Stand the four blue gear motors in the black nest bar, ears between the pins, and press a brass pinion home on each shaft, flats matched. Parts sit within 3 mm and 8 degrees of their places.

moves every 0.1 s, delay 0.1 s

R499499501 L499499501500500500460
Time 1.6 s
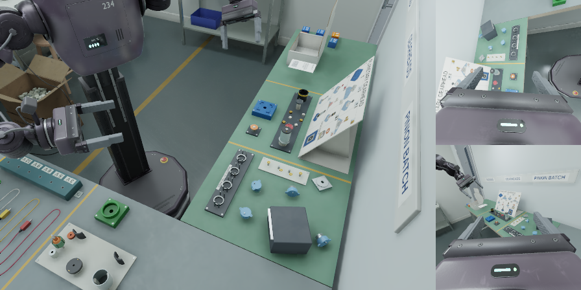C547 R444613378592507539539502408110e316625392 L520618474507573432415540535110e467571582

L501502498500500500460
L503506493500500501460
L508514485500500503500
L513521476499500505460
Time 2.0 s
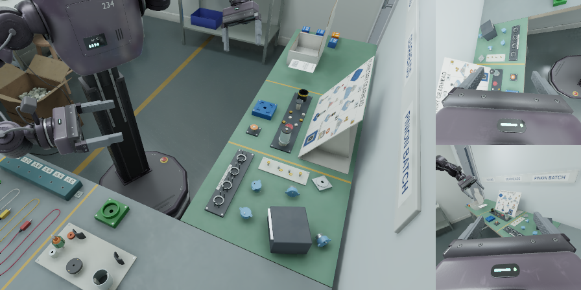C547 R444613378592507539539502408110e316624392 L521621471505573432414538535092e473572580

L516527470499500506466
L518531467499500506500
L519532465499500507500
L519531465499499507500
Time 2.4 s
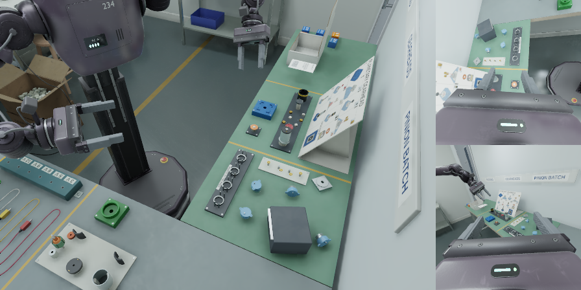C547 R444613377592507539539502408110e316624392 L529633458498572431411531535058e489575573

L518529466499499506500
L516527468499500505500
L512522475499500504500
L508514485500500503500
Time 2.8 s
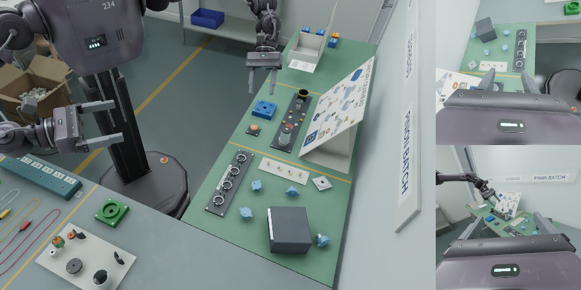C547 R444613377592507539539502408110e316624392 L537646443491571430409522534058e506585560

L504506493
hold
hold
hold
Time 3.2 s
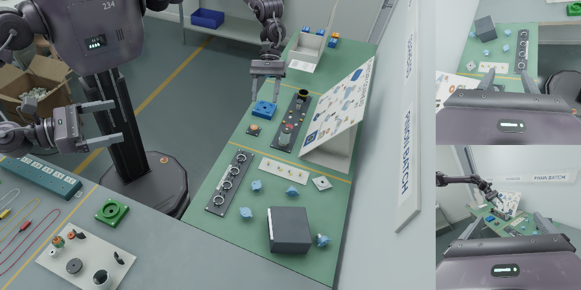C547 R444613378592507539539502408110e316624392 L539648440489571430408520535058e509590555

hold
R499500500
hold
L498498501
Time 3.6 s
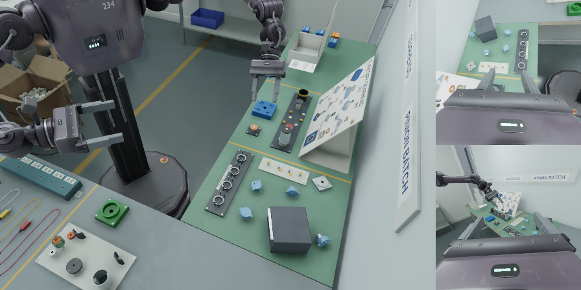C547 R444613377592507539539502408110e316624392 L539648440490571430408521534058e509590555

hold
hold
hold
B500500498
B499500489
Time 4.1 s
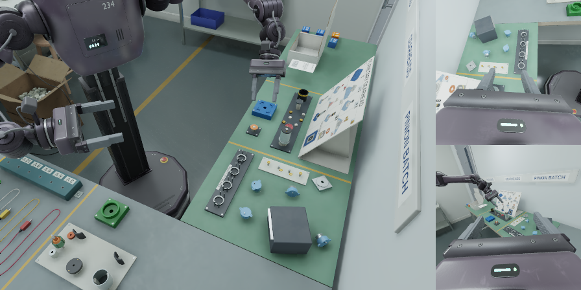C547 R444613377592507539539502408110e316624392 L539648440490571430408521534058e509589555

B497500473
B496500456
B495500444
B494499438
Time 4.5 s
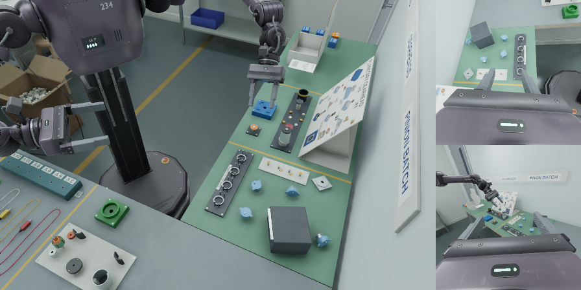C547 R435613375594507532532502405110e308624399 L534648430484571431411520541058e513589547

B494499439
B495500446
B496500458
B497500473
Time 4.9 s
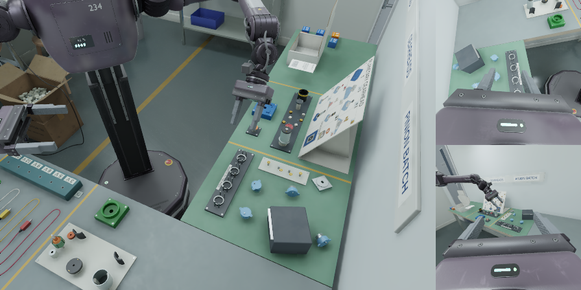C547 R408613371599507513513502401110e289624421 L517648405471571436421521558058e520590522

hold
hold
hold
hold
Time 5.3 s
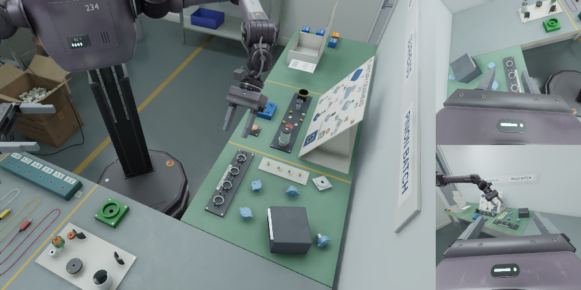C547 R405613371599507510510502400110e287624423 L514648402469571437423521561058e521590520

hold
hold
L500503496500500501500
L502508490500500502500
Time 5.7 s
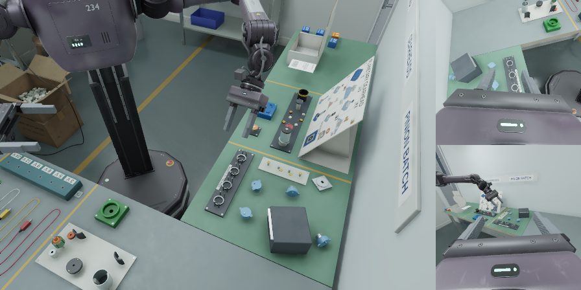C547 R405613371599507510510502400110e287624423 L514648402469571437423521561058e521589520

L504516481501500503500
L505522472501500504500
L506527466501499506500
L507529463501499506500
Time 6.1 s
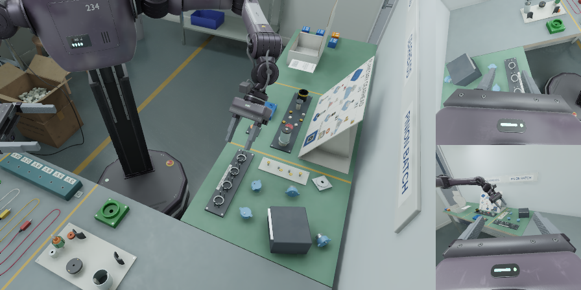C547 R405613371599507510510502400110e287624423 L516655393465570437422516561058e523597510

L508529462501500506500
L507529462501500506500
L507529463501499506500
L507529465501499506500
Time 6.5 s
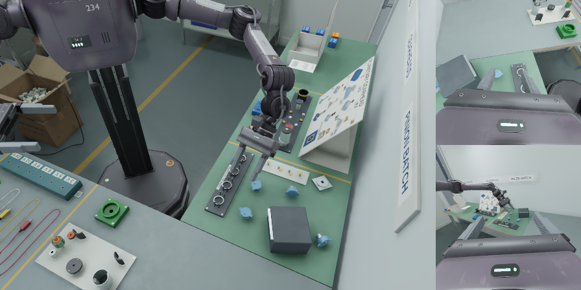C547 R405613371599507510510502400110e287624423 L520668376458567438421507561058e521607489

L506528473501499504500e482503448
L504525483500499502500
L504518493
L501513500
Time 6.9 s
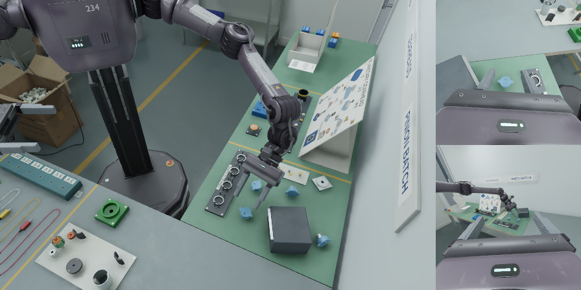C547 R405613370599507510510502400110e287625423 L522681363453564439421500561058e514610468

L500506503
hold
hold
L499500501
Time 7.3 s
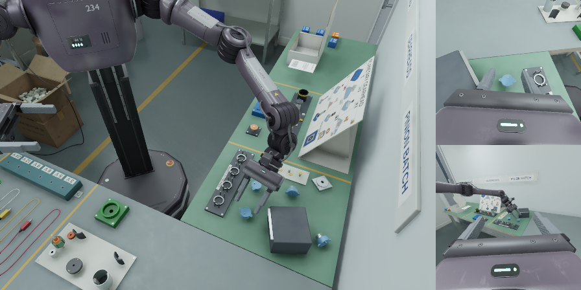C547 R405613371599507510510502400110e287624423 L523685363454564439420500560058e513612466

hold
hold
hold
hold
hold
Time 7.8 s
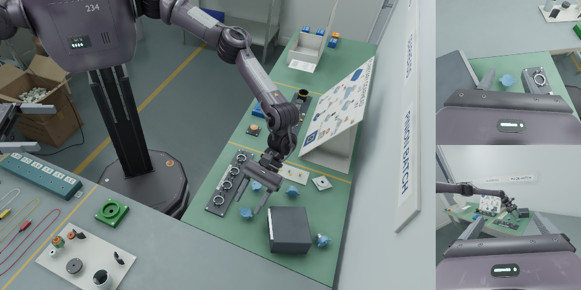C547 R405613371599507510510502400110e287625423 L523685363454564439420500560058e513612465

L499498502
hold
L499499502
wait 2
L498504502
L498510502
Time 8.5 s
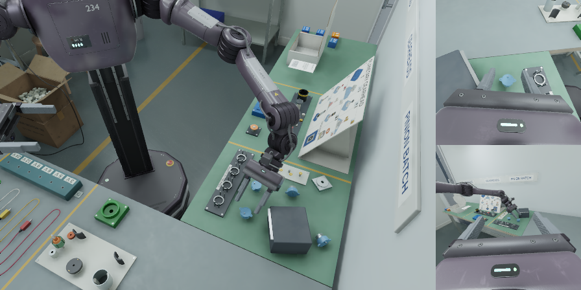C547 R405613371599507510510502400110e287625423 L523685363454564439420500560058e513612466

L498516502
L499518502
L499516502
L499511501500500500500
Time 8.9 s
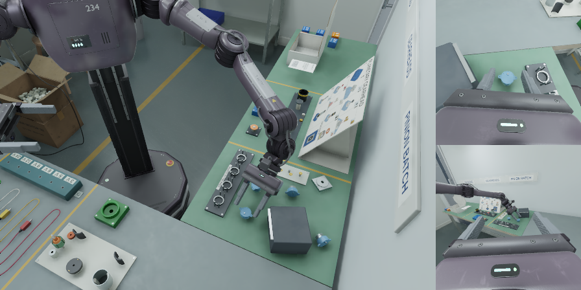C547 R405613371599507510510502400110e287625423 L523692363454564439420500560058e510614463

hold
hold
L499499502
hold
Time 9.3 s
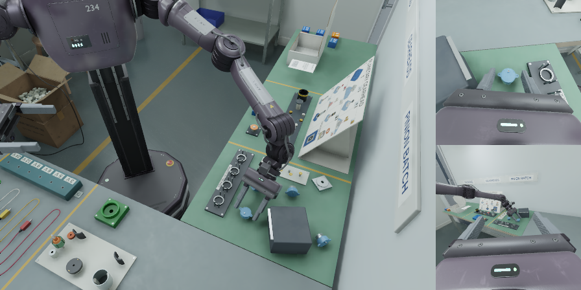C547 R405613371599507510510502400110e287624423 L523695363454564439420500560058e508616460

L498499502500500500497
hold
hold
hold
hold
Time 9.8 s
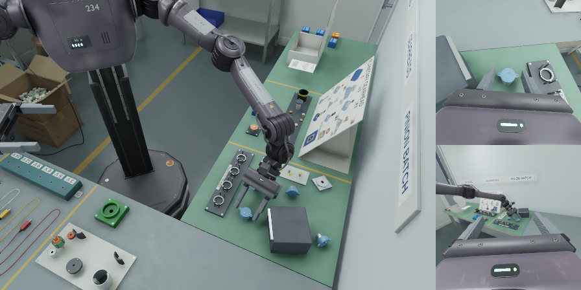C547 R405613371599507510510502400110e287624423 L523695363454564439420500560056e508616460

L499499502500500500497
hold
L499498501500500500497
hold
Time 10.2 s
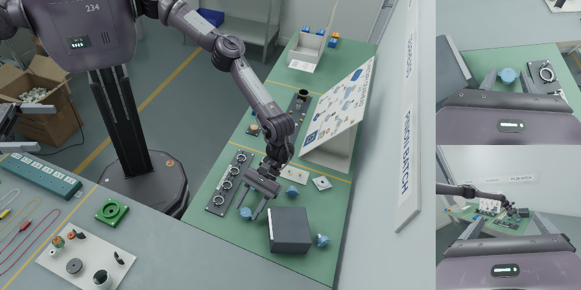C547 R405613371599507510510502400110e287624423 L523695363454564439420500560049e508616460

L498498502500500500497
hold
L499499502500500500497
L499499502
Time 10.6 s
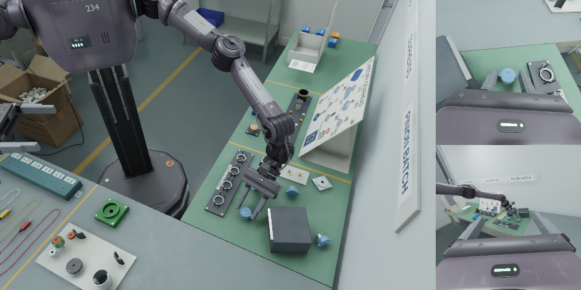C547 R405613371599507510510502400110e287625423 L523695363454564439420500560046e508616460

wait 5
L498500502
hold
hold
L498494502
L497488503
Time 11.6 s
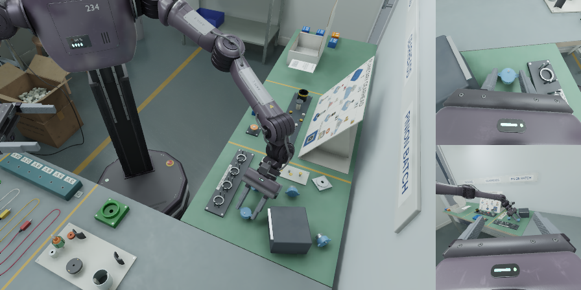C547 R405613371599507510510502400110e287624423 L523695363454564439420500560046e508616460

L497481506500495500500
L497477510500490500500
L499480514500486500500
L498488515500484500500
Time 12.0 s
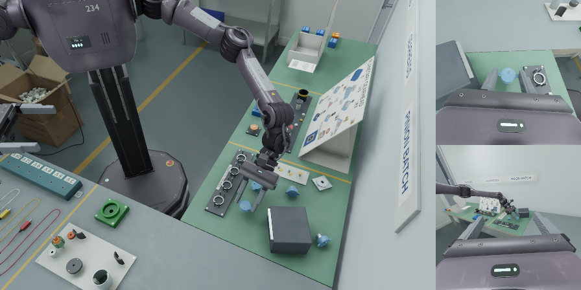C547 R405613371599507510510502400110e287625423 L522687366461565435414500552046e515615473

L498493514500483500500
L497494513499483500500
L497495514499483500500
L497495515500482500500
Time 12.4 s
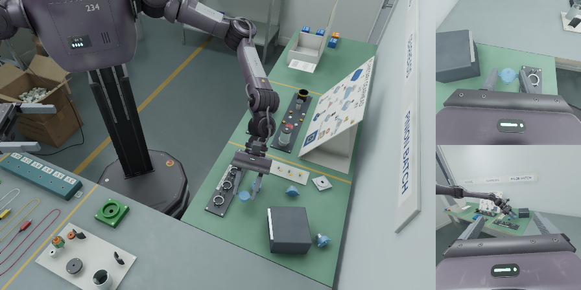C547 R405613371599507510510502400110e287625423 L522685372479565427404500528046e519617492

L498495515500482500500
L498496515500483500500
L498496515500483500500
L497496515500483500500
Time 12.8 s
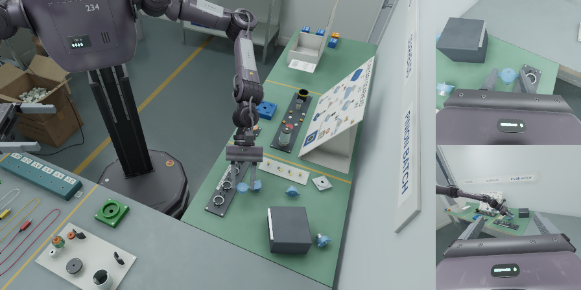C547 R405613371599507510510502400110e287625423 L521683378500565424400500500046e520614503

L497496515500483500500
L498496515500482500500
L498496515500482500500
L499495515500483499500
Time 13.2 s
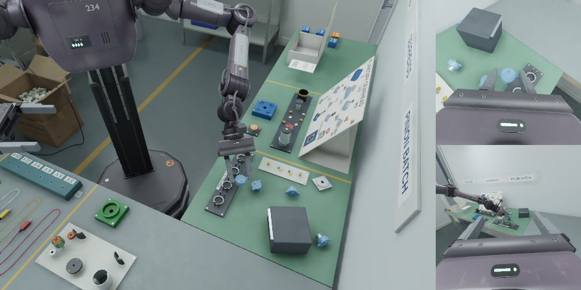C547 R405613371599507510510502400110e287625423 L520681385520565427404500473046e520612508

L498495514500483499500
L498496514500482500500
L498496514500482500500
L498496514501483500500
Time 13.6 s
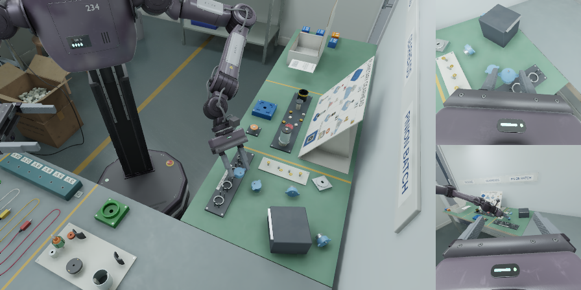C547 R405613371599507510510502400110e287625423 L520680391539565435414500448046e520613509

L498496515501483500500
L498496515500482500500
L498496515500482499500
L498496514501483499500
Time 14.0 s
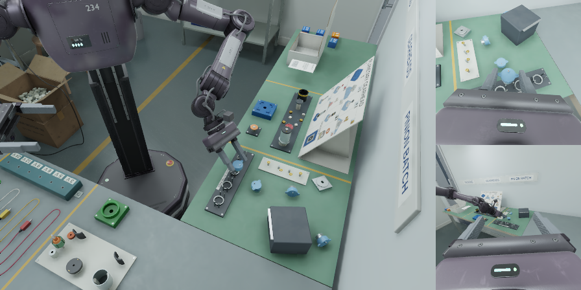C547 R405613371599507510510502400110e287625423 L519678398557565450434501425046e518619506

L498496514500483500500
L499498515500483500500
L499504513501485500500
L499509510501489500500
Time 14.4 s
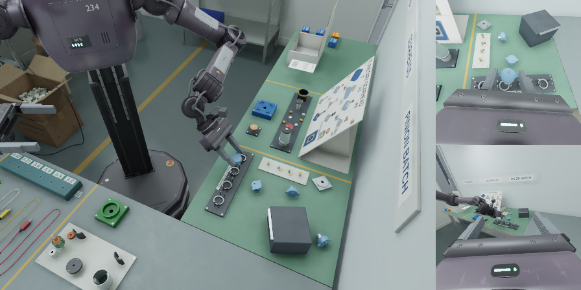C547 R405613371599507510510502400110e287625423 L518677403566566464452501412046e512630504

L499511505500494499500
L500512502
L501507501
hold
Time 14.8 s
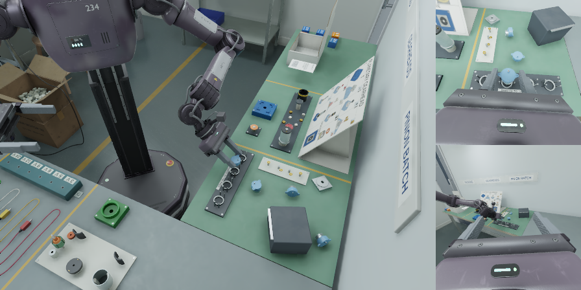C547 R405613371599507510510502400110e287625423 L518682405570565470459502409046e510633502

hold
hold
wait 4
L501499501
hold
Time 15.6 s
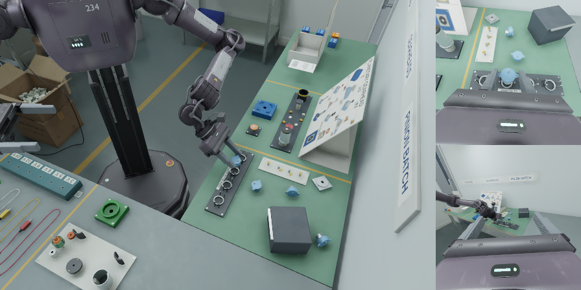C547 R405613371599507510510502400110e287625423 L518683405569565470459501409046e511632502

hold
hold
L500504500499500500500
L501509500498500500500
L502512501
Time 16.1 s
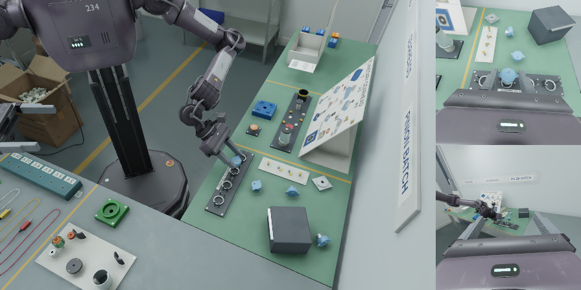C547 R405613371599507510510502400110e287625423 L518684405569565469459501409046e511631502

L500513501
L500511502
L500509501
L499507501
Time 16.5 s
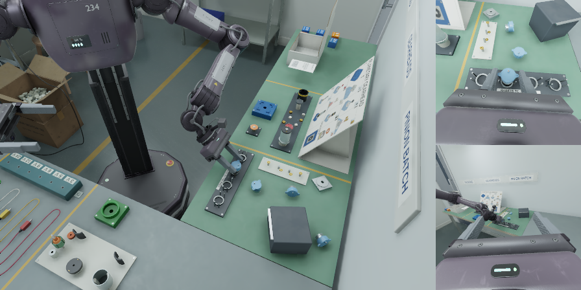C547 R405613371599507510510502400110e287625423 L519689405570565469459500409046e514626499

L500506501
L500505501
L500505501
hold
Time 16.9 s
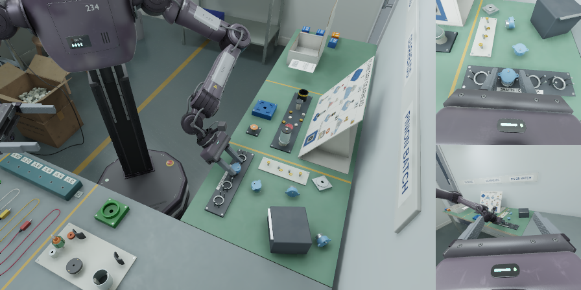C547 R405613371599507510510502400110e287625423 L519692405569565469459500409046e515625498

hold
L500501501500501500506
hold
hold
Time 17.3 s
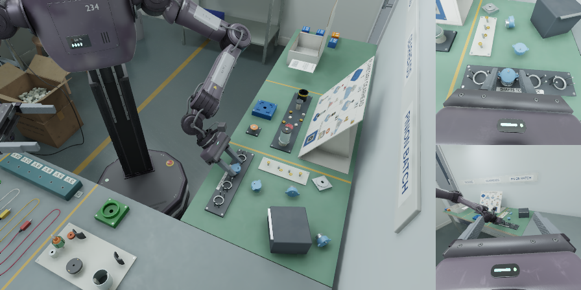C547 R405613371599507510510502400110e287625423 L519693405569565468459500409046e515624497

hold
hold
hold
hold
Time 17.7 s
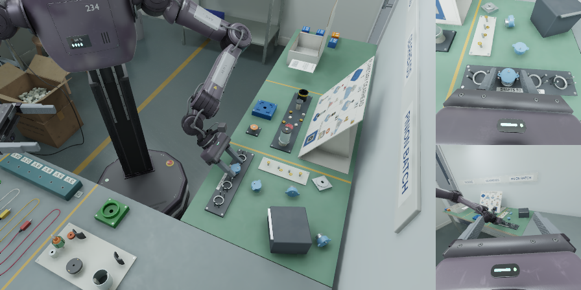C547 R405613371599507510510502400110e287625423 L519693405569565468458500409052e515624497

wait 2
L500499501
hold
L500498501
L500493501
L500487500500499500500
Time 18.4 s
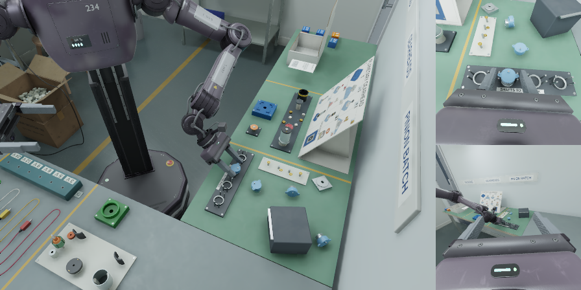C547 R405613371599507510510502400110e287625423 L519693405569565468458500409052e515624497

L501480498500495501500
L503477496499491502497
L507484495499487503500
L510491494500483504500
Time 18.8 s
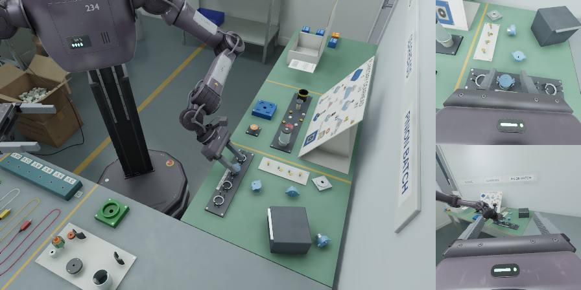C547 R405613371599507510510502400110e287625423 L520685403570566474467498406052e510633500

L510495493500482504500
L509496492499483504500
L509496493499483503500
L508496493499483504500
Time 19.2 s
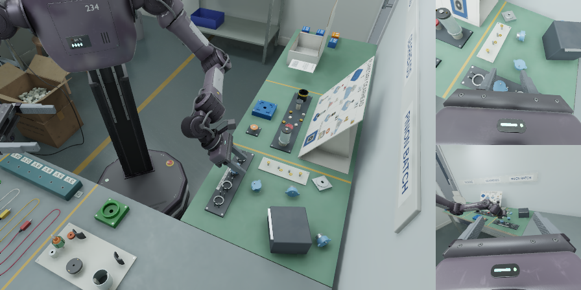C547 R405613370599507510510502400110e287625423 L524683400570571493494496400052e498646492

L508496493499483504500
L509497493500483504497
L509497493500483504500
L509496493499483504500
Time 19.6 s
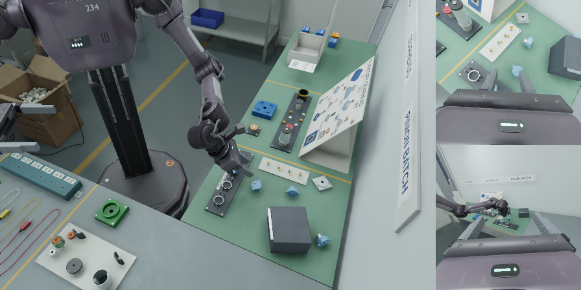C547 R405613371599507510510502400110e287625423 L528682396565576511521497402046e492648480

L509496493499483503500
L509497493499483503500
L509497494499483504500
L508498494499483504500
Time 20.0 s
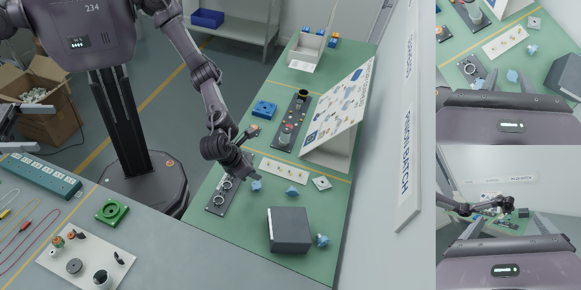C547 R405613371599507510510502400110e287625423 L532681393555579526546498411046e490645468

L507503495500486503500
L505509497500490502500
L502512499499495501500
L501511501
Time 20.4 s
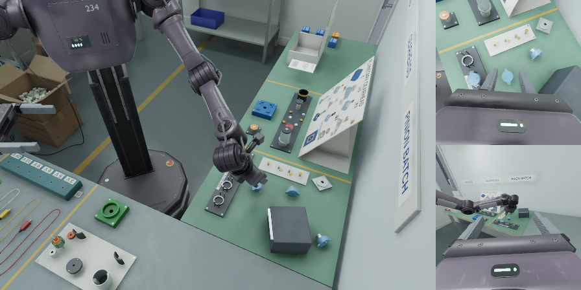C547 R405613370599507510510502400110e287625423 L535684390545582536562500422046e489639458

L500507502
L500502502500500500500
hold
hold
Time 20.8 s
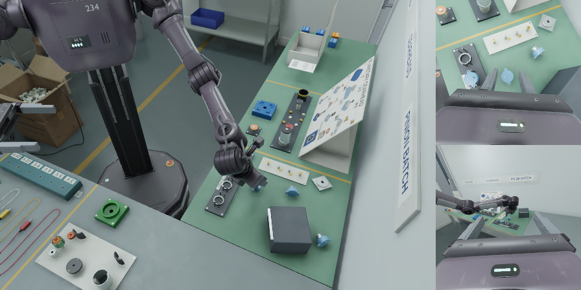C547 R405613371599507510510502400110e287624423 L535686390545582536562500422046e489639458

L500499501
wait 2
L500505502
L499511502
L499516501500500501500
L500518501
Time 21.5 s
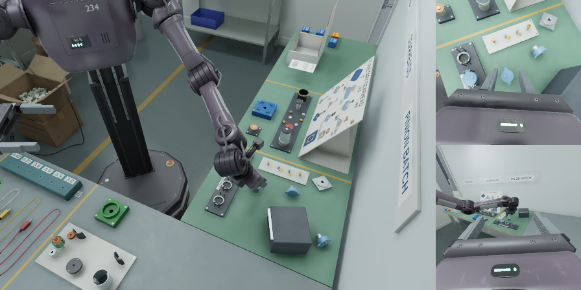C547 R405613371599507510510502400110e287625423 L535689390545582536562500422046e489639458

L500516501
L499512502
L499505502
hold
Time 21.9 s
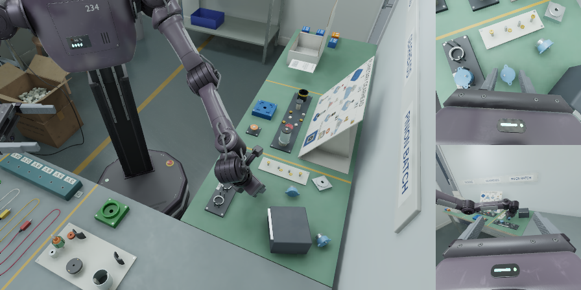C547 R405613370599507510510502400110e287625423 L535696390544582536562500422046e488639457

L500499501
hold
L500499501500500500496
hold
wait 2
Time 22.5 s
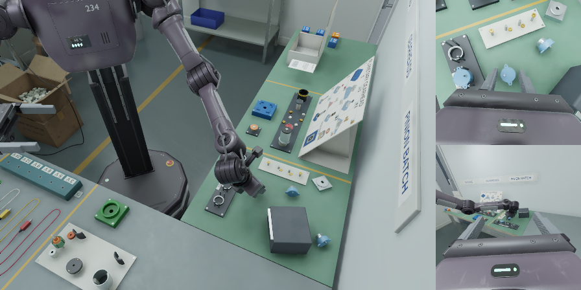C547 R405613371599507510510502400110e287625423 L535696390544582536562500422046e488639457

L500499501499500500496
hold
L500500502500500500496
hold
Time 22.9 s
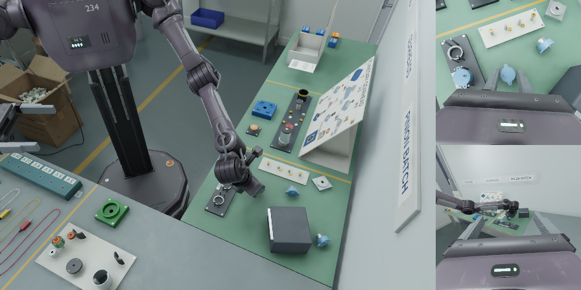C547 R405613371599507510510502400110e287625423 L535696390545582535562500422038e488639457

L500499501500500500496
hold
hold
L499499502500500500496
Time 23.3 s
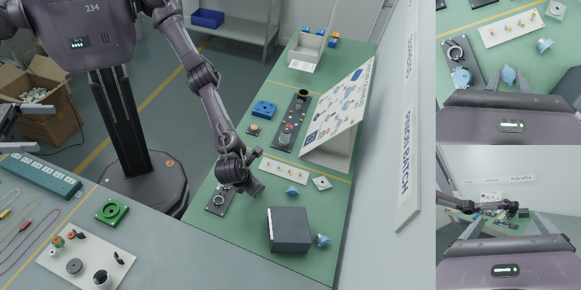C547 R405613371599507510510502400110e287625423 L535696390545582536562500422033e488639457

hold
hold
hold
L500493501
L500486501500501500500
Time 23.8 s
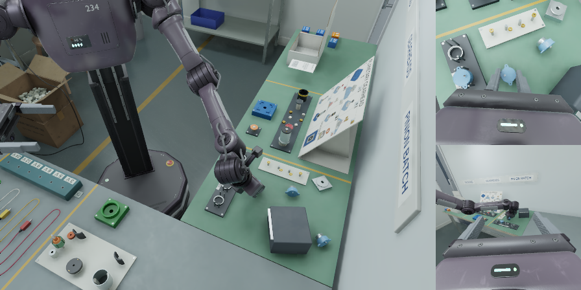C547 R405613371599507510510502400110e287625423 L535695390545582536562500422032e488639457

L498481501500506500500
L496480502500511500500
L495485502500515500500
L495490502500517500500
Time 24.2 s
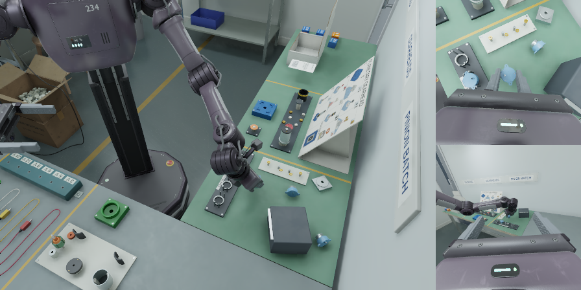C547 R405613371599507510510502400110e287625423 L534688390549582530553500415032e489641461

L495494501500518500500
L495496501500518500500
L494497501500518500500
L495497501500518500500
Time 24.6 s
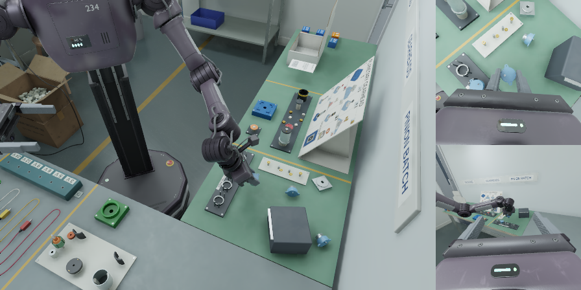C547 R405613371599507510510502400110e287624423 L531686390555582515527500404032e489645469

L495497501500518500500
L494497501500518500500
L495498501500517500500
L495498501500517500500
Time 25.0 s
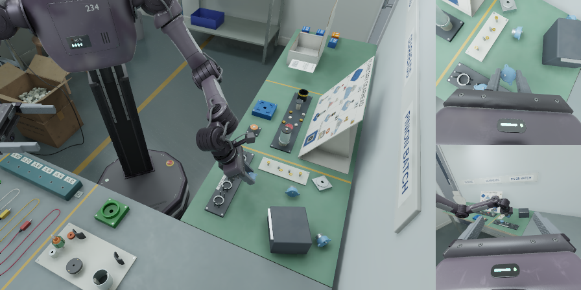C547 R405613371599507510510502400110e287625423 L529685390558582500499500400032e490648476

L495497501500518500500
L495497501500518500500
L495497502500518500500
L494497501500518501500
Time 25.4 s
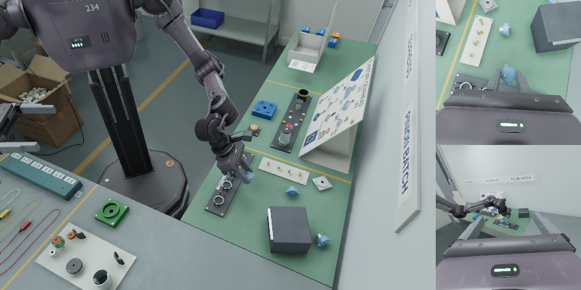C547 R405613371599507510510502400110e287625423 L527684390556582484472500404032e492649483

L494497501500518501500
L494497501500518500500
L495497501500517500500
L495497501500517500500
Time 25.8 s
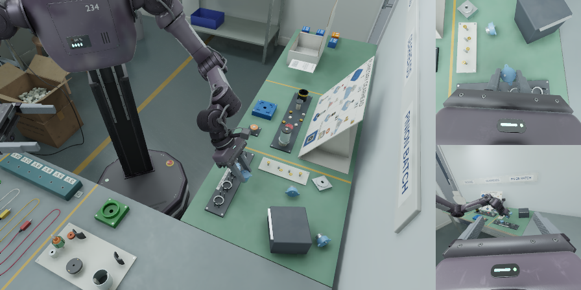C547 R405613371599507510510502400110e287625423 L524683390549582470447501415032e495648490

L495497501500518500500e509493513
L495497501500518500500e509493512
L495497501500518500500e510492511
L495497501500518500500
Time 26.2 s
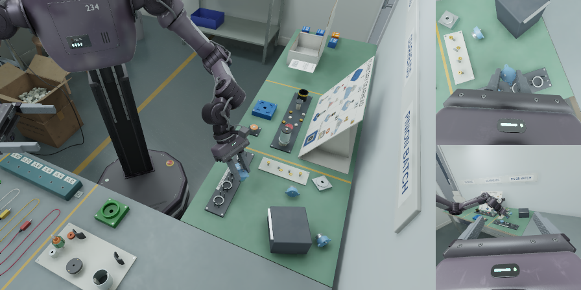C547 R405613371599507510510502400110e287624423 L522682390539582458426501433032e499645496

L495496501500518500500
L495497501500518500500
L495497501500518501500
L495497501500518501500
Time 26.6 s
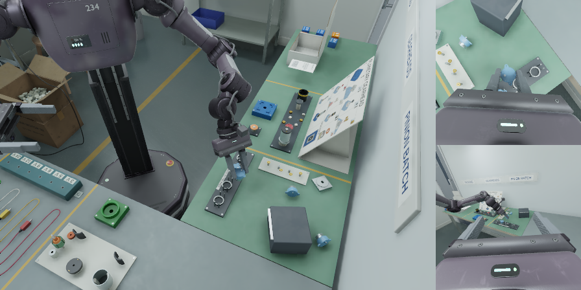C547 R405613371599507510510502400110e287624423 L520682390526582449410501456032e503641501

L494497501500517500500
L494497501500517500500
L494497501499518500500
L495496501499518500500
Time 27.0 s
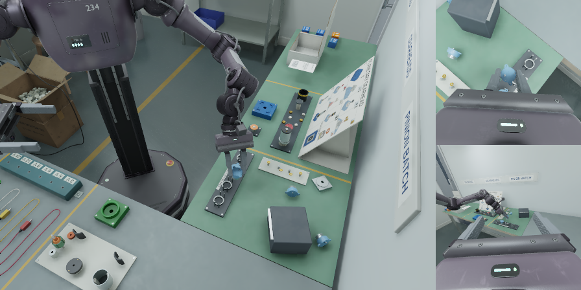C547 R405613371599507510510502400110e287624423 L517680390509582443401501486032e507636504

L495497501500518500500e503496495
L495497501500518500500
L494497501500518500500
L494496501500518500500
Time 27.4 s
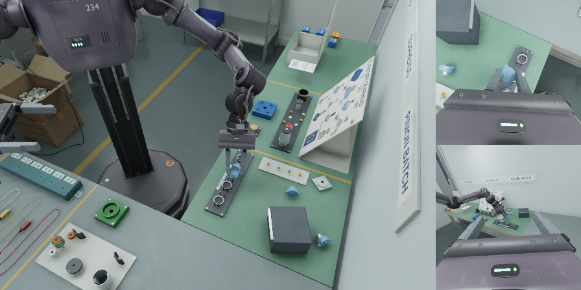C547 R405613371599507510510502400110e287624423 L515679390493582443401501514032e509634502

L494497501500518500500
L495497501500518500500
L494497501500518500500
L494497501500517500500e508488485
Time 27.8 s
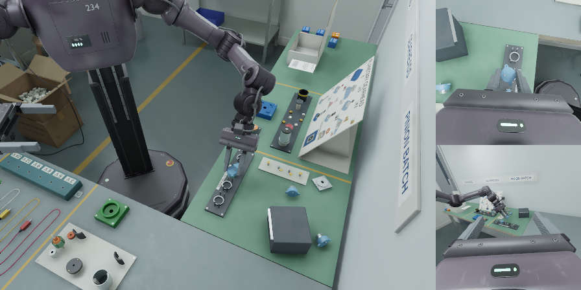C547 R405613371599507510510502400110e287624423 L513679390480582447407501537032e511632499

L494498501500517500500e510484485
L495499501500517500500e508485483
L495503501500515500500e505488484
L496508501500512500500e503491486
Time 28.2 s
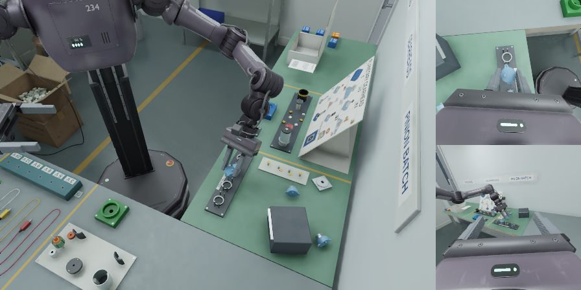C547 R405613371599507510510502400110e287625423 L511679390466582454420501560032e514626493

L498511501500506500500e502495491
L499511501e500499496
L499506502e500500498
L499501502
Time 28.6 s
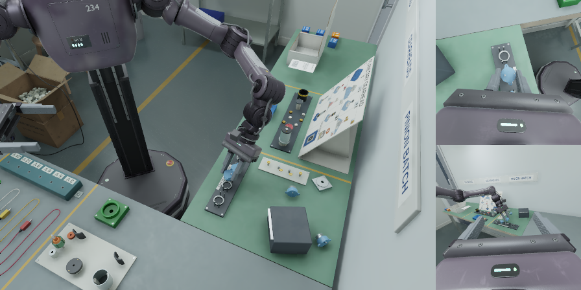C547 R405613371599507510510502400110e287624423 L510684390463582457425501566032e516623490

hold
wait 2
L499505501
L498510501e499501496
L498513501e500499497
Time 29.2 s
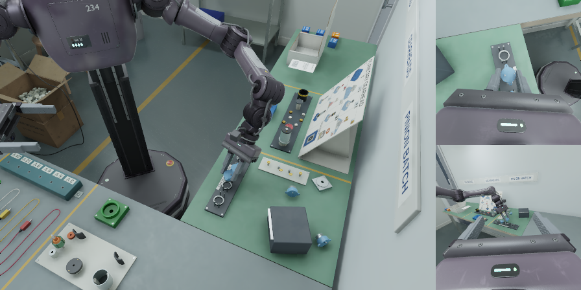C547 R405613371599507510510502400110e287625423 L510685390463582457425501566032e516623491

L499513501e500499496
L500511501
L500509501
L499507501
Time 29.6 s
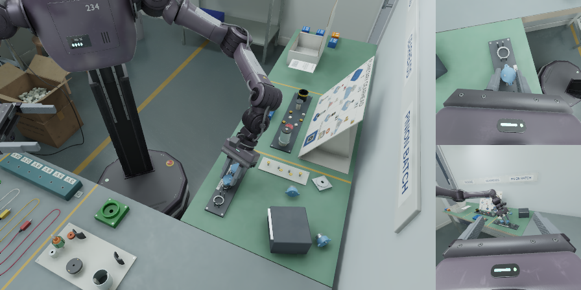C547 R405613371599507510510502400110e287624423 L510691390463582457425501566032e515623490

L499506501
L499505501
L499504501
L499502501
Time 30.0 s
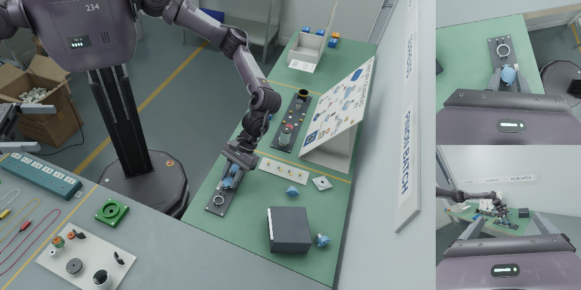C547 R405613371599507510510502400110e287624423 L510694390463582457425501566032e515624490

hold
hold
L500501502500500500510
hold
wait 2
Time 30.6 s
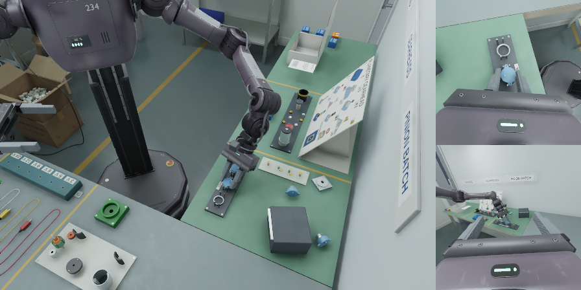C547 R405613371599507510510502400110e287624423 L510694389463582457425501566032e515624490

hold
hold
hold
hold
L499492501
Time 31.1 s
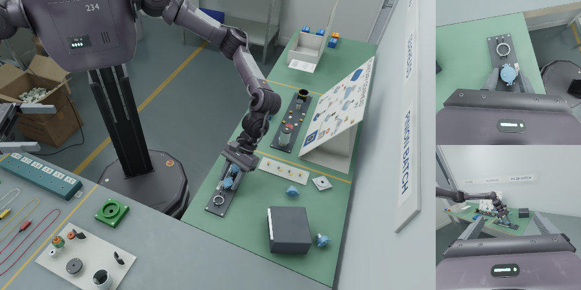C547 R405613371599507510510502400110e287624423 L510695390463582457425501566042e515624490

L500486500
L504480500500495500500
L508478500500489501504
L513484500499485501500
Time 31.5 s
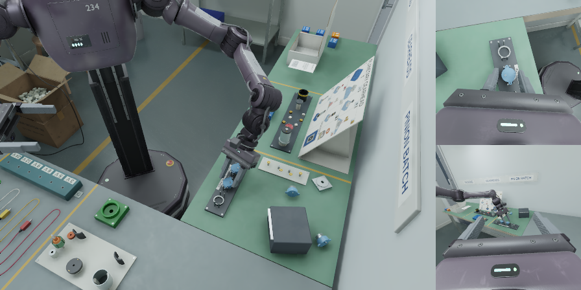C547 R405613371599507510510502400110e287624423 L510690389464582456423501564042e516623491

L515493500499483500500
L516497500499482500500
L516497499499482501500
L515497499499482501500
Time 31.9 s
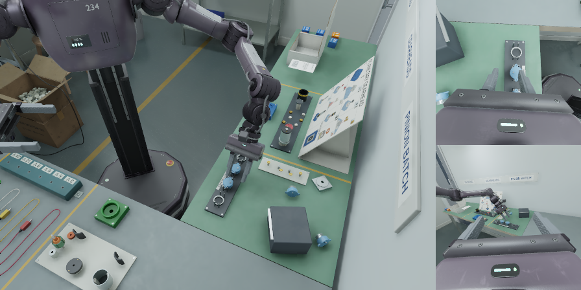C547 R405613371599507510510502400110e287624423 L517685389476582447410501543046e517621498

L515498499499482500500
L516498500498482500500
L515498500498482501500
L515498499499482501500
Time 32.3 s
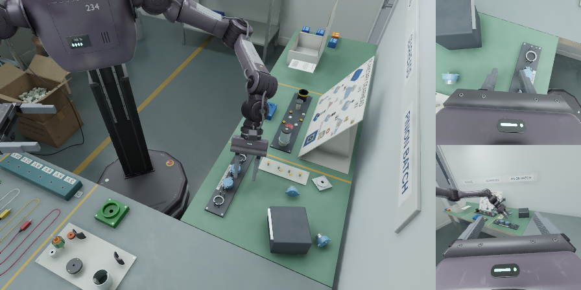C547 R405613371599507510510502400110e287624423 L525685389492580441401500513046e517621504

L516498499499482500500
L515498499499482500500
L515498500499482500500
L515498500499482500500e496509497
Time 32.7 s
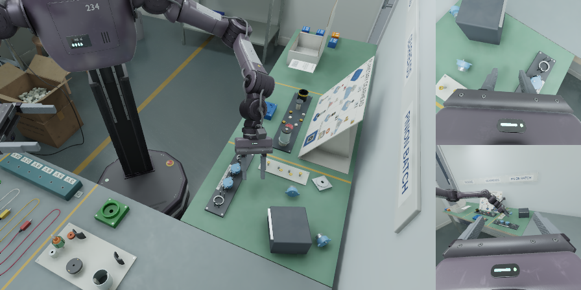C547 R405613371599507510510502400110e287624423 L531684388506579439401499488046e516622505

L515498500499482501500
L515498500499482501500
L516497499499482500500
L515498499499482500500
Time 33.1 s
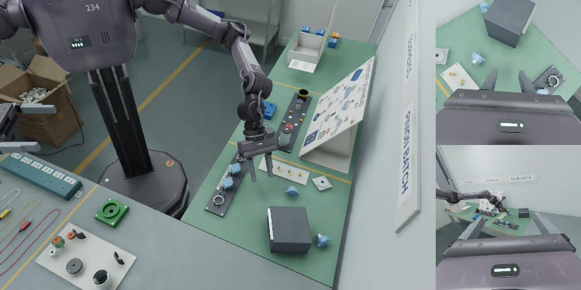C547 R405613371599507510510502400110e287624423 L538684388522579442408497461046e515625504

L515498499499482500500
L515497499499482500500
L515497500499482500500
L515498500499482501500
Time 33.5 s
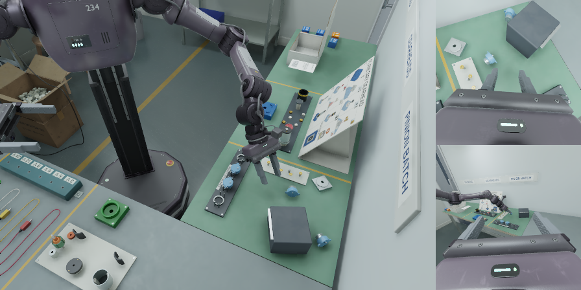C547 R405613371599507510510502400110e287624423 L546683387537578449422496438046e513628500

L516497499499482501500
L516498499499482500500
L515498499499482500500
L515498500499482500500
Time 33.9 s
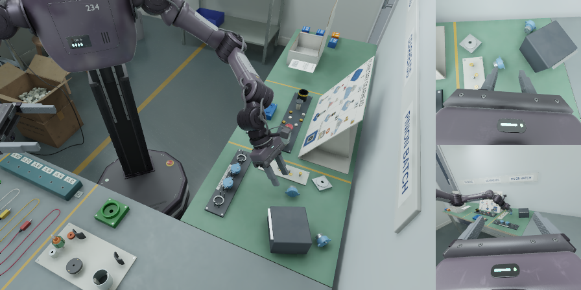C547 R405613371599507510510502400110e287624423 L553682386548578460442494418046e511631493

L515497500499482500500
L515497500499482500500
L515499499499483500500
L513504500499486500500
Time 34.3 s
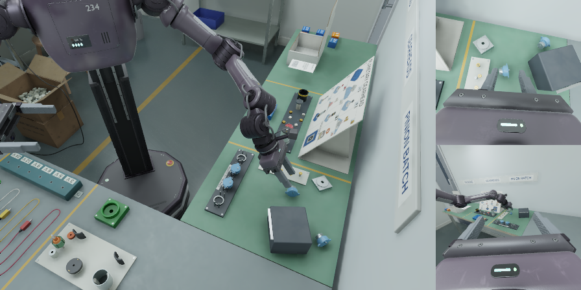C547 R405613371599507510510502400110e287624423 L560682386557578474467492406046e509633485

L509509500499489500500
L505512501500494500500
L501511501500498500500
L499506502
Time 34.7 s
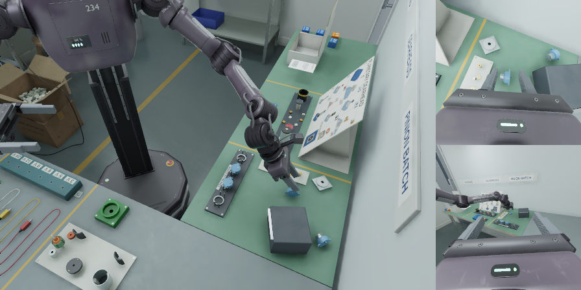C547 R405613371599507510510502400110e287624423 L564686385560578483483491402046e507633479

L499501502
hold
hold
hold
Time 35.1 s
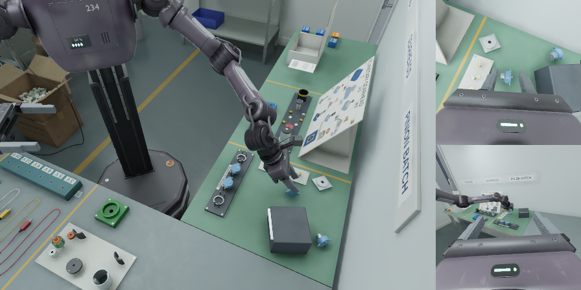C547 R405613371599507510510502400110e287624423 L564687386561578483484491402046e507633479

L499505501501500501500
L499511501501500503500
L500516500501500503500
L500518500
L499516501
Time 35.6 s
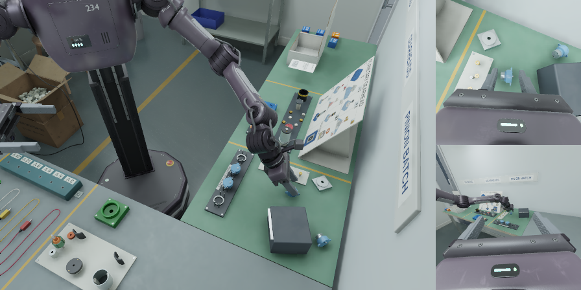C547 R405613371599507510510502400110e287624423 L565692385558580484484492402046e506634477

L499511502
L499505502
hold
hold
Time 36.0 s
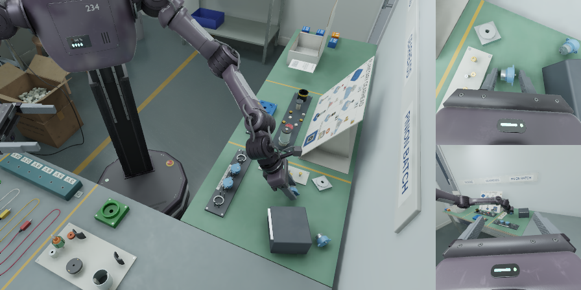C547 R405613371599507510510502400110e287624423 L564698385558580485484492402046e505634477

L500499501500500500497
hold
hold
hold
hold
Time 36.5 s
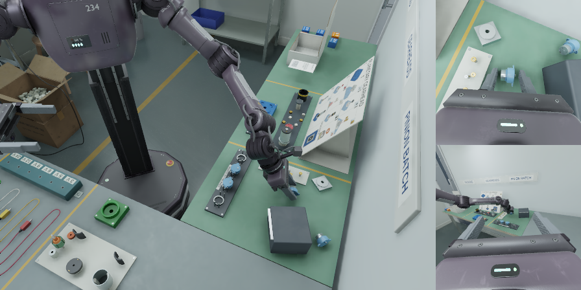C547 R405613371599507510510502400110e287624423 L565698385558580485484493402046e505634477

L499499501500500500497
hold
L499499501500500500497
hold
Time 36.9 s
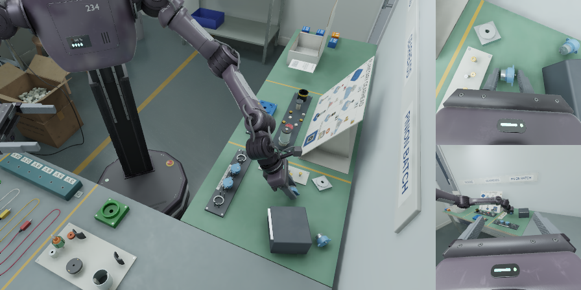C547 R405613371599507510510502400110e287624423 L564698385558580485484493402040e505634476

L500499501500500500497
hold
L499499501500500500497
hold
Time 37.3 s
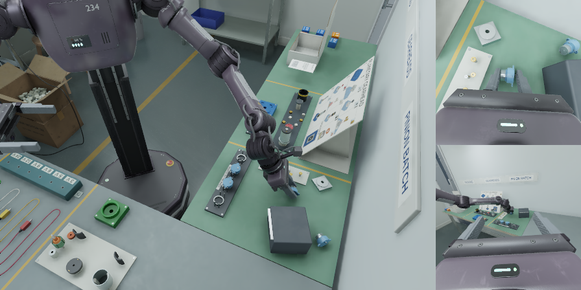C547 R405613371599507510510502400110e287624423 L565698385558580485484493402032e505634476

L499499501500500500497
hold
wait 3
L499492501
L498485501499501501500
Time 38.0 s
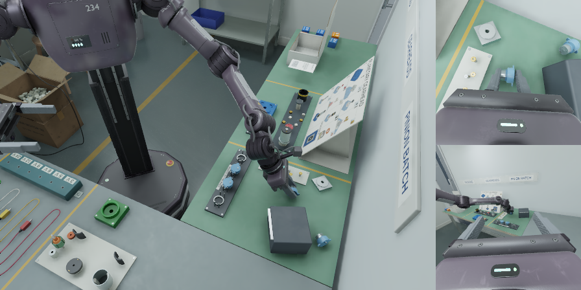C547 R405613371599507510510502400110e287624423 L564698385558580485484493402031e505634476

L490478501498503504500
L480474501497505507500e496508506
L469478500496507510500
L460486500495509512500
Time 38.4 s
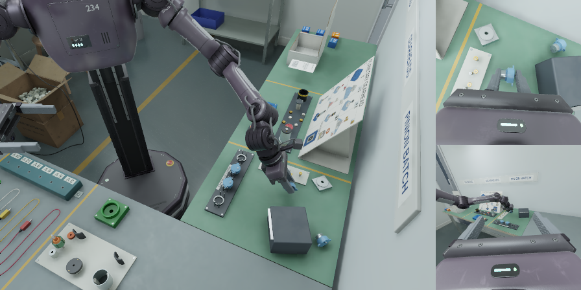C547 R405613371599507510510502400110e287624423 L560689385552583480480489403031e505636479

L457490499494510514500
L457491499494510514500
L457491500494510514500
L457491500494510515500
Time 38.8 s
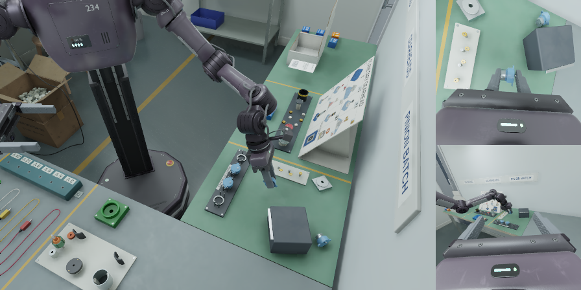C547 R405613371599507510510502400110e287625423 L543684385532588466470476408031e500642482

L457491500494511515500e485510492
L457491499494511514500e492505496
L459491499494510513500e506496504
L464492500495509512500e514491510
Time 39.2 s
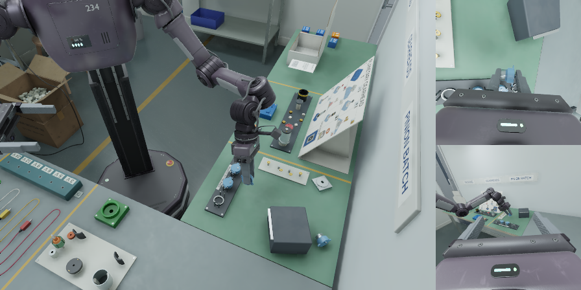C547 R405613371599507510510502400110e287624423 L524680384507589454462460416031e494647480

L473494501497506510500e511492507
L483496501498504506500e506496503
L491498501499502503500e503498501
hold
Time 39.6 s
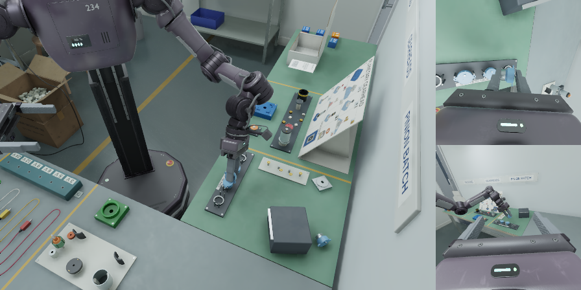C547 R405613371599507510510502400110e287624423 L513678384491586450460451423031e498644484

hold
hold
B498503504
B492511516
B484522532
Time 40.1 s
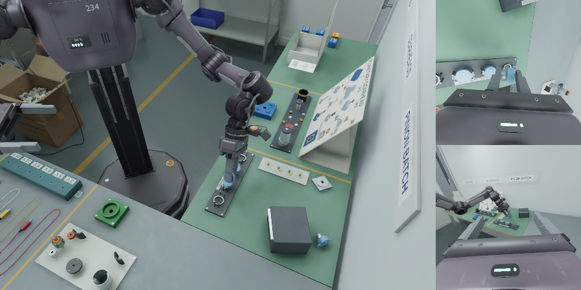C547 R405613371599507510510502401110e288624423 L512678384490586450461450423031e499644485

B476533546
B470541558
B466546565
B465547567
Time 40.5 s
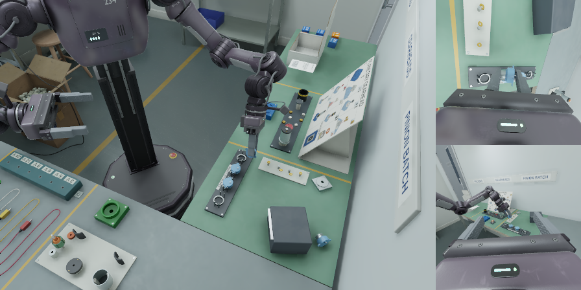C547 R430613388597507523523502403110e307624424 L535678415497586449471450418031e508644514

B466545564
B469540558
B475533549
B482523535
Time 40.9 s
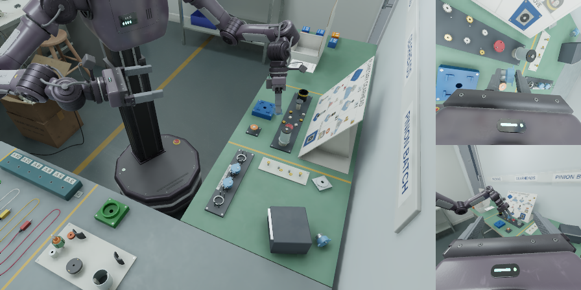C547 R466613424590507544544502410110e339624433 L562678473508586449490450414031e514644566

B491512519
hold
hold
hold
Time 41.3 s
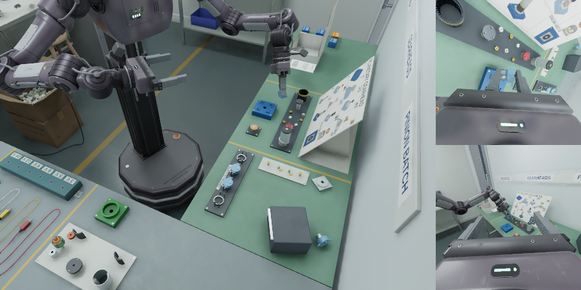C547 R472613432587507548548502412110e343624434 L566678486510586449494450414031e514644573

hold
hold
hold
hold
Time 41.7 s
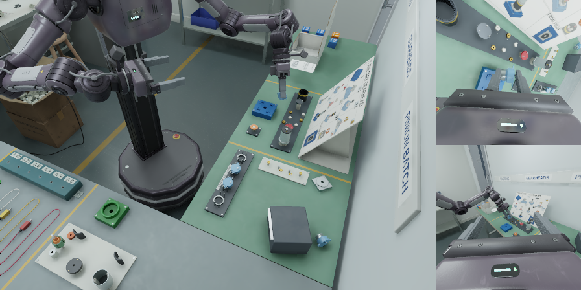C547 R472613431587507548548502412110e343624434 L565678485511586450494450414031e514644573

hold
hold
hold
R502503504500500501460 L495498500499501501500
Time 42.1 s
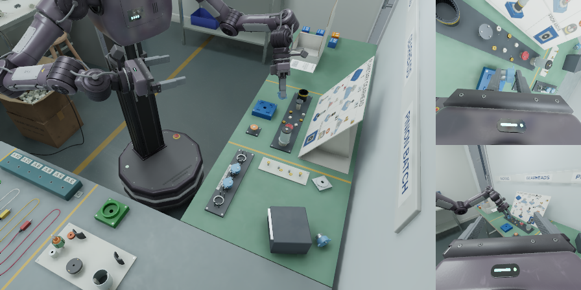C547 R472613431587507548548502412110e343624434 L566678485511586450494450414031e514644573

R506509507501499503460 L490497498497503502500e501499502
R512517509502499505460 L482495493495505505500e502498505
R517525512503499508500 L474494489493506507500e501498505
R522532515504498510461 L468492487491508508500e501498507
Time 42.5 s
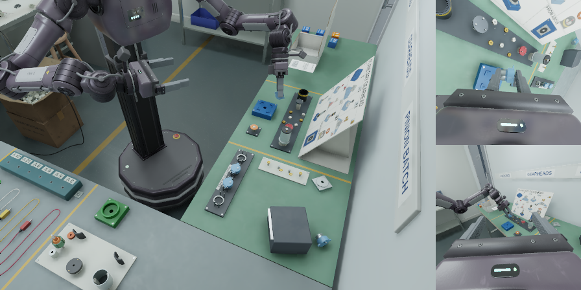C547 R475617434587510549549505413097e346626433 L561677484505584446493446416031e514643575

R524536517505498511500 L465491486490509509500e502496509
R525537518505498511500 L464491485489510509500e503495508
R525537518504498511500 L463491485489510509500e503495508
R525537518504498511500 L463491485489510510500e504495506
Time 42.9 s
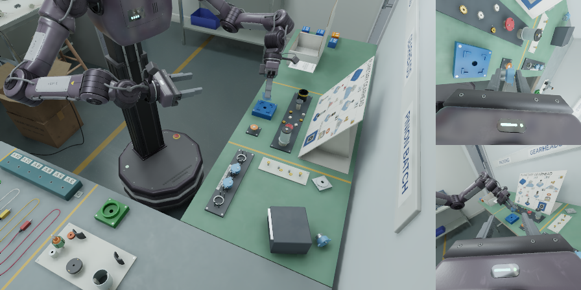C547 R486633441582520553549520415058e358631430 L547674477487575435490433426031e514642579

R525536518505498511500 L463491485490510510500e504495504
R525535517505498511500 L463491485490510510500e504496501
R524534517504498511500 L464491485489509509500e504496500
R521526516502499508500 L467492486490508509500e504495499
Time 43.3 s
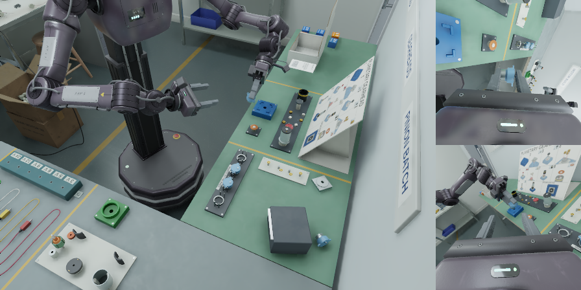C547 R498650449576530558548534419058e372636430 L530670469466560428490421439031e516640582

R517517514501500504500 L470493489492508508500e503498495
R512509511 L478495493494506505500
R508504508 L486496495496503503500
R504501504500500500500 L493497498
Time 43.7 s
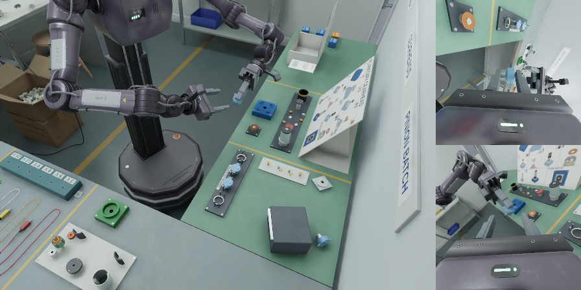C547 R506659455573534559546540421058e382638431 L518668464452547426493413450031e516640581

R500500501
hold
hold
hold
hold
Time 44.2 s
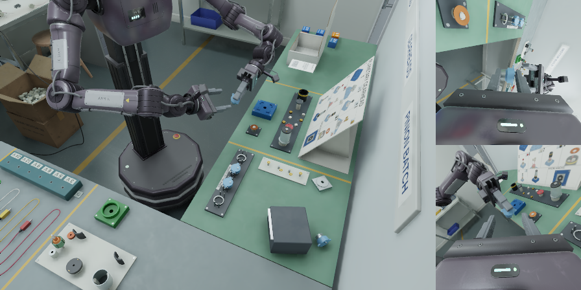C547 R507659456573534559546540421058e383639431 L517667463451545425494413452031e516640581

hold
R498498501
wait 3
R502501503500501501500
R506503506
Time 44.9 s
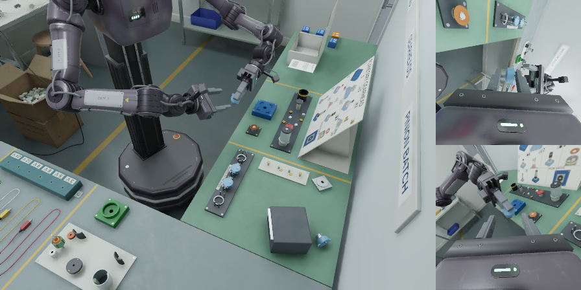C547 R508659456573535559545540420058e383639431 L517667463451545425494413452031e516640581

R509505510500501502500
R512506512500502502500
R512505511
R510505509500501501500
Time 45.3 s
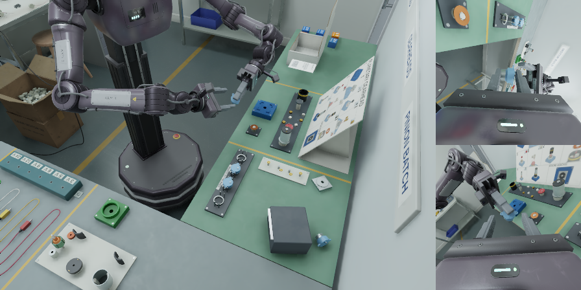C547 R512662460573536558543541420058e386640433 L517667463451545425494413452031e516640581

R508504508
R507504508
R507503506
R506502505
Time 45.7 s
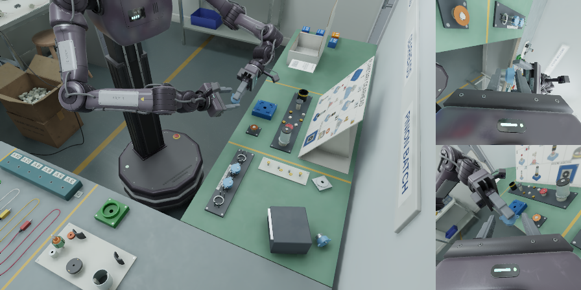C547 R516664463573537557542542419058e391641434 L517667463451545425494413452031e516640581

hold
R499500501
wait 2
R499500500500500500497
hold
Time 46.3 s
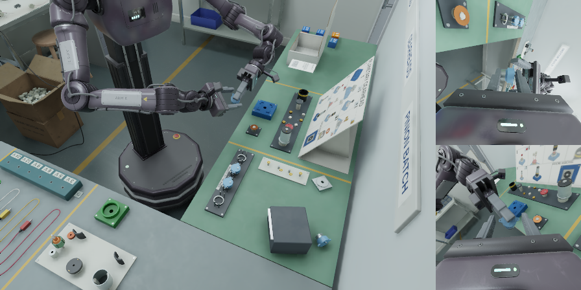C547 R518664464573537557542541419058e392641435 L517667463451545425494413452031e516640581

hold
R498499501500500499497
hold
R498499500500500500497
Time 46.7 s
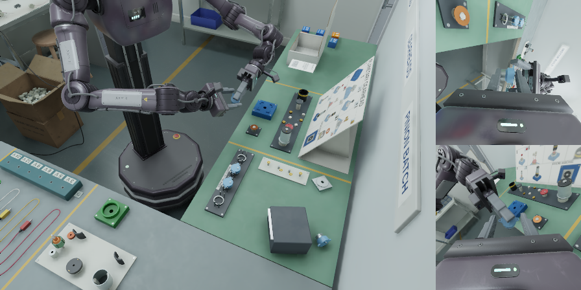C547 R518664465573536557542541419053e392641435 L517667463451545425494413452031e516640581

hold
R499499500500500500497
hold
R499499501500500500497
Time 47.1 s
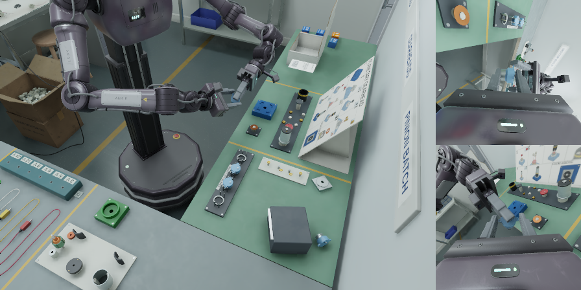C547 R518664464573537557542541419047e392641435 L517667463451545425494413452031e516640581

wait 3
R498499501
hold
hold
L499500500500500500515
hold
hold
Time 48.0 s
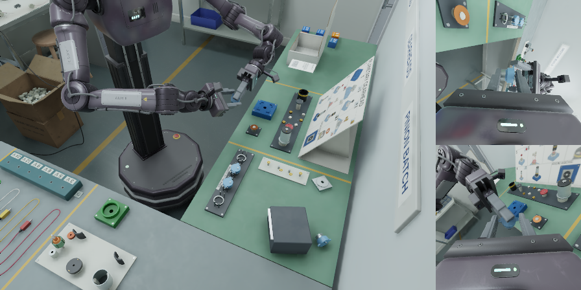C547 R518664464574537557542541419046e392641435 L517667464451545426494413452031e516640581

hold
hold
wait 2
L498499500
hold
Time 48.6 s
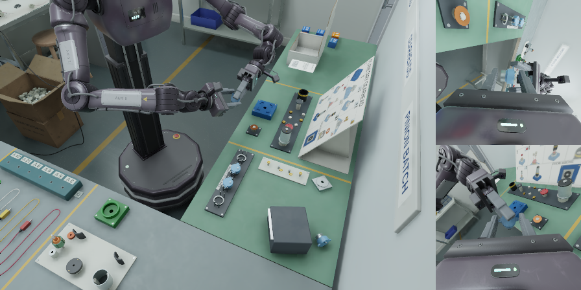C547 R518664465573537557542541419046e392641435 L517667463451545425494413452046e516640581

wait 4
L498499500
hold
hold
hold
R496502496 L501497505
R493505490 L505493511
R493507482498504501500 L511489518500500498500
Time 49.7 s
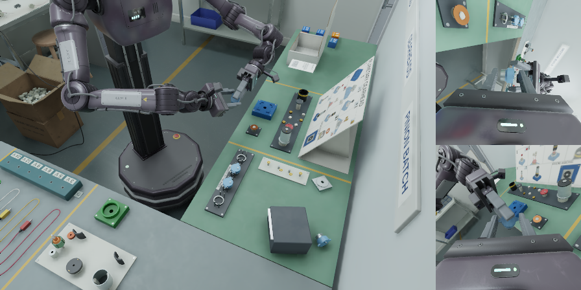C547 R517665463573537557542541419046e391641434 L518667465451545426494413452046e516639582

R496508476495509503500 L516487524500500496500
R500507475493512504500 L518489526500500491500
R504505475493514504500 L518492524501500486500
R506504475492515505500 L517495521501500483500
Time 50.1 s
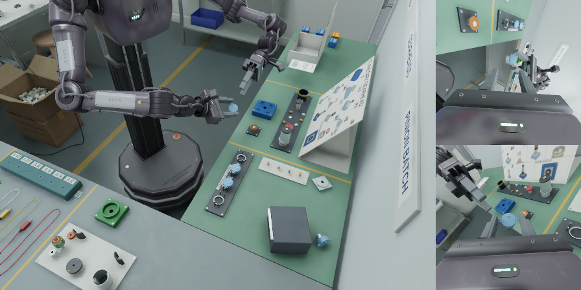C547 R516669454578543546531537413046e388641434 L524662473454549425487413451046e518635589

R506505474492515505500e503502502 L515497518501500482500
R506504475492515505500 L514498517501500482500
R505505476492515505500 L514498517501500482500
R505504476492515504500 L513498516501499483500
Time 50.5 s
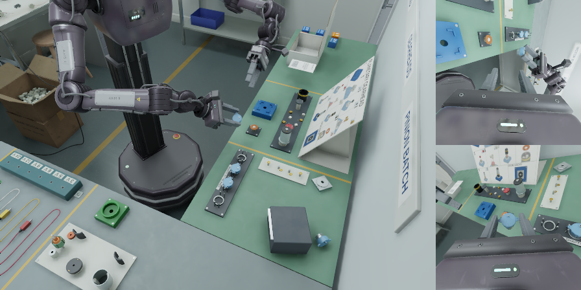C547 R520671443582553522507528404046e388641434 L531661482469560427465421450046e519628598

R506504475492514504500 L512498515501499485500
R506504475492514505500 L508498511501500490500
R506505475492515505500 L504499506500500494500
R505505476492515505500 L501500502500500497500
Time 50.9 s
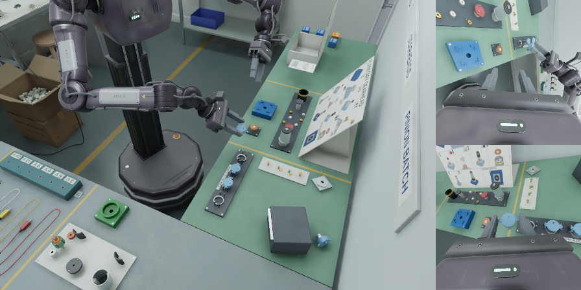C547 R523673432580560497484515402046e391641434 L537660488483567428449431448046e518622606

R504505477492514505500 L499499501500500499500
R503509481494511504500
R502514486496508502500
R500514493497505501500
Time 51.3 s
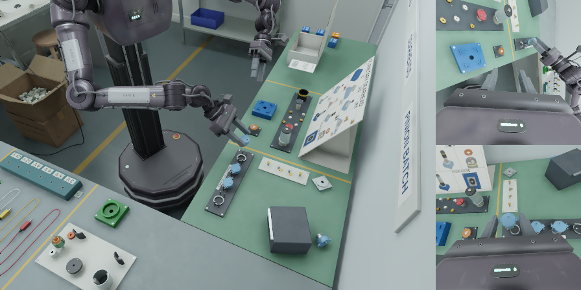C547 R526677422572564474464503407046e397640435 L538660489485567428447433448046e517621607

R499512499
R498506500
hold
R499499500
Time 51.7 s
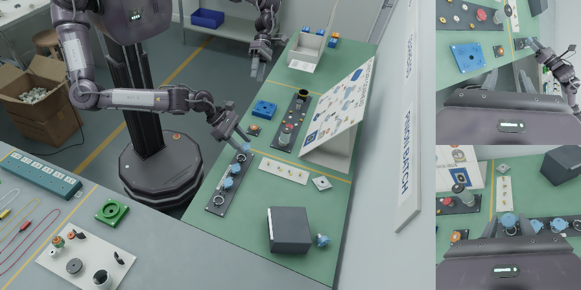C547 R526682420570564469460500408046e398641436 L538660489485567427448432448046e517621607

hold
hold
hold
R496503500500500499500
R493509500500501499500
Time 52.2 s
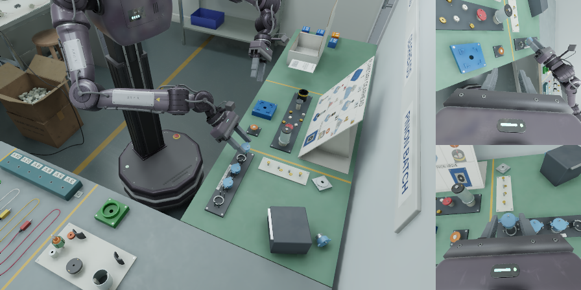C547 R526683420570564469460500408046e398641436 L538660489485567427448432448046e517621607

R494513500
R497513501
R498512501
R498510500
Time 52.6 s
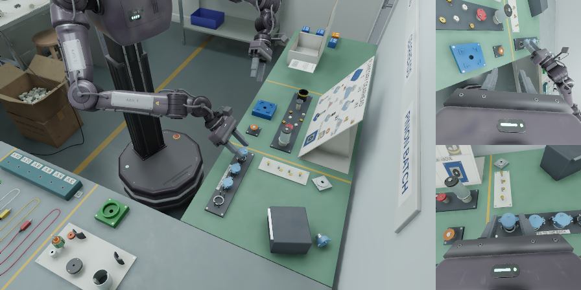C547 R525688420570564469459500409046e396642436 L538660489485567427448432448046e517621607

R498508500e502504505
R499506500
R499505500
R499504500
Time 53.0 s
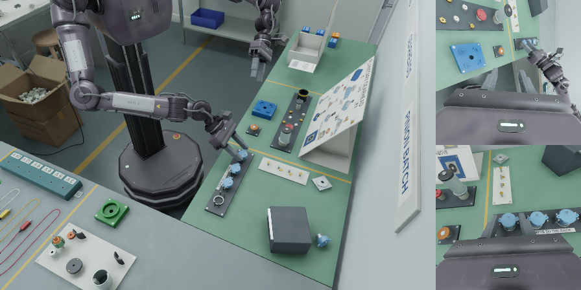C547 R525693420570564469459500409046e396643438 L538660489485567427448432448046e517621607

hold
hold
R498500500500500500506
hold
hold
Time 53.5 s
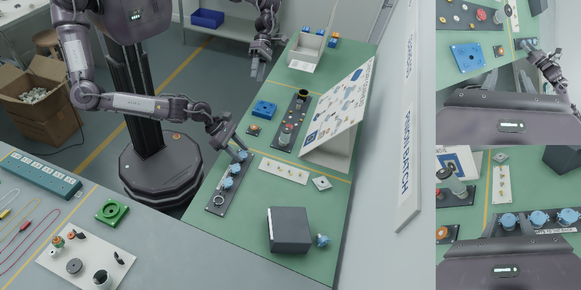C547 R525693420570564469459500409046e397643438 L538660489485567427448432448046e517621607

hold
hold
R499499500
hold
hold
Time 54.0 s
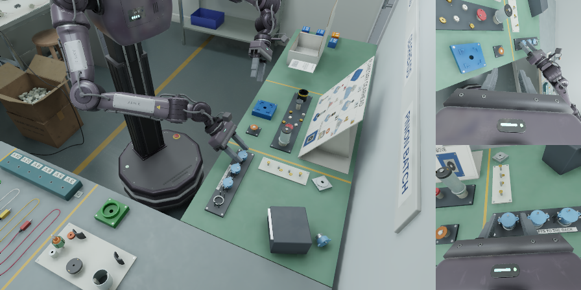C547 R525693420570564469459500409052e396643438 L538660489485567427448432448046e517621607

hold
R499492500 L501501501501498500497
R497485500 L503503501502496500500
R489477497 L507505501504492501500e500507494
R479473494500501499500 L510507501505488502500
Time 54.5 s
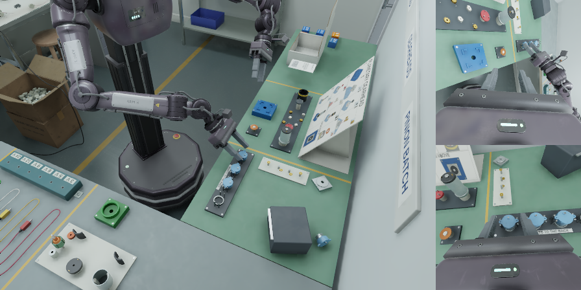C547 R524689420570564469459500409052e396643437 L539662489488569428450433444046e517621607

R465476489499502499500 L513508501506486502497
R454483486499503499500 L514509501507485503500
R450485485500503499500 L515510501507485503500
R450486485500503499500 L515510501508484503500
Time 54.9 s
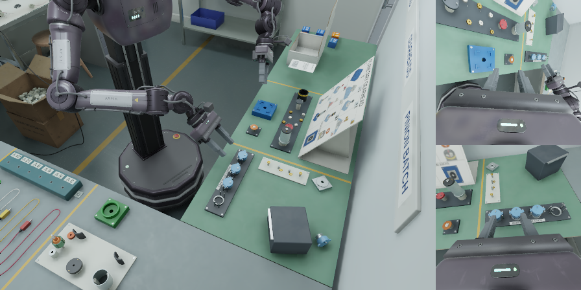C547 R505679414570563465456500410052e377639432 L547666489501576435470438428041e518624603

R451486485499504499500 L515510501508484502500
R450487485499503499500e455483499 L516510502507484502500
R450486485500503498500 L516510502507484503500
R450486485500503499500 L515510502507485503500
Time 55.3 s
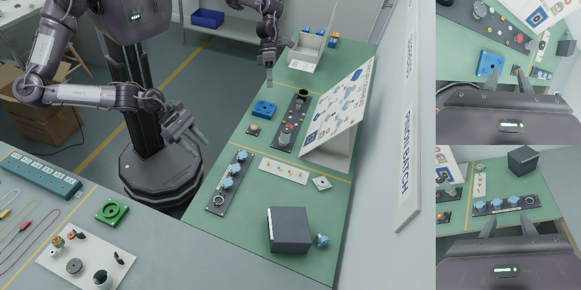C547 R486674407569561462452500412052e361633431 L553671490511582444489445417041e520626598

R450486484499503499500 L514509501507486502500
R450486485499504499500 L513508501506487502500e507501482
R451486485499504499500 L509505501504491501500e507496487
R451486485499503499500 L505503502503495501500e506495492
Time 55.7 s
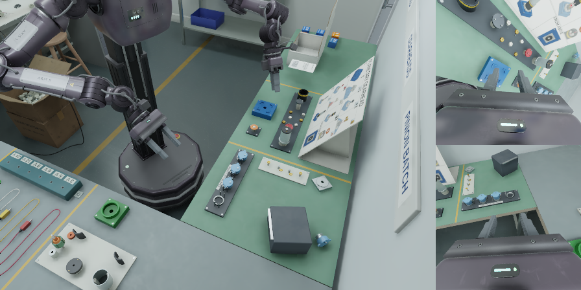C547 R464667400568560457447500415052e341616431 L559675490518587455509453412041e523628591

R451485486499503499500 L502501502502497500500
R451485486499503499500 L500500501500499500500
R454487486499503499500
R459488488499503499500
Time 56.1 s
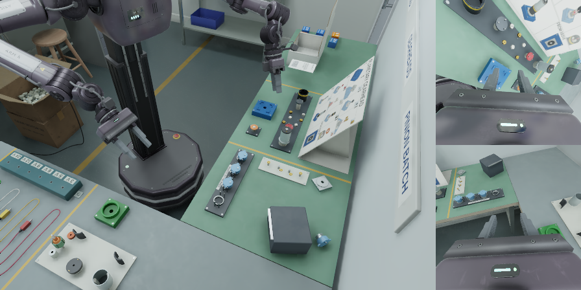C547 R443661393567558454443500418052e330586433 L560675490519588457512455412041e524626589

R470491491
R481494494
R491497497500501500500
hold
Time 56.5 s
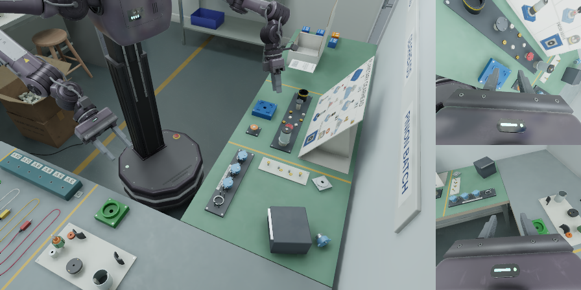C547 R432658390567557452441500419052e330567438 L560675490519588457512455412041e524626589

R499500501
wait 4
R500499502 L500499502
hold
hold
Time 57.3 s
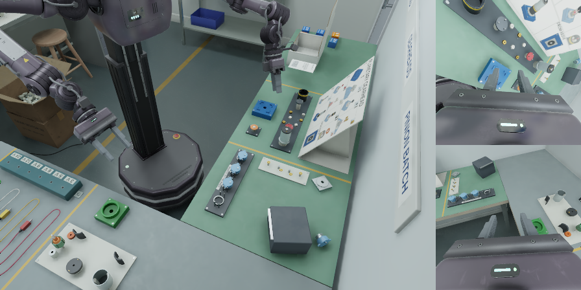C547 R431658390566557452441500419052e330567438 L560675490519588457512455412041e524626589

hold
R499497501 L500497501
R499491501e498496500 L500490501e501492497
R500483501e498488499 L500483501e500484497
R499480501e499483498 L499479501e500480498
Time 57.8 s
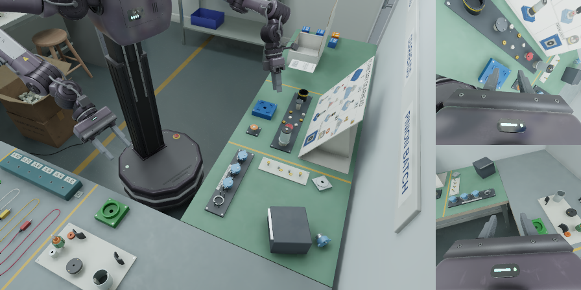C547 R432656390566557452441500419052e330565438 L561674490519588457512455412041e524625589

R499482501e500485498 L499482501e500481498
R499488501e500491498 L499488501e500488498
hold
hold
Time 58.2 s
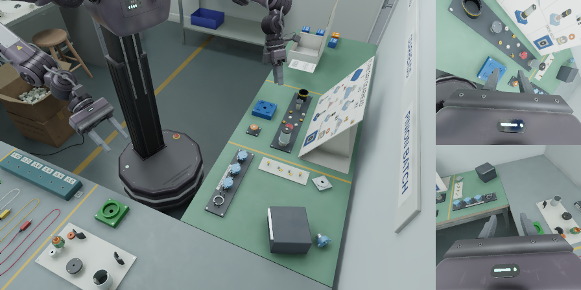C547 R432649390566557452441500419052e330558438 L561666490519588457512455412041e524617589

hold
hold
L500499501
B501500499
B506499495
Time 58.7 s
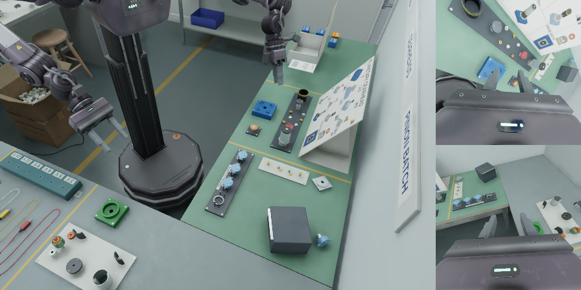C547 R431649390566557452441500419052e330558438 L561666490519588457512455412041e524617589

B513497489
B521496483
B528494478
B534493473
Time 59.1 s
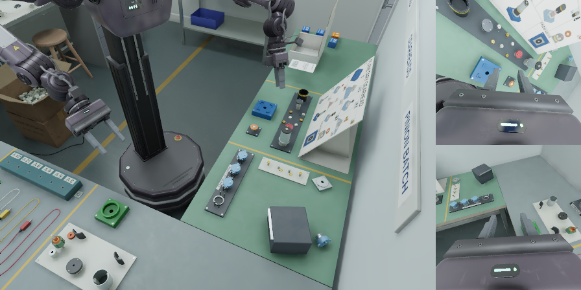C547 R430648386565557449438500421052e330559436 L562666482518588456509454412041e528617581

B539492469
B543491465
B546489462
B549489460
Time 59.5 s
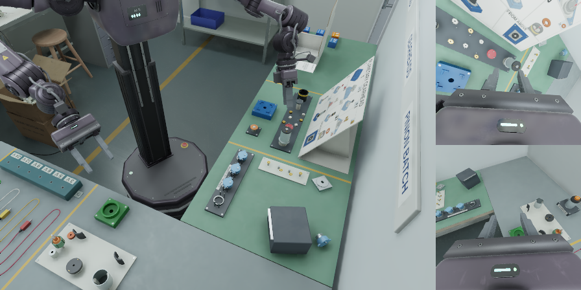C547 R423649367559557443430500428052e329558427 L565666448513588455500455411041e544617546

B551488459
B551488458
L499499501 B550488459
B549489460
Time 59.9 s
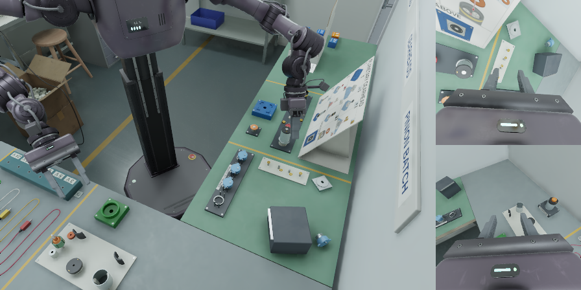C547 R414649348552557437423500437052e327558421 L564666414507588454490455411041e553617518

B546490462
B542491465
B538492469
B533493474
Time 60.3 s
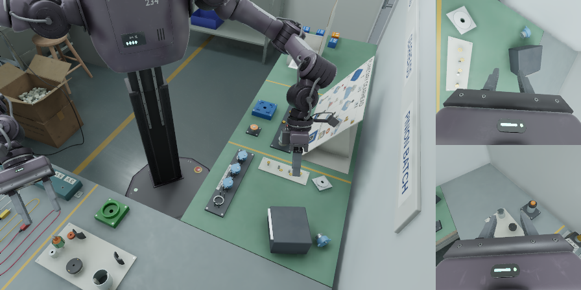C547 R402649331544557431416500446052e324558413 L558666378502588453479455413041e560617484

B527494479
B520496484
B513498489
hold
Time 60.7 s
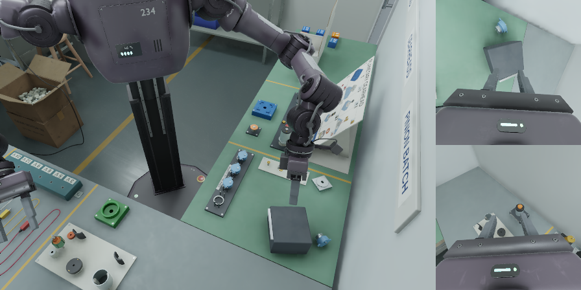C547 R394649321539557428412500452052e322558408 L553666357499588453473455415041e562617463

hold
hold
hold
hold
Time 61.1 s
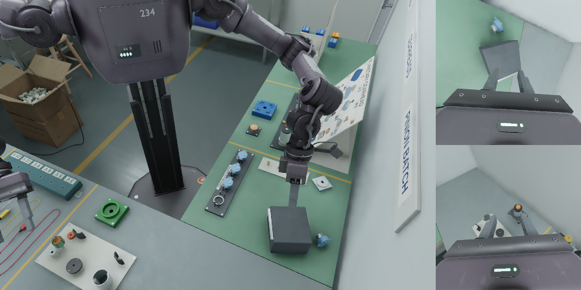C547 R393648321539557428412500453052e322558408 L553666356499588453473455415041e563617461

hold
hold
hold
hold
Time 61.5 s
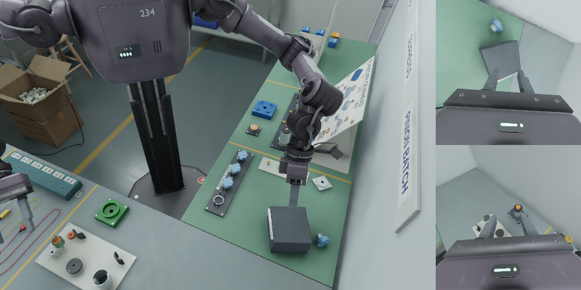C547 R393649320539557428412500453052e322558408 L553666355499588453473455415041e562617460

L502500501501498500500
L504502499502496500500
L506505498503493500500e500498489
L509506497504490500500e501494485
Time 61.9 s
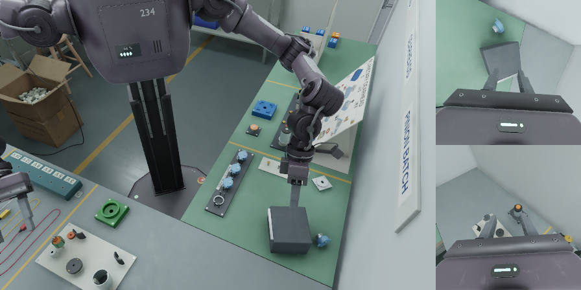C547 R393649321539557428412500453052e322558408 L554667355500589455475456414041e562617459

R500499501 L513507496506487499500e500493480
L514509496507486499500e499493476
L515509496507485500500e498493475
L515509496507485500500e496493474
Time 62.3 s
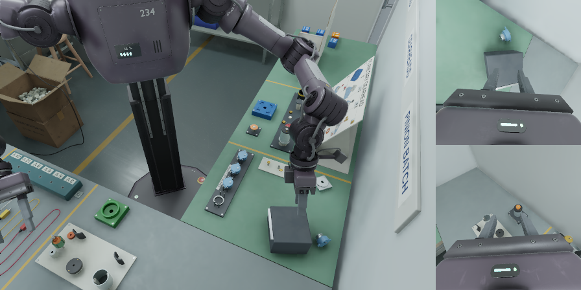C547 R393649320539557428412500453052e322558408 L560671353509593465494465406041e562613449

L515508496507485499500e495492473
L515508495507485499500e494491472
L515508495507485499500e492490470
L515508495507485499500e490489469
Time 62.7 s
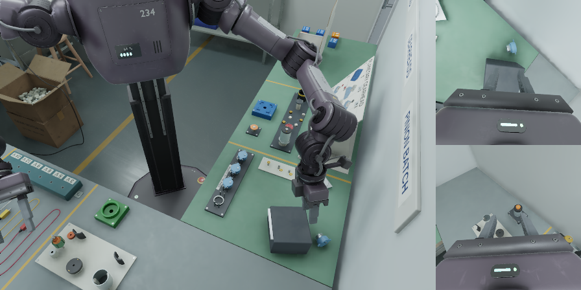C547 R393649320539557428412500453052e322558408 L566675351515596476514474404041e561611441

L515509495507485499500
L515509495507486500500
L513512494506488500500
L512515494504491499500
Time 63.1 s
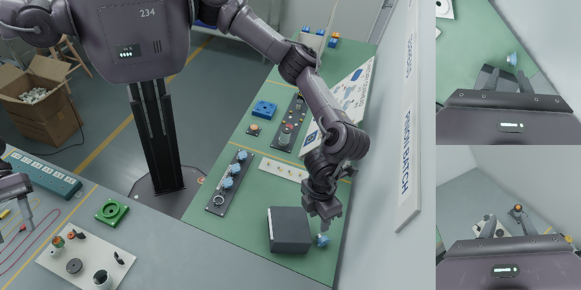C547 R393649320539557428412500453052e322558408 L573680347519598493537486408041e554606424

L508514495502495499500
L505510497
L502505499
L501501501
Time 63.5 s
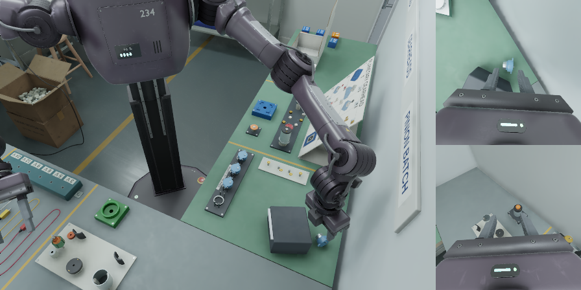C547 R393649320539557428412500453052e322558408 L576685345520598497543489410041e550606420

hold
hold
hold
L501502501502500499500
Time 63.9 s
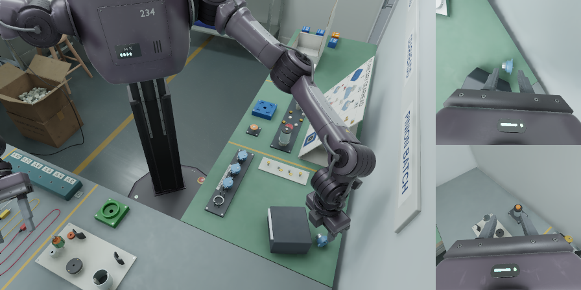C547 R393649320539557428412500453052e322558408 L577686345520598497543488410041e550606419

L503505501504500498500
L504510500505499496500
L504515501505499496500
L502517501503500497500
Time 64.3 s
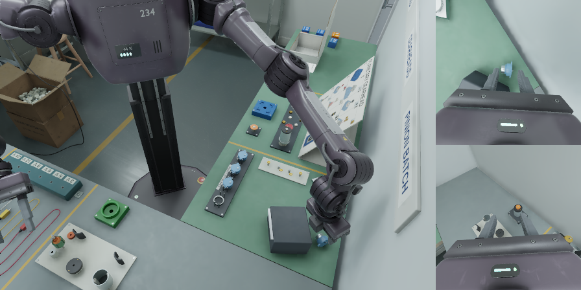C547 R393649320539557428412500453052e322558408 L578690344524597503543492410041e545605414

L501517502
L501515503
L500512503
L499506503
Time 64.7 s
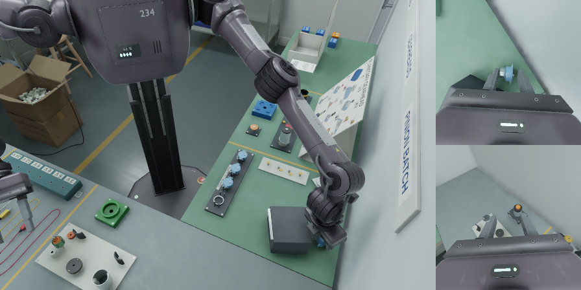C547 R393649320539557428412500453052e322558408 L579697344526597505543493410041e539606409

hold
hold
hold
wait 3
L499498504
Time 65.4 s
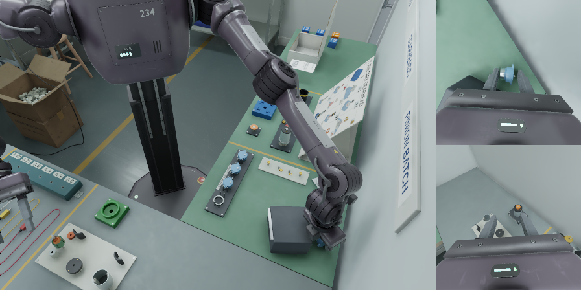C547 R393649320539557428412500453052e322558408 L579698344526597505543493410041e538606409

hold
hold
hold
hold
L499499502500500500497
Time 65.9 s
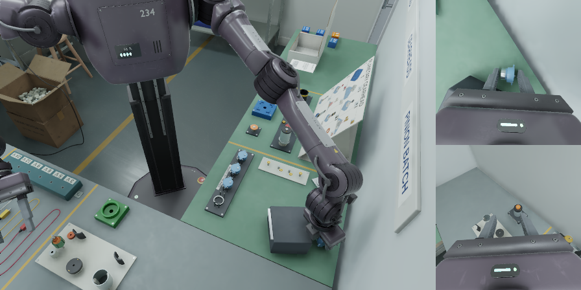C547 R393649320539557428412500453052e322558408 L579698345526597505543493410041e539606409

hold
hold
hold
hold
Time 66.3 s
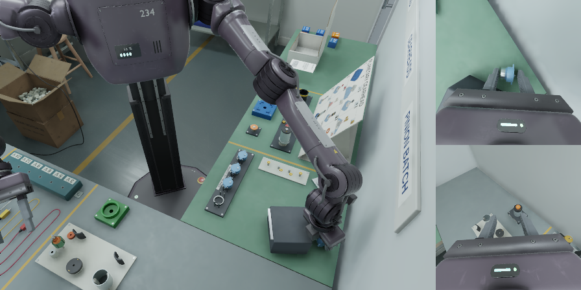C547 R393649320539557428412500453052e322558408 L578698344526597505543493410038e538606409

L500499503500500500497
hold
L499498503499500500497
hold
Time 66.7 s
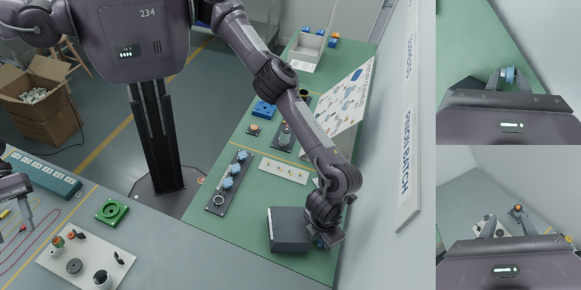C547 R393649320539557428412500453052e322558408 L578698344526597505543493410032e538606409

L500499503500500500497
hold
hold
hold
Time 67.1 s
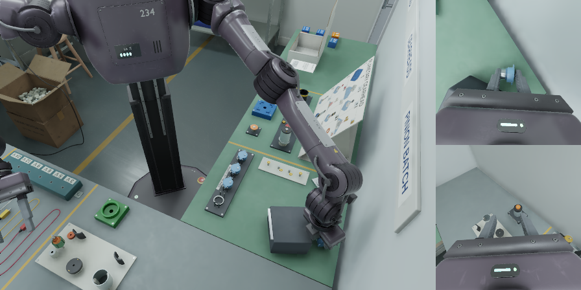C547 R393649320539557428412500453052e322558408 L579698345526597505543493410031e539606409

hold
hold
hold
L499499502
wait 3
R506499503500498500506 L500493502
R513498505500495500500 L499485502
R523497508500491500500 L499474504
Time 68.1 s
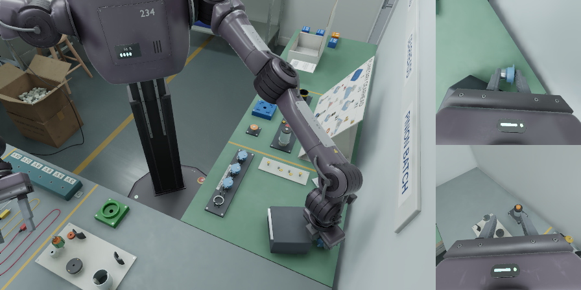C547 R394649321540557428412500452052e322558408 L578697344526597505543493410031e539606409

R530497510500488500500 L500468507
R525497508500490500500 L500474507
R515498505500493500500 L499485507
R510499504500495500500 L499490505
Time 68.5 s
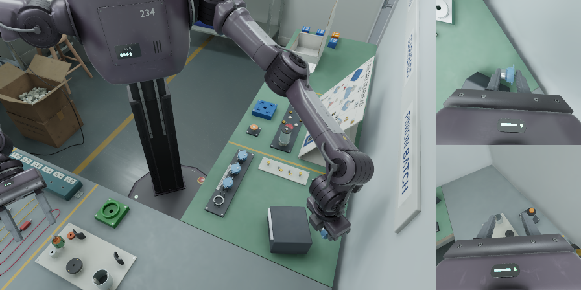C547 R404648324550557435420500440058e322562407 L578686346526596505543493410031e546604414

R509499504499496500500 L498491505
R509498504500496500500 L499490505
R510498504500496500500 L499490505
R510498504500496500500 L498489503499500500500
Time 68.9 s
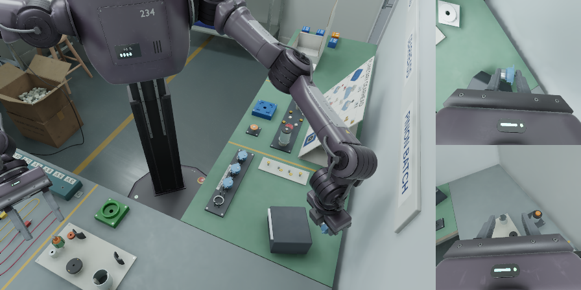C547 R409648325554557438425500434058e321564406 L578682347526596505543493410031e548603416

R510499504500496500500 L498488500498501500500e505483497
R512498505500495500500 L498489504499501501500e509473499
R524498508500490500500 L492489508496504503500e519482515
R538497511500485500500 L482488508492509505500e526495532
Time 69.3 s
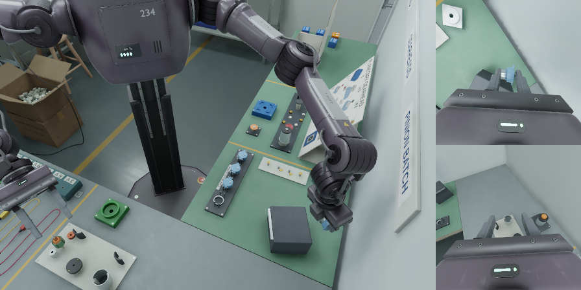C547 R415647326559558443431500428058e321570405 L577677348525597502542491409031e555596420

R544495513500483500500 L478490506489512506500
R544495514499482500500 L478492503488513507500
R544496513500482500500 L477493501488512507500
R544496512500482500500 L477493501488512506500
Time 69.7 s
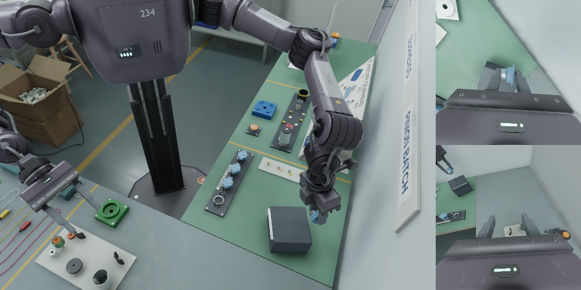C547 R432646331571557458449500414058e322587401 L568673350517597485528480406031e563596433

R544496512500482500500 L477494501487513506500
R544497514500482500500 L477494501487512506500
R544497514500482500500 L478494501488512506500
R544497513500482500500 L478493501488513506500
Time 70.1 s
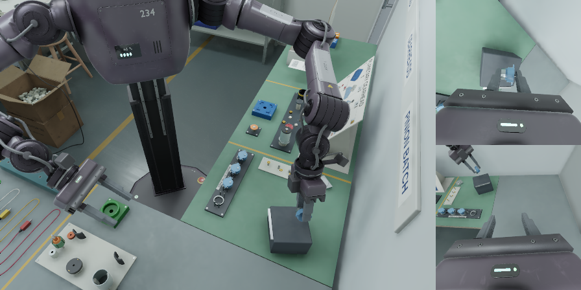C547 R452645336579557479475500403058e333609392 L558671350504593465513464407031e568597447

R544496513500482500500 L478494501487512506500
R543496513500482500500 L477494501487512506500
R543496513500483500500 L477493501488512506500
R542497512500484500500 L477493501488512506500
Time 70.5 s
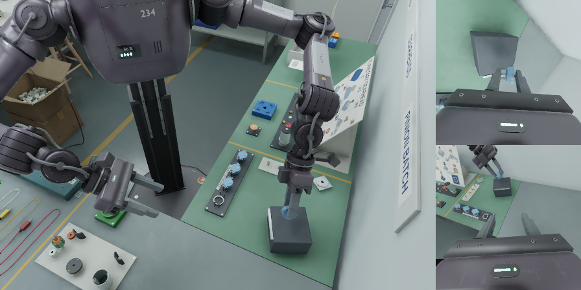C547 R472644342582557502503500400058e351617378 L548668349488585448500448415031e570597458

R536501511500487500500 L477494501488513506500
R529505509500491500500 L477494501488513506500
R520506506 L476493501487512506500
R511506504500499500500 L476493502487512506500
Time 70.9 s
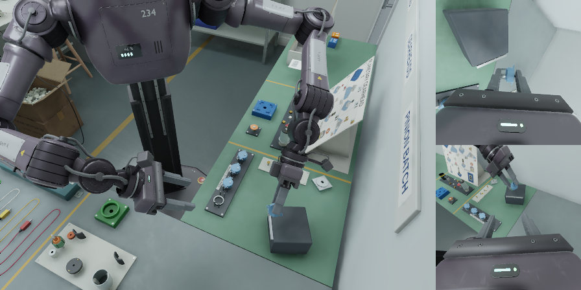C547 R488644347580557519523500403058e369618369 L539666349470572438490433427031e571596465

R504504503 L476493502488512506500
L476493501488512506500
L476494500488512506500
R498499500 L476494501488512506500
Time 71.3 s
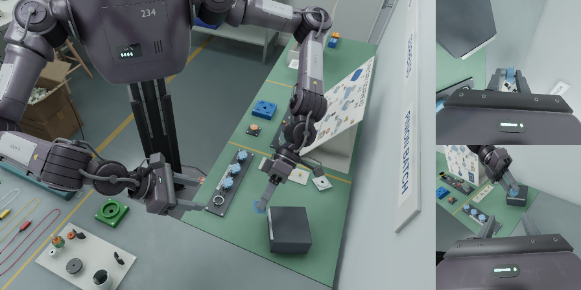C547 R492646348580557519524500403058e372619369 L529663349452556433484419443031e570598468

L477494501488512506500
L477494501488512506500
L476494501488512506500e497509487
L476494501488512506500
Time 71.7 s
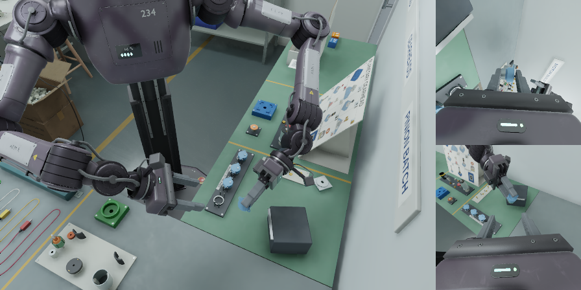C547 R492646348580557519523500403058e372619369 L519661349435539435483409463031e569602466

L476493500487512506500
L476494501487512506500
L478494501489512505500
L480495501490510505500
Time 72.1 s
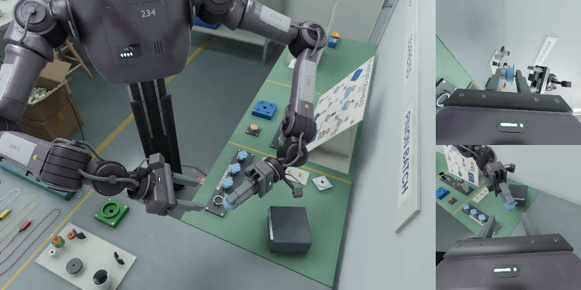C547 R492646348580557519523500403058e372619369 L508659349421520443486402484031e567606460

L485496501493507503500
L491497501496505502500
L496497501
hold
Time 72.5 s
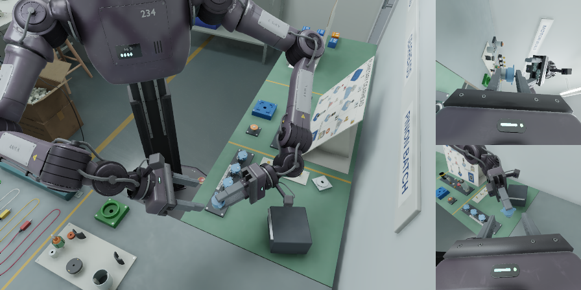C547 R492646347580557519523500403058e372619369 L502657349413510451490401497031e565610455

hold
hold
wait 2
L498500500
R498499500 L498500499
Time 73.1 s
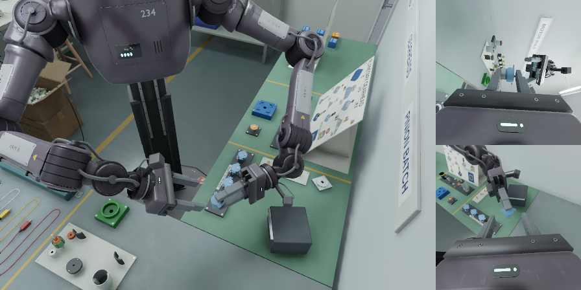C547 R492646347580557519523500403058e372619369 L502657349413510451491401497031e565610455

hold
hold
hold
R502502502
R506506503500499500500
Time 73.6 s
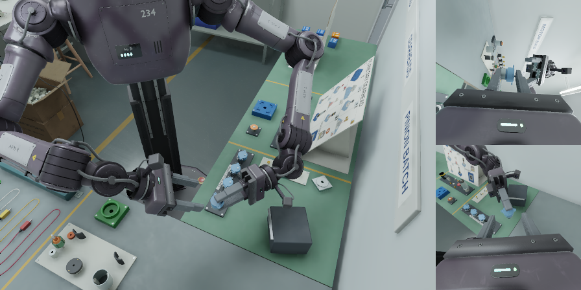C547 R492646347580557519523500403058e372618369 L502657349413510451491401497031e565610455

R511510504
R514511505500499500500
R512510505
R510508504
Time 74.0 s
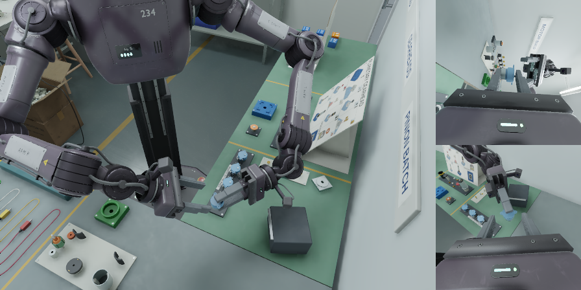C547 R497651349579557521525501403058e377620369 L502657349413510451491401497031e565610455

R509507504
R509507504
R508506503
R506504503
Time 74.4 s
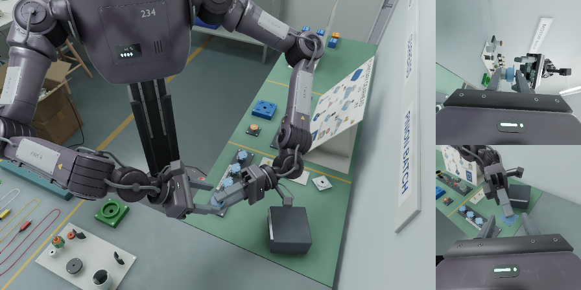C547 R501654350579557521525501403058e380621369 L502657349413510451491401497031e565610455

R503502501
hold
hold
hold
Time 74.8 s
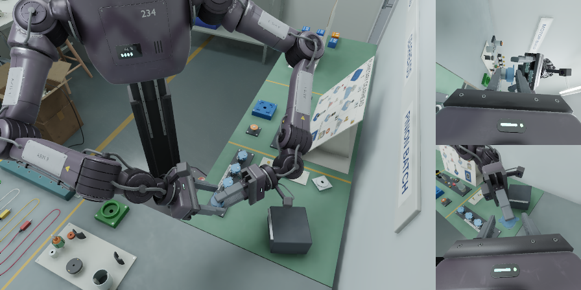C547 R503655350579557521525501403058e381622369 L502657349413510451491401497031e565610455

R498499501500500500497
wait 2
R499499501
hold
R499499501500500500497
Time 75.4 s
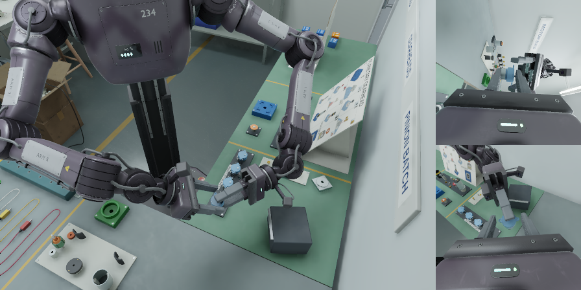C547 R503655350579558521525501403055e381622369 L502657349413510451491401497031e565610455

hold
R499499501500500500497
hold
R498499501500500500497
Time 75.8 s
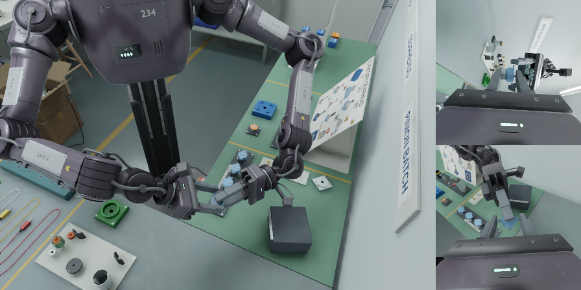C547 R503655350579558521525501403049e382622369 L502657349413510451491401497031e565610455

hold
R498499501500500500497
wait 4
L499499501499500500515
hold
hold
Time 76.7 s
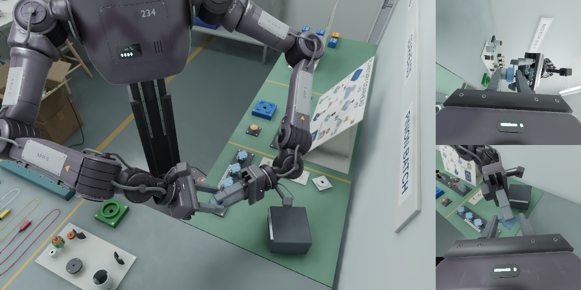C547 R503655350579558521525501403046e381621369 L502657349413509451491400497031e565610455

hold
R499499501
hold
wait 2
R494499498 L503498503
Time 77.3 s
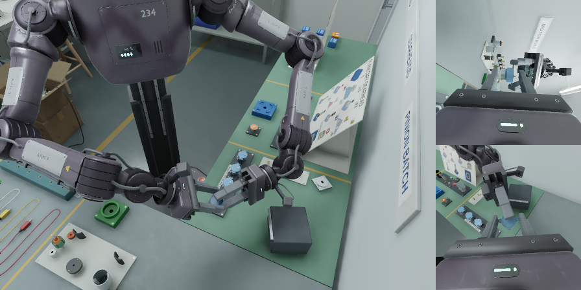C547 R503656350579558521525501403046e382622369 L502657349413509451491400498046e565610455

R489501497 L509498506
R488506501500505500500 L516497510500500499500
R490511508500510501500 L522494513500499498500
R496514517499514502500 L524487514497498494500
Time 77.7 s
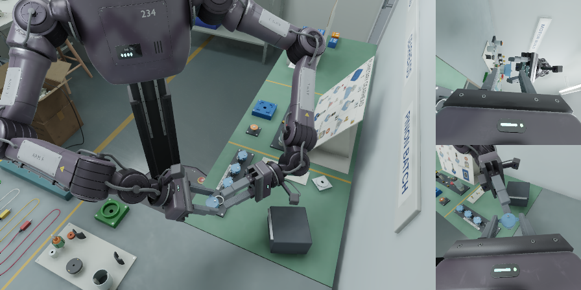C547 R500658350580558517520501402046e378622370 L508657352413510451490401497046e566609457

R502516522499516502500 L522482512495498490500
R505517525500517502500 L518479508494497487500
R506517524500517502500 L514479505494496486500
R505516523500516501500 L512479503494497485500
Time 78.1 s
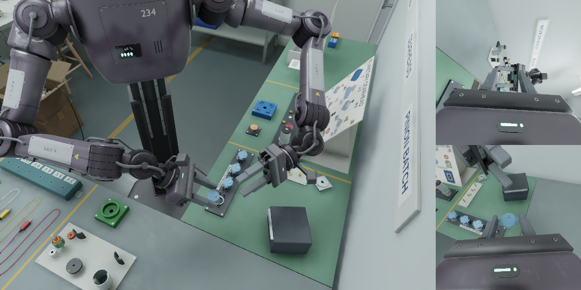C547 R501665360579561497495501400046e373630378 L517649356418520446474404504046e570599466

R505517524500516501500 L512478503493497485500
R505517524500517502500 L511478504493496486500
R505516523500516502500 L511478504494496486500
R503518518500512501500 L511480504495497487500
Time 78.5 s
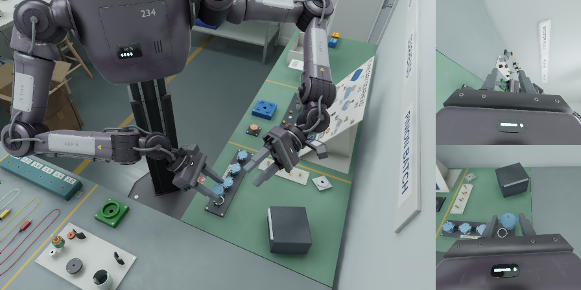C547 R504673370574563477470500404046e373638386 L523640358427532439453413510046e571590474

R502521512500508501500e506509511 L509483503495498489500
R500518506499505501500 L505488501496498492500
R499512502 L502492501498499495500
R498506500500500499500
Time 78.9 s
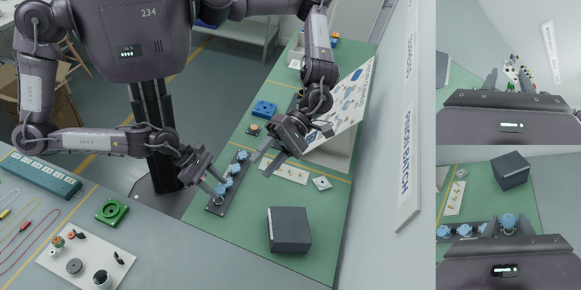C547 R505681374570565469460499408046e376642391 L527634359435539434440422514046e571585480

hold
L499499501
L499499501
hold
R499499500
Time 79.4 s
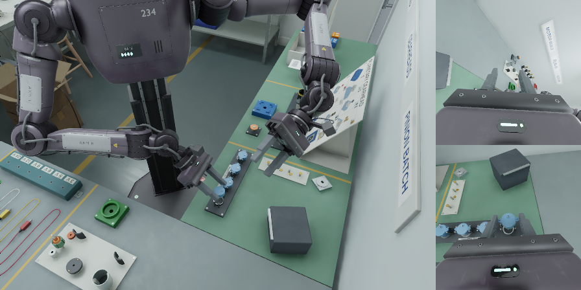C547 R505682374570564469460500408046e375642391 L527633359435539434439422514046e571585480

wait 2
R499504503
R499510505500501500500
R499514504
R499514502
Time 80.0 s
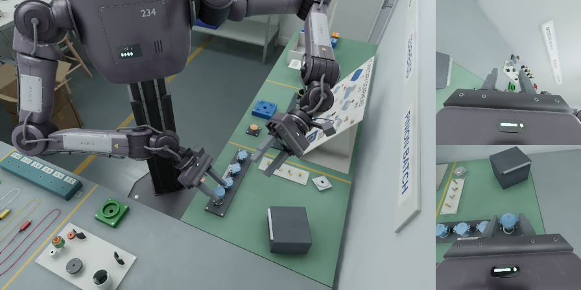C547 R505685375570564469460500408046e376642392 L527633359435539434439422514046e571585480

R499512501
R499510501
R499508501
R499506501
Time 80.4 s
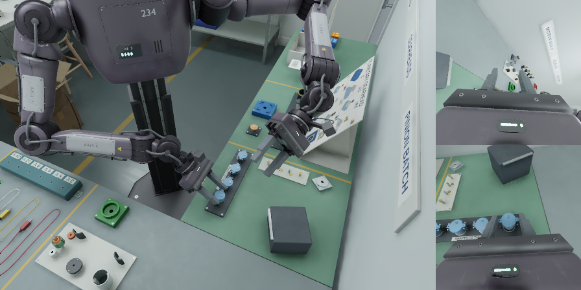C547 R505690375570564469460500409046e376643392 L527633359435539434439422514046e571585480

R499505501
R499505501
hold
hold
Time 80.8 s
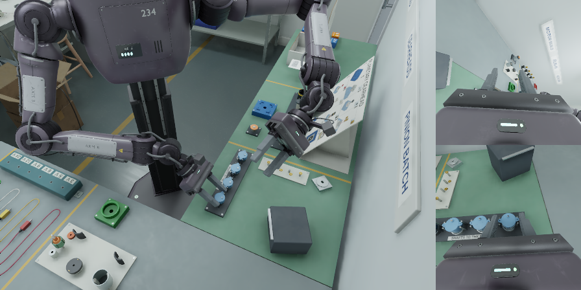C547 R505693375570564469460500409046e377643392 L527633359435539434439422514046e571585480

R499500501500500500506
hold
hold
hold
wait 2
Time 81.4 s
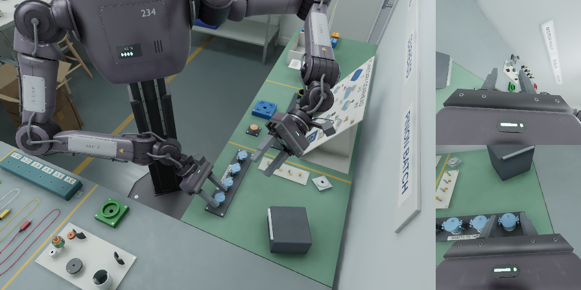C547 R505694375570564469460500409052e377643393 L527633359435539434439422514046e571585480

hold
hold
R498492500 L499504502501499498497
R497484499 L499512505504498496500
R489477496500502500500 L499522508508497494500
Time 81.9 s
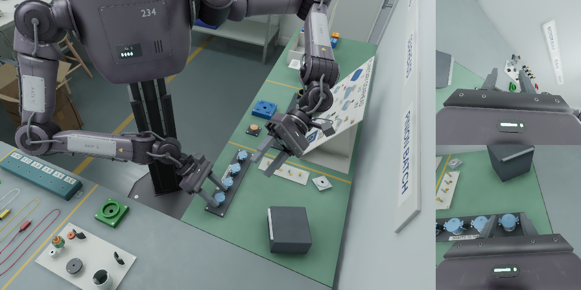C547 R505690375570564469460500409052e376643392 L527636359437543435437423511046e571585480

R479472491500504499500 L499531510511496492500
R466476484499505499500e471491502 L499538512513496491497
R456482480499507499500 L499541513514496490500
R452484479499508499500 L500542514515495489497
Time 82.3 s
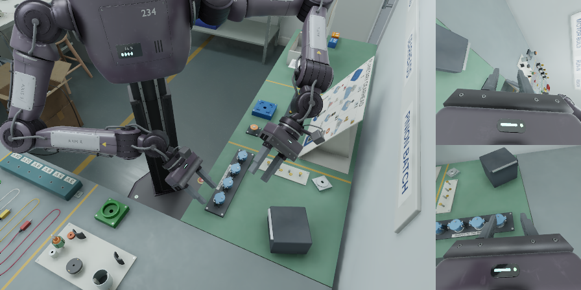C547 R491680369568563463452500412052e363638392 L527652364448562441427432493040e571586478

R452484478499508499500 L500542514515495490500
R452485477499508499500 L500540513514495490497
R452485477499508499500 L500535512512496491500
R452485478500508499500 L500525509509497493497
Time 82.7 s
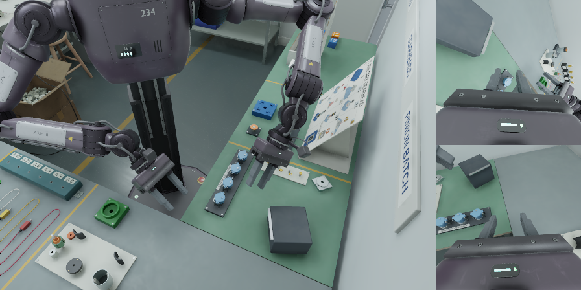C547 R470673358564562454442499419052e346627394 L528670369462580453420446474034e571591472

R452485478500508500500 L500515506506498496500
R452484478499508500500 L499506503503499498497
R452484478499508499500
R452485478499508499500 L499499501500500500497
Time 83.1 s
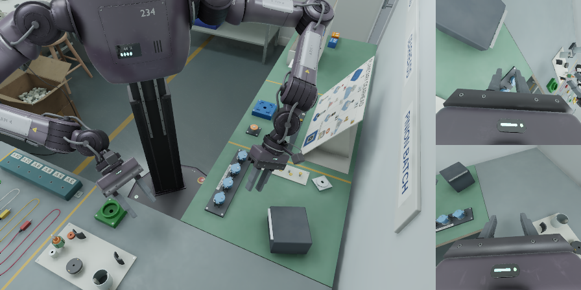C547 R452667349559561447434499425052e335615395 L528674371466583457418451470028e571593470

R452485478499508499500
R452484477499508499500 L500499500499500500497
R452485478499508499500
R452485478499508500500 L500499501500500500497
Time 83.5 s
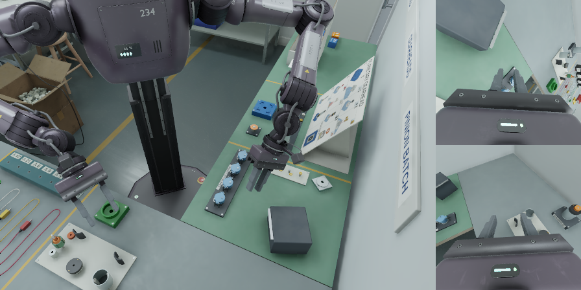C547 R430661338553560440425500434052e324595400 L528674371466583456418451470022e571593470

R452484478499508500500
R452484478499508499500
R453484478499509499500
R455485479499508499500
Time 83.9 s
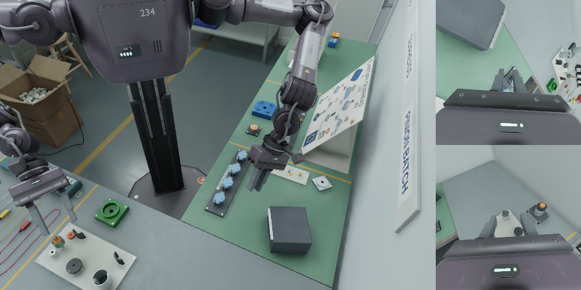C547 R409654328546558433417500444052e320575405 L528674371466583457418451470019e571593470

R460487482499507499500
R471491487499505500500 L500499501500500500497
R483494492499503500500
R491497497
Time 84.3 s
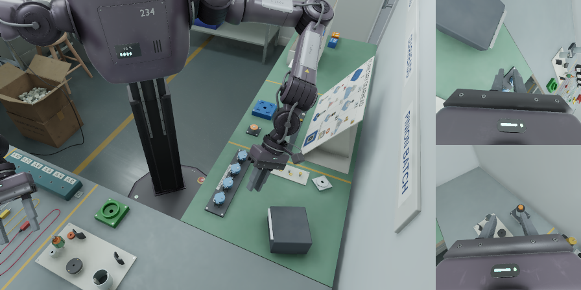C547 R394649320540557428413500451052e320563410 L528674371466583457418451470019e571593470

hold
hold
hold
hold
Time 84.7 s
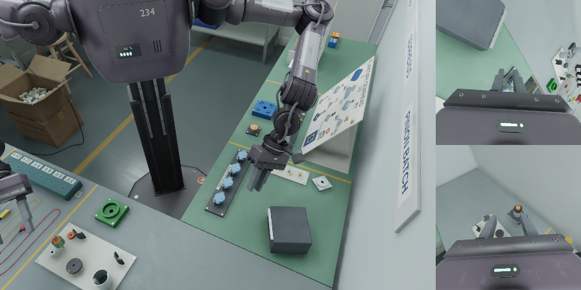C547 R393649320539557428412500452052e320562410 L528674371466583457418451470017e571593470

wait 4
R501499501 L500500501
hold
hold
hold
R500498502 L500498502e500497497
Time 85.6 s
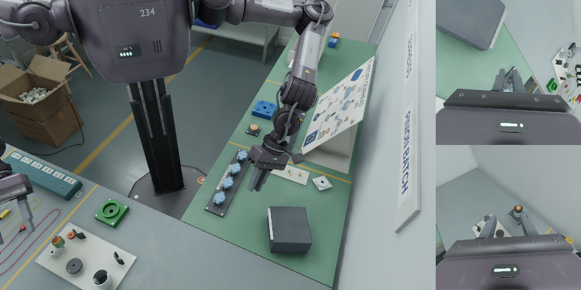C547 R393649320539557428412500452052e320562410 L528674371466583457418451470016e571593470

R500492502e499496500 L500492502e500490498
R500484501e499488500 L500484501e500484498
R500478501e500481500 L500478501e500480498
R499474502e500478501 L500474501e500479500
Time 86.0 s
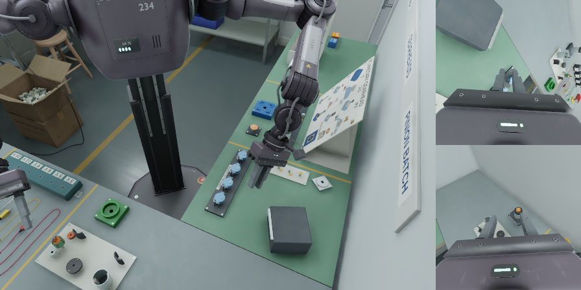C547 R394644320539557428412500452052e320559410 L528669371466583457418451470016e571588469

R499474501e500478501 L500475501e500480499
R500477501e500480499 L500477501e500480498
R500481501e500483498 L500480501e500481498
R500481501e499484499 L500481501e500482498
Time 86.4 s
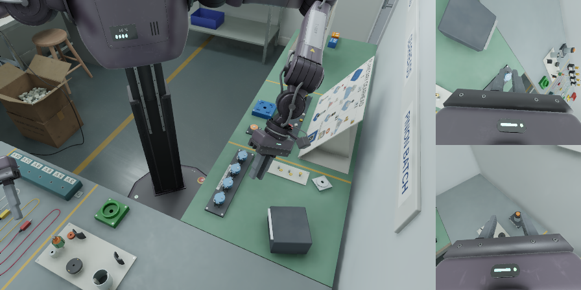C547 R393632320539557428412500452052e320546411 L528657371466583457418451470016e571577470

R500480501e499483499 L500480501e500481498
R500480501e500482498 L500480501e500481498
R499485502e499486497 L500485501e500483497
R499492501e499494497 L500493501e500490497
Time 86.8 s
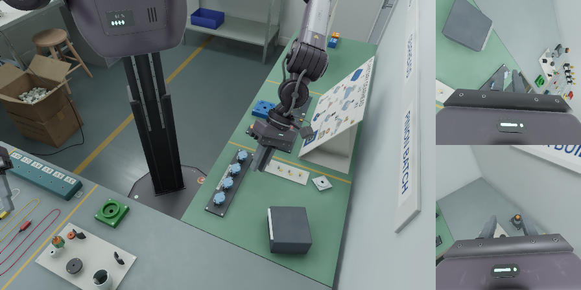C547 R393625320539557428412500452052e320540411 L528650371466583457418451470016e571570470

hold
hold
hold
hold
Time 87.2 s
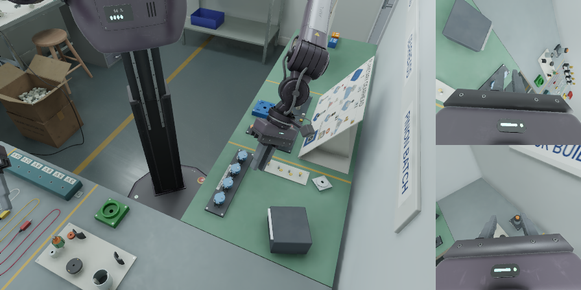C547 R393624320539557428412500452052e320538410 L528649370466583457418451470016e571567469

hold
R500499502 B498500508
B495501523
B492502541
B490503553
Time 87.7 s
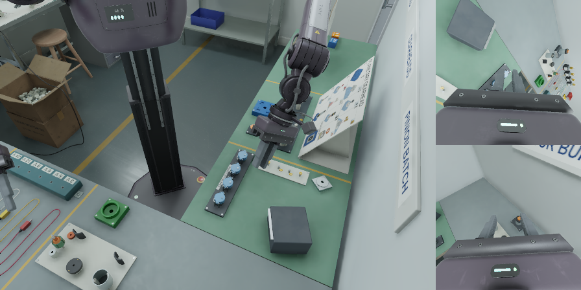C547 R400624319543557430415500448052e324538405 L532649376468583455420451466016e571567480

B489503559
B489503556
B491502547
B494501531
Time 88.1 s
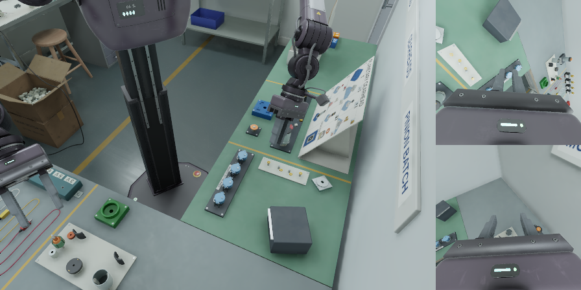C547 R423624320553557437424500436052e333538394 L545649397475583451426451454016e567567502

B497500513
hold
hold
hold
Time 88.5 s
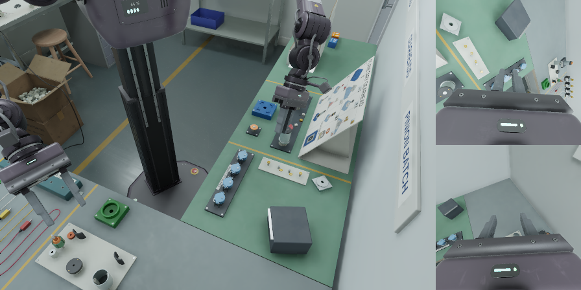C547 R430624320556557440427500431052e337538389 L548649404478583449429451450016e565567510

hold
hold
hold
hold
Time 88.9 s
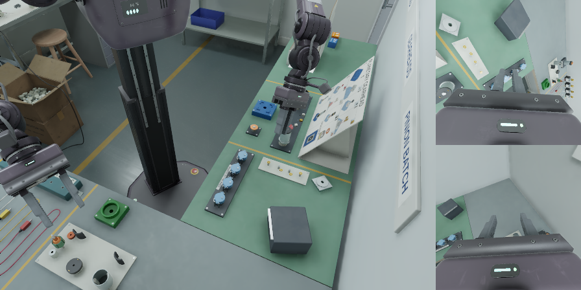C547 R431624321556557440427500431052e337538389 L548649404478583449429451450016e564567511

hold
L499504502502500499500
L499509504504499498500
L499518506507497498500
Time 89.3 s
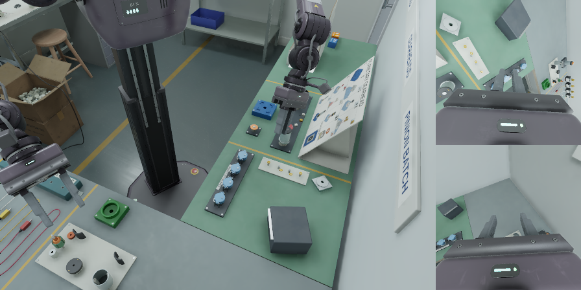C547 R430624320556557440427500431052e337538389 L548650404478584450428452450016e565568510

L499527508510497497500
L499533510513496495500
L499536511515496494500
L498537512515496494500
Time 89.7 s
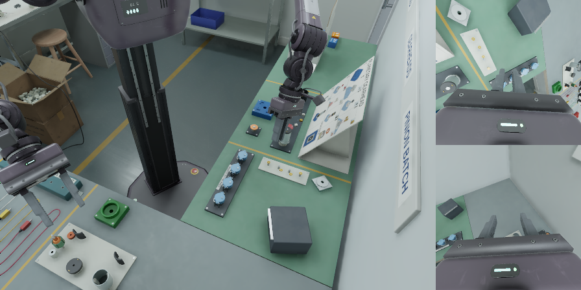C547 R431624321556557440427500431052e337538389 L547663408486593465429466438016e565574500

L498538512515495494500
L498538512515495494500
L498537512515496494500
L498535511513496495500
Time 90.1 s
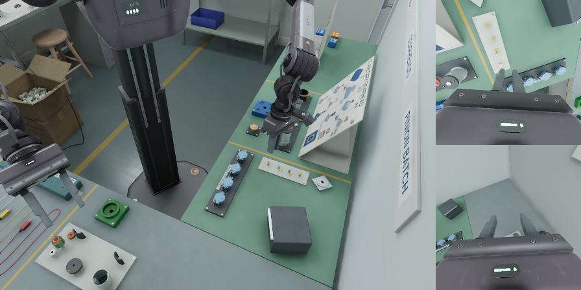C547 R430624320556557440427500431052e337538389 L547678412494599484432484429016e564581490

L498530509510497496500
L499522506506498498500
L500514503
hold
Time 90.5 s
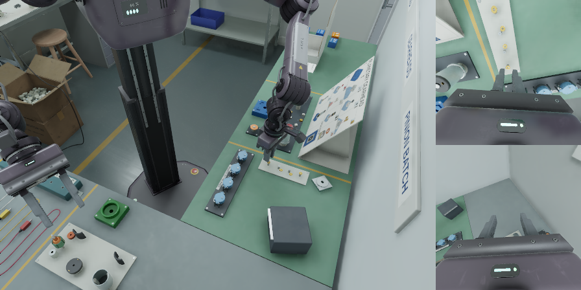C547 R430624320556557440427500431052e337538389 L546692415500600500435500424016e561588480

L500501502
hold
hold
hold
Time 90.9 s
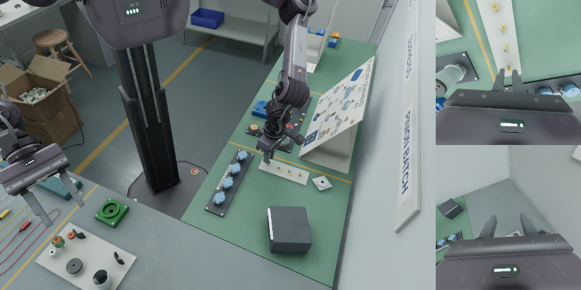C547 R430624320556557440427500431052e337538389 L546694415500600500435500424016e560588480

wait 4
L500502500
L501505500501501499500
L500507500
L500505500500500500500
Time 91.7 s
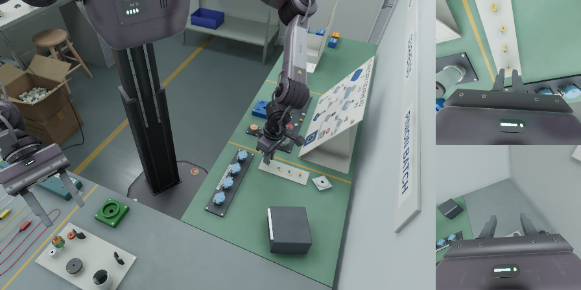C547 R430624320556557440427500431052e337538389 L546695415500600500434501425016e560589479

L500503501
hold
hold
hold
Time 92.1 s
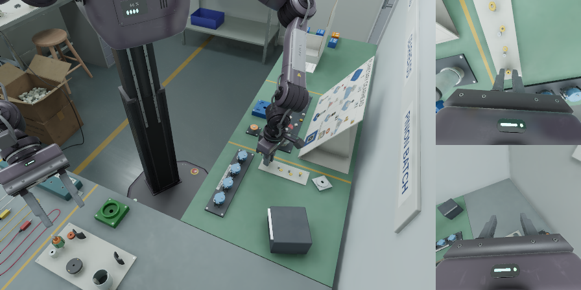C547 R430624320556557440427500431052e337538389 L546696415500600501434501425016e559590478

hold
L500499501500500500497
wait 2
L500499501499500500497
hold
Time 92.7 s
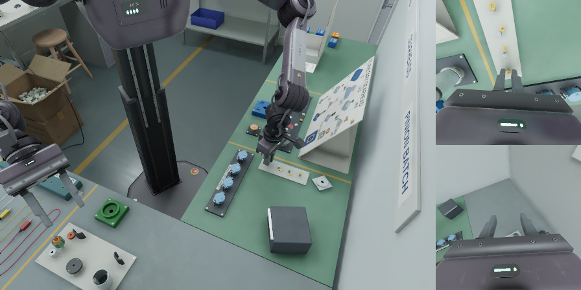C547 R430624320556557440427500431052e337538389 L546696415500600501434501425013e559590478

L500500501500500500497
hold
hold
hold
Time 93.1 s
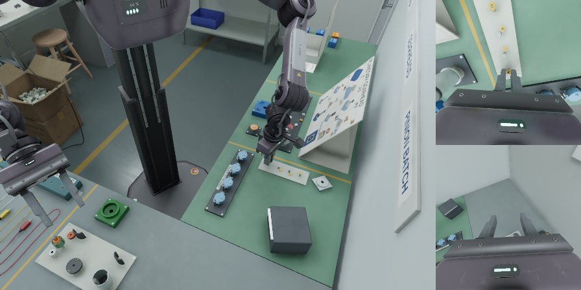C547 R430624320556557440427500431052e337538389 L546696415500600500434500425010e559590478

hold
L500495501500500500495
L499489501e503493498
L494482502
L487480505
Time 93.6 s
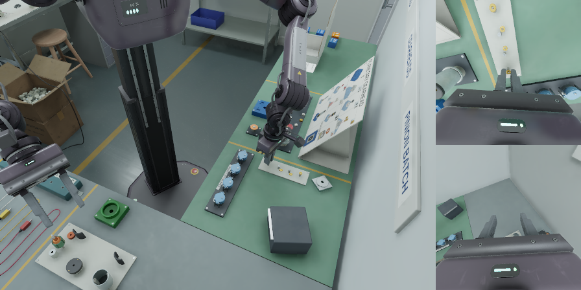C547 R430624320556557440427500431052e337538389 L546694415500600500434500425010e560588478

L474484508
L462491510
L462495510
L468496508
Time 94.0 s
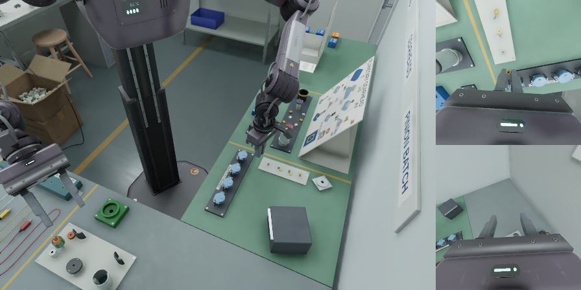C547 R430624320556557440427500431052e337538389 L535688417500600500434501425010e561587480

L479500506
L490503504
L496502502
hold
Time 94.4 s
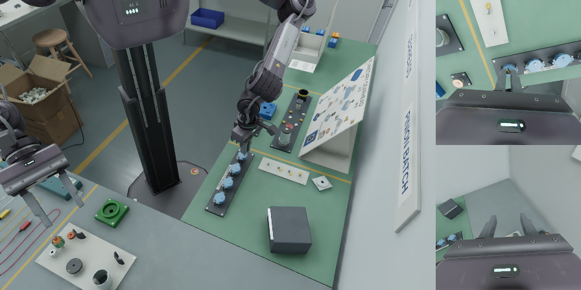C547 R430624320557557440427500431052e337538389 L525687419500600501434501425010e560590479

hold
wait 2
L501500501
hold
hold
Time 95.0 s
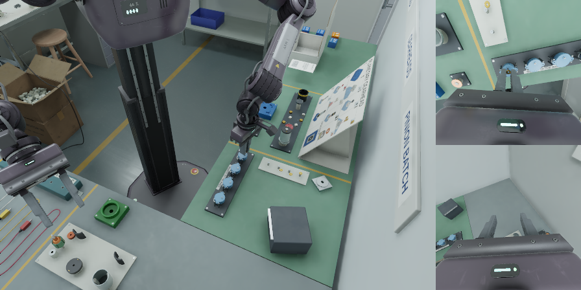C547 R430624320557557440427500431052e337538389 L525688419500600501434501425010e560590478

hold
R500499502 L500503502
L501506502499501500500
L501506502
L501506502
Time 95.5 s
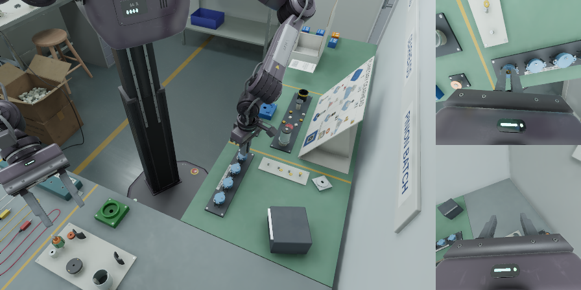C547 R430624320557557440427500431052e337538389 L525690420500600500434500425010e559590479

L500505502
L499503501
hold
L500501501
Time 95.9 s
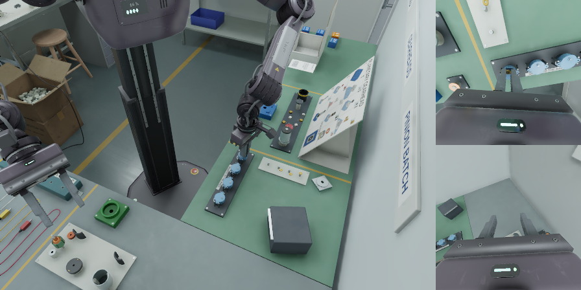C547 R430624320556557440427500431052e337538389 L525691420500600500434500425010e559591479

hold
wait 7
L500500502500500500510
L500500502500500500506
hold
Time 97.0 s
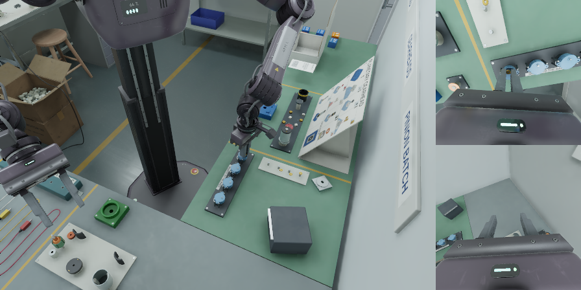C547 R430624320557557440427500431052e337538389 L525691420500600500434500425010e559591479

hold
L500499501
L500497501
L500495501499502500500
L500496501499506500500
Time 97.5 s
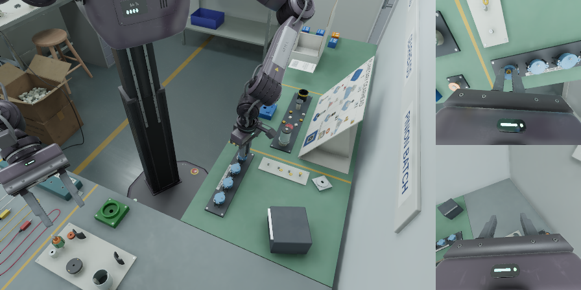C547 R430624320557557440427500431052e337538389 L525691420500600500434500425016e559591479

L501498501500509500500
L501499501500513500500
L500500501500517500500
L500500501500518500500
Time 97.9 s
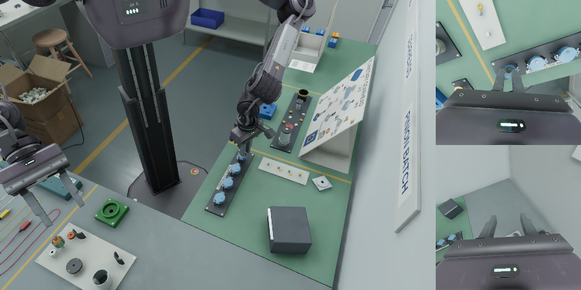C547 R430624321556557440427500431052e337538389 L525690420500600499424500435016e560590479

L500499501500518500500
L501499501500519500500
L501500501500519500500
L500499501500518500500
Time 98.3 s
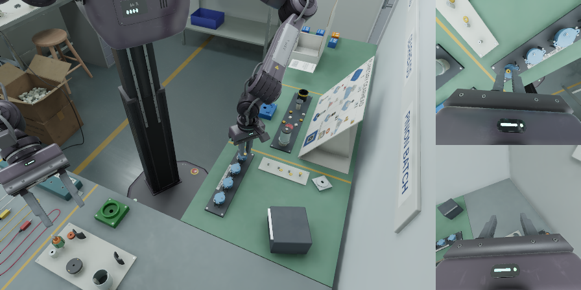C547 R430624320556557440427500431052e337538389 L525690420500600500409500459016e560588478

L500499501500518500500
L500500502500518501500
L500500501500518501500
L501499501500518500500
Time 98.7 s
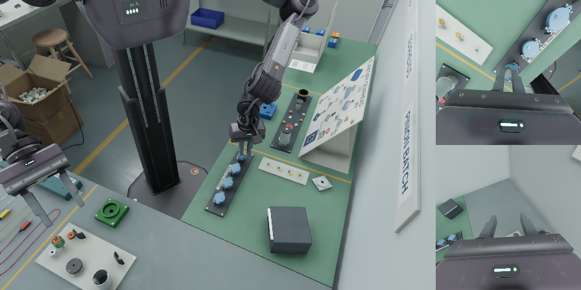C547 R430624320556557440427500431052e337538389 L525690420500600500401500486016e561587477

L501499501500518500500
L500500502500518500500
L500500502500518500500
L500499501499517500500
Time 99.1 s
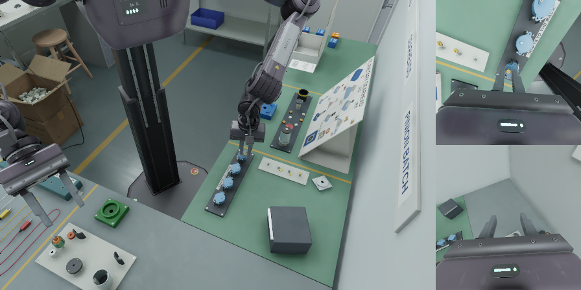C547 R430624320556557440427500431052e337538389 L526690420500600500401500515016e561586476

L501499501499515500500e502494495
L501500502500511500500
L500500501500507500500
hold
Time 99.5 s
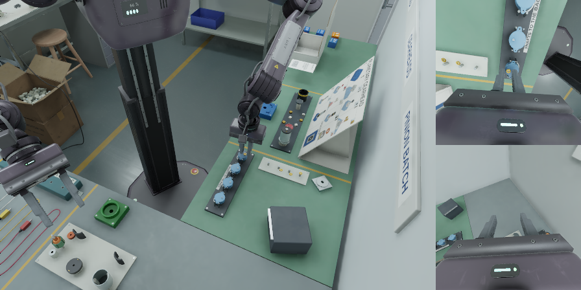C547 R430624321556557440427500431052e337538389 L526690420500600500407500536016e562584474

L500499501500501500500
L500499501500500500492
hold
hold
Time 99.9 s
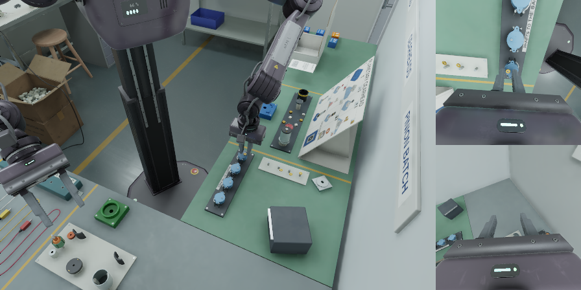C547 R430624320557557440427500431052e337538389 L525690420500600500408500539016e562584474

hold
hold
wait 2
L501500501
L501501501
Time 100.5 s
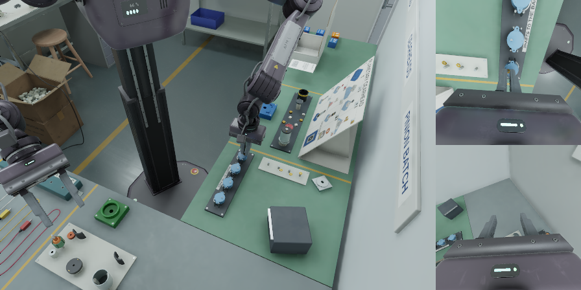C547 R430624320556557440427500431052e337538389 L526690420500600500408500539005e562584474

L500501501
hold
L500501501
hold
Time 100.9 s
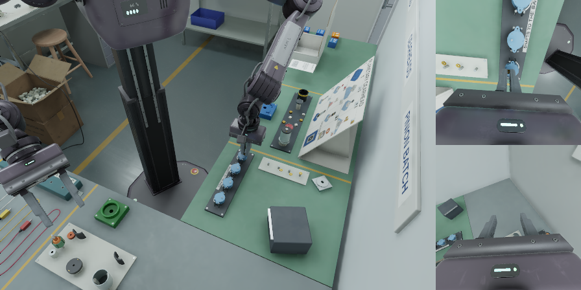C547 R430624320556557440427500431052e337538389 L526691420500600500408500539005e562584474

L500501502
L500502502
hold
hold
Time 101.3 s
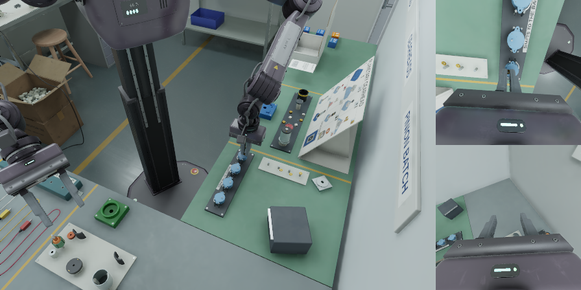C547 R430624321557557440427500431052e337538389 L526691420500600500408500539005e562584474

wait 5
L499501502500499500500
L499501501500498500500
L500501500500498500500
L500501501
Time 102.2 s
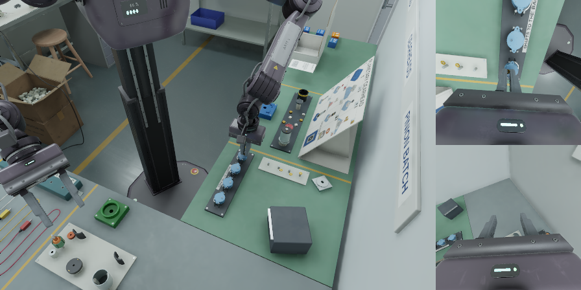C547 R430624320556557440427500431052e337538389 L525691420500600500407500538005e562584474

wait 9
L500502502
L500503503
L500504503
L500505503
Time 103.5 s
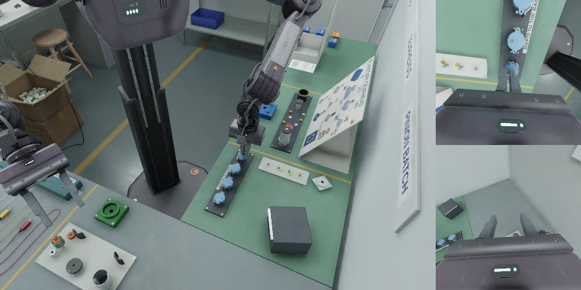C547 R430624321557557440427500431052e337538389 L525691420500600499407500537005e561584474

L500507504
L499509504499500501500
L499511505495500503500
L499513505490500506500
L499514506488500507500
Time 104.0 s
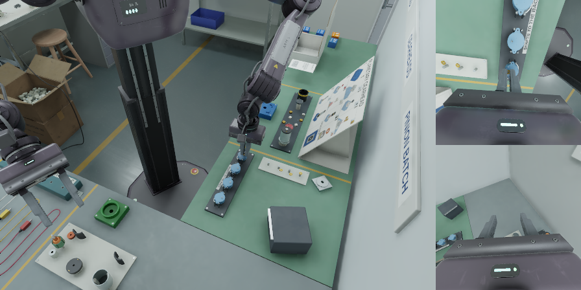C547 R430624321557557440427500431052e337538389 L525691419498600493407501537005e563583481

L499514506489500506500
L499514506494500504500
hold
L499514505
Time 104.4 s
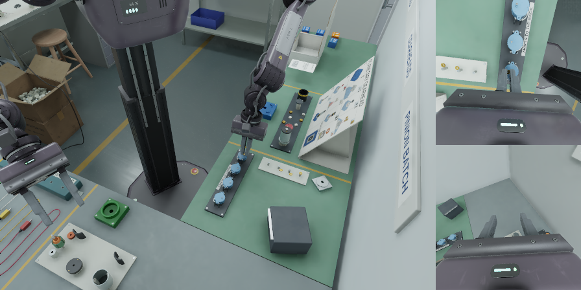C547 R430624321556557440427500431052e337538389 L525691420491597477407500536005e564582489

hold
hold
hold
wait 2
L499514506508500498500
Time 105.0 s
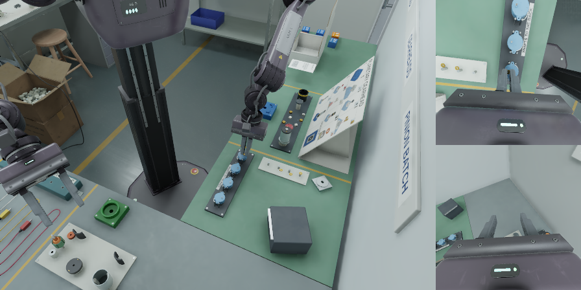C547 R430624321557557440427500431052e337538389 L525691420491597477407500536005e564582490

L499515506513500495500
L499515506516501494500
L499515506516501494500
L500515506516500494500
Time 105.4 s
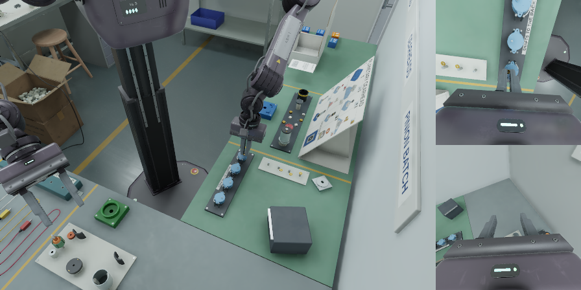C547 R430624321557557440427500431052e337538389 L525691420497600491407500537005e563584480

L500515506515500494500
L500515507515500495500
L500514507514500495500
L500514507509500497500
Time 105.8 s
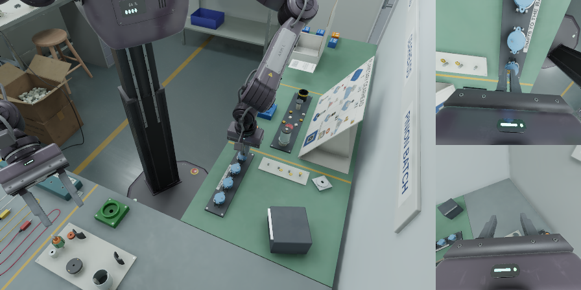C547 R430624321557557440427500431052e337538389 L525691420506599513407501537005e557587464

hold
hold
hold
hold
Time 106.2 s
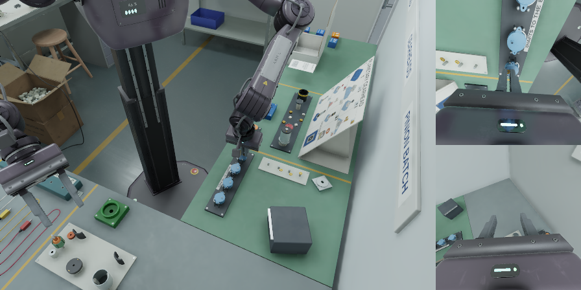C547 R430624321557557440427500431052e337538389 L525691420509598520407501537005e555588459

hold
hold
hold
hold
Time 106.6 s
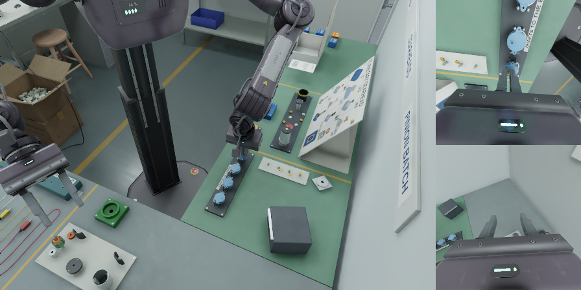C547 R430624321557557440427500431052e337538389 L525691420509598520407501537005e555588459

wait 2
L500514507495500503500
L500514506489500506500
L500514506487500507500
L500514506488500507500
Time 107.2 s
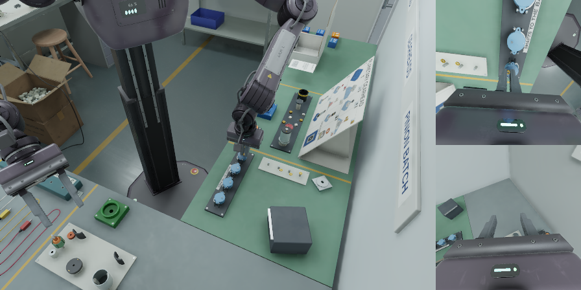C547 R430624321557557440427500431052e337538389 L525691419505600509407501537005e558587465

L500514506493500504500
hold
hold
hold
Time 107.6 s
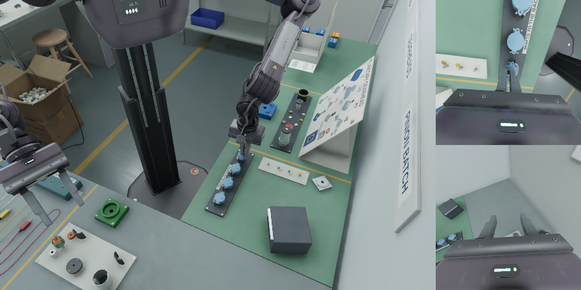C547 R430624321557557440427500431052e337538389 L525691419501600499407501537005e561585474

hold
hold
L500514507507500499500
L501514507513499496500
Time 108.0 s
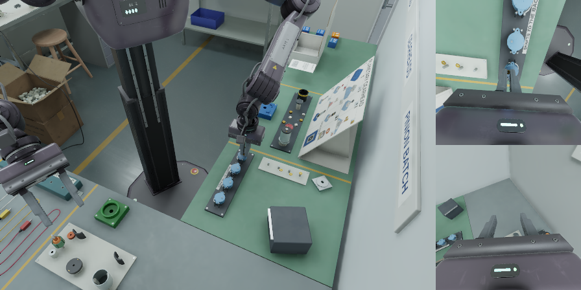C547 R430624321557557440427500431052e337538389 L525691419501600500407501537005e561585474

L501514507515500494500
L501513507514500494500
L501513507508500497500
hold
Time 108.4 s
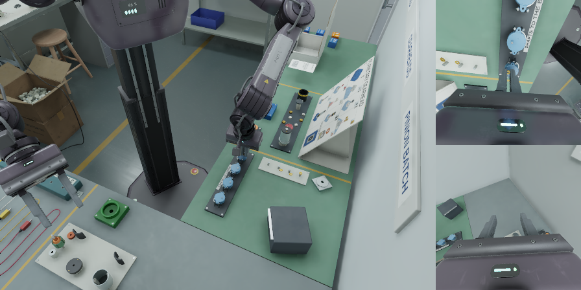C547 R430624320557557440427500431052e337538389 L525691419509598520407501537005e555588461

hold
hold
hold
hold
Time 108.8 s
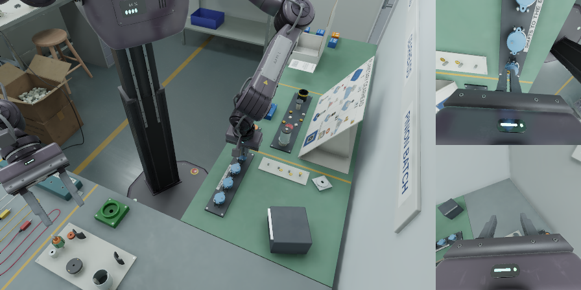C547 R430624321557557440427500431052e337538389 L525691419509598519407501537005e555588459

hold
hold
L501513507495500503500
L500514506490500506500
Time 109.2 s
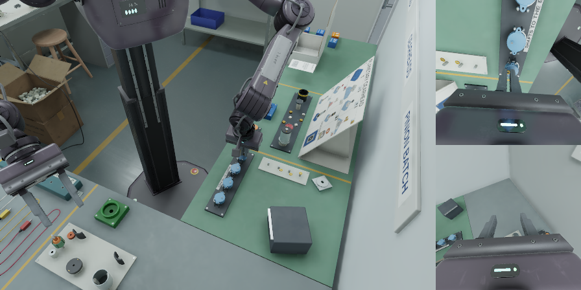C547 R430624320557557440427500431052e337538389 L525691419509598518407501537005e555588459

L500514506487500507500
L500514506487500507500
L500514506488499507500
L500514506488499507500
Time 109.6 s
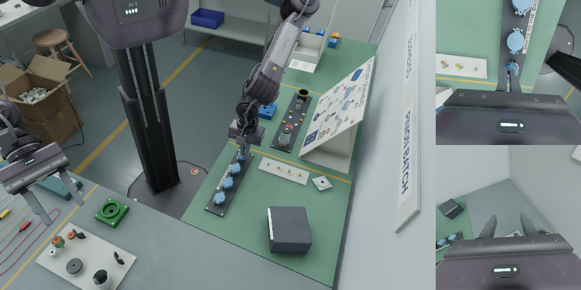C547 R430624321557557440427500431052e337538389 L525691419500600498407500537005e561585473

L500514506488500506500
L500500495499500500500
hold
hold
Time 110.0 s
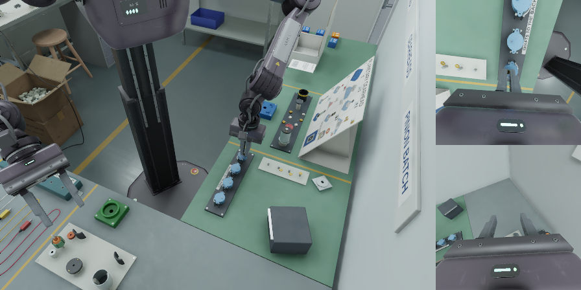C547 R430624320556557440427500431052e337538389 L525690419497600492407500537005e562584479

hold
hold
L500499502
L501497502501500500500
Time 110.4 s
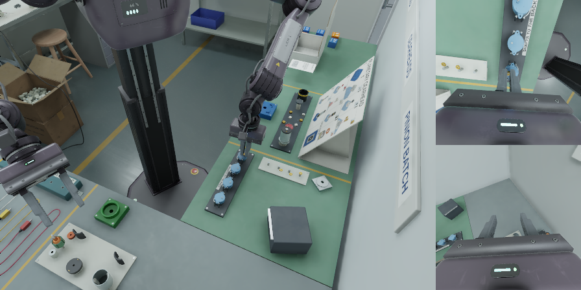C547 R430624321557557440427500431052e337538390 L525691419497600493407500536005e562584479

L501496502503500499500
L500496503505500498500
L500497503505500498500
L500498503503501498500
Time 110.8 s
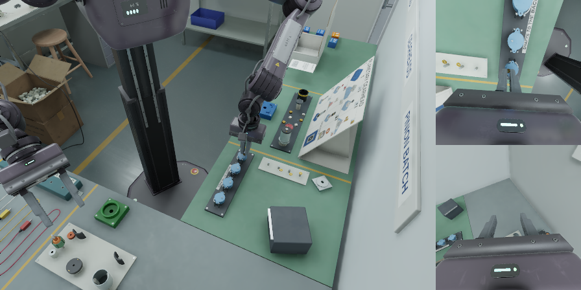C547 R430624320556557440427500431052e337538390 L525689420499600498407500536005e562584477

hold
L500500502500500500500
hold
hold
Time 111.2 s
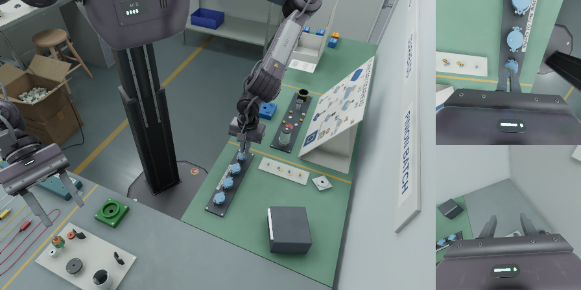C547 R430624321557557440427500431052e337538390 L525689420500600500407500537005e562584475

hold
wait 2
L500502500
L501504499
L501504500501500500500
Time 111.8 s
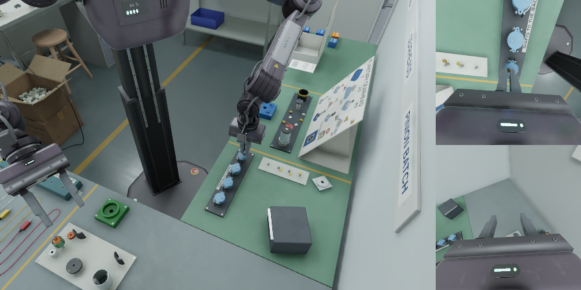C547 R430624321556557440427500431052e337538390 L525689420500600500407500537005e562584475

L500502501
L500502501
hold
L500501502
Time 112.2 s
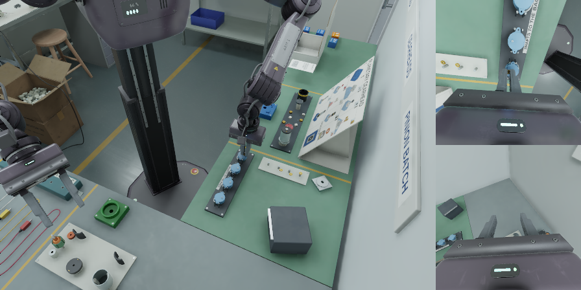C547 R430624320556557440427500431052e337538390 L525691419500600501407500537005e561585474

L500502501
hold
hold
hold
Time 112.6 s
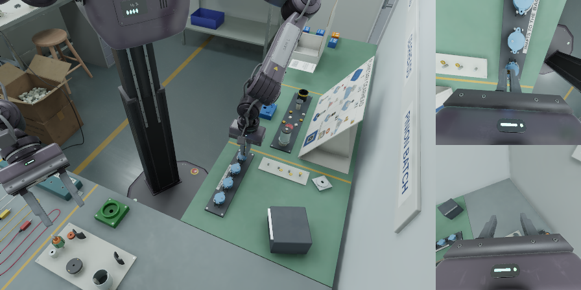C547 R430624321557557440427500431052e337538389 L525691419500600501407500537005e561585474

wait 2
L500502502
L500503502
L500504502
L500506503
L500507503
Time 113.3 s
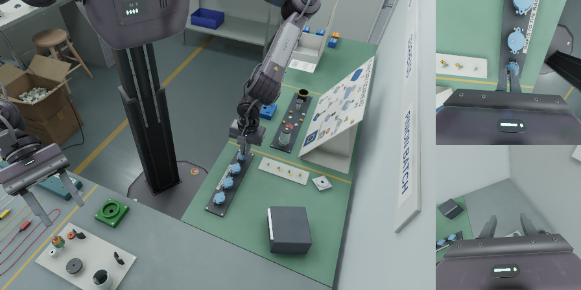C547 R430624321557557440427500431052e337538389 L525691419500600500407500537005e561585474

L500509503499500500500
L499511504494500503500
L499513504489500505500
L499515505488500506500
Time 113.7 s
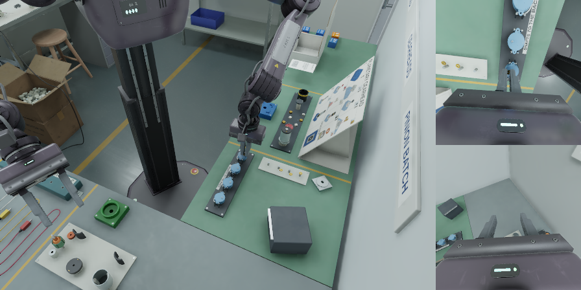C547 R430624321557557440427500431052e337538389 L525691419498600493407501537005e562585477

L499515505489500506500
L499515505493500504500
hold
hold
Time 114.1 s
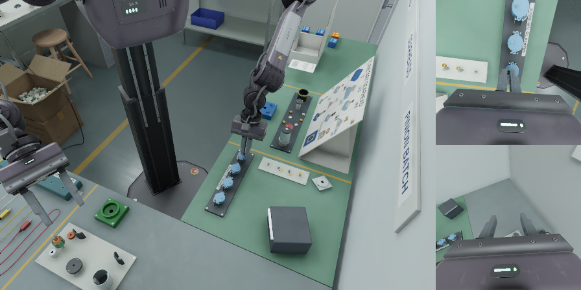C547 R430624321557557440427500431052e337538389 L525691419492597478407501537005e564583489

L499515505502500501500
hold
hold
hold
L499516506507500498500
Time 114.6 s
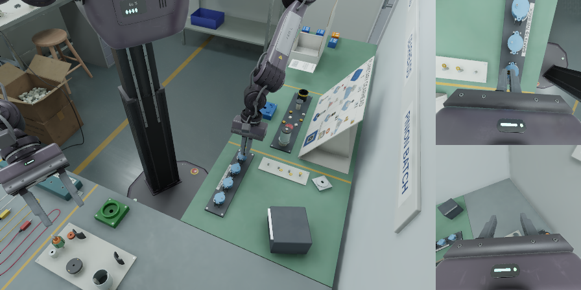C547 R430624321557557440427500431052e337538389 L525691419492597478407501537005e564582489

L499516506513500495500
L499516506516500495500
L500515506516500495500
L500515506515500495500
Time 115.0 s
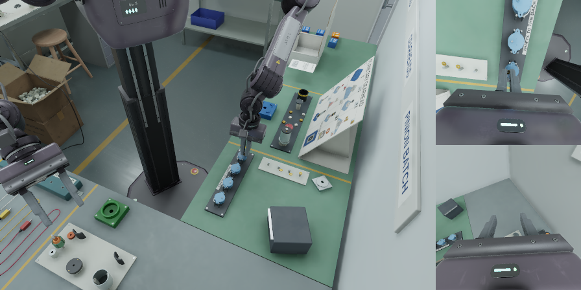C547 R430624321557557440427500431052e337538389 L525691419498600492407501537005e562585480

L500515506514500494500
L500515506514500494500
L500515507514500495500
L500515507509500497500
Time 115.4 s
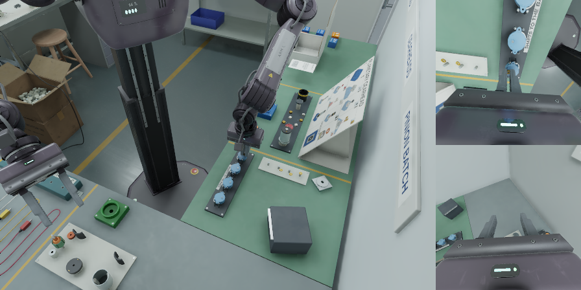C547 R430624321557557440427500431052e337538389 L525691419508599515407501537005e555588461

L500515507
hold
L501515508501500501500
hold
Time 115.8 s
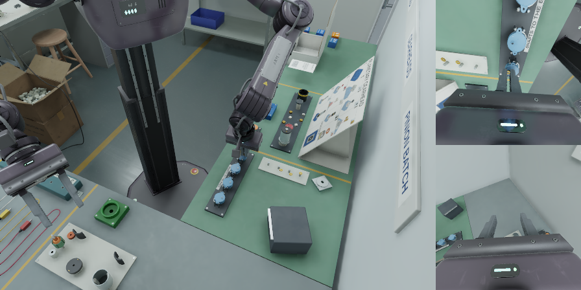C547 R430624321557557440427500431052e337538389 L525691419509598520407501537005e554589459

hold
hold
hold
hold
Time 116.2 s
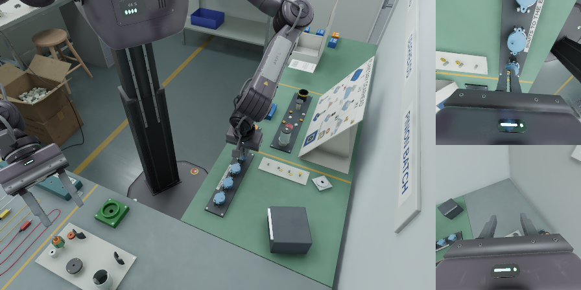C547 R430624321557557440427500431052e337538389 L525691419509598520407501537005e554589459

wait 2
L501515507495500503500
L500515506489500505500
L500514506487499506500
L501514507489499506500
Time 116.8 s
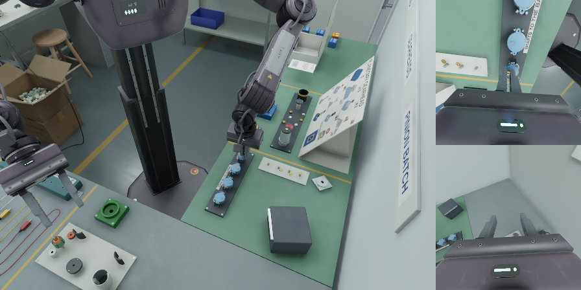C547 R430624321557557440427500431052e337538389 L525691419505600509407501537005e558588466

L501514507494500504500
hold
hold
hold
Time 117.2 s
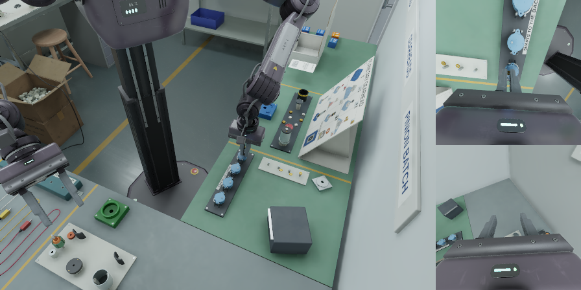C547 R430624321557557440427500431052e337538389 L525691419500600499407501537005e561586474

hold
hold
L501514507507500498500
L501514507512500495500
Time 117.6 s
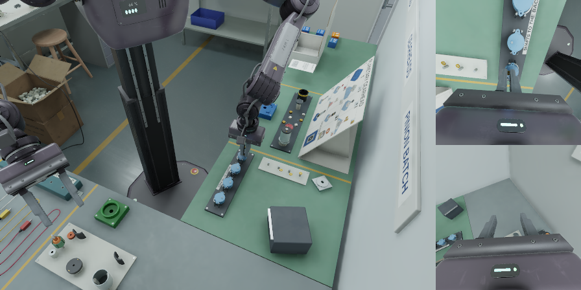C547 R430624321557557440427500431052e337538389 L525691419501600500407500537005e561586474

L501514507515500494500
L501514507514500495500
L501514507509500497500
hold
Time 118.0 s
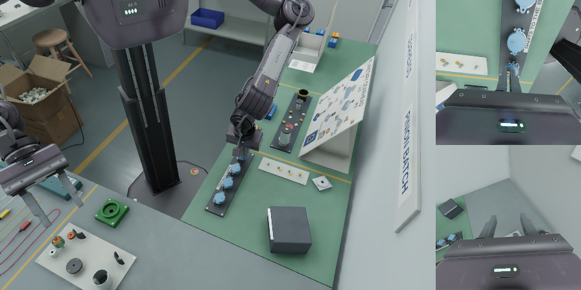C547 R430624320557557440427500431052e337538389 L525691419508598519407501537005e555589461

hold
hold
hold
hold
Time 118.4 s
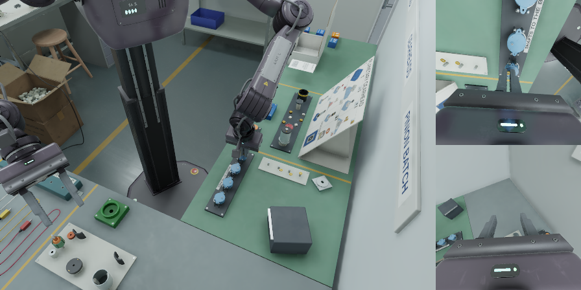C547 R430624321557557440427500431052e337538389 L525691419509598520407501537006e554589459

hold
hold
L501514507495500503500
L501514507489500505500
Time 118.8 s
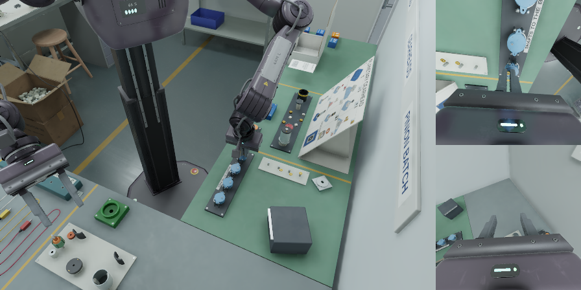C547 R430624321557557440427500431052e337538389 L525691419509598519407501537006e554589459

L501514508487499506500
L501514508488499507500
L501514508488500507500
L501514507488500506500
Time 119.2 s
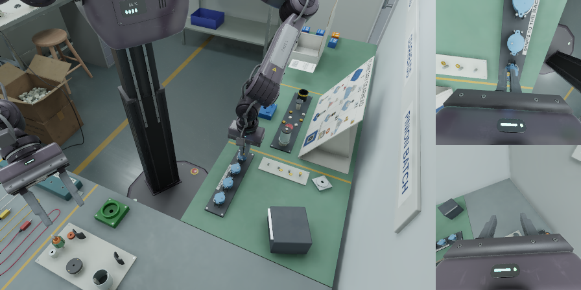C547 R430624321557557440427500431052e337538389 L525691419500600498407500537005e560586473

L501515507488500506500
L501515507488500506500
L501515507493500504500
hold
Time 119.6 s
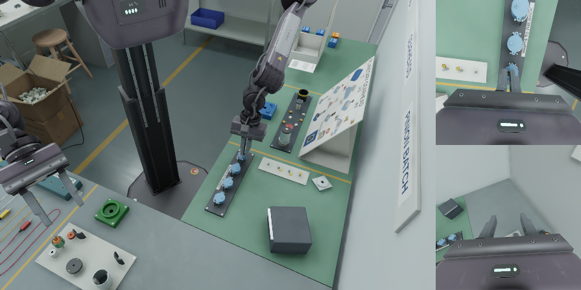C547 R430624321557557440427500431052e337538389 L525691419493597479407501537005e563583488

hold
hold
hold
hold
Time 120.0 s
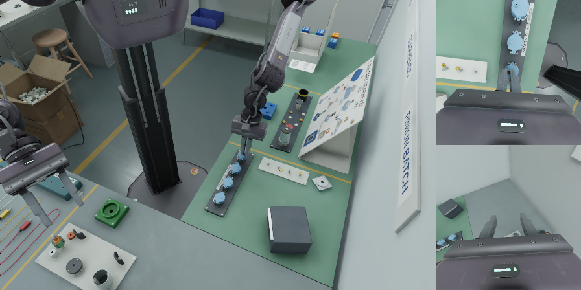C547 R430624321557557440427500431052e337538389 L525691419492597478407500537005e563583490

hold
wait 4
L500515505507500498500
L500516506513500495500
L500516505515500494500
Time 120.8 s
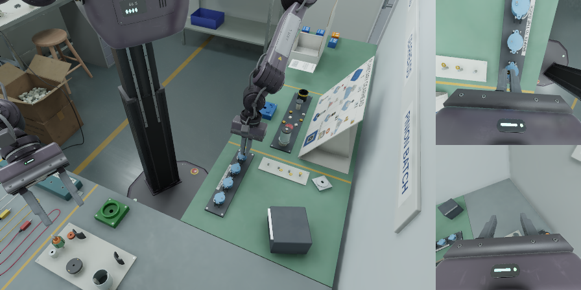C547 R430624321557557440427500431052e337538389 L525691420494599484407501537005e563584488

L500515505514500495500
L500515505509500497500
hold
hold
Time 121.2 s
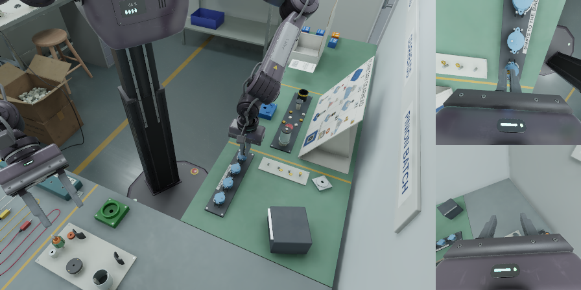C547 R430624320557557440427500431052e337538389 L525691420501600499407501537005e561586476

hold
hold
hold
L500515505496500503500
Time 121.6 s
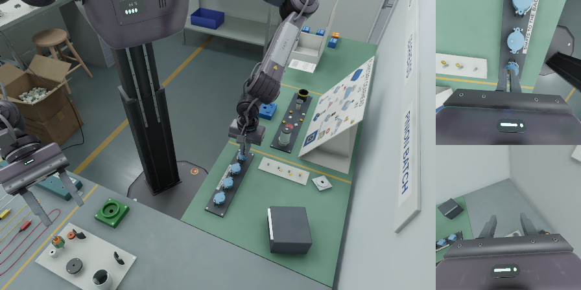C547 R430624321557557440427500431052e337538389 L525691420501600499407501537005e561586476

L500515505490500506500
L500515505488500507500
L500515505489500506500
L500515505493500503500
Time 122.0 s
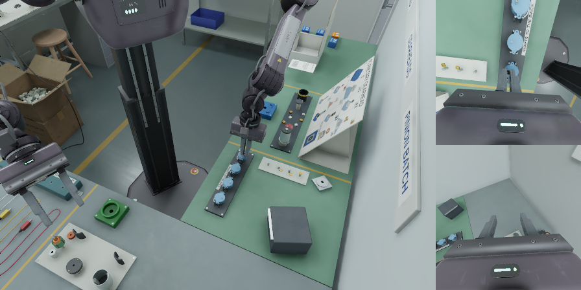C547 R430624321557557440427500431052e337538389 L525691419493598483407500537005e563584485

hold
hold
L500515505502500501500
hold
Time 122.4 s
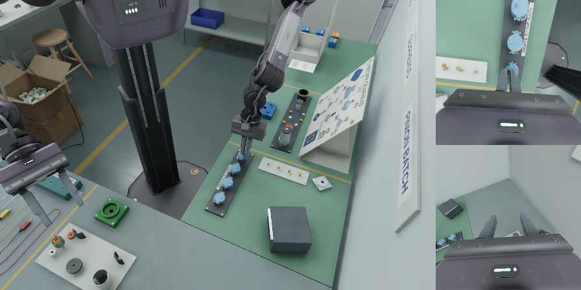C547 R430624321557557440427500431052e337538389 L525691419492597478407501537005e563583490

hold
hold
L500515505508500498500
L500516506513500495500
L500515505515500494500
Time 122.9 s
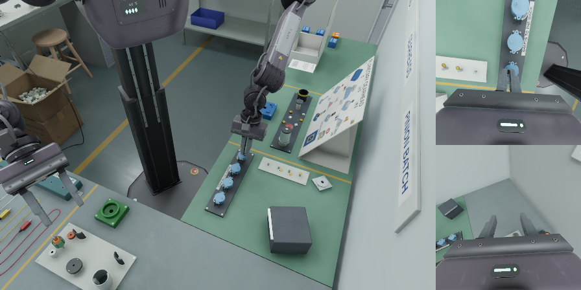C547 R430624321557557440427500431052e337538389 L525691420493598482407500537005e563584488

L500515505515499494500
L500515505515499495500e487511460
L500515505515500495500
L500515506515500495500
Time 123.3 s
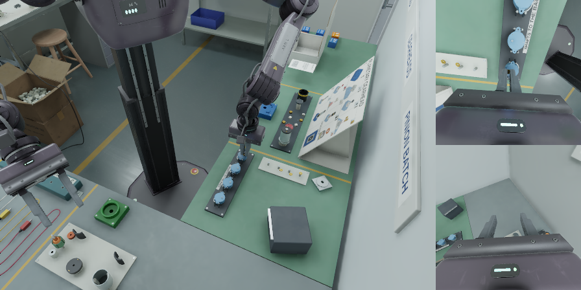C547 R430624321557557440427500431052e337538389 L525691420502600502407501536005e560587473

L500515506514500495500e480509464
L500515506509500497500e486506476
L501515507504500499500
hold
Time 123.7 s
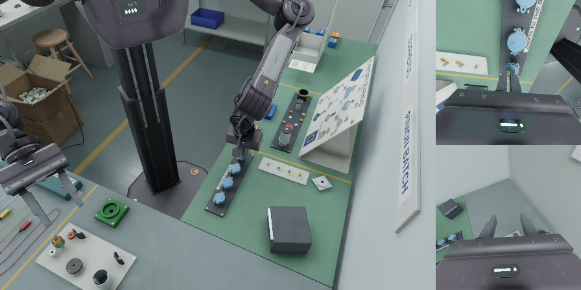C547 R430624320557557440427500431052e337538389 L525691419509598520407501537005e555588459

L502514509
hold
hold
hold
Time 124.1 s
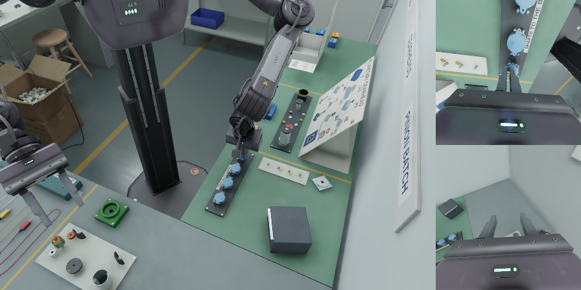C547 R430624321557557440427500431052e337538389 L525691419509598520407501537005e555588459

hold
hold
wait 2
L502514508496500503500
L501514507490500505500
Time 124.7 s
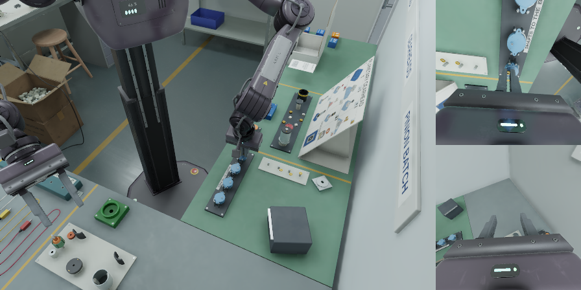C547 R430624321557557440427500431052e337538389 L525691419509598520407501537005e555588459

L501514507487500506500
L501514507488500506500
L501514507494499504500
L501514507499499501500
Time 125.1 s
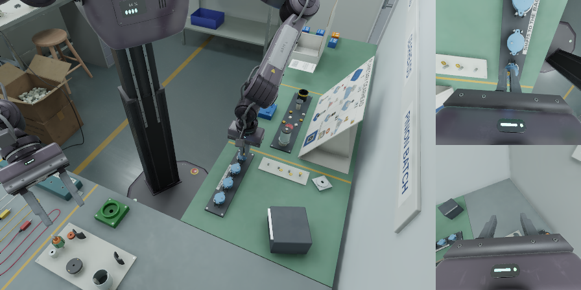C547 R430624321557557440427500431052e337538389 L525691419501600501407501537005e561585472

hold
hold
hold
hold
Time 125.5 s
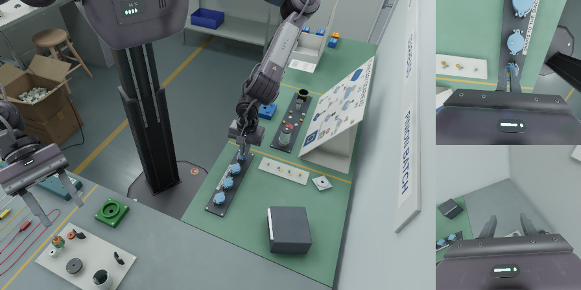C547 R430624320557557440427500431052e337538389 L525691419501600499407501537005e561585474

L501514507507500498500
L502514508513500496500
L502514508515500494500
L501514508514500494500
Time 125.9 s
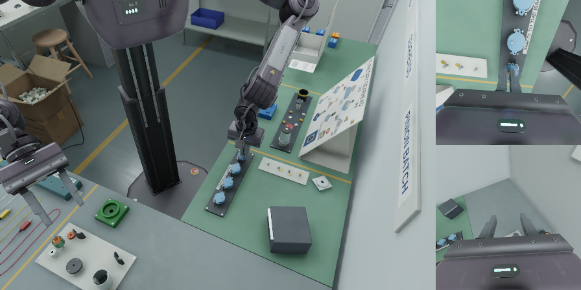C547 R430624321557557440427500431052e337538389 L525691419504600508407501537005e559586467

L501513507509500497500
hold
L502513508
hold
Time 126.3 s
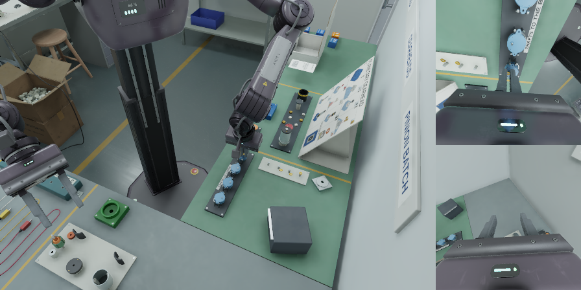C547 R430624320557557440427500431052e337538389 L525691419509597520407501537006e554588459

hold
hold
hold
hold
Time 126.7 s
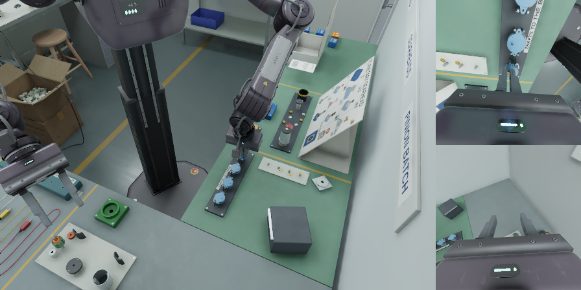C547 R430624321557557440427500431052e337538389 L525691419509598520407501537006e554588459

L501514508495500503500
L501514507490500505500
L501514507488500506500
L501514507487500507500
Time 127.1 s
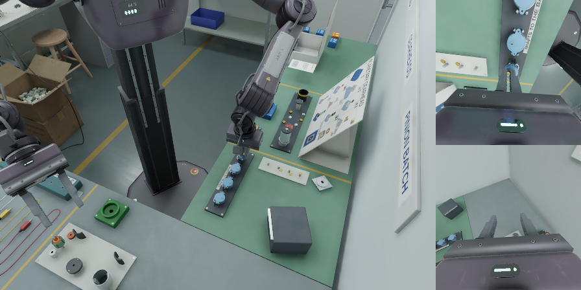C547 R430624320557557440427500431052e337538389 L525691419506599512407501537006e558587465

L501514507487500507500
L501514507488499506500
L501515507488499506500
L500515506489500506500
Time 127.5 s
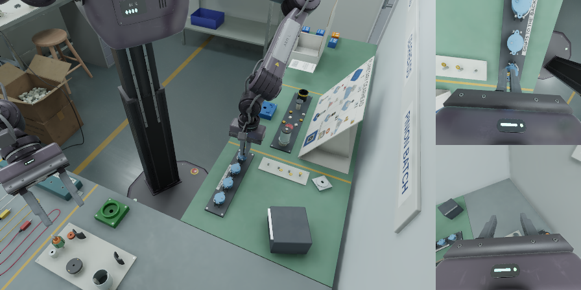C547 R430624321557557440427500431052e337538389 L525691419497599490407501537006e563584481

L501515506494500504500
hold
hold
L500515506
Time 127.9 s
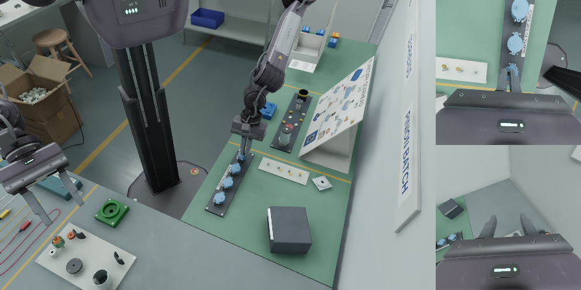C547 R430624321557557440427500431052e337538389 L525691419492597478407500537006e564582489

hold
hold
hold
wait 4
L501516507507500498500
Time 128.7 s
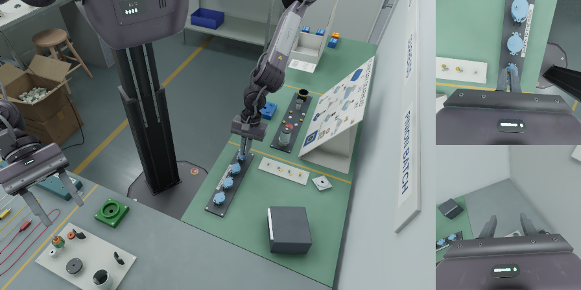C547 R430624321557557440427500431052e337538389 L525691419492597478407500537006e564582489

L501516508513500495500
L501516507516500494500
L501515507515500495500
L501515507509500497500
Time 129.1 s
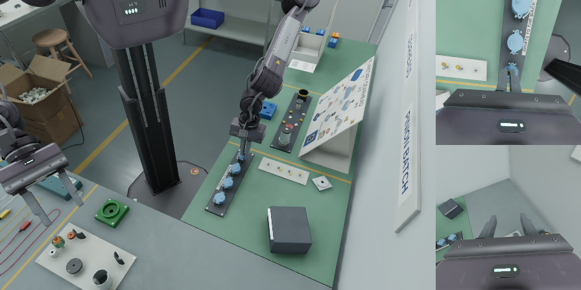C547 R430624321557557440427500431052e337538389 L525691419498600492407501537006e562584479

hold
hold
hold
hold
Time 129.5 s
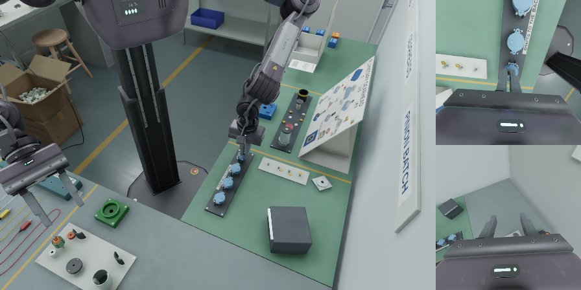C547 R430624321557557440427500431052e337538389 L525691419500600499407501537006e561586475

hold
L501515507496500503500
L500515506490500505500
L500515506488500506500
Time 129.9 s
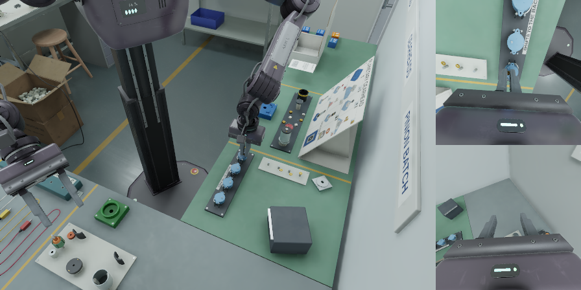C547 R430624320557557440427500431052e337538389 L525691419498600493407501537006e563584481

L500515506489500506500
L501515506494500504500
L500515506499500502500
hold
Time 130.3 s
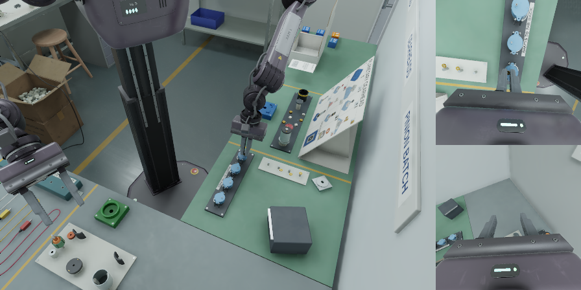C547 R430624321557557440427500431052e337538389 L525691419492597479407501537006e564583489

hold
hold
hold
hold
L500516506507500498500
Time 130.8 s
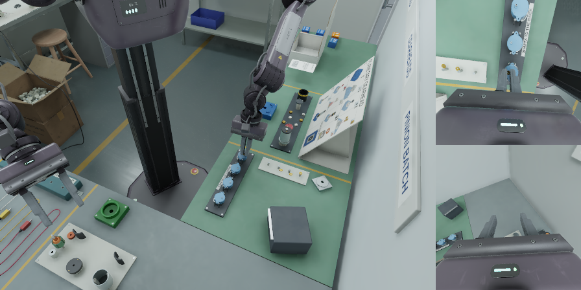C547 R430624321557557440427500431052e337538389 L525691419492597478407500537006e564583489

L500516507513500496500
L501516506516500495500
L501515506516500494500
L501515506515500494500
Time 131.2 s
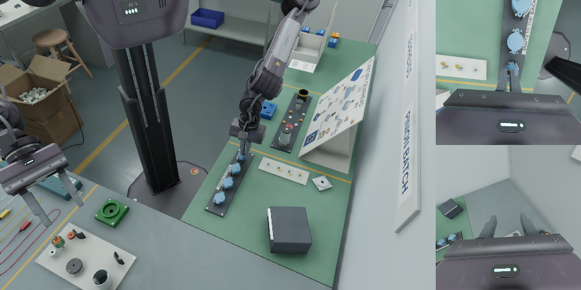C547 R430624320557557440427500431052e337538389 L525691419500600498407500537006e561585476

L501515507514500494500
L501515507514500494500
L501514507514500495500
L501514507509500497500
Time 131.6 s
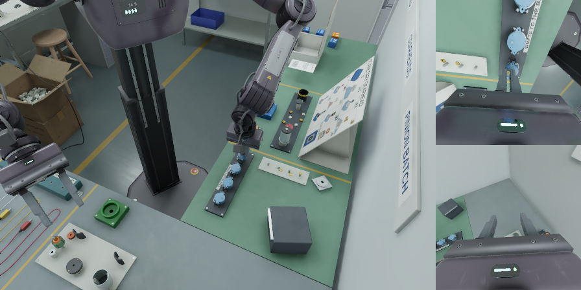C547 R430624321557557440427500431052e337538389 L525691419508598518407501537006e555588461

hold
hold
hold
hold
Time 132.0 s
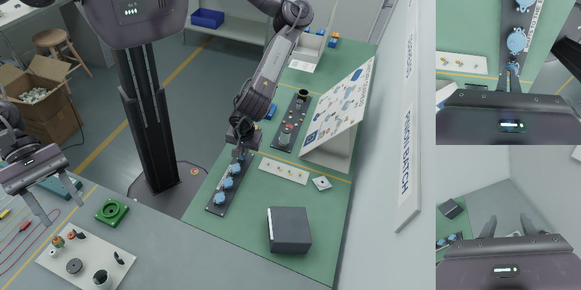C547 R430624321557557440427500431052e337538389 L525691419509598520407501537006e554589459

hold
hold
hold
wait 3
L501514506496500503500
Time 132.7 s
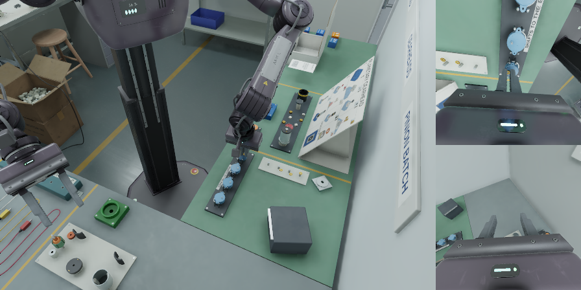C547 R430624321557557440427500431052e337538389 L525691419509598520407501537006e554589459

L501514506490500506500
L501514506487499507500
L501514506488499506500
L501514506493500504500
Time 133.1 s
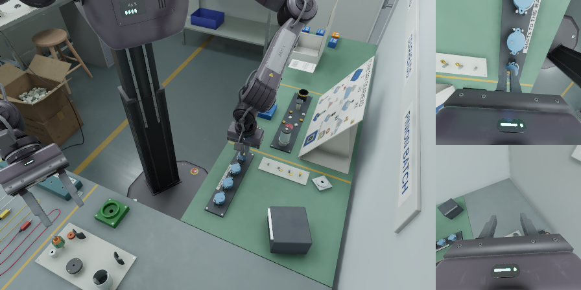C547 R430624321557557440427500431052e337538389 L525691419503600507407501537006e559587469

hold
hold
hold
hold
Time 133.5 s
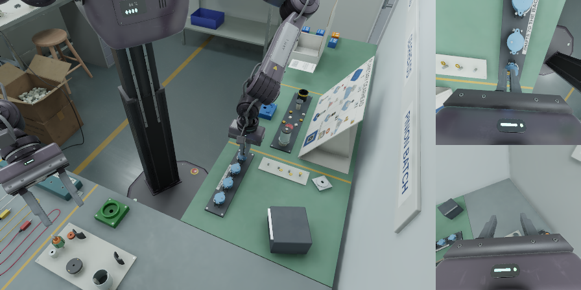C547 R430624320557557440427500431052e337538389 L525691419500600499407500537006e561586475

hold
L501510505
L500506504
L500501502
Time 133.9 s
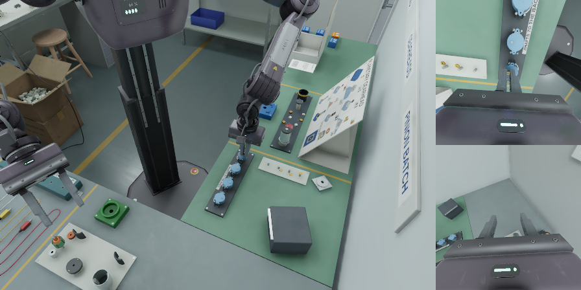C547 R430624321557557440427500431052e337538389 L525691419500600500407500537006e561586475

L500496501500500500512
L500492501
L499491502
L499494502
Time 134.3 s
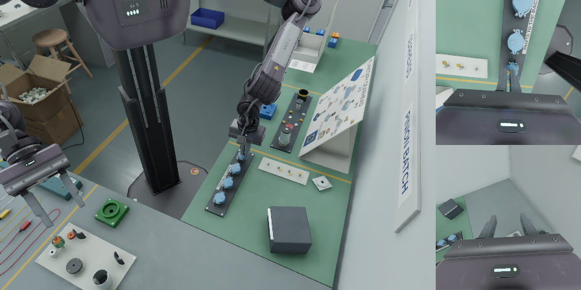C547 R431624320557557440427500431052e337538390 L525689419500600500407500537005e561585475

hold
hold
hold
hold
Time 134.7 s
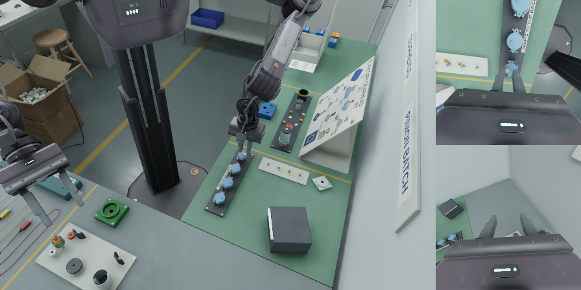C547 R430624320557557440427500431052e337538390 L525688419500600500407500537017e561585475

hold
L500500501
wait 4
L501501501
hold
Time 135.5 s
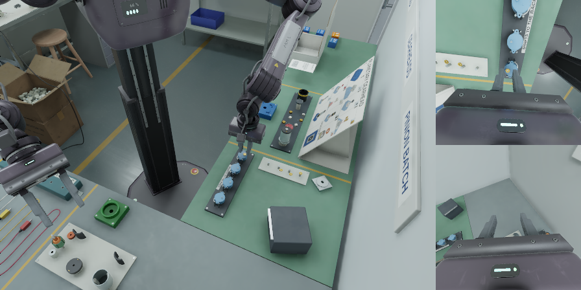C547 R430624320556557440427500431052e337538390 L525688419500600500407500537017e561585475

L500500502
hold
hold
L502494501
L506489499500499500500
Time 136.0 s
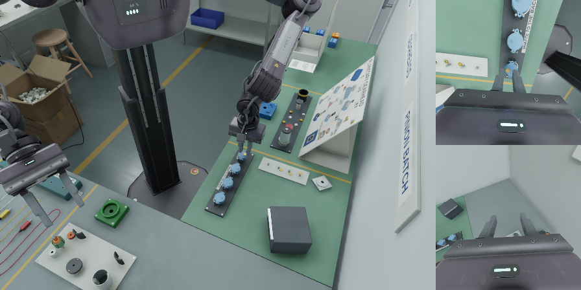C547 R430624320556557440427500431052e337538390 L525687419500600500407500537017e562584475

L520491494500497500500
L535497490500496500500
L546500486500494500500
L550501484500494500500
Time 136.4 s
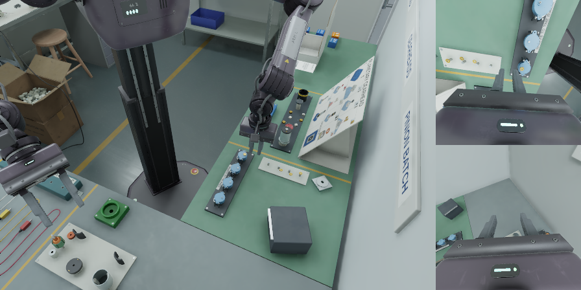C547 R430624321557557440427500431052e337538390 L536685416500600500405500532017e563582476

L551501484500494500500
L550501485500494500500e499494488
L547502486499494500500
L543505487499495499500
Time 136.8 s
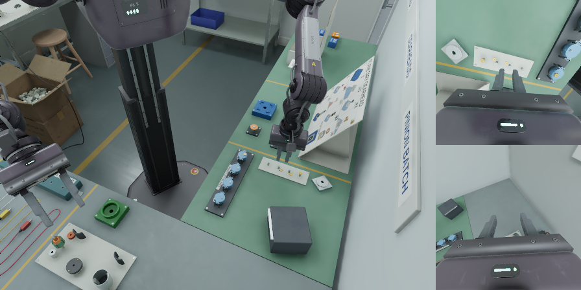C547 R431624320556557440427500431052e337538389 L559686408500600501403499523017e563580473

L532510490500497499500
L520514494500498500500
L512515497
L508512498
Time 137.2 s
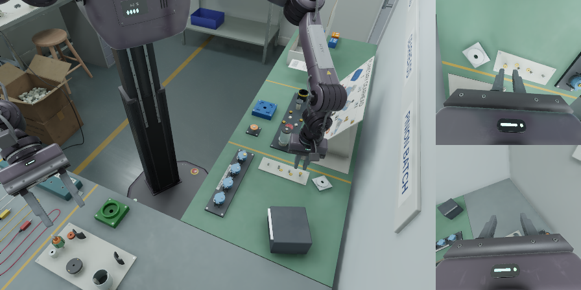C547 R430624320556557440427500431052e337537389 L572692404499600501402499518017e560582466

L504506499
hold
hold
hold
hold
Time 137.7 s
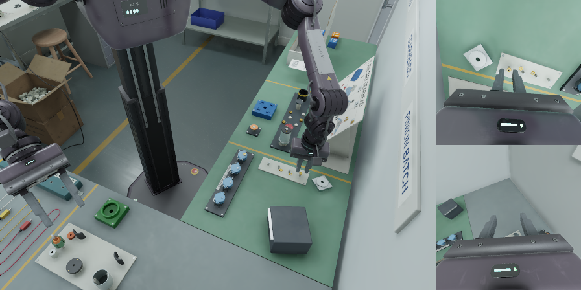C547 R430624321556557440427500431052e337537389 L573693404500600500402500519017e559583464

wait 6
L499499502
hold
hold
hold
L499503501
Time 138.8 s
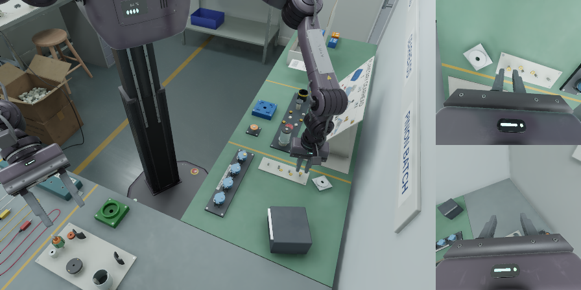C547 R430624321556557440427500431052e337537389 L573693404500600500402500519017e559583465

L498506502500501500500
L498506502
L500505501
L500503501
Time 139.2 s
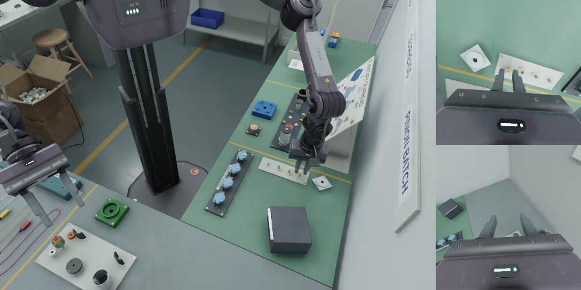C547 R430624320556557440427500431052e337537389 L573696404500600500402500519017e558584464

hold
hold
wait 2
L500499501499500500497
L501500501499500500496
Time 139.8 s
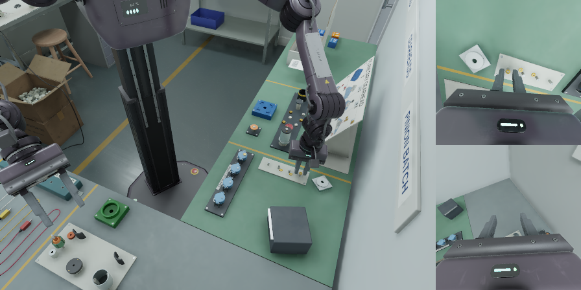C547 R430624320556557440427500431052e337537389 L573696404500600500402500519017e558584464

hold
hold
L500499501500500499497
hold
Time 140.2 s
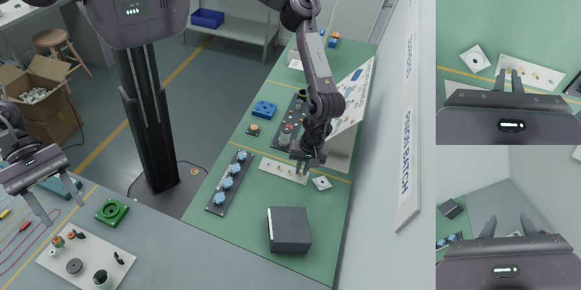C547 R430624321556557440427500431052e337537389 L573696404500600500402500519011e558585464

L499499501500500500497
hold
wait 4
L500493502500500500495
L498486502
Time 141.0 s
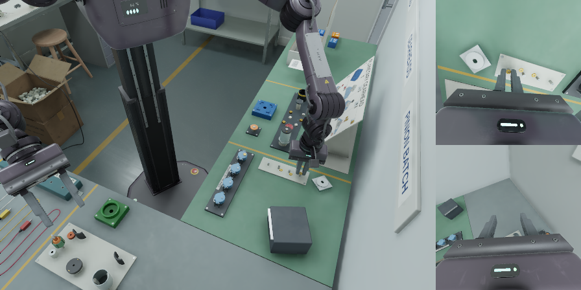C547 R430624320556557440427500431052e337537389 L573696404500600500402500519010e558584464

L487482502
L473482502
L461487503
L452493503
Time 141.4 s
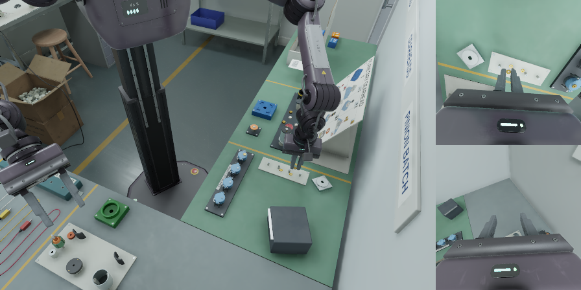C547 R431624321556557440427500431052e337537389 L565689404501600500402501519010e561581468

L447497504
L446498503
L447498503
L448497503
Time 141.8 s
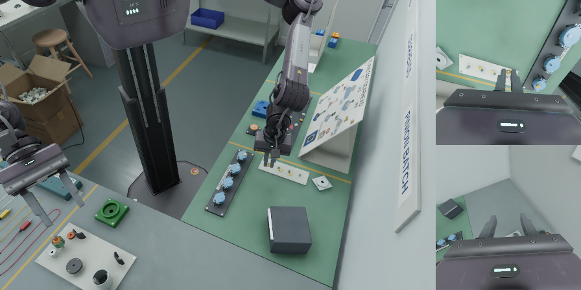C547 R430624320556557440427500431052e337538389 L541687405501600500402501519010e560583468

L451497503
L458498503
L471501502
L484503502
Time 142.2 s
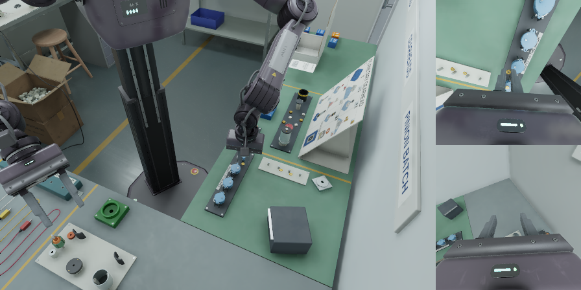C547 R430624320557557440427500431052e337538389 L520687405501600500402501519010e556588463

L494503502
hold
hold
hold
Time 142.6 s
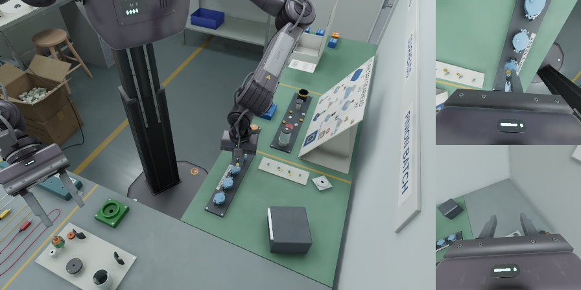C547 R430624320557557440427500431052e337538389 L519688405500600500402500519010e556589462

hold
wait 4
L502499501
hold
hold
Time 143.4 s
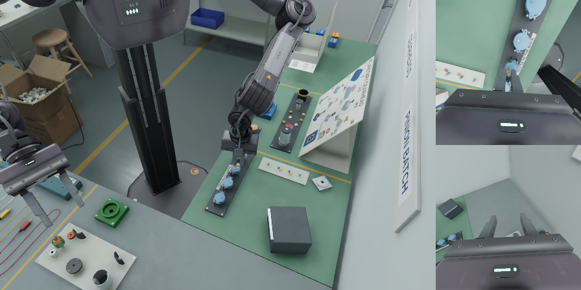C547 R430624320556557440427500431052e337538389 L519688405500600500402500519010e556589463

hold
L500504501
L501508501
L501507502
L500505502
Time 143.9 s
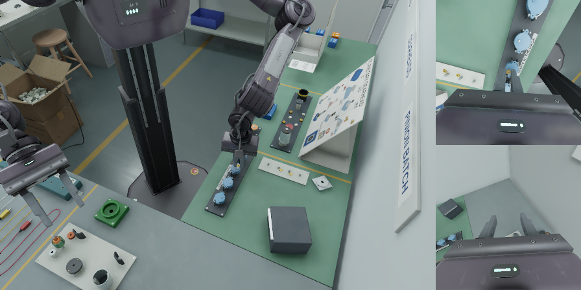C547 R430624320557557440427500431052e337538389 L519689405500600500402500519010e555589462

L500504502
L500503501
hold
hold
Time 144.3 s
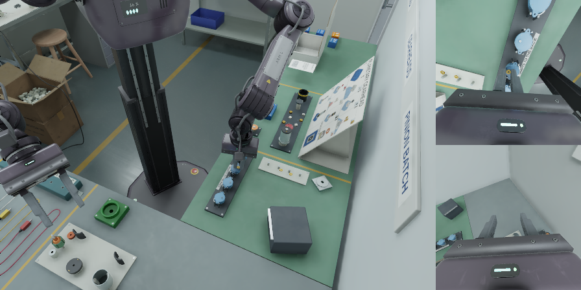C547 R430624320557557440427500431052e337538389 L519691405500600500402500519010e555590462

hold
hold
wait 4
L501501502
hold
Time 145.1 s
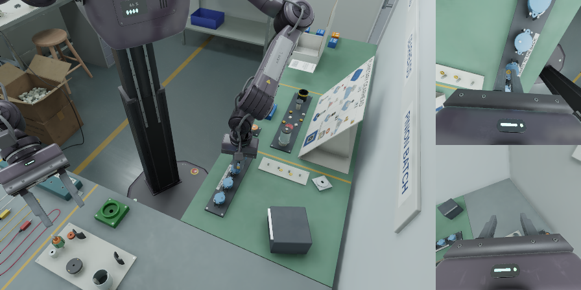C547 R430624320557557440427500431052e337538389 L519692405500600500402500519010e555590462

hold
hold
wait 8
L500501501
L500500502500500500510
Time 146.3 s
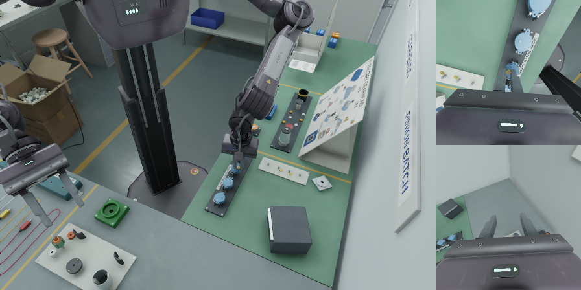C547 R430624320557557440427500431052e337538389 L519692405500600500402500519010e555590462

L500500502500500500506
hold
hold
hold
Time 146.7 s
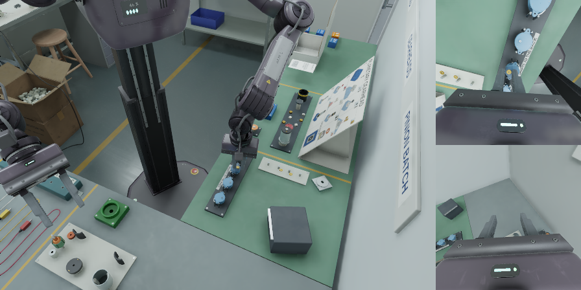C547 R430624320556557440427500431052e337538389 L519692405500600500402500519016e555590462

L500497501
L500494501500501500500
L500494501500504500500
L500497501500508500500
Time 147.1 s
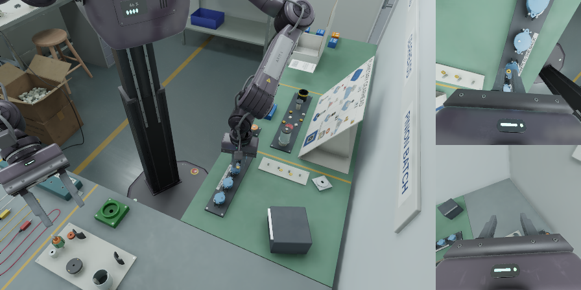C547 R430624320557557440427500431052e337538389 L519690405500600500402500521016e555590462

L501499501500511500500
L501500500500513501500
L500500500500510501500
L500499501500506500500
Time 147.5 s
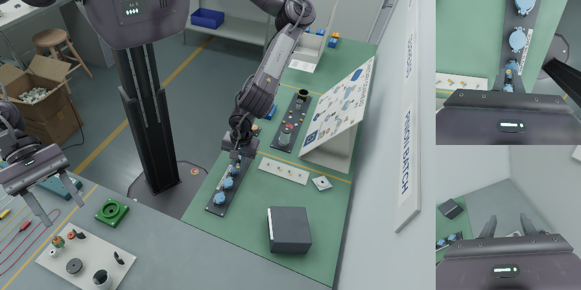C547 R430624320556557440427500431052e337538389 L519690405500600500407500537016e555588462

hold
L500500502500501500500
L500500502500501500492
hold
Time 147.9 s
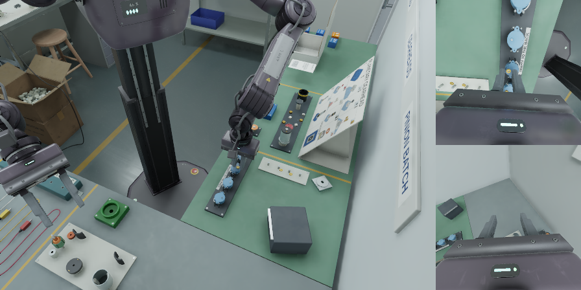C547 R430624320557557440427500431052e337538389 L519690405500600501409500541016e555588461

hold
hold
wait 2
L501500501
L501501501
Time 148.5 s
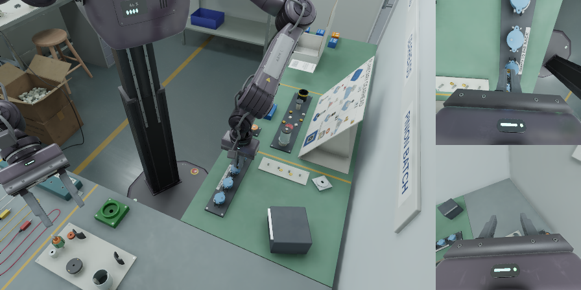C547 R430624320557557440427500431052e337538389 L519690405500600501409500541006e555588461

L500502501
hold
L500501501
hold
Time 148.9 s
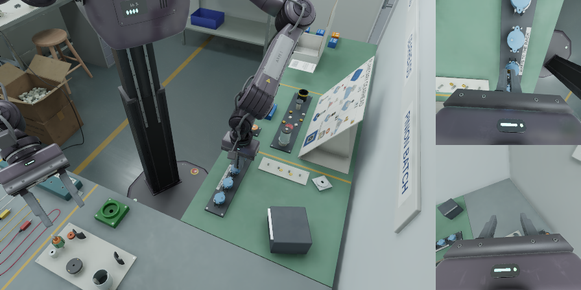C547 R430624320556557440427500431052e337538389 L519691405500600501409500541006e555588461

L500501502
hold
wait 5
L500502502
L500502502500496500500
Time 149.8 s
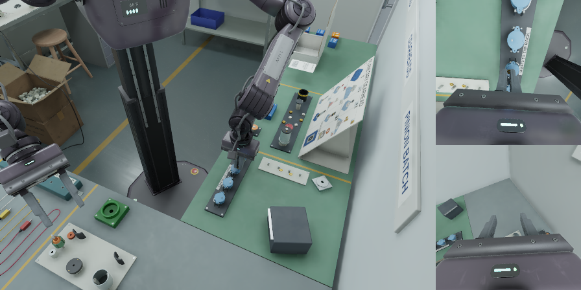C547 R430624320557557440427500431052e337538389 L519691405500600500409500541006e555588461

L501502502500492500500
hold
L501502502500498500500
hold
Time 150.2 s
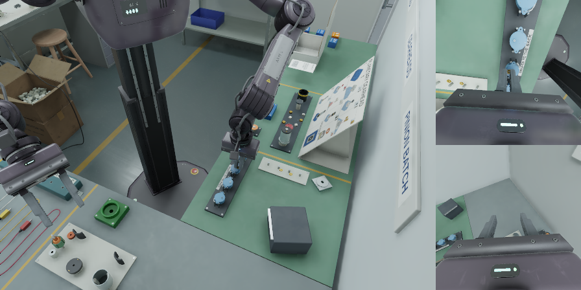C547 R430624321557557440427500431052e337538389 L519691405500600500406500534006e555589461

hold
hold
hold
L500502502
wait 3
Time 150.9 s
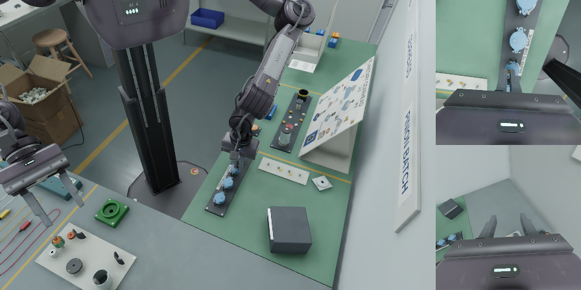C547 R430624321557557440427500431052e337538389 L519691405500600500406500534006e555589461

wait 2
L500503503
L500505503
L500506504
L500508504
L500510505499500501500
L499512505495500503500
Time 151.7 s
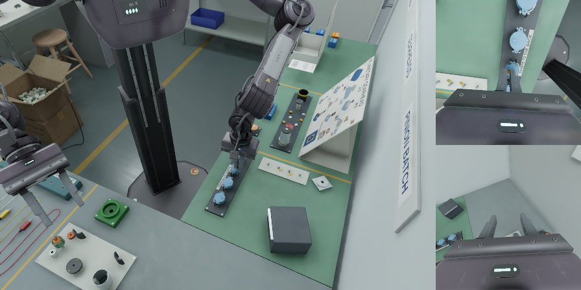C547 R430624321557557440427500431052e337538389 L519691405500600499406500534006e555589462

L499514506490500505500
L499515506488500506500
L500515506489500506500
L500515506494500504500
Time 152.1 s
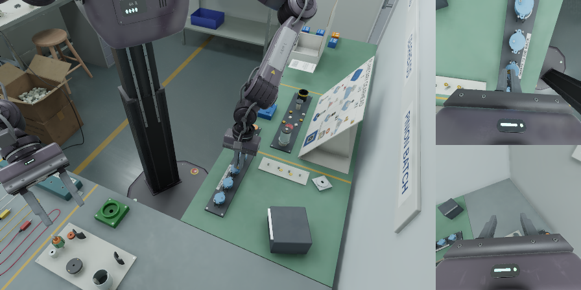C547 R430624321557557440427500431052e337538389 L519691405493598482406500534006e559588472

hold
hold
hold
hold
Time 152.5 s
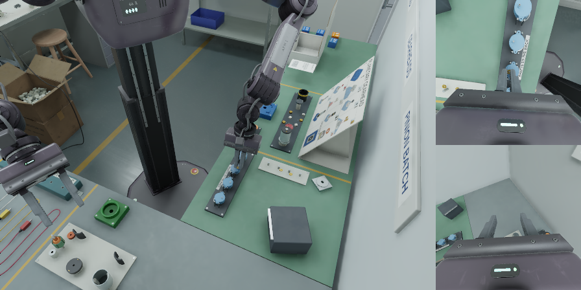C547 R430624321557557440427500431052e337538389 L519691405491597477406499534006e560588477

hold
hold
L500515506508500497500
L500515507514500495500
L500516507516500494500
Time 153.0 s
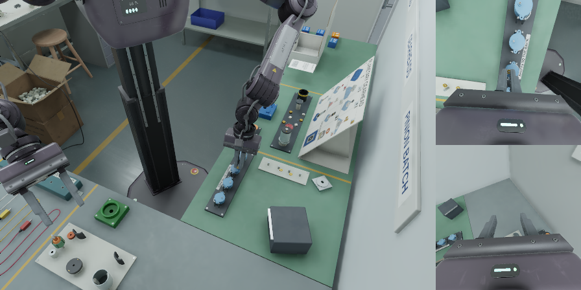C547 R430624321557557440427500431052e337538389 L519691405494599486406499534006e559588471

L500516507516500494500
L500516507516500494500
L500516507515500493500
L500516507515501493500e474507463
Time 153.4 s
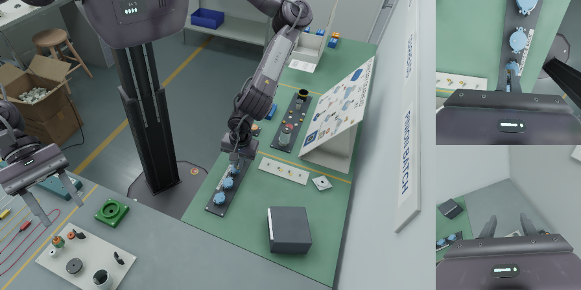C547 R430624321557557440427500431052e337538389 L519691405502600505406501534006e554589460

L501516508514500494500e475503465
L501515508509500497500
L501515508504500499500
hold
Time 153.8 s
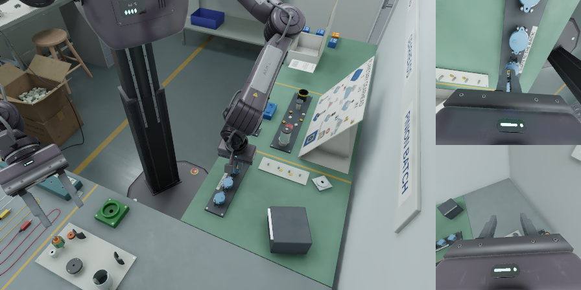C547 R430624320557557440427500431052e337538389 L519691405509598520406502534006e546589447

hold
hold
hold
hold
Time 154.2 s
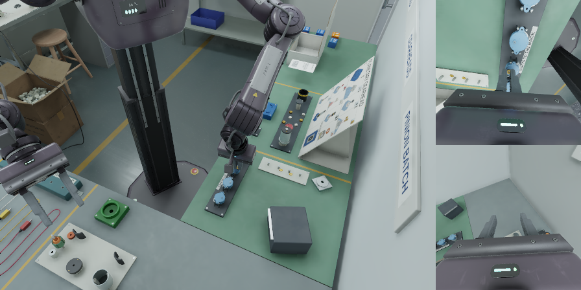C547 R430624321557557440427500431052e337538389 L519691405509598519406502534006e546589447

hold
hold
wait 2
L501515507496500503500
L501515507490500506500
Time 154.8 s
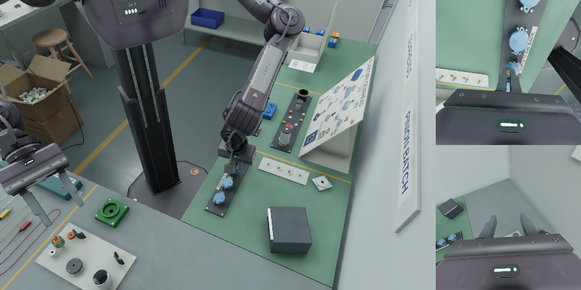C547 R430624321557557440427500431052e337538389 L519691405508598516406502534006e548589449

L501515507488500507500
L501515507489499506500
L501514507493499503500
hold
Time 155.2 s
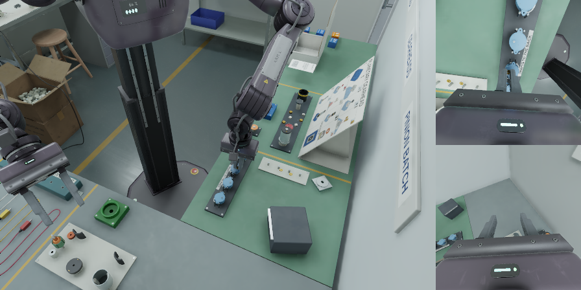C547 R430624321557557440427500431052e337538389 L519691404500600499406501534006e555588460

hold
hold
hold
hold
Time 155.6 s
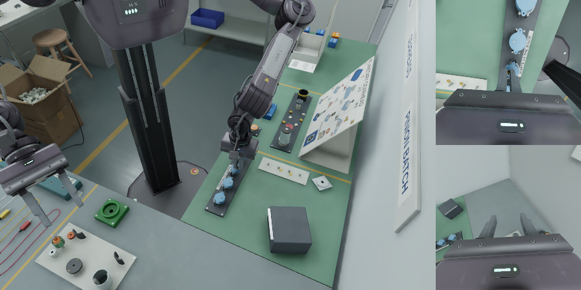C547 R430624320557557440427500431052e337538389 L519691404500600499406501534006e555588461

L501515507507500498500
L501515508513500495500
L501515508515500494500
L501514508514500495500e475505469
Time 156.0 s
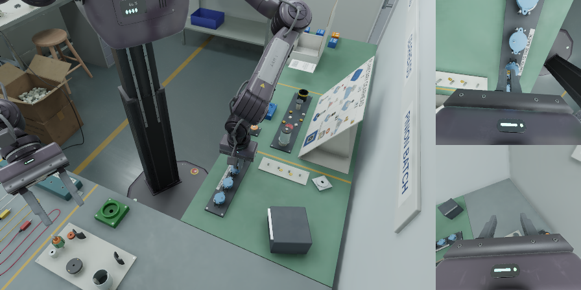C547 R430624321556557440427500431052e337538389 L519691404505599510406501534006e552588454

L501514508509500497500
hold
hold
hold
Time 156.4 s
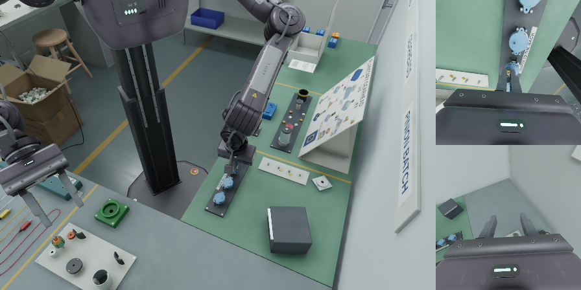C547 R430624321557557440427500431052e337538389 L519691404509598520406502534006e546588446

hold
hold
hold
hold
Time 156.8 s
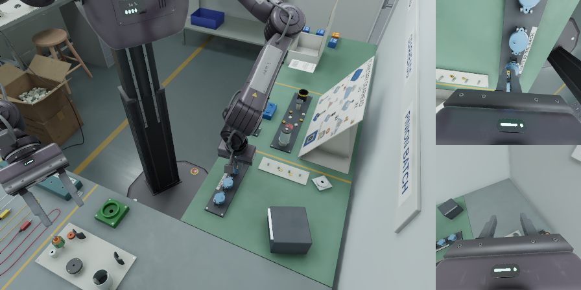C547 R430624321557557440427500431052e337538389 L519691404509598519406502534006e546588446

hold
L502514508496500502500
L501515507490500505500
L501515507487499507500
L501515507487499507500
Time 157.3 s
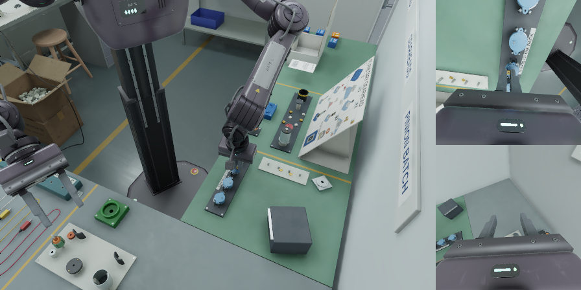C547 R430624321557557440427500431052e337538389 L519691404506599511406502535006e550587451

L501515507488500506500
L501515507489500506500
L501515507488500507500
L501515507489500506500
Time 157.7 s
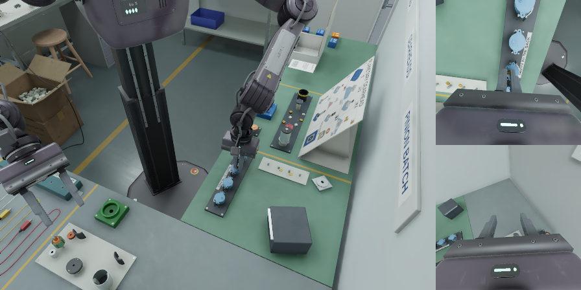C547 R430624321557557440427500431052e337538389 L519691404495599488406500534006e560586470

L501515507494500503500
L500515506499500501500
L500515506
hold
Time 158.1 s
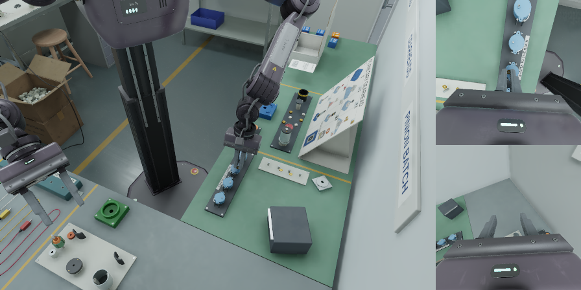C547 R430624321557557440427500431052e337538389 L519691405491597478406499534006e561585475

hold
hold
hold
hold
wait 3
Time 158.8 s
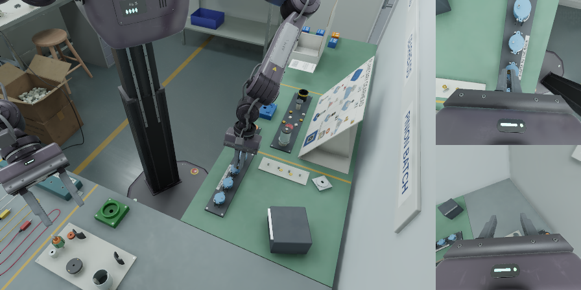C547 R430624321557557440427500431052e337538389 L519691405491597478406499534006e561585475

L500516507508500498500
L501516508513500495500
L501516507515500493500
L500516507515500494500
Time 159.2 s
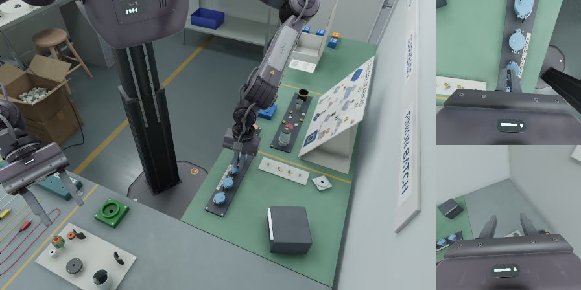C547 R430624321556557440427500431052e337538389 L519691405495599488406500534007e559586469

L500516507510500496500
hold
hold
hold
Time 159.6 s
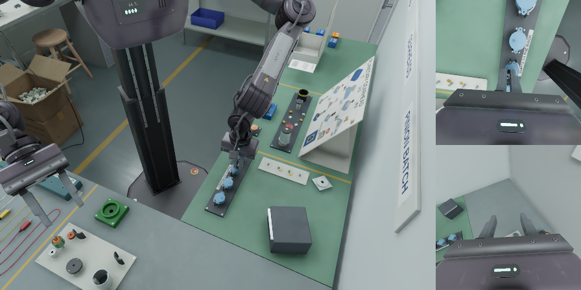C547 R430624321557557440427500431052e337538389 L519691405501600499406501534006e556587460

hold
hold
L500516507496500503500
L500515506490500506500
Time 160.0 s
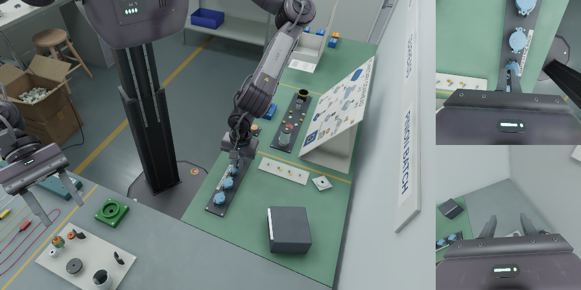C547 R430624321557557440427500431052e337538389 L519691405500600498406501534006e556587460

L500515506488500507500
L500515506489500506500
L500515506494500504500
L500515506499500501500
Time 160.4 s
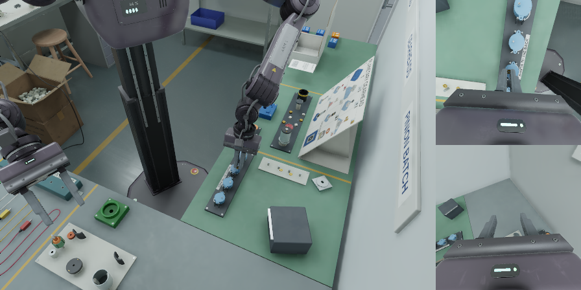C547 R430624321557557440427500431052e337538389 L519691405491597478406499534006e561586475

hold
hold
hold
hold
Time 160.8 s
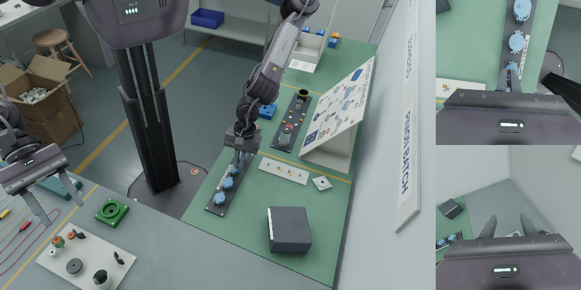C547 R430624321557557440427500431052e337538389 L519691405491597478406499534006e561586475

hold
L500516506507500498500
L500516507513500495500
L500516507516500494500
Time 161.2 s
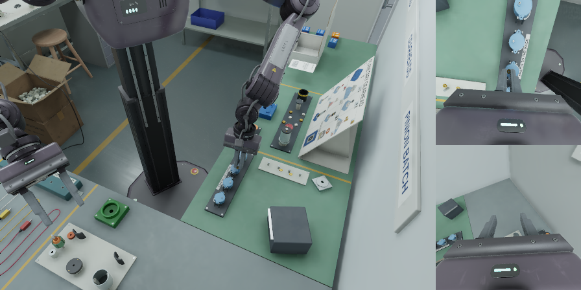C547 R430624321556557440427500431052e337538389 L519691405494599486406499534006e559586469

L500516506516500494500
L500516507515500494500
L501516507515500494500
L501515507515500494500
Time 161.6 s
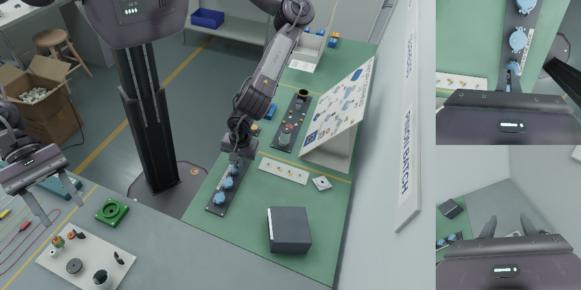C547 R430624321557557440427500431052e337538389 L519691405503600508406501534006e552588455

L501515507514500494500
L501515507509500496500
hold
hold
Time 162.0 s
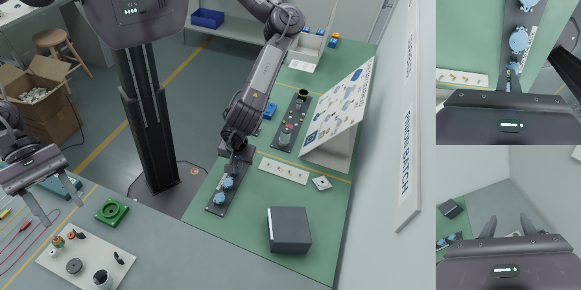C547 R430624320557557440427500431052e337538389 L519691405509598520406502534006e546588446

hold
hold
hold
hold
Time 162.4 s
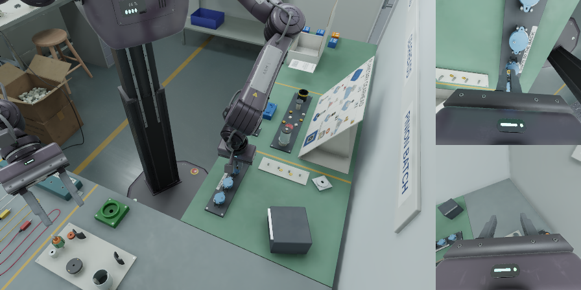C547 R430624321557557440427500431052e337538389 L519691405509598519406502534006e546588446

hold
hold
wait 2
L501515507495500503500
L501515506490500505500
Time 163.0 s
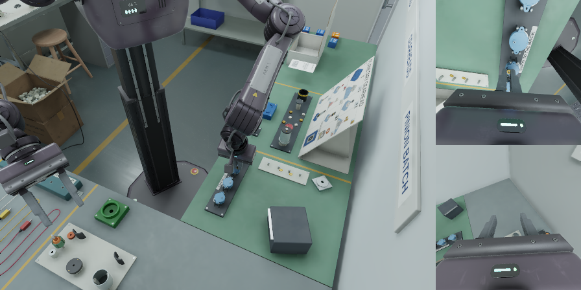C547 R430624321557557440427500431052e337538389 L519691405508598516406502535006e548588449

L501515507488499506500
L501515507489499506500
L501514507494500504500
hold
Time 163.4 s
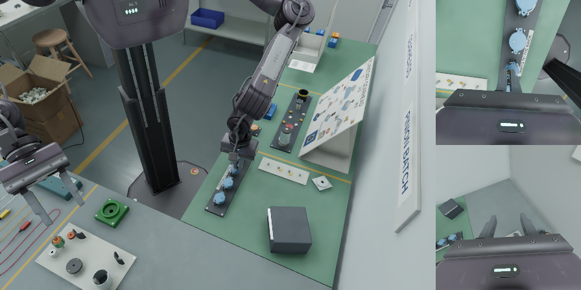C547 R430624321557557440427500431052e337538389 L519691405500600500406500534006e555587459

L501514506501500500500
hold
hold
L501515507507500498500
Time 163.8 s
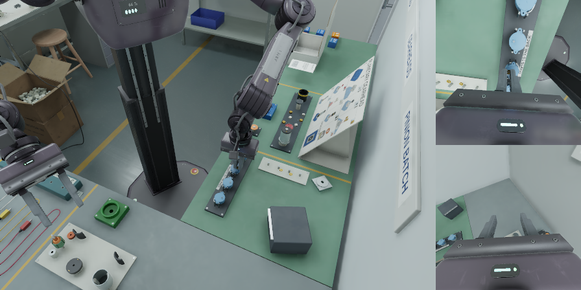C547 R430624321557557440427500431052e337538389 L519691405500600499406501534006e555587460

L501515508513500495500
L502516508515500494500
L502516508514499494500
L502517509509499496500
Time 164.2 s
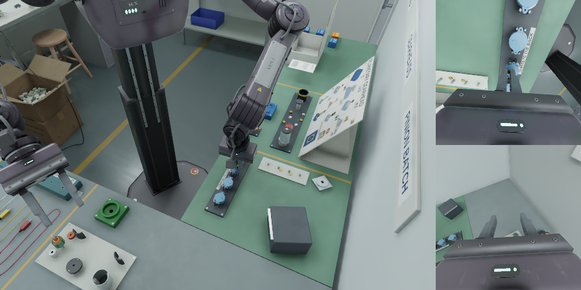C547 R430624320557557440427500431052e337538389 L519691405508598518406502534006e547588448

hold
L502517509
hold
hold
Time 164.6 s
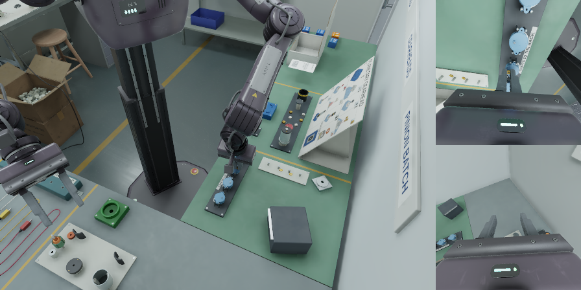C547 R430624321557557440427500431052e337538389 L519691405509598519406502534006e546589446

hold
hold
hold
hold
L502516508496500503500
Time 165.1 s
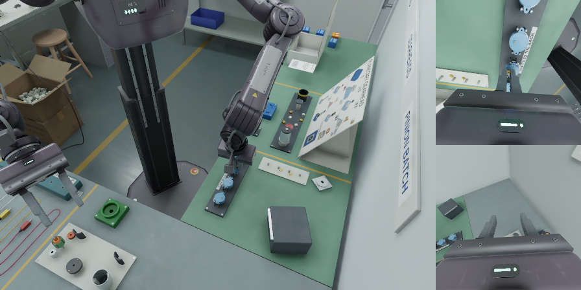C547 R430624321557557440427500431052e337538389 L519691405509598519406502534006e546589446

L501515507490500505500
L501515507487500506500
L501515507487500507500
L501515507488500507500
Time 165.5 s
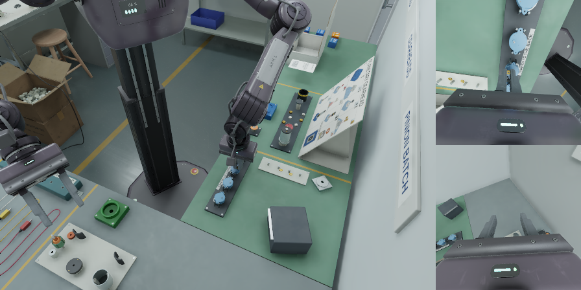C547 R430624321557557440427500431052e337538389 L519691404503600505406501534006e553588456

L501515507489500506500
L501516507489500506500
L500517507489499506500
L500517507494499504500
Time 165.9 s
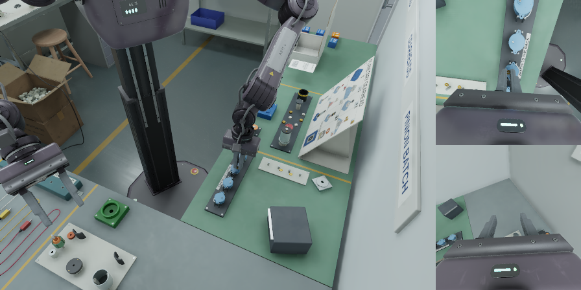C547 R430624321557557440427500431052e337538389 L519691404494599485406499534006e559586470

L500517506499500501500
L499516502501501500497
hold
hold
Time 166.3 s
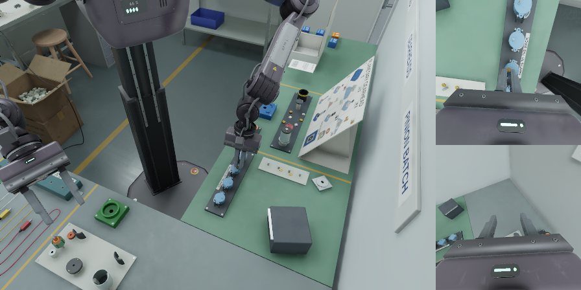C547 R430624321557557440427500431052e337538389 L519691406491597478406499534007e561586475

L499516503501500500508
hold
hold
hold
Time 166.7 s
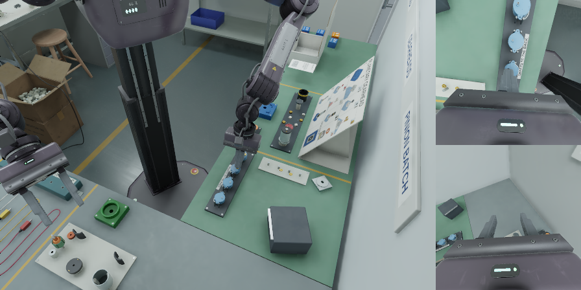C547 R430624321557557440427500431052e337538389 L519691405491597478406499535000e561586476

hold
hold
hold
L501516503508499498500
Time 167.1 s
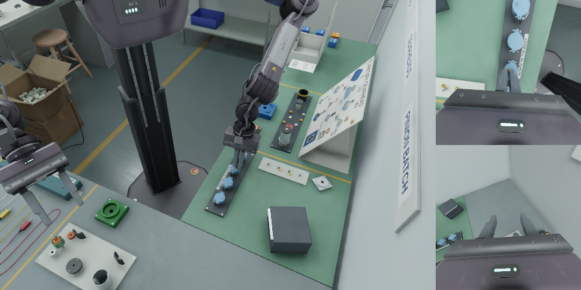C547 R430624321557557440427500431052e337538389 L519691406491597478406499535004e561586476

L502516504513499495500
L502517504515500494500
L502517505515500494500
L501518505510500496500
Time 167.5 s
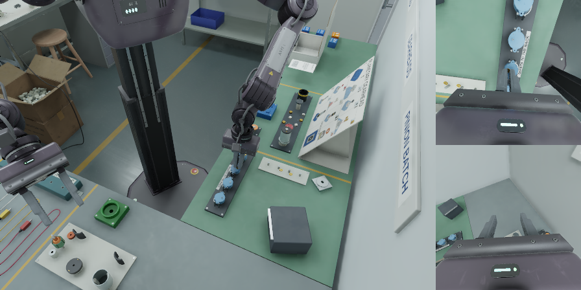C547 R430624321557557440427500431052e337538389 L519691405498600494406500534004e556587463

hold
L502518505
hold
hold
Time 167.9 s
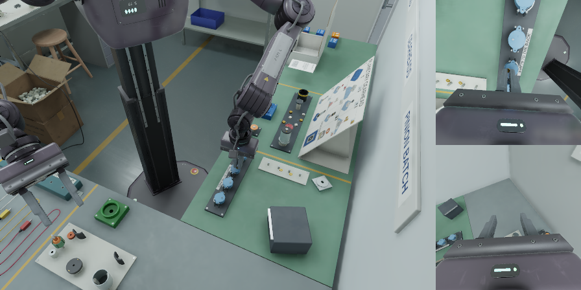C547 R430624321557557440427500431052e337538389 L519691405500600499406501534004e556588461

hold
L501514504
L501509504501500500500
L500503503500500500500
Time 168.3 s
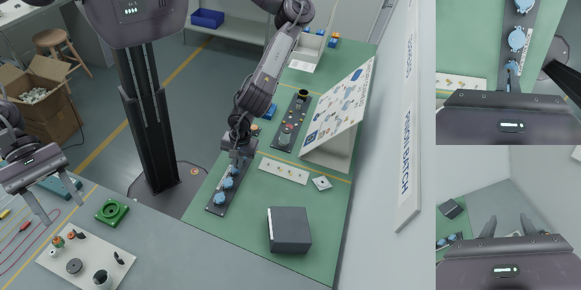C547 R430624321557557440427500431052e337538389 L519691405500600499406501534004e556588461

L501498502500499500513
L505493502500496500500
L509489502500493500500
L516493503500488500500
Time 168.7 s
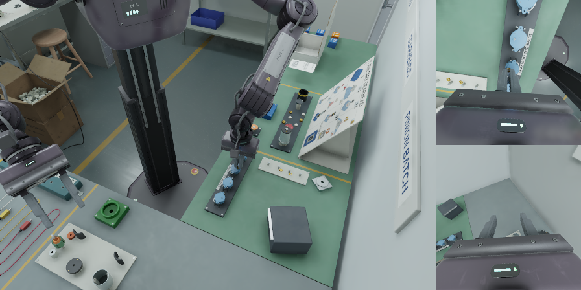C547 R431624320556557440427500431052e337538390 L520690405500600499405500532005e557587462

L521499503500483500500
L524503503500482500500
L525503503500482500500
L524503502500482500500
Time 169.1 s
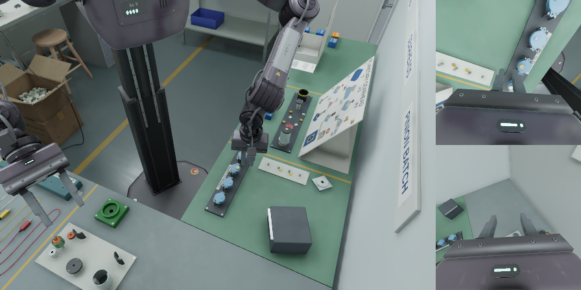C547 R430624321557557440427500431052e337537390 L528688406500600499400500510017e559586466

L524503502500482500500
L523502503500482500500
L523502503500482500500
L524503503500482500500
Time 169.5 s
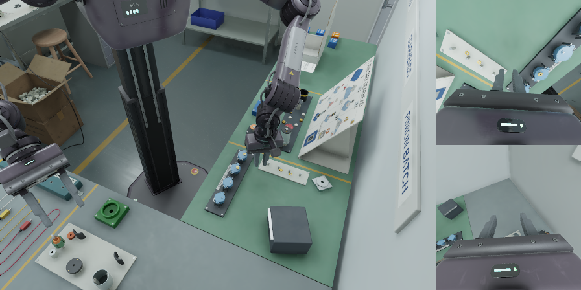C547 R430624320557557440427500431052e337537390 L539689407500600499402500482017e560586470

L524502503500482500500
L524502503500482500500
L524502503500482500500
L522503503500483500500
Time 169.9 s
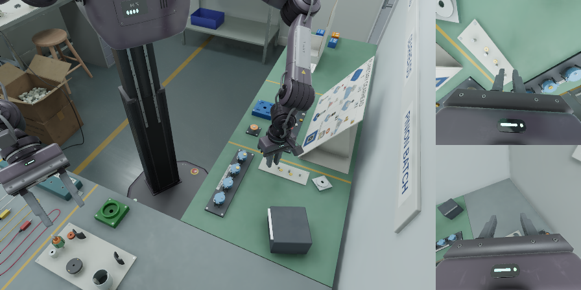C547 R430624320556557440427500431052e337538390 L549690408500600500411500455017e560586473

L518505502500486500500
L511509501500491500500e498501495
L504511501
L501507501
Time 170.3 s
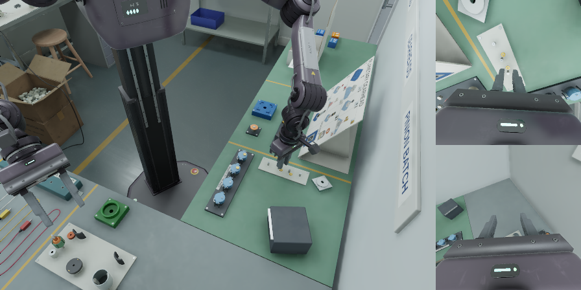C547 R430624321556557440427500431052e337538390 L557693409500600500422500437017e560587473

hold
hold
hold
hold
hold
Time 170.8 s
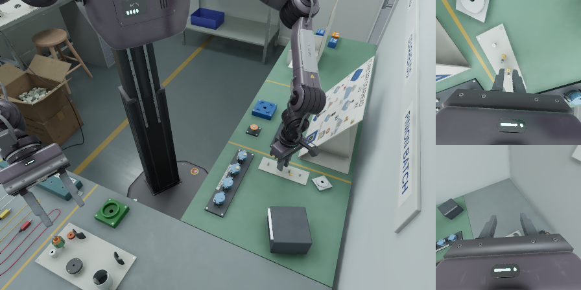C547 R430624320556557440427500431052e337538390 L558695409500600500422500437017e560587472

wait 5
L499500501
hold
hold
hold
L500503500
L500506500
L500507501500499500500
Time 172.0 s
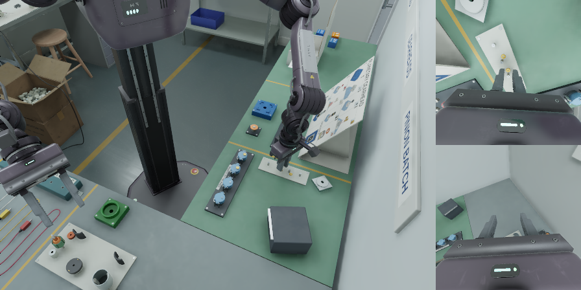C547 R430624321556557440427500431052e337538389 L557696408500600500422500437017e560587472

L500507501
L500507501
L500506501
L500503501
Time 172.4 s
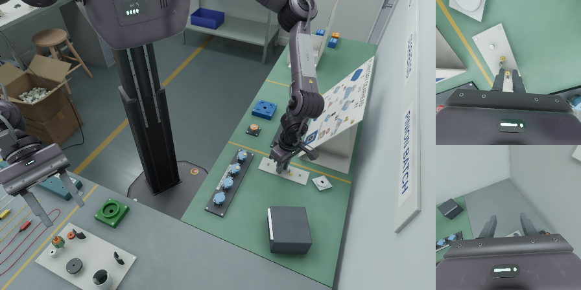C547 R430624320556557440427500431052e337538389 L557699408500600500423500437017e558589471

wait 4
L500500502500500500497
hold
hold
hold
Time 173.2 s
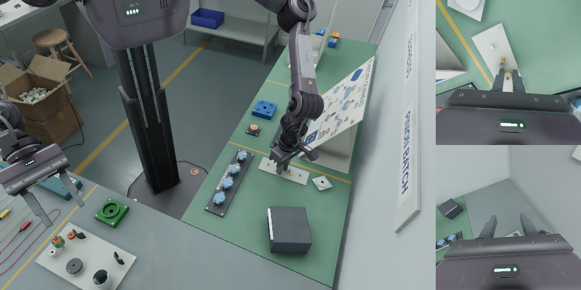C547 R430624320556557440427500431052e337538389 L557700408500600500423500437017e558589471

hold
L501500502500500500497
hold
L501500501500500500497
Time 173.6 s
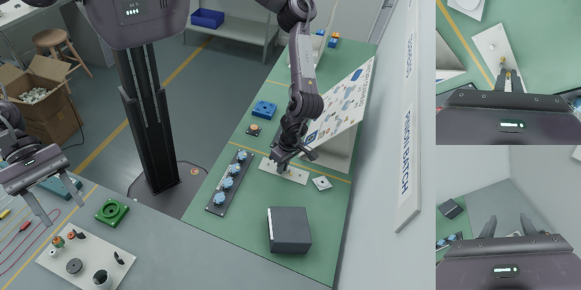C547 R430624320557557440427500431052e337538389 L558700408500600500423500437011e558589471

L500500501
hold
hold
L500494501500500500495
L499486501500500500495
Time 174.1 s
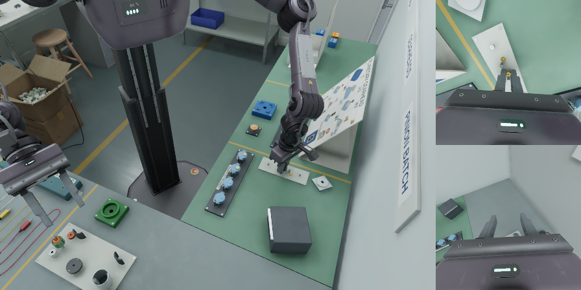C547 R430624320556557440427500431052e337538389 L558700408500600500423500437010e558589471

L498476500499500500495
L492472499500499500500
L476479491500497500500
L460490484500496500500
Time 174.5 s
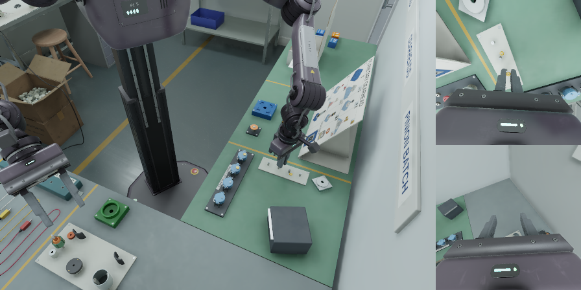C547 R431624321556557440427500431052e337538389 L555690407500600500424500435010e561586473

L451496481500496500500
L450497480500496500500
L450497481500496500500
L452497482500495500500
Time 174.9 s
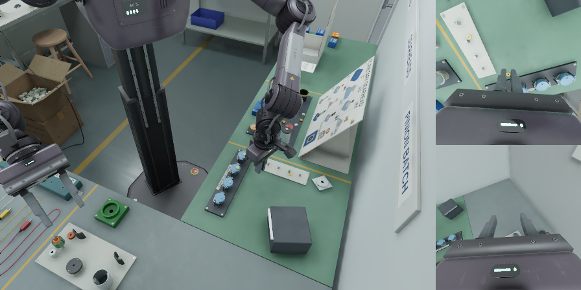C547 R430624320556557440427500431052e337538389 L534688398500600500428500431010e556589465

L455497483500496500500
L460497485500497500500
L473500490500497500500
L485503495
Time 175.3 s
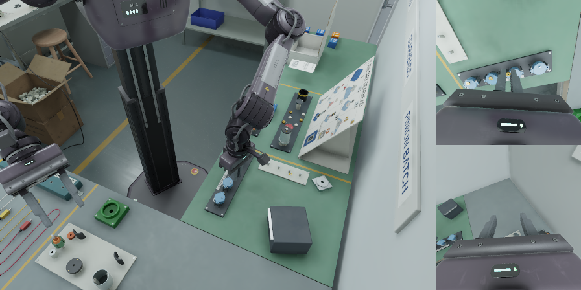C547 R430624320556557440427500431052e337538389 L515687390500600500432500427010e548593454

hold
hold
L501500502
hold
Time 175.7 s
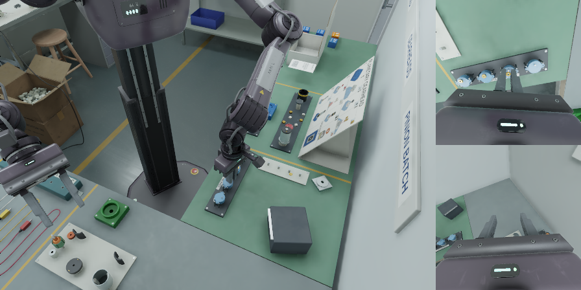C547 R430624321556557440427500431052e337538389 L513688389500600500433500426010e546595451

hold
hold
hold
hold
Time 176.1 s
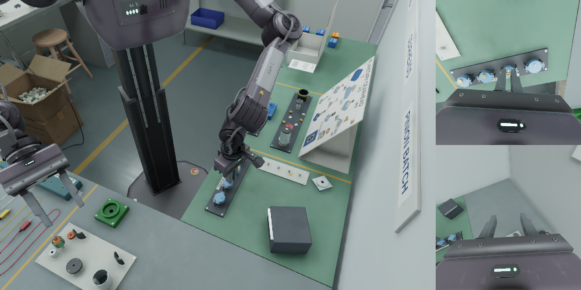C547 R430624320557557440427500431052e337538389 L513688389500600500433500426010e546595451

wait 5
L501501501500498500500
L501503501500497500500
L500505501499496500500
L499506501499496500500
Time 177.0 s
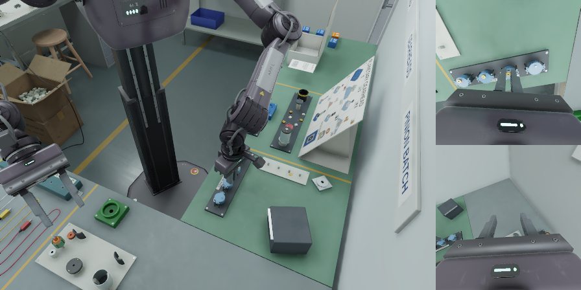C547 R430624320556557440427500431052e337538389 L513689389500600500435500424010e545595451

L500505502
L500503502
L501502501
L500502501
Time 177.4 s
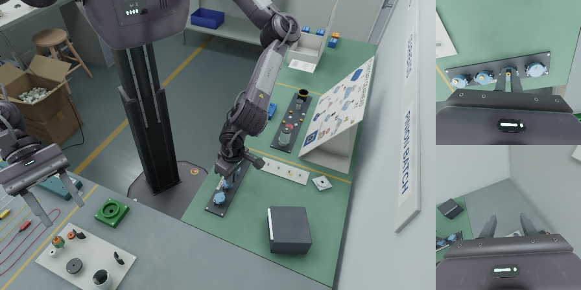C547 R430624320557557440427500431052e337538389 L513691389500600500437500422010e545596452

hold
hold
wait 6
L501500501500500500510
L501500501499500500506
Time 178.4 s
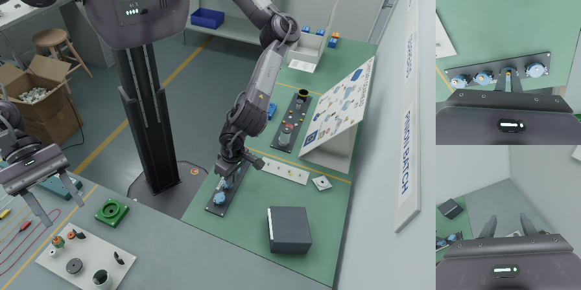C547 R430624320557557440427500431052e337538389 L513691389500600500437500422010e545596451

hold
L500499502500500500500
hold
L500497501
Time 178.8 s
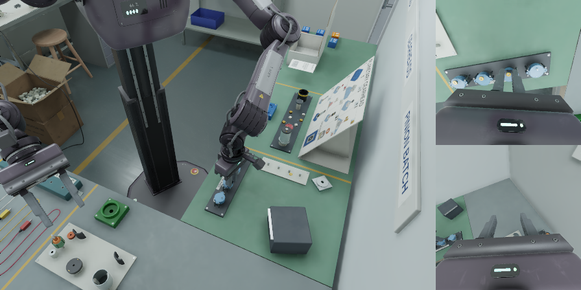C547 R430624320556557440427500431052e337538389 L513691389500600499437500422016e545596452

L500495501500501500500
L501496501500505500500
L501498502500509500500
L500499502500513500500
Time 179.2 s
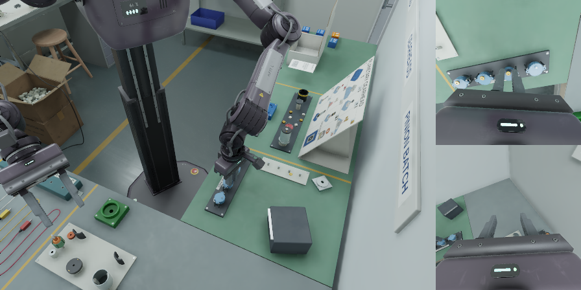C547 R430624320557557440427500431052e337538389 L513690389500600499433500426016e545596452

L500498501500516500500
L500499501500517500500
L500500502500517500500
L500499502499517500500
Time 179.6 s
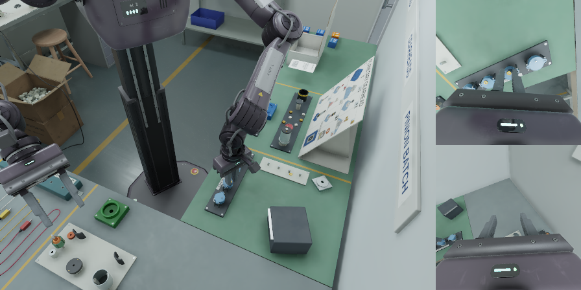C547 R430624320557557440427500431052e337538389 L513690389500600500417500444016e546594451

L500499502500517500500
L500499502500518500500
L500499502500518501500
L500499502500517501500
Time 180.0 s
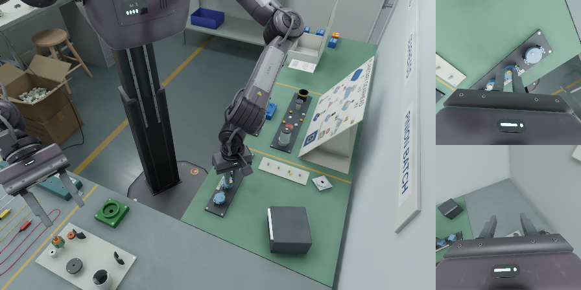C547 R430624320557557440427500431052e337538389 L513690390500600499405500468016e546592450

L500500501500517500500
L500500502500517500500
L501499502500517500500
L501499502500517500500
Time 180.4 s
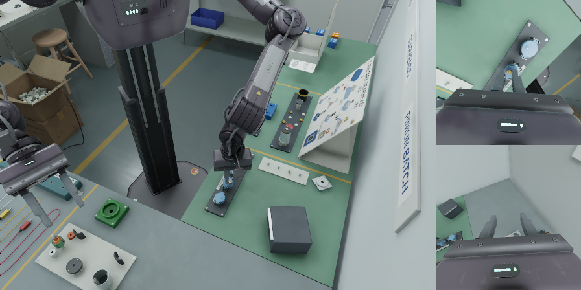C547 R430624320557557440427500431052e337538389 L513690390500600500400500498016e547590448

L500499501500517500500
L500500502500517500500
L500499502499517500500e500493494
L500499502500516500500
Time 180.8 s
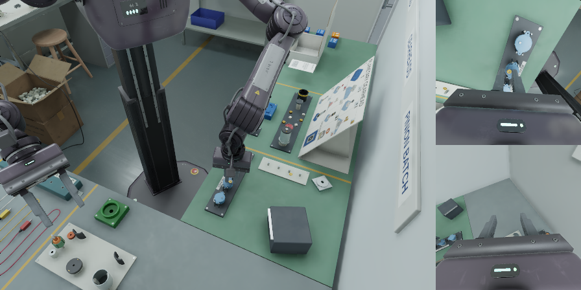C547 R430624320557557440427500431052e337538389 L513690390500600500402500521016e547588447

L500499502500514500500
L500499501500510500500
L500500502500506500500
hold
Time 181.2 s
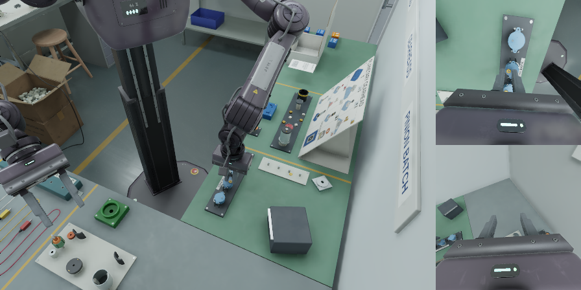C547 R430624320557557440427500431052e337538389 L512690390500600500408500539016e547586446

hold
L500499501500500501492
hold
hold
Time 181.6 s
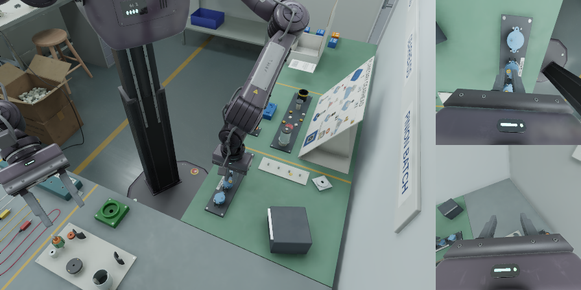C547 R430624320557557440427500431052e337538389 L512690390499600500408499540016e547586446

hold
hold
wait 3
L501500501
L501501501
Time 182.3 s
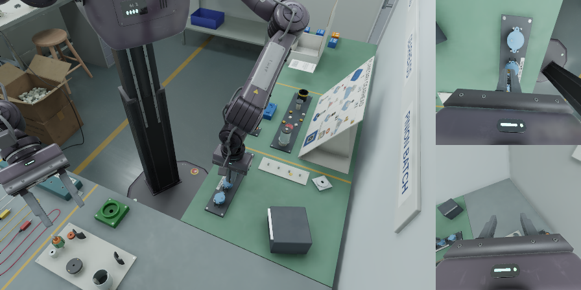C547 R430624320557557440427500431052e337538389 L512690390499600500408499540005e548586446

L500501502
L500501502
L500501501
L500501501
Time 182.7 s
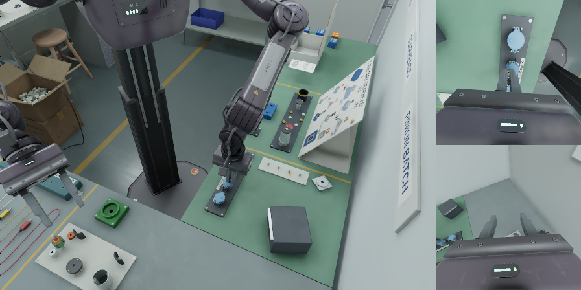C547 R430624320557557440427500431052e337538389 L513691390499600500408499540005e547586446

hold
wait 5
L500502502
L501503503
L501504503
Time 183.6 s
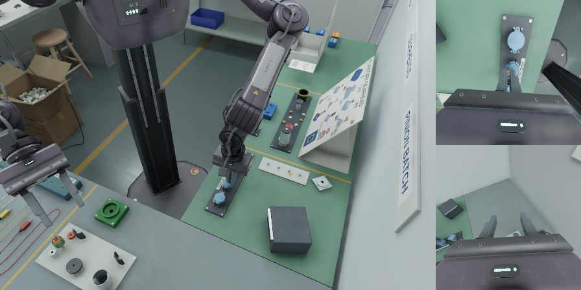C547 R430624320557557440427500431052e337538389 L513691390499600500408499540005e547586446

L501505503
L501507504
L501509504499500500500
L501512505495500502500
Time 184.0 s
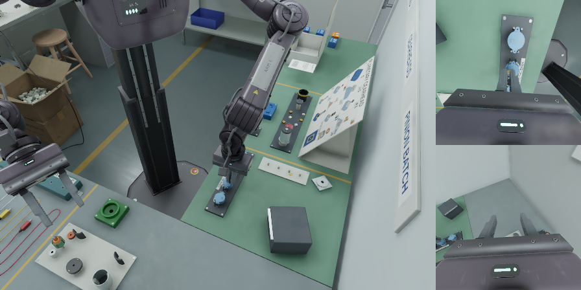C547 R430624321557557440427500431052e337538389 L513691390499600500408499540005e547586446

L500514505490500505500
L500515506488500506500
L501515506489500506500
L501515506494500504500
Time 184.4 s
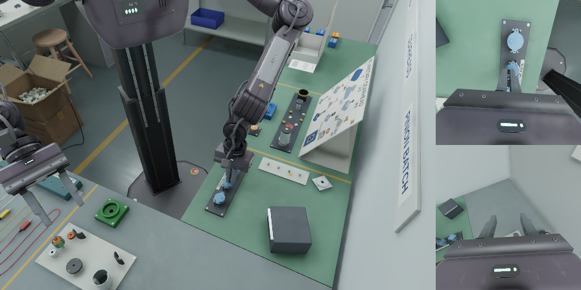C547 R430624321557557440427500431052e337538389 L512691390494599485408500540005e553586455

hold
hold
hold
hold
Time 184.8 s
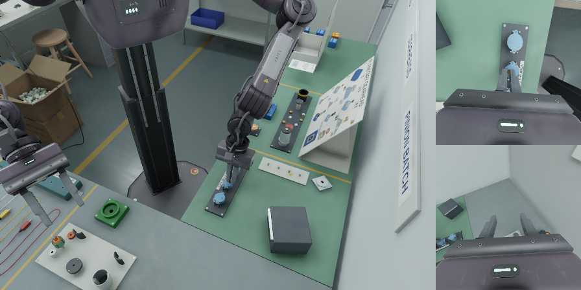C547 R430624321557557440427500431052e337538389 L513691390490597478408500540005e556586460

hold
hold
L501515506507500497500
L501516507513500494500
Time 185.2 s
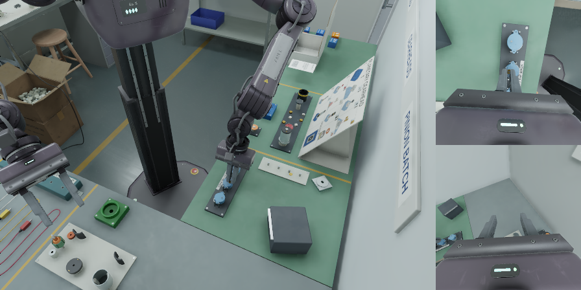C547 R430624321557557440427500431052e337538389 L513691390490597478408500540005e556586460

L501516506515500493500
L501515506515500494500
L501515506515500494500
L501515507515500493500
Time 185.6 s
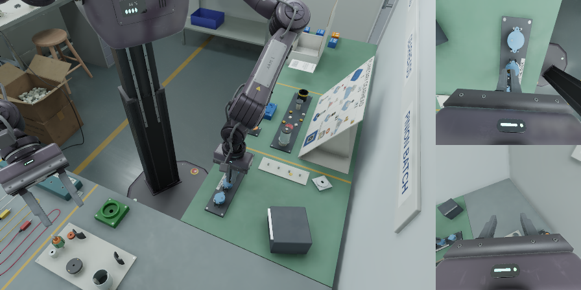C547 R430624321557557440427500431052e337538389 L513691390499600499409500540006e546586444

L501515507515500493500
L501515507514500494500
L501515507509500496500
hold
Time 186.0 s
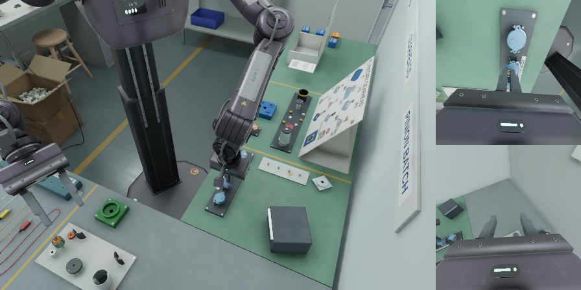C547 R430624321557557440427500431052e337538389 L513691390509598519409500540005e534587434

hold
hold
hold
hold
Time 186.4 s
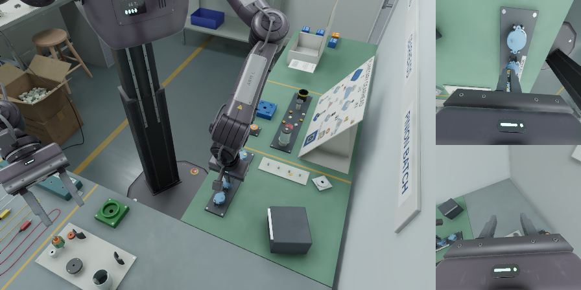C547 R430624321557557440427500431052e337538389 L512691390509598519409500541006e534587434

hold
hold
hold
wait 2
L501515506495500503500
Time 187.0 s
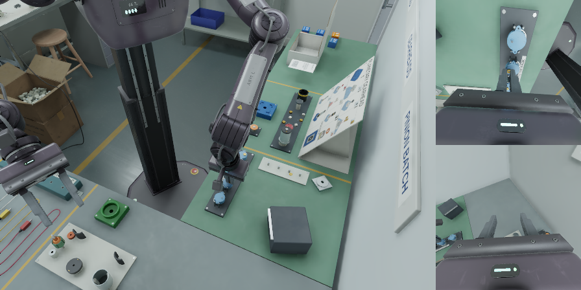C547 R430624321557557440427500431052e337538389 L512691390509598519409500541006e534587434

L501515505490500506500
L501515506488499507500
L501514506488499506500
L501514506493500503500
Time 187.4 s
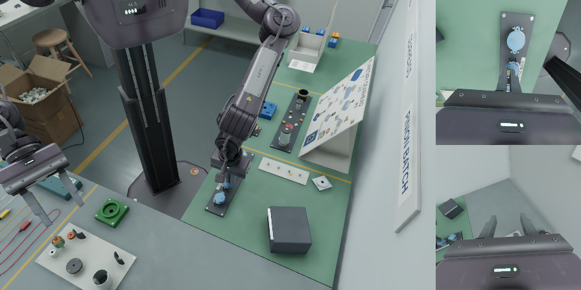C547 R430624321557557440427500431052e337538389 L512691390502600506409500540005e544586442

hold
hold
hold
hold
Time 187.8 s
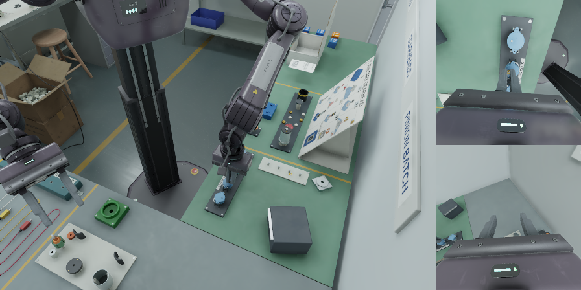C547 R430624321557557440427500431052e337538389 L512691390500600499409500540005e547586446

hold
L502514506507500498500
L502514507513500495500
L502514507515500494500
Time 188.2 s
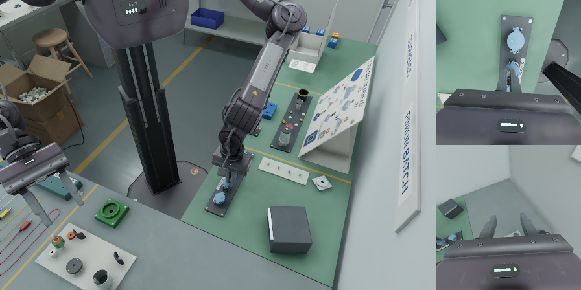C547 R430624321557557440427500431052e337538389 L512691390501600502409500541005e545586444

L502514507514500494500
L502514507509500496500
hold
hold
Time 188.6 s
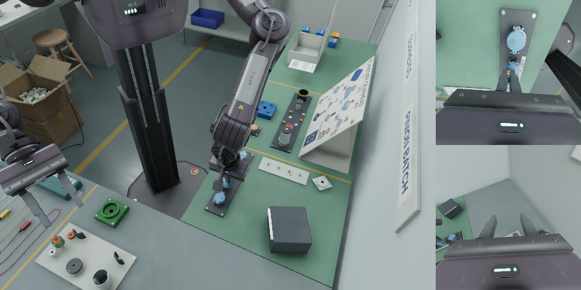C547 R430624320557557440427500431052e337538389 L512691390508598520409499541005e534587434

hold
hold
hold
hold
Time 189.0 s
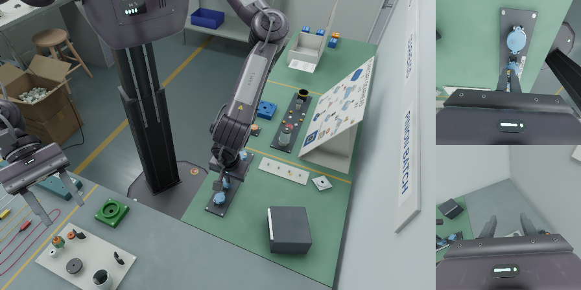C547 R430624321557557440427500431052e337538389 L512691390508598520409499541005e534587433

hold
L502515507495499502500
L502515506489499505500
L502515506487500506500
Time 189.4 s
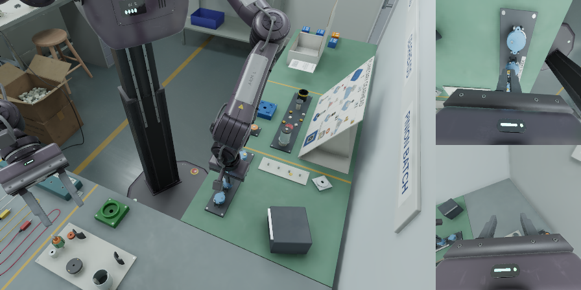C547 R430624321557557440427500431052e337538389 L512691390507598516408500540006e537587435

L501515506488500506500
L501514506488500506500
L501514506488500506500
L501515506488500506500
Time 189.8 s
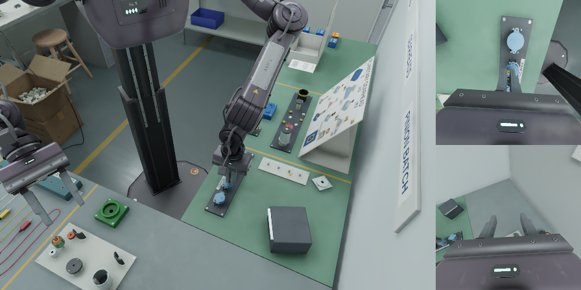C547 R430624321557557440427500431052e337538389 L512691390498600495409500540005e549586448

L501514506489500505500
L501514506494500503500
L501515506499500501500
hold
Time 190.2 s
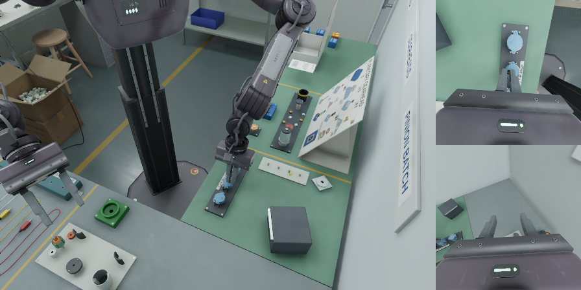C547 R430624321557557440427500431052e337538389 L512691390491597478409501541005e555587459

hold
hold
hold
hold
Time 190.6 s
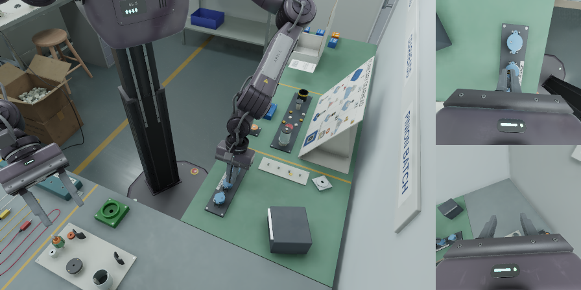C547 R430624321557557440427500431052e337538389 L512691390491597478409500541005e556587460

hold
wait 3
L501515506508500497500
L501516507513500495500
L501516507515500494500
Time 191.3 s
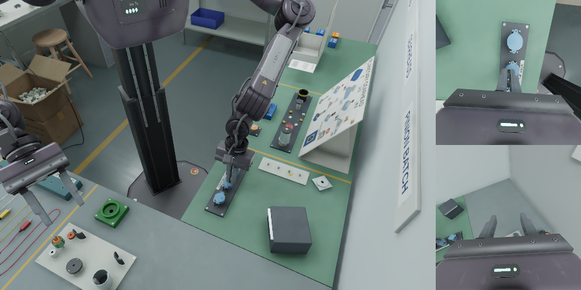C547 R430624321557557440427500431052e337538389 L512691390493598484409500541006e554587457

L501515507514500494500
L501515507509500496500
hold
L501515507502500500500
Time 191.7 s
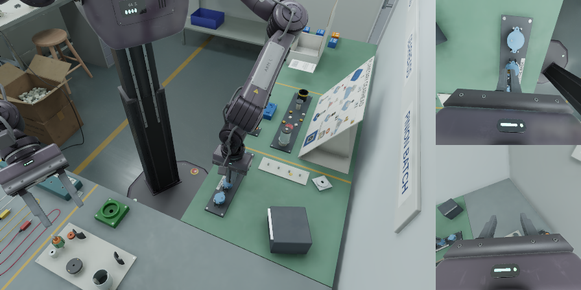C547 R430624321557557440427500431052e337538389 L512691390499600498409500541005e548587447

hold
hold
hold
L501515506496500502500
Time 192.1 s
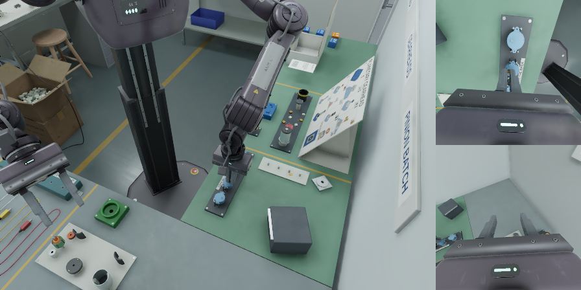C547 R430624321557557440427500431052e337538389 L512691390499600498409500541005e548587447

L501515506490500505500
L501515506488500506500
L501515506489499506500
L501515506494499503500
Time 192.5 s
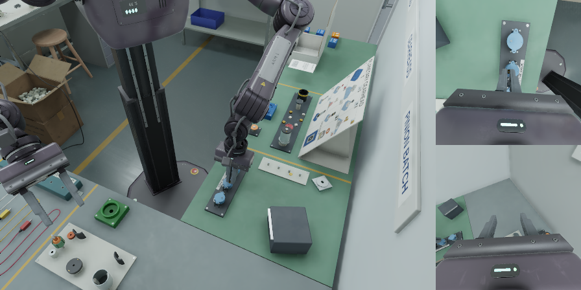C547 R430624321557557440427500431052e337538389 L512691390492598482409500541005e553587455

hold
hold
hold
hold
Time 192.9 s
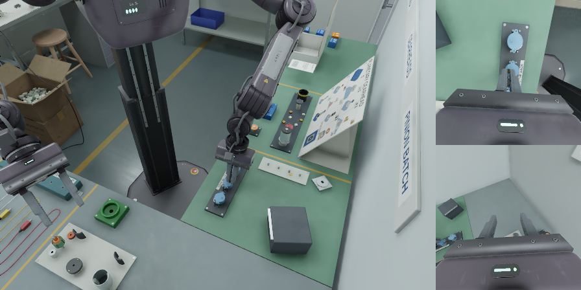C547 R430624321557557440427500431052e337538389 L513691390491597478408500540005e556587460

L500515504501500500500
hold
hold
hold
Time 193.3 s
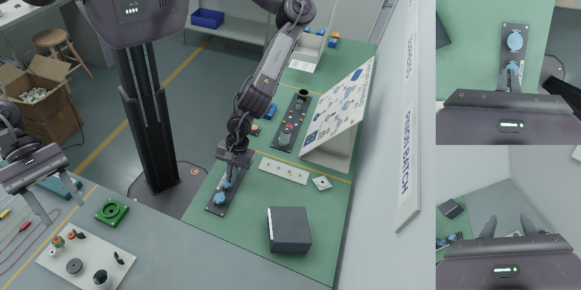C547 R430624321557557440427500431052e337538389 L513691390491597478408500540005e556587460

L500515505508500497500
L501515505513500495500
L501515505515500494500
L501515505515500493500
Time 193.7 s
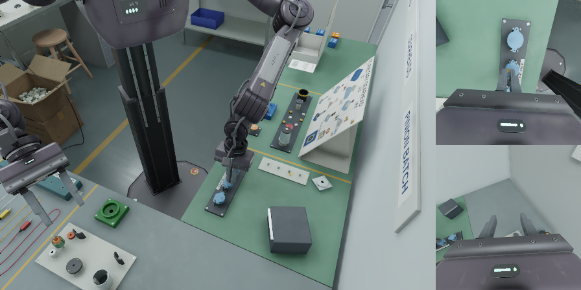C547 R430624321557557440427500431052e337538389 L513691390495599489408500540005e553587455

L501515505515500493500
L501515505515500494500
L501515505515500494500
L501515506513500494500
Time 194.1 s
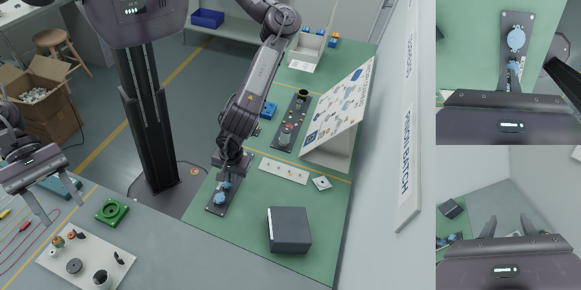C547 R430624321557557440427500431052e337538389 L513691390504599510408499540005e543587441

L501515506508500496500
hold
hold
hold
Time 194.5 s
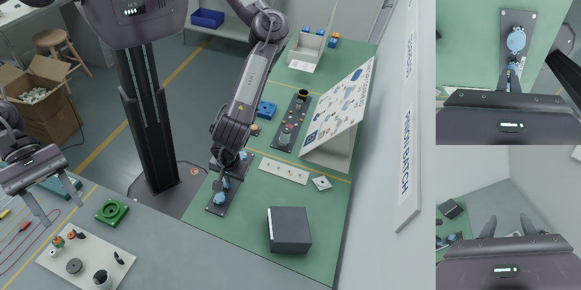C547 R430624320557557440427500431052e337538389 L512691390508598519409500540005e534587434

hold
hold
hold
hold
hold
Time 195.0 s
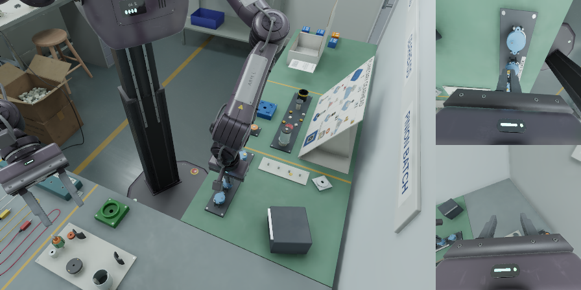C547 R430624321557557440427500431052e337538389 L512691390508598519409500540005e535587434

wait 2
L502515508496500502500
L502515507490500505500
L502515507488500506500
L502514507489499506500
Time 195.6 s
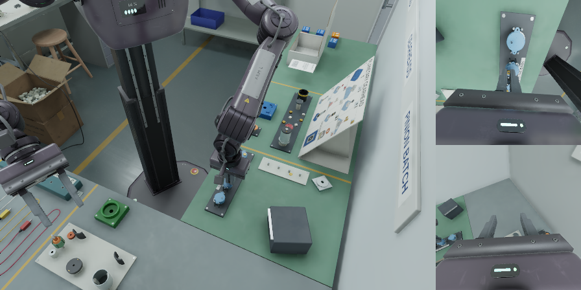C547 R430624321557557440427500431052e337538389 L512691390504600508409500541005e541587439

L502514507494499504500
L502514507499500501500
hold
hold
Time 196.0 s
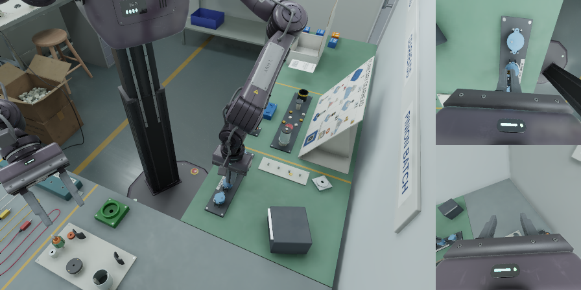C547 R430624321557557440427500431052e337538389 L512691390499600498408500540005e547587446

hold
hold
L502514507507500497500
L502514508513500494500
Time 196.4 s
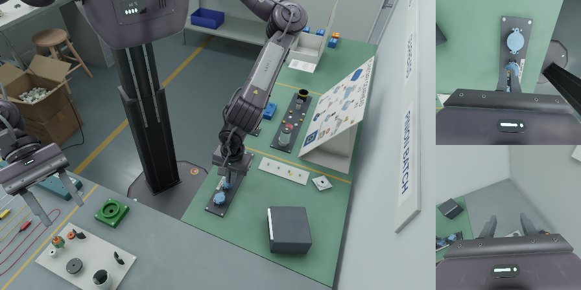C547 R430624321557557440427500431052e337538389 L512691390500600499408500540005e547587446

L503514508515500493500
L502514508514500494500
L502514508509500496500
L502514508504500499500
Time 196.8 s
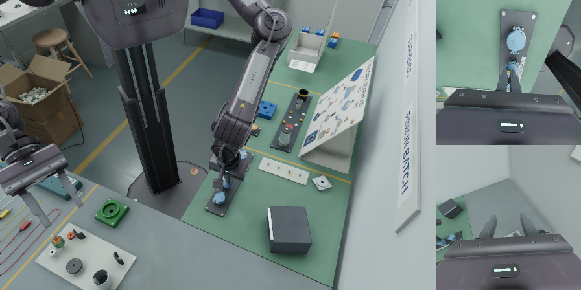C547 R430624320557557440427500431052e337538389 L512691390509598519409500541005e535587434

hold
hold
hold
hold
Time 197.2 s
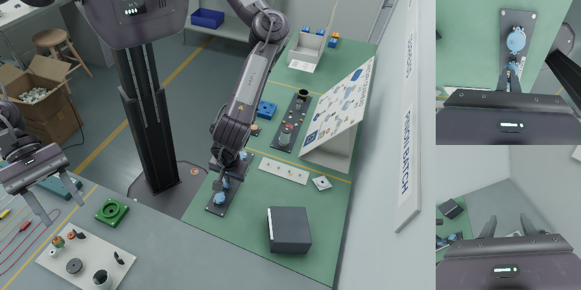C547 R430624321557557440427500431052e337538389 L512691390508598519409500541005e534587434

hold
hold
L502514507496500502500
L502515507490500505500
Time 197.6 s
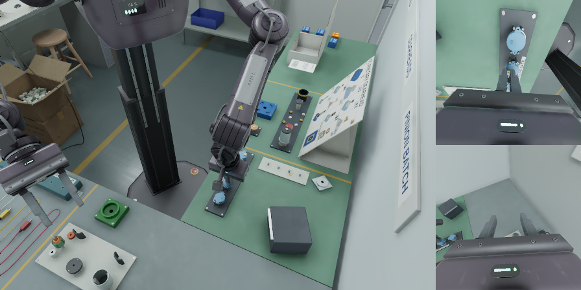C547 R430624321557557440427500431052e337538389 L512691390508598518409500541005e534587434

L502514507487499506500
L502514507487499506500
L502514507488500506500
L501514507488500506500
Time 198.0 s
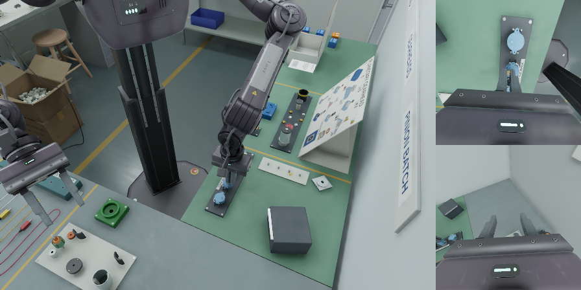C547 R430624321557557440427500431052e337538389 L512691390499600497408500540005e546587445

L501515506488500506500
L501514506489500506500
L501514506494500503500
hold
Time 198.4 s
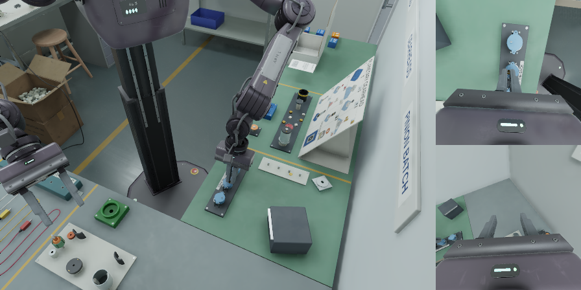C547 R430624321557557440427500431052e337538389 L512691390491597478408500540005e555587460

hold
hold
L501514505
hold
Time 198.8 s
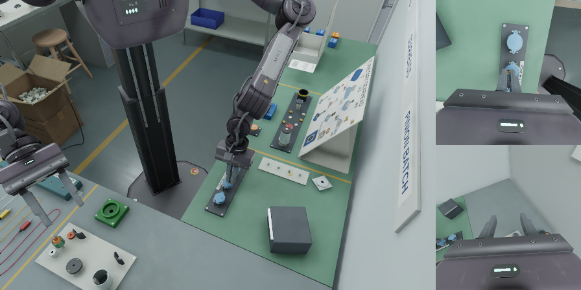C547 R430624321557557440427500431052e337538389 L512691390491597478408500540005e555587460

hold
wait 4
L501515506507500498500
L501516507513500495500
L501516506515500493500
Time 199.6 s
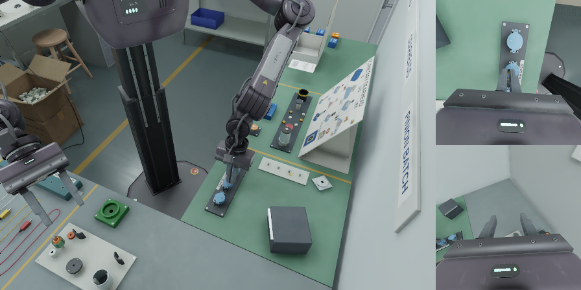C547 R430624321557557440427500431052e337538389 L513691390492598483408500540005e555587458

L501515506514500494500
L501515506509500496500
hold
L501515506502500500500
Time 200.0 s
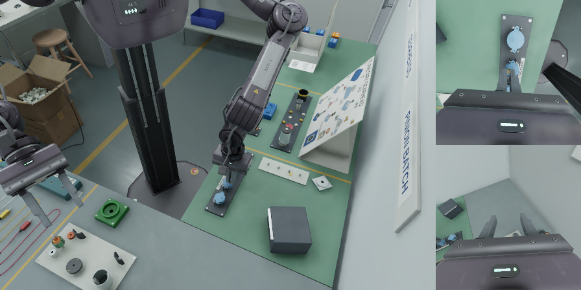C547 R430624320557557440427500431052e337538389 L512691390500600498409500540005e548587447

hold
hold
hold
L501511505
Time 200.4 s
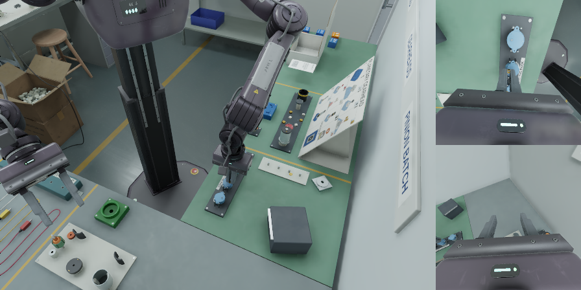C547 R430624321557557440427500431052e337538389 L512691390499600499409500541005e548587447

L501507504501500500500
L501502503500500500500
L502497502499499500512
L508492503500497500500
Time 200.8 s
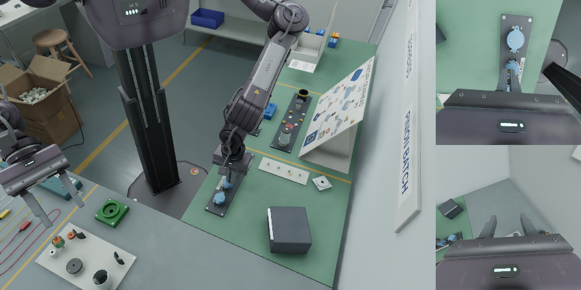C547 R430624320556557440427500431052e337538389 L513691390499600499409500541005e548587447

L516489505500495500500
L529494509500491500500
L540500511500487500500
L546503512500486500500
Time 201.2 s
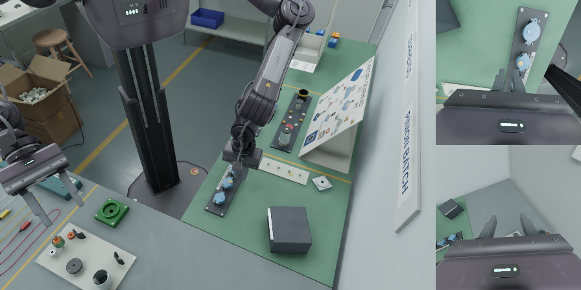C547 R430624321557557440427500431052e337537390 L522688393499600499405500530017e552585452

L547504512500486500500
L547504512500485500500
L547504512500485500500
L547503512501486500500
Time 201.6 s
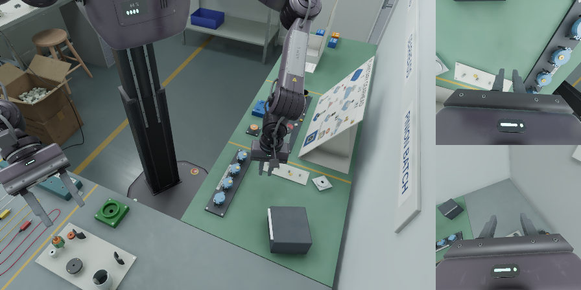C547 R430624320557557440427500431052e337537390 L543689398500600499400500508017e558583461

L546503512501486500500
L541504511500487500500
L533507509500490500500
L519509505500494499500
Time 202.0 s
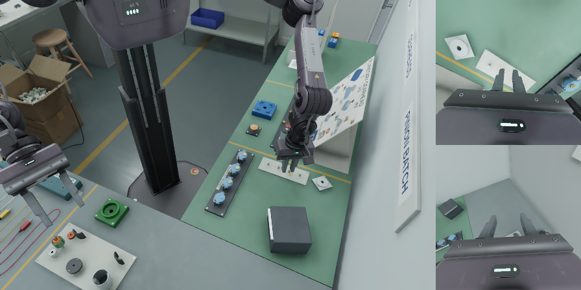C547 R430624321556557440427500431052e337537390 L564692403499600500401499486017e560583466

L505510502
L499507502
L499502501
hold
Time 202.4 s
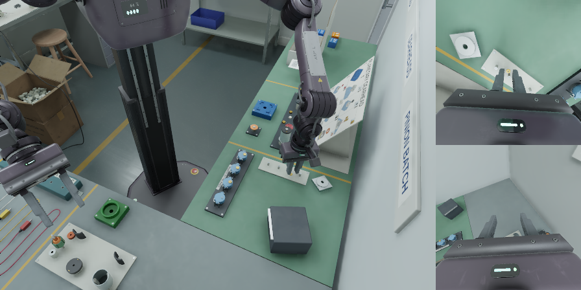C547 R430624320556557440427500431052e337537390 L565695403500600500401500484017e559584465

L500499501
hold
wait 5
L500503501
L499507501
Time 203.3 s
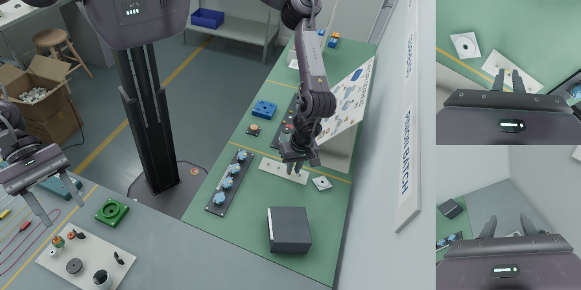C547 R430624320556557440427500431052e337537390 L565695403500600500401500484017e559584465

L499508502
L500508502
L500507501
L500506501
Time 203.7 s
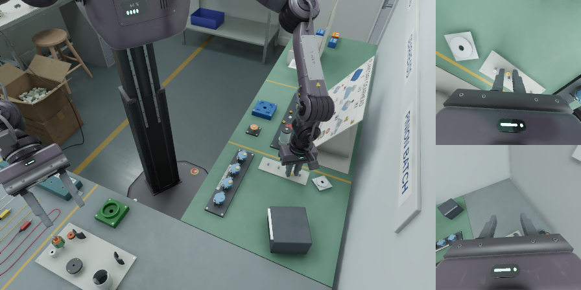C547 R430624320556557440427500431052e337538390 L565699403500600500401500484017e558586464

hold
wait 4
L500500502500500500497
hold
hold
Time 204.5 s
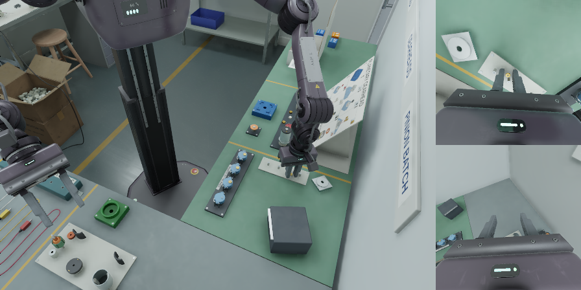C547 R430624320556557440427500431052e337538390 L565700403500600500401500484017e557587463

L500500502500500500497
hold
L500500501500500500497
hold
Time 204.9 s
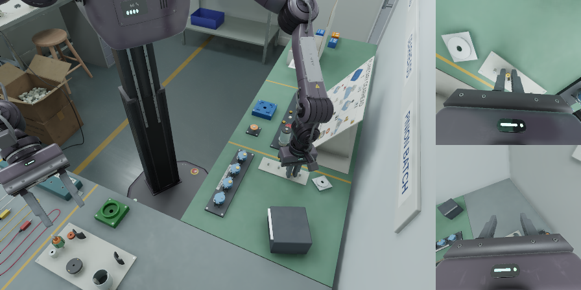C547 R430624320557557440427500431052e337538390 L565700403500600500401500484010e557587463

hold
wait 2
L500494501500500500495
L500486501500500500495
L498476500499498500495
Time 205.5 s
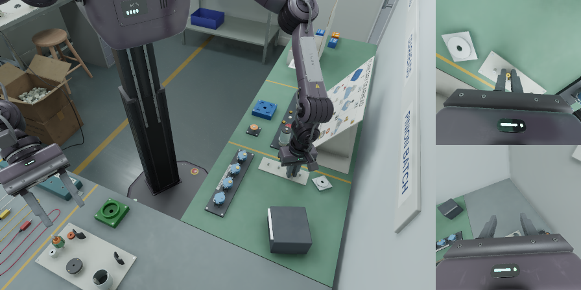C547 R430624320556557440427500431052e337538389 L565699403500600500401500484010e557586464

L493472499499496500500
L485480494500491500500
L476492490501485501500
L471498487500482501500
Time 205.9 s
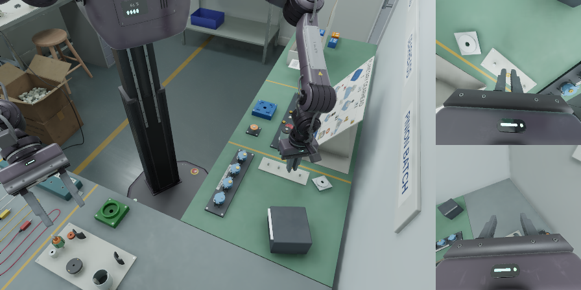C547 R430624321557557440427500431052e337537390 L562689402500600499403500477010e560582467

L471498487500482500500
L471498488500482500500
L471498488500482500500e490507485
L471498489500482500500e490506484
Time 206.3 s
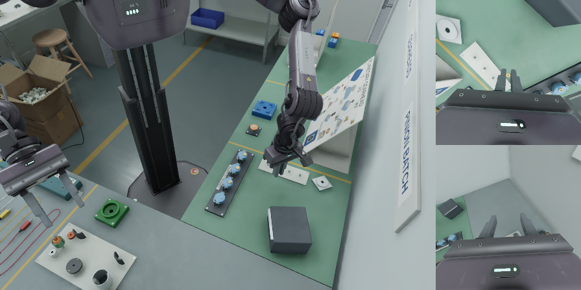C547 R430624320556557440427500431052e337538390 L548688395500600500415500448010e556587460

L472498488500482500500
L472499488500481500500
L472499488500481500500
L471498487500482500500
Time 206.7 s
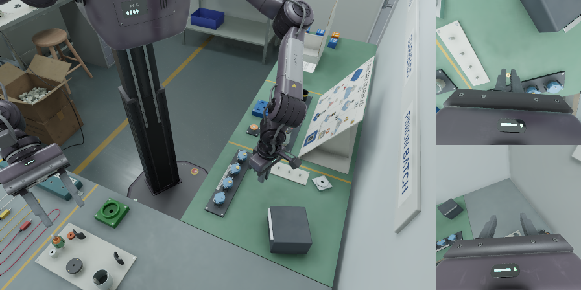C547 R430624320557557440427500431052e337538390 L537688389500600500430500429010e552589456

L471498488500482500500
L472498488500482499500
L472498488500482500500
L472498488499481500500
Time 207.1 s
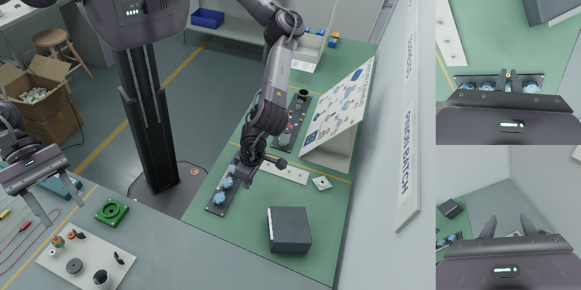C547 R430624320556557440427500431052e337538390 L524687383500600500453500412010e546593449

L472498489499482500500
L474498489500483500500
L477499490500485500500
L484501494500490500500
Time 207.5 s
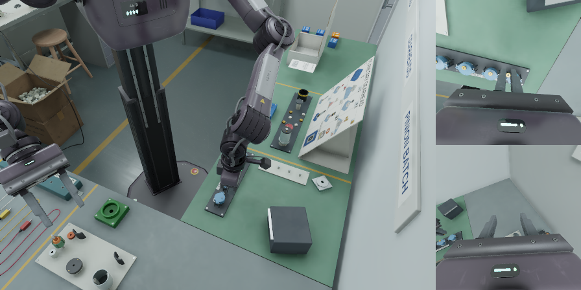C547 R430624320556557440427500431052e337538390 L512687377500600500479500402010e538596443

L492503498500494500500
L497502500
hold
hold
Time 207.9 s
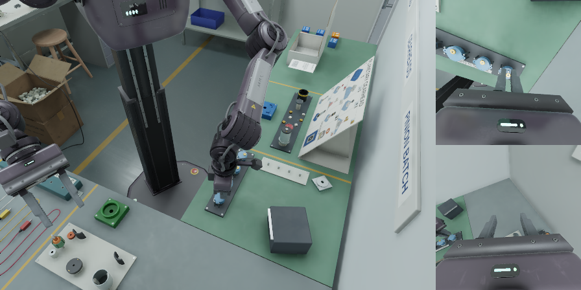C547 R430624320557557440427500431052e337538390 L507688375500600500489500401010e534597441

hold
hold
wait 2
L500504501
L500508501
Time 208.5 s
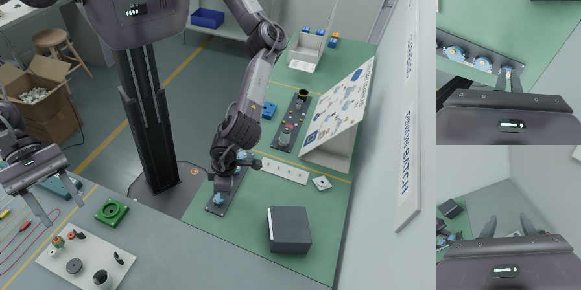C547 R430624320557557440427500431052e337538390 L507688375500600500489500401010e534597441

L499507501500501500500
L500504501
L500503502
L500502502
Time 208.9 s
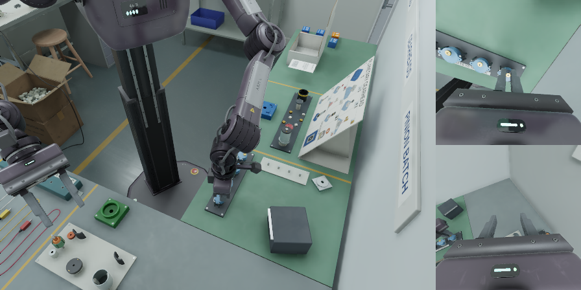C547 R430624320556557440427500431052e337538390 L507691375500600500488500401010e533598440

hold
hold
hold
hold
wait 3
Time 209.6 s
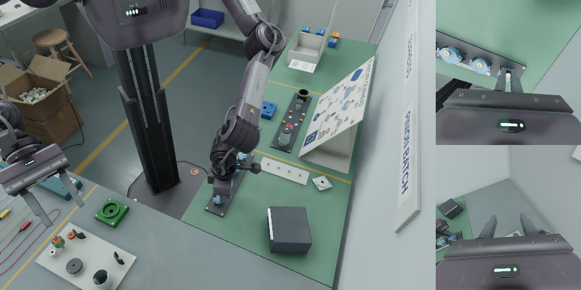C547 R430624320557557440427500431052e337538390 L507691375500600500488500401010e533598440

hold
L500500501500500500510
L500500501500500500506
hold
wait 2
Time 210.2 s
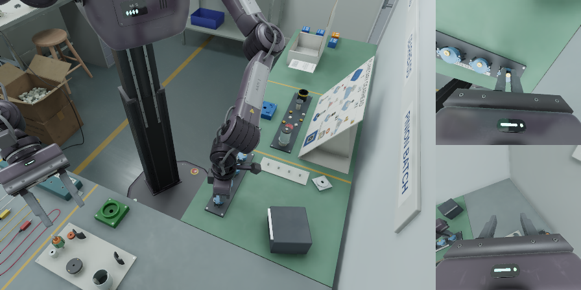C547 R430624320557557440427500431052e337538390 L507692374500600500488500401016e532598440

hold
L501498502
L501496502
L500495502500498500500
L500496501500494500500
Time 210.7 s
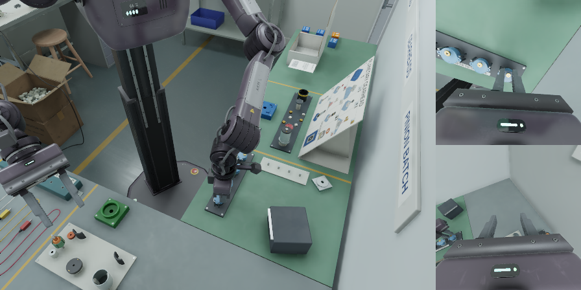C547 R430624320557557440427500431052e337538390 L507691375500600500488500401016e533598440

L500498501500490500500
L499499502500486500500
L499499502499483500500
L499499501499482500500
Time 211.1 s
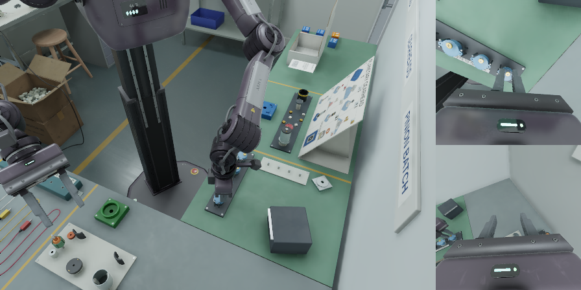C547 R430624320556557440427500431052e337538390 L507690374500600500503500400016e532598440

L500499501500482500500
L499499501500482500500
L499500502500482500500
L499499502500482500500
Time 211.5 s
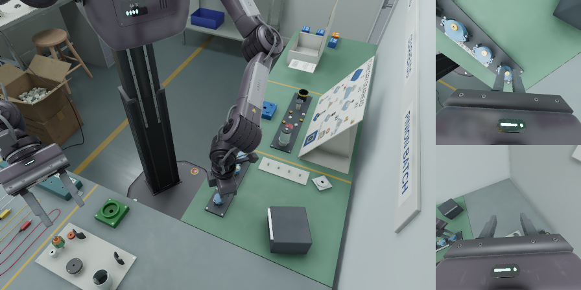C547 R430624320557557440427500431052e337538390 L506690374500600500534500406016e531601442

L500499501500481500500
L500499501500482500500
L499499502500482500500
L499499502500482500500
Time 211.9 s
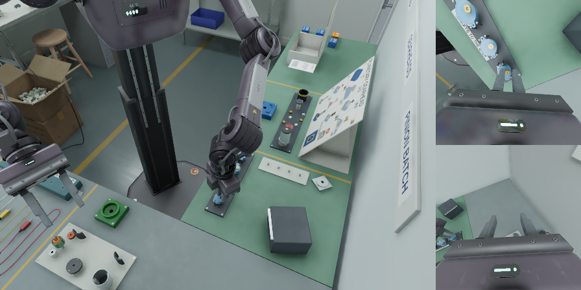C547 R430624320557557440427500431052e337538390 L506690374500600500559500419016e530603443

L499499501500482500500
L499500501500482500500
L499500501499482500500
L500499501499483500500
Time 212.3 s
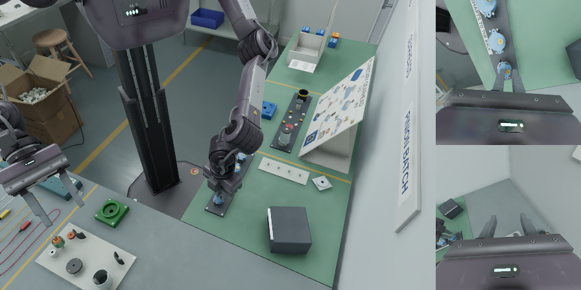C547 R430624320557557440427500431052e337538390 L505690374500600501577500436016e529604443

L500499501500485500500
L499500502500489500500
L500499502500493500500
hold
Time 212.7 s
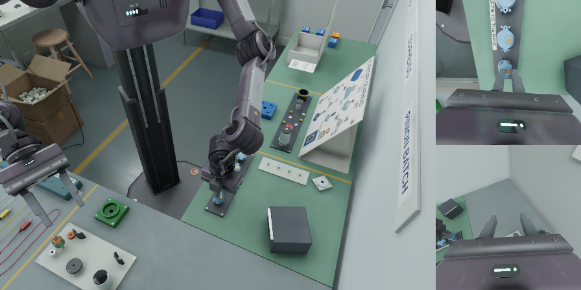C547 R430624320556557440427500431052e337538390 L505690374500600500589500455016e528605444

hold
L500499501500500500492
hold
hold
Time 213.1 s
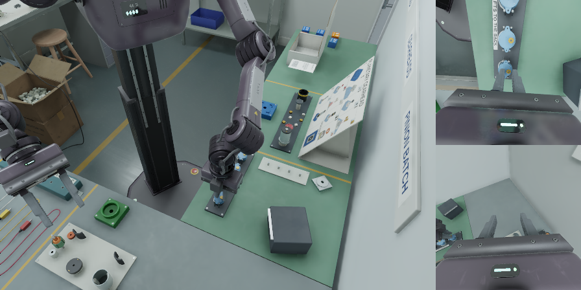C547 R430624320556557440427500431052e337538390 L505690374500600500591500458016e528605444

hold
hold
hold
hold
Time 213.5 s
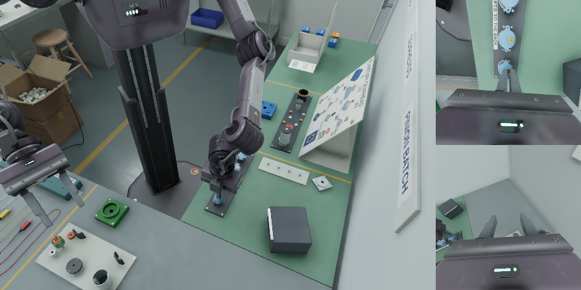C547 R430624320557557440427500431052e337538390 L505690374500600500591500458005e528605444

L500500502
hold
L500501501
L501501501
hold
L500501502
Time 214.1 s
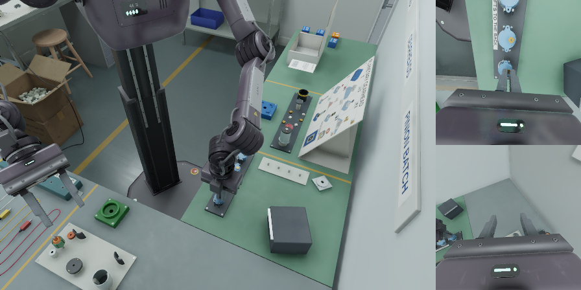C547 R430624320557557440427500431052e337538390 L505691374500600500591500458005e527605444

L500501502
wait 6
L500502502
L500503503
L500504503
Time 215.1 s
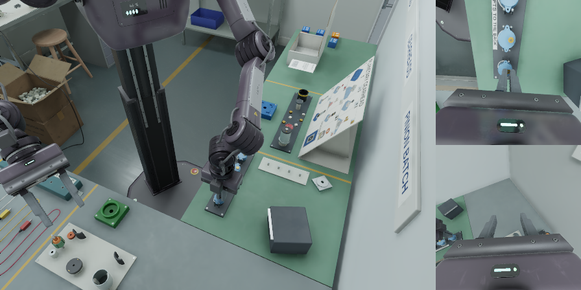C547 R430624321557557440427500431052e337538390 L505691374500600500591500458005e527605444

L501506503
L501508504
L501510505499500501500
L501512505495500503500
L500514506490499505500
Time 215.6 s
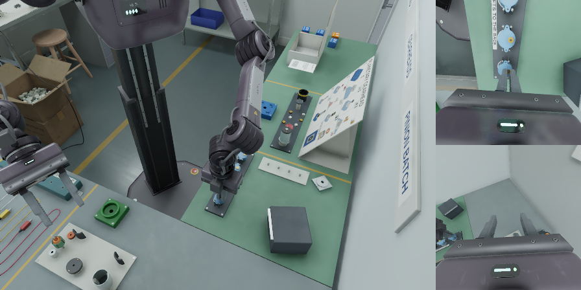C547 R430624321557557440427500431052e337538389 L505691374500600499591500458005e528606444

L500515506488499506500
L500515506488500506500
L500515506493500504500
hold
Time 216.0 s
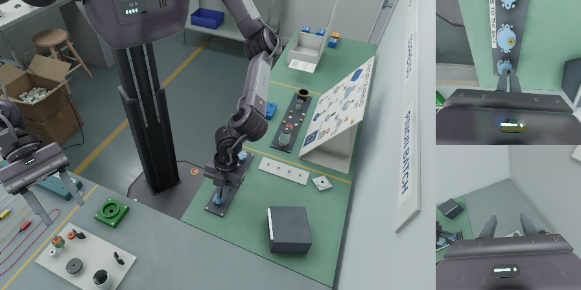C547 R430624321557557440427500431052e337538389 L505691374492598480591499458005e536609458

hold
hold
hold
hold
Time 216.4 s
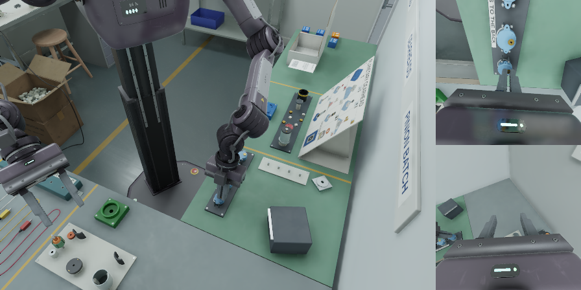C547 R430624321557557440427500431052e337538389 L505691374491597478591499458005e537610460

hold
hold
L500516506508500498500
L500517507513500495500
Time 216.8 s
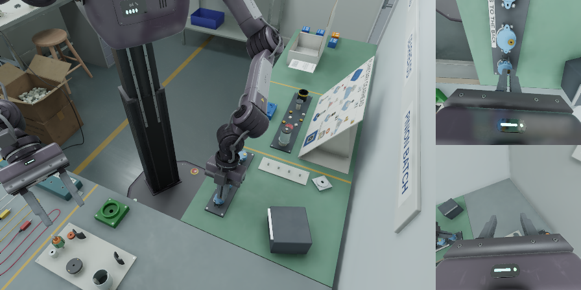C547 R430624321557557440427500431052e337538389 L506691374492598481591499458005e536609457

L500517507515500493500
L500517507516500493500
L501517507516500494500
L501517507515500494500
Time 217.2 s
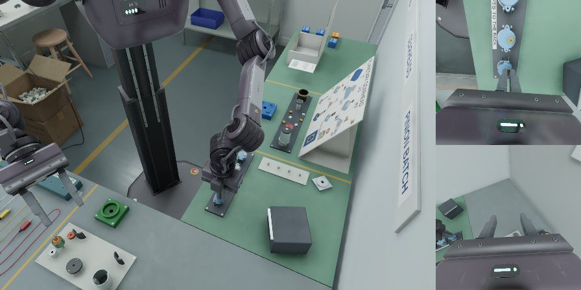C547 R430624321556557440427500431052e337538389 L505691374501600499591499458005e529606446

L501517507515500493500
L501517508514500494500
L501516508509499497500
L501516508503499499500
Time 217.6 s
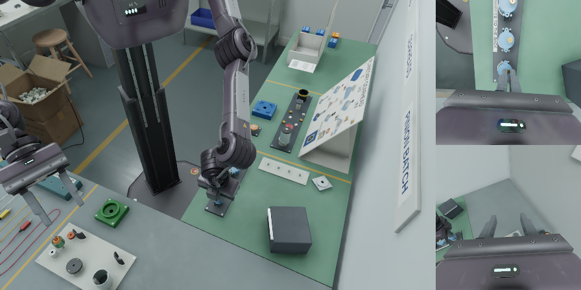C547 R430624321557557440427500431052e337538389 L505691374510598519590500457005e514598430

hold
hold
hold
hold
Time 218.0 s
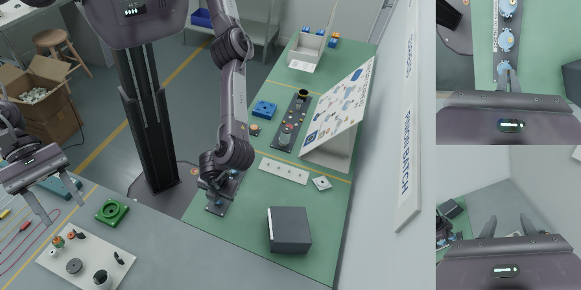C547 R430624321557557440427500431052e337538389 L505691374510597520590499457005e511596428

hold
hold
hold
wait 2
L501515507495499504500
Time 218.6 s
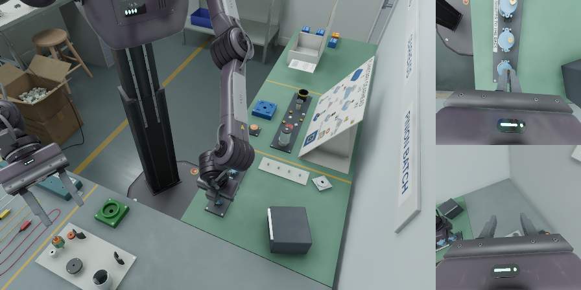C547 R430624321557557440427500431052e337538389 L505691374510597520590499457005e511596428

L501514507489499506500
L501514507487500507500
L501514507487500507500
L501514507492499505500
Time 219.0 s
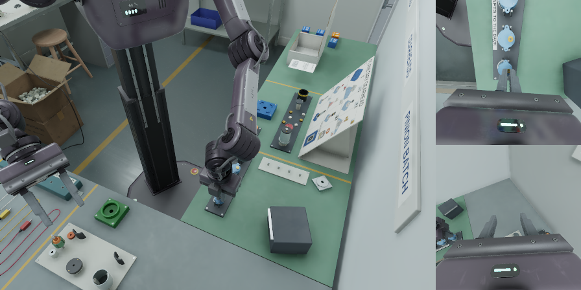C547 R430624321557557440427500431052e337538389 L505691374503600504590499457005e523603438

hold
L500515507
hold
L501515507501500500500
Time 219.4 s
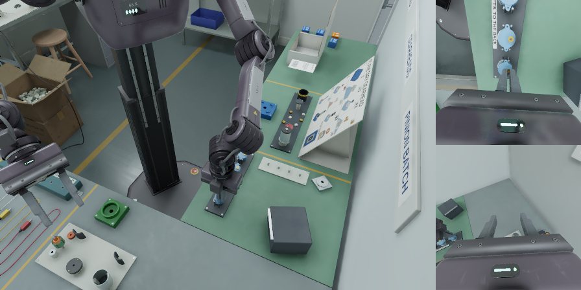C547 R430624321557557440427500431052e337538389 L505691374500600499591499458005e528605444

hold
hold
hold
L501515507507500498500
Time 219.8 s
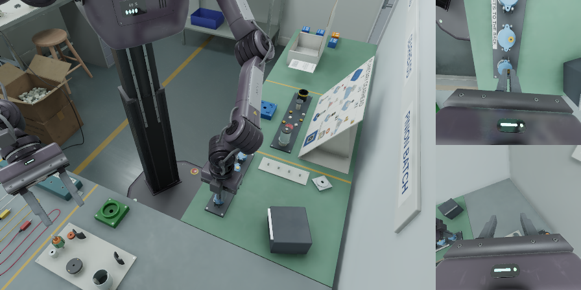C547 R430624321557557440427500431052e337538389 L505691374501600499591499458005e528605444

L502516508512500495500
L502516508514500493500
L502515508514499494500
L502515509509499496500
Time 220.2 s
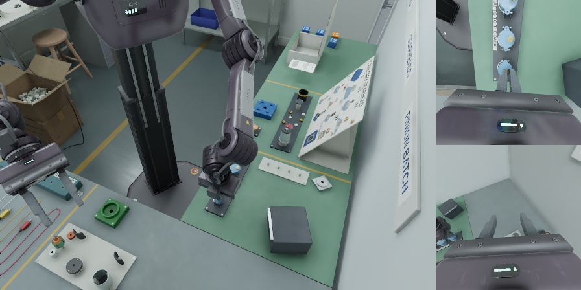C547 R430624321557557440427500431052e337538389 L505691374508599515590499457005e518600434

hold
hold
hold
hold
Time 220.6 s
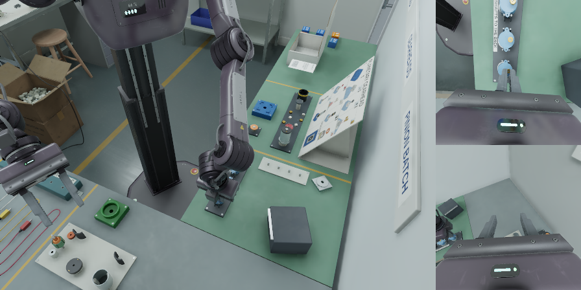C547 R430624321557557440427500431052e337538389 L505691374510597520591499458005e511596428

hold
hold
hold
hold
L502514507495500504500
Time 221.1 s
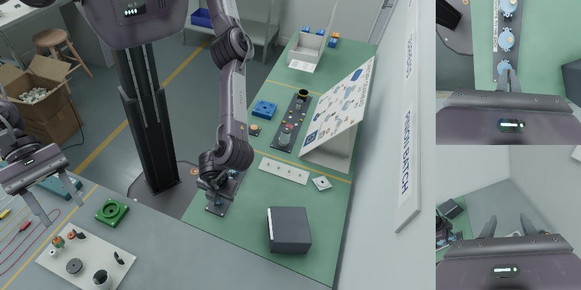C547 R430624321557557440427500431052e337538389 L505691374511597520591499458005e511596428

L501514507489500507500
L501514507487499507500e538521536
L501514507487499507500
L501515507487500507500
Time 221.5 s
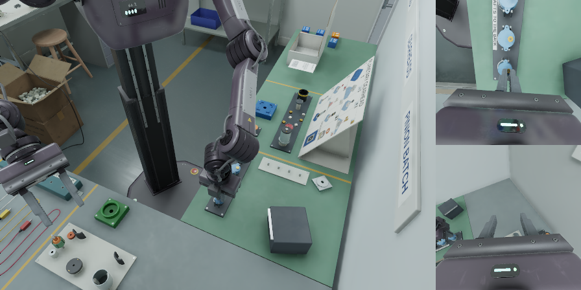C547 R430624321557557440427500431052e337538389 L505691374504600507591499458005e523602438

L500515507487500507500
L500515507488500507500
L500515507489500507500
L500515507493500504500
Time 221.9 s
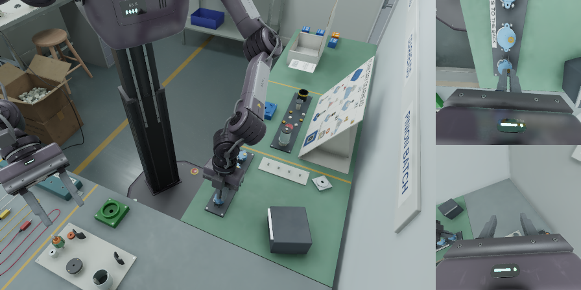C547 R430624321557557440427500431052e337538389 L505691374494599485591499458005e535607453

hold
L500515506
hold
hold
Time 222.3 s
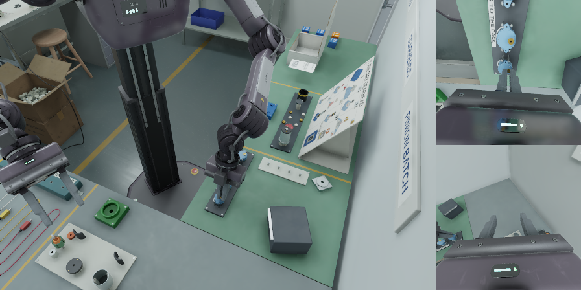C547 R430624321557557440427500431052e337538389 L505691374491597478591499458005e538608458

hold
hold
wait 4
L500516507508500498500
L501517508513500495500
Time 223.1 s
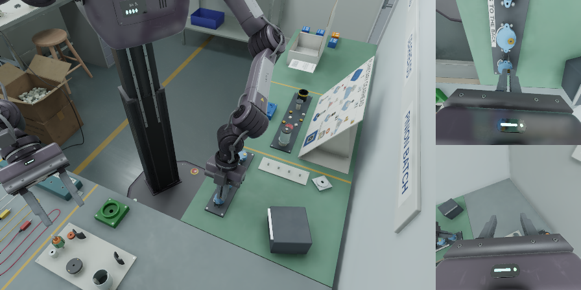C547 R430624321557557440427500431052e337538389 L505691374491597478591499458005e538608458

L501518507515500493500
L501517508515500493500
L501517508510500496500
hold
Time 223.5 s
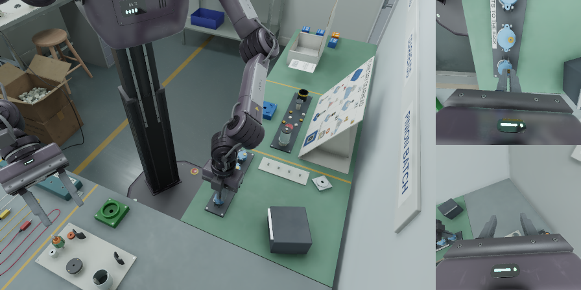C547 R430624321557557440427500431052e337538389 L505691374499600496591499458005e530605445

hold
hold
hold
hold
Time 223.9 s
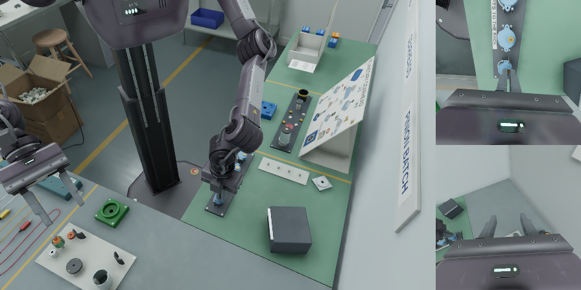C547 R430624321557557440427500431052e337538389 L505691374500600498591499457005e529605444

L501516508497499502500
L501516507491499505500
L501516507488500507500
L500516507489500507500
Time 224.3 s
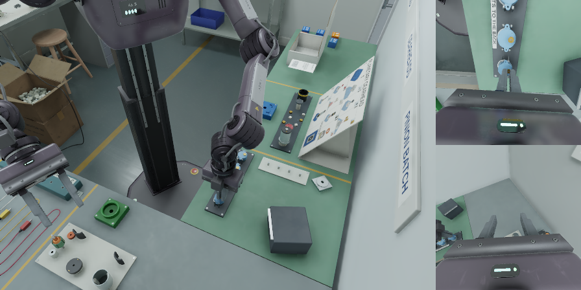C547 R430624321557557440427500431052e337538389 L505691374497600491591499458005e533606450

L500515507494500504500
L500516506499500501500
hold
hold
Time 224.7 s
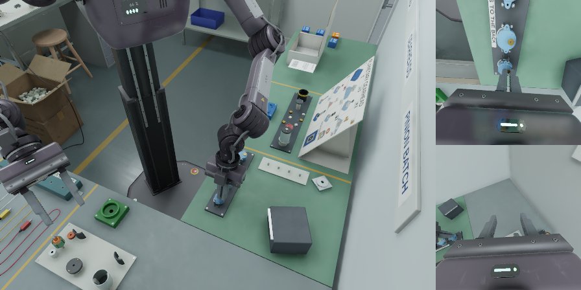C547 R430624321557557440427500431052e337538389 L505691374490597478591499458005e538608459

hold
hold
hold
hold
L500516507507500497500
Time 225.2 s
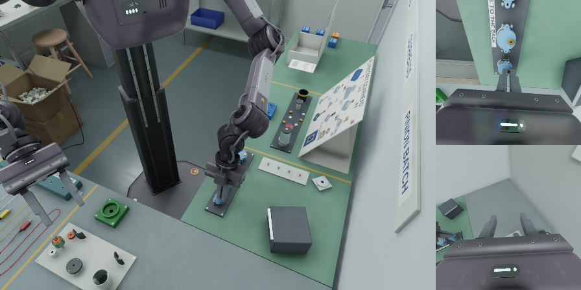C547 R430624321557557440427500431052e337538389 L505691374491597478591499458005e538608459

L500517507513500494500
L500517507516500493500
L501517507516500493500
L501517507515500494500
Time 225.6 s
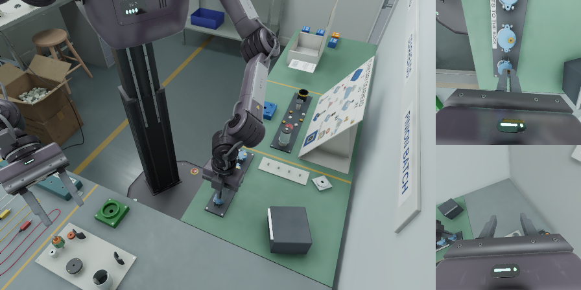C547 R430624321557557440427500431052e337538389 L505691374498600494591499458005e532606449

L501517508515500494500
L502517507515500493500
L502516508514499494500
L501516509508499496500
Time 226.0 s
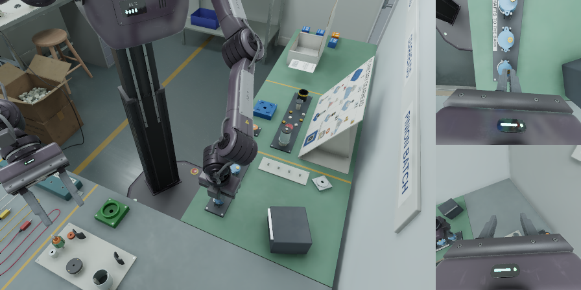C547 R430624321557557440427500431052e337538389 L505691374508598515590500457005e518599433

hold
hold
hold
hold
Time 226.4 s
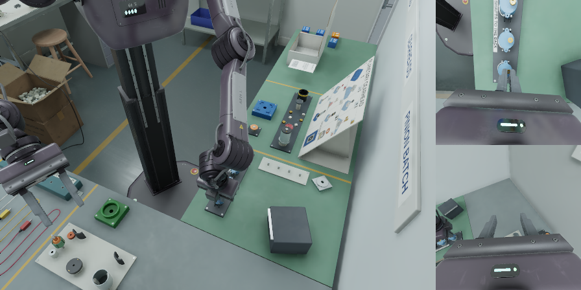C547 R430624321557557440427500431052e337538389 L505691374510598519590499457005e512596428

hold
hold
hold
hold
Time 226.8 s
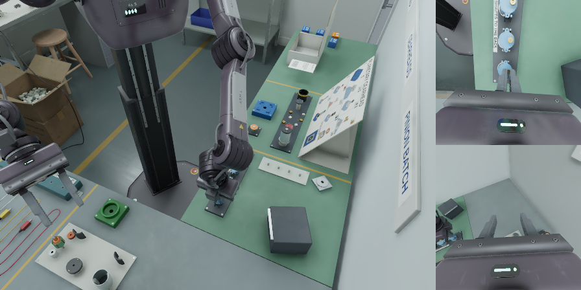C547 R430624321557557440427500431052e337538389 L505691374511598519590499457005e512596428

hold
L502516508501499501500
hold
hold
hold
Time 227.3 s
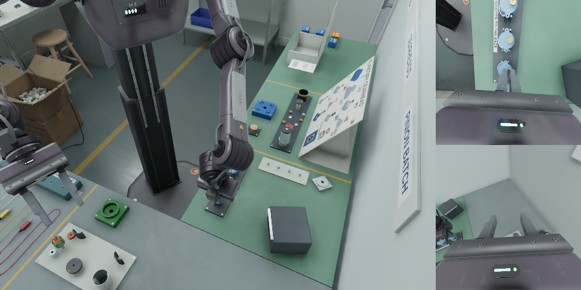C547 R430624321557557440427500431052e337538389 L505691374510597520591499458005e511596427

L501515507495500503500
L501514506489500506500
L501514507487499508500
L501514507487499507500
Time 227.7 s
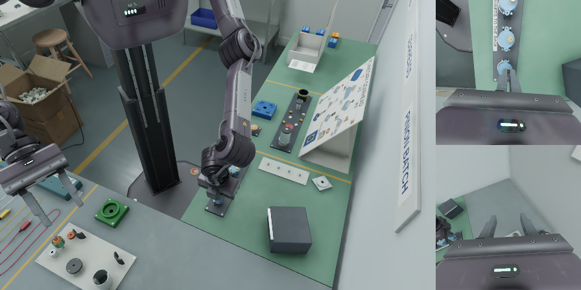C547 R430624321557557440427500431052e337538389 L505691374507599512590499457005e519600434

L500514507492500504500
hold
hold
hold
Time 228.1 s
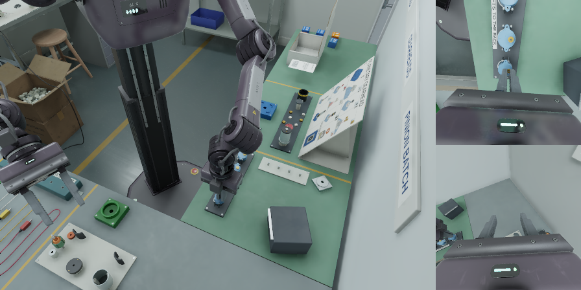C547 R430624321557557440427500431052e337538389 L505691374501600499591499458005e528604443

hold
hold
L501515507506499498500
L502516507512499495500
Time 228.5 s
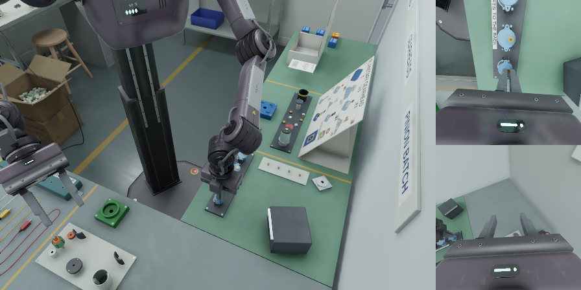C547 R430624321557557440427500431052e337538389 L505691374501600499591499457005e528604443

L502516507515500494500
L502515508514500494500
hold
L502514509503499499500
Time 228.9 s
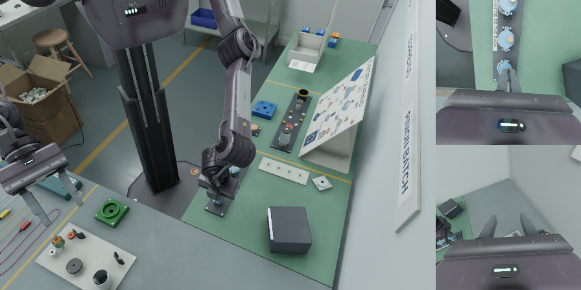C547 R430624321557557440427500431052e337538389 L505691374509598518590499457005e514597429

L502514509
hold
hold
hold
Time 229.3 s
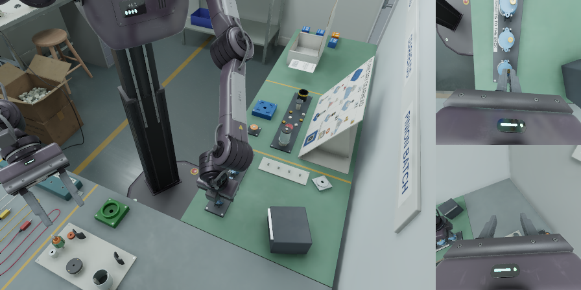C547 R430624321557557440427500431052e337538389 L505691374510597520591499458005e511595427

hold
L502514507495500504500
L501514507489500506500e536527534
L501514507487499507500
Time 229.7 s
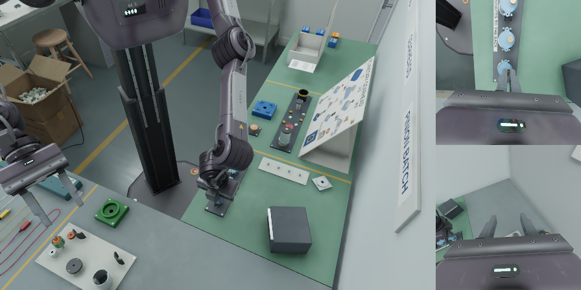C547 R430624321557557440427500431052e337538389 L505691374509598517590499457005e515597430

L501514507487499508500
L501514507487500507500
L500515507487500507500
L500515507487499507500
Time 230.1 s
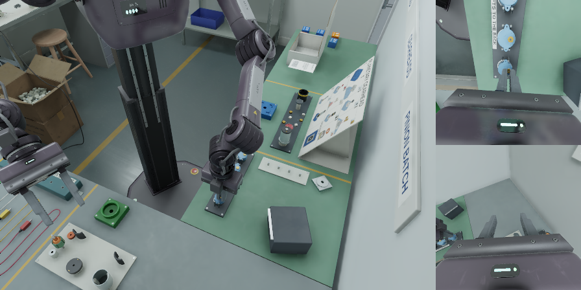C547 R430624321557557440427500431052e337538389 L505691374499600496591499458005e529606446

L500515506488500507500
L500515506494500504500
L500515506499500501500
hold
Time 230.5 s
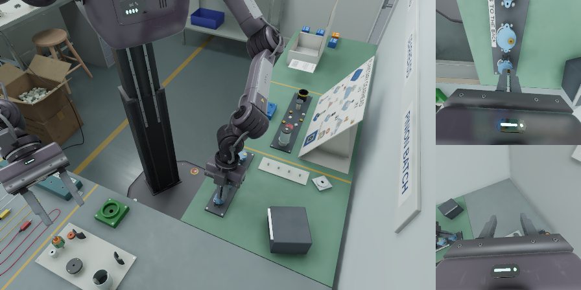C547 R430624321557557440427500431052e337538389 L505691374491597478591499458005e537609458

hold
hold
hold
hold
hold
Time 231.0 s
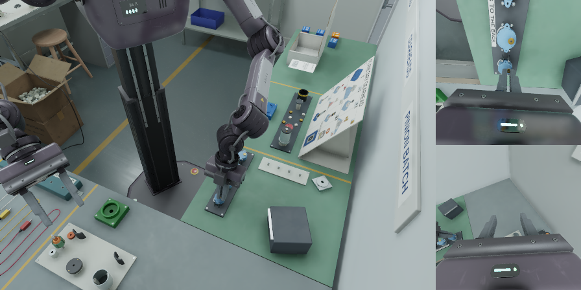C547 R430624321557557440427500431052e337538389 L505691374491597478591499458005e537609459

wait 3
L501516507508500498500
L501517508513500495500
L501518508515500493500
L501517508515500493500
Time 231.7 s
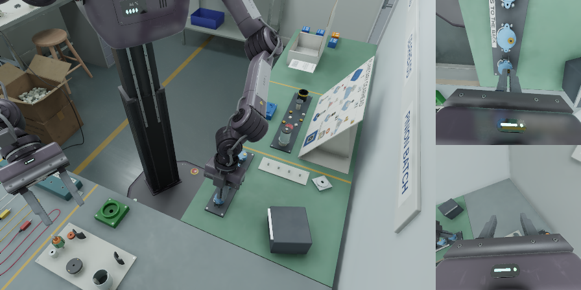C547 R430624321556557440427500431052e337538389 L505691374494599486591499458005e534608453

L501517508510500496500
hold
hold
hold
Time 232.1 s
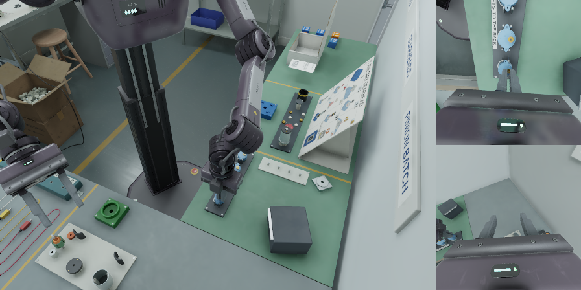C547 R430624321557557440427500431052e337538389 L505691374500600499591499457005e528605444

hold
hold
L501516508496499503500
L501516507491499505500
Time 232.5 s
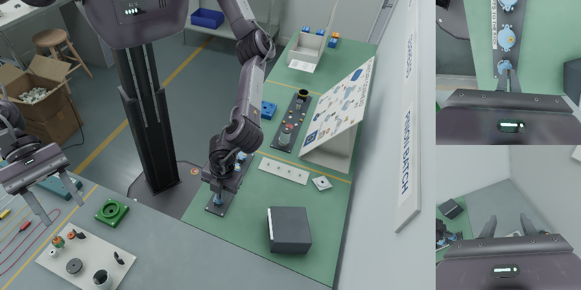C547 R430624321557557440427500431052e337538389 L505691374500600498591499457005e528605444

L501516507488500506500
L500516507489500506500
L500516507494500504500
hold
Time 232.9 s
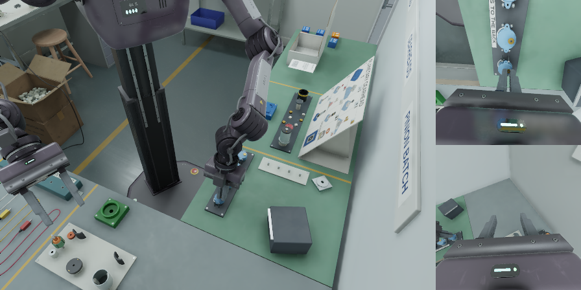C547 R430624321557557440427500431052e337538389 L505691374491597479591499458005e537609459

L500516506
hold
hold
hold
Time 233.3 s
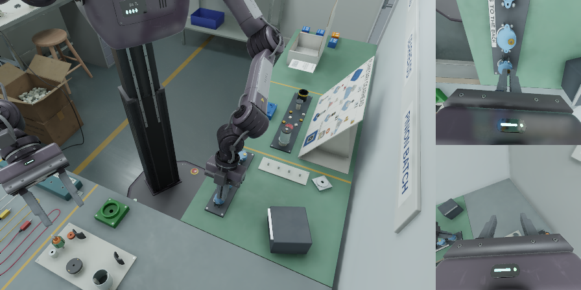C547 R430624321557557440427500431052e337538389 L505691374491597478591499458005e537609459

hold
hold
L500517507507500497500
L501517507513500495500
L501517507516500494500
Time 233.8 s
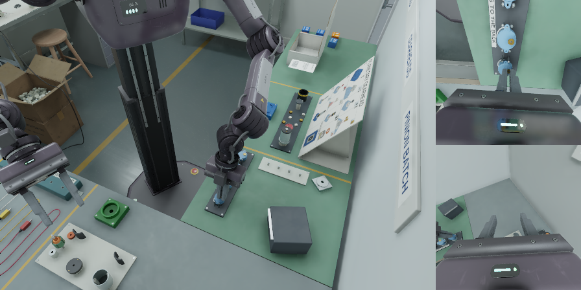C547 R430624321557557440427500431052e337538389 L505691374492598481591499458005e536609457

L501517507516500493500
L501517508516500493500
L501517508515500493500
L502517508515500493500
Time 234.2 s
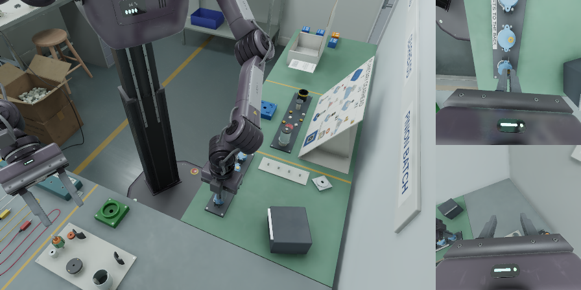C547 R430624321557557440427500431052e337538389 L505691374503600505591499458005e523602438

L501516508514499494500
L501516509509499497500
hold
hold
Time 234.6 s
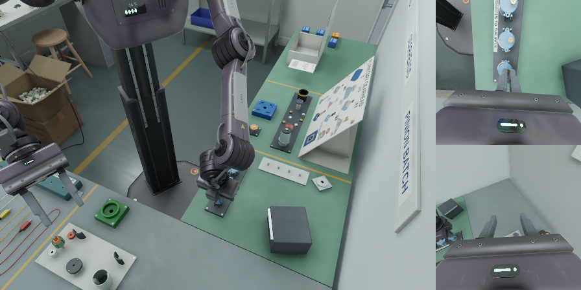C547 R430624321557557440427500431052e337538389 L505691374510597520591500458005e512596428

hold
hold
hold
hold
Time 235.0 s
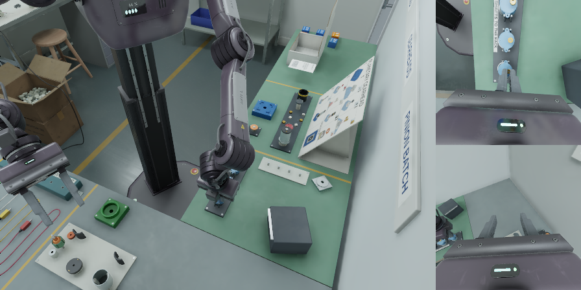C547 R430624321557557440427500431052e337538389 L505691374510598520591500458005e511596428

hold
hold
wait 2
L502515507495500503500
L501514506489500506500
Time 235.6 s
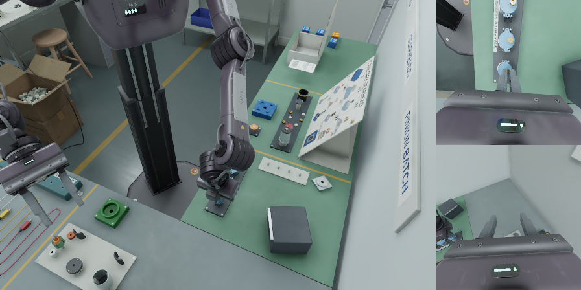C547 R430624321557557440427500431052e337538389 L505691374509598519590500457005e515598430

L501514507486499507500
L501514507487499507500
hold
L501514507498500502500
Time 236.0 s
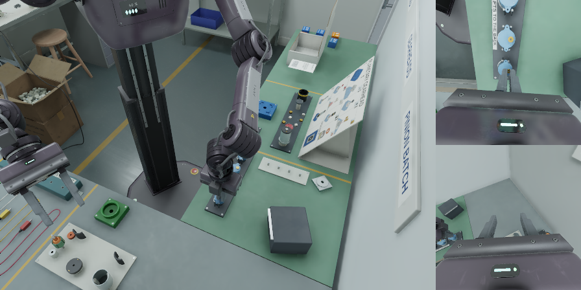C547 R430624321557557440427500431052e337538389 L505691374502600501591499458005e527604442

hold
hold
hold
hold
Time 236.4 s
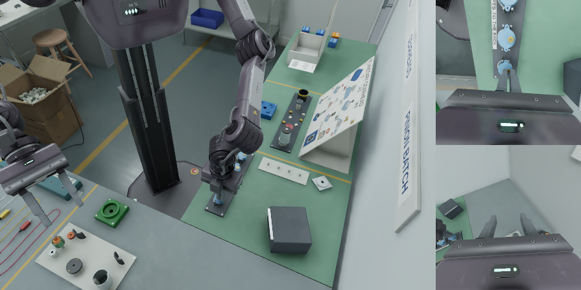C547 R430624321557557440427500431052e337538389 L505691374500600499591499458005e528605444

L501515507507499497500
L501516507513499494500
L501517508515500493500
L502517508514500494500
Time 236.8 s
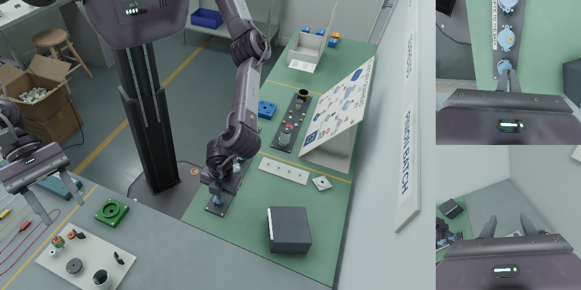C547 R430624321556557440427500431052e337538389 L505691374504600508591499458005e522602437

L502517509510499496500
L502517510
hold
hold
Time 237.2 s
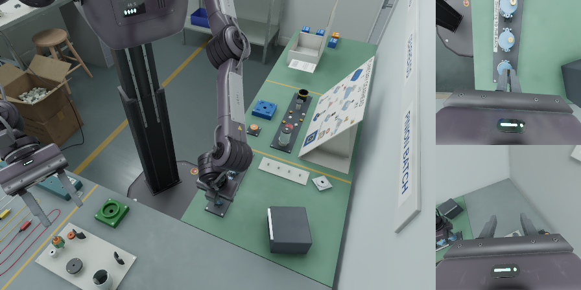C547 R430624321557557440427500431052e337538389 L505691374511597522591499458005e509595426

hold
hold
hold
hold
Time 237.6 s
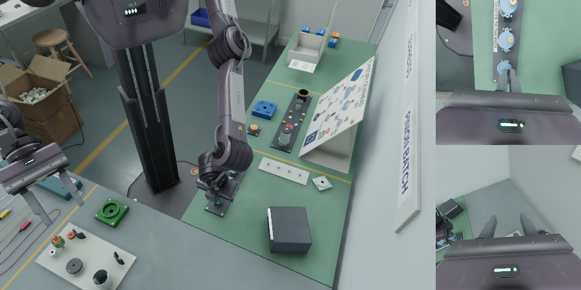C547 R430624321557557440427500431052e337538389 L505691374511597521591499458005e509595426

hold
L502516507495500504500
L501514507489500506500
L501514508487499508500
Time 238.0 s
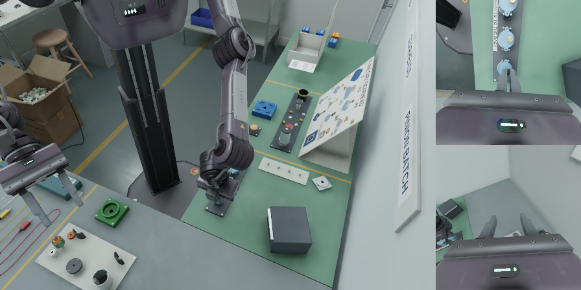C547 R430624321557557440427500431052e337538389 L505691374509598516590499457005e513597429

L501514507486499508500e532525541
L501514507486500508500
L500515507486500507500
R500500500 L500500500500500500500
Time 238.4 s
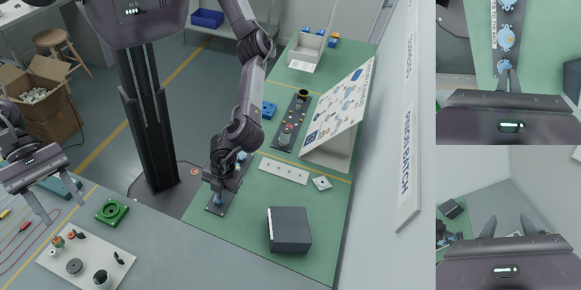C547 R430624321557557440427500431052e337538389 L506691374500600498591499458005e529606445

hold
hold
hold
hold
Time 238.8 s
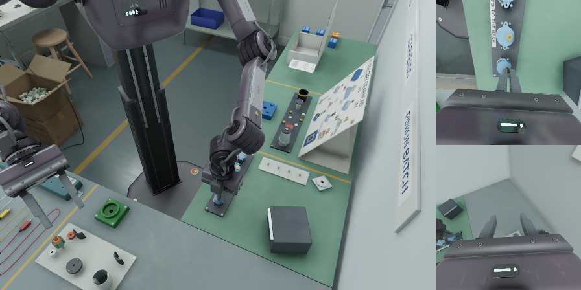C547 R430624320557557440427500431052e337538390 L505691373499600497591499458005e529606445

hold
L500498503
L500496503501500500500
L500495503502500500500
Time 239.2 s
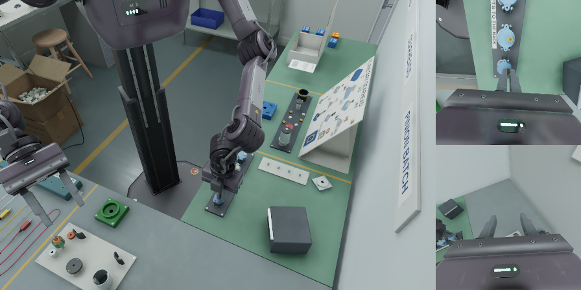C547 R430624320556557440427500431052e337537390 L505690374499600498591500458005e529606445

L500495504502500499500
hold
hold
hold
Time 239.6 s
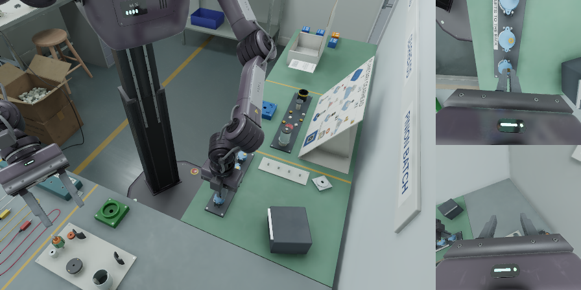C547 R430624320557557440427500431052e337537390 L505689375500600500591500458005e529605444

hold
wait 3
L500502502
L500504502500500501500
L500503502
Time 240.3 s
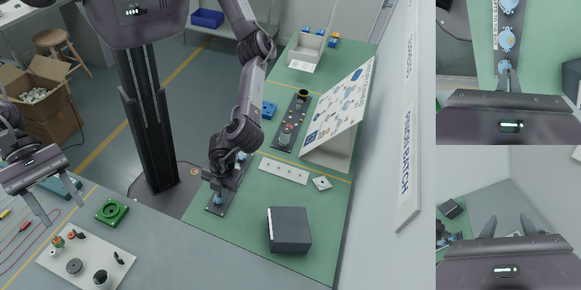C547 R430624320557557440427500431052e337537390 L505689375500600500591500458005e528605444

L500502501
L500502501
hold
L500501502
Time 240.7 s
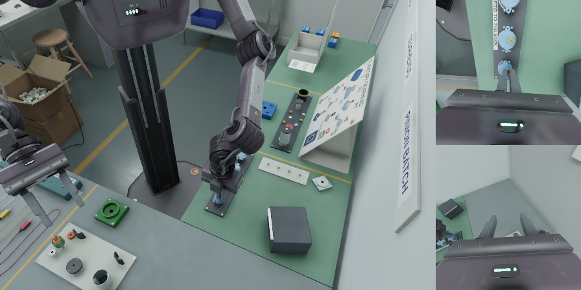C547 R430624320557557440427500431052e337537390 L505691374499600500591500458005e528605444

L500502502
hold
hold
hold
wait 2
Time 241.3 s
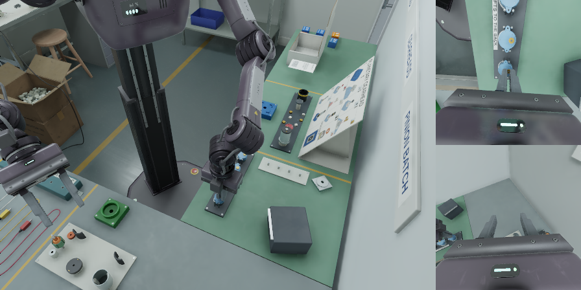C547 R430624320557557440427500431052e337538389 L505691374500600500591500458005e528605444

hold
L500502502500499500500
L500502502500493500500
L499502503500488500500
L499502503500491500500
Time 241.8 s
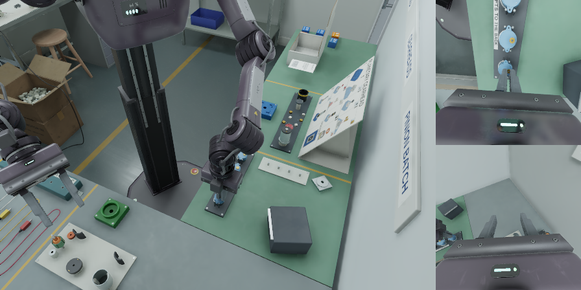C547 R430624320557557440427500431052e337538389 L505691374500600500592500462005e528606444

hold
hold
hold
hold
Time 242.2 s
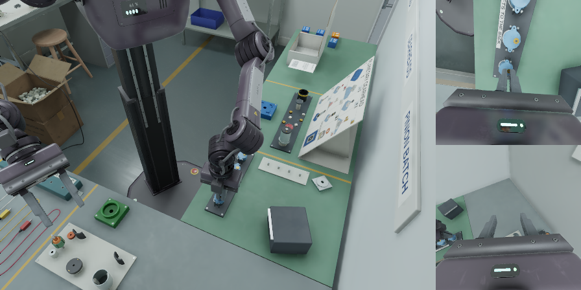C547 R430624320557557440427500431052e337538389 L505691374500600500595500469005e527606445

hold
hold
hold
hold
hold
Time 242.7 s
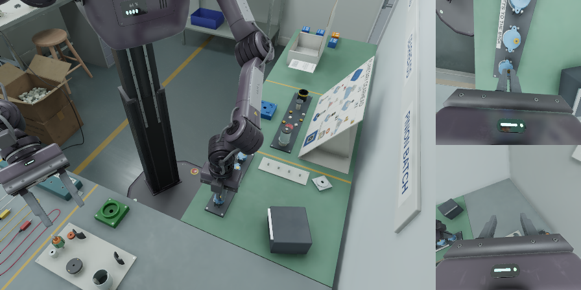C547 R430624320556557440427500431052e337538389 L505691374500600500595500469005e527606445

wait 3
L499502503500502501500
L499502503500503501500
L499502503500502500500
hold
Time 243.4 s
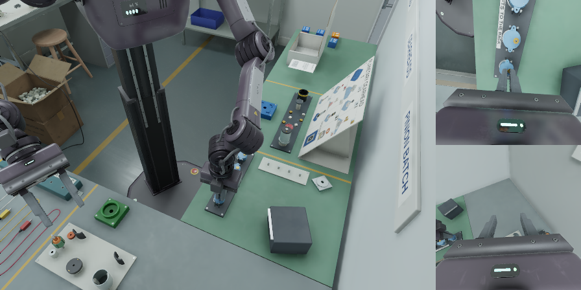C547 R430624320557557440427500431052e337538389 L505691374500600499594500467005e527606445

hold
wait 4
L501501502
hold
hold
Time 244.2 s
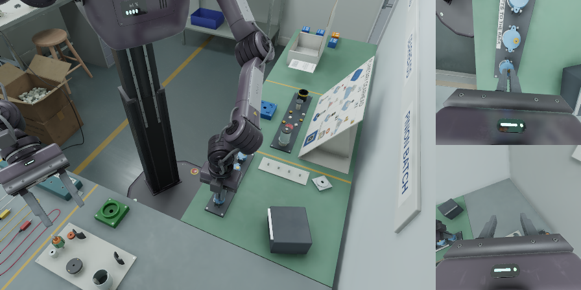C547 R430624320557557440427500431052e337538389 L505691374500600500594500466005e527606445

hold
L500502503
hold
L499502502500501500500
L499502502501503500500
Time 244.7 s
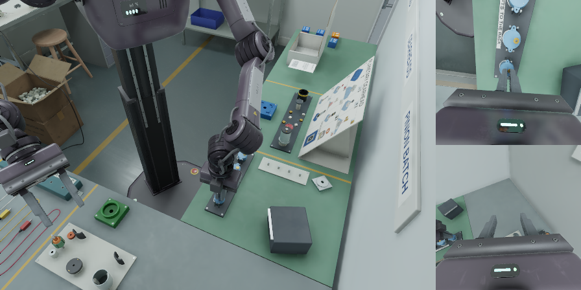C547 R430624320557557440427500431052e337538389 L504691374500600499594500466005e527606445

L499502502
hold
L499502502
hold
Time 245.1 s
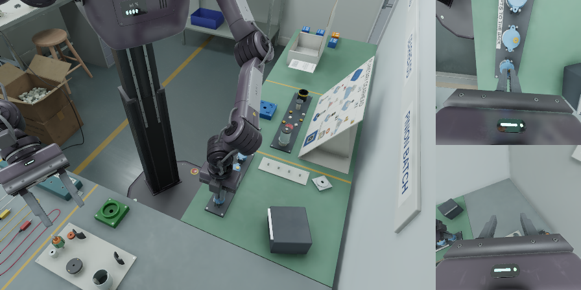C547 R430624320557557440427500431052e337538389 L504691374500600500593500464005e527606444

hold
L500502502
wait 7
L500502503499499501500
L500502503499497501500
hold
L499502504
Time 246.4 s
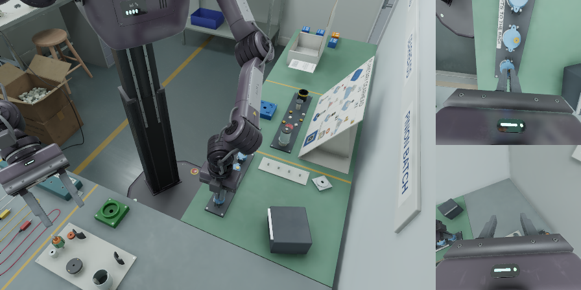C547 R430624320557557440427500431052e337538389 L504691374500600499594500466005e527606445

hold
L500502503
hold
L501502502
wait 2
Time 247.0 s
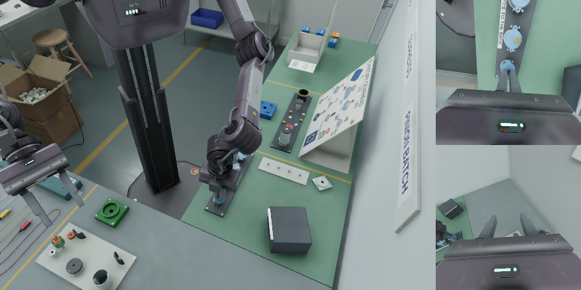C547 R430624320557557440427500431052e337538389 L504691375500600500594500466005e527606445

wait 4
L500502502
L500502503500497500500
L500502503500494500500
L500502504
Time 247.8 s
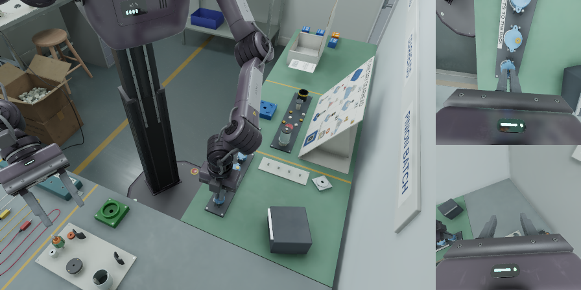C547 R430624320557557440427500431052e337538389 L504691375500600499595500468005e527606445

hold
hold
hold
hold
L500502502
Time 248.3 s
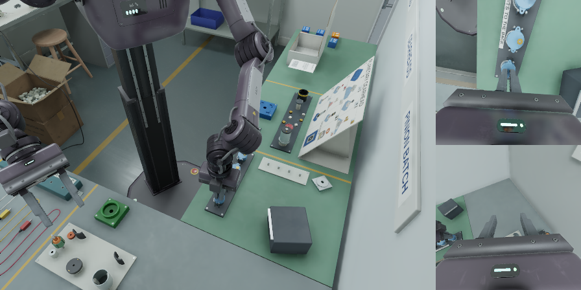C547 R430624320557557440427500431052e337538389 L504691375500600499596500471005e527607445

hold
hold
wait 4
L500502502500499500500
L499502502500494500500
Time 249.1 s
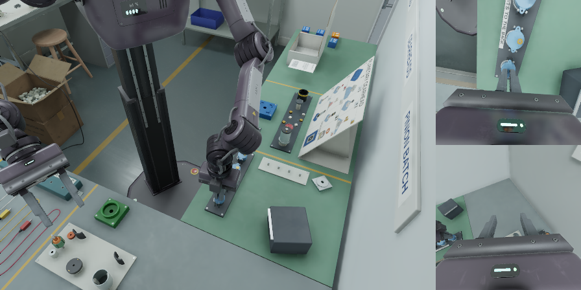C547 R430624320557557440427500431052e337538389 L504691375500600500596500471005e527607445

L499502502500490501500
L499502502500493501500
L499502503
hold
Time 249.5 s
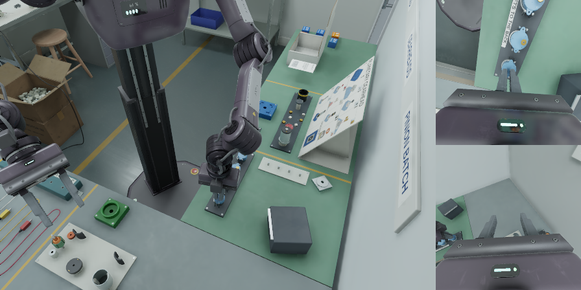C547 R430624320557557440427500431052e337538389 L503691375500600499598500480005e526607445

hold
hold
L501502503
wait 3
L501502503501499500500
hold
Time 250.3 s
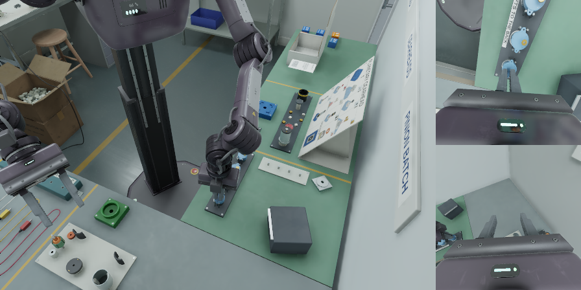C547 R430624320557557440427500431052e337538389 L503691375500600499598500480005e526608445

hold
L500502502
hold
L500502502500502500500
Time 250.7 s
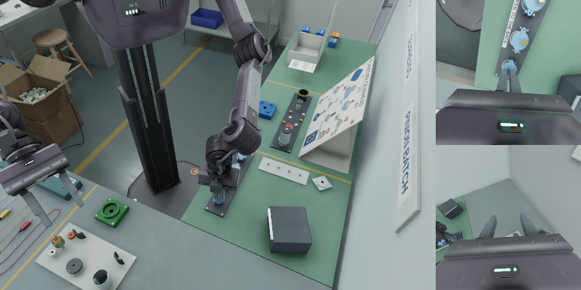C547 R430624320557557440427500431052e337538389 L503691375500600500598500481005e526607445

L500502501500504501500
L500502501500503501500
hold
L501502501
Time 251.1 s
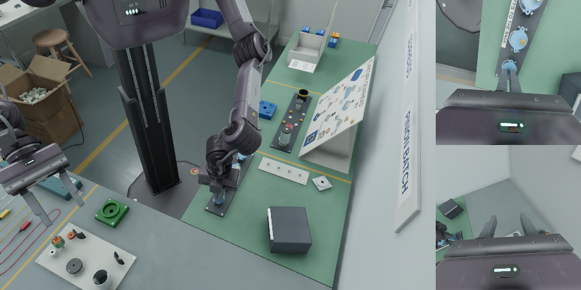C547 R430624321557557440427500431052e337538389 L503691375500600500597500477005e526607445

hold
L500502501
L500502502499500500500
hold
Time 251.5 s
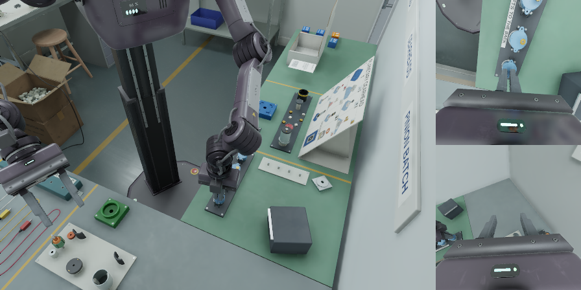C547 R430624321557557440427500431052e337538389 L503691375500600500597500477005e526607444

hold
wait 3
L500499502
L500497502500500500512
L501496501500503500500
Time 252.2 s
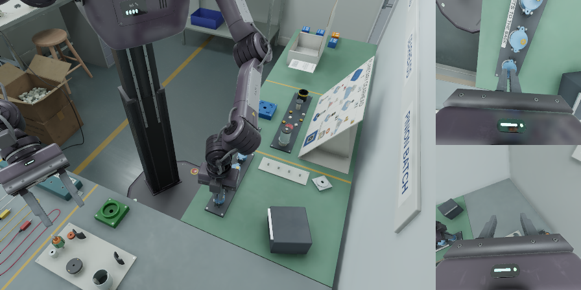C547 R430624320556557440427500431052e337538389 L503691375500600500597500477005e526607445

L503495501500506501500
L505495501500509501500
L506495501500511500500
L505496501500509500500
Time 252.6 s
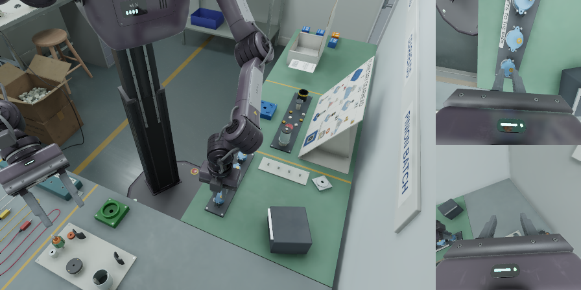C547 R430624320557557440427500431052e337538390 L504689375499600500595501469017e527606445

L503498501500506500500
hold
L500499502
hold
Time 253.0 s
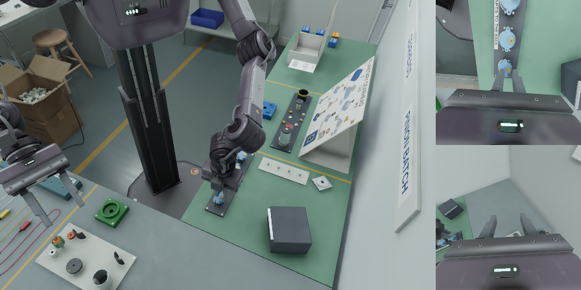C547 R430624320557557440427500431052e337538390 L505688374499600500591501459017e528605444

hold
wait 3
L500502501499500500500
L500504502499500499490
L501503502
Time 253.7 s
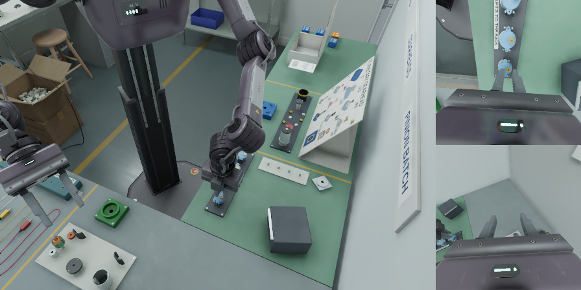C547 R430624320557557440427500431052e337538390 L505689375500600500592500460017e528605445

hold
hold
hold
hold
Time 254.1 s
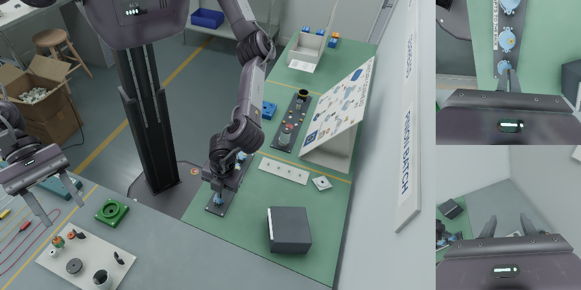C547 R430624320557557440427500431052e337538390 L506690375500600500591500460004e528606445

hold
L500500502
hold
L500501502
L500501501
L500501501
L500501502
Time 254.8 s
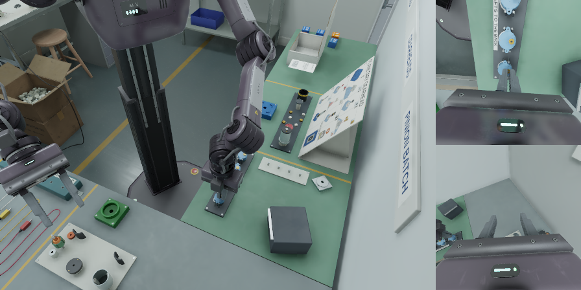C547 R430624320557557440427500431052e337538390 L505690375500600500591500460004e528606445

L500501502
L501501502
hold
hold
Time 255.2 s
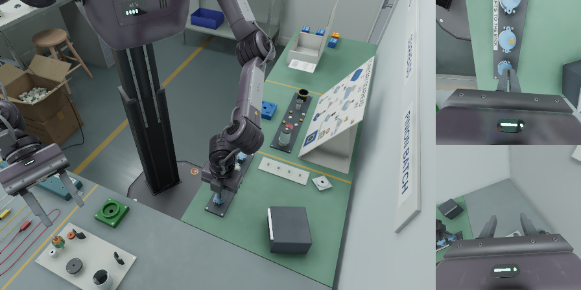C547 R430624320557557440427500431052e337538390 L505691375500600500591499460004e528606445

hold
hold
hold
L500502502
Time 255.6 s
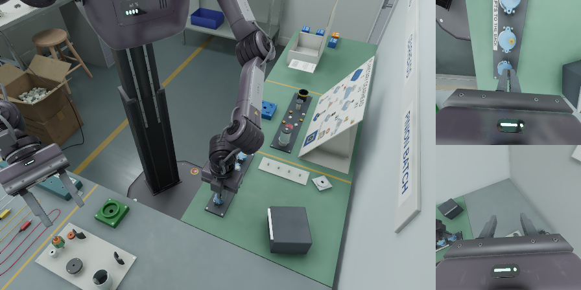C547 R430624320557557440427500431052e337538389 L506691375500600500591499460004e528606445

L500503502
L501504503
L501506503
L501508504
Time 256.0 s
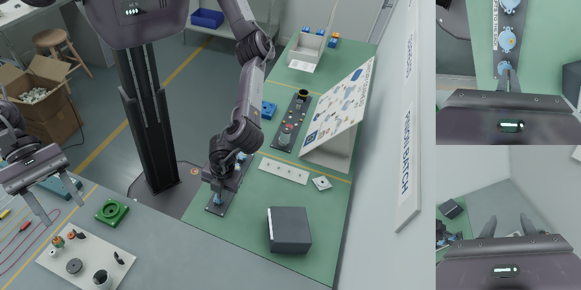C547 R430624321557557440427500431052e337538389 L506691375500600499591499460004e528606445

L501510504499500501500
L501512505494500503500
L500514506489500505500
L500515506487500506500
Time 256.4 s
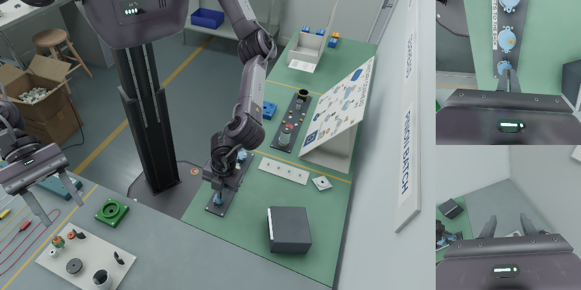C547 R430624321557557440427500431052e337538389 L506691375497599490591499460004e532608452

L500516506488500505500
L500517506494500503500
L500517506499500502500
hold
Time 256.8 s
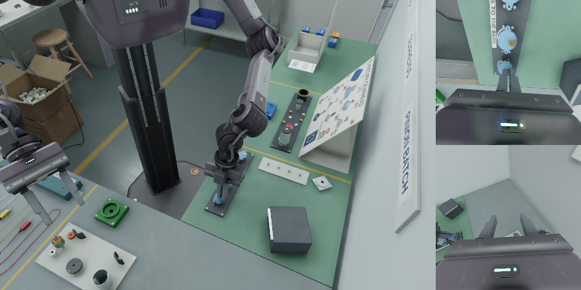C547 R430624321557557440427500431052e337538389 L506690375492597477592498460004e537610460

hold
hold
hold
hold
hold
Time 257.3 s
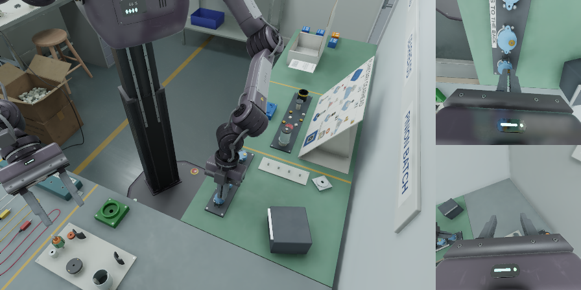C547 R430624321557557440427500431052e337538389 L506690375492597477592498460004e537610460

L500518507508500497500
L500518507513500495500
L500518507516500495500
L501518507516500495500
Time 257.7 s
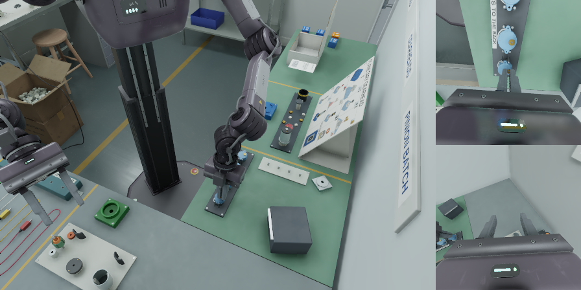C547 R430624321557557440427500431052e337538389 L506691375496599485592498460004e534609454

L501517507515500494500
L501517507515500494500
L502518508515500495500
L502518508514500495500
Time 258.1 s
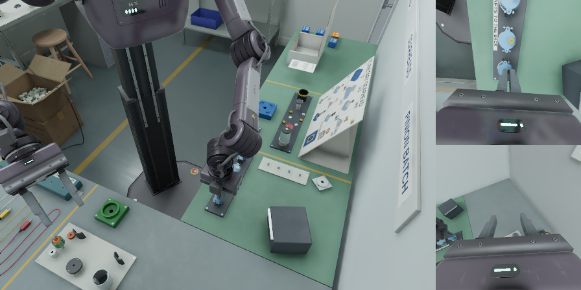C547 R430624321557557440427500431052e337538389 L505691374504600507591499459004e523603439

L502517509509500497500
L502517509504499499500
L502517509
hold
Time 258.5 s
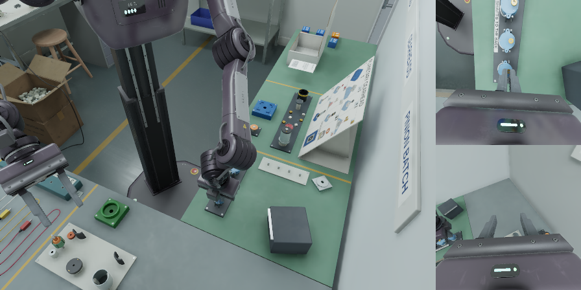C547 R430624320557557440427500431052e337538389 L505691374509598520591500459005e512597429

hold
hold
hold
hold
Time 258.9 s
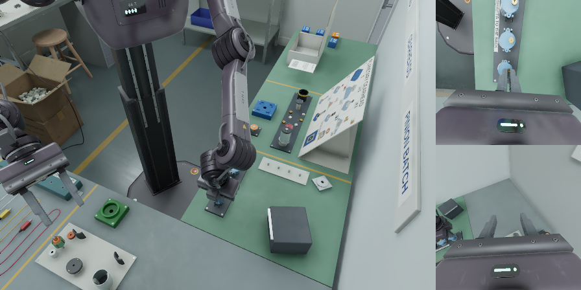C547 R430624321557557440427500431052e337538389 L505691374509598520591500459005e512597429

hold
L503516508495500503500
L502515507489500505500
L503514509487499506500
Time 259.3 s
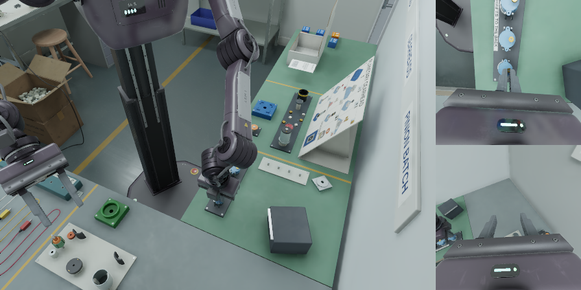C547 R430624320557557440427500431052e337538389 L505691374507599514591500459005e515599431

L502515509488499506500
L502515509493500504500
hold
hold
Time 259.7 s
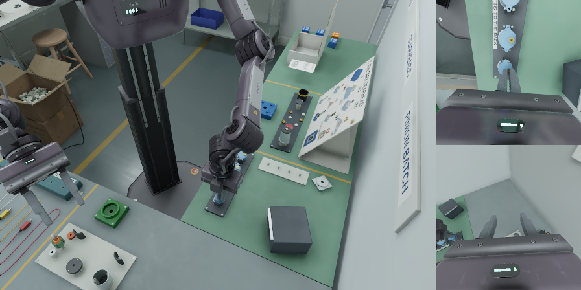C547 R430624321557557440427500431052e337538389 L505691374500600498591499459004e528606444

hold
hold
hold
hold
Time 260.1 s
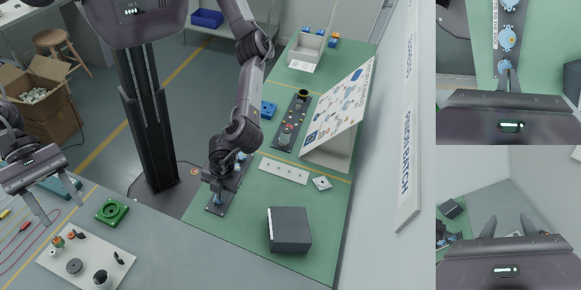C547 R430624321557557440427500431052e337538389 L505691374500600498591499459004e528606445

hold
L502516508507500498500
L503516508513500495500
L503516509515499494500
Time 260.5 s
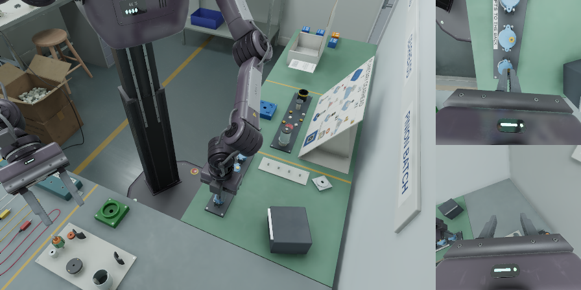C547 R430624321556557440427500431052e337538389 L505691374503600507591500459004e523603438

L503516509514499494500
L503516510509500497500
hold
hold
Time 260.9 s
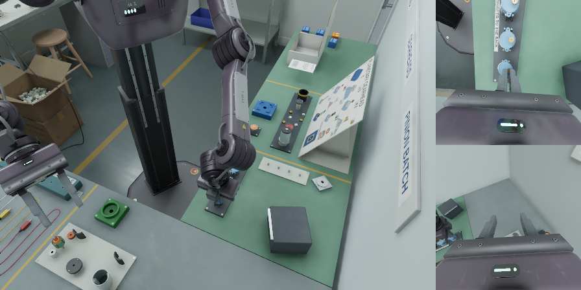C547 R430624320557557440427500431052e337538389 L505691374509598519591500459005e513597429

hold
hold
hold
hold
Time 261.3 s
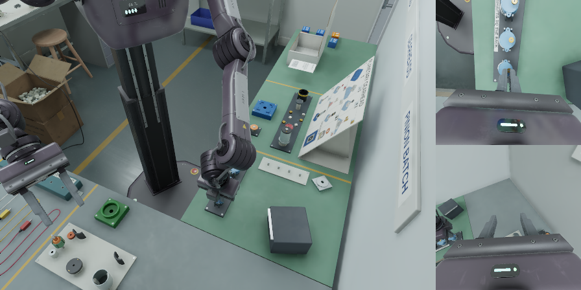C547 R430624321557557440427500431052e337538389 L505691374508598519591500459005e513597429

hold
hold
L503515509496499503500
L503514508490499505500
L503514508487500506500
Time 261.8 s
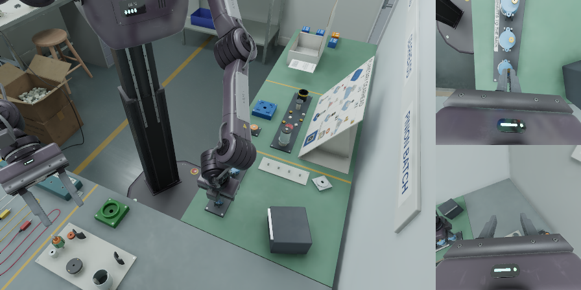C547 R430624321557557440427500431052e337538389 L505691374507598516591500459005e516599431

L502514508487500506500
L502514507487499506500
L502515507487499506500e524512536
L501516507487500505500e522509535
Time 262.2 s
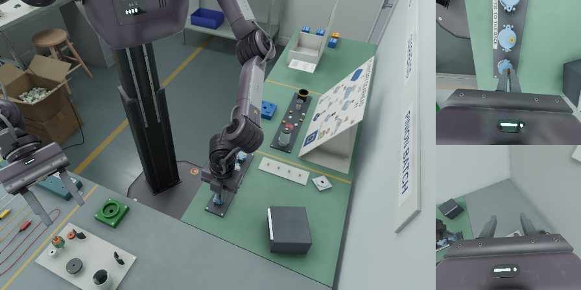C547 R430624321557557440427500431052e337538389 L505691374499600495591499459005e530606447

L501516507488500505500
L502516507494500504500
hold
L501517507501500500500
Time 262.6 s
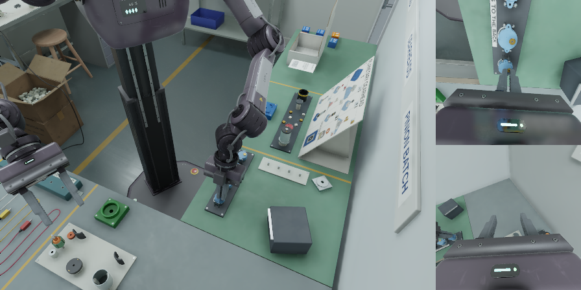C547 R430624321557557440427500431052e337538389 L505690374492597477592498460005e538608459

hold
hold
hold
hold
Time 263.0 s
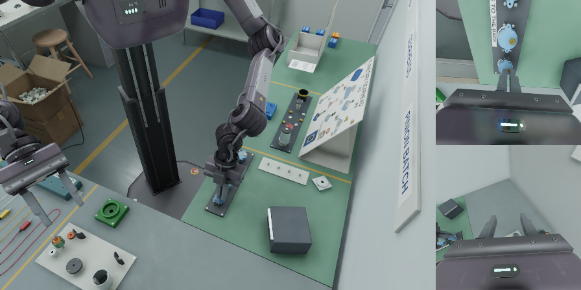C547 R430624321557557440427500431052e337538389 L505690374492597477592498460005e538608460

hold
hold
L502518508508500498500
L502519508514500495500
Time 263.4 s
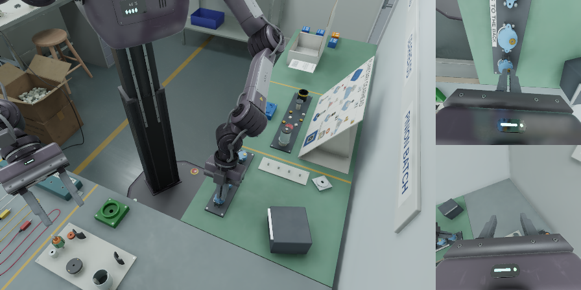C547 R430624321557557440427500431052e337538389 L505690374493597478592498460005e538608460

L502519508516500494500
L502519509515500495500
L502518509510500497500
L503518510
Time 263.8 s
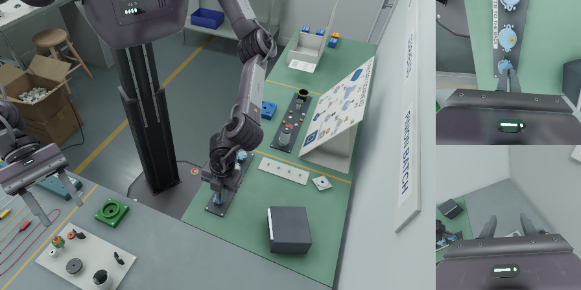C547 R430624320557557440427500431052e337538389 L505691374500600498591499459005e529605445

hold
hold
hold
hold
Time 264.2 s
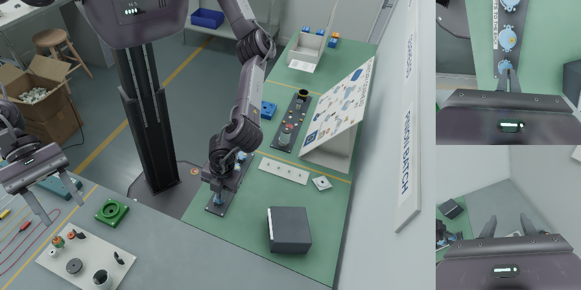C547 R430624321557557440427500431052e337538389 L505691374500600498591499459005e529605445

L502514508
L502509506501500500500
L501504504500500500500
L501499502499500500500
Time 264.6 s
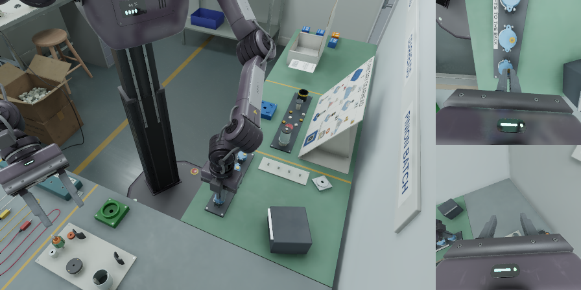C547 R430624320557557440427500431052e337538389 L505691374500600498591499459004e529605445

L501492502499502500500
L501486503499505500500
L502488504498510500500
R500500503500500500540 L503494505498515499540
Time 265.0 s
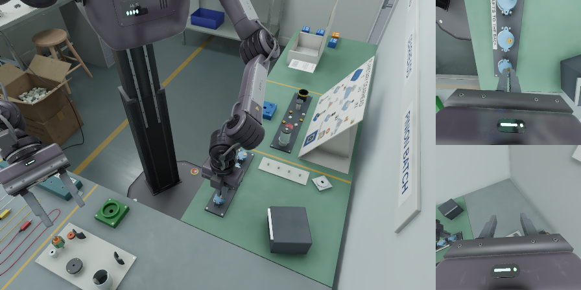C547 R431624320557557440427500431052e337538390 L506687375500600496589498454004e531605446

R504504504502500501540 L505498506498518499540
R510509507504500502540 L505500506498518500540
R518517511507499504540 L505501507498518500540
R524524515510499506534 L504501507498518500540
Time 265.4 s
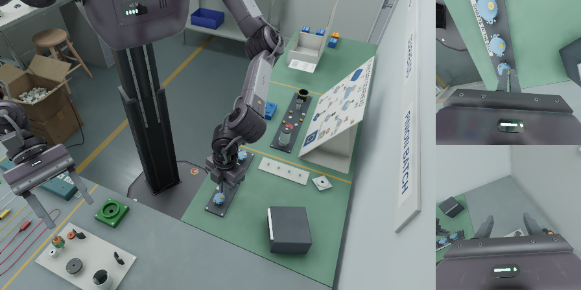C547 R433627322555561443427502431074e337540388 L507686377499600493574496432006e535604449

R529528518512499508500 L505501506498518499540
R532531521513499508500 L505501506498517499540
R532533521514499509500 L504501507497517500540
R533533522514498509500 L505500507497518500540
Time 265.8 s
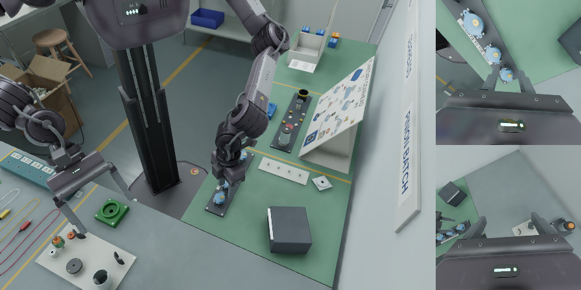C547 R446640330548576457428507431101e340561381 L509687379499600491552493415044e539603452

R534530523514498509500 L505500507498518500540
R535528524515498509500 L505500506498518500540
R535524523515498509500 L505501507498518500534
R534521523515498509500 L504501506498517499500
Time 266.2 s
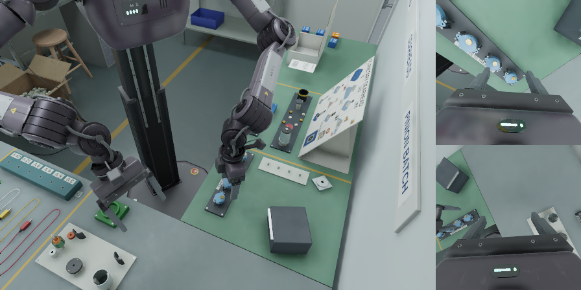C547 R463654340537591479429513431101e364590370 L512687382495599488523489403094e544601457

R534523523515499509500e560519483 L504501507498517499500
R533528523514499509500e558507483 L504500506498518500500
R530533520512498508500e553500486 L505500506498518500500
R527536518511499507500e550503493 L505500507497518500500
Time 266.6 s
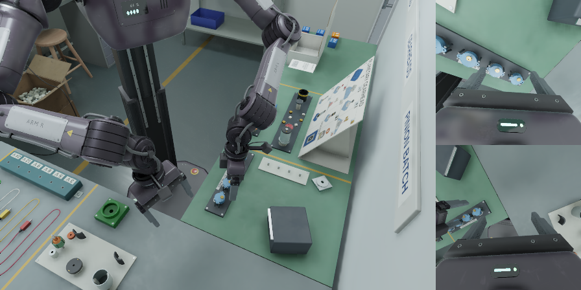C547 R478667350524597500428518432101e389595364 L514688384493599487496486401100e548599459

R523536517510499506500 L505500507497518499500
R521534517509499505500 L504501507498518499500
R516528516506500503500 L503500506498517500500
R511522515502500502500 L503500506498517500500
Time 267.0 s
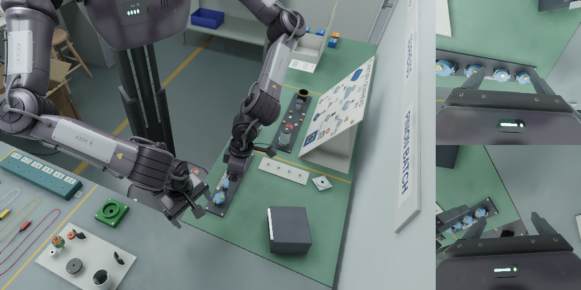C547 R487681356516598513428521434101e403598365 L515688386490598485472483405100e550597462

R507517515 L504500506498518499500
R505514514500500500500 L503500506498518499500
R504512511 L504500506498518500500
R503509509 L504500505498517500500
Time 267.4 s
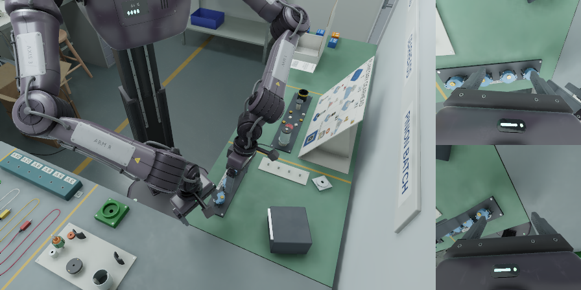C547 R490688362515598514427520434101e409601368 L517688389487598486447481417100e553595463

R502504506 L504501505498516499500
L503501504498514499500
L500503501499510500500
L498504499499505500500
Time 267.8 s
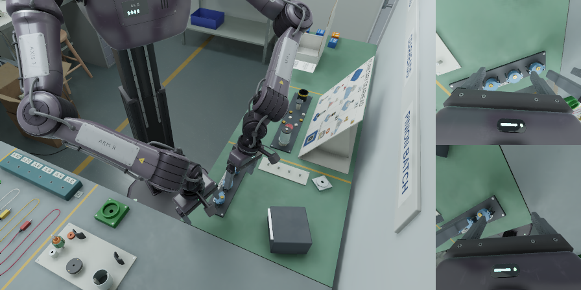C547 R491690364515598514427520434101e410602369 L519689390485598486430479432100e554593464

L498502498499502500500
hold
hold
hold
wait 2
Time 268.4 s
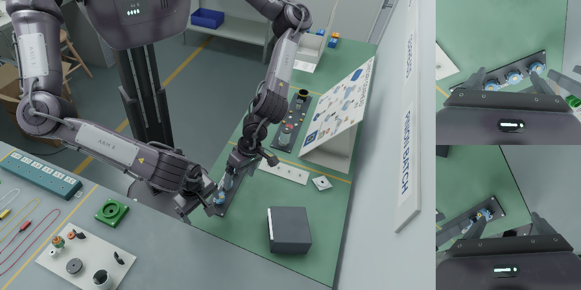C547 R491690364515598514427520434101e410602369 L519690389484598486428479434100e554593464

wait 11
L498499500
hold
hold
hold
R502502502 L498502497
R505505504500500499500 L496504493
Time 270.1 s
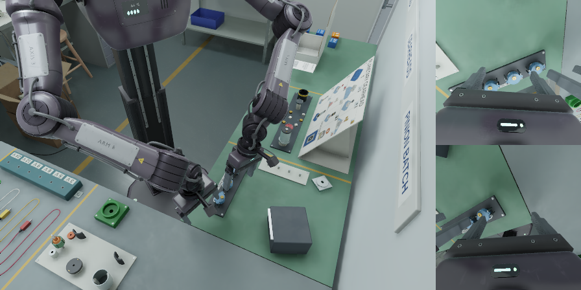C547 R491690364515598514427520434101e410602369 L518690389484598486428479434100e554593463

R507506504 L494505491501500499500
R506506504 L495505492
R504505503 L497504495
R500503502 L499503499
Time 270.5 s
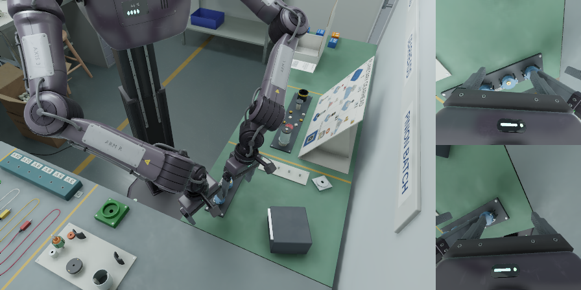C547 R494693365516598514428521434101e413603370 L517693385485598487428480434100e551594459

R499501501 L499502501
R499501501 L499502501
R499501501 L499502501
R499502501 L499502501
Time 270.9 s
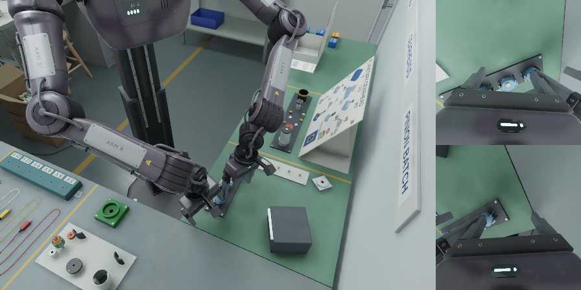C547 R494694365516598514428521434100e414603371 L517694385485598486428479434100e550595458

hold
hold
hold
R499503501499500502500 L499503501501500499500
R498504501498500502500 L499505501502500498500
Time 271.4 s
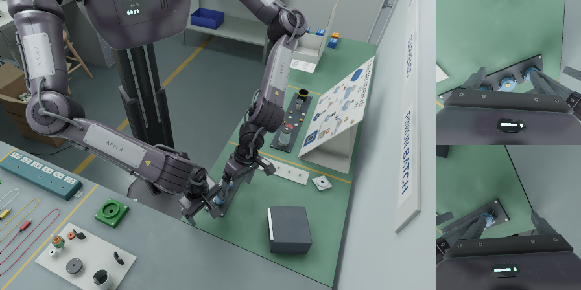C547 R494694365516598514428522435100e414603371 L517694384484598486428479434099e550595458

R497507501498500503500 L499507502503500497500
R497509502498500503500 L499509502
R497511502498500504500 L499511503503501497500
R497513502497499504500 L499512503504501497500
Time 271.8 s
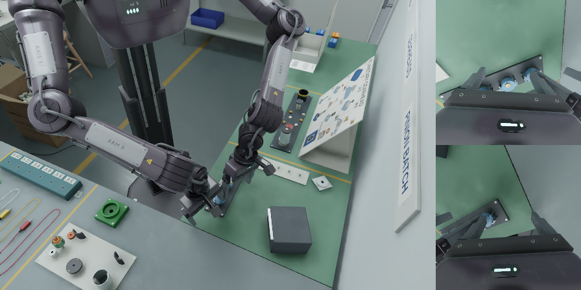C547 R494694365516598513427520434100e415603371 L517694384486598487428480434099e549595457

R497514502497499505500 L498514503505500496500
R496516502497500505500 L498515503
R496517502497500506500 L499517504505500496500
R496518503
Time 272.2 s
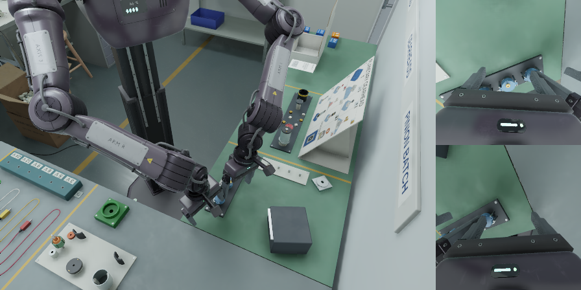C547 R494694365516598512427520434100e416603371 L517694384486598487427481434099e549595456

R496518503496500506500 L498517504
hold
L498517504506500495500
hold
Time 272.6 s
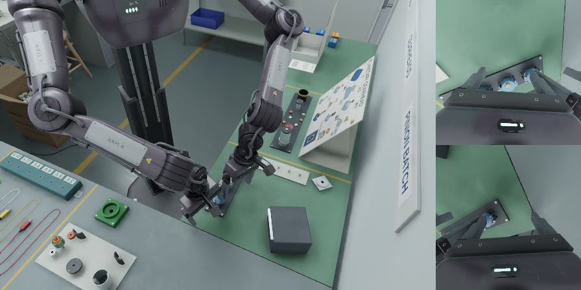C547 R494695365516598512427520434100e415603371 L517694384486598486427480434099e549595457

hold
R496519502 L499518503
R497519502 L499519503
R497520502
L498520504
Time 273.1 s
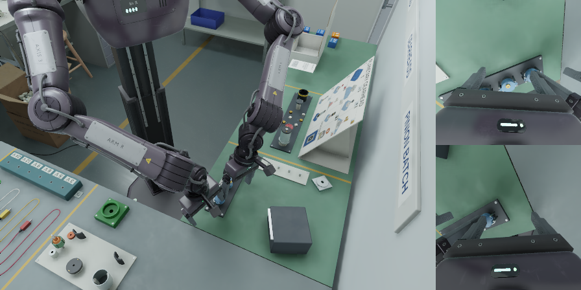C547 R494695365517598513427521435100e415603371 L517694384486598486427480434099e549595456

R497521502495499508500
L499521504507500494500
R496522503
R496523503 L498522504
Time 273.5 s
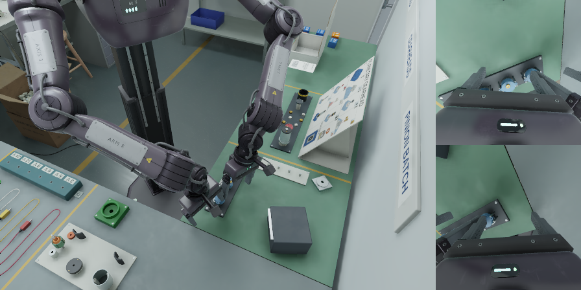C547 R495695365516598512428520434100e416603371 L517694384486598486427480434099e549595456

hold
R496523503495500509500
hold
L499522504508501494500
hold
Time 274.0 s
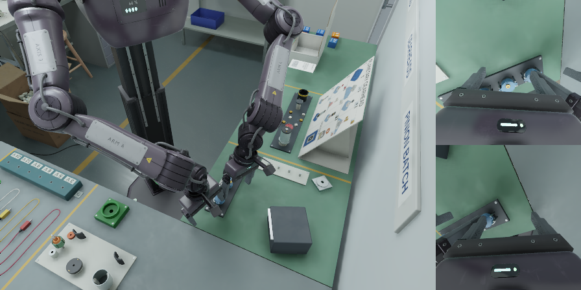C547 R495695365516598512427520434100e416603371 L517694384486598485427480434099e549595457

hold
hold
hold
hold
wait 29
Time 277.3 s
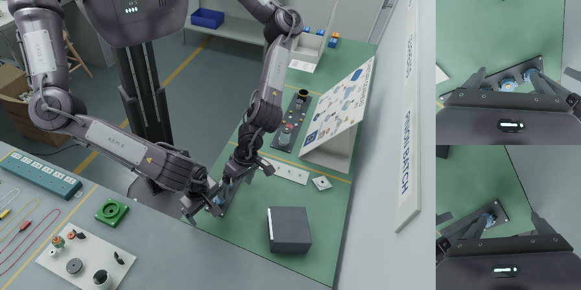C547 R495695365516598512427520434100e416603371 L517694384486598486427481435099e549595456

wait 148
L498523504
hold
R496524503 L499523504
hold
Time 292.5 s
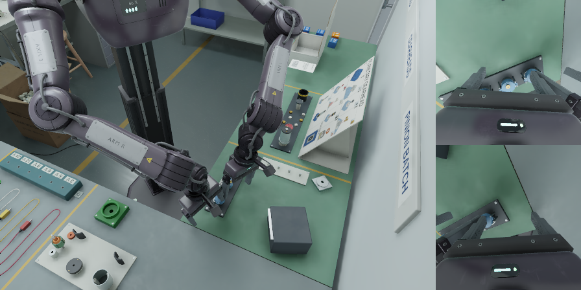C547 R495695365516598512427520434100e416603371 L517694384486598486427480435099e549595456

hold
hold
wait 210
R496523503496500508500
hold
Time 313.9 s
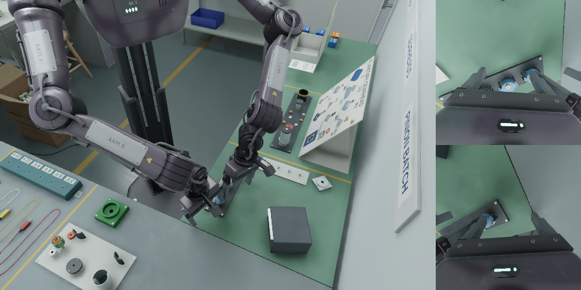C547 R495695365516598512428520434100e416603371 L517694384486598486427480435099e548595456

R496524503 L499523504
hold
hold
hold
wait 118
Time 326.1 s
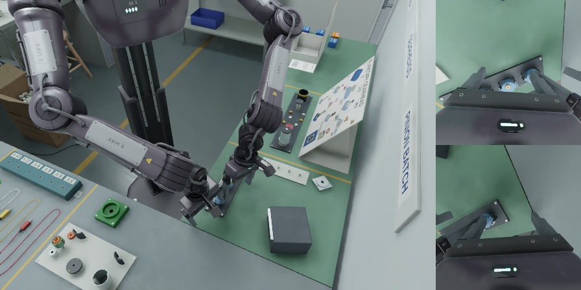C547 R495695365517598513428521434100e416603371 L517694384486598486427480435099e548595456

hold
R497517502497500507500 L499517503506499496500
R497512502498500505500 L499512502504500498500e494501492
R498507501499500504500 L499508502503500498500e496499493
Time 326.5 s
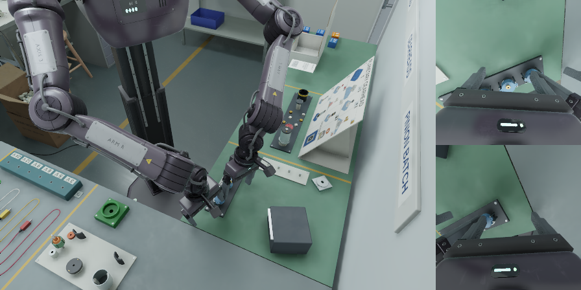C547 R495695365517598513428521434100e416603371 L517695384485598486427480434099e549595456

R498503501499500503500 L499503502502500498500
R498499501498500502500 L498499503502500498500
R498495501 L498496504
R494491500498501501500 L500492508501500498500
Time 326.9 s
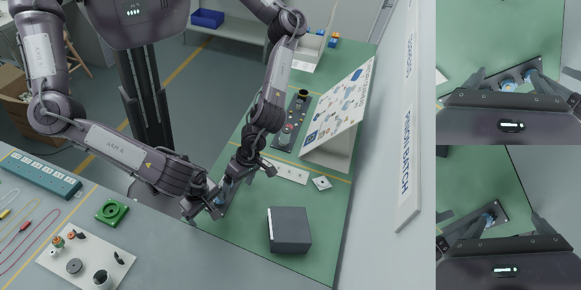C547 R494695365517597516428523434101e414603371 L517694384483598486428478435100e550594458

R489489501 L503490514
R490491506 L505492519
R496494512 L506495521
R503497517 L508498522
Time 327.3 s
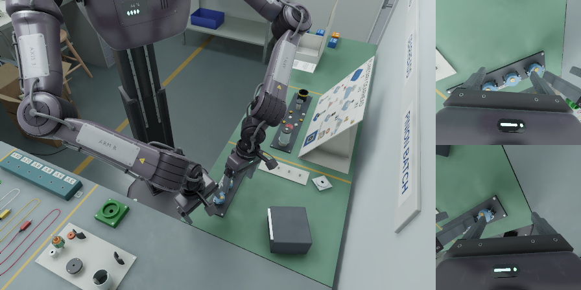C547 R492691365516598514428521434101e410603369 L518691389485598486427480435100e553592462

R508500520 L509500522
R509501521 L510501523
R508501521 L509501522
R506500517 L507501518
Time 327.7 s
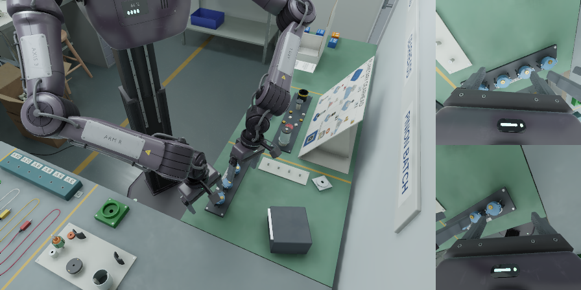C547 R494690373516598514427521435101e411604371 L522690398485598487427480435100e558590471

R504500512 L505501513
R501501506 L502500507
hold
hold
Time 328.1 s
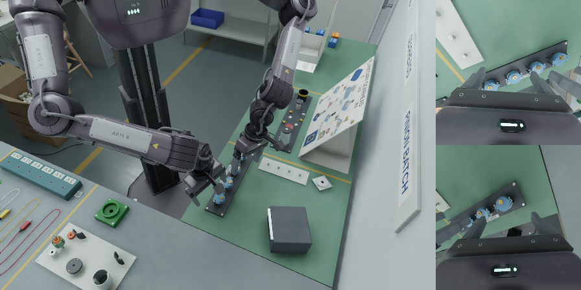C547 R497690379516598514427521434101e413605372 L525690404485598487427480435100e560589476

hold
hold
hold
hold
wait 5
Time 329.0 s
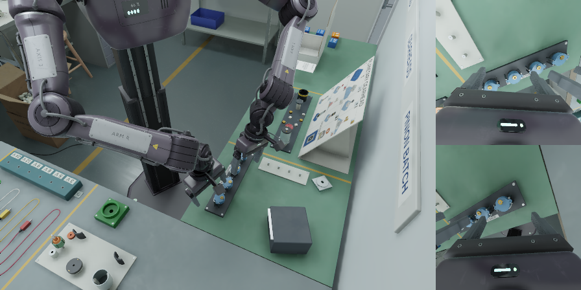C547 R496690379516598514427521434101e413605372 L525690404485598487427480435100e560589476

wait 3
R502502501 L498502497
R506505502 L496504493
R508506503 L495506490499499500500
R508507503 L496506490
R505505502500500500500 L497505494
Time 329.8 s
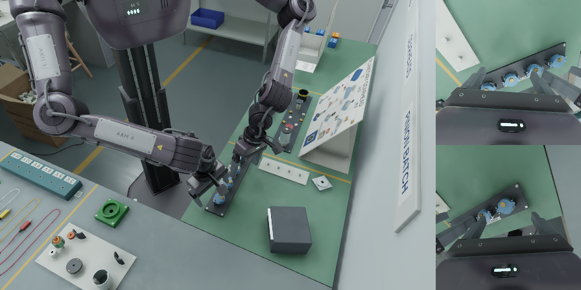C547 R499692379516598514427521434101e416606374 L524692401485598486428479434100e558591474

R501503501 L498503498
R499502501 L499502500
R498502501 L498502501
R499502501 L498502501
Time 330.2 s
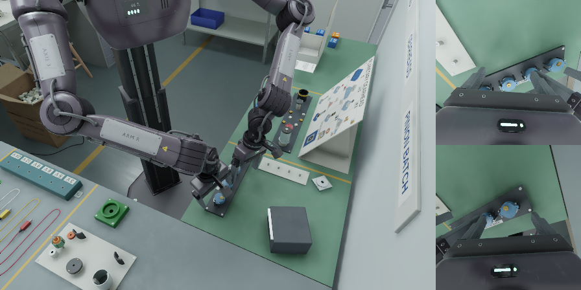C547 R501694380516598514427521434101e418606374 L523694399485598486428479434100e557592472

R499503501
L499502501
hold
hold
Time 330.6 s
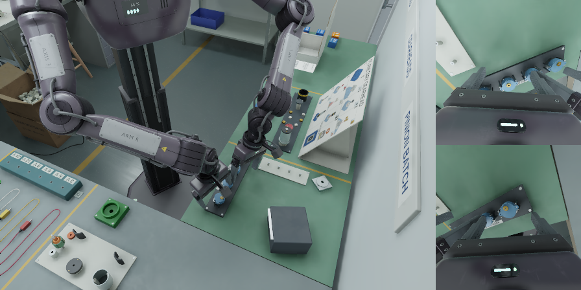C547 R501694380516598514428522434100e418606375 L523694399484598485428478434100e557592472

R498503500499500502500 L499503501502501499500
R498505500498500503500 L499505501502501498500
R498507501498500503500 L499507501502500497500
R497509501498500503500 L499509502503500497500
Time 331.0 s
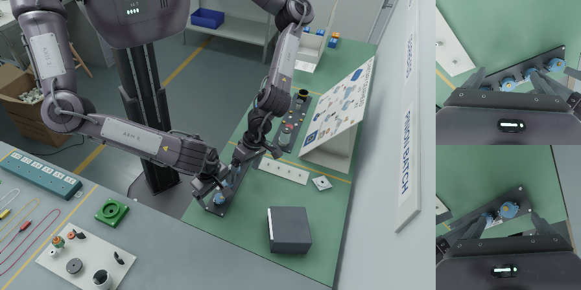C547 R501694380515598514428520434100e419606375 L523694399485598486427479434099e557592472

R497511501497500504500 L499511502504500497500
R497513501 L499513503504500497500
R497515501497500505500 L499514503504500496500
R496516501 L499515503505500496500
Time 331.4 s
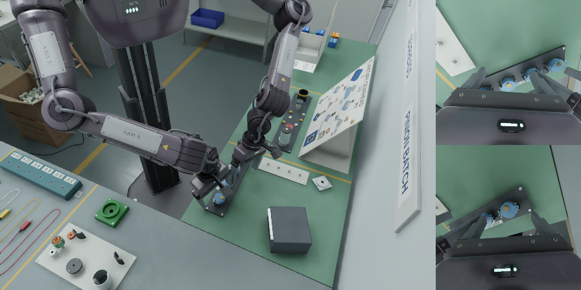C547 R501694380515598513428520434100e419605375 L523694399486598486427480434099e557592471

R496517501496500506500 L499516503
R496518501 L499517503506500495500
hold
hold
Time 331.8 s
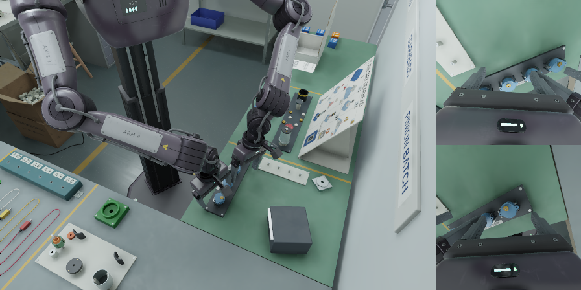C547 R501694380516598513428520434100e420605375 L523694399486598486427480434099e556592470

R496519502 L499518503
L498519503
hold
R496520502495500508500
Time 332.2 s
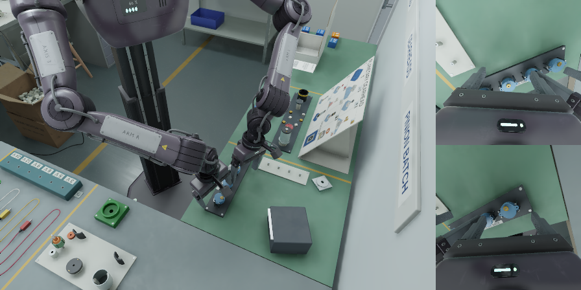C547 R501695380516598513428521434100e419606375 L523694399486598485427479434099e556592471

L498520503
R496521502 L498520503507500494500
R496522502 L499521504
R496522502495500508500
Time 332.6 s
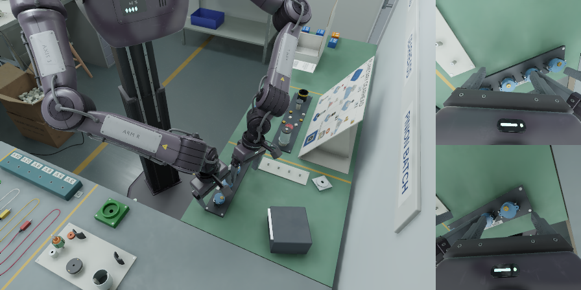C547 R501694380516598513428521434100e420606375 L523694399486598485427479434099e556592471

L498522504508500494500
R496523502
hold
hold
hold
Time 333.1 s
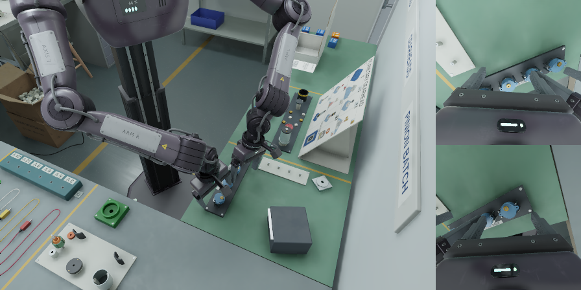C547 R501695380516598513428521434100e419606375 L523694399486598485427480434099e556592471

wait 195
L498522503
hold
R496523502
hold
hold
hold
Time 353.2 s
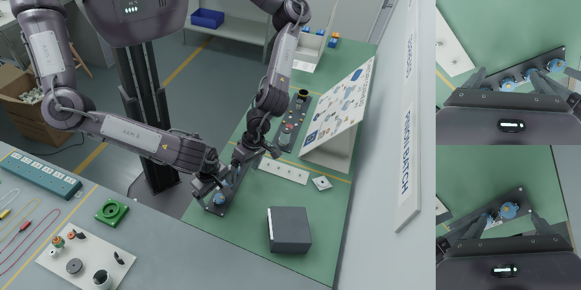C547 R501695380516598513428520434100e420606375 L523694399486598485427480435099e556592470

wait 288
L498522504
hold
hold
hold
hold
hold
hold
hold
hold
hold
hold
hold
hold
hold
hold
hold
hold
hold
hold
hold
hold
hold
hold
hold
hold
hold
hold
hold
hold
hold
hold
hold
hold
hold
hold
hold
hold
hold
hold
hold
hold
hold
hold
R496523502
L498523503
hold
hold
hold
hold
hold
hold
hold
hold
hold
hold
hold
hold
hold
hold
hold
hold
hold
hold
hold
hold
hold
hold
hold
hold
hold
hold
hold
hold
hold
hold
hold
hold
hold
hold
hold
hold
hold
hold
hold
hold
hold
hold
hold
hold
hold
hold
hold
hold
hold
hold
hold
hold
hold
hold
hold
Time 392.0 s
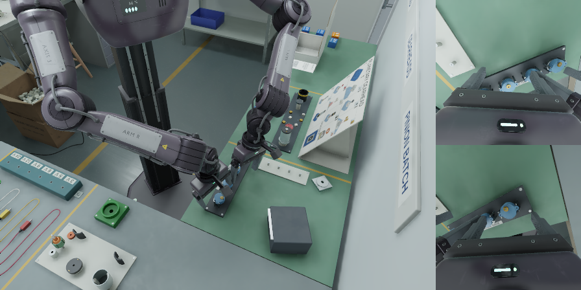C547 R501695380516598513428520434100e420606375 L523694399486598485427480435099e556593470

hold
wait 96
R496517502497500507500 L498517503506500496500
R497512501499500505500 L498512502504500498500
R497508501499501503500 L498507501503500498500
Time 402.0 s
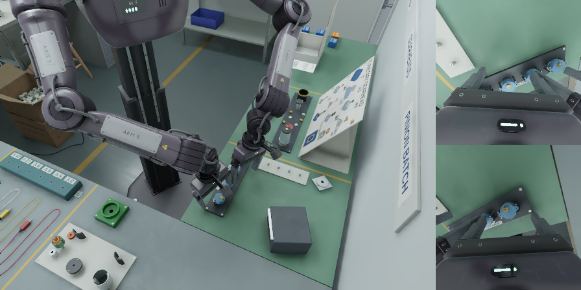C547 R501695380516598513428521434100e419606375 L523695399485598485427479435099e556593471

R498503501498501502500 L498502501503500498500
R498499500498500502500 L498499501502499498500
R497495500 L498496502
R493491500 L500492508501500499500
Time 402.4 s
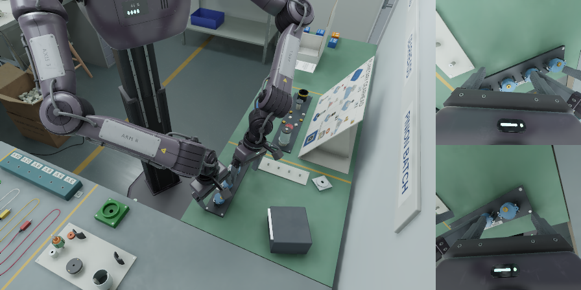C547 R501695379516597515428522434101e418606374 L523694399484597485428478434100e557592472

R489489500499501501500 L502490514
R491491506 L505492518
R496494512500500500500 L506495520
R503498517 L508499521
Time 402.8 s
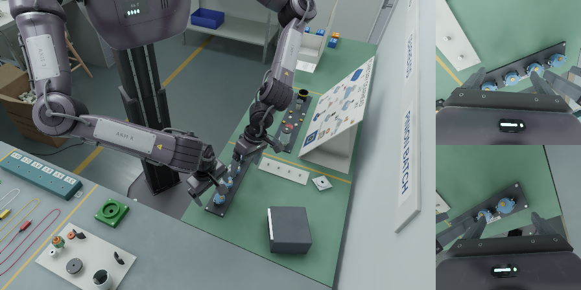C547 R498691380516598514427521434101e415605373 L524691404484598486428479434100e559590477

R507500519 L509501522
R509501521 L509501522
R508501520 L509500521
R506500517 L506500517
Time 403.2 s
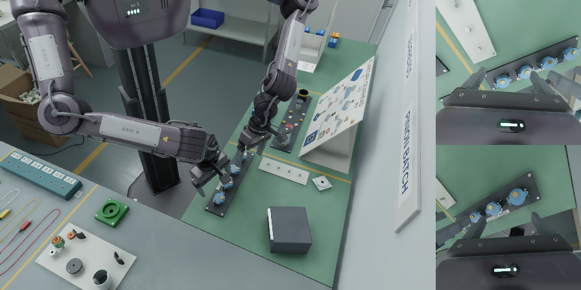C547 R501690388515598514428521434101e417607375 L529690413484598486428479434100e562587486

R503500512 L503500513
R501501506 L502501507
hold
hold
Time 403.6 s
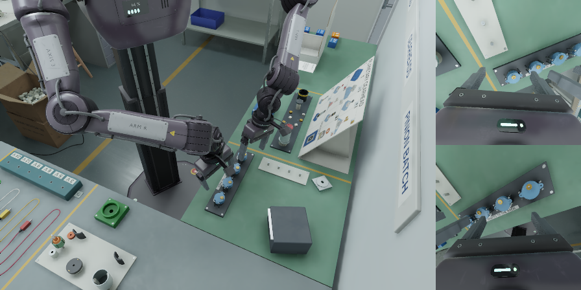C547 R503690394515598514428521434101e419608377 L531690419484598486428479434100e563585491

hold
hold
hold
hold
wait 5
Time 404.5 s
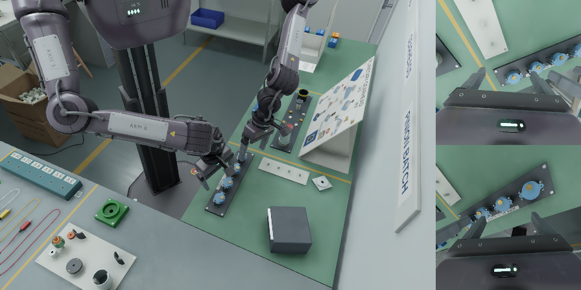C547 R503690393515598514428521434101e419608377 L531690419484598486428479434100e563585491

R502502501 L497501497
R506504502 L496503492500500499500
R508506503 L496505489
R508507502 L496506489
R504506501 L497505494
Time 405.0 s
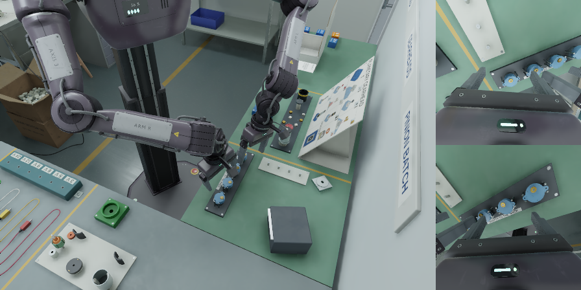C547 R506692394515598514428521434101e422608378 L530692416485598486428479434100e562587487

R501503501 L498503498
R499502501 L498502501
R498502501 L498502501
R498502501
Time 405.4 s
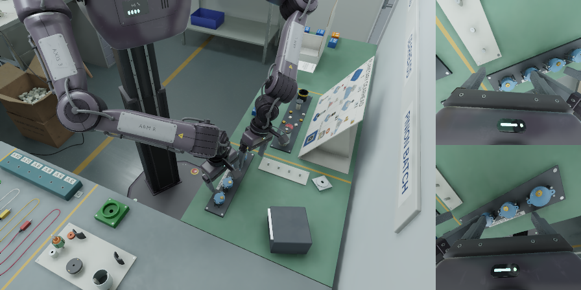C547 R507694394515598514428521434100e424608379 L530694414485598486428479434100e561588486

R498502500 L499502500
hold
hold
hold
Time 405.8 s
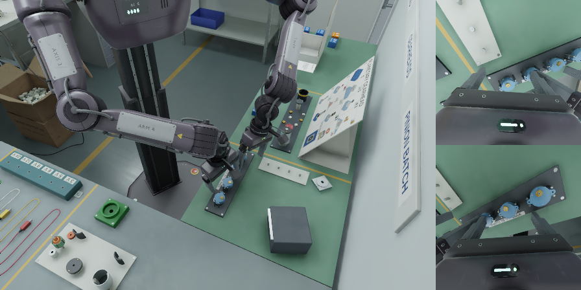C547 R507694394516598514428522434101e423608379 L530694414484598485428479434100e561588486

R498503501499500502500 L499503501501500498500
R498504501498500502500 L498504501502500497500
R497506501497500503500 L498506502503500497500
R497508501 L498508502
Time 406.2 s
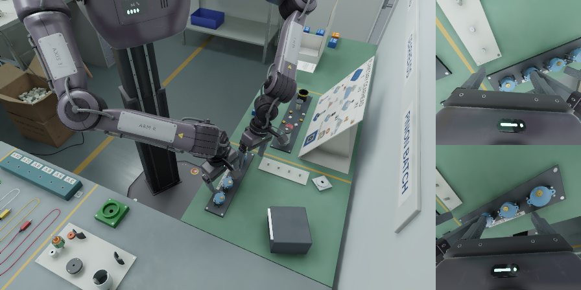C547 R507694394516598514428521434100e424608379 L530694414486598486427480434099e561588485

R497511501498500503500 L498510502503500497500
R497512501497500504500 L498512502504500497500
R496514501497500505500 L498513502505500497500
R496515501497500506500 L498514503505500496500
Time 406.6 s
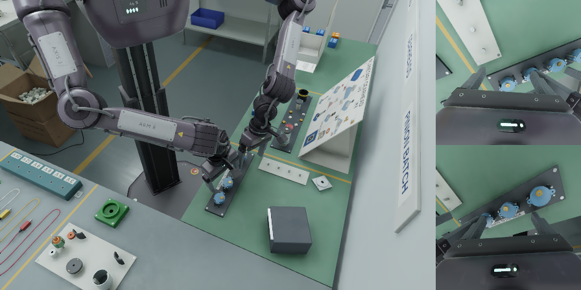C547 R507694394516598512427520434100e425608380 L530694414486598486427480434099e561589485

R496516501 L498516503
R496517501496500506500 L498516503505500496500e496506484
L498516503506500495500e495506483
hold
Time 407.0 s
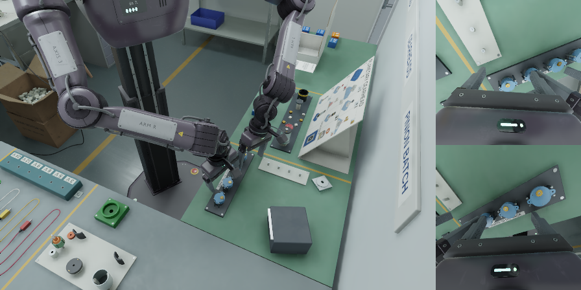C547 R507694394516598513428520434100e425608380 L530694414486598485427480434099e561588484

L498516503506500496500
hold
R496517501
R496518501 L498517503
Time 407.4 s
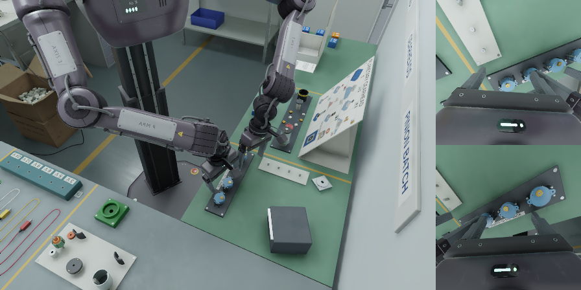C547 R507694394516598513428520434100e425608380 L530694414487598485427480434099e561588484

L498518503
R496519501
L498518503507500495500
R496520501495500508500 L498519503
hold
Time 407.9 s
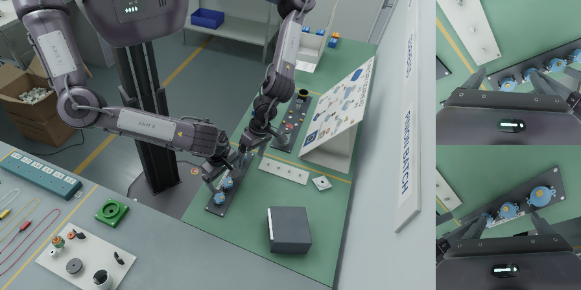C547 R507695394516598513428521434100e425608380 L530694414487598485427480434099e561588484

R496521501 L498520503
L498520503507500494500
R496522501495500508500 L498521503
L498521503508500495500
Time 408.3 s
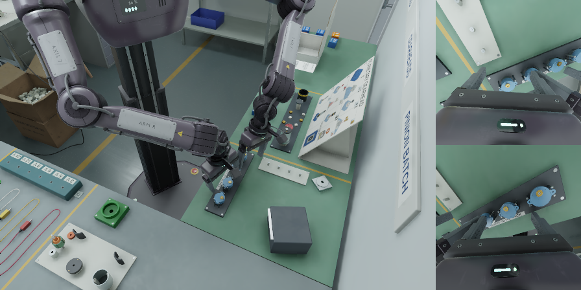C547 R507695394516598513428520434100e425608380 L530694414487598485427480434099e561588484

hold
R502502497500500500500 L502502497500500500500
hold
hold
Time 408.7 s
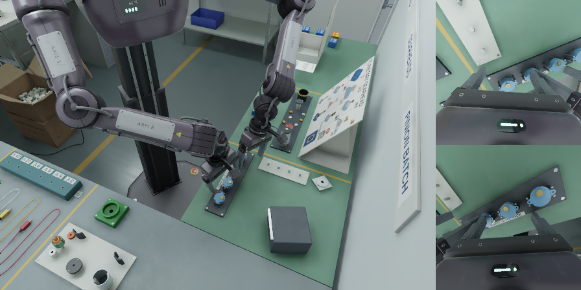C547 R507695394519597515428524434101e423608379 L530694414484597483428477435100e561588486

hold
hold
R499499503498500503500 L497499501502500498500
R498497503499500504500 L497497502503500499500
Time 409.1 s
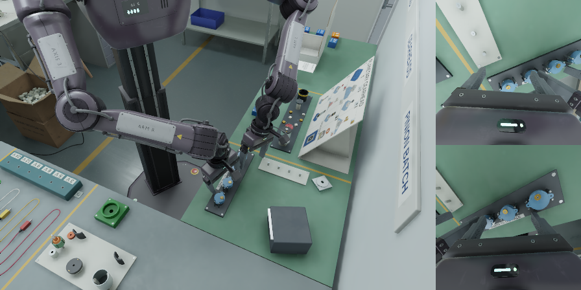C547 R508694393517598513428522434100e424608379 L531694413486598484427479435099e561588485

R493494503 L497494507503500499500
R487491501 L499492514
R485492502 L499493515
R488495502 L498496511
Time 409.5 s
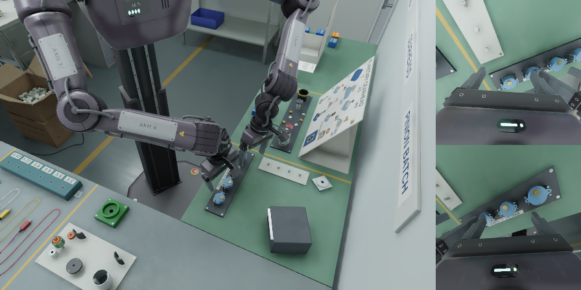C547 R506692394514598513427519434101e423607378 L531692416487598487427482434100e562586486

R493498501 L499499506
hold
hold
R499500500
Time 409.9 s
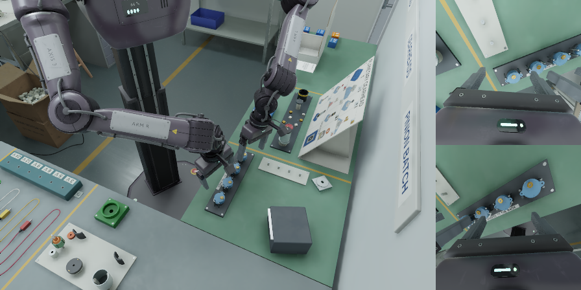C547 R503691394514598512427519434101e420608377 L530691419487598487427482434100e562585489

L498499500
hold
hold
hold
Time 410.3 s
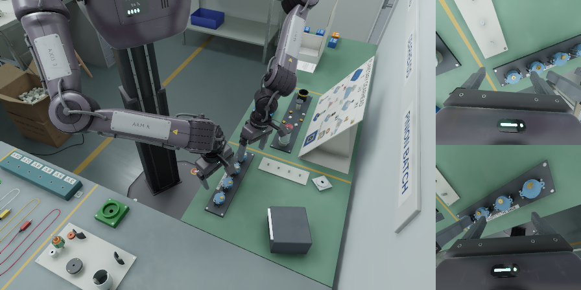C547 R503691394514598512427519434101e420608377 L530690419487598487427482434100e562585489

hold
hold
hold
L498501500
hold
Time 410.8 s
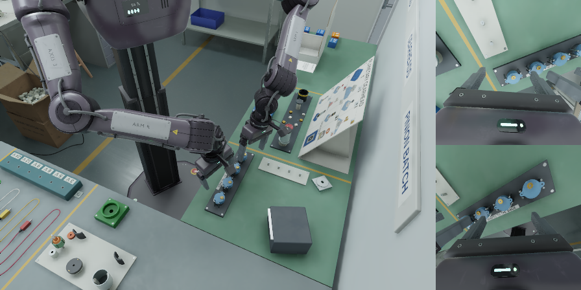C547 R503691394514598512427519434101e420608377 L530691419487598487427482434100e562585489

hold
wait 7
R503501501 L498501497
R506504501 L498502493499500501500
R508505501501500499500 L498503490499500502500
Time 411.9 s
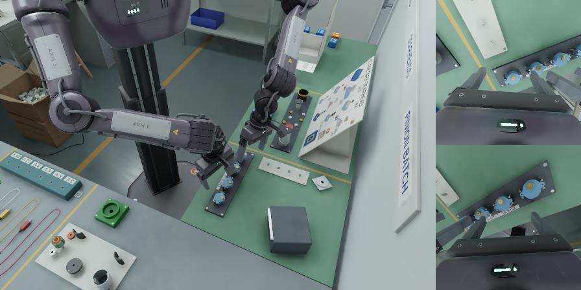C547 R504691394514598512427519434101e421608378 L530691418487598487427482434100e562586488

R508506501 L498504490
R506504501 L498504494499500501500
R501503501
R499502501 L499502501
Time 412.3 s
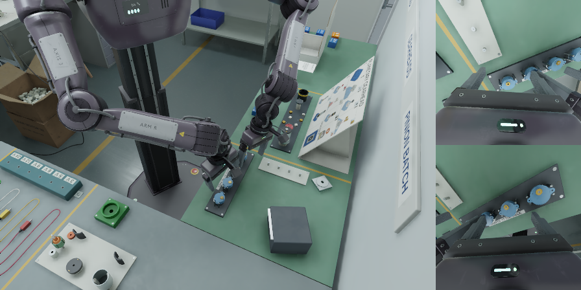C547 R507694395514598514427520434101e424607379 L530693414484598486427479434100e561587485

R498502501
R498502500 L499502500
R498503500500500500500 L499502500
hold
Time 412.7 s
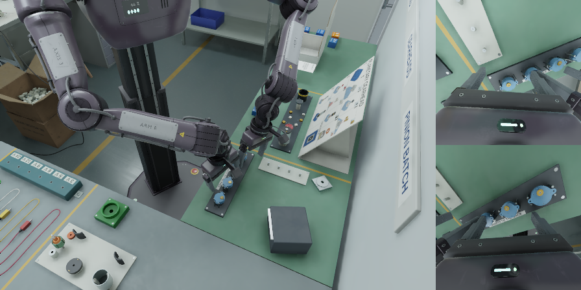C547 R508694395515598514427520434101e424608379 L530694414484598486428479434100e561588485

hold
hold
R498503500499500502500 L499502501502500498500
R498504501498500502500 L499504501502500497500
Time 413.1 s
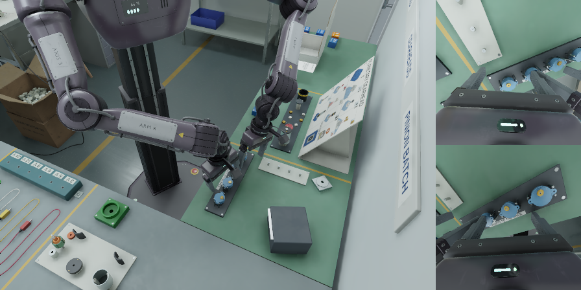C547 R508694395515598514427521434101e424608379 L530694414484598485428478434100e561588486

R498507501497500503500 L499506502502500497500
R497509501 L499508502503500497500
R497511501498500504500 L499510502
R497513501497500504500 L499512502504500497500
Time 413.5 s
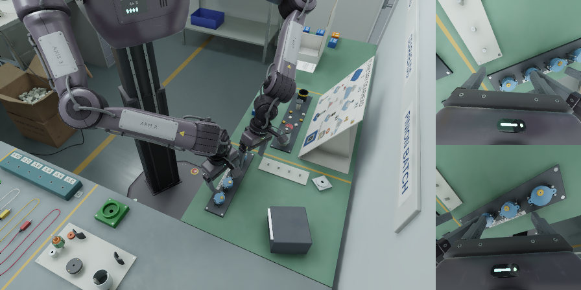C547 R508694395515598513427520434100e425607380 L530694414486598486427480434099e561588485

R497514501496500505500 L499513503
R497516501 L499514503505500496500
R496517501 L499515503
R496518501496500506500 L499516503
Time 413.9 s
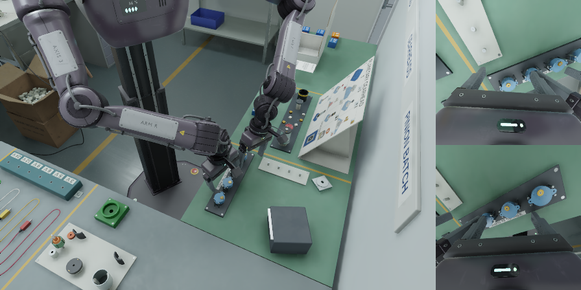C547 R508694395515598512427520434100e426607380 L530694414486598486427481434099e561588484

L499516503506500495500
L499516503506500495500
hold
hold
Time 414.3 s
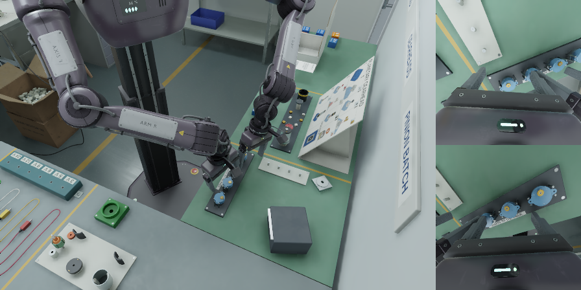C547 R508694395516598512428520434100e426607380 L530694414486598486427480434099e561588484

hold
R497518501 L498517503
R497519501 L498518503
hold
R496520501495500508500 L498519503507500495500
hold
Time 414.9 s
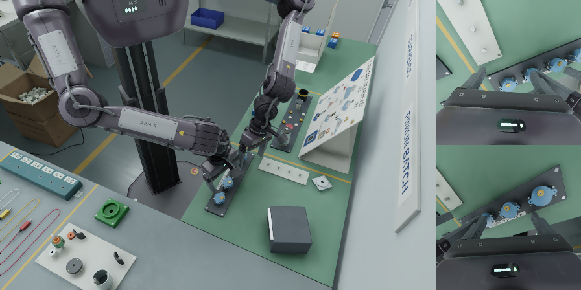C547 R508694395516598513428520434100e426607380 L530694414486598485427480434099e561588484

R496521501 L498520503
hold
R496522501495501508500 L498520503508500494500
hold
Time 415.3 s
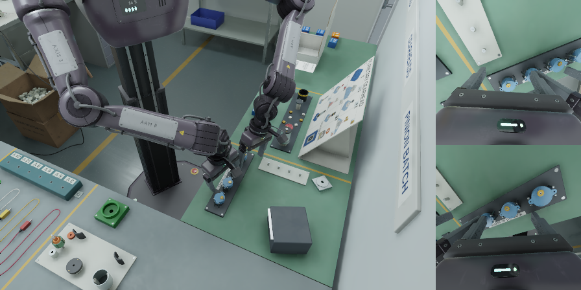C547 R508694395515598512428520434100e426607380 L530694414486598485427480434099e561588484

L498521504
hold
hold
hold
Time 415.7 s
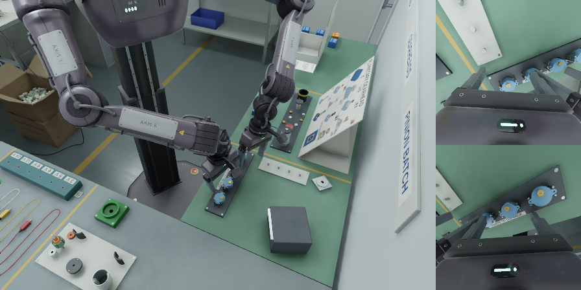C547 R508694395515598512428520434100e426607380 L530694414487598485427480434099e561588484

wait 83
R496522502
hold
hold
hold
hold
hold
hold
hold
hold
hold
hold
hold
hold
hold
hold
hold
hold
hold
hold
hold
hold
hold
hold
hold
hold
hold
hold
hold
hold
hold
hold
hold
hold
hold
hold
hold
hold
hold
R496522502495500508500
hold
hold
hold
hold
hold
hold
hold
hold
hold
hold
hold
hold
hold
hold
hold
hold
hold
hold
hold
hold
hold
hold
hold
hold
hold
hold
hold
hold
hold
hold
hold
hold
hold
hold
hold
R496522502
hold
hold
hold
hold
hold
hold
hold
hold
hold
hold
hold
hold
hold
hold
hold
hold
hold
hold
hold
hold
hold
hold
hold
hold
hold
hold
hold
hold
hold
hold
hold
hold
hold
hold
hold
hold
L498521504
L498521503
R496523501
hold
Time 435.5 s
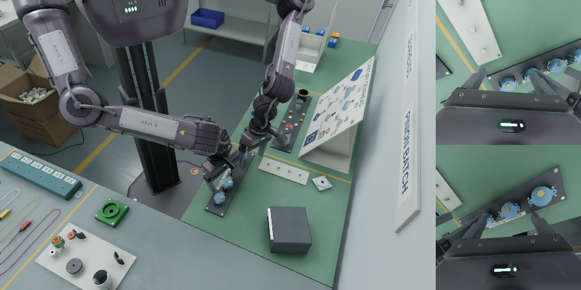C547 R508694395515598512428519434100e426607380 L530694414487598486427481434099e561588484

hold
hold
hold
hold
hold
hold
hold
hold
hold
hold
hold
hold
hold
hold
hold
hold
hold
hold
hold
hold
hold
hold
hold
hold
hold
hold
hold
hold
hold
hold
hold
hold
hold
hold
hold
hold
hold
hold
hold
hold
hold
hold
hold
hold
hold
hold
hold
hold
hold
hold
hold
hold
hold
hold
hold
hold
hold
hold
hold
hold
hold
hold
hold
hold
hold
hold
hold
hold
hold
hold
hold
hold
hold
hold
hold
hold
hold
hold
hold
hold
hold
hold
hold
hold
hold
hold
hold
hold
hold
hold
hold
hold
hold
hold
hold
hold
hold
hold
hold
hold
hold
R496522502
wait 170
L498521503
hold
R496523502
hold
hold
hold
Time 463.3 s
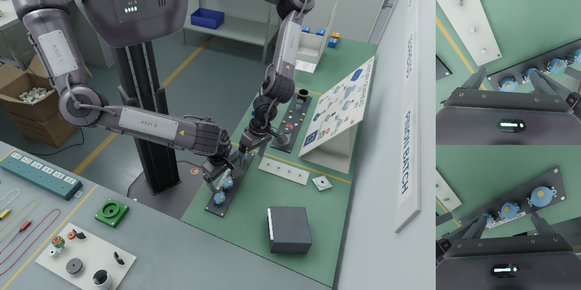C547 R508695395515598512428519434100e426607380 L530694414487598486427481434099e561589484

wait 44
L498521503
hold
hold
hold
hold
hold
hold
hold
hold
hold
hold
hold
hold
hold
hold
hold
hold
hold
hold
R496523501
hold
hold
hold
hold
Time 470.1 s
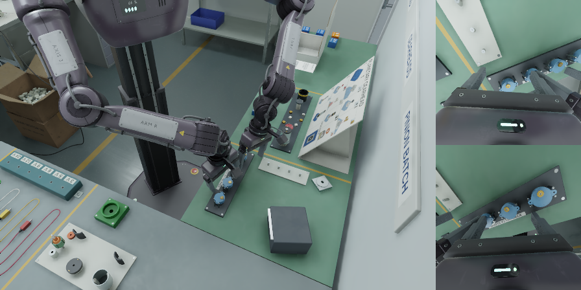C547 R508695395515598512428520434100e426607380 L530694414487598486427481434099e561589484

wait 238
R497517501497501506500 L498516503506500497500
R497512501498501505500 L498511502504500498500
R498507501499501504500 L498506501503500499500
R498502501499501503500 L498502501502500499500
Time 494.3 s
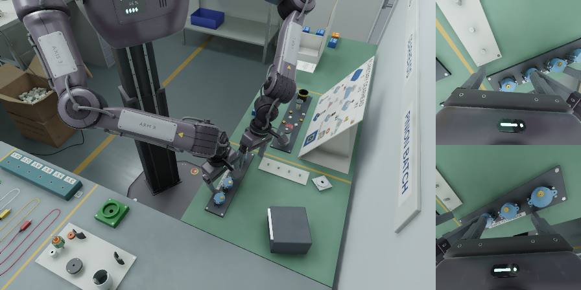C547 R508695395516598514428521434100e425608380 L530695414485598485427479435099e561588485

R498499501498500502500 L498499501
R498496500 L498495502502499498500
R493491500498501501500 L499492506
R488489499499501500500 L502490512500500499500
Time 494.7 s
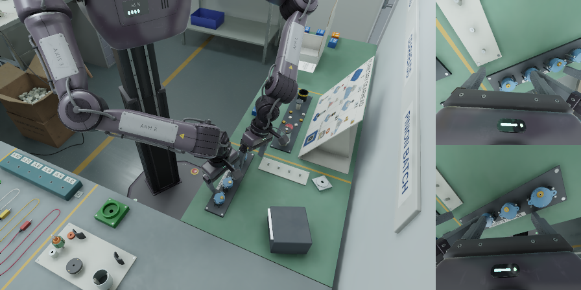C547 R508694394515598514428521434101e425608379 L530694414484598486428479434100e561588485

R486492498 L502492513
R489494499 L501495510
L500498505
R497500500
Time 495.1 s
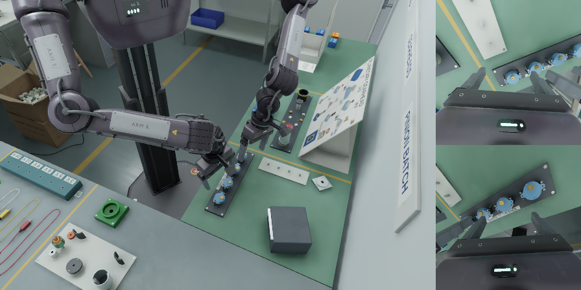C547 R503690394515598513427520435101e420607377 L531690419485598486428479434100e563585490

hold
hold
hold
hold
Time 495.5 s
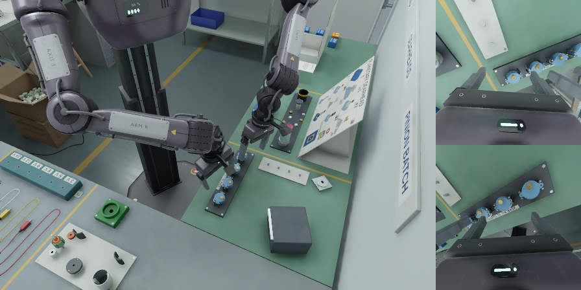C547 R503690394515598513427520435101e419607377 L531690419485598486428479434100e563585490

R499501500
R500501502 L500501503
R501500506 L502501506
R504500512 L504500512
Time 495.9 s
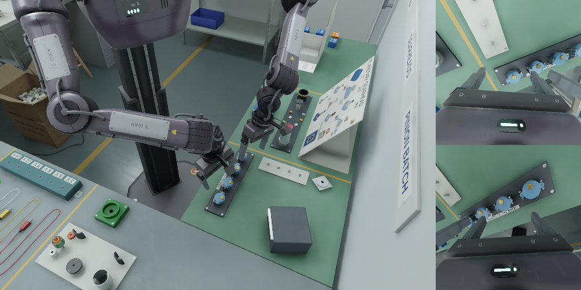C547 R503690394515598513427520435101e420607377 L531690420485598486428479434100e563585491

R508501520 L507500519
R510501525501499499500 L510501525
R510500525 L510501527
R508500521 L508500522
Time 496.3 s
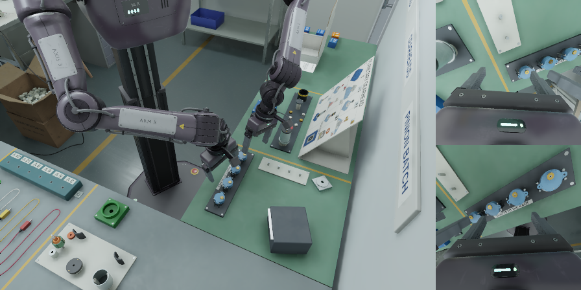C547 R507690403515598514428521434101e423609380 L535690429485598486428479434100e563582497

R505500514 L505500514
R501500507 L502500507
L500500502
R499500500
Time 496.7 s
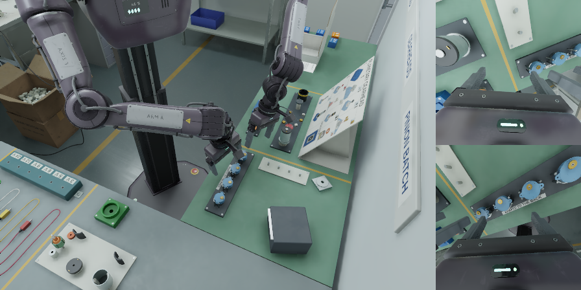C547 R509690408515598514428521434101e426609383 L538690434485598486428479434100e563579503

hold
hold
hold
hold
hold
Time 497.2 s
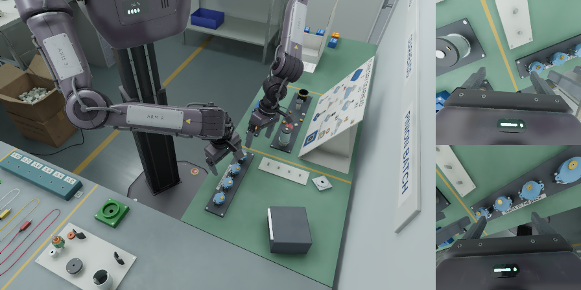C547 R510690408516598514428521434101e426609383 L538690434485598486428479434100e563579503

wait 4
R502502502 L498501497
R506504503 L497503493
R509505503499500500500 L496505490
R509506502499501500500 L496505489
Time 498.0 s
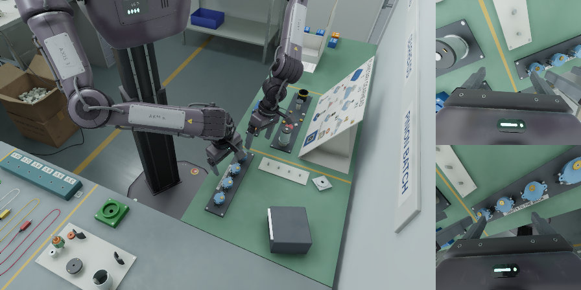C547 R511691409516598514428521434101e428609384 L537691432485598486428479434100e563580502

R505505502 L497504493
R500503501500500500500 L498503498
R498502501 L498503501
R498502501 L498502501
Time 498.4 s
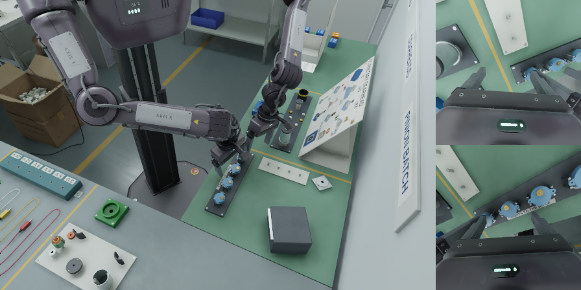C547 R514694409515598514427520434101e431609385 L537693429485598486428479434100e563582498

R499502500
R499502500 L499502500
hold
R498502500
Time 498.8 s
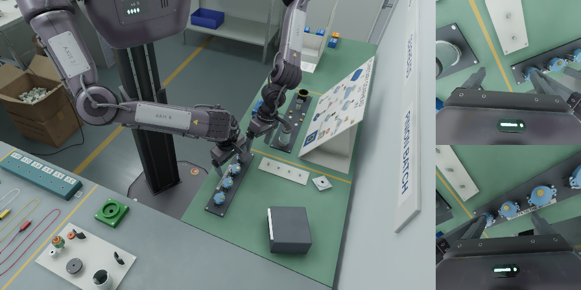C547 R514694410516598514428521434100e431609386 L537694429485598486428479434100e563582498

hold
hold
R498503500499500502500 L499503501501500499500
R498504501498500503500 L499504501502500498500
R498506501497500503500 L498506501503500497500
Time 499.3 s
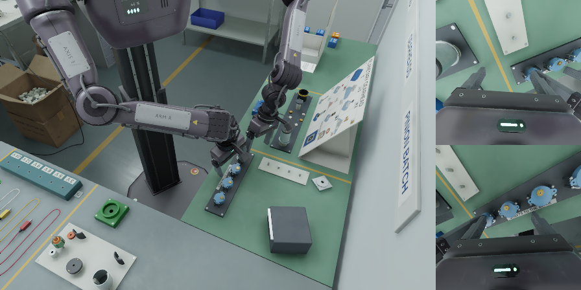C547 R514694410516598514428521434100e431609386 L537694429484598485428478434100e563583498

R498509501 L498508502503500497500
R497511501498500503500 L498510502503500497500
R497513501497500504500 L498512502504500496500
R497514501497500505500 L498513502
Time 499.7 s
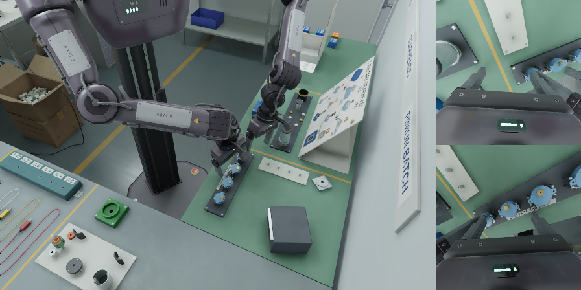C547 R514694410515598513427520434100e432609386 L537694429486598486427480434099e563583498

R497515500497500506500 L498514503505501496500
R497516501496500506500 L498515503e498508485
R496517501 L498516503506500496500
hold
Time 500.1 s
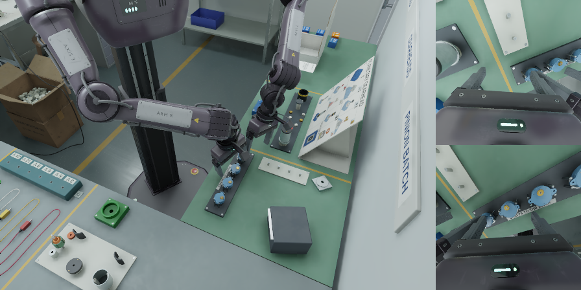C547 R514694410515598512427520434100e433608386 L537694429486598486427480434099e563583497

hold
R497518501 L498517503
hold
R497519501 L498517503
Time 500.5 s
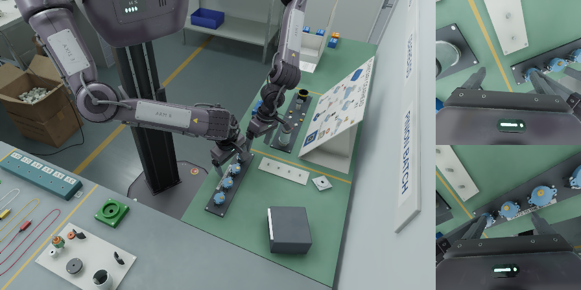C547 R514694410516598513428520434100e432609386 L537694429486598486427480434099e563583497

L498518503
R496519501495500508500
L498518503507500494500
R496520501
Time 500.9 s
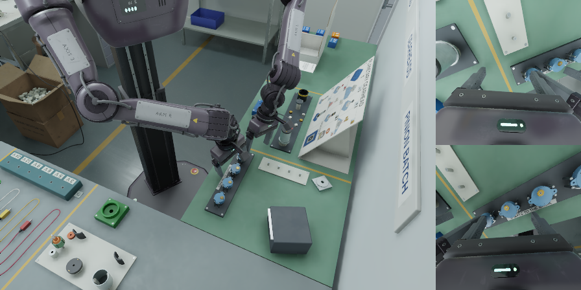C547 R514694410516598513428520434100e433609386 L537694429486598485427479434099e563583497

L498519503
hold
R496521501
L498520503
R496521501494500508500
R496522501
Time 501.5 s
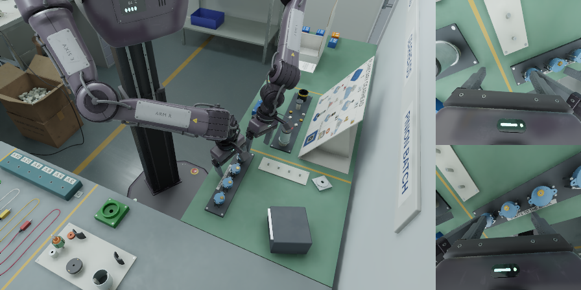C547 R514694410516598512428520434100e432609386 L536694429486598485427480434099e563583497

L498520503508500494500
hold
R496522501495500509500
hold
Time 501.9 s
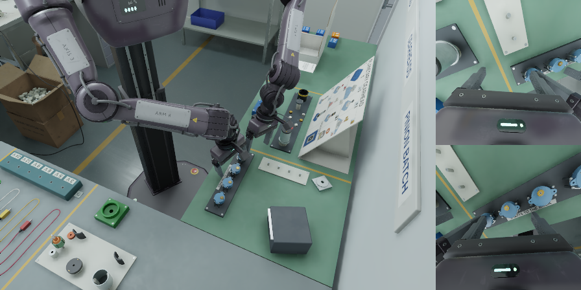C547 R514695410516598512428520434100e432609386 L537694429487598485427480434099e563583497

hold
hold
hold
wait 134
L498521503
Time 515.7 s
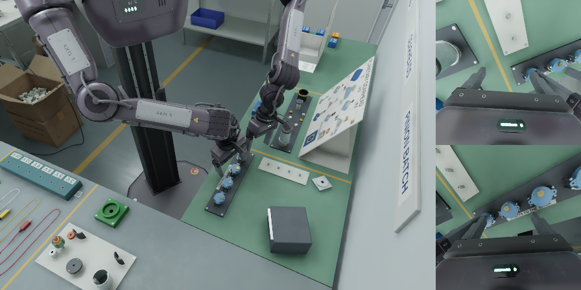C547 R514695410516598512428520434100e433608386 L537694429487598486427481434099e563583497

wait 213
R496522501
L498521503
hold
hold
hold
hold
hold
hold
hold
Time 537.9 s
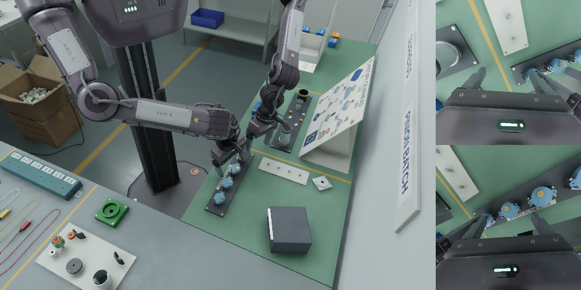C547 R514695409516598512428520434100e433608386 L537694429487598486427480434099e563583497

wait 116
R496522501
hold
hold
hold
hold
hold
hold
hold
R496522501495501508500
hold
hold
hold
hold
hold
hold
hold
hold
hold
hold
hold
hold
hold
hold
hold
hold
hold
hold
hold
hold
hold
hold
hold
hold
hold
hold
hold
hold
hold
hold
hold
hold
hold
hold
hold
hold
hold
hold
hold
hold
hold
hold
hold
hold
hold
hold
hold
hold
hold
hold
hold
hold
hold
L498521503
hold
R496523501
hold
hold
hold
hold
hold
hold
hold
hold
hold
hold
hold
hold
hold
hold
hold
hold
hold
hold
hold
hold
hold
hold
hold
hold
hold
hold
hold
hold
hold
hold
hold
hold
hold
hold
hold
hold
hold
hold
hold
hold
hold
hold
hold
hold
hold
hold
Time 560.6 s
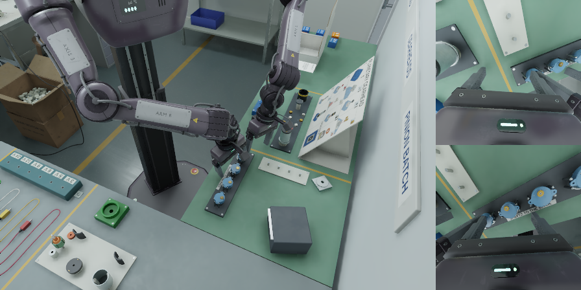C547 R514695410516598512428520434100e433608386 L537695429487598485427480434099e563583497

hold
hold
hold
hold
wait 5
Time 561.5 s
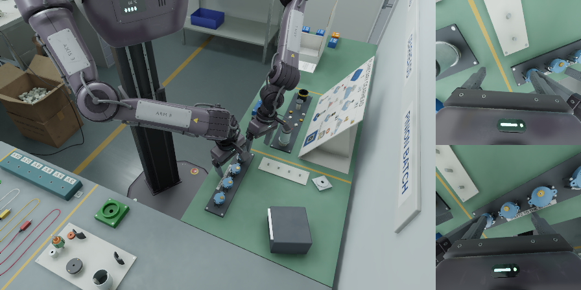C547 R514695410516598512428520434100e433608386 L537695429487598486427481434099e563583496

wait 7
R497517501497500507500 L498516502505500497500
R497512501498500505500 L498511502504500499500
R498507501499501503500 L498507501503500499500
R498503501499501502500 L498502501502500498500
R498499501 L498499501502500498500
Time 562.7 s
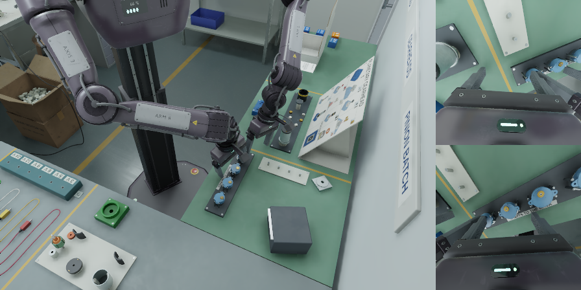C547 R514695410517597515428522434100e431609385 L537695429483597485428478435099e563583498

R497496501498500502500 L497496502
R493492500 L498492506501500499500
R487490497 L501489511500500499500
R487491498 L502491511
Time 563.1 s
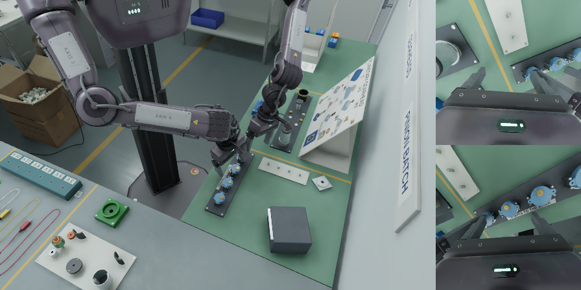C547 R513692409516598514427521434101e429609384 L537692431484598486428479434100e563580501

R490494498 L501494509
R494497499
hold
hold
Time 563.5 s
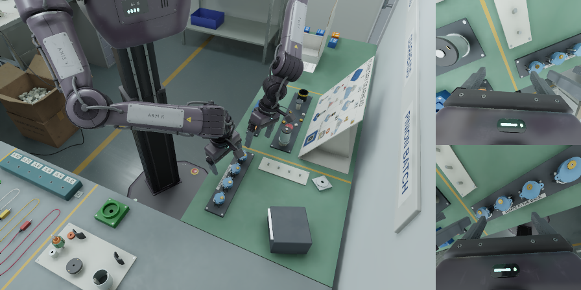C547 R510690408515598513427520434101e427609382 L538690434484598486427479434100e564578503

hold
L499500501
hold
hold
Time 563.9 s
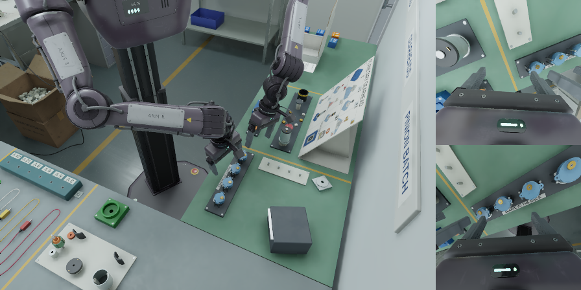C547 R510690408515598514427520434101e427609382 L538690434484598486427479434100e564578503

hold
hold
R498495498 L500495503
R496488495 L501489506
R494479491e496497494 L503479510
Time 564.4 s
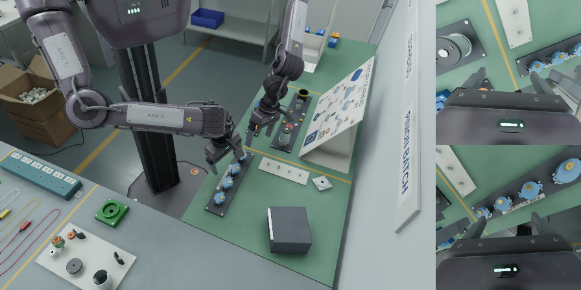C547 R509687407515598513427520434101e426608381 L538688435484598486427479434100e564577505

R492471488e495494491 L505471513
R492468485e497485483 L505467515
R493469486e500478478 L505468515
R493476489e501481482 L504476511
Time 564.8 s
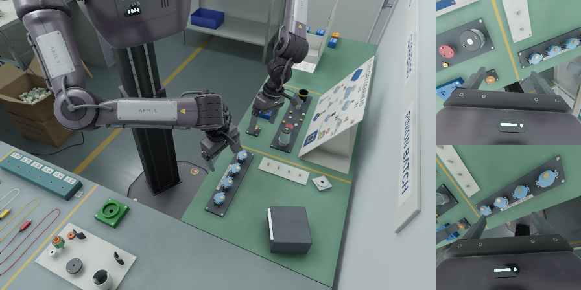C547 R507676402516598513427521434101e424605377 L541676440485598486427479434100e564570512

R495485493e501487489 L502486507
R497493497 L500494503
L499498501
hold
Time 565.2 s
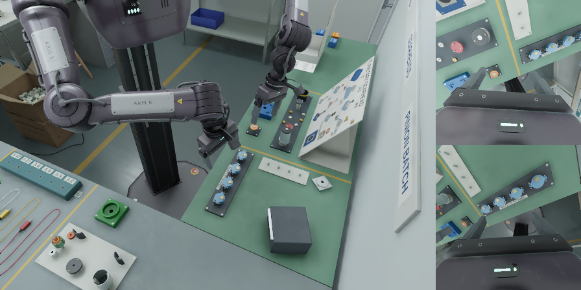C547 R506670399515598513427520434101e424599371 L542670443485598486427479434100e563565517

hold
hold
hold
hold
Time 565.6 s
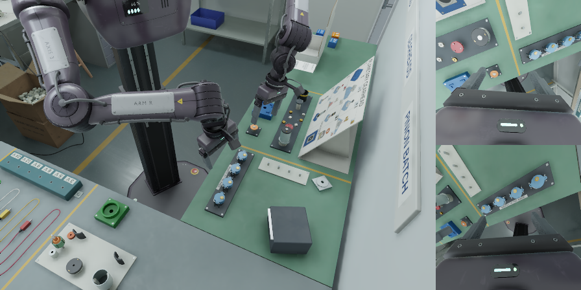C547 R506670399515598514427520434101e424599371 L542670443485598486427479434100e563565517

hold
hold
hold
hold
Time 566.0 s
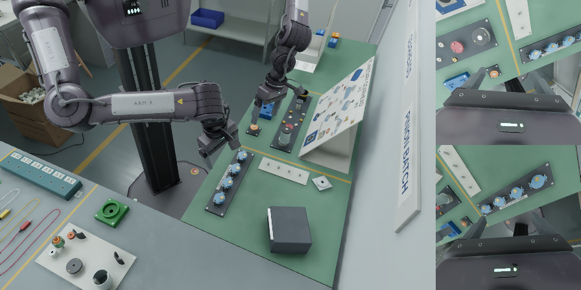C547 R506670399515598514427520434101e424599371 L542670443485598486427479434100e563565517

done
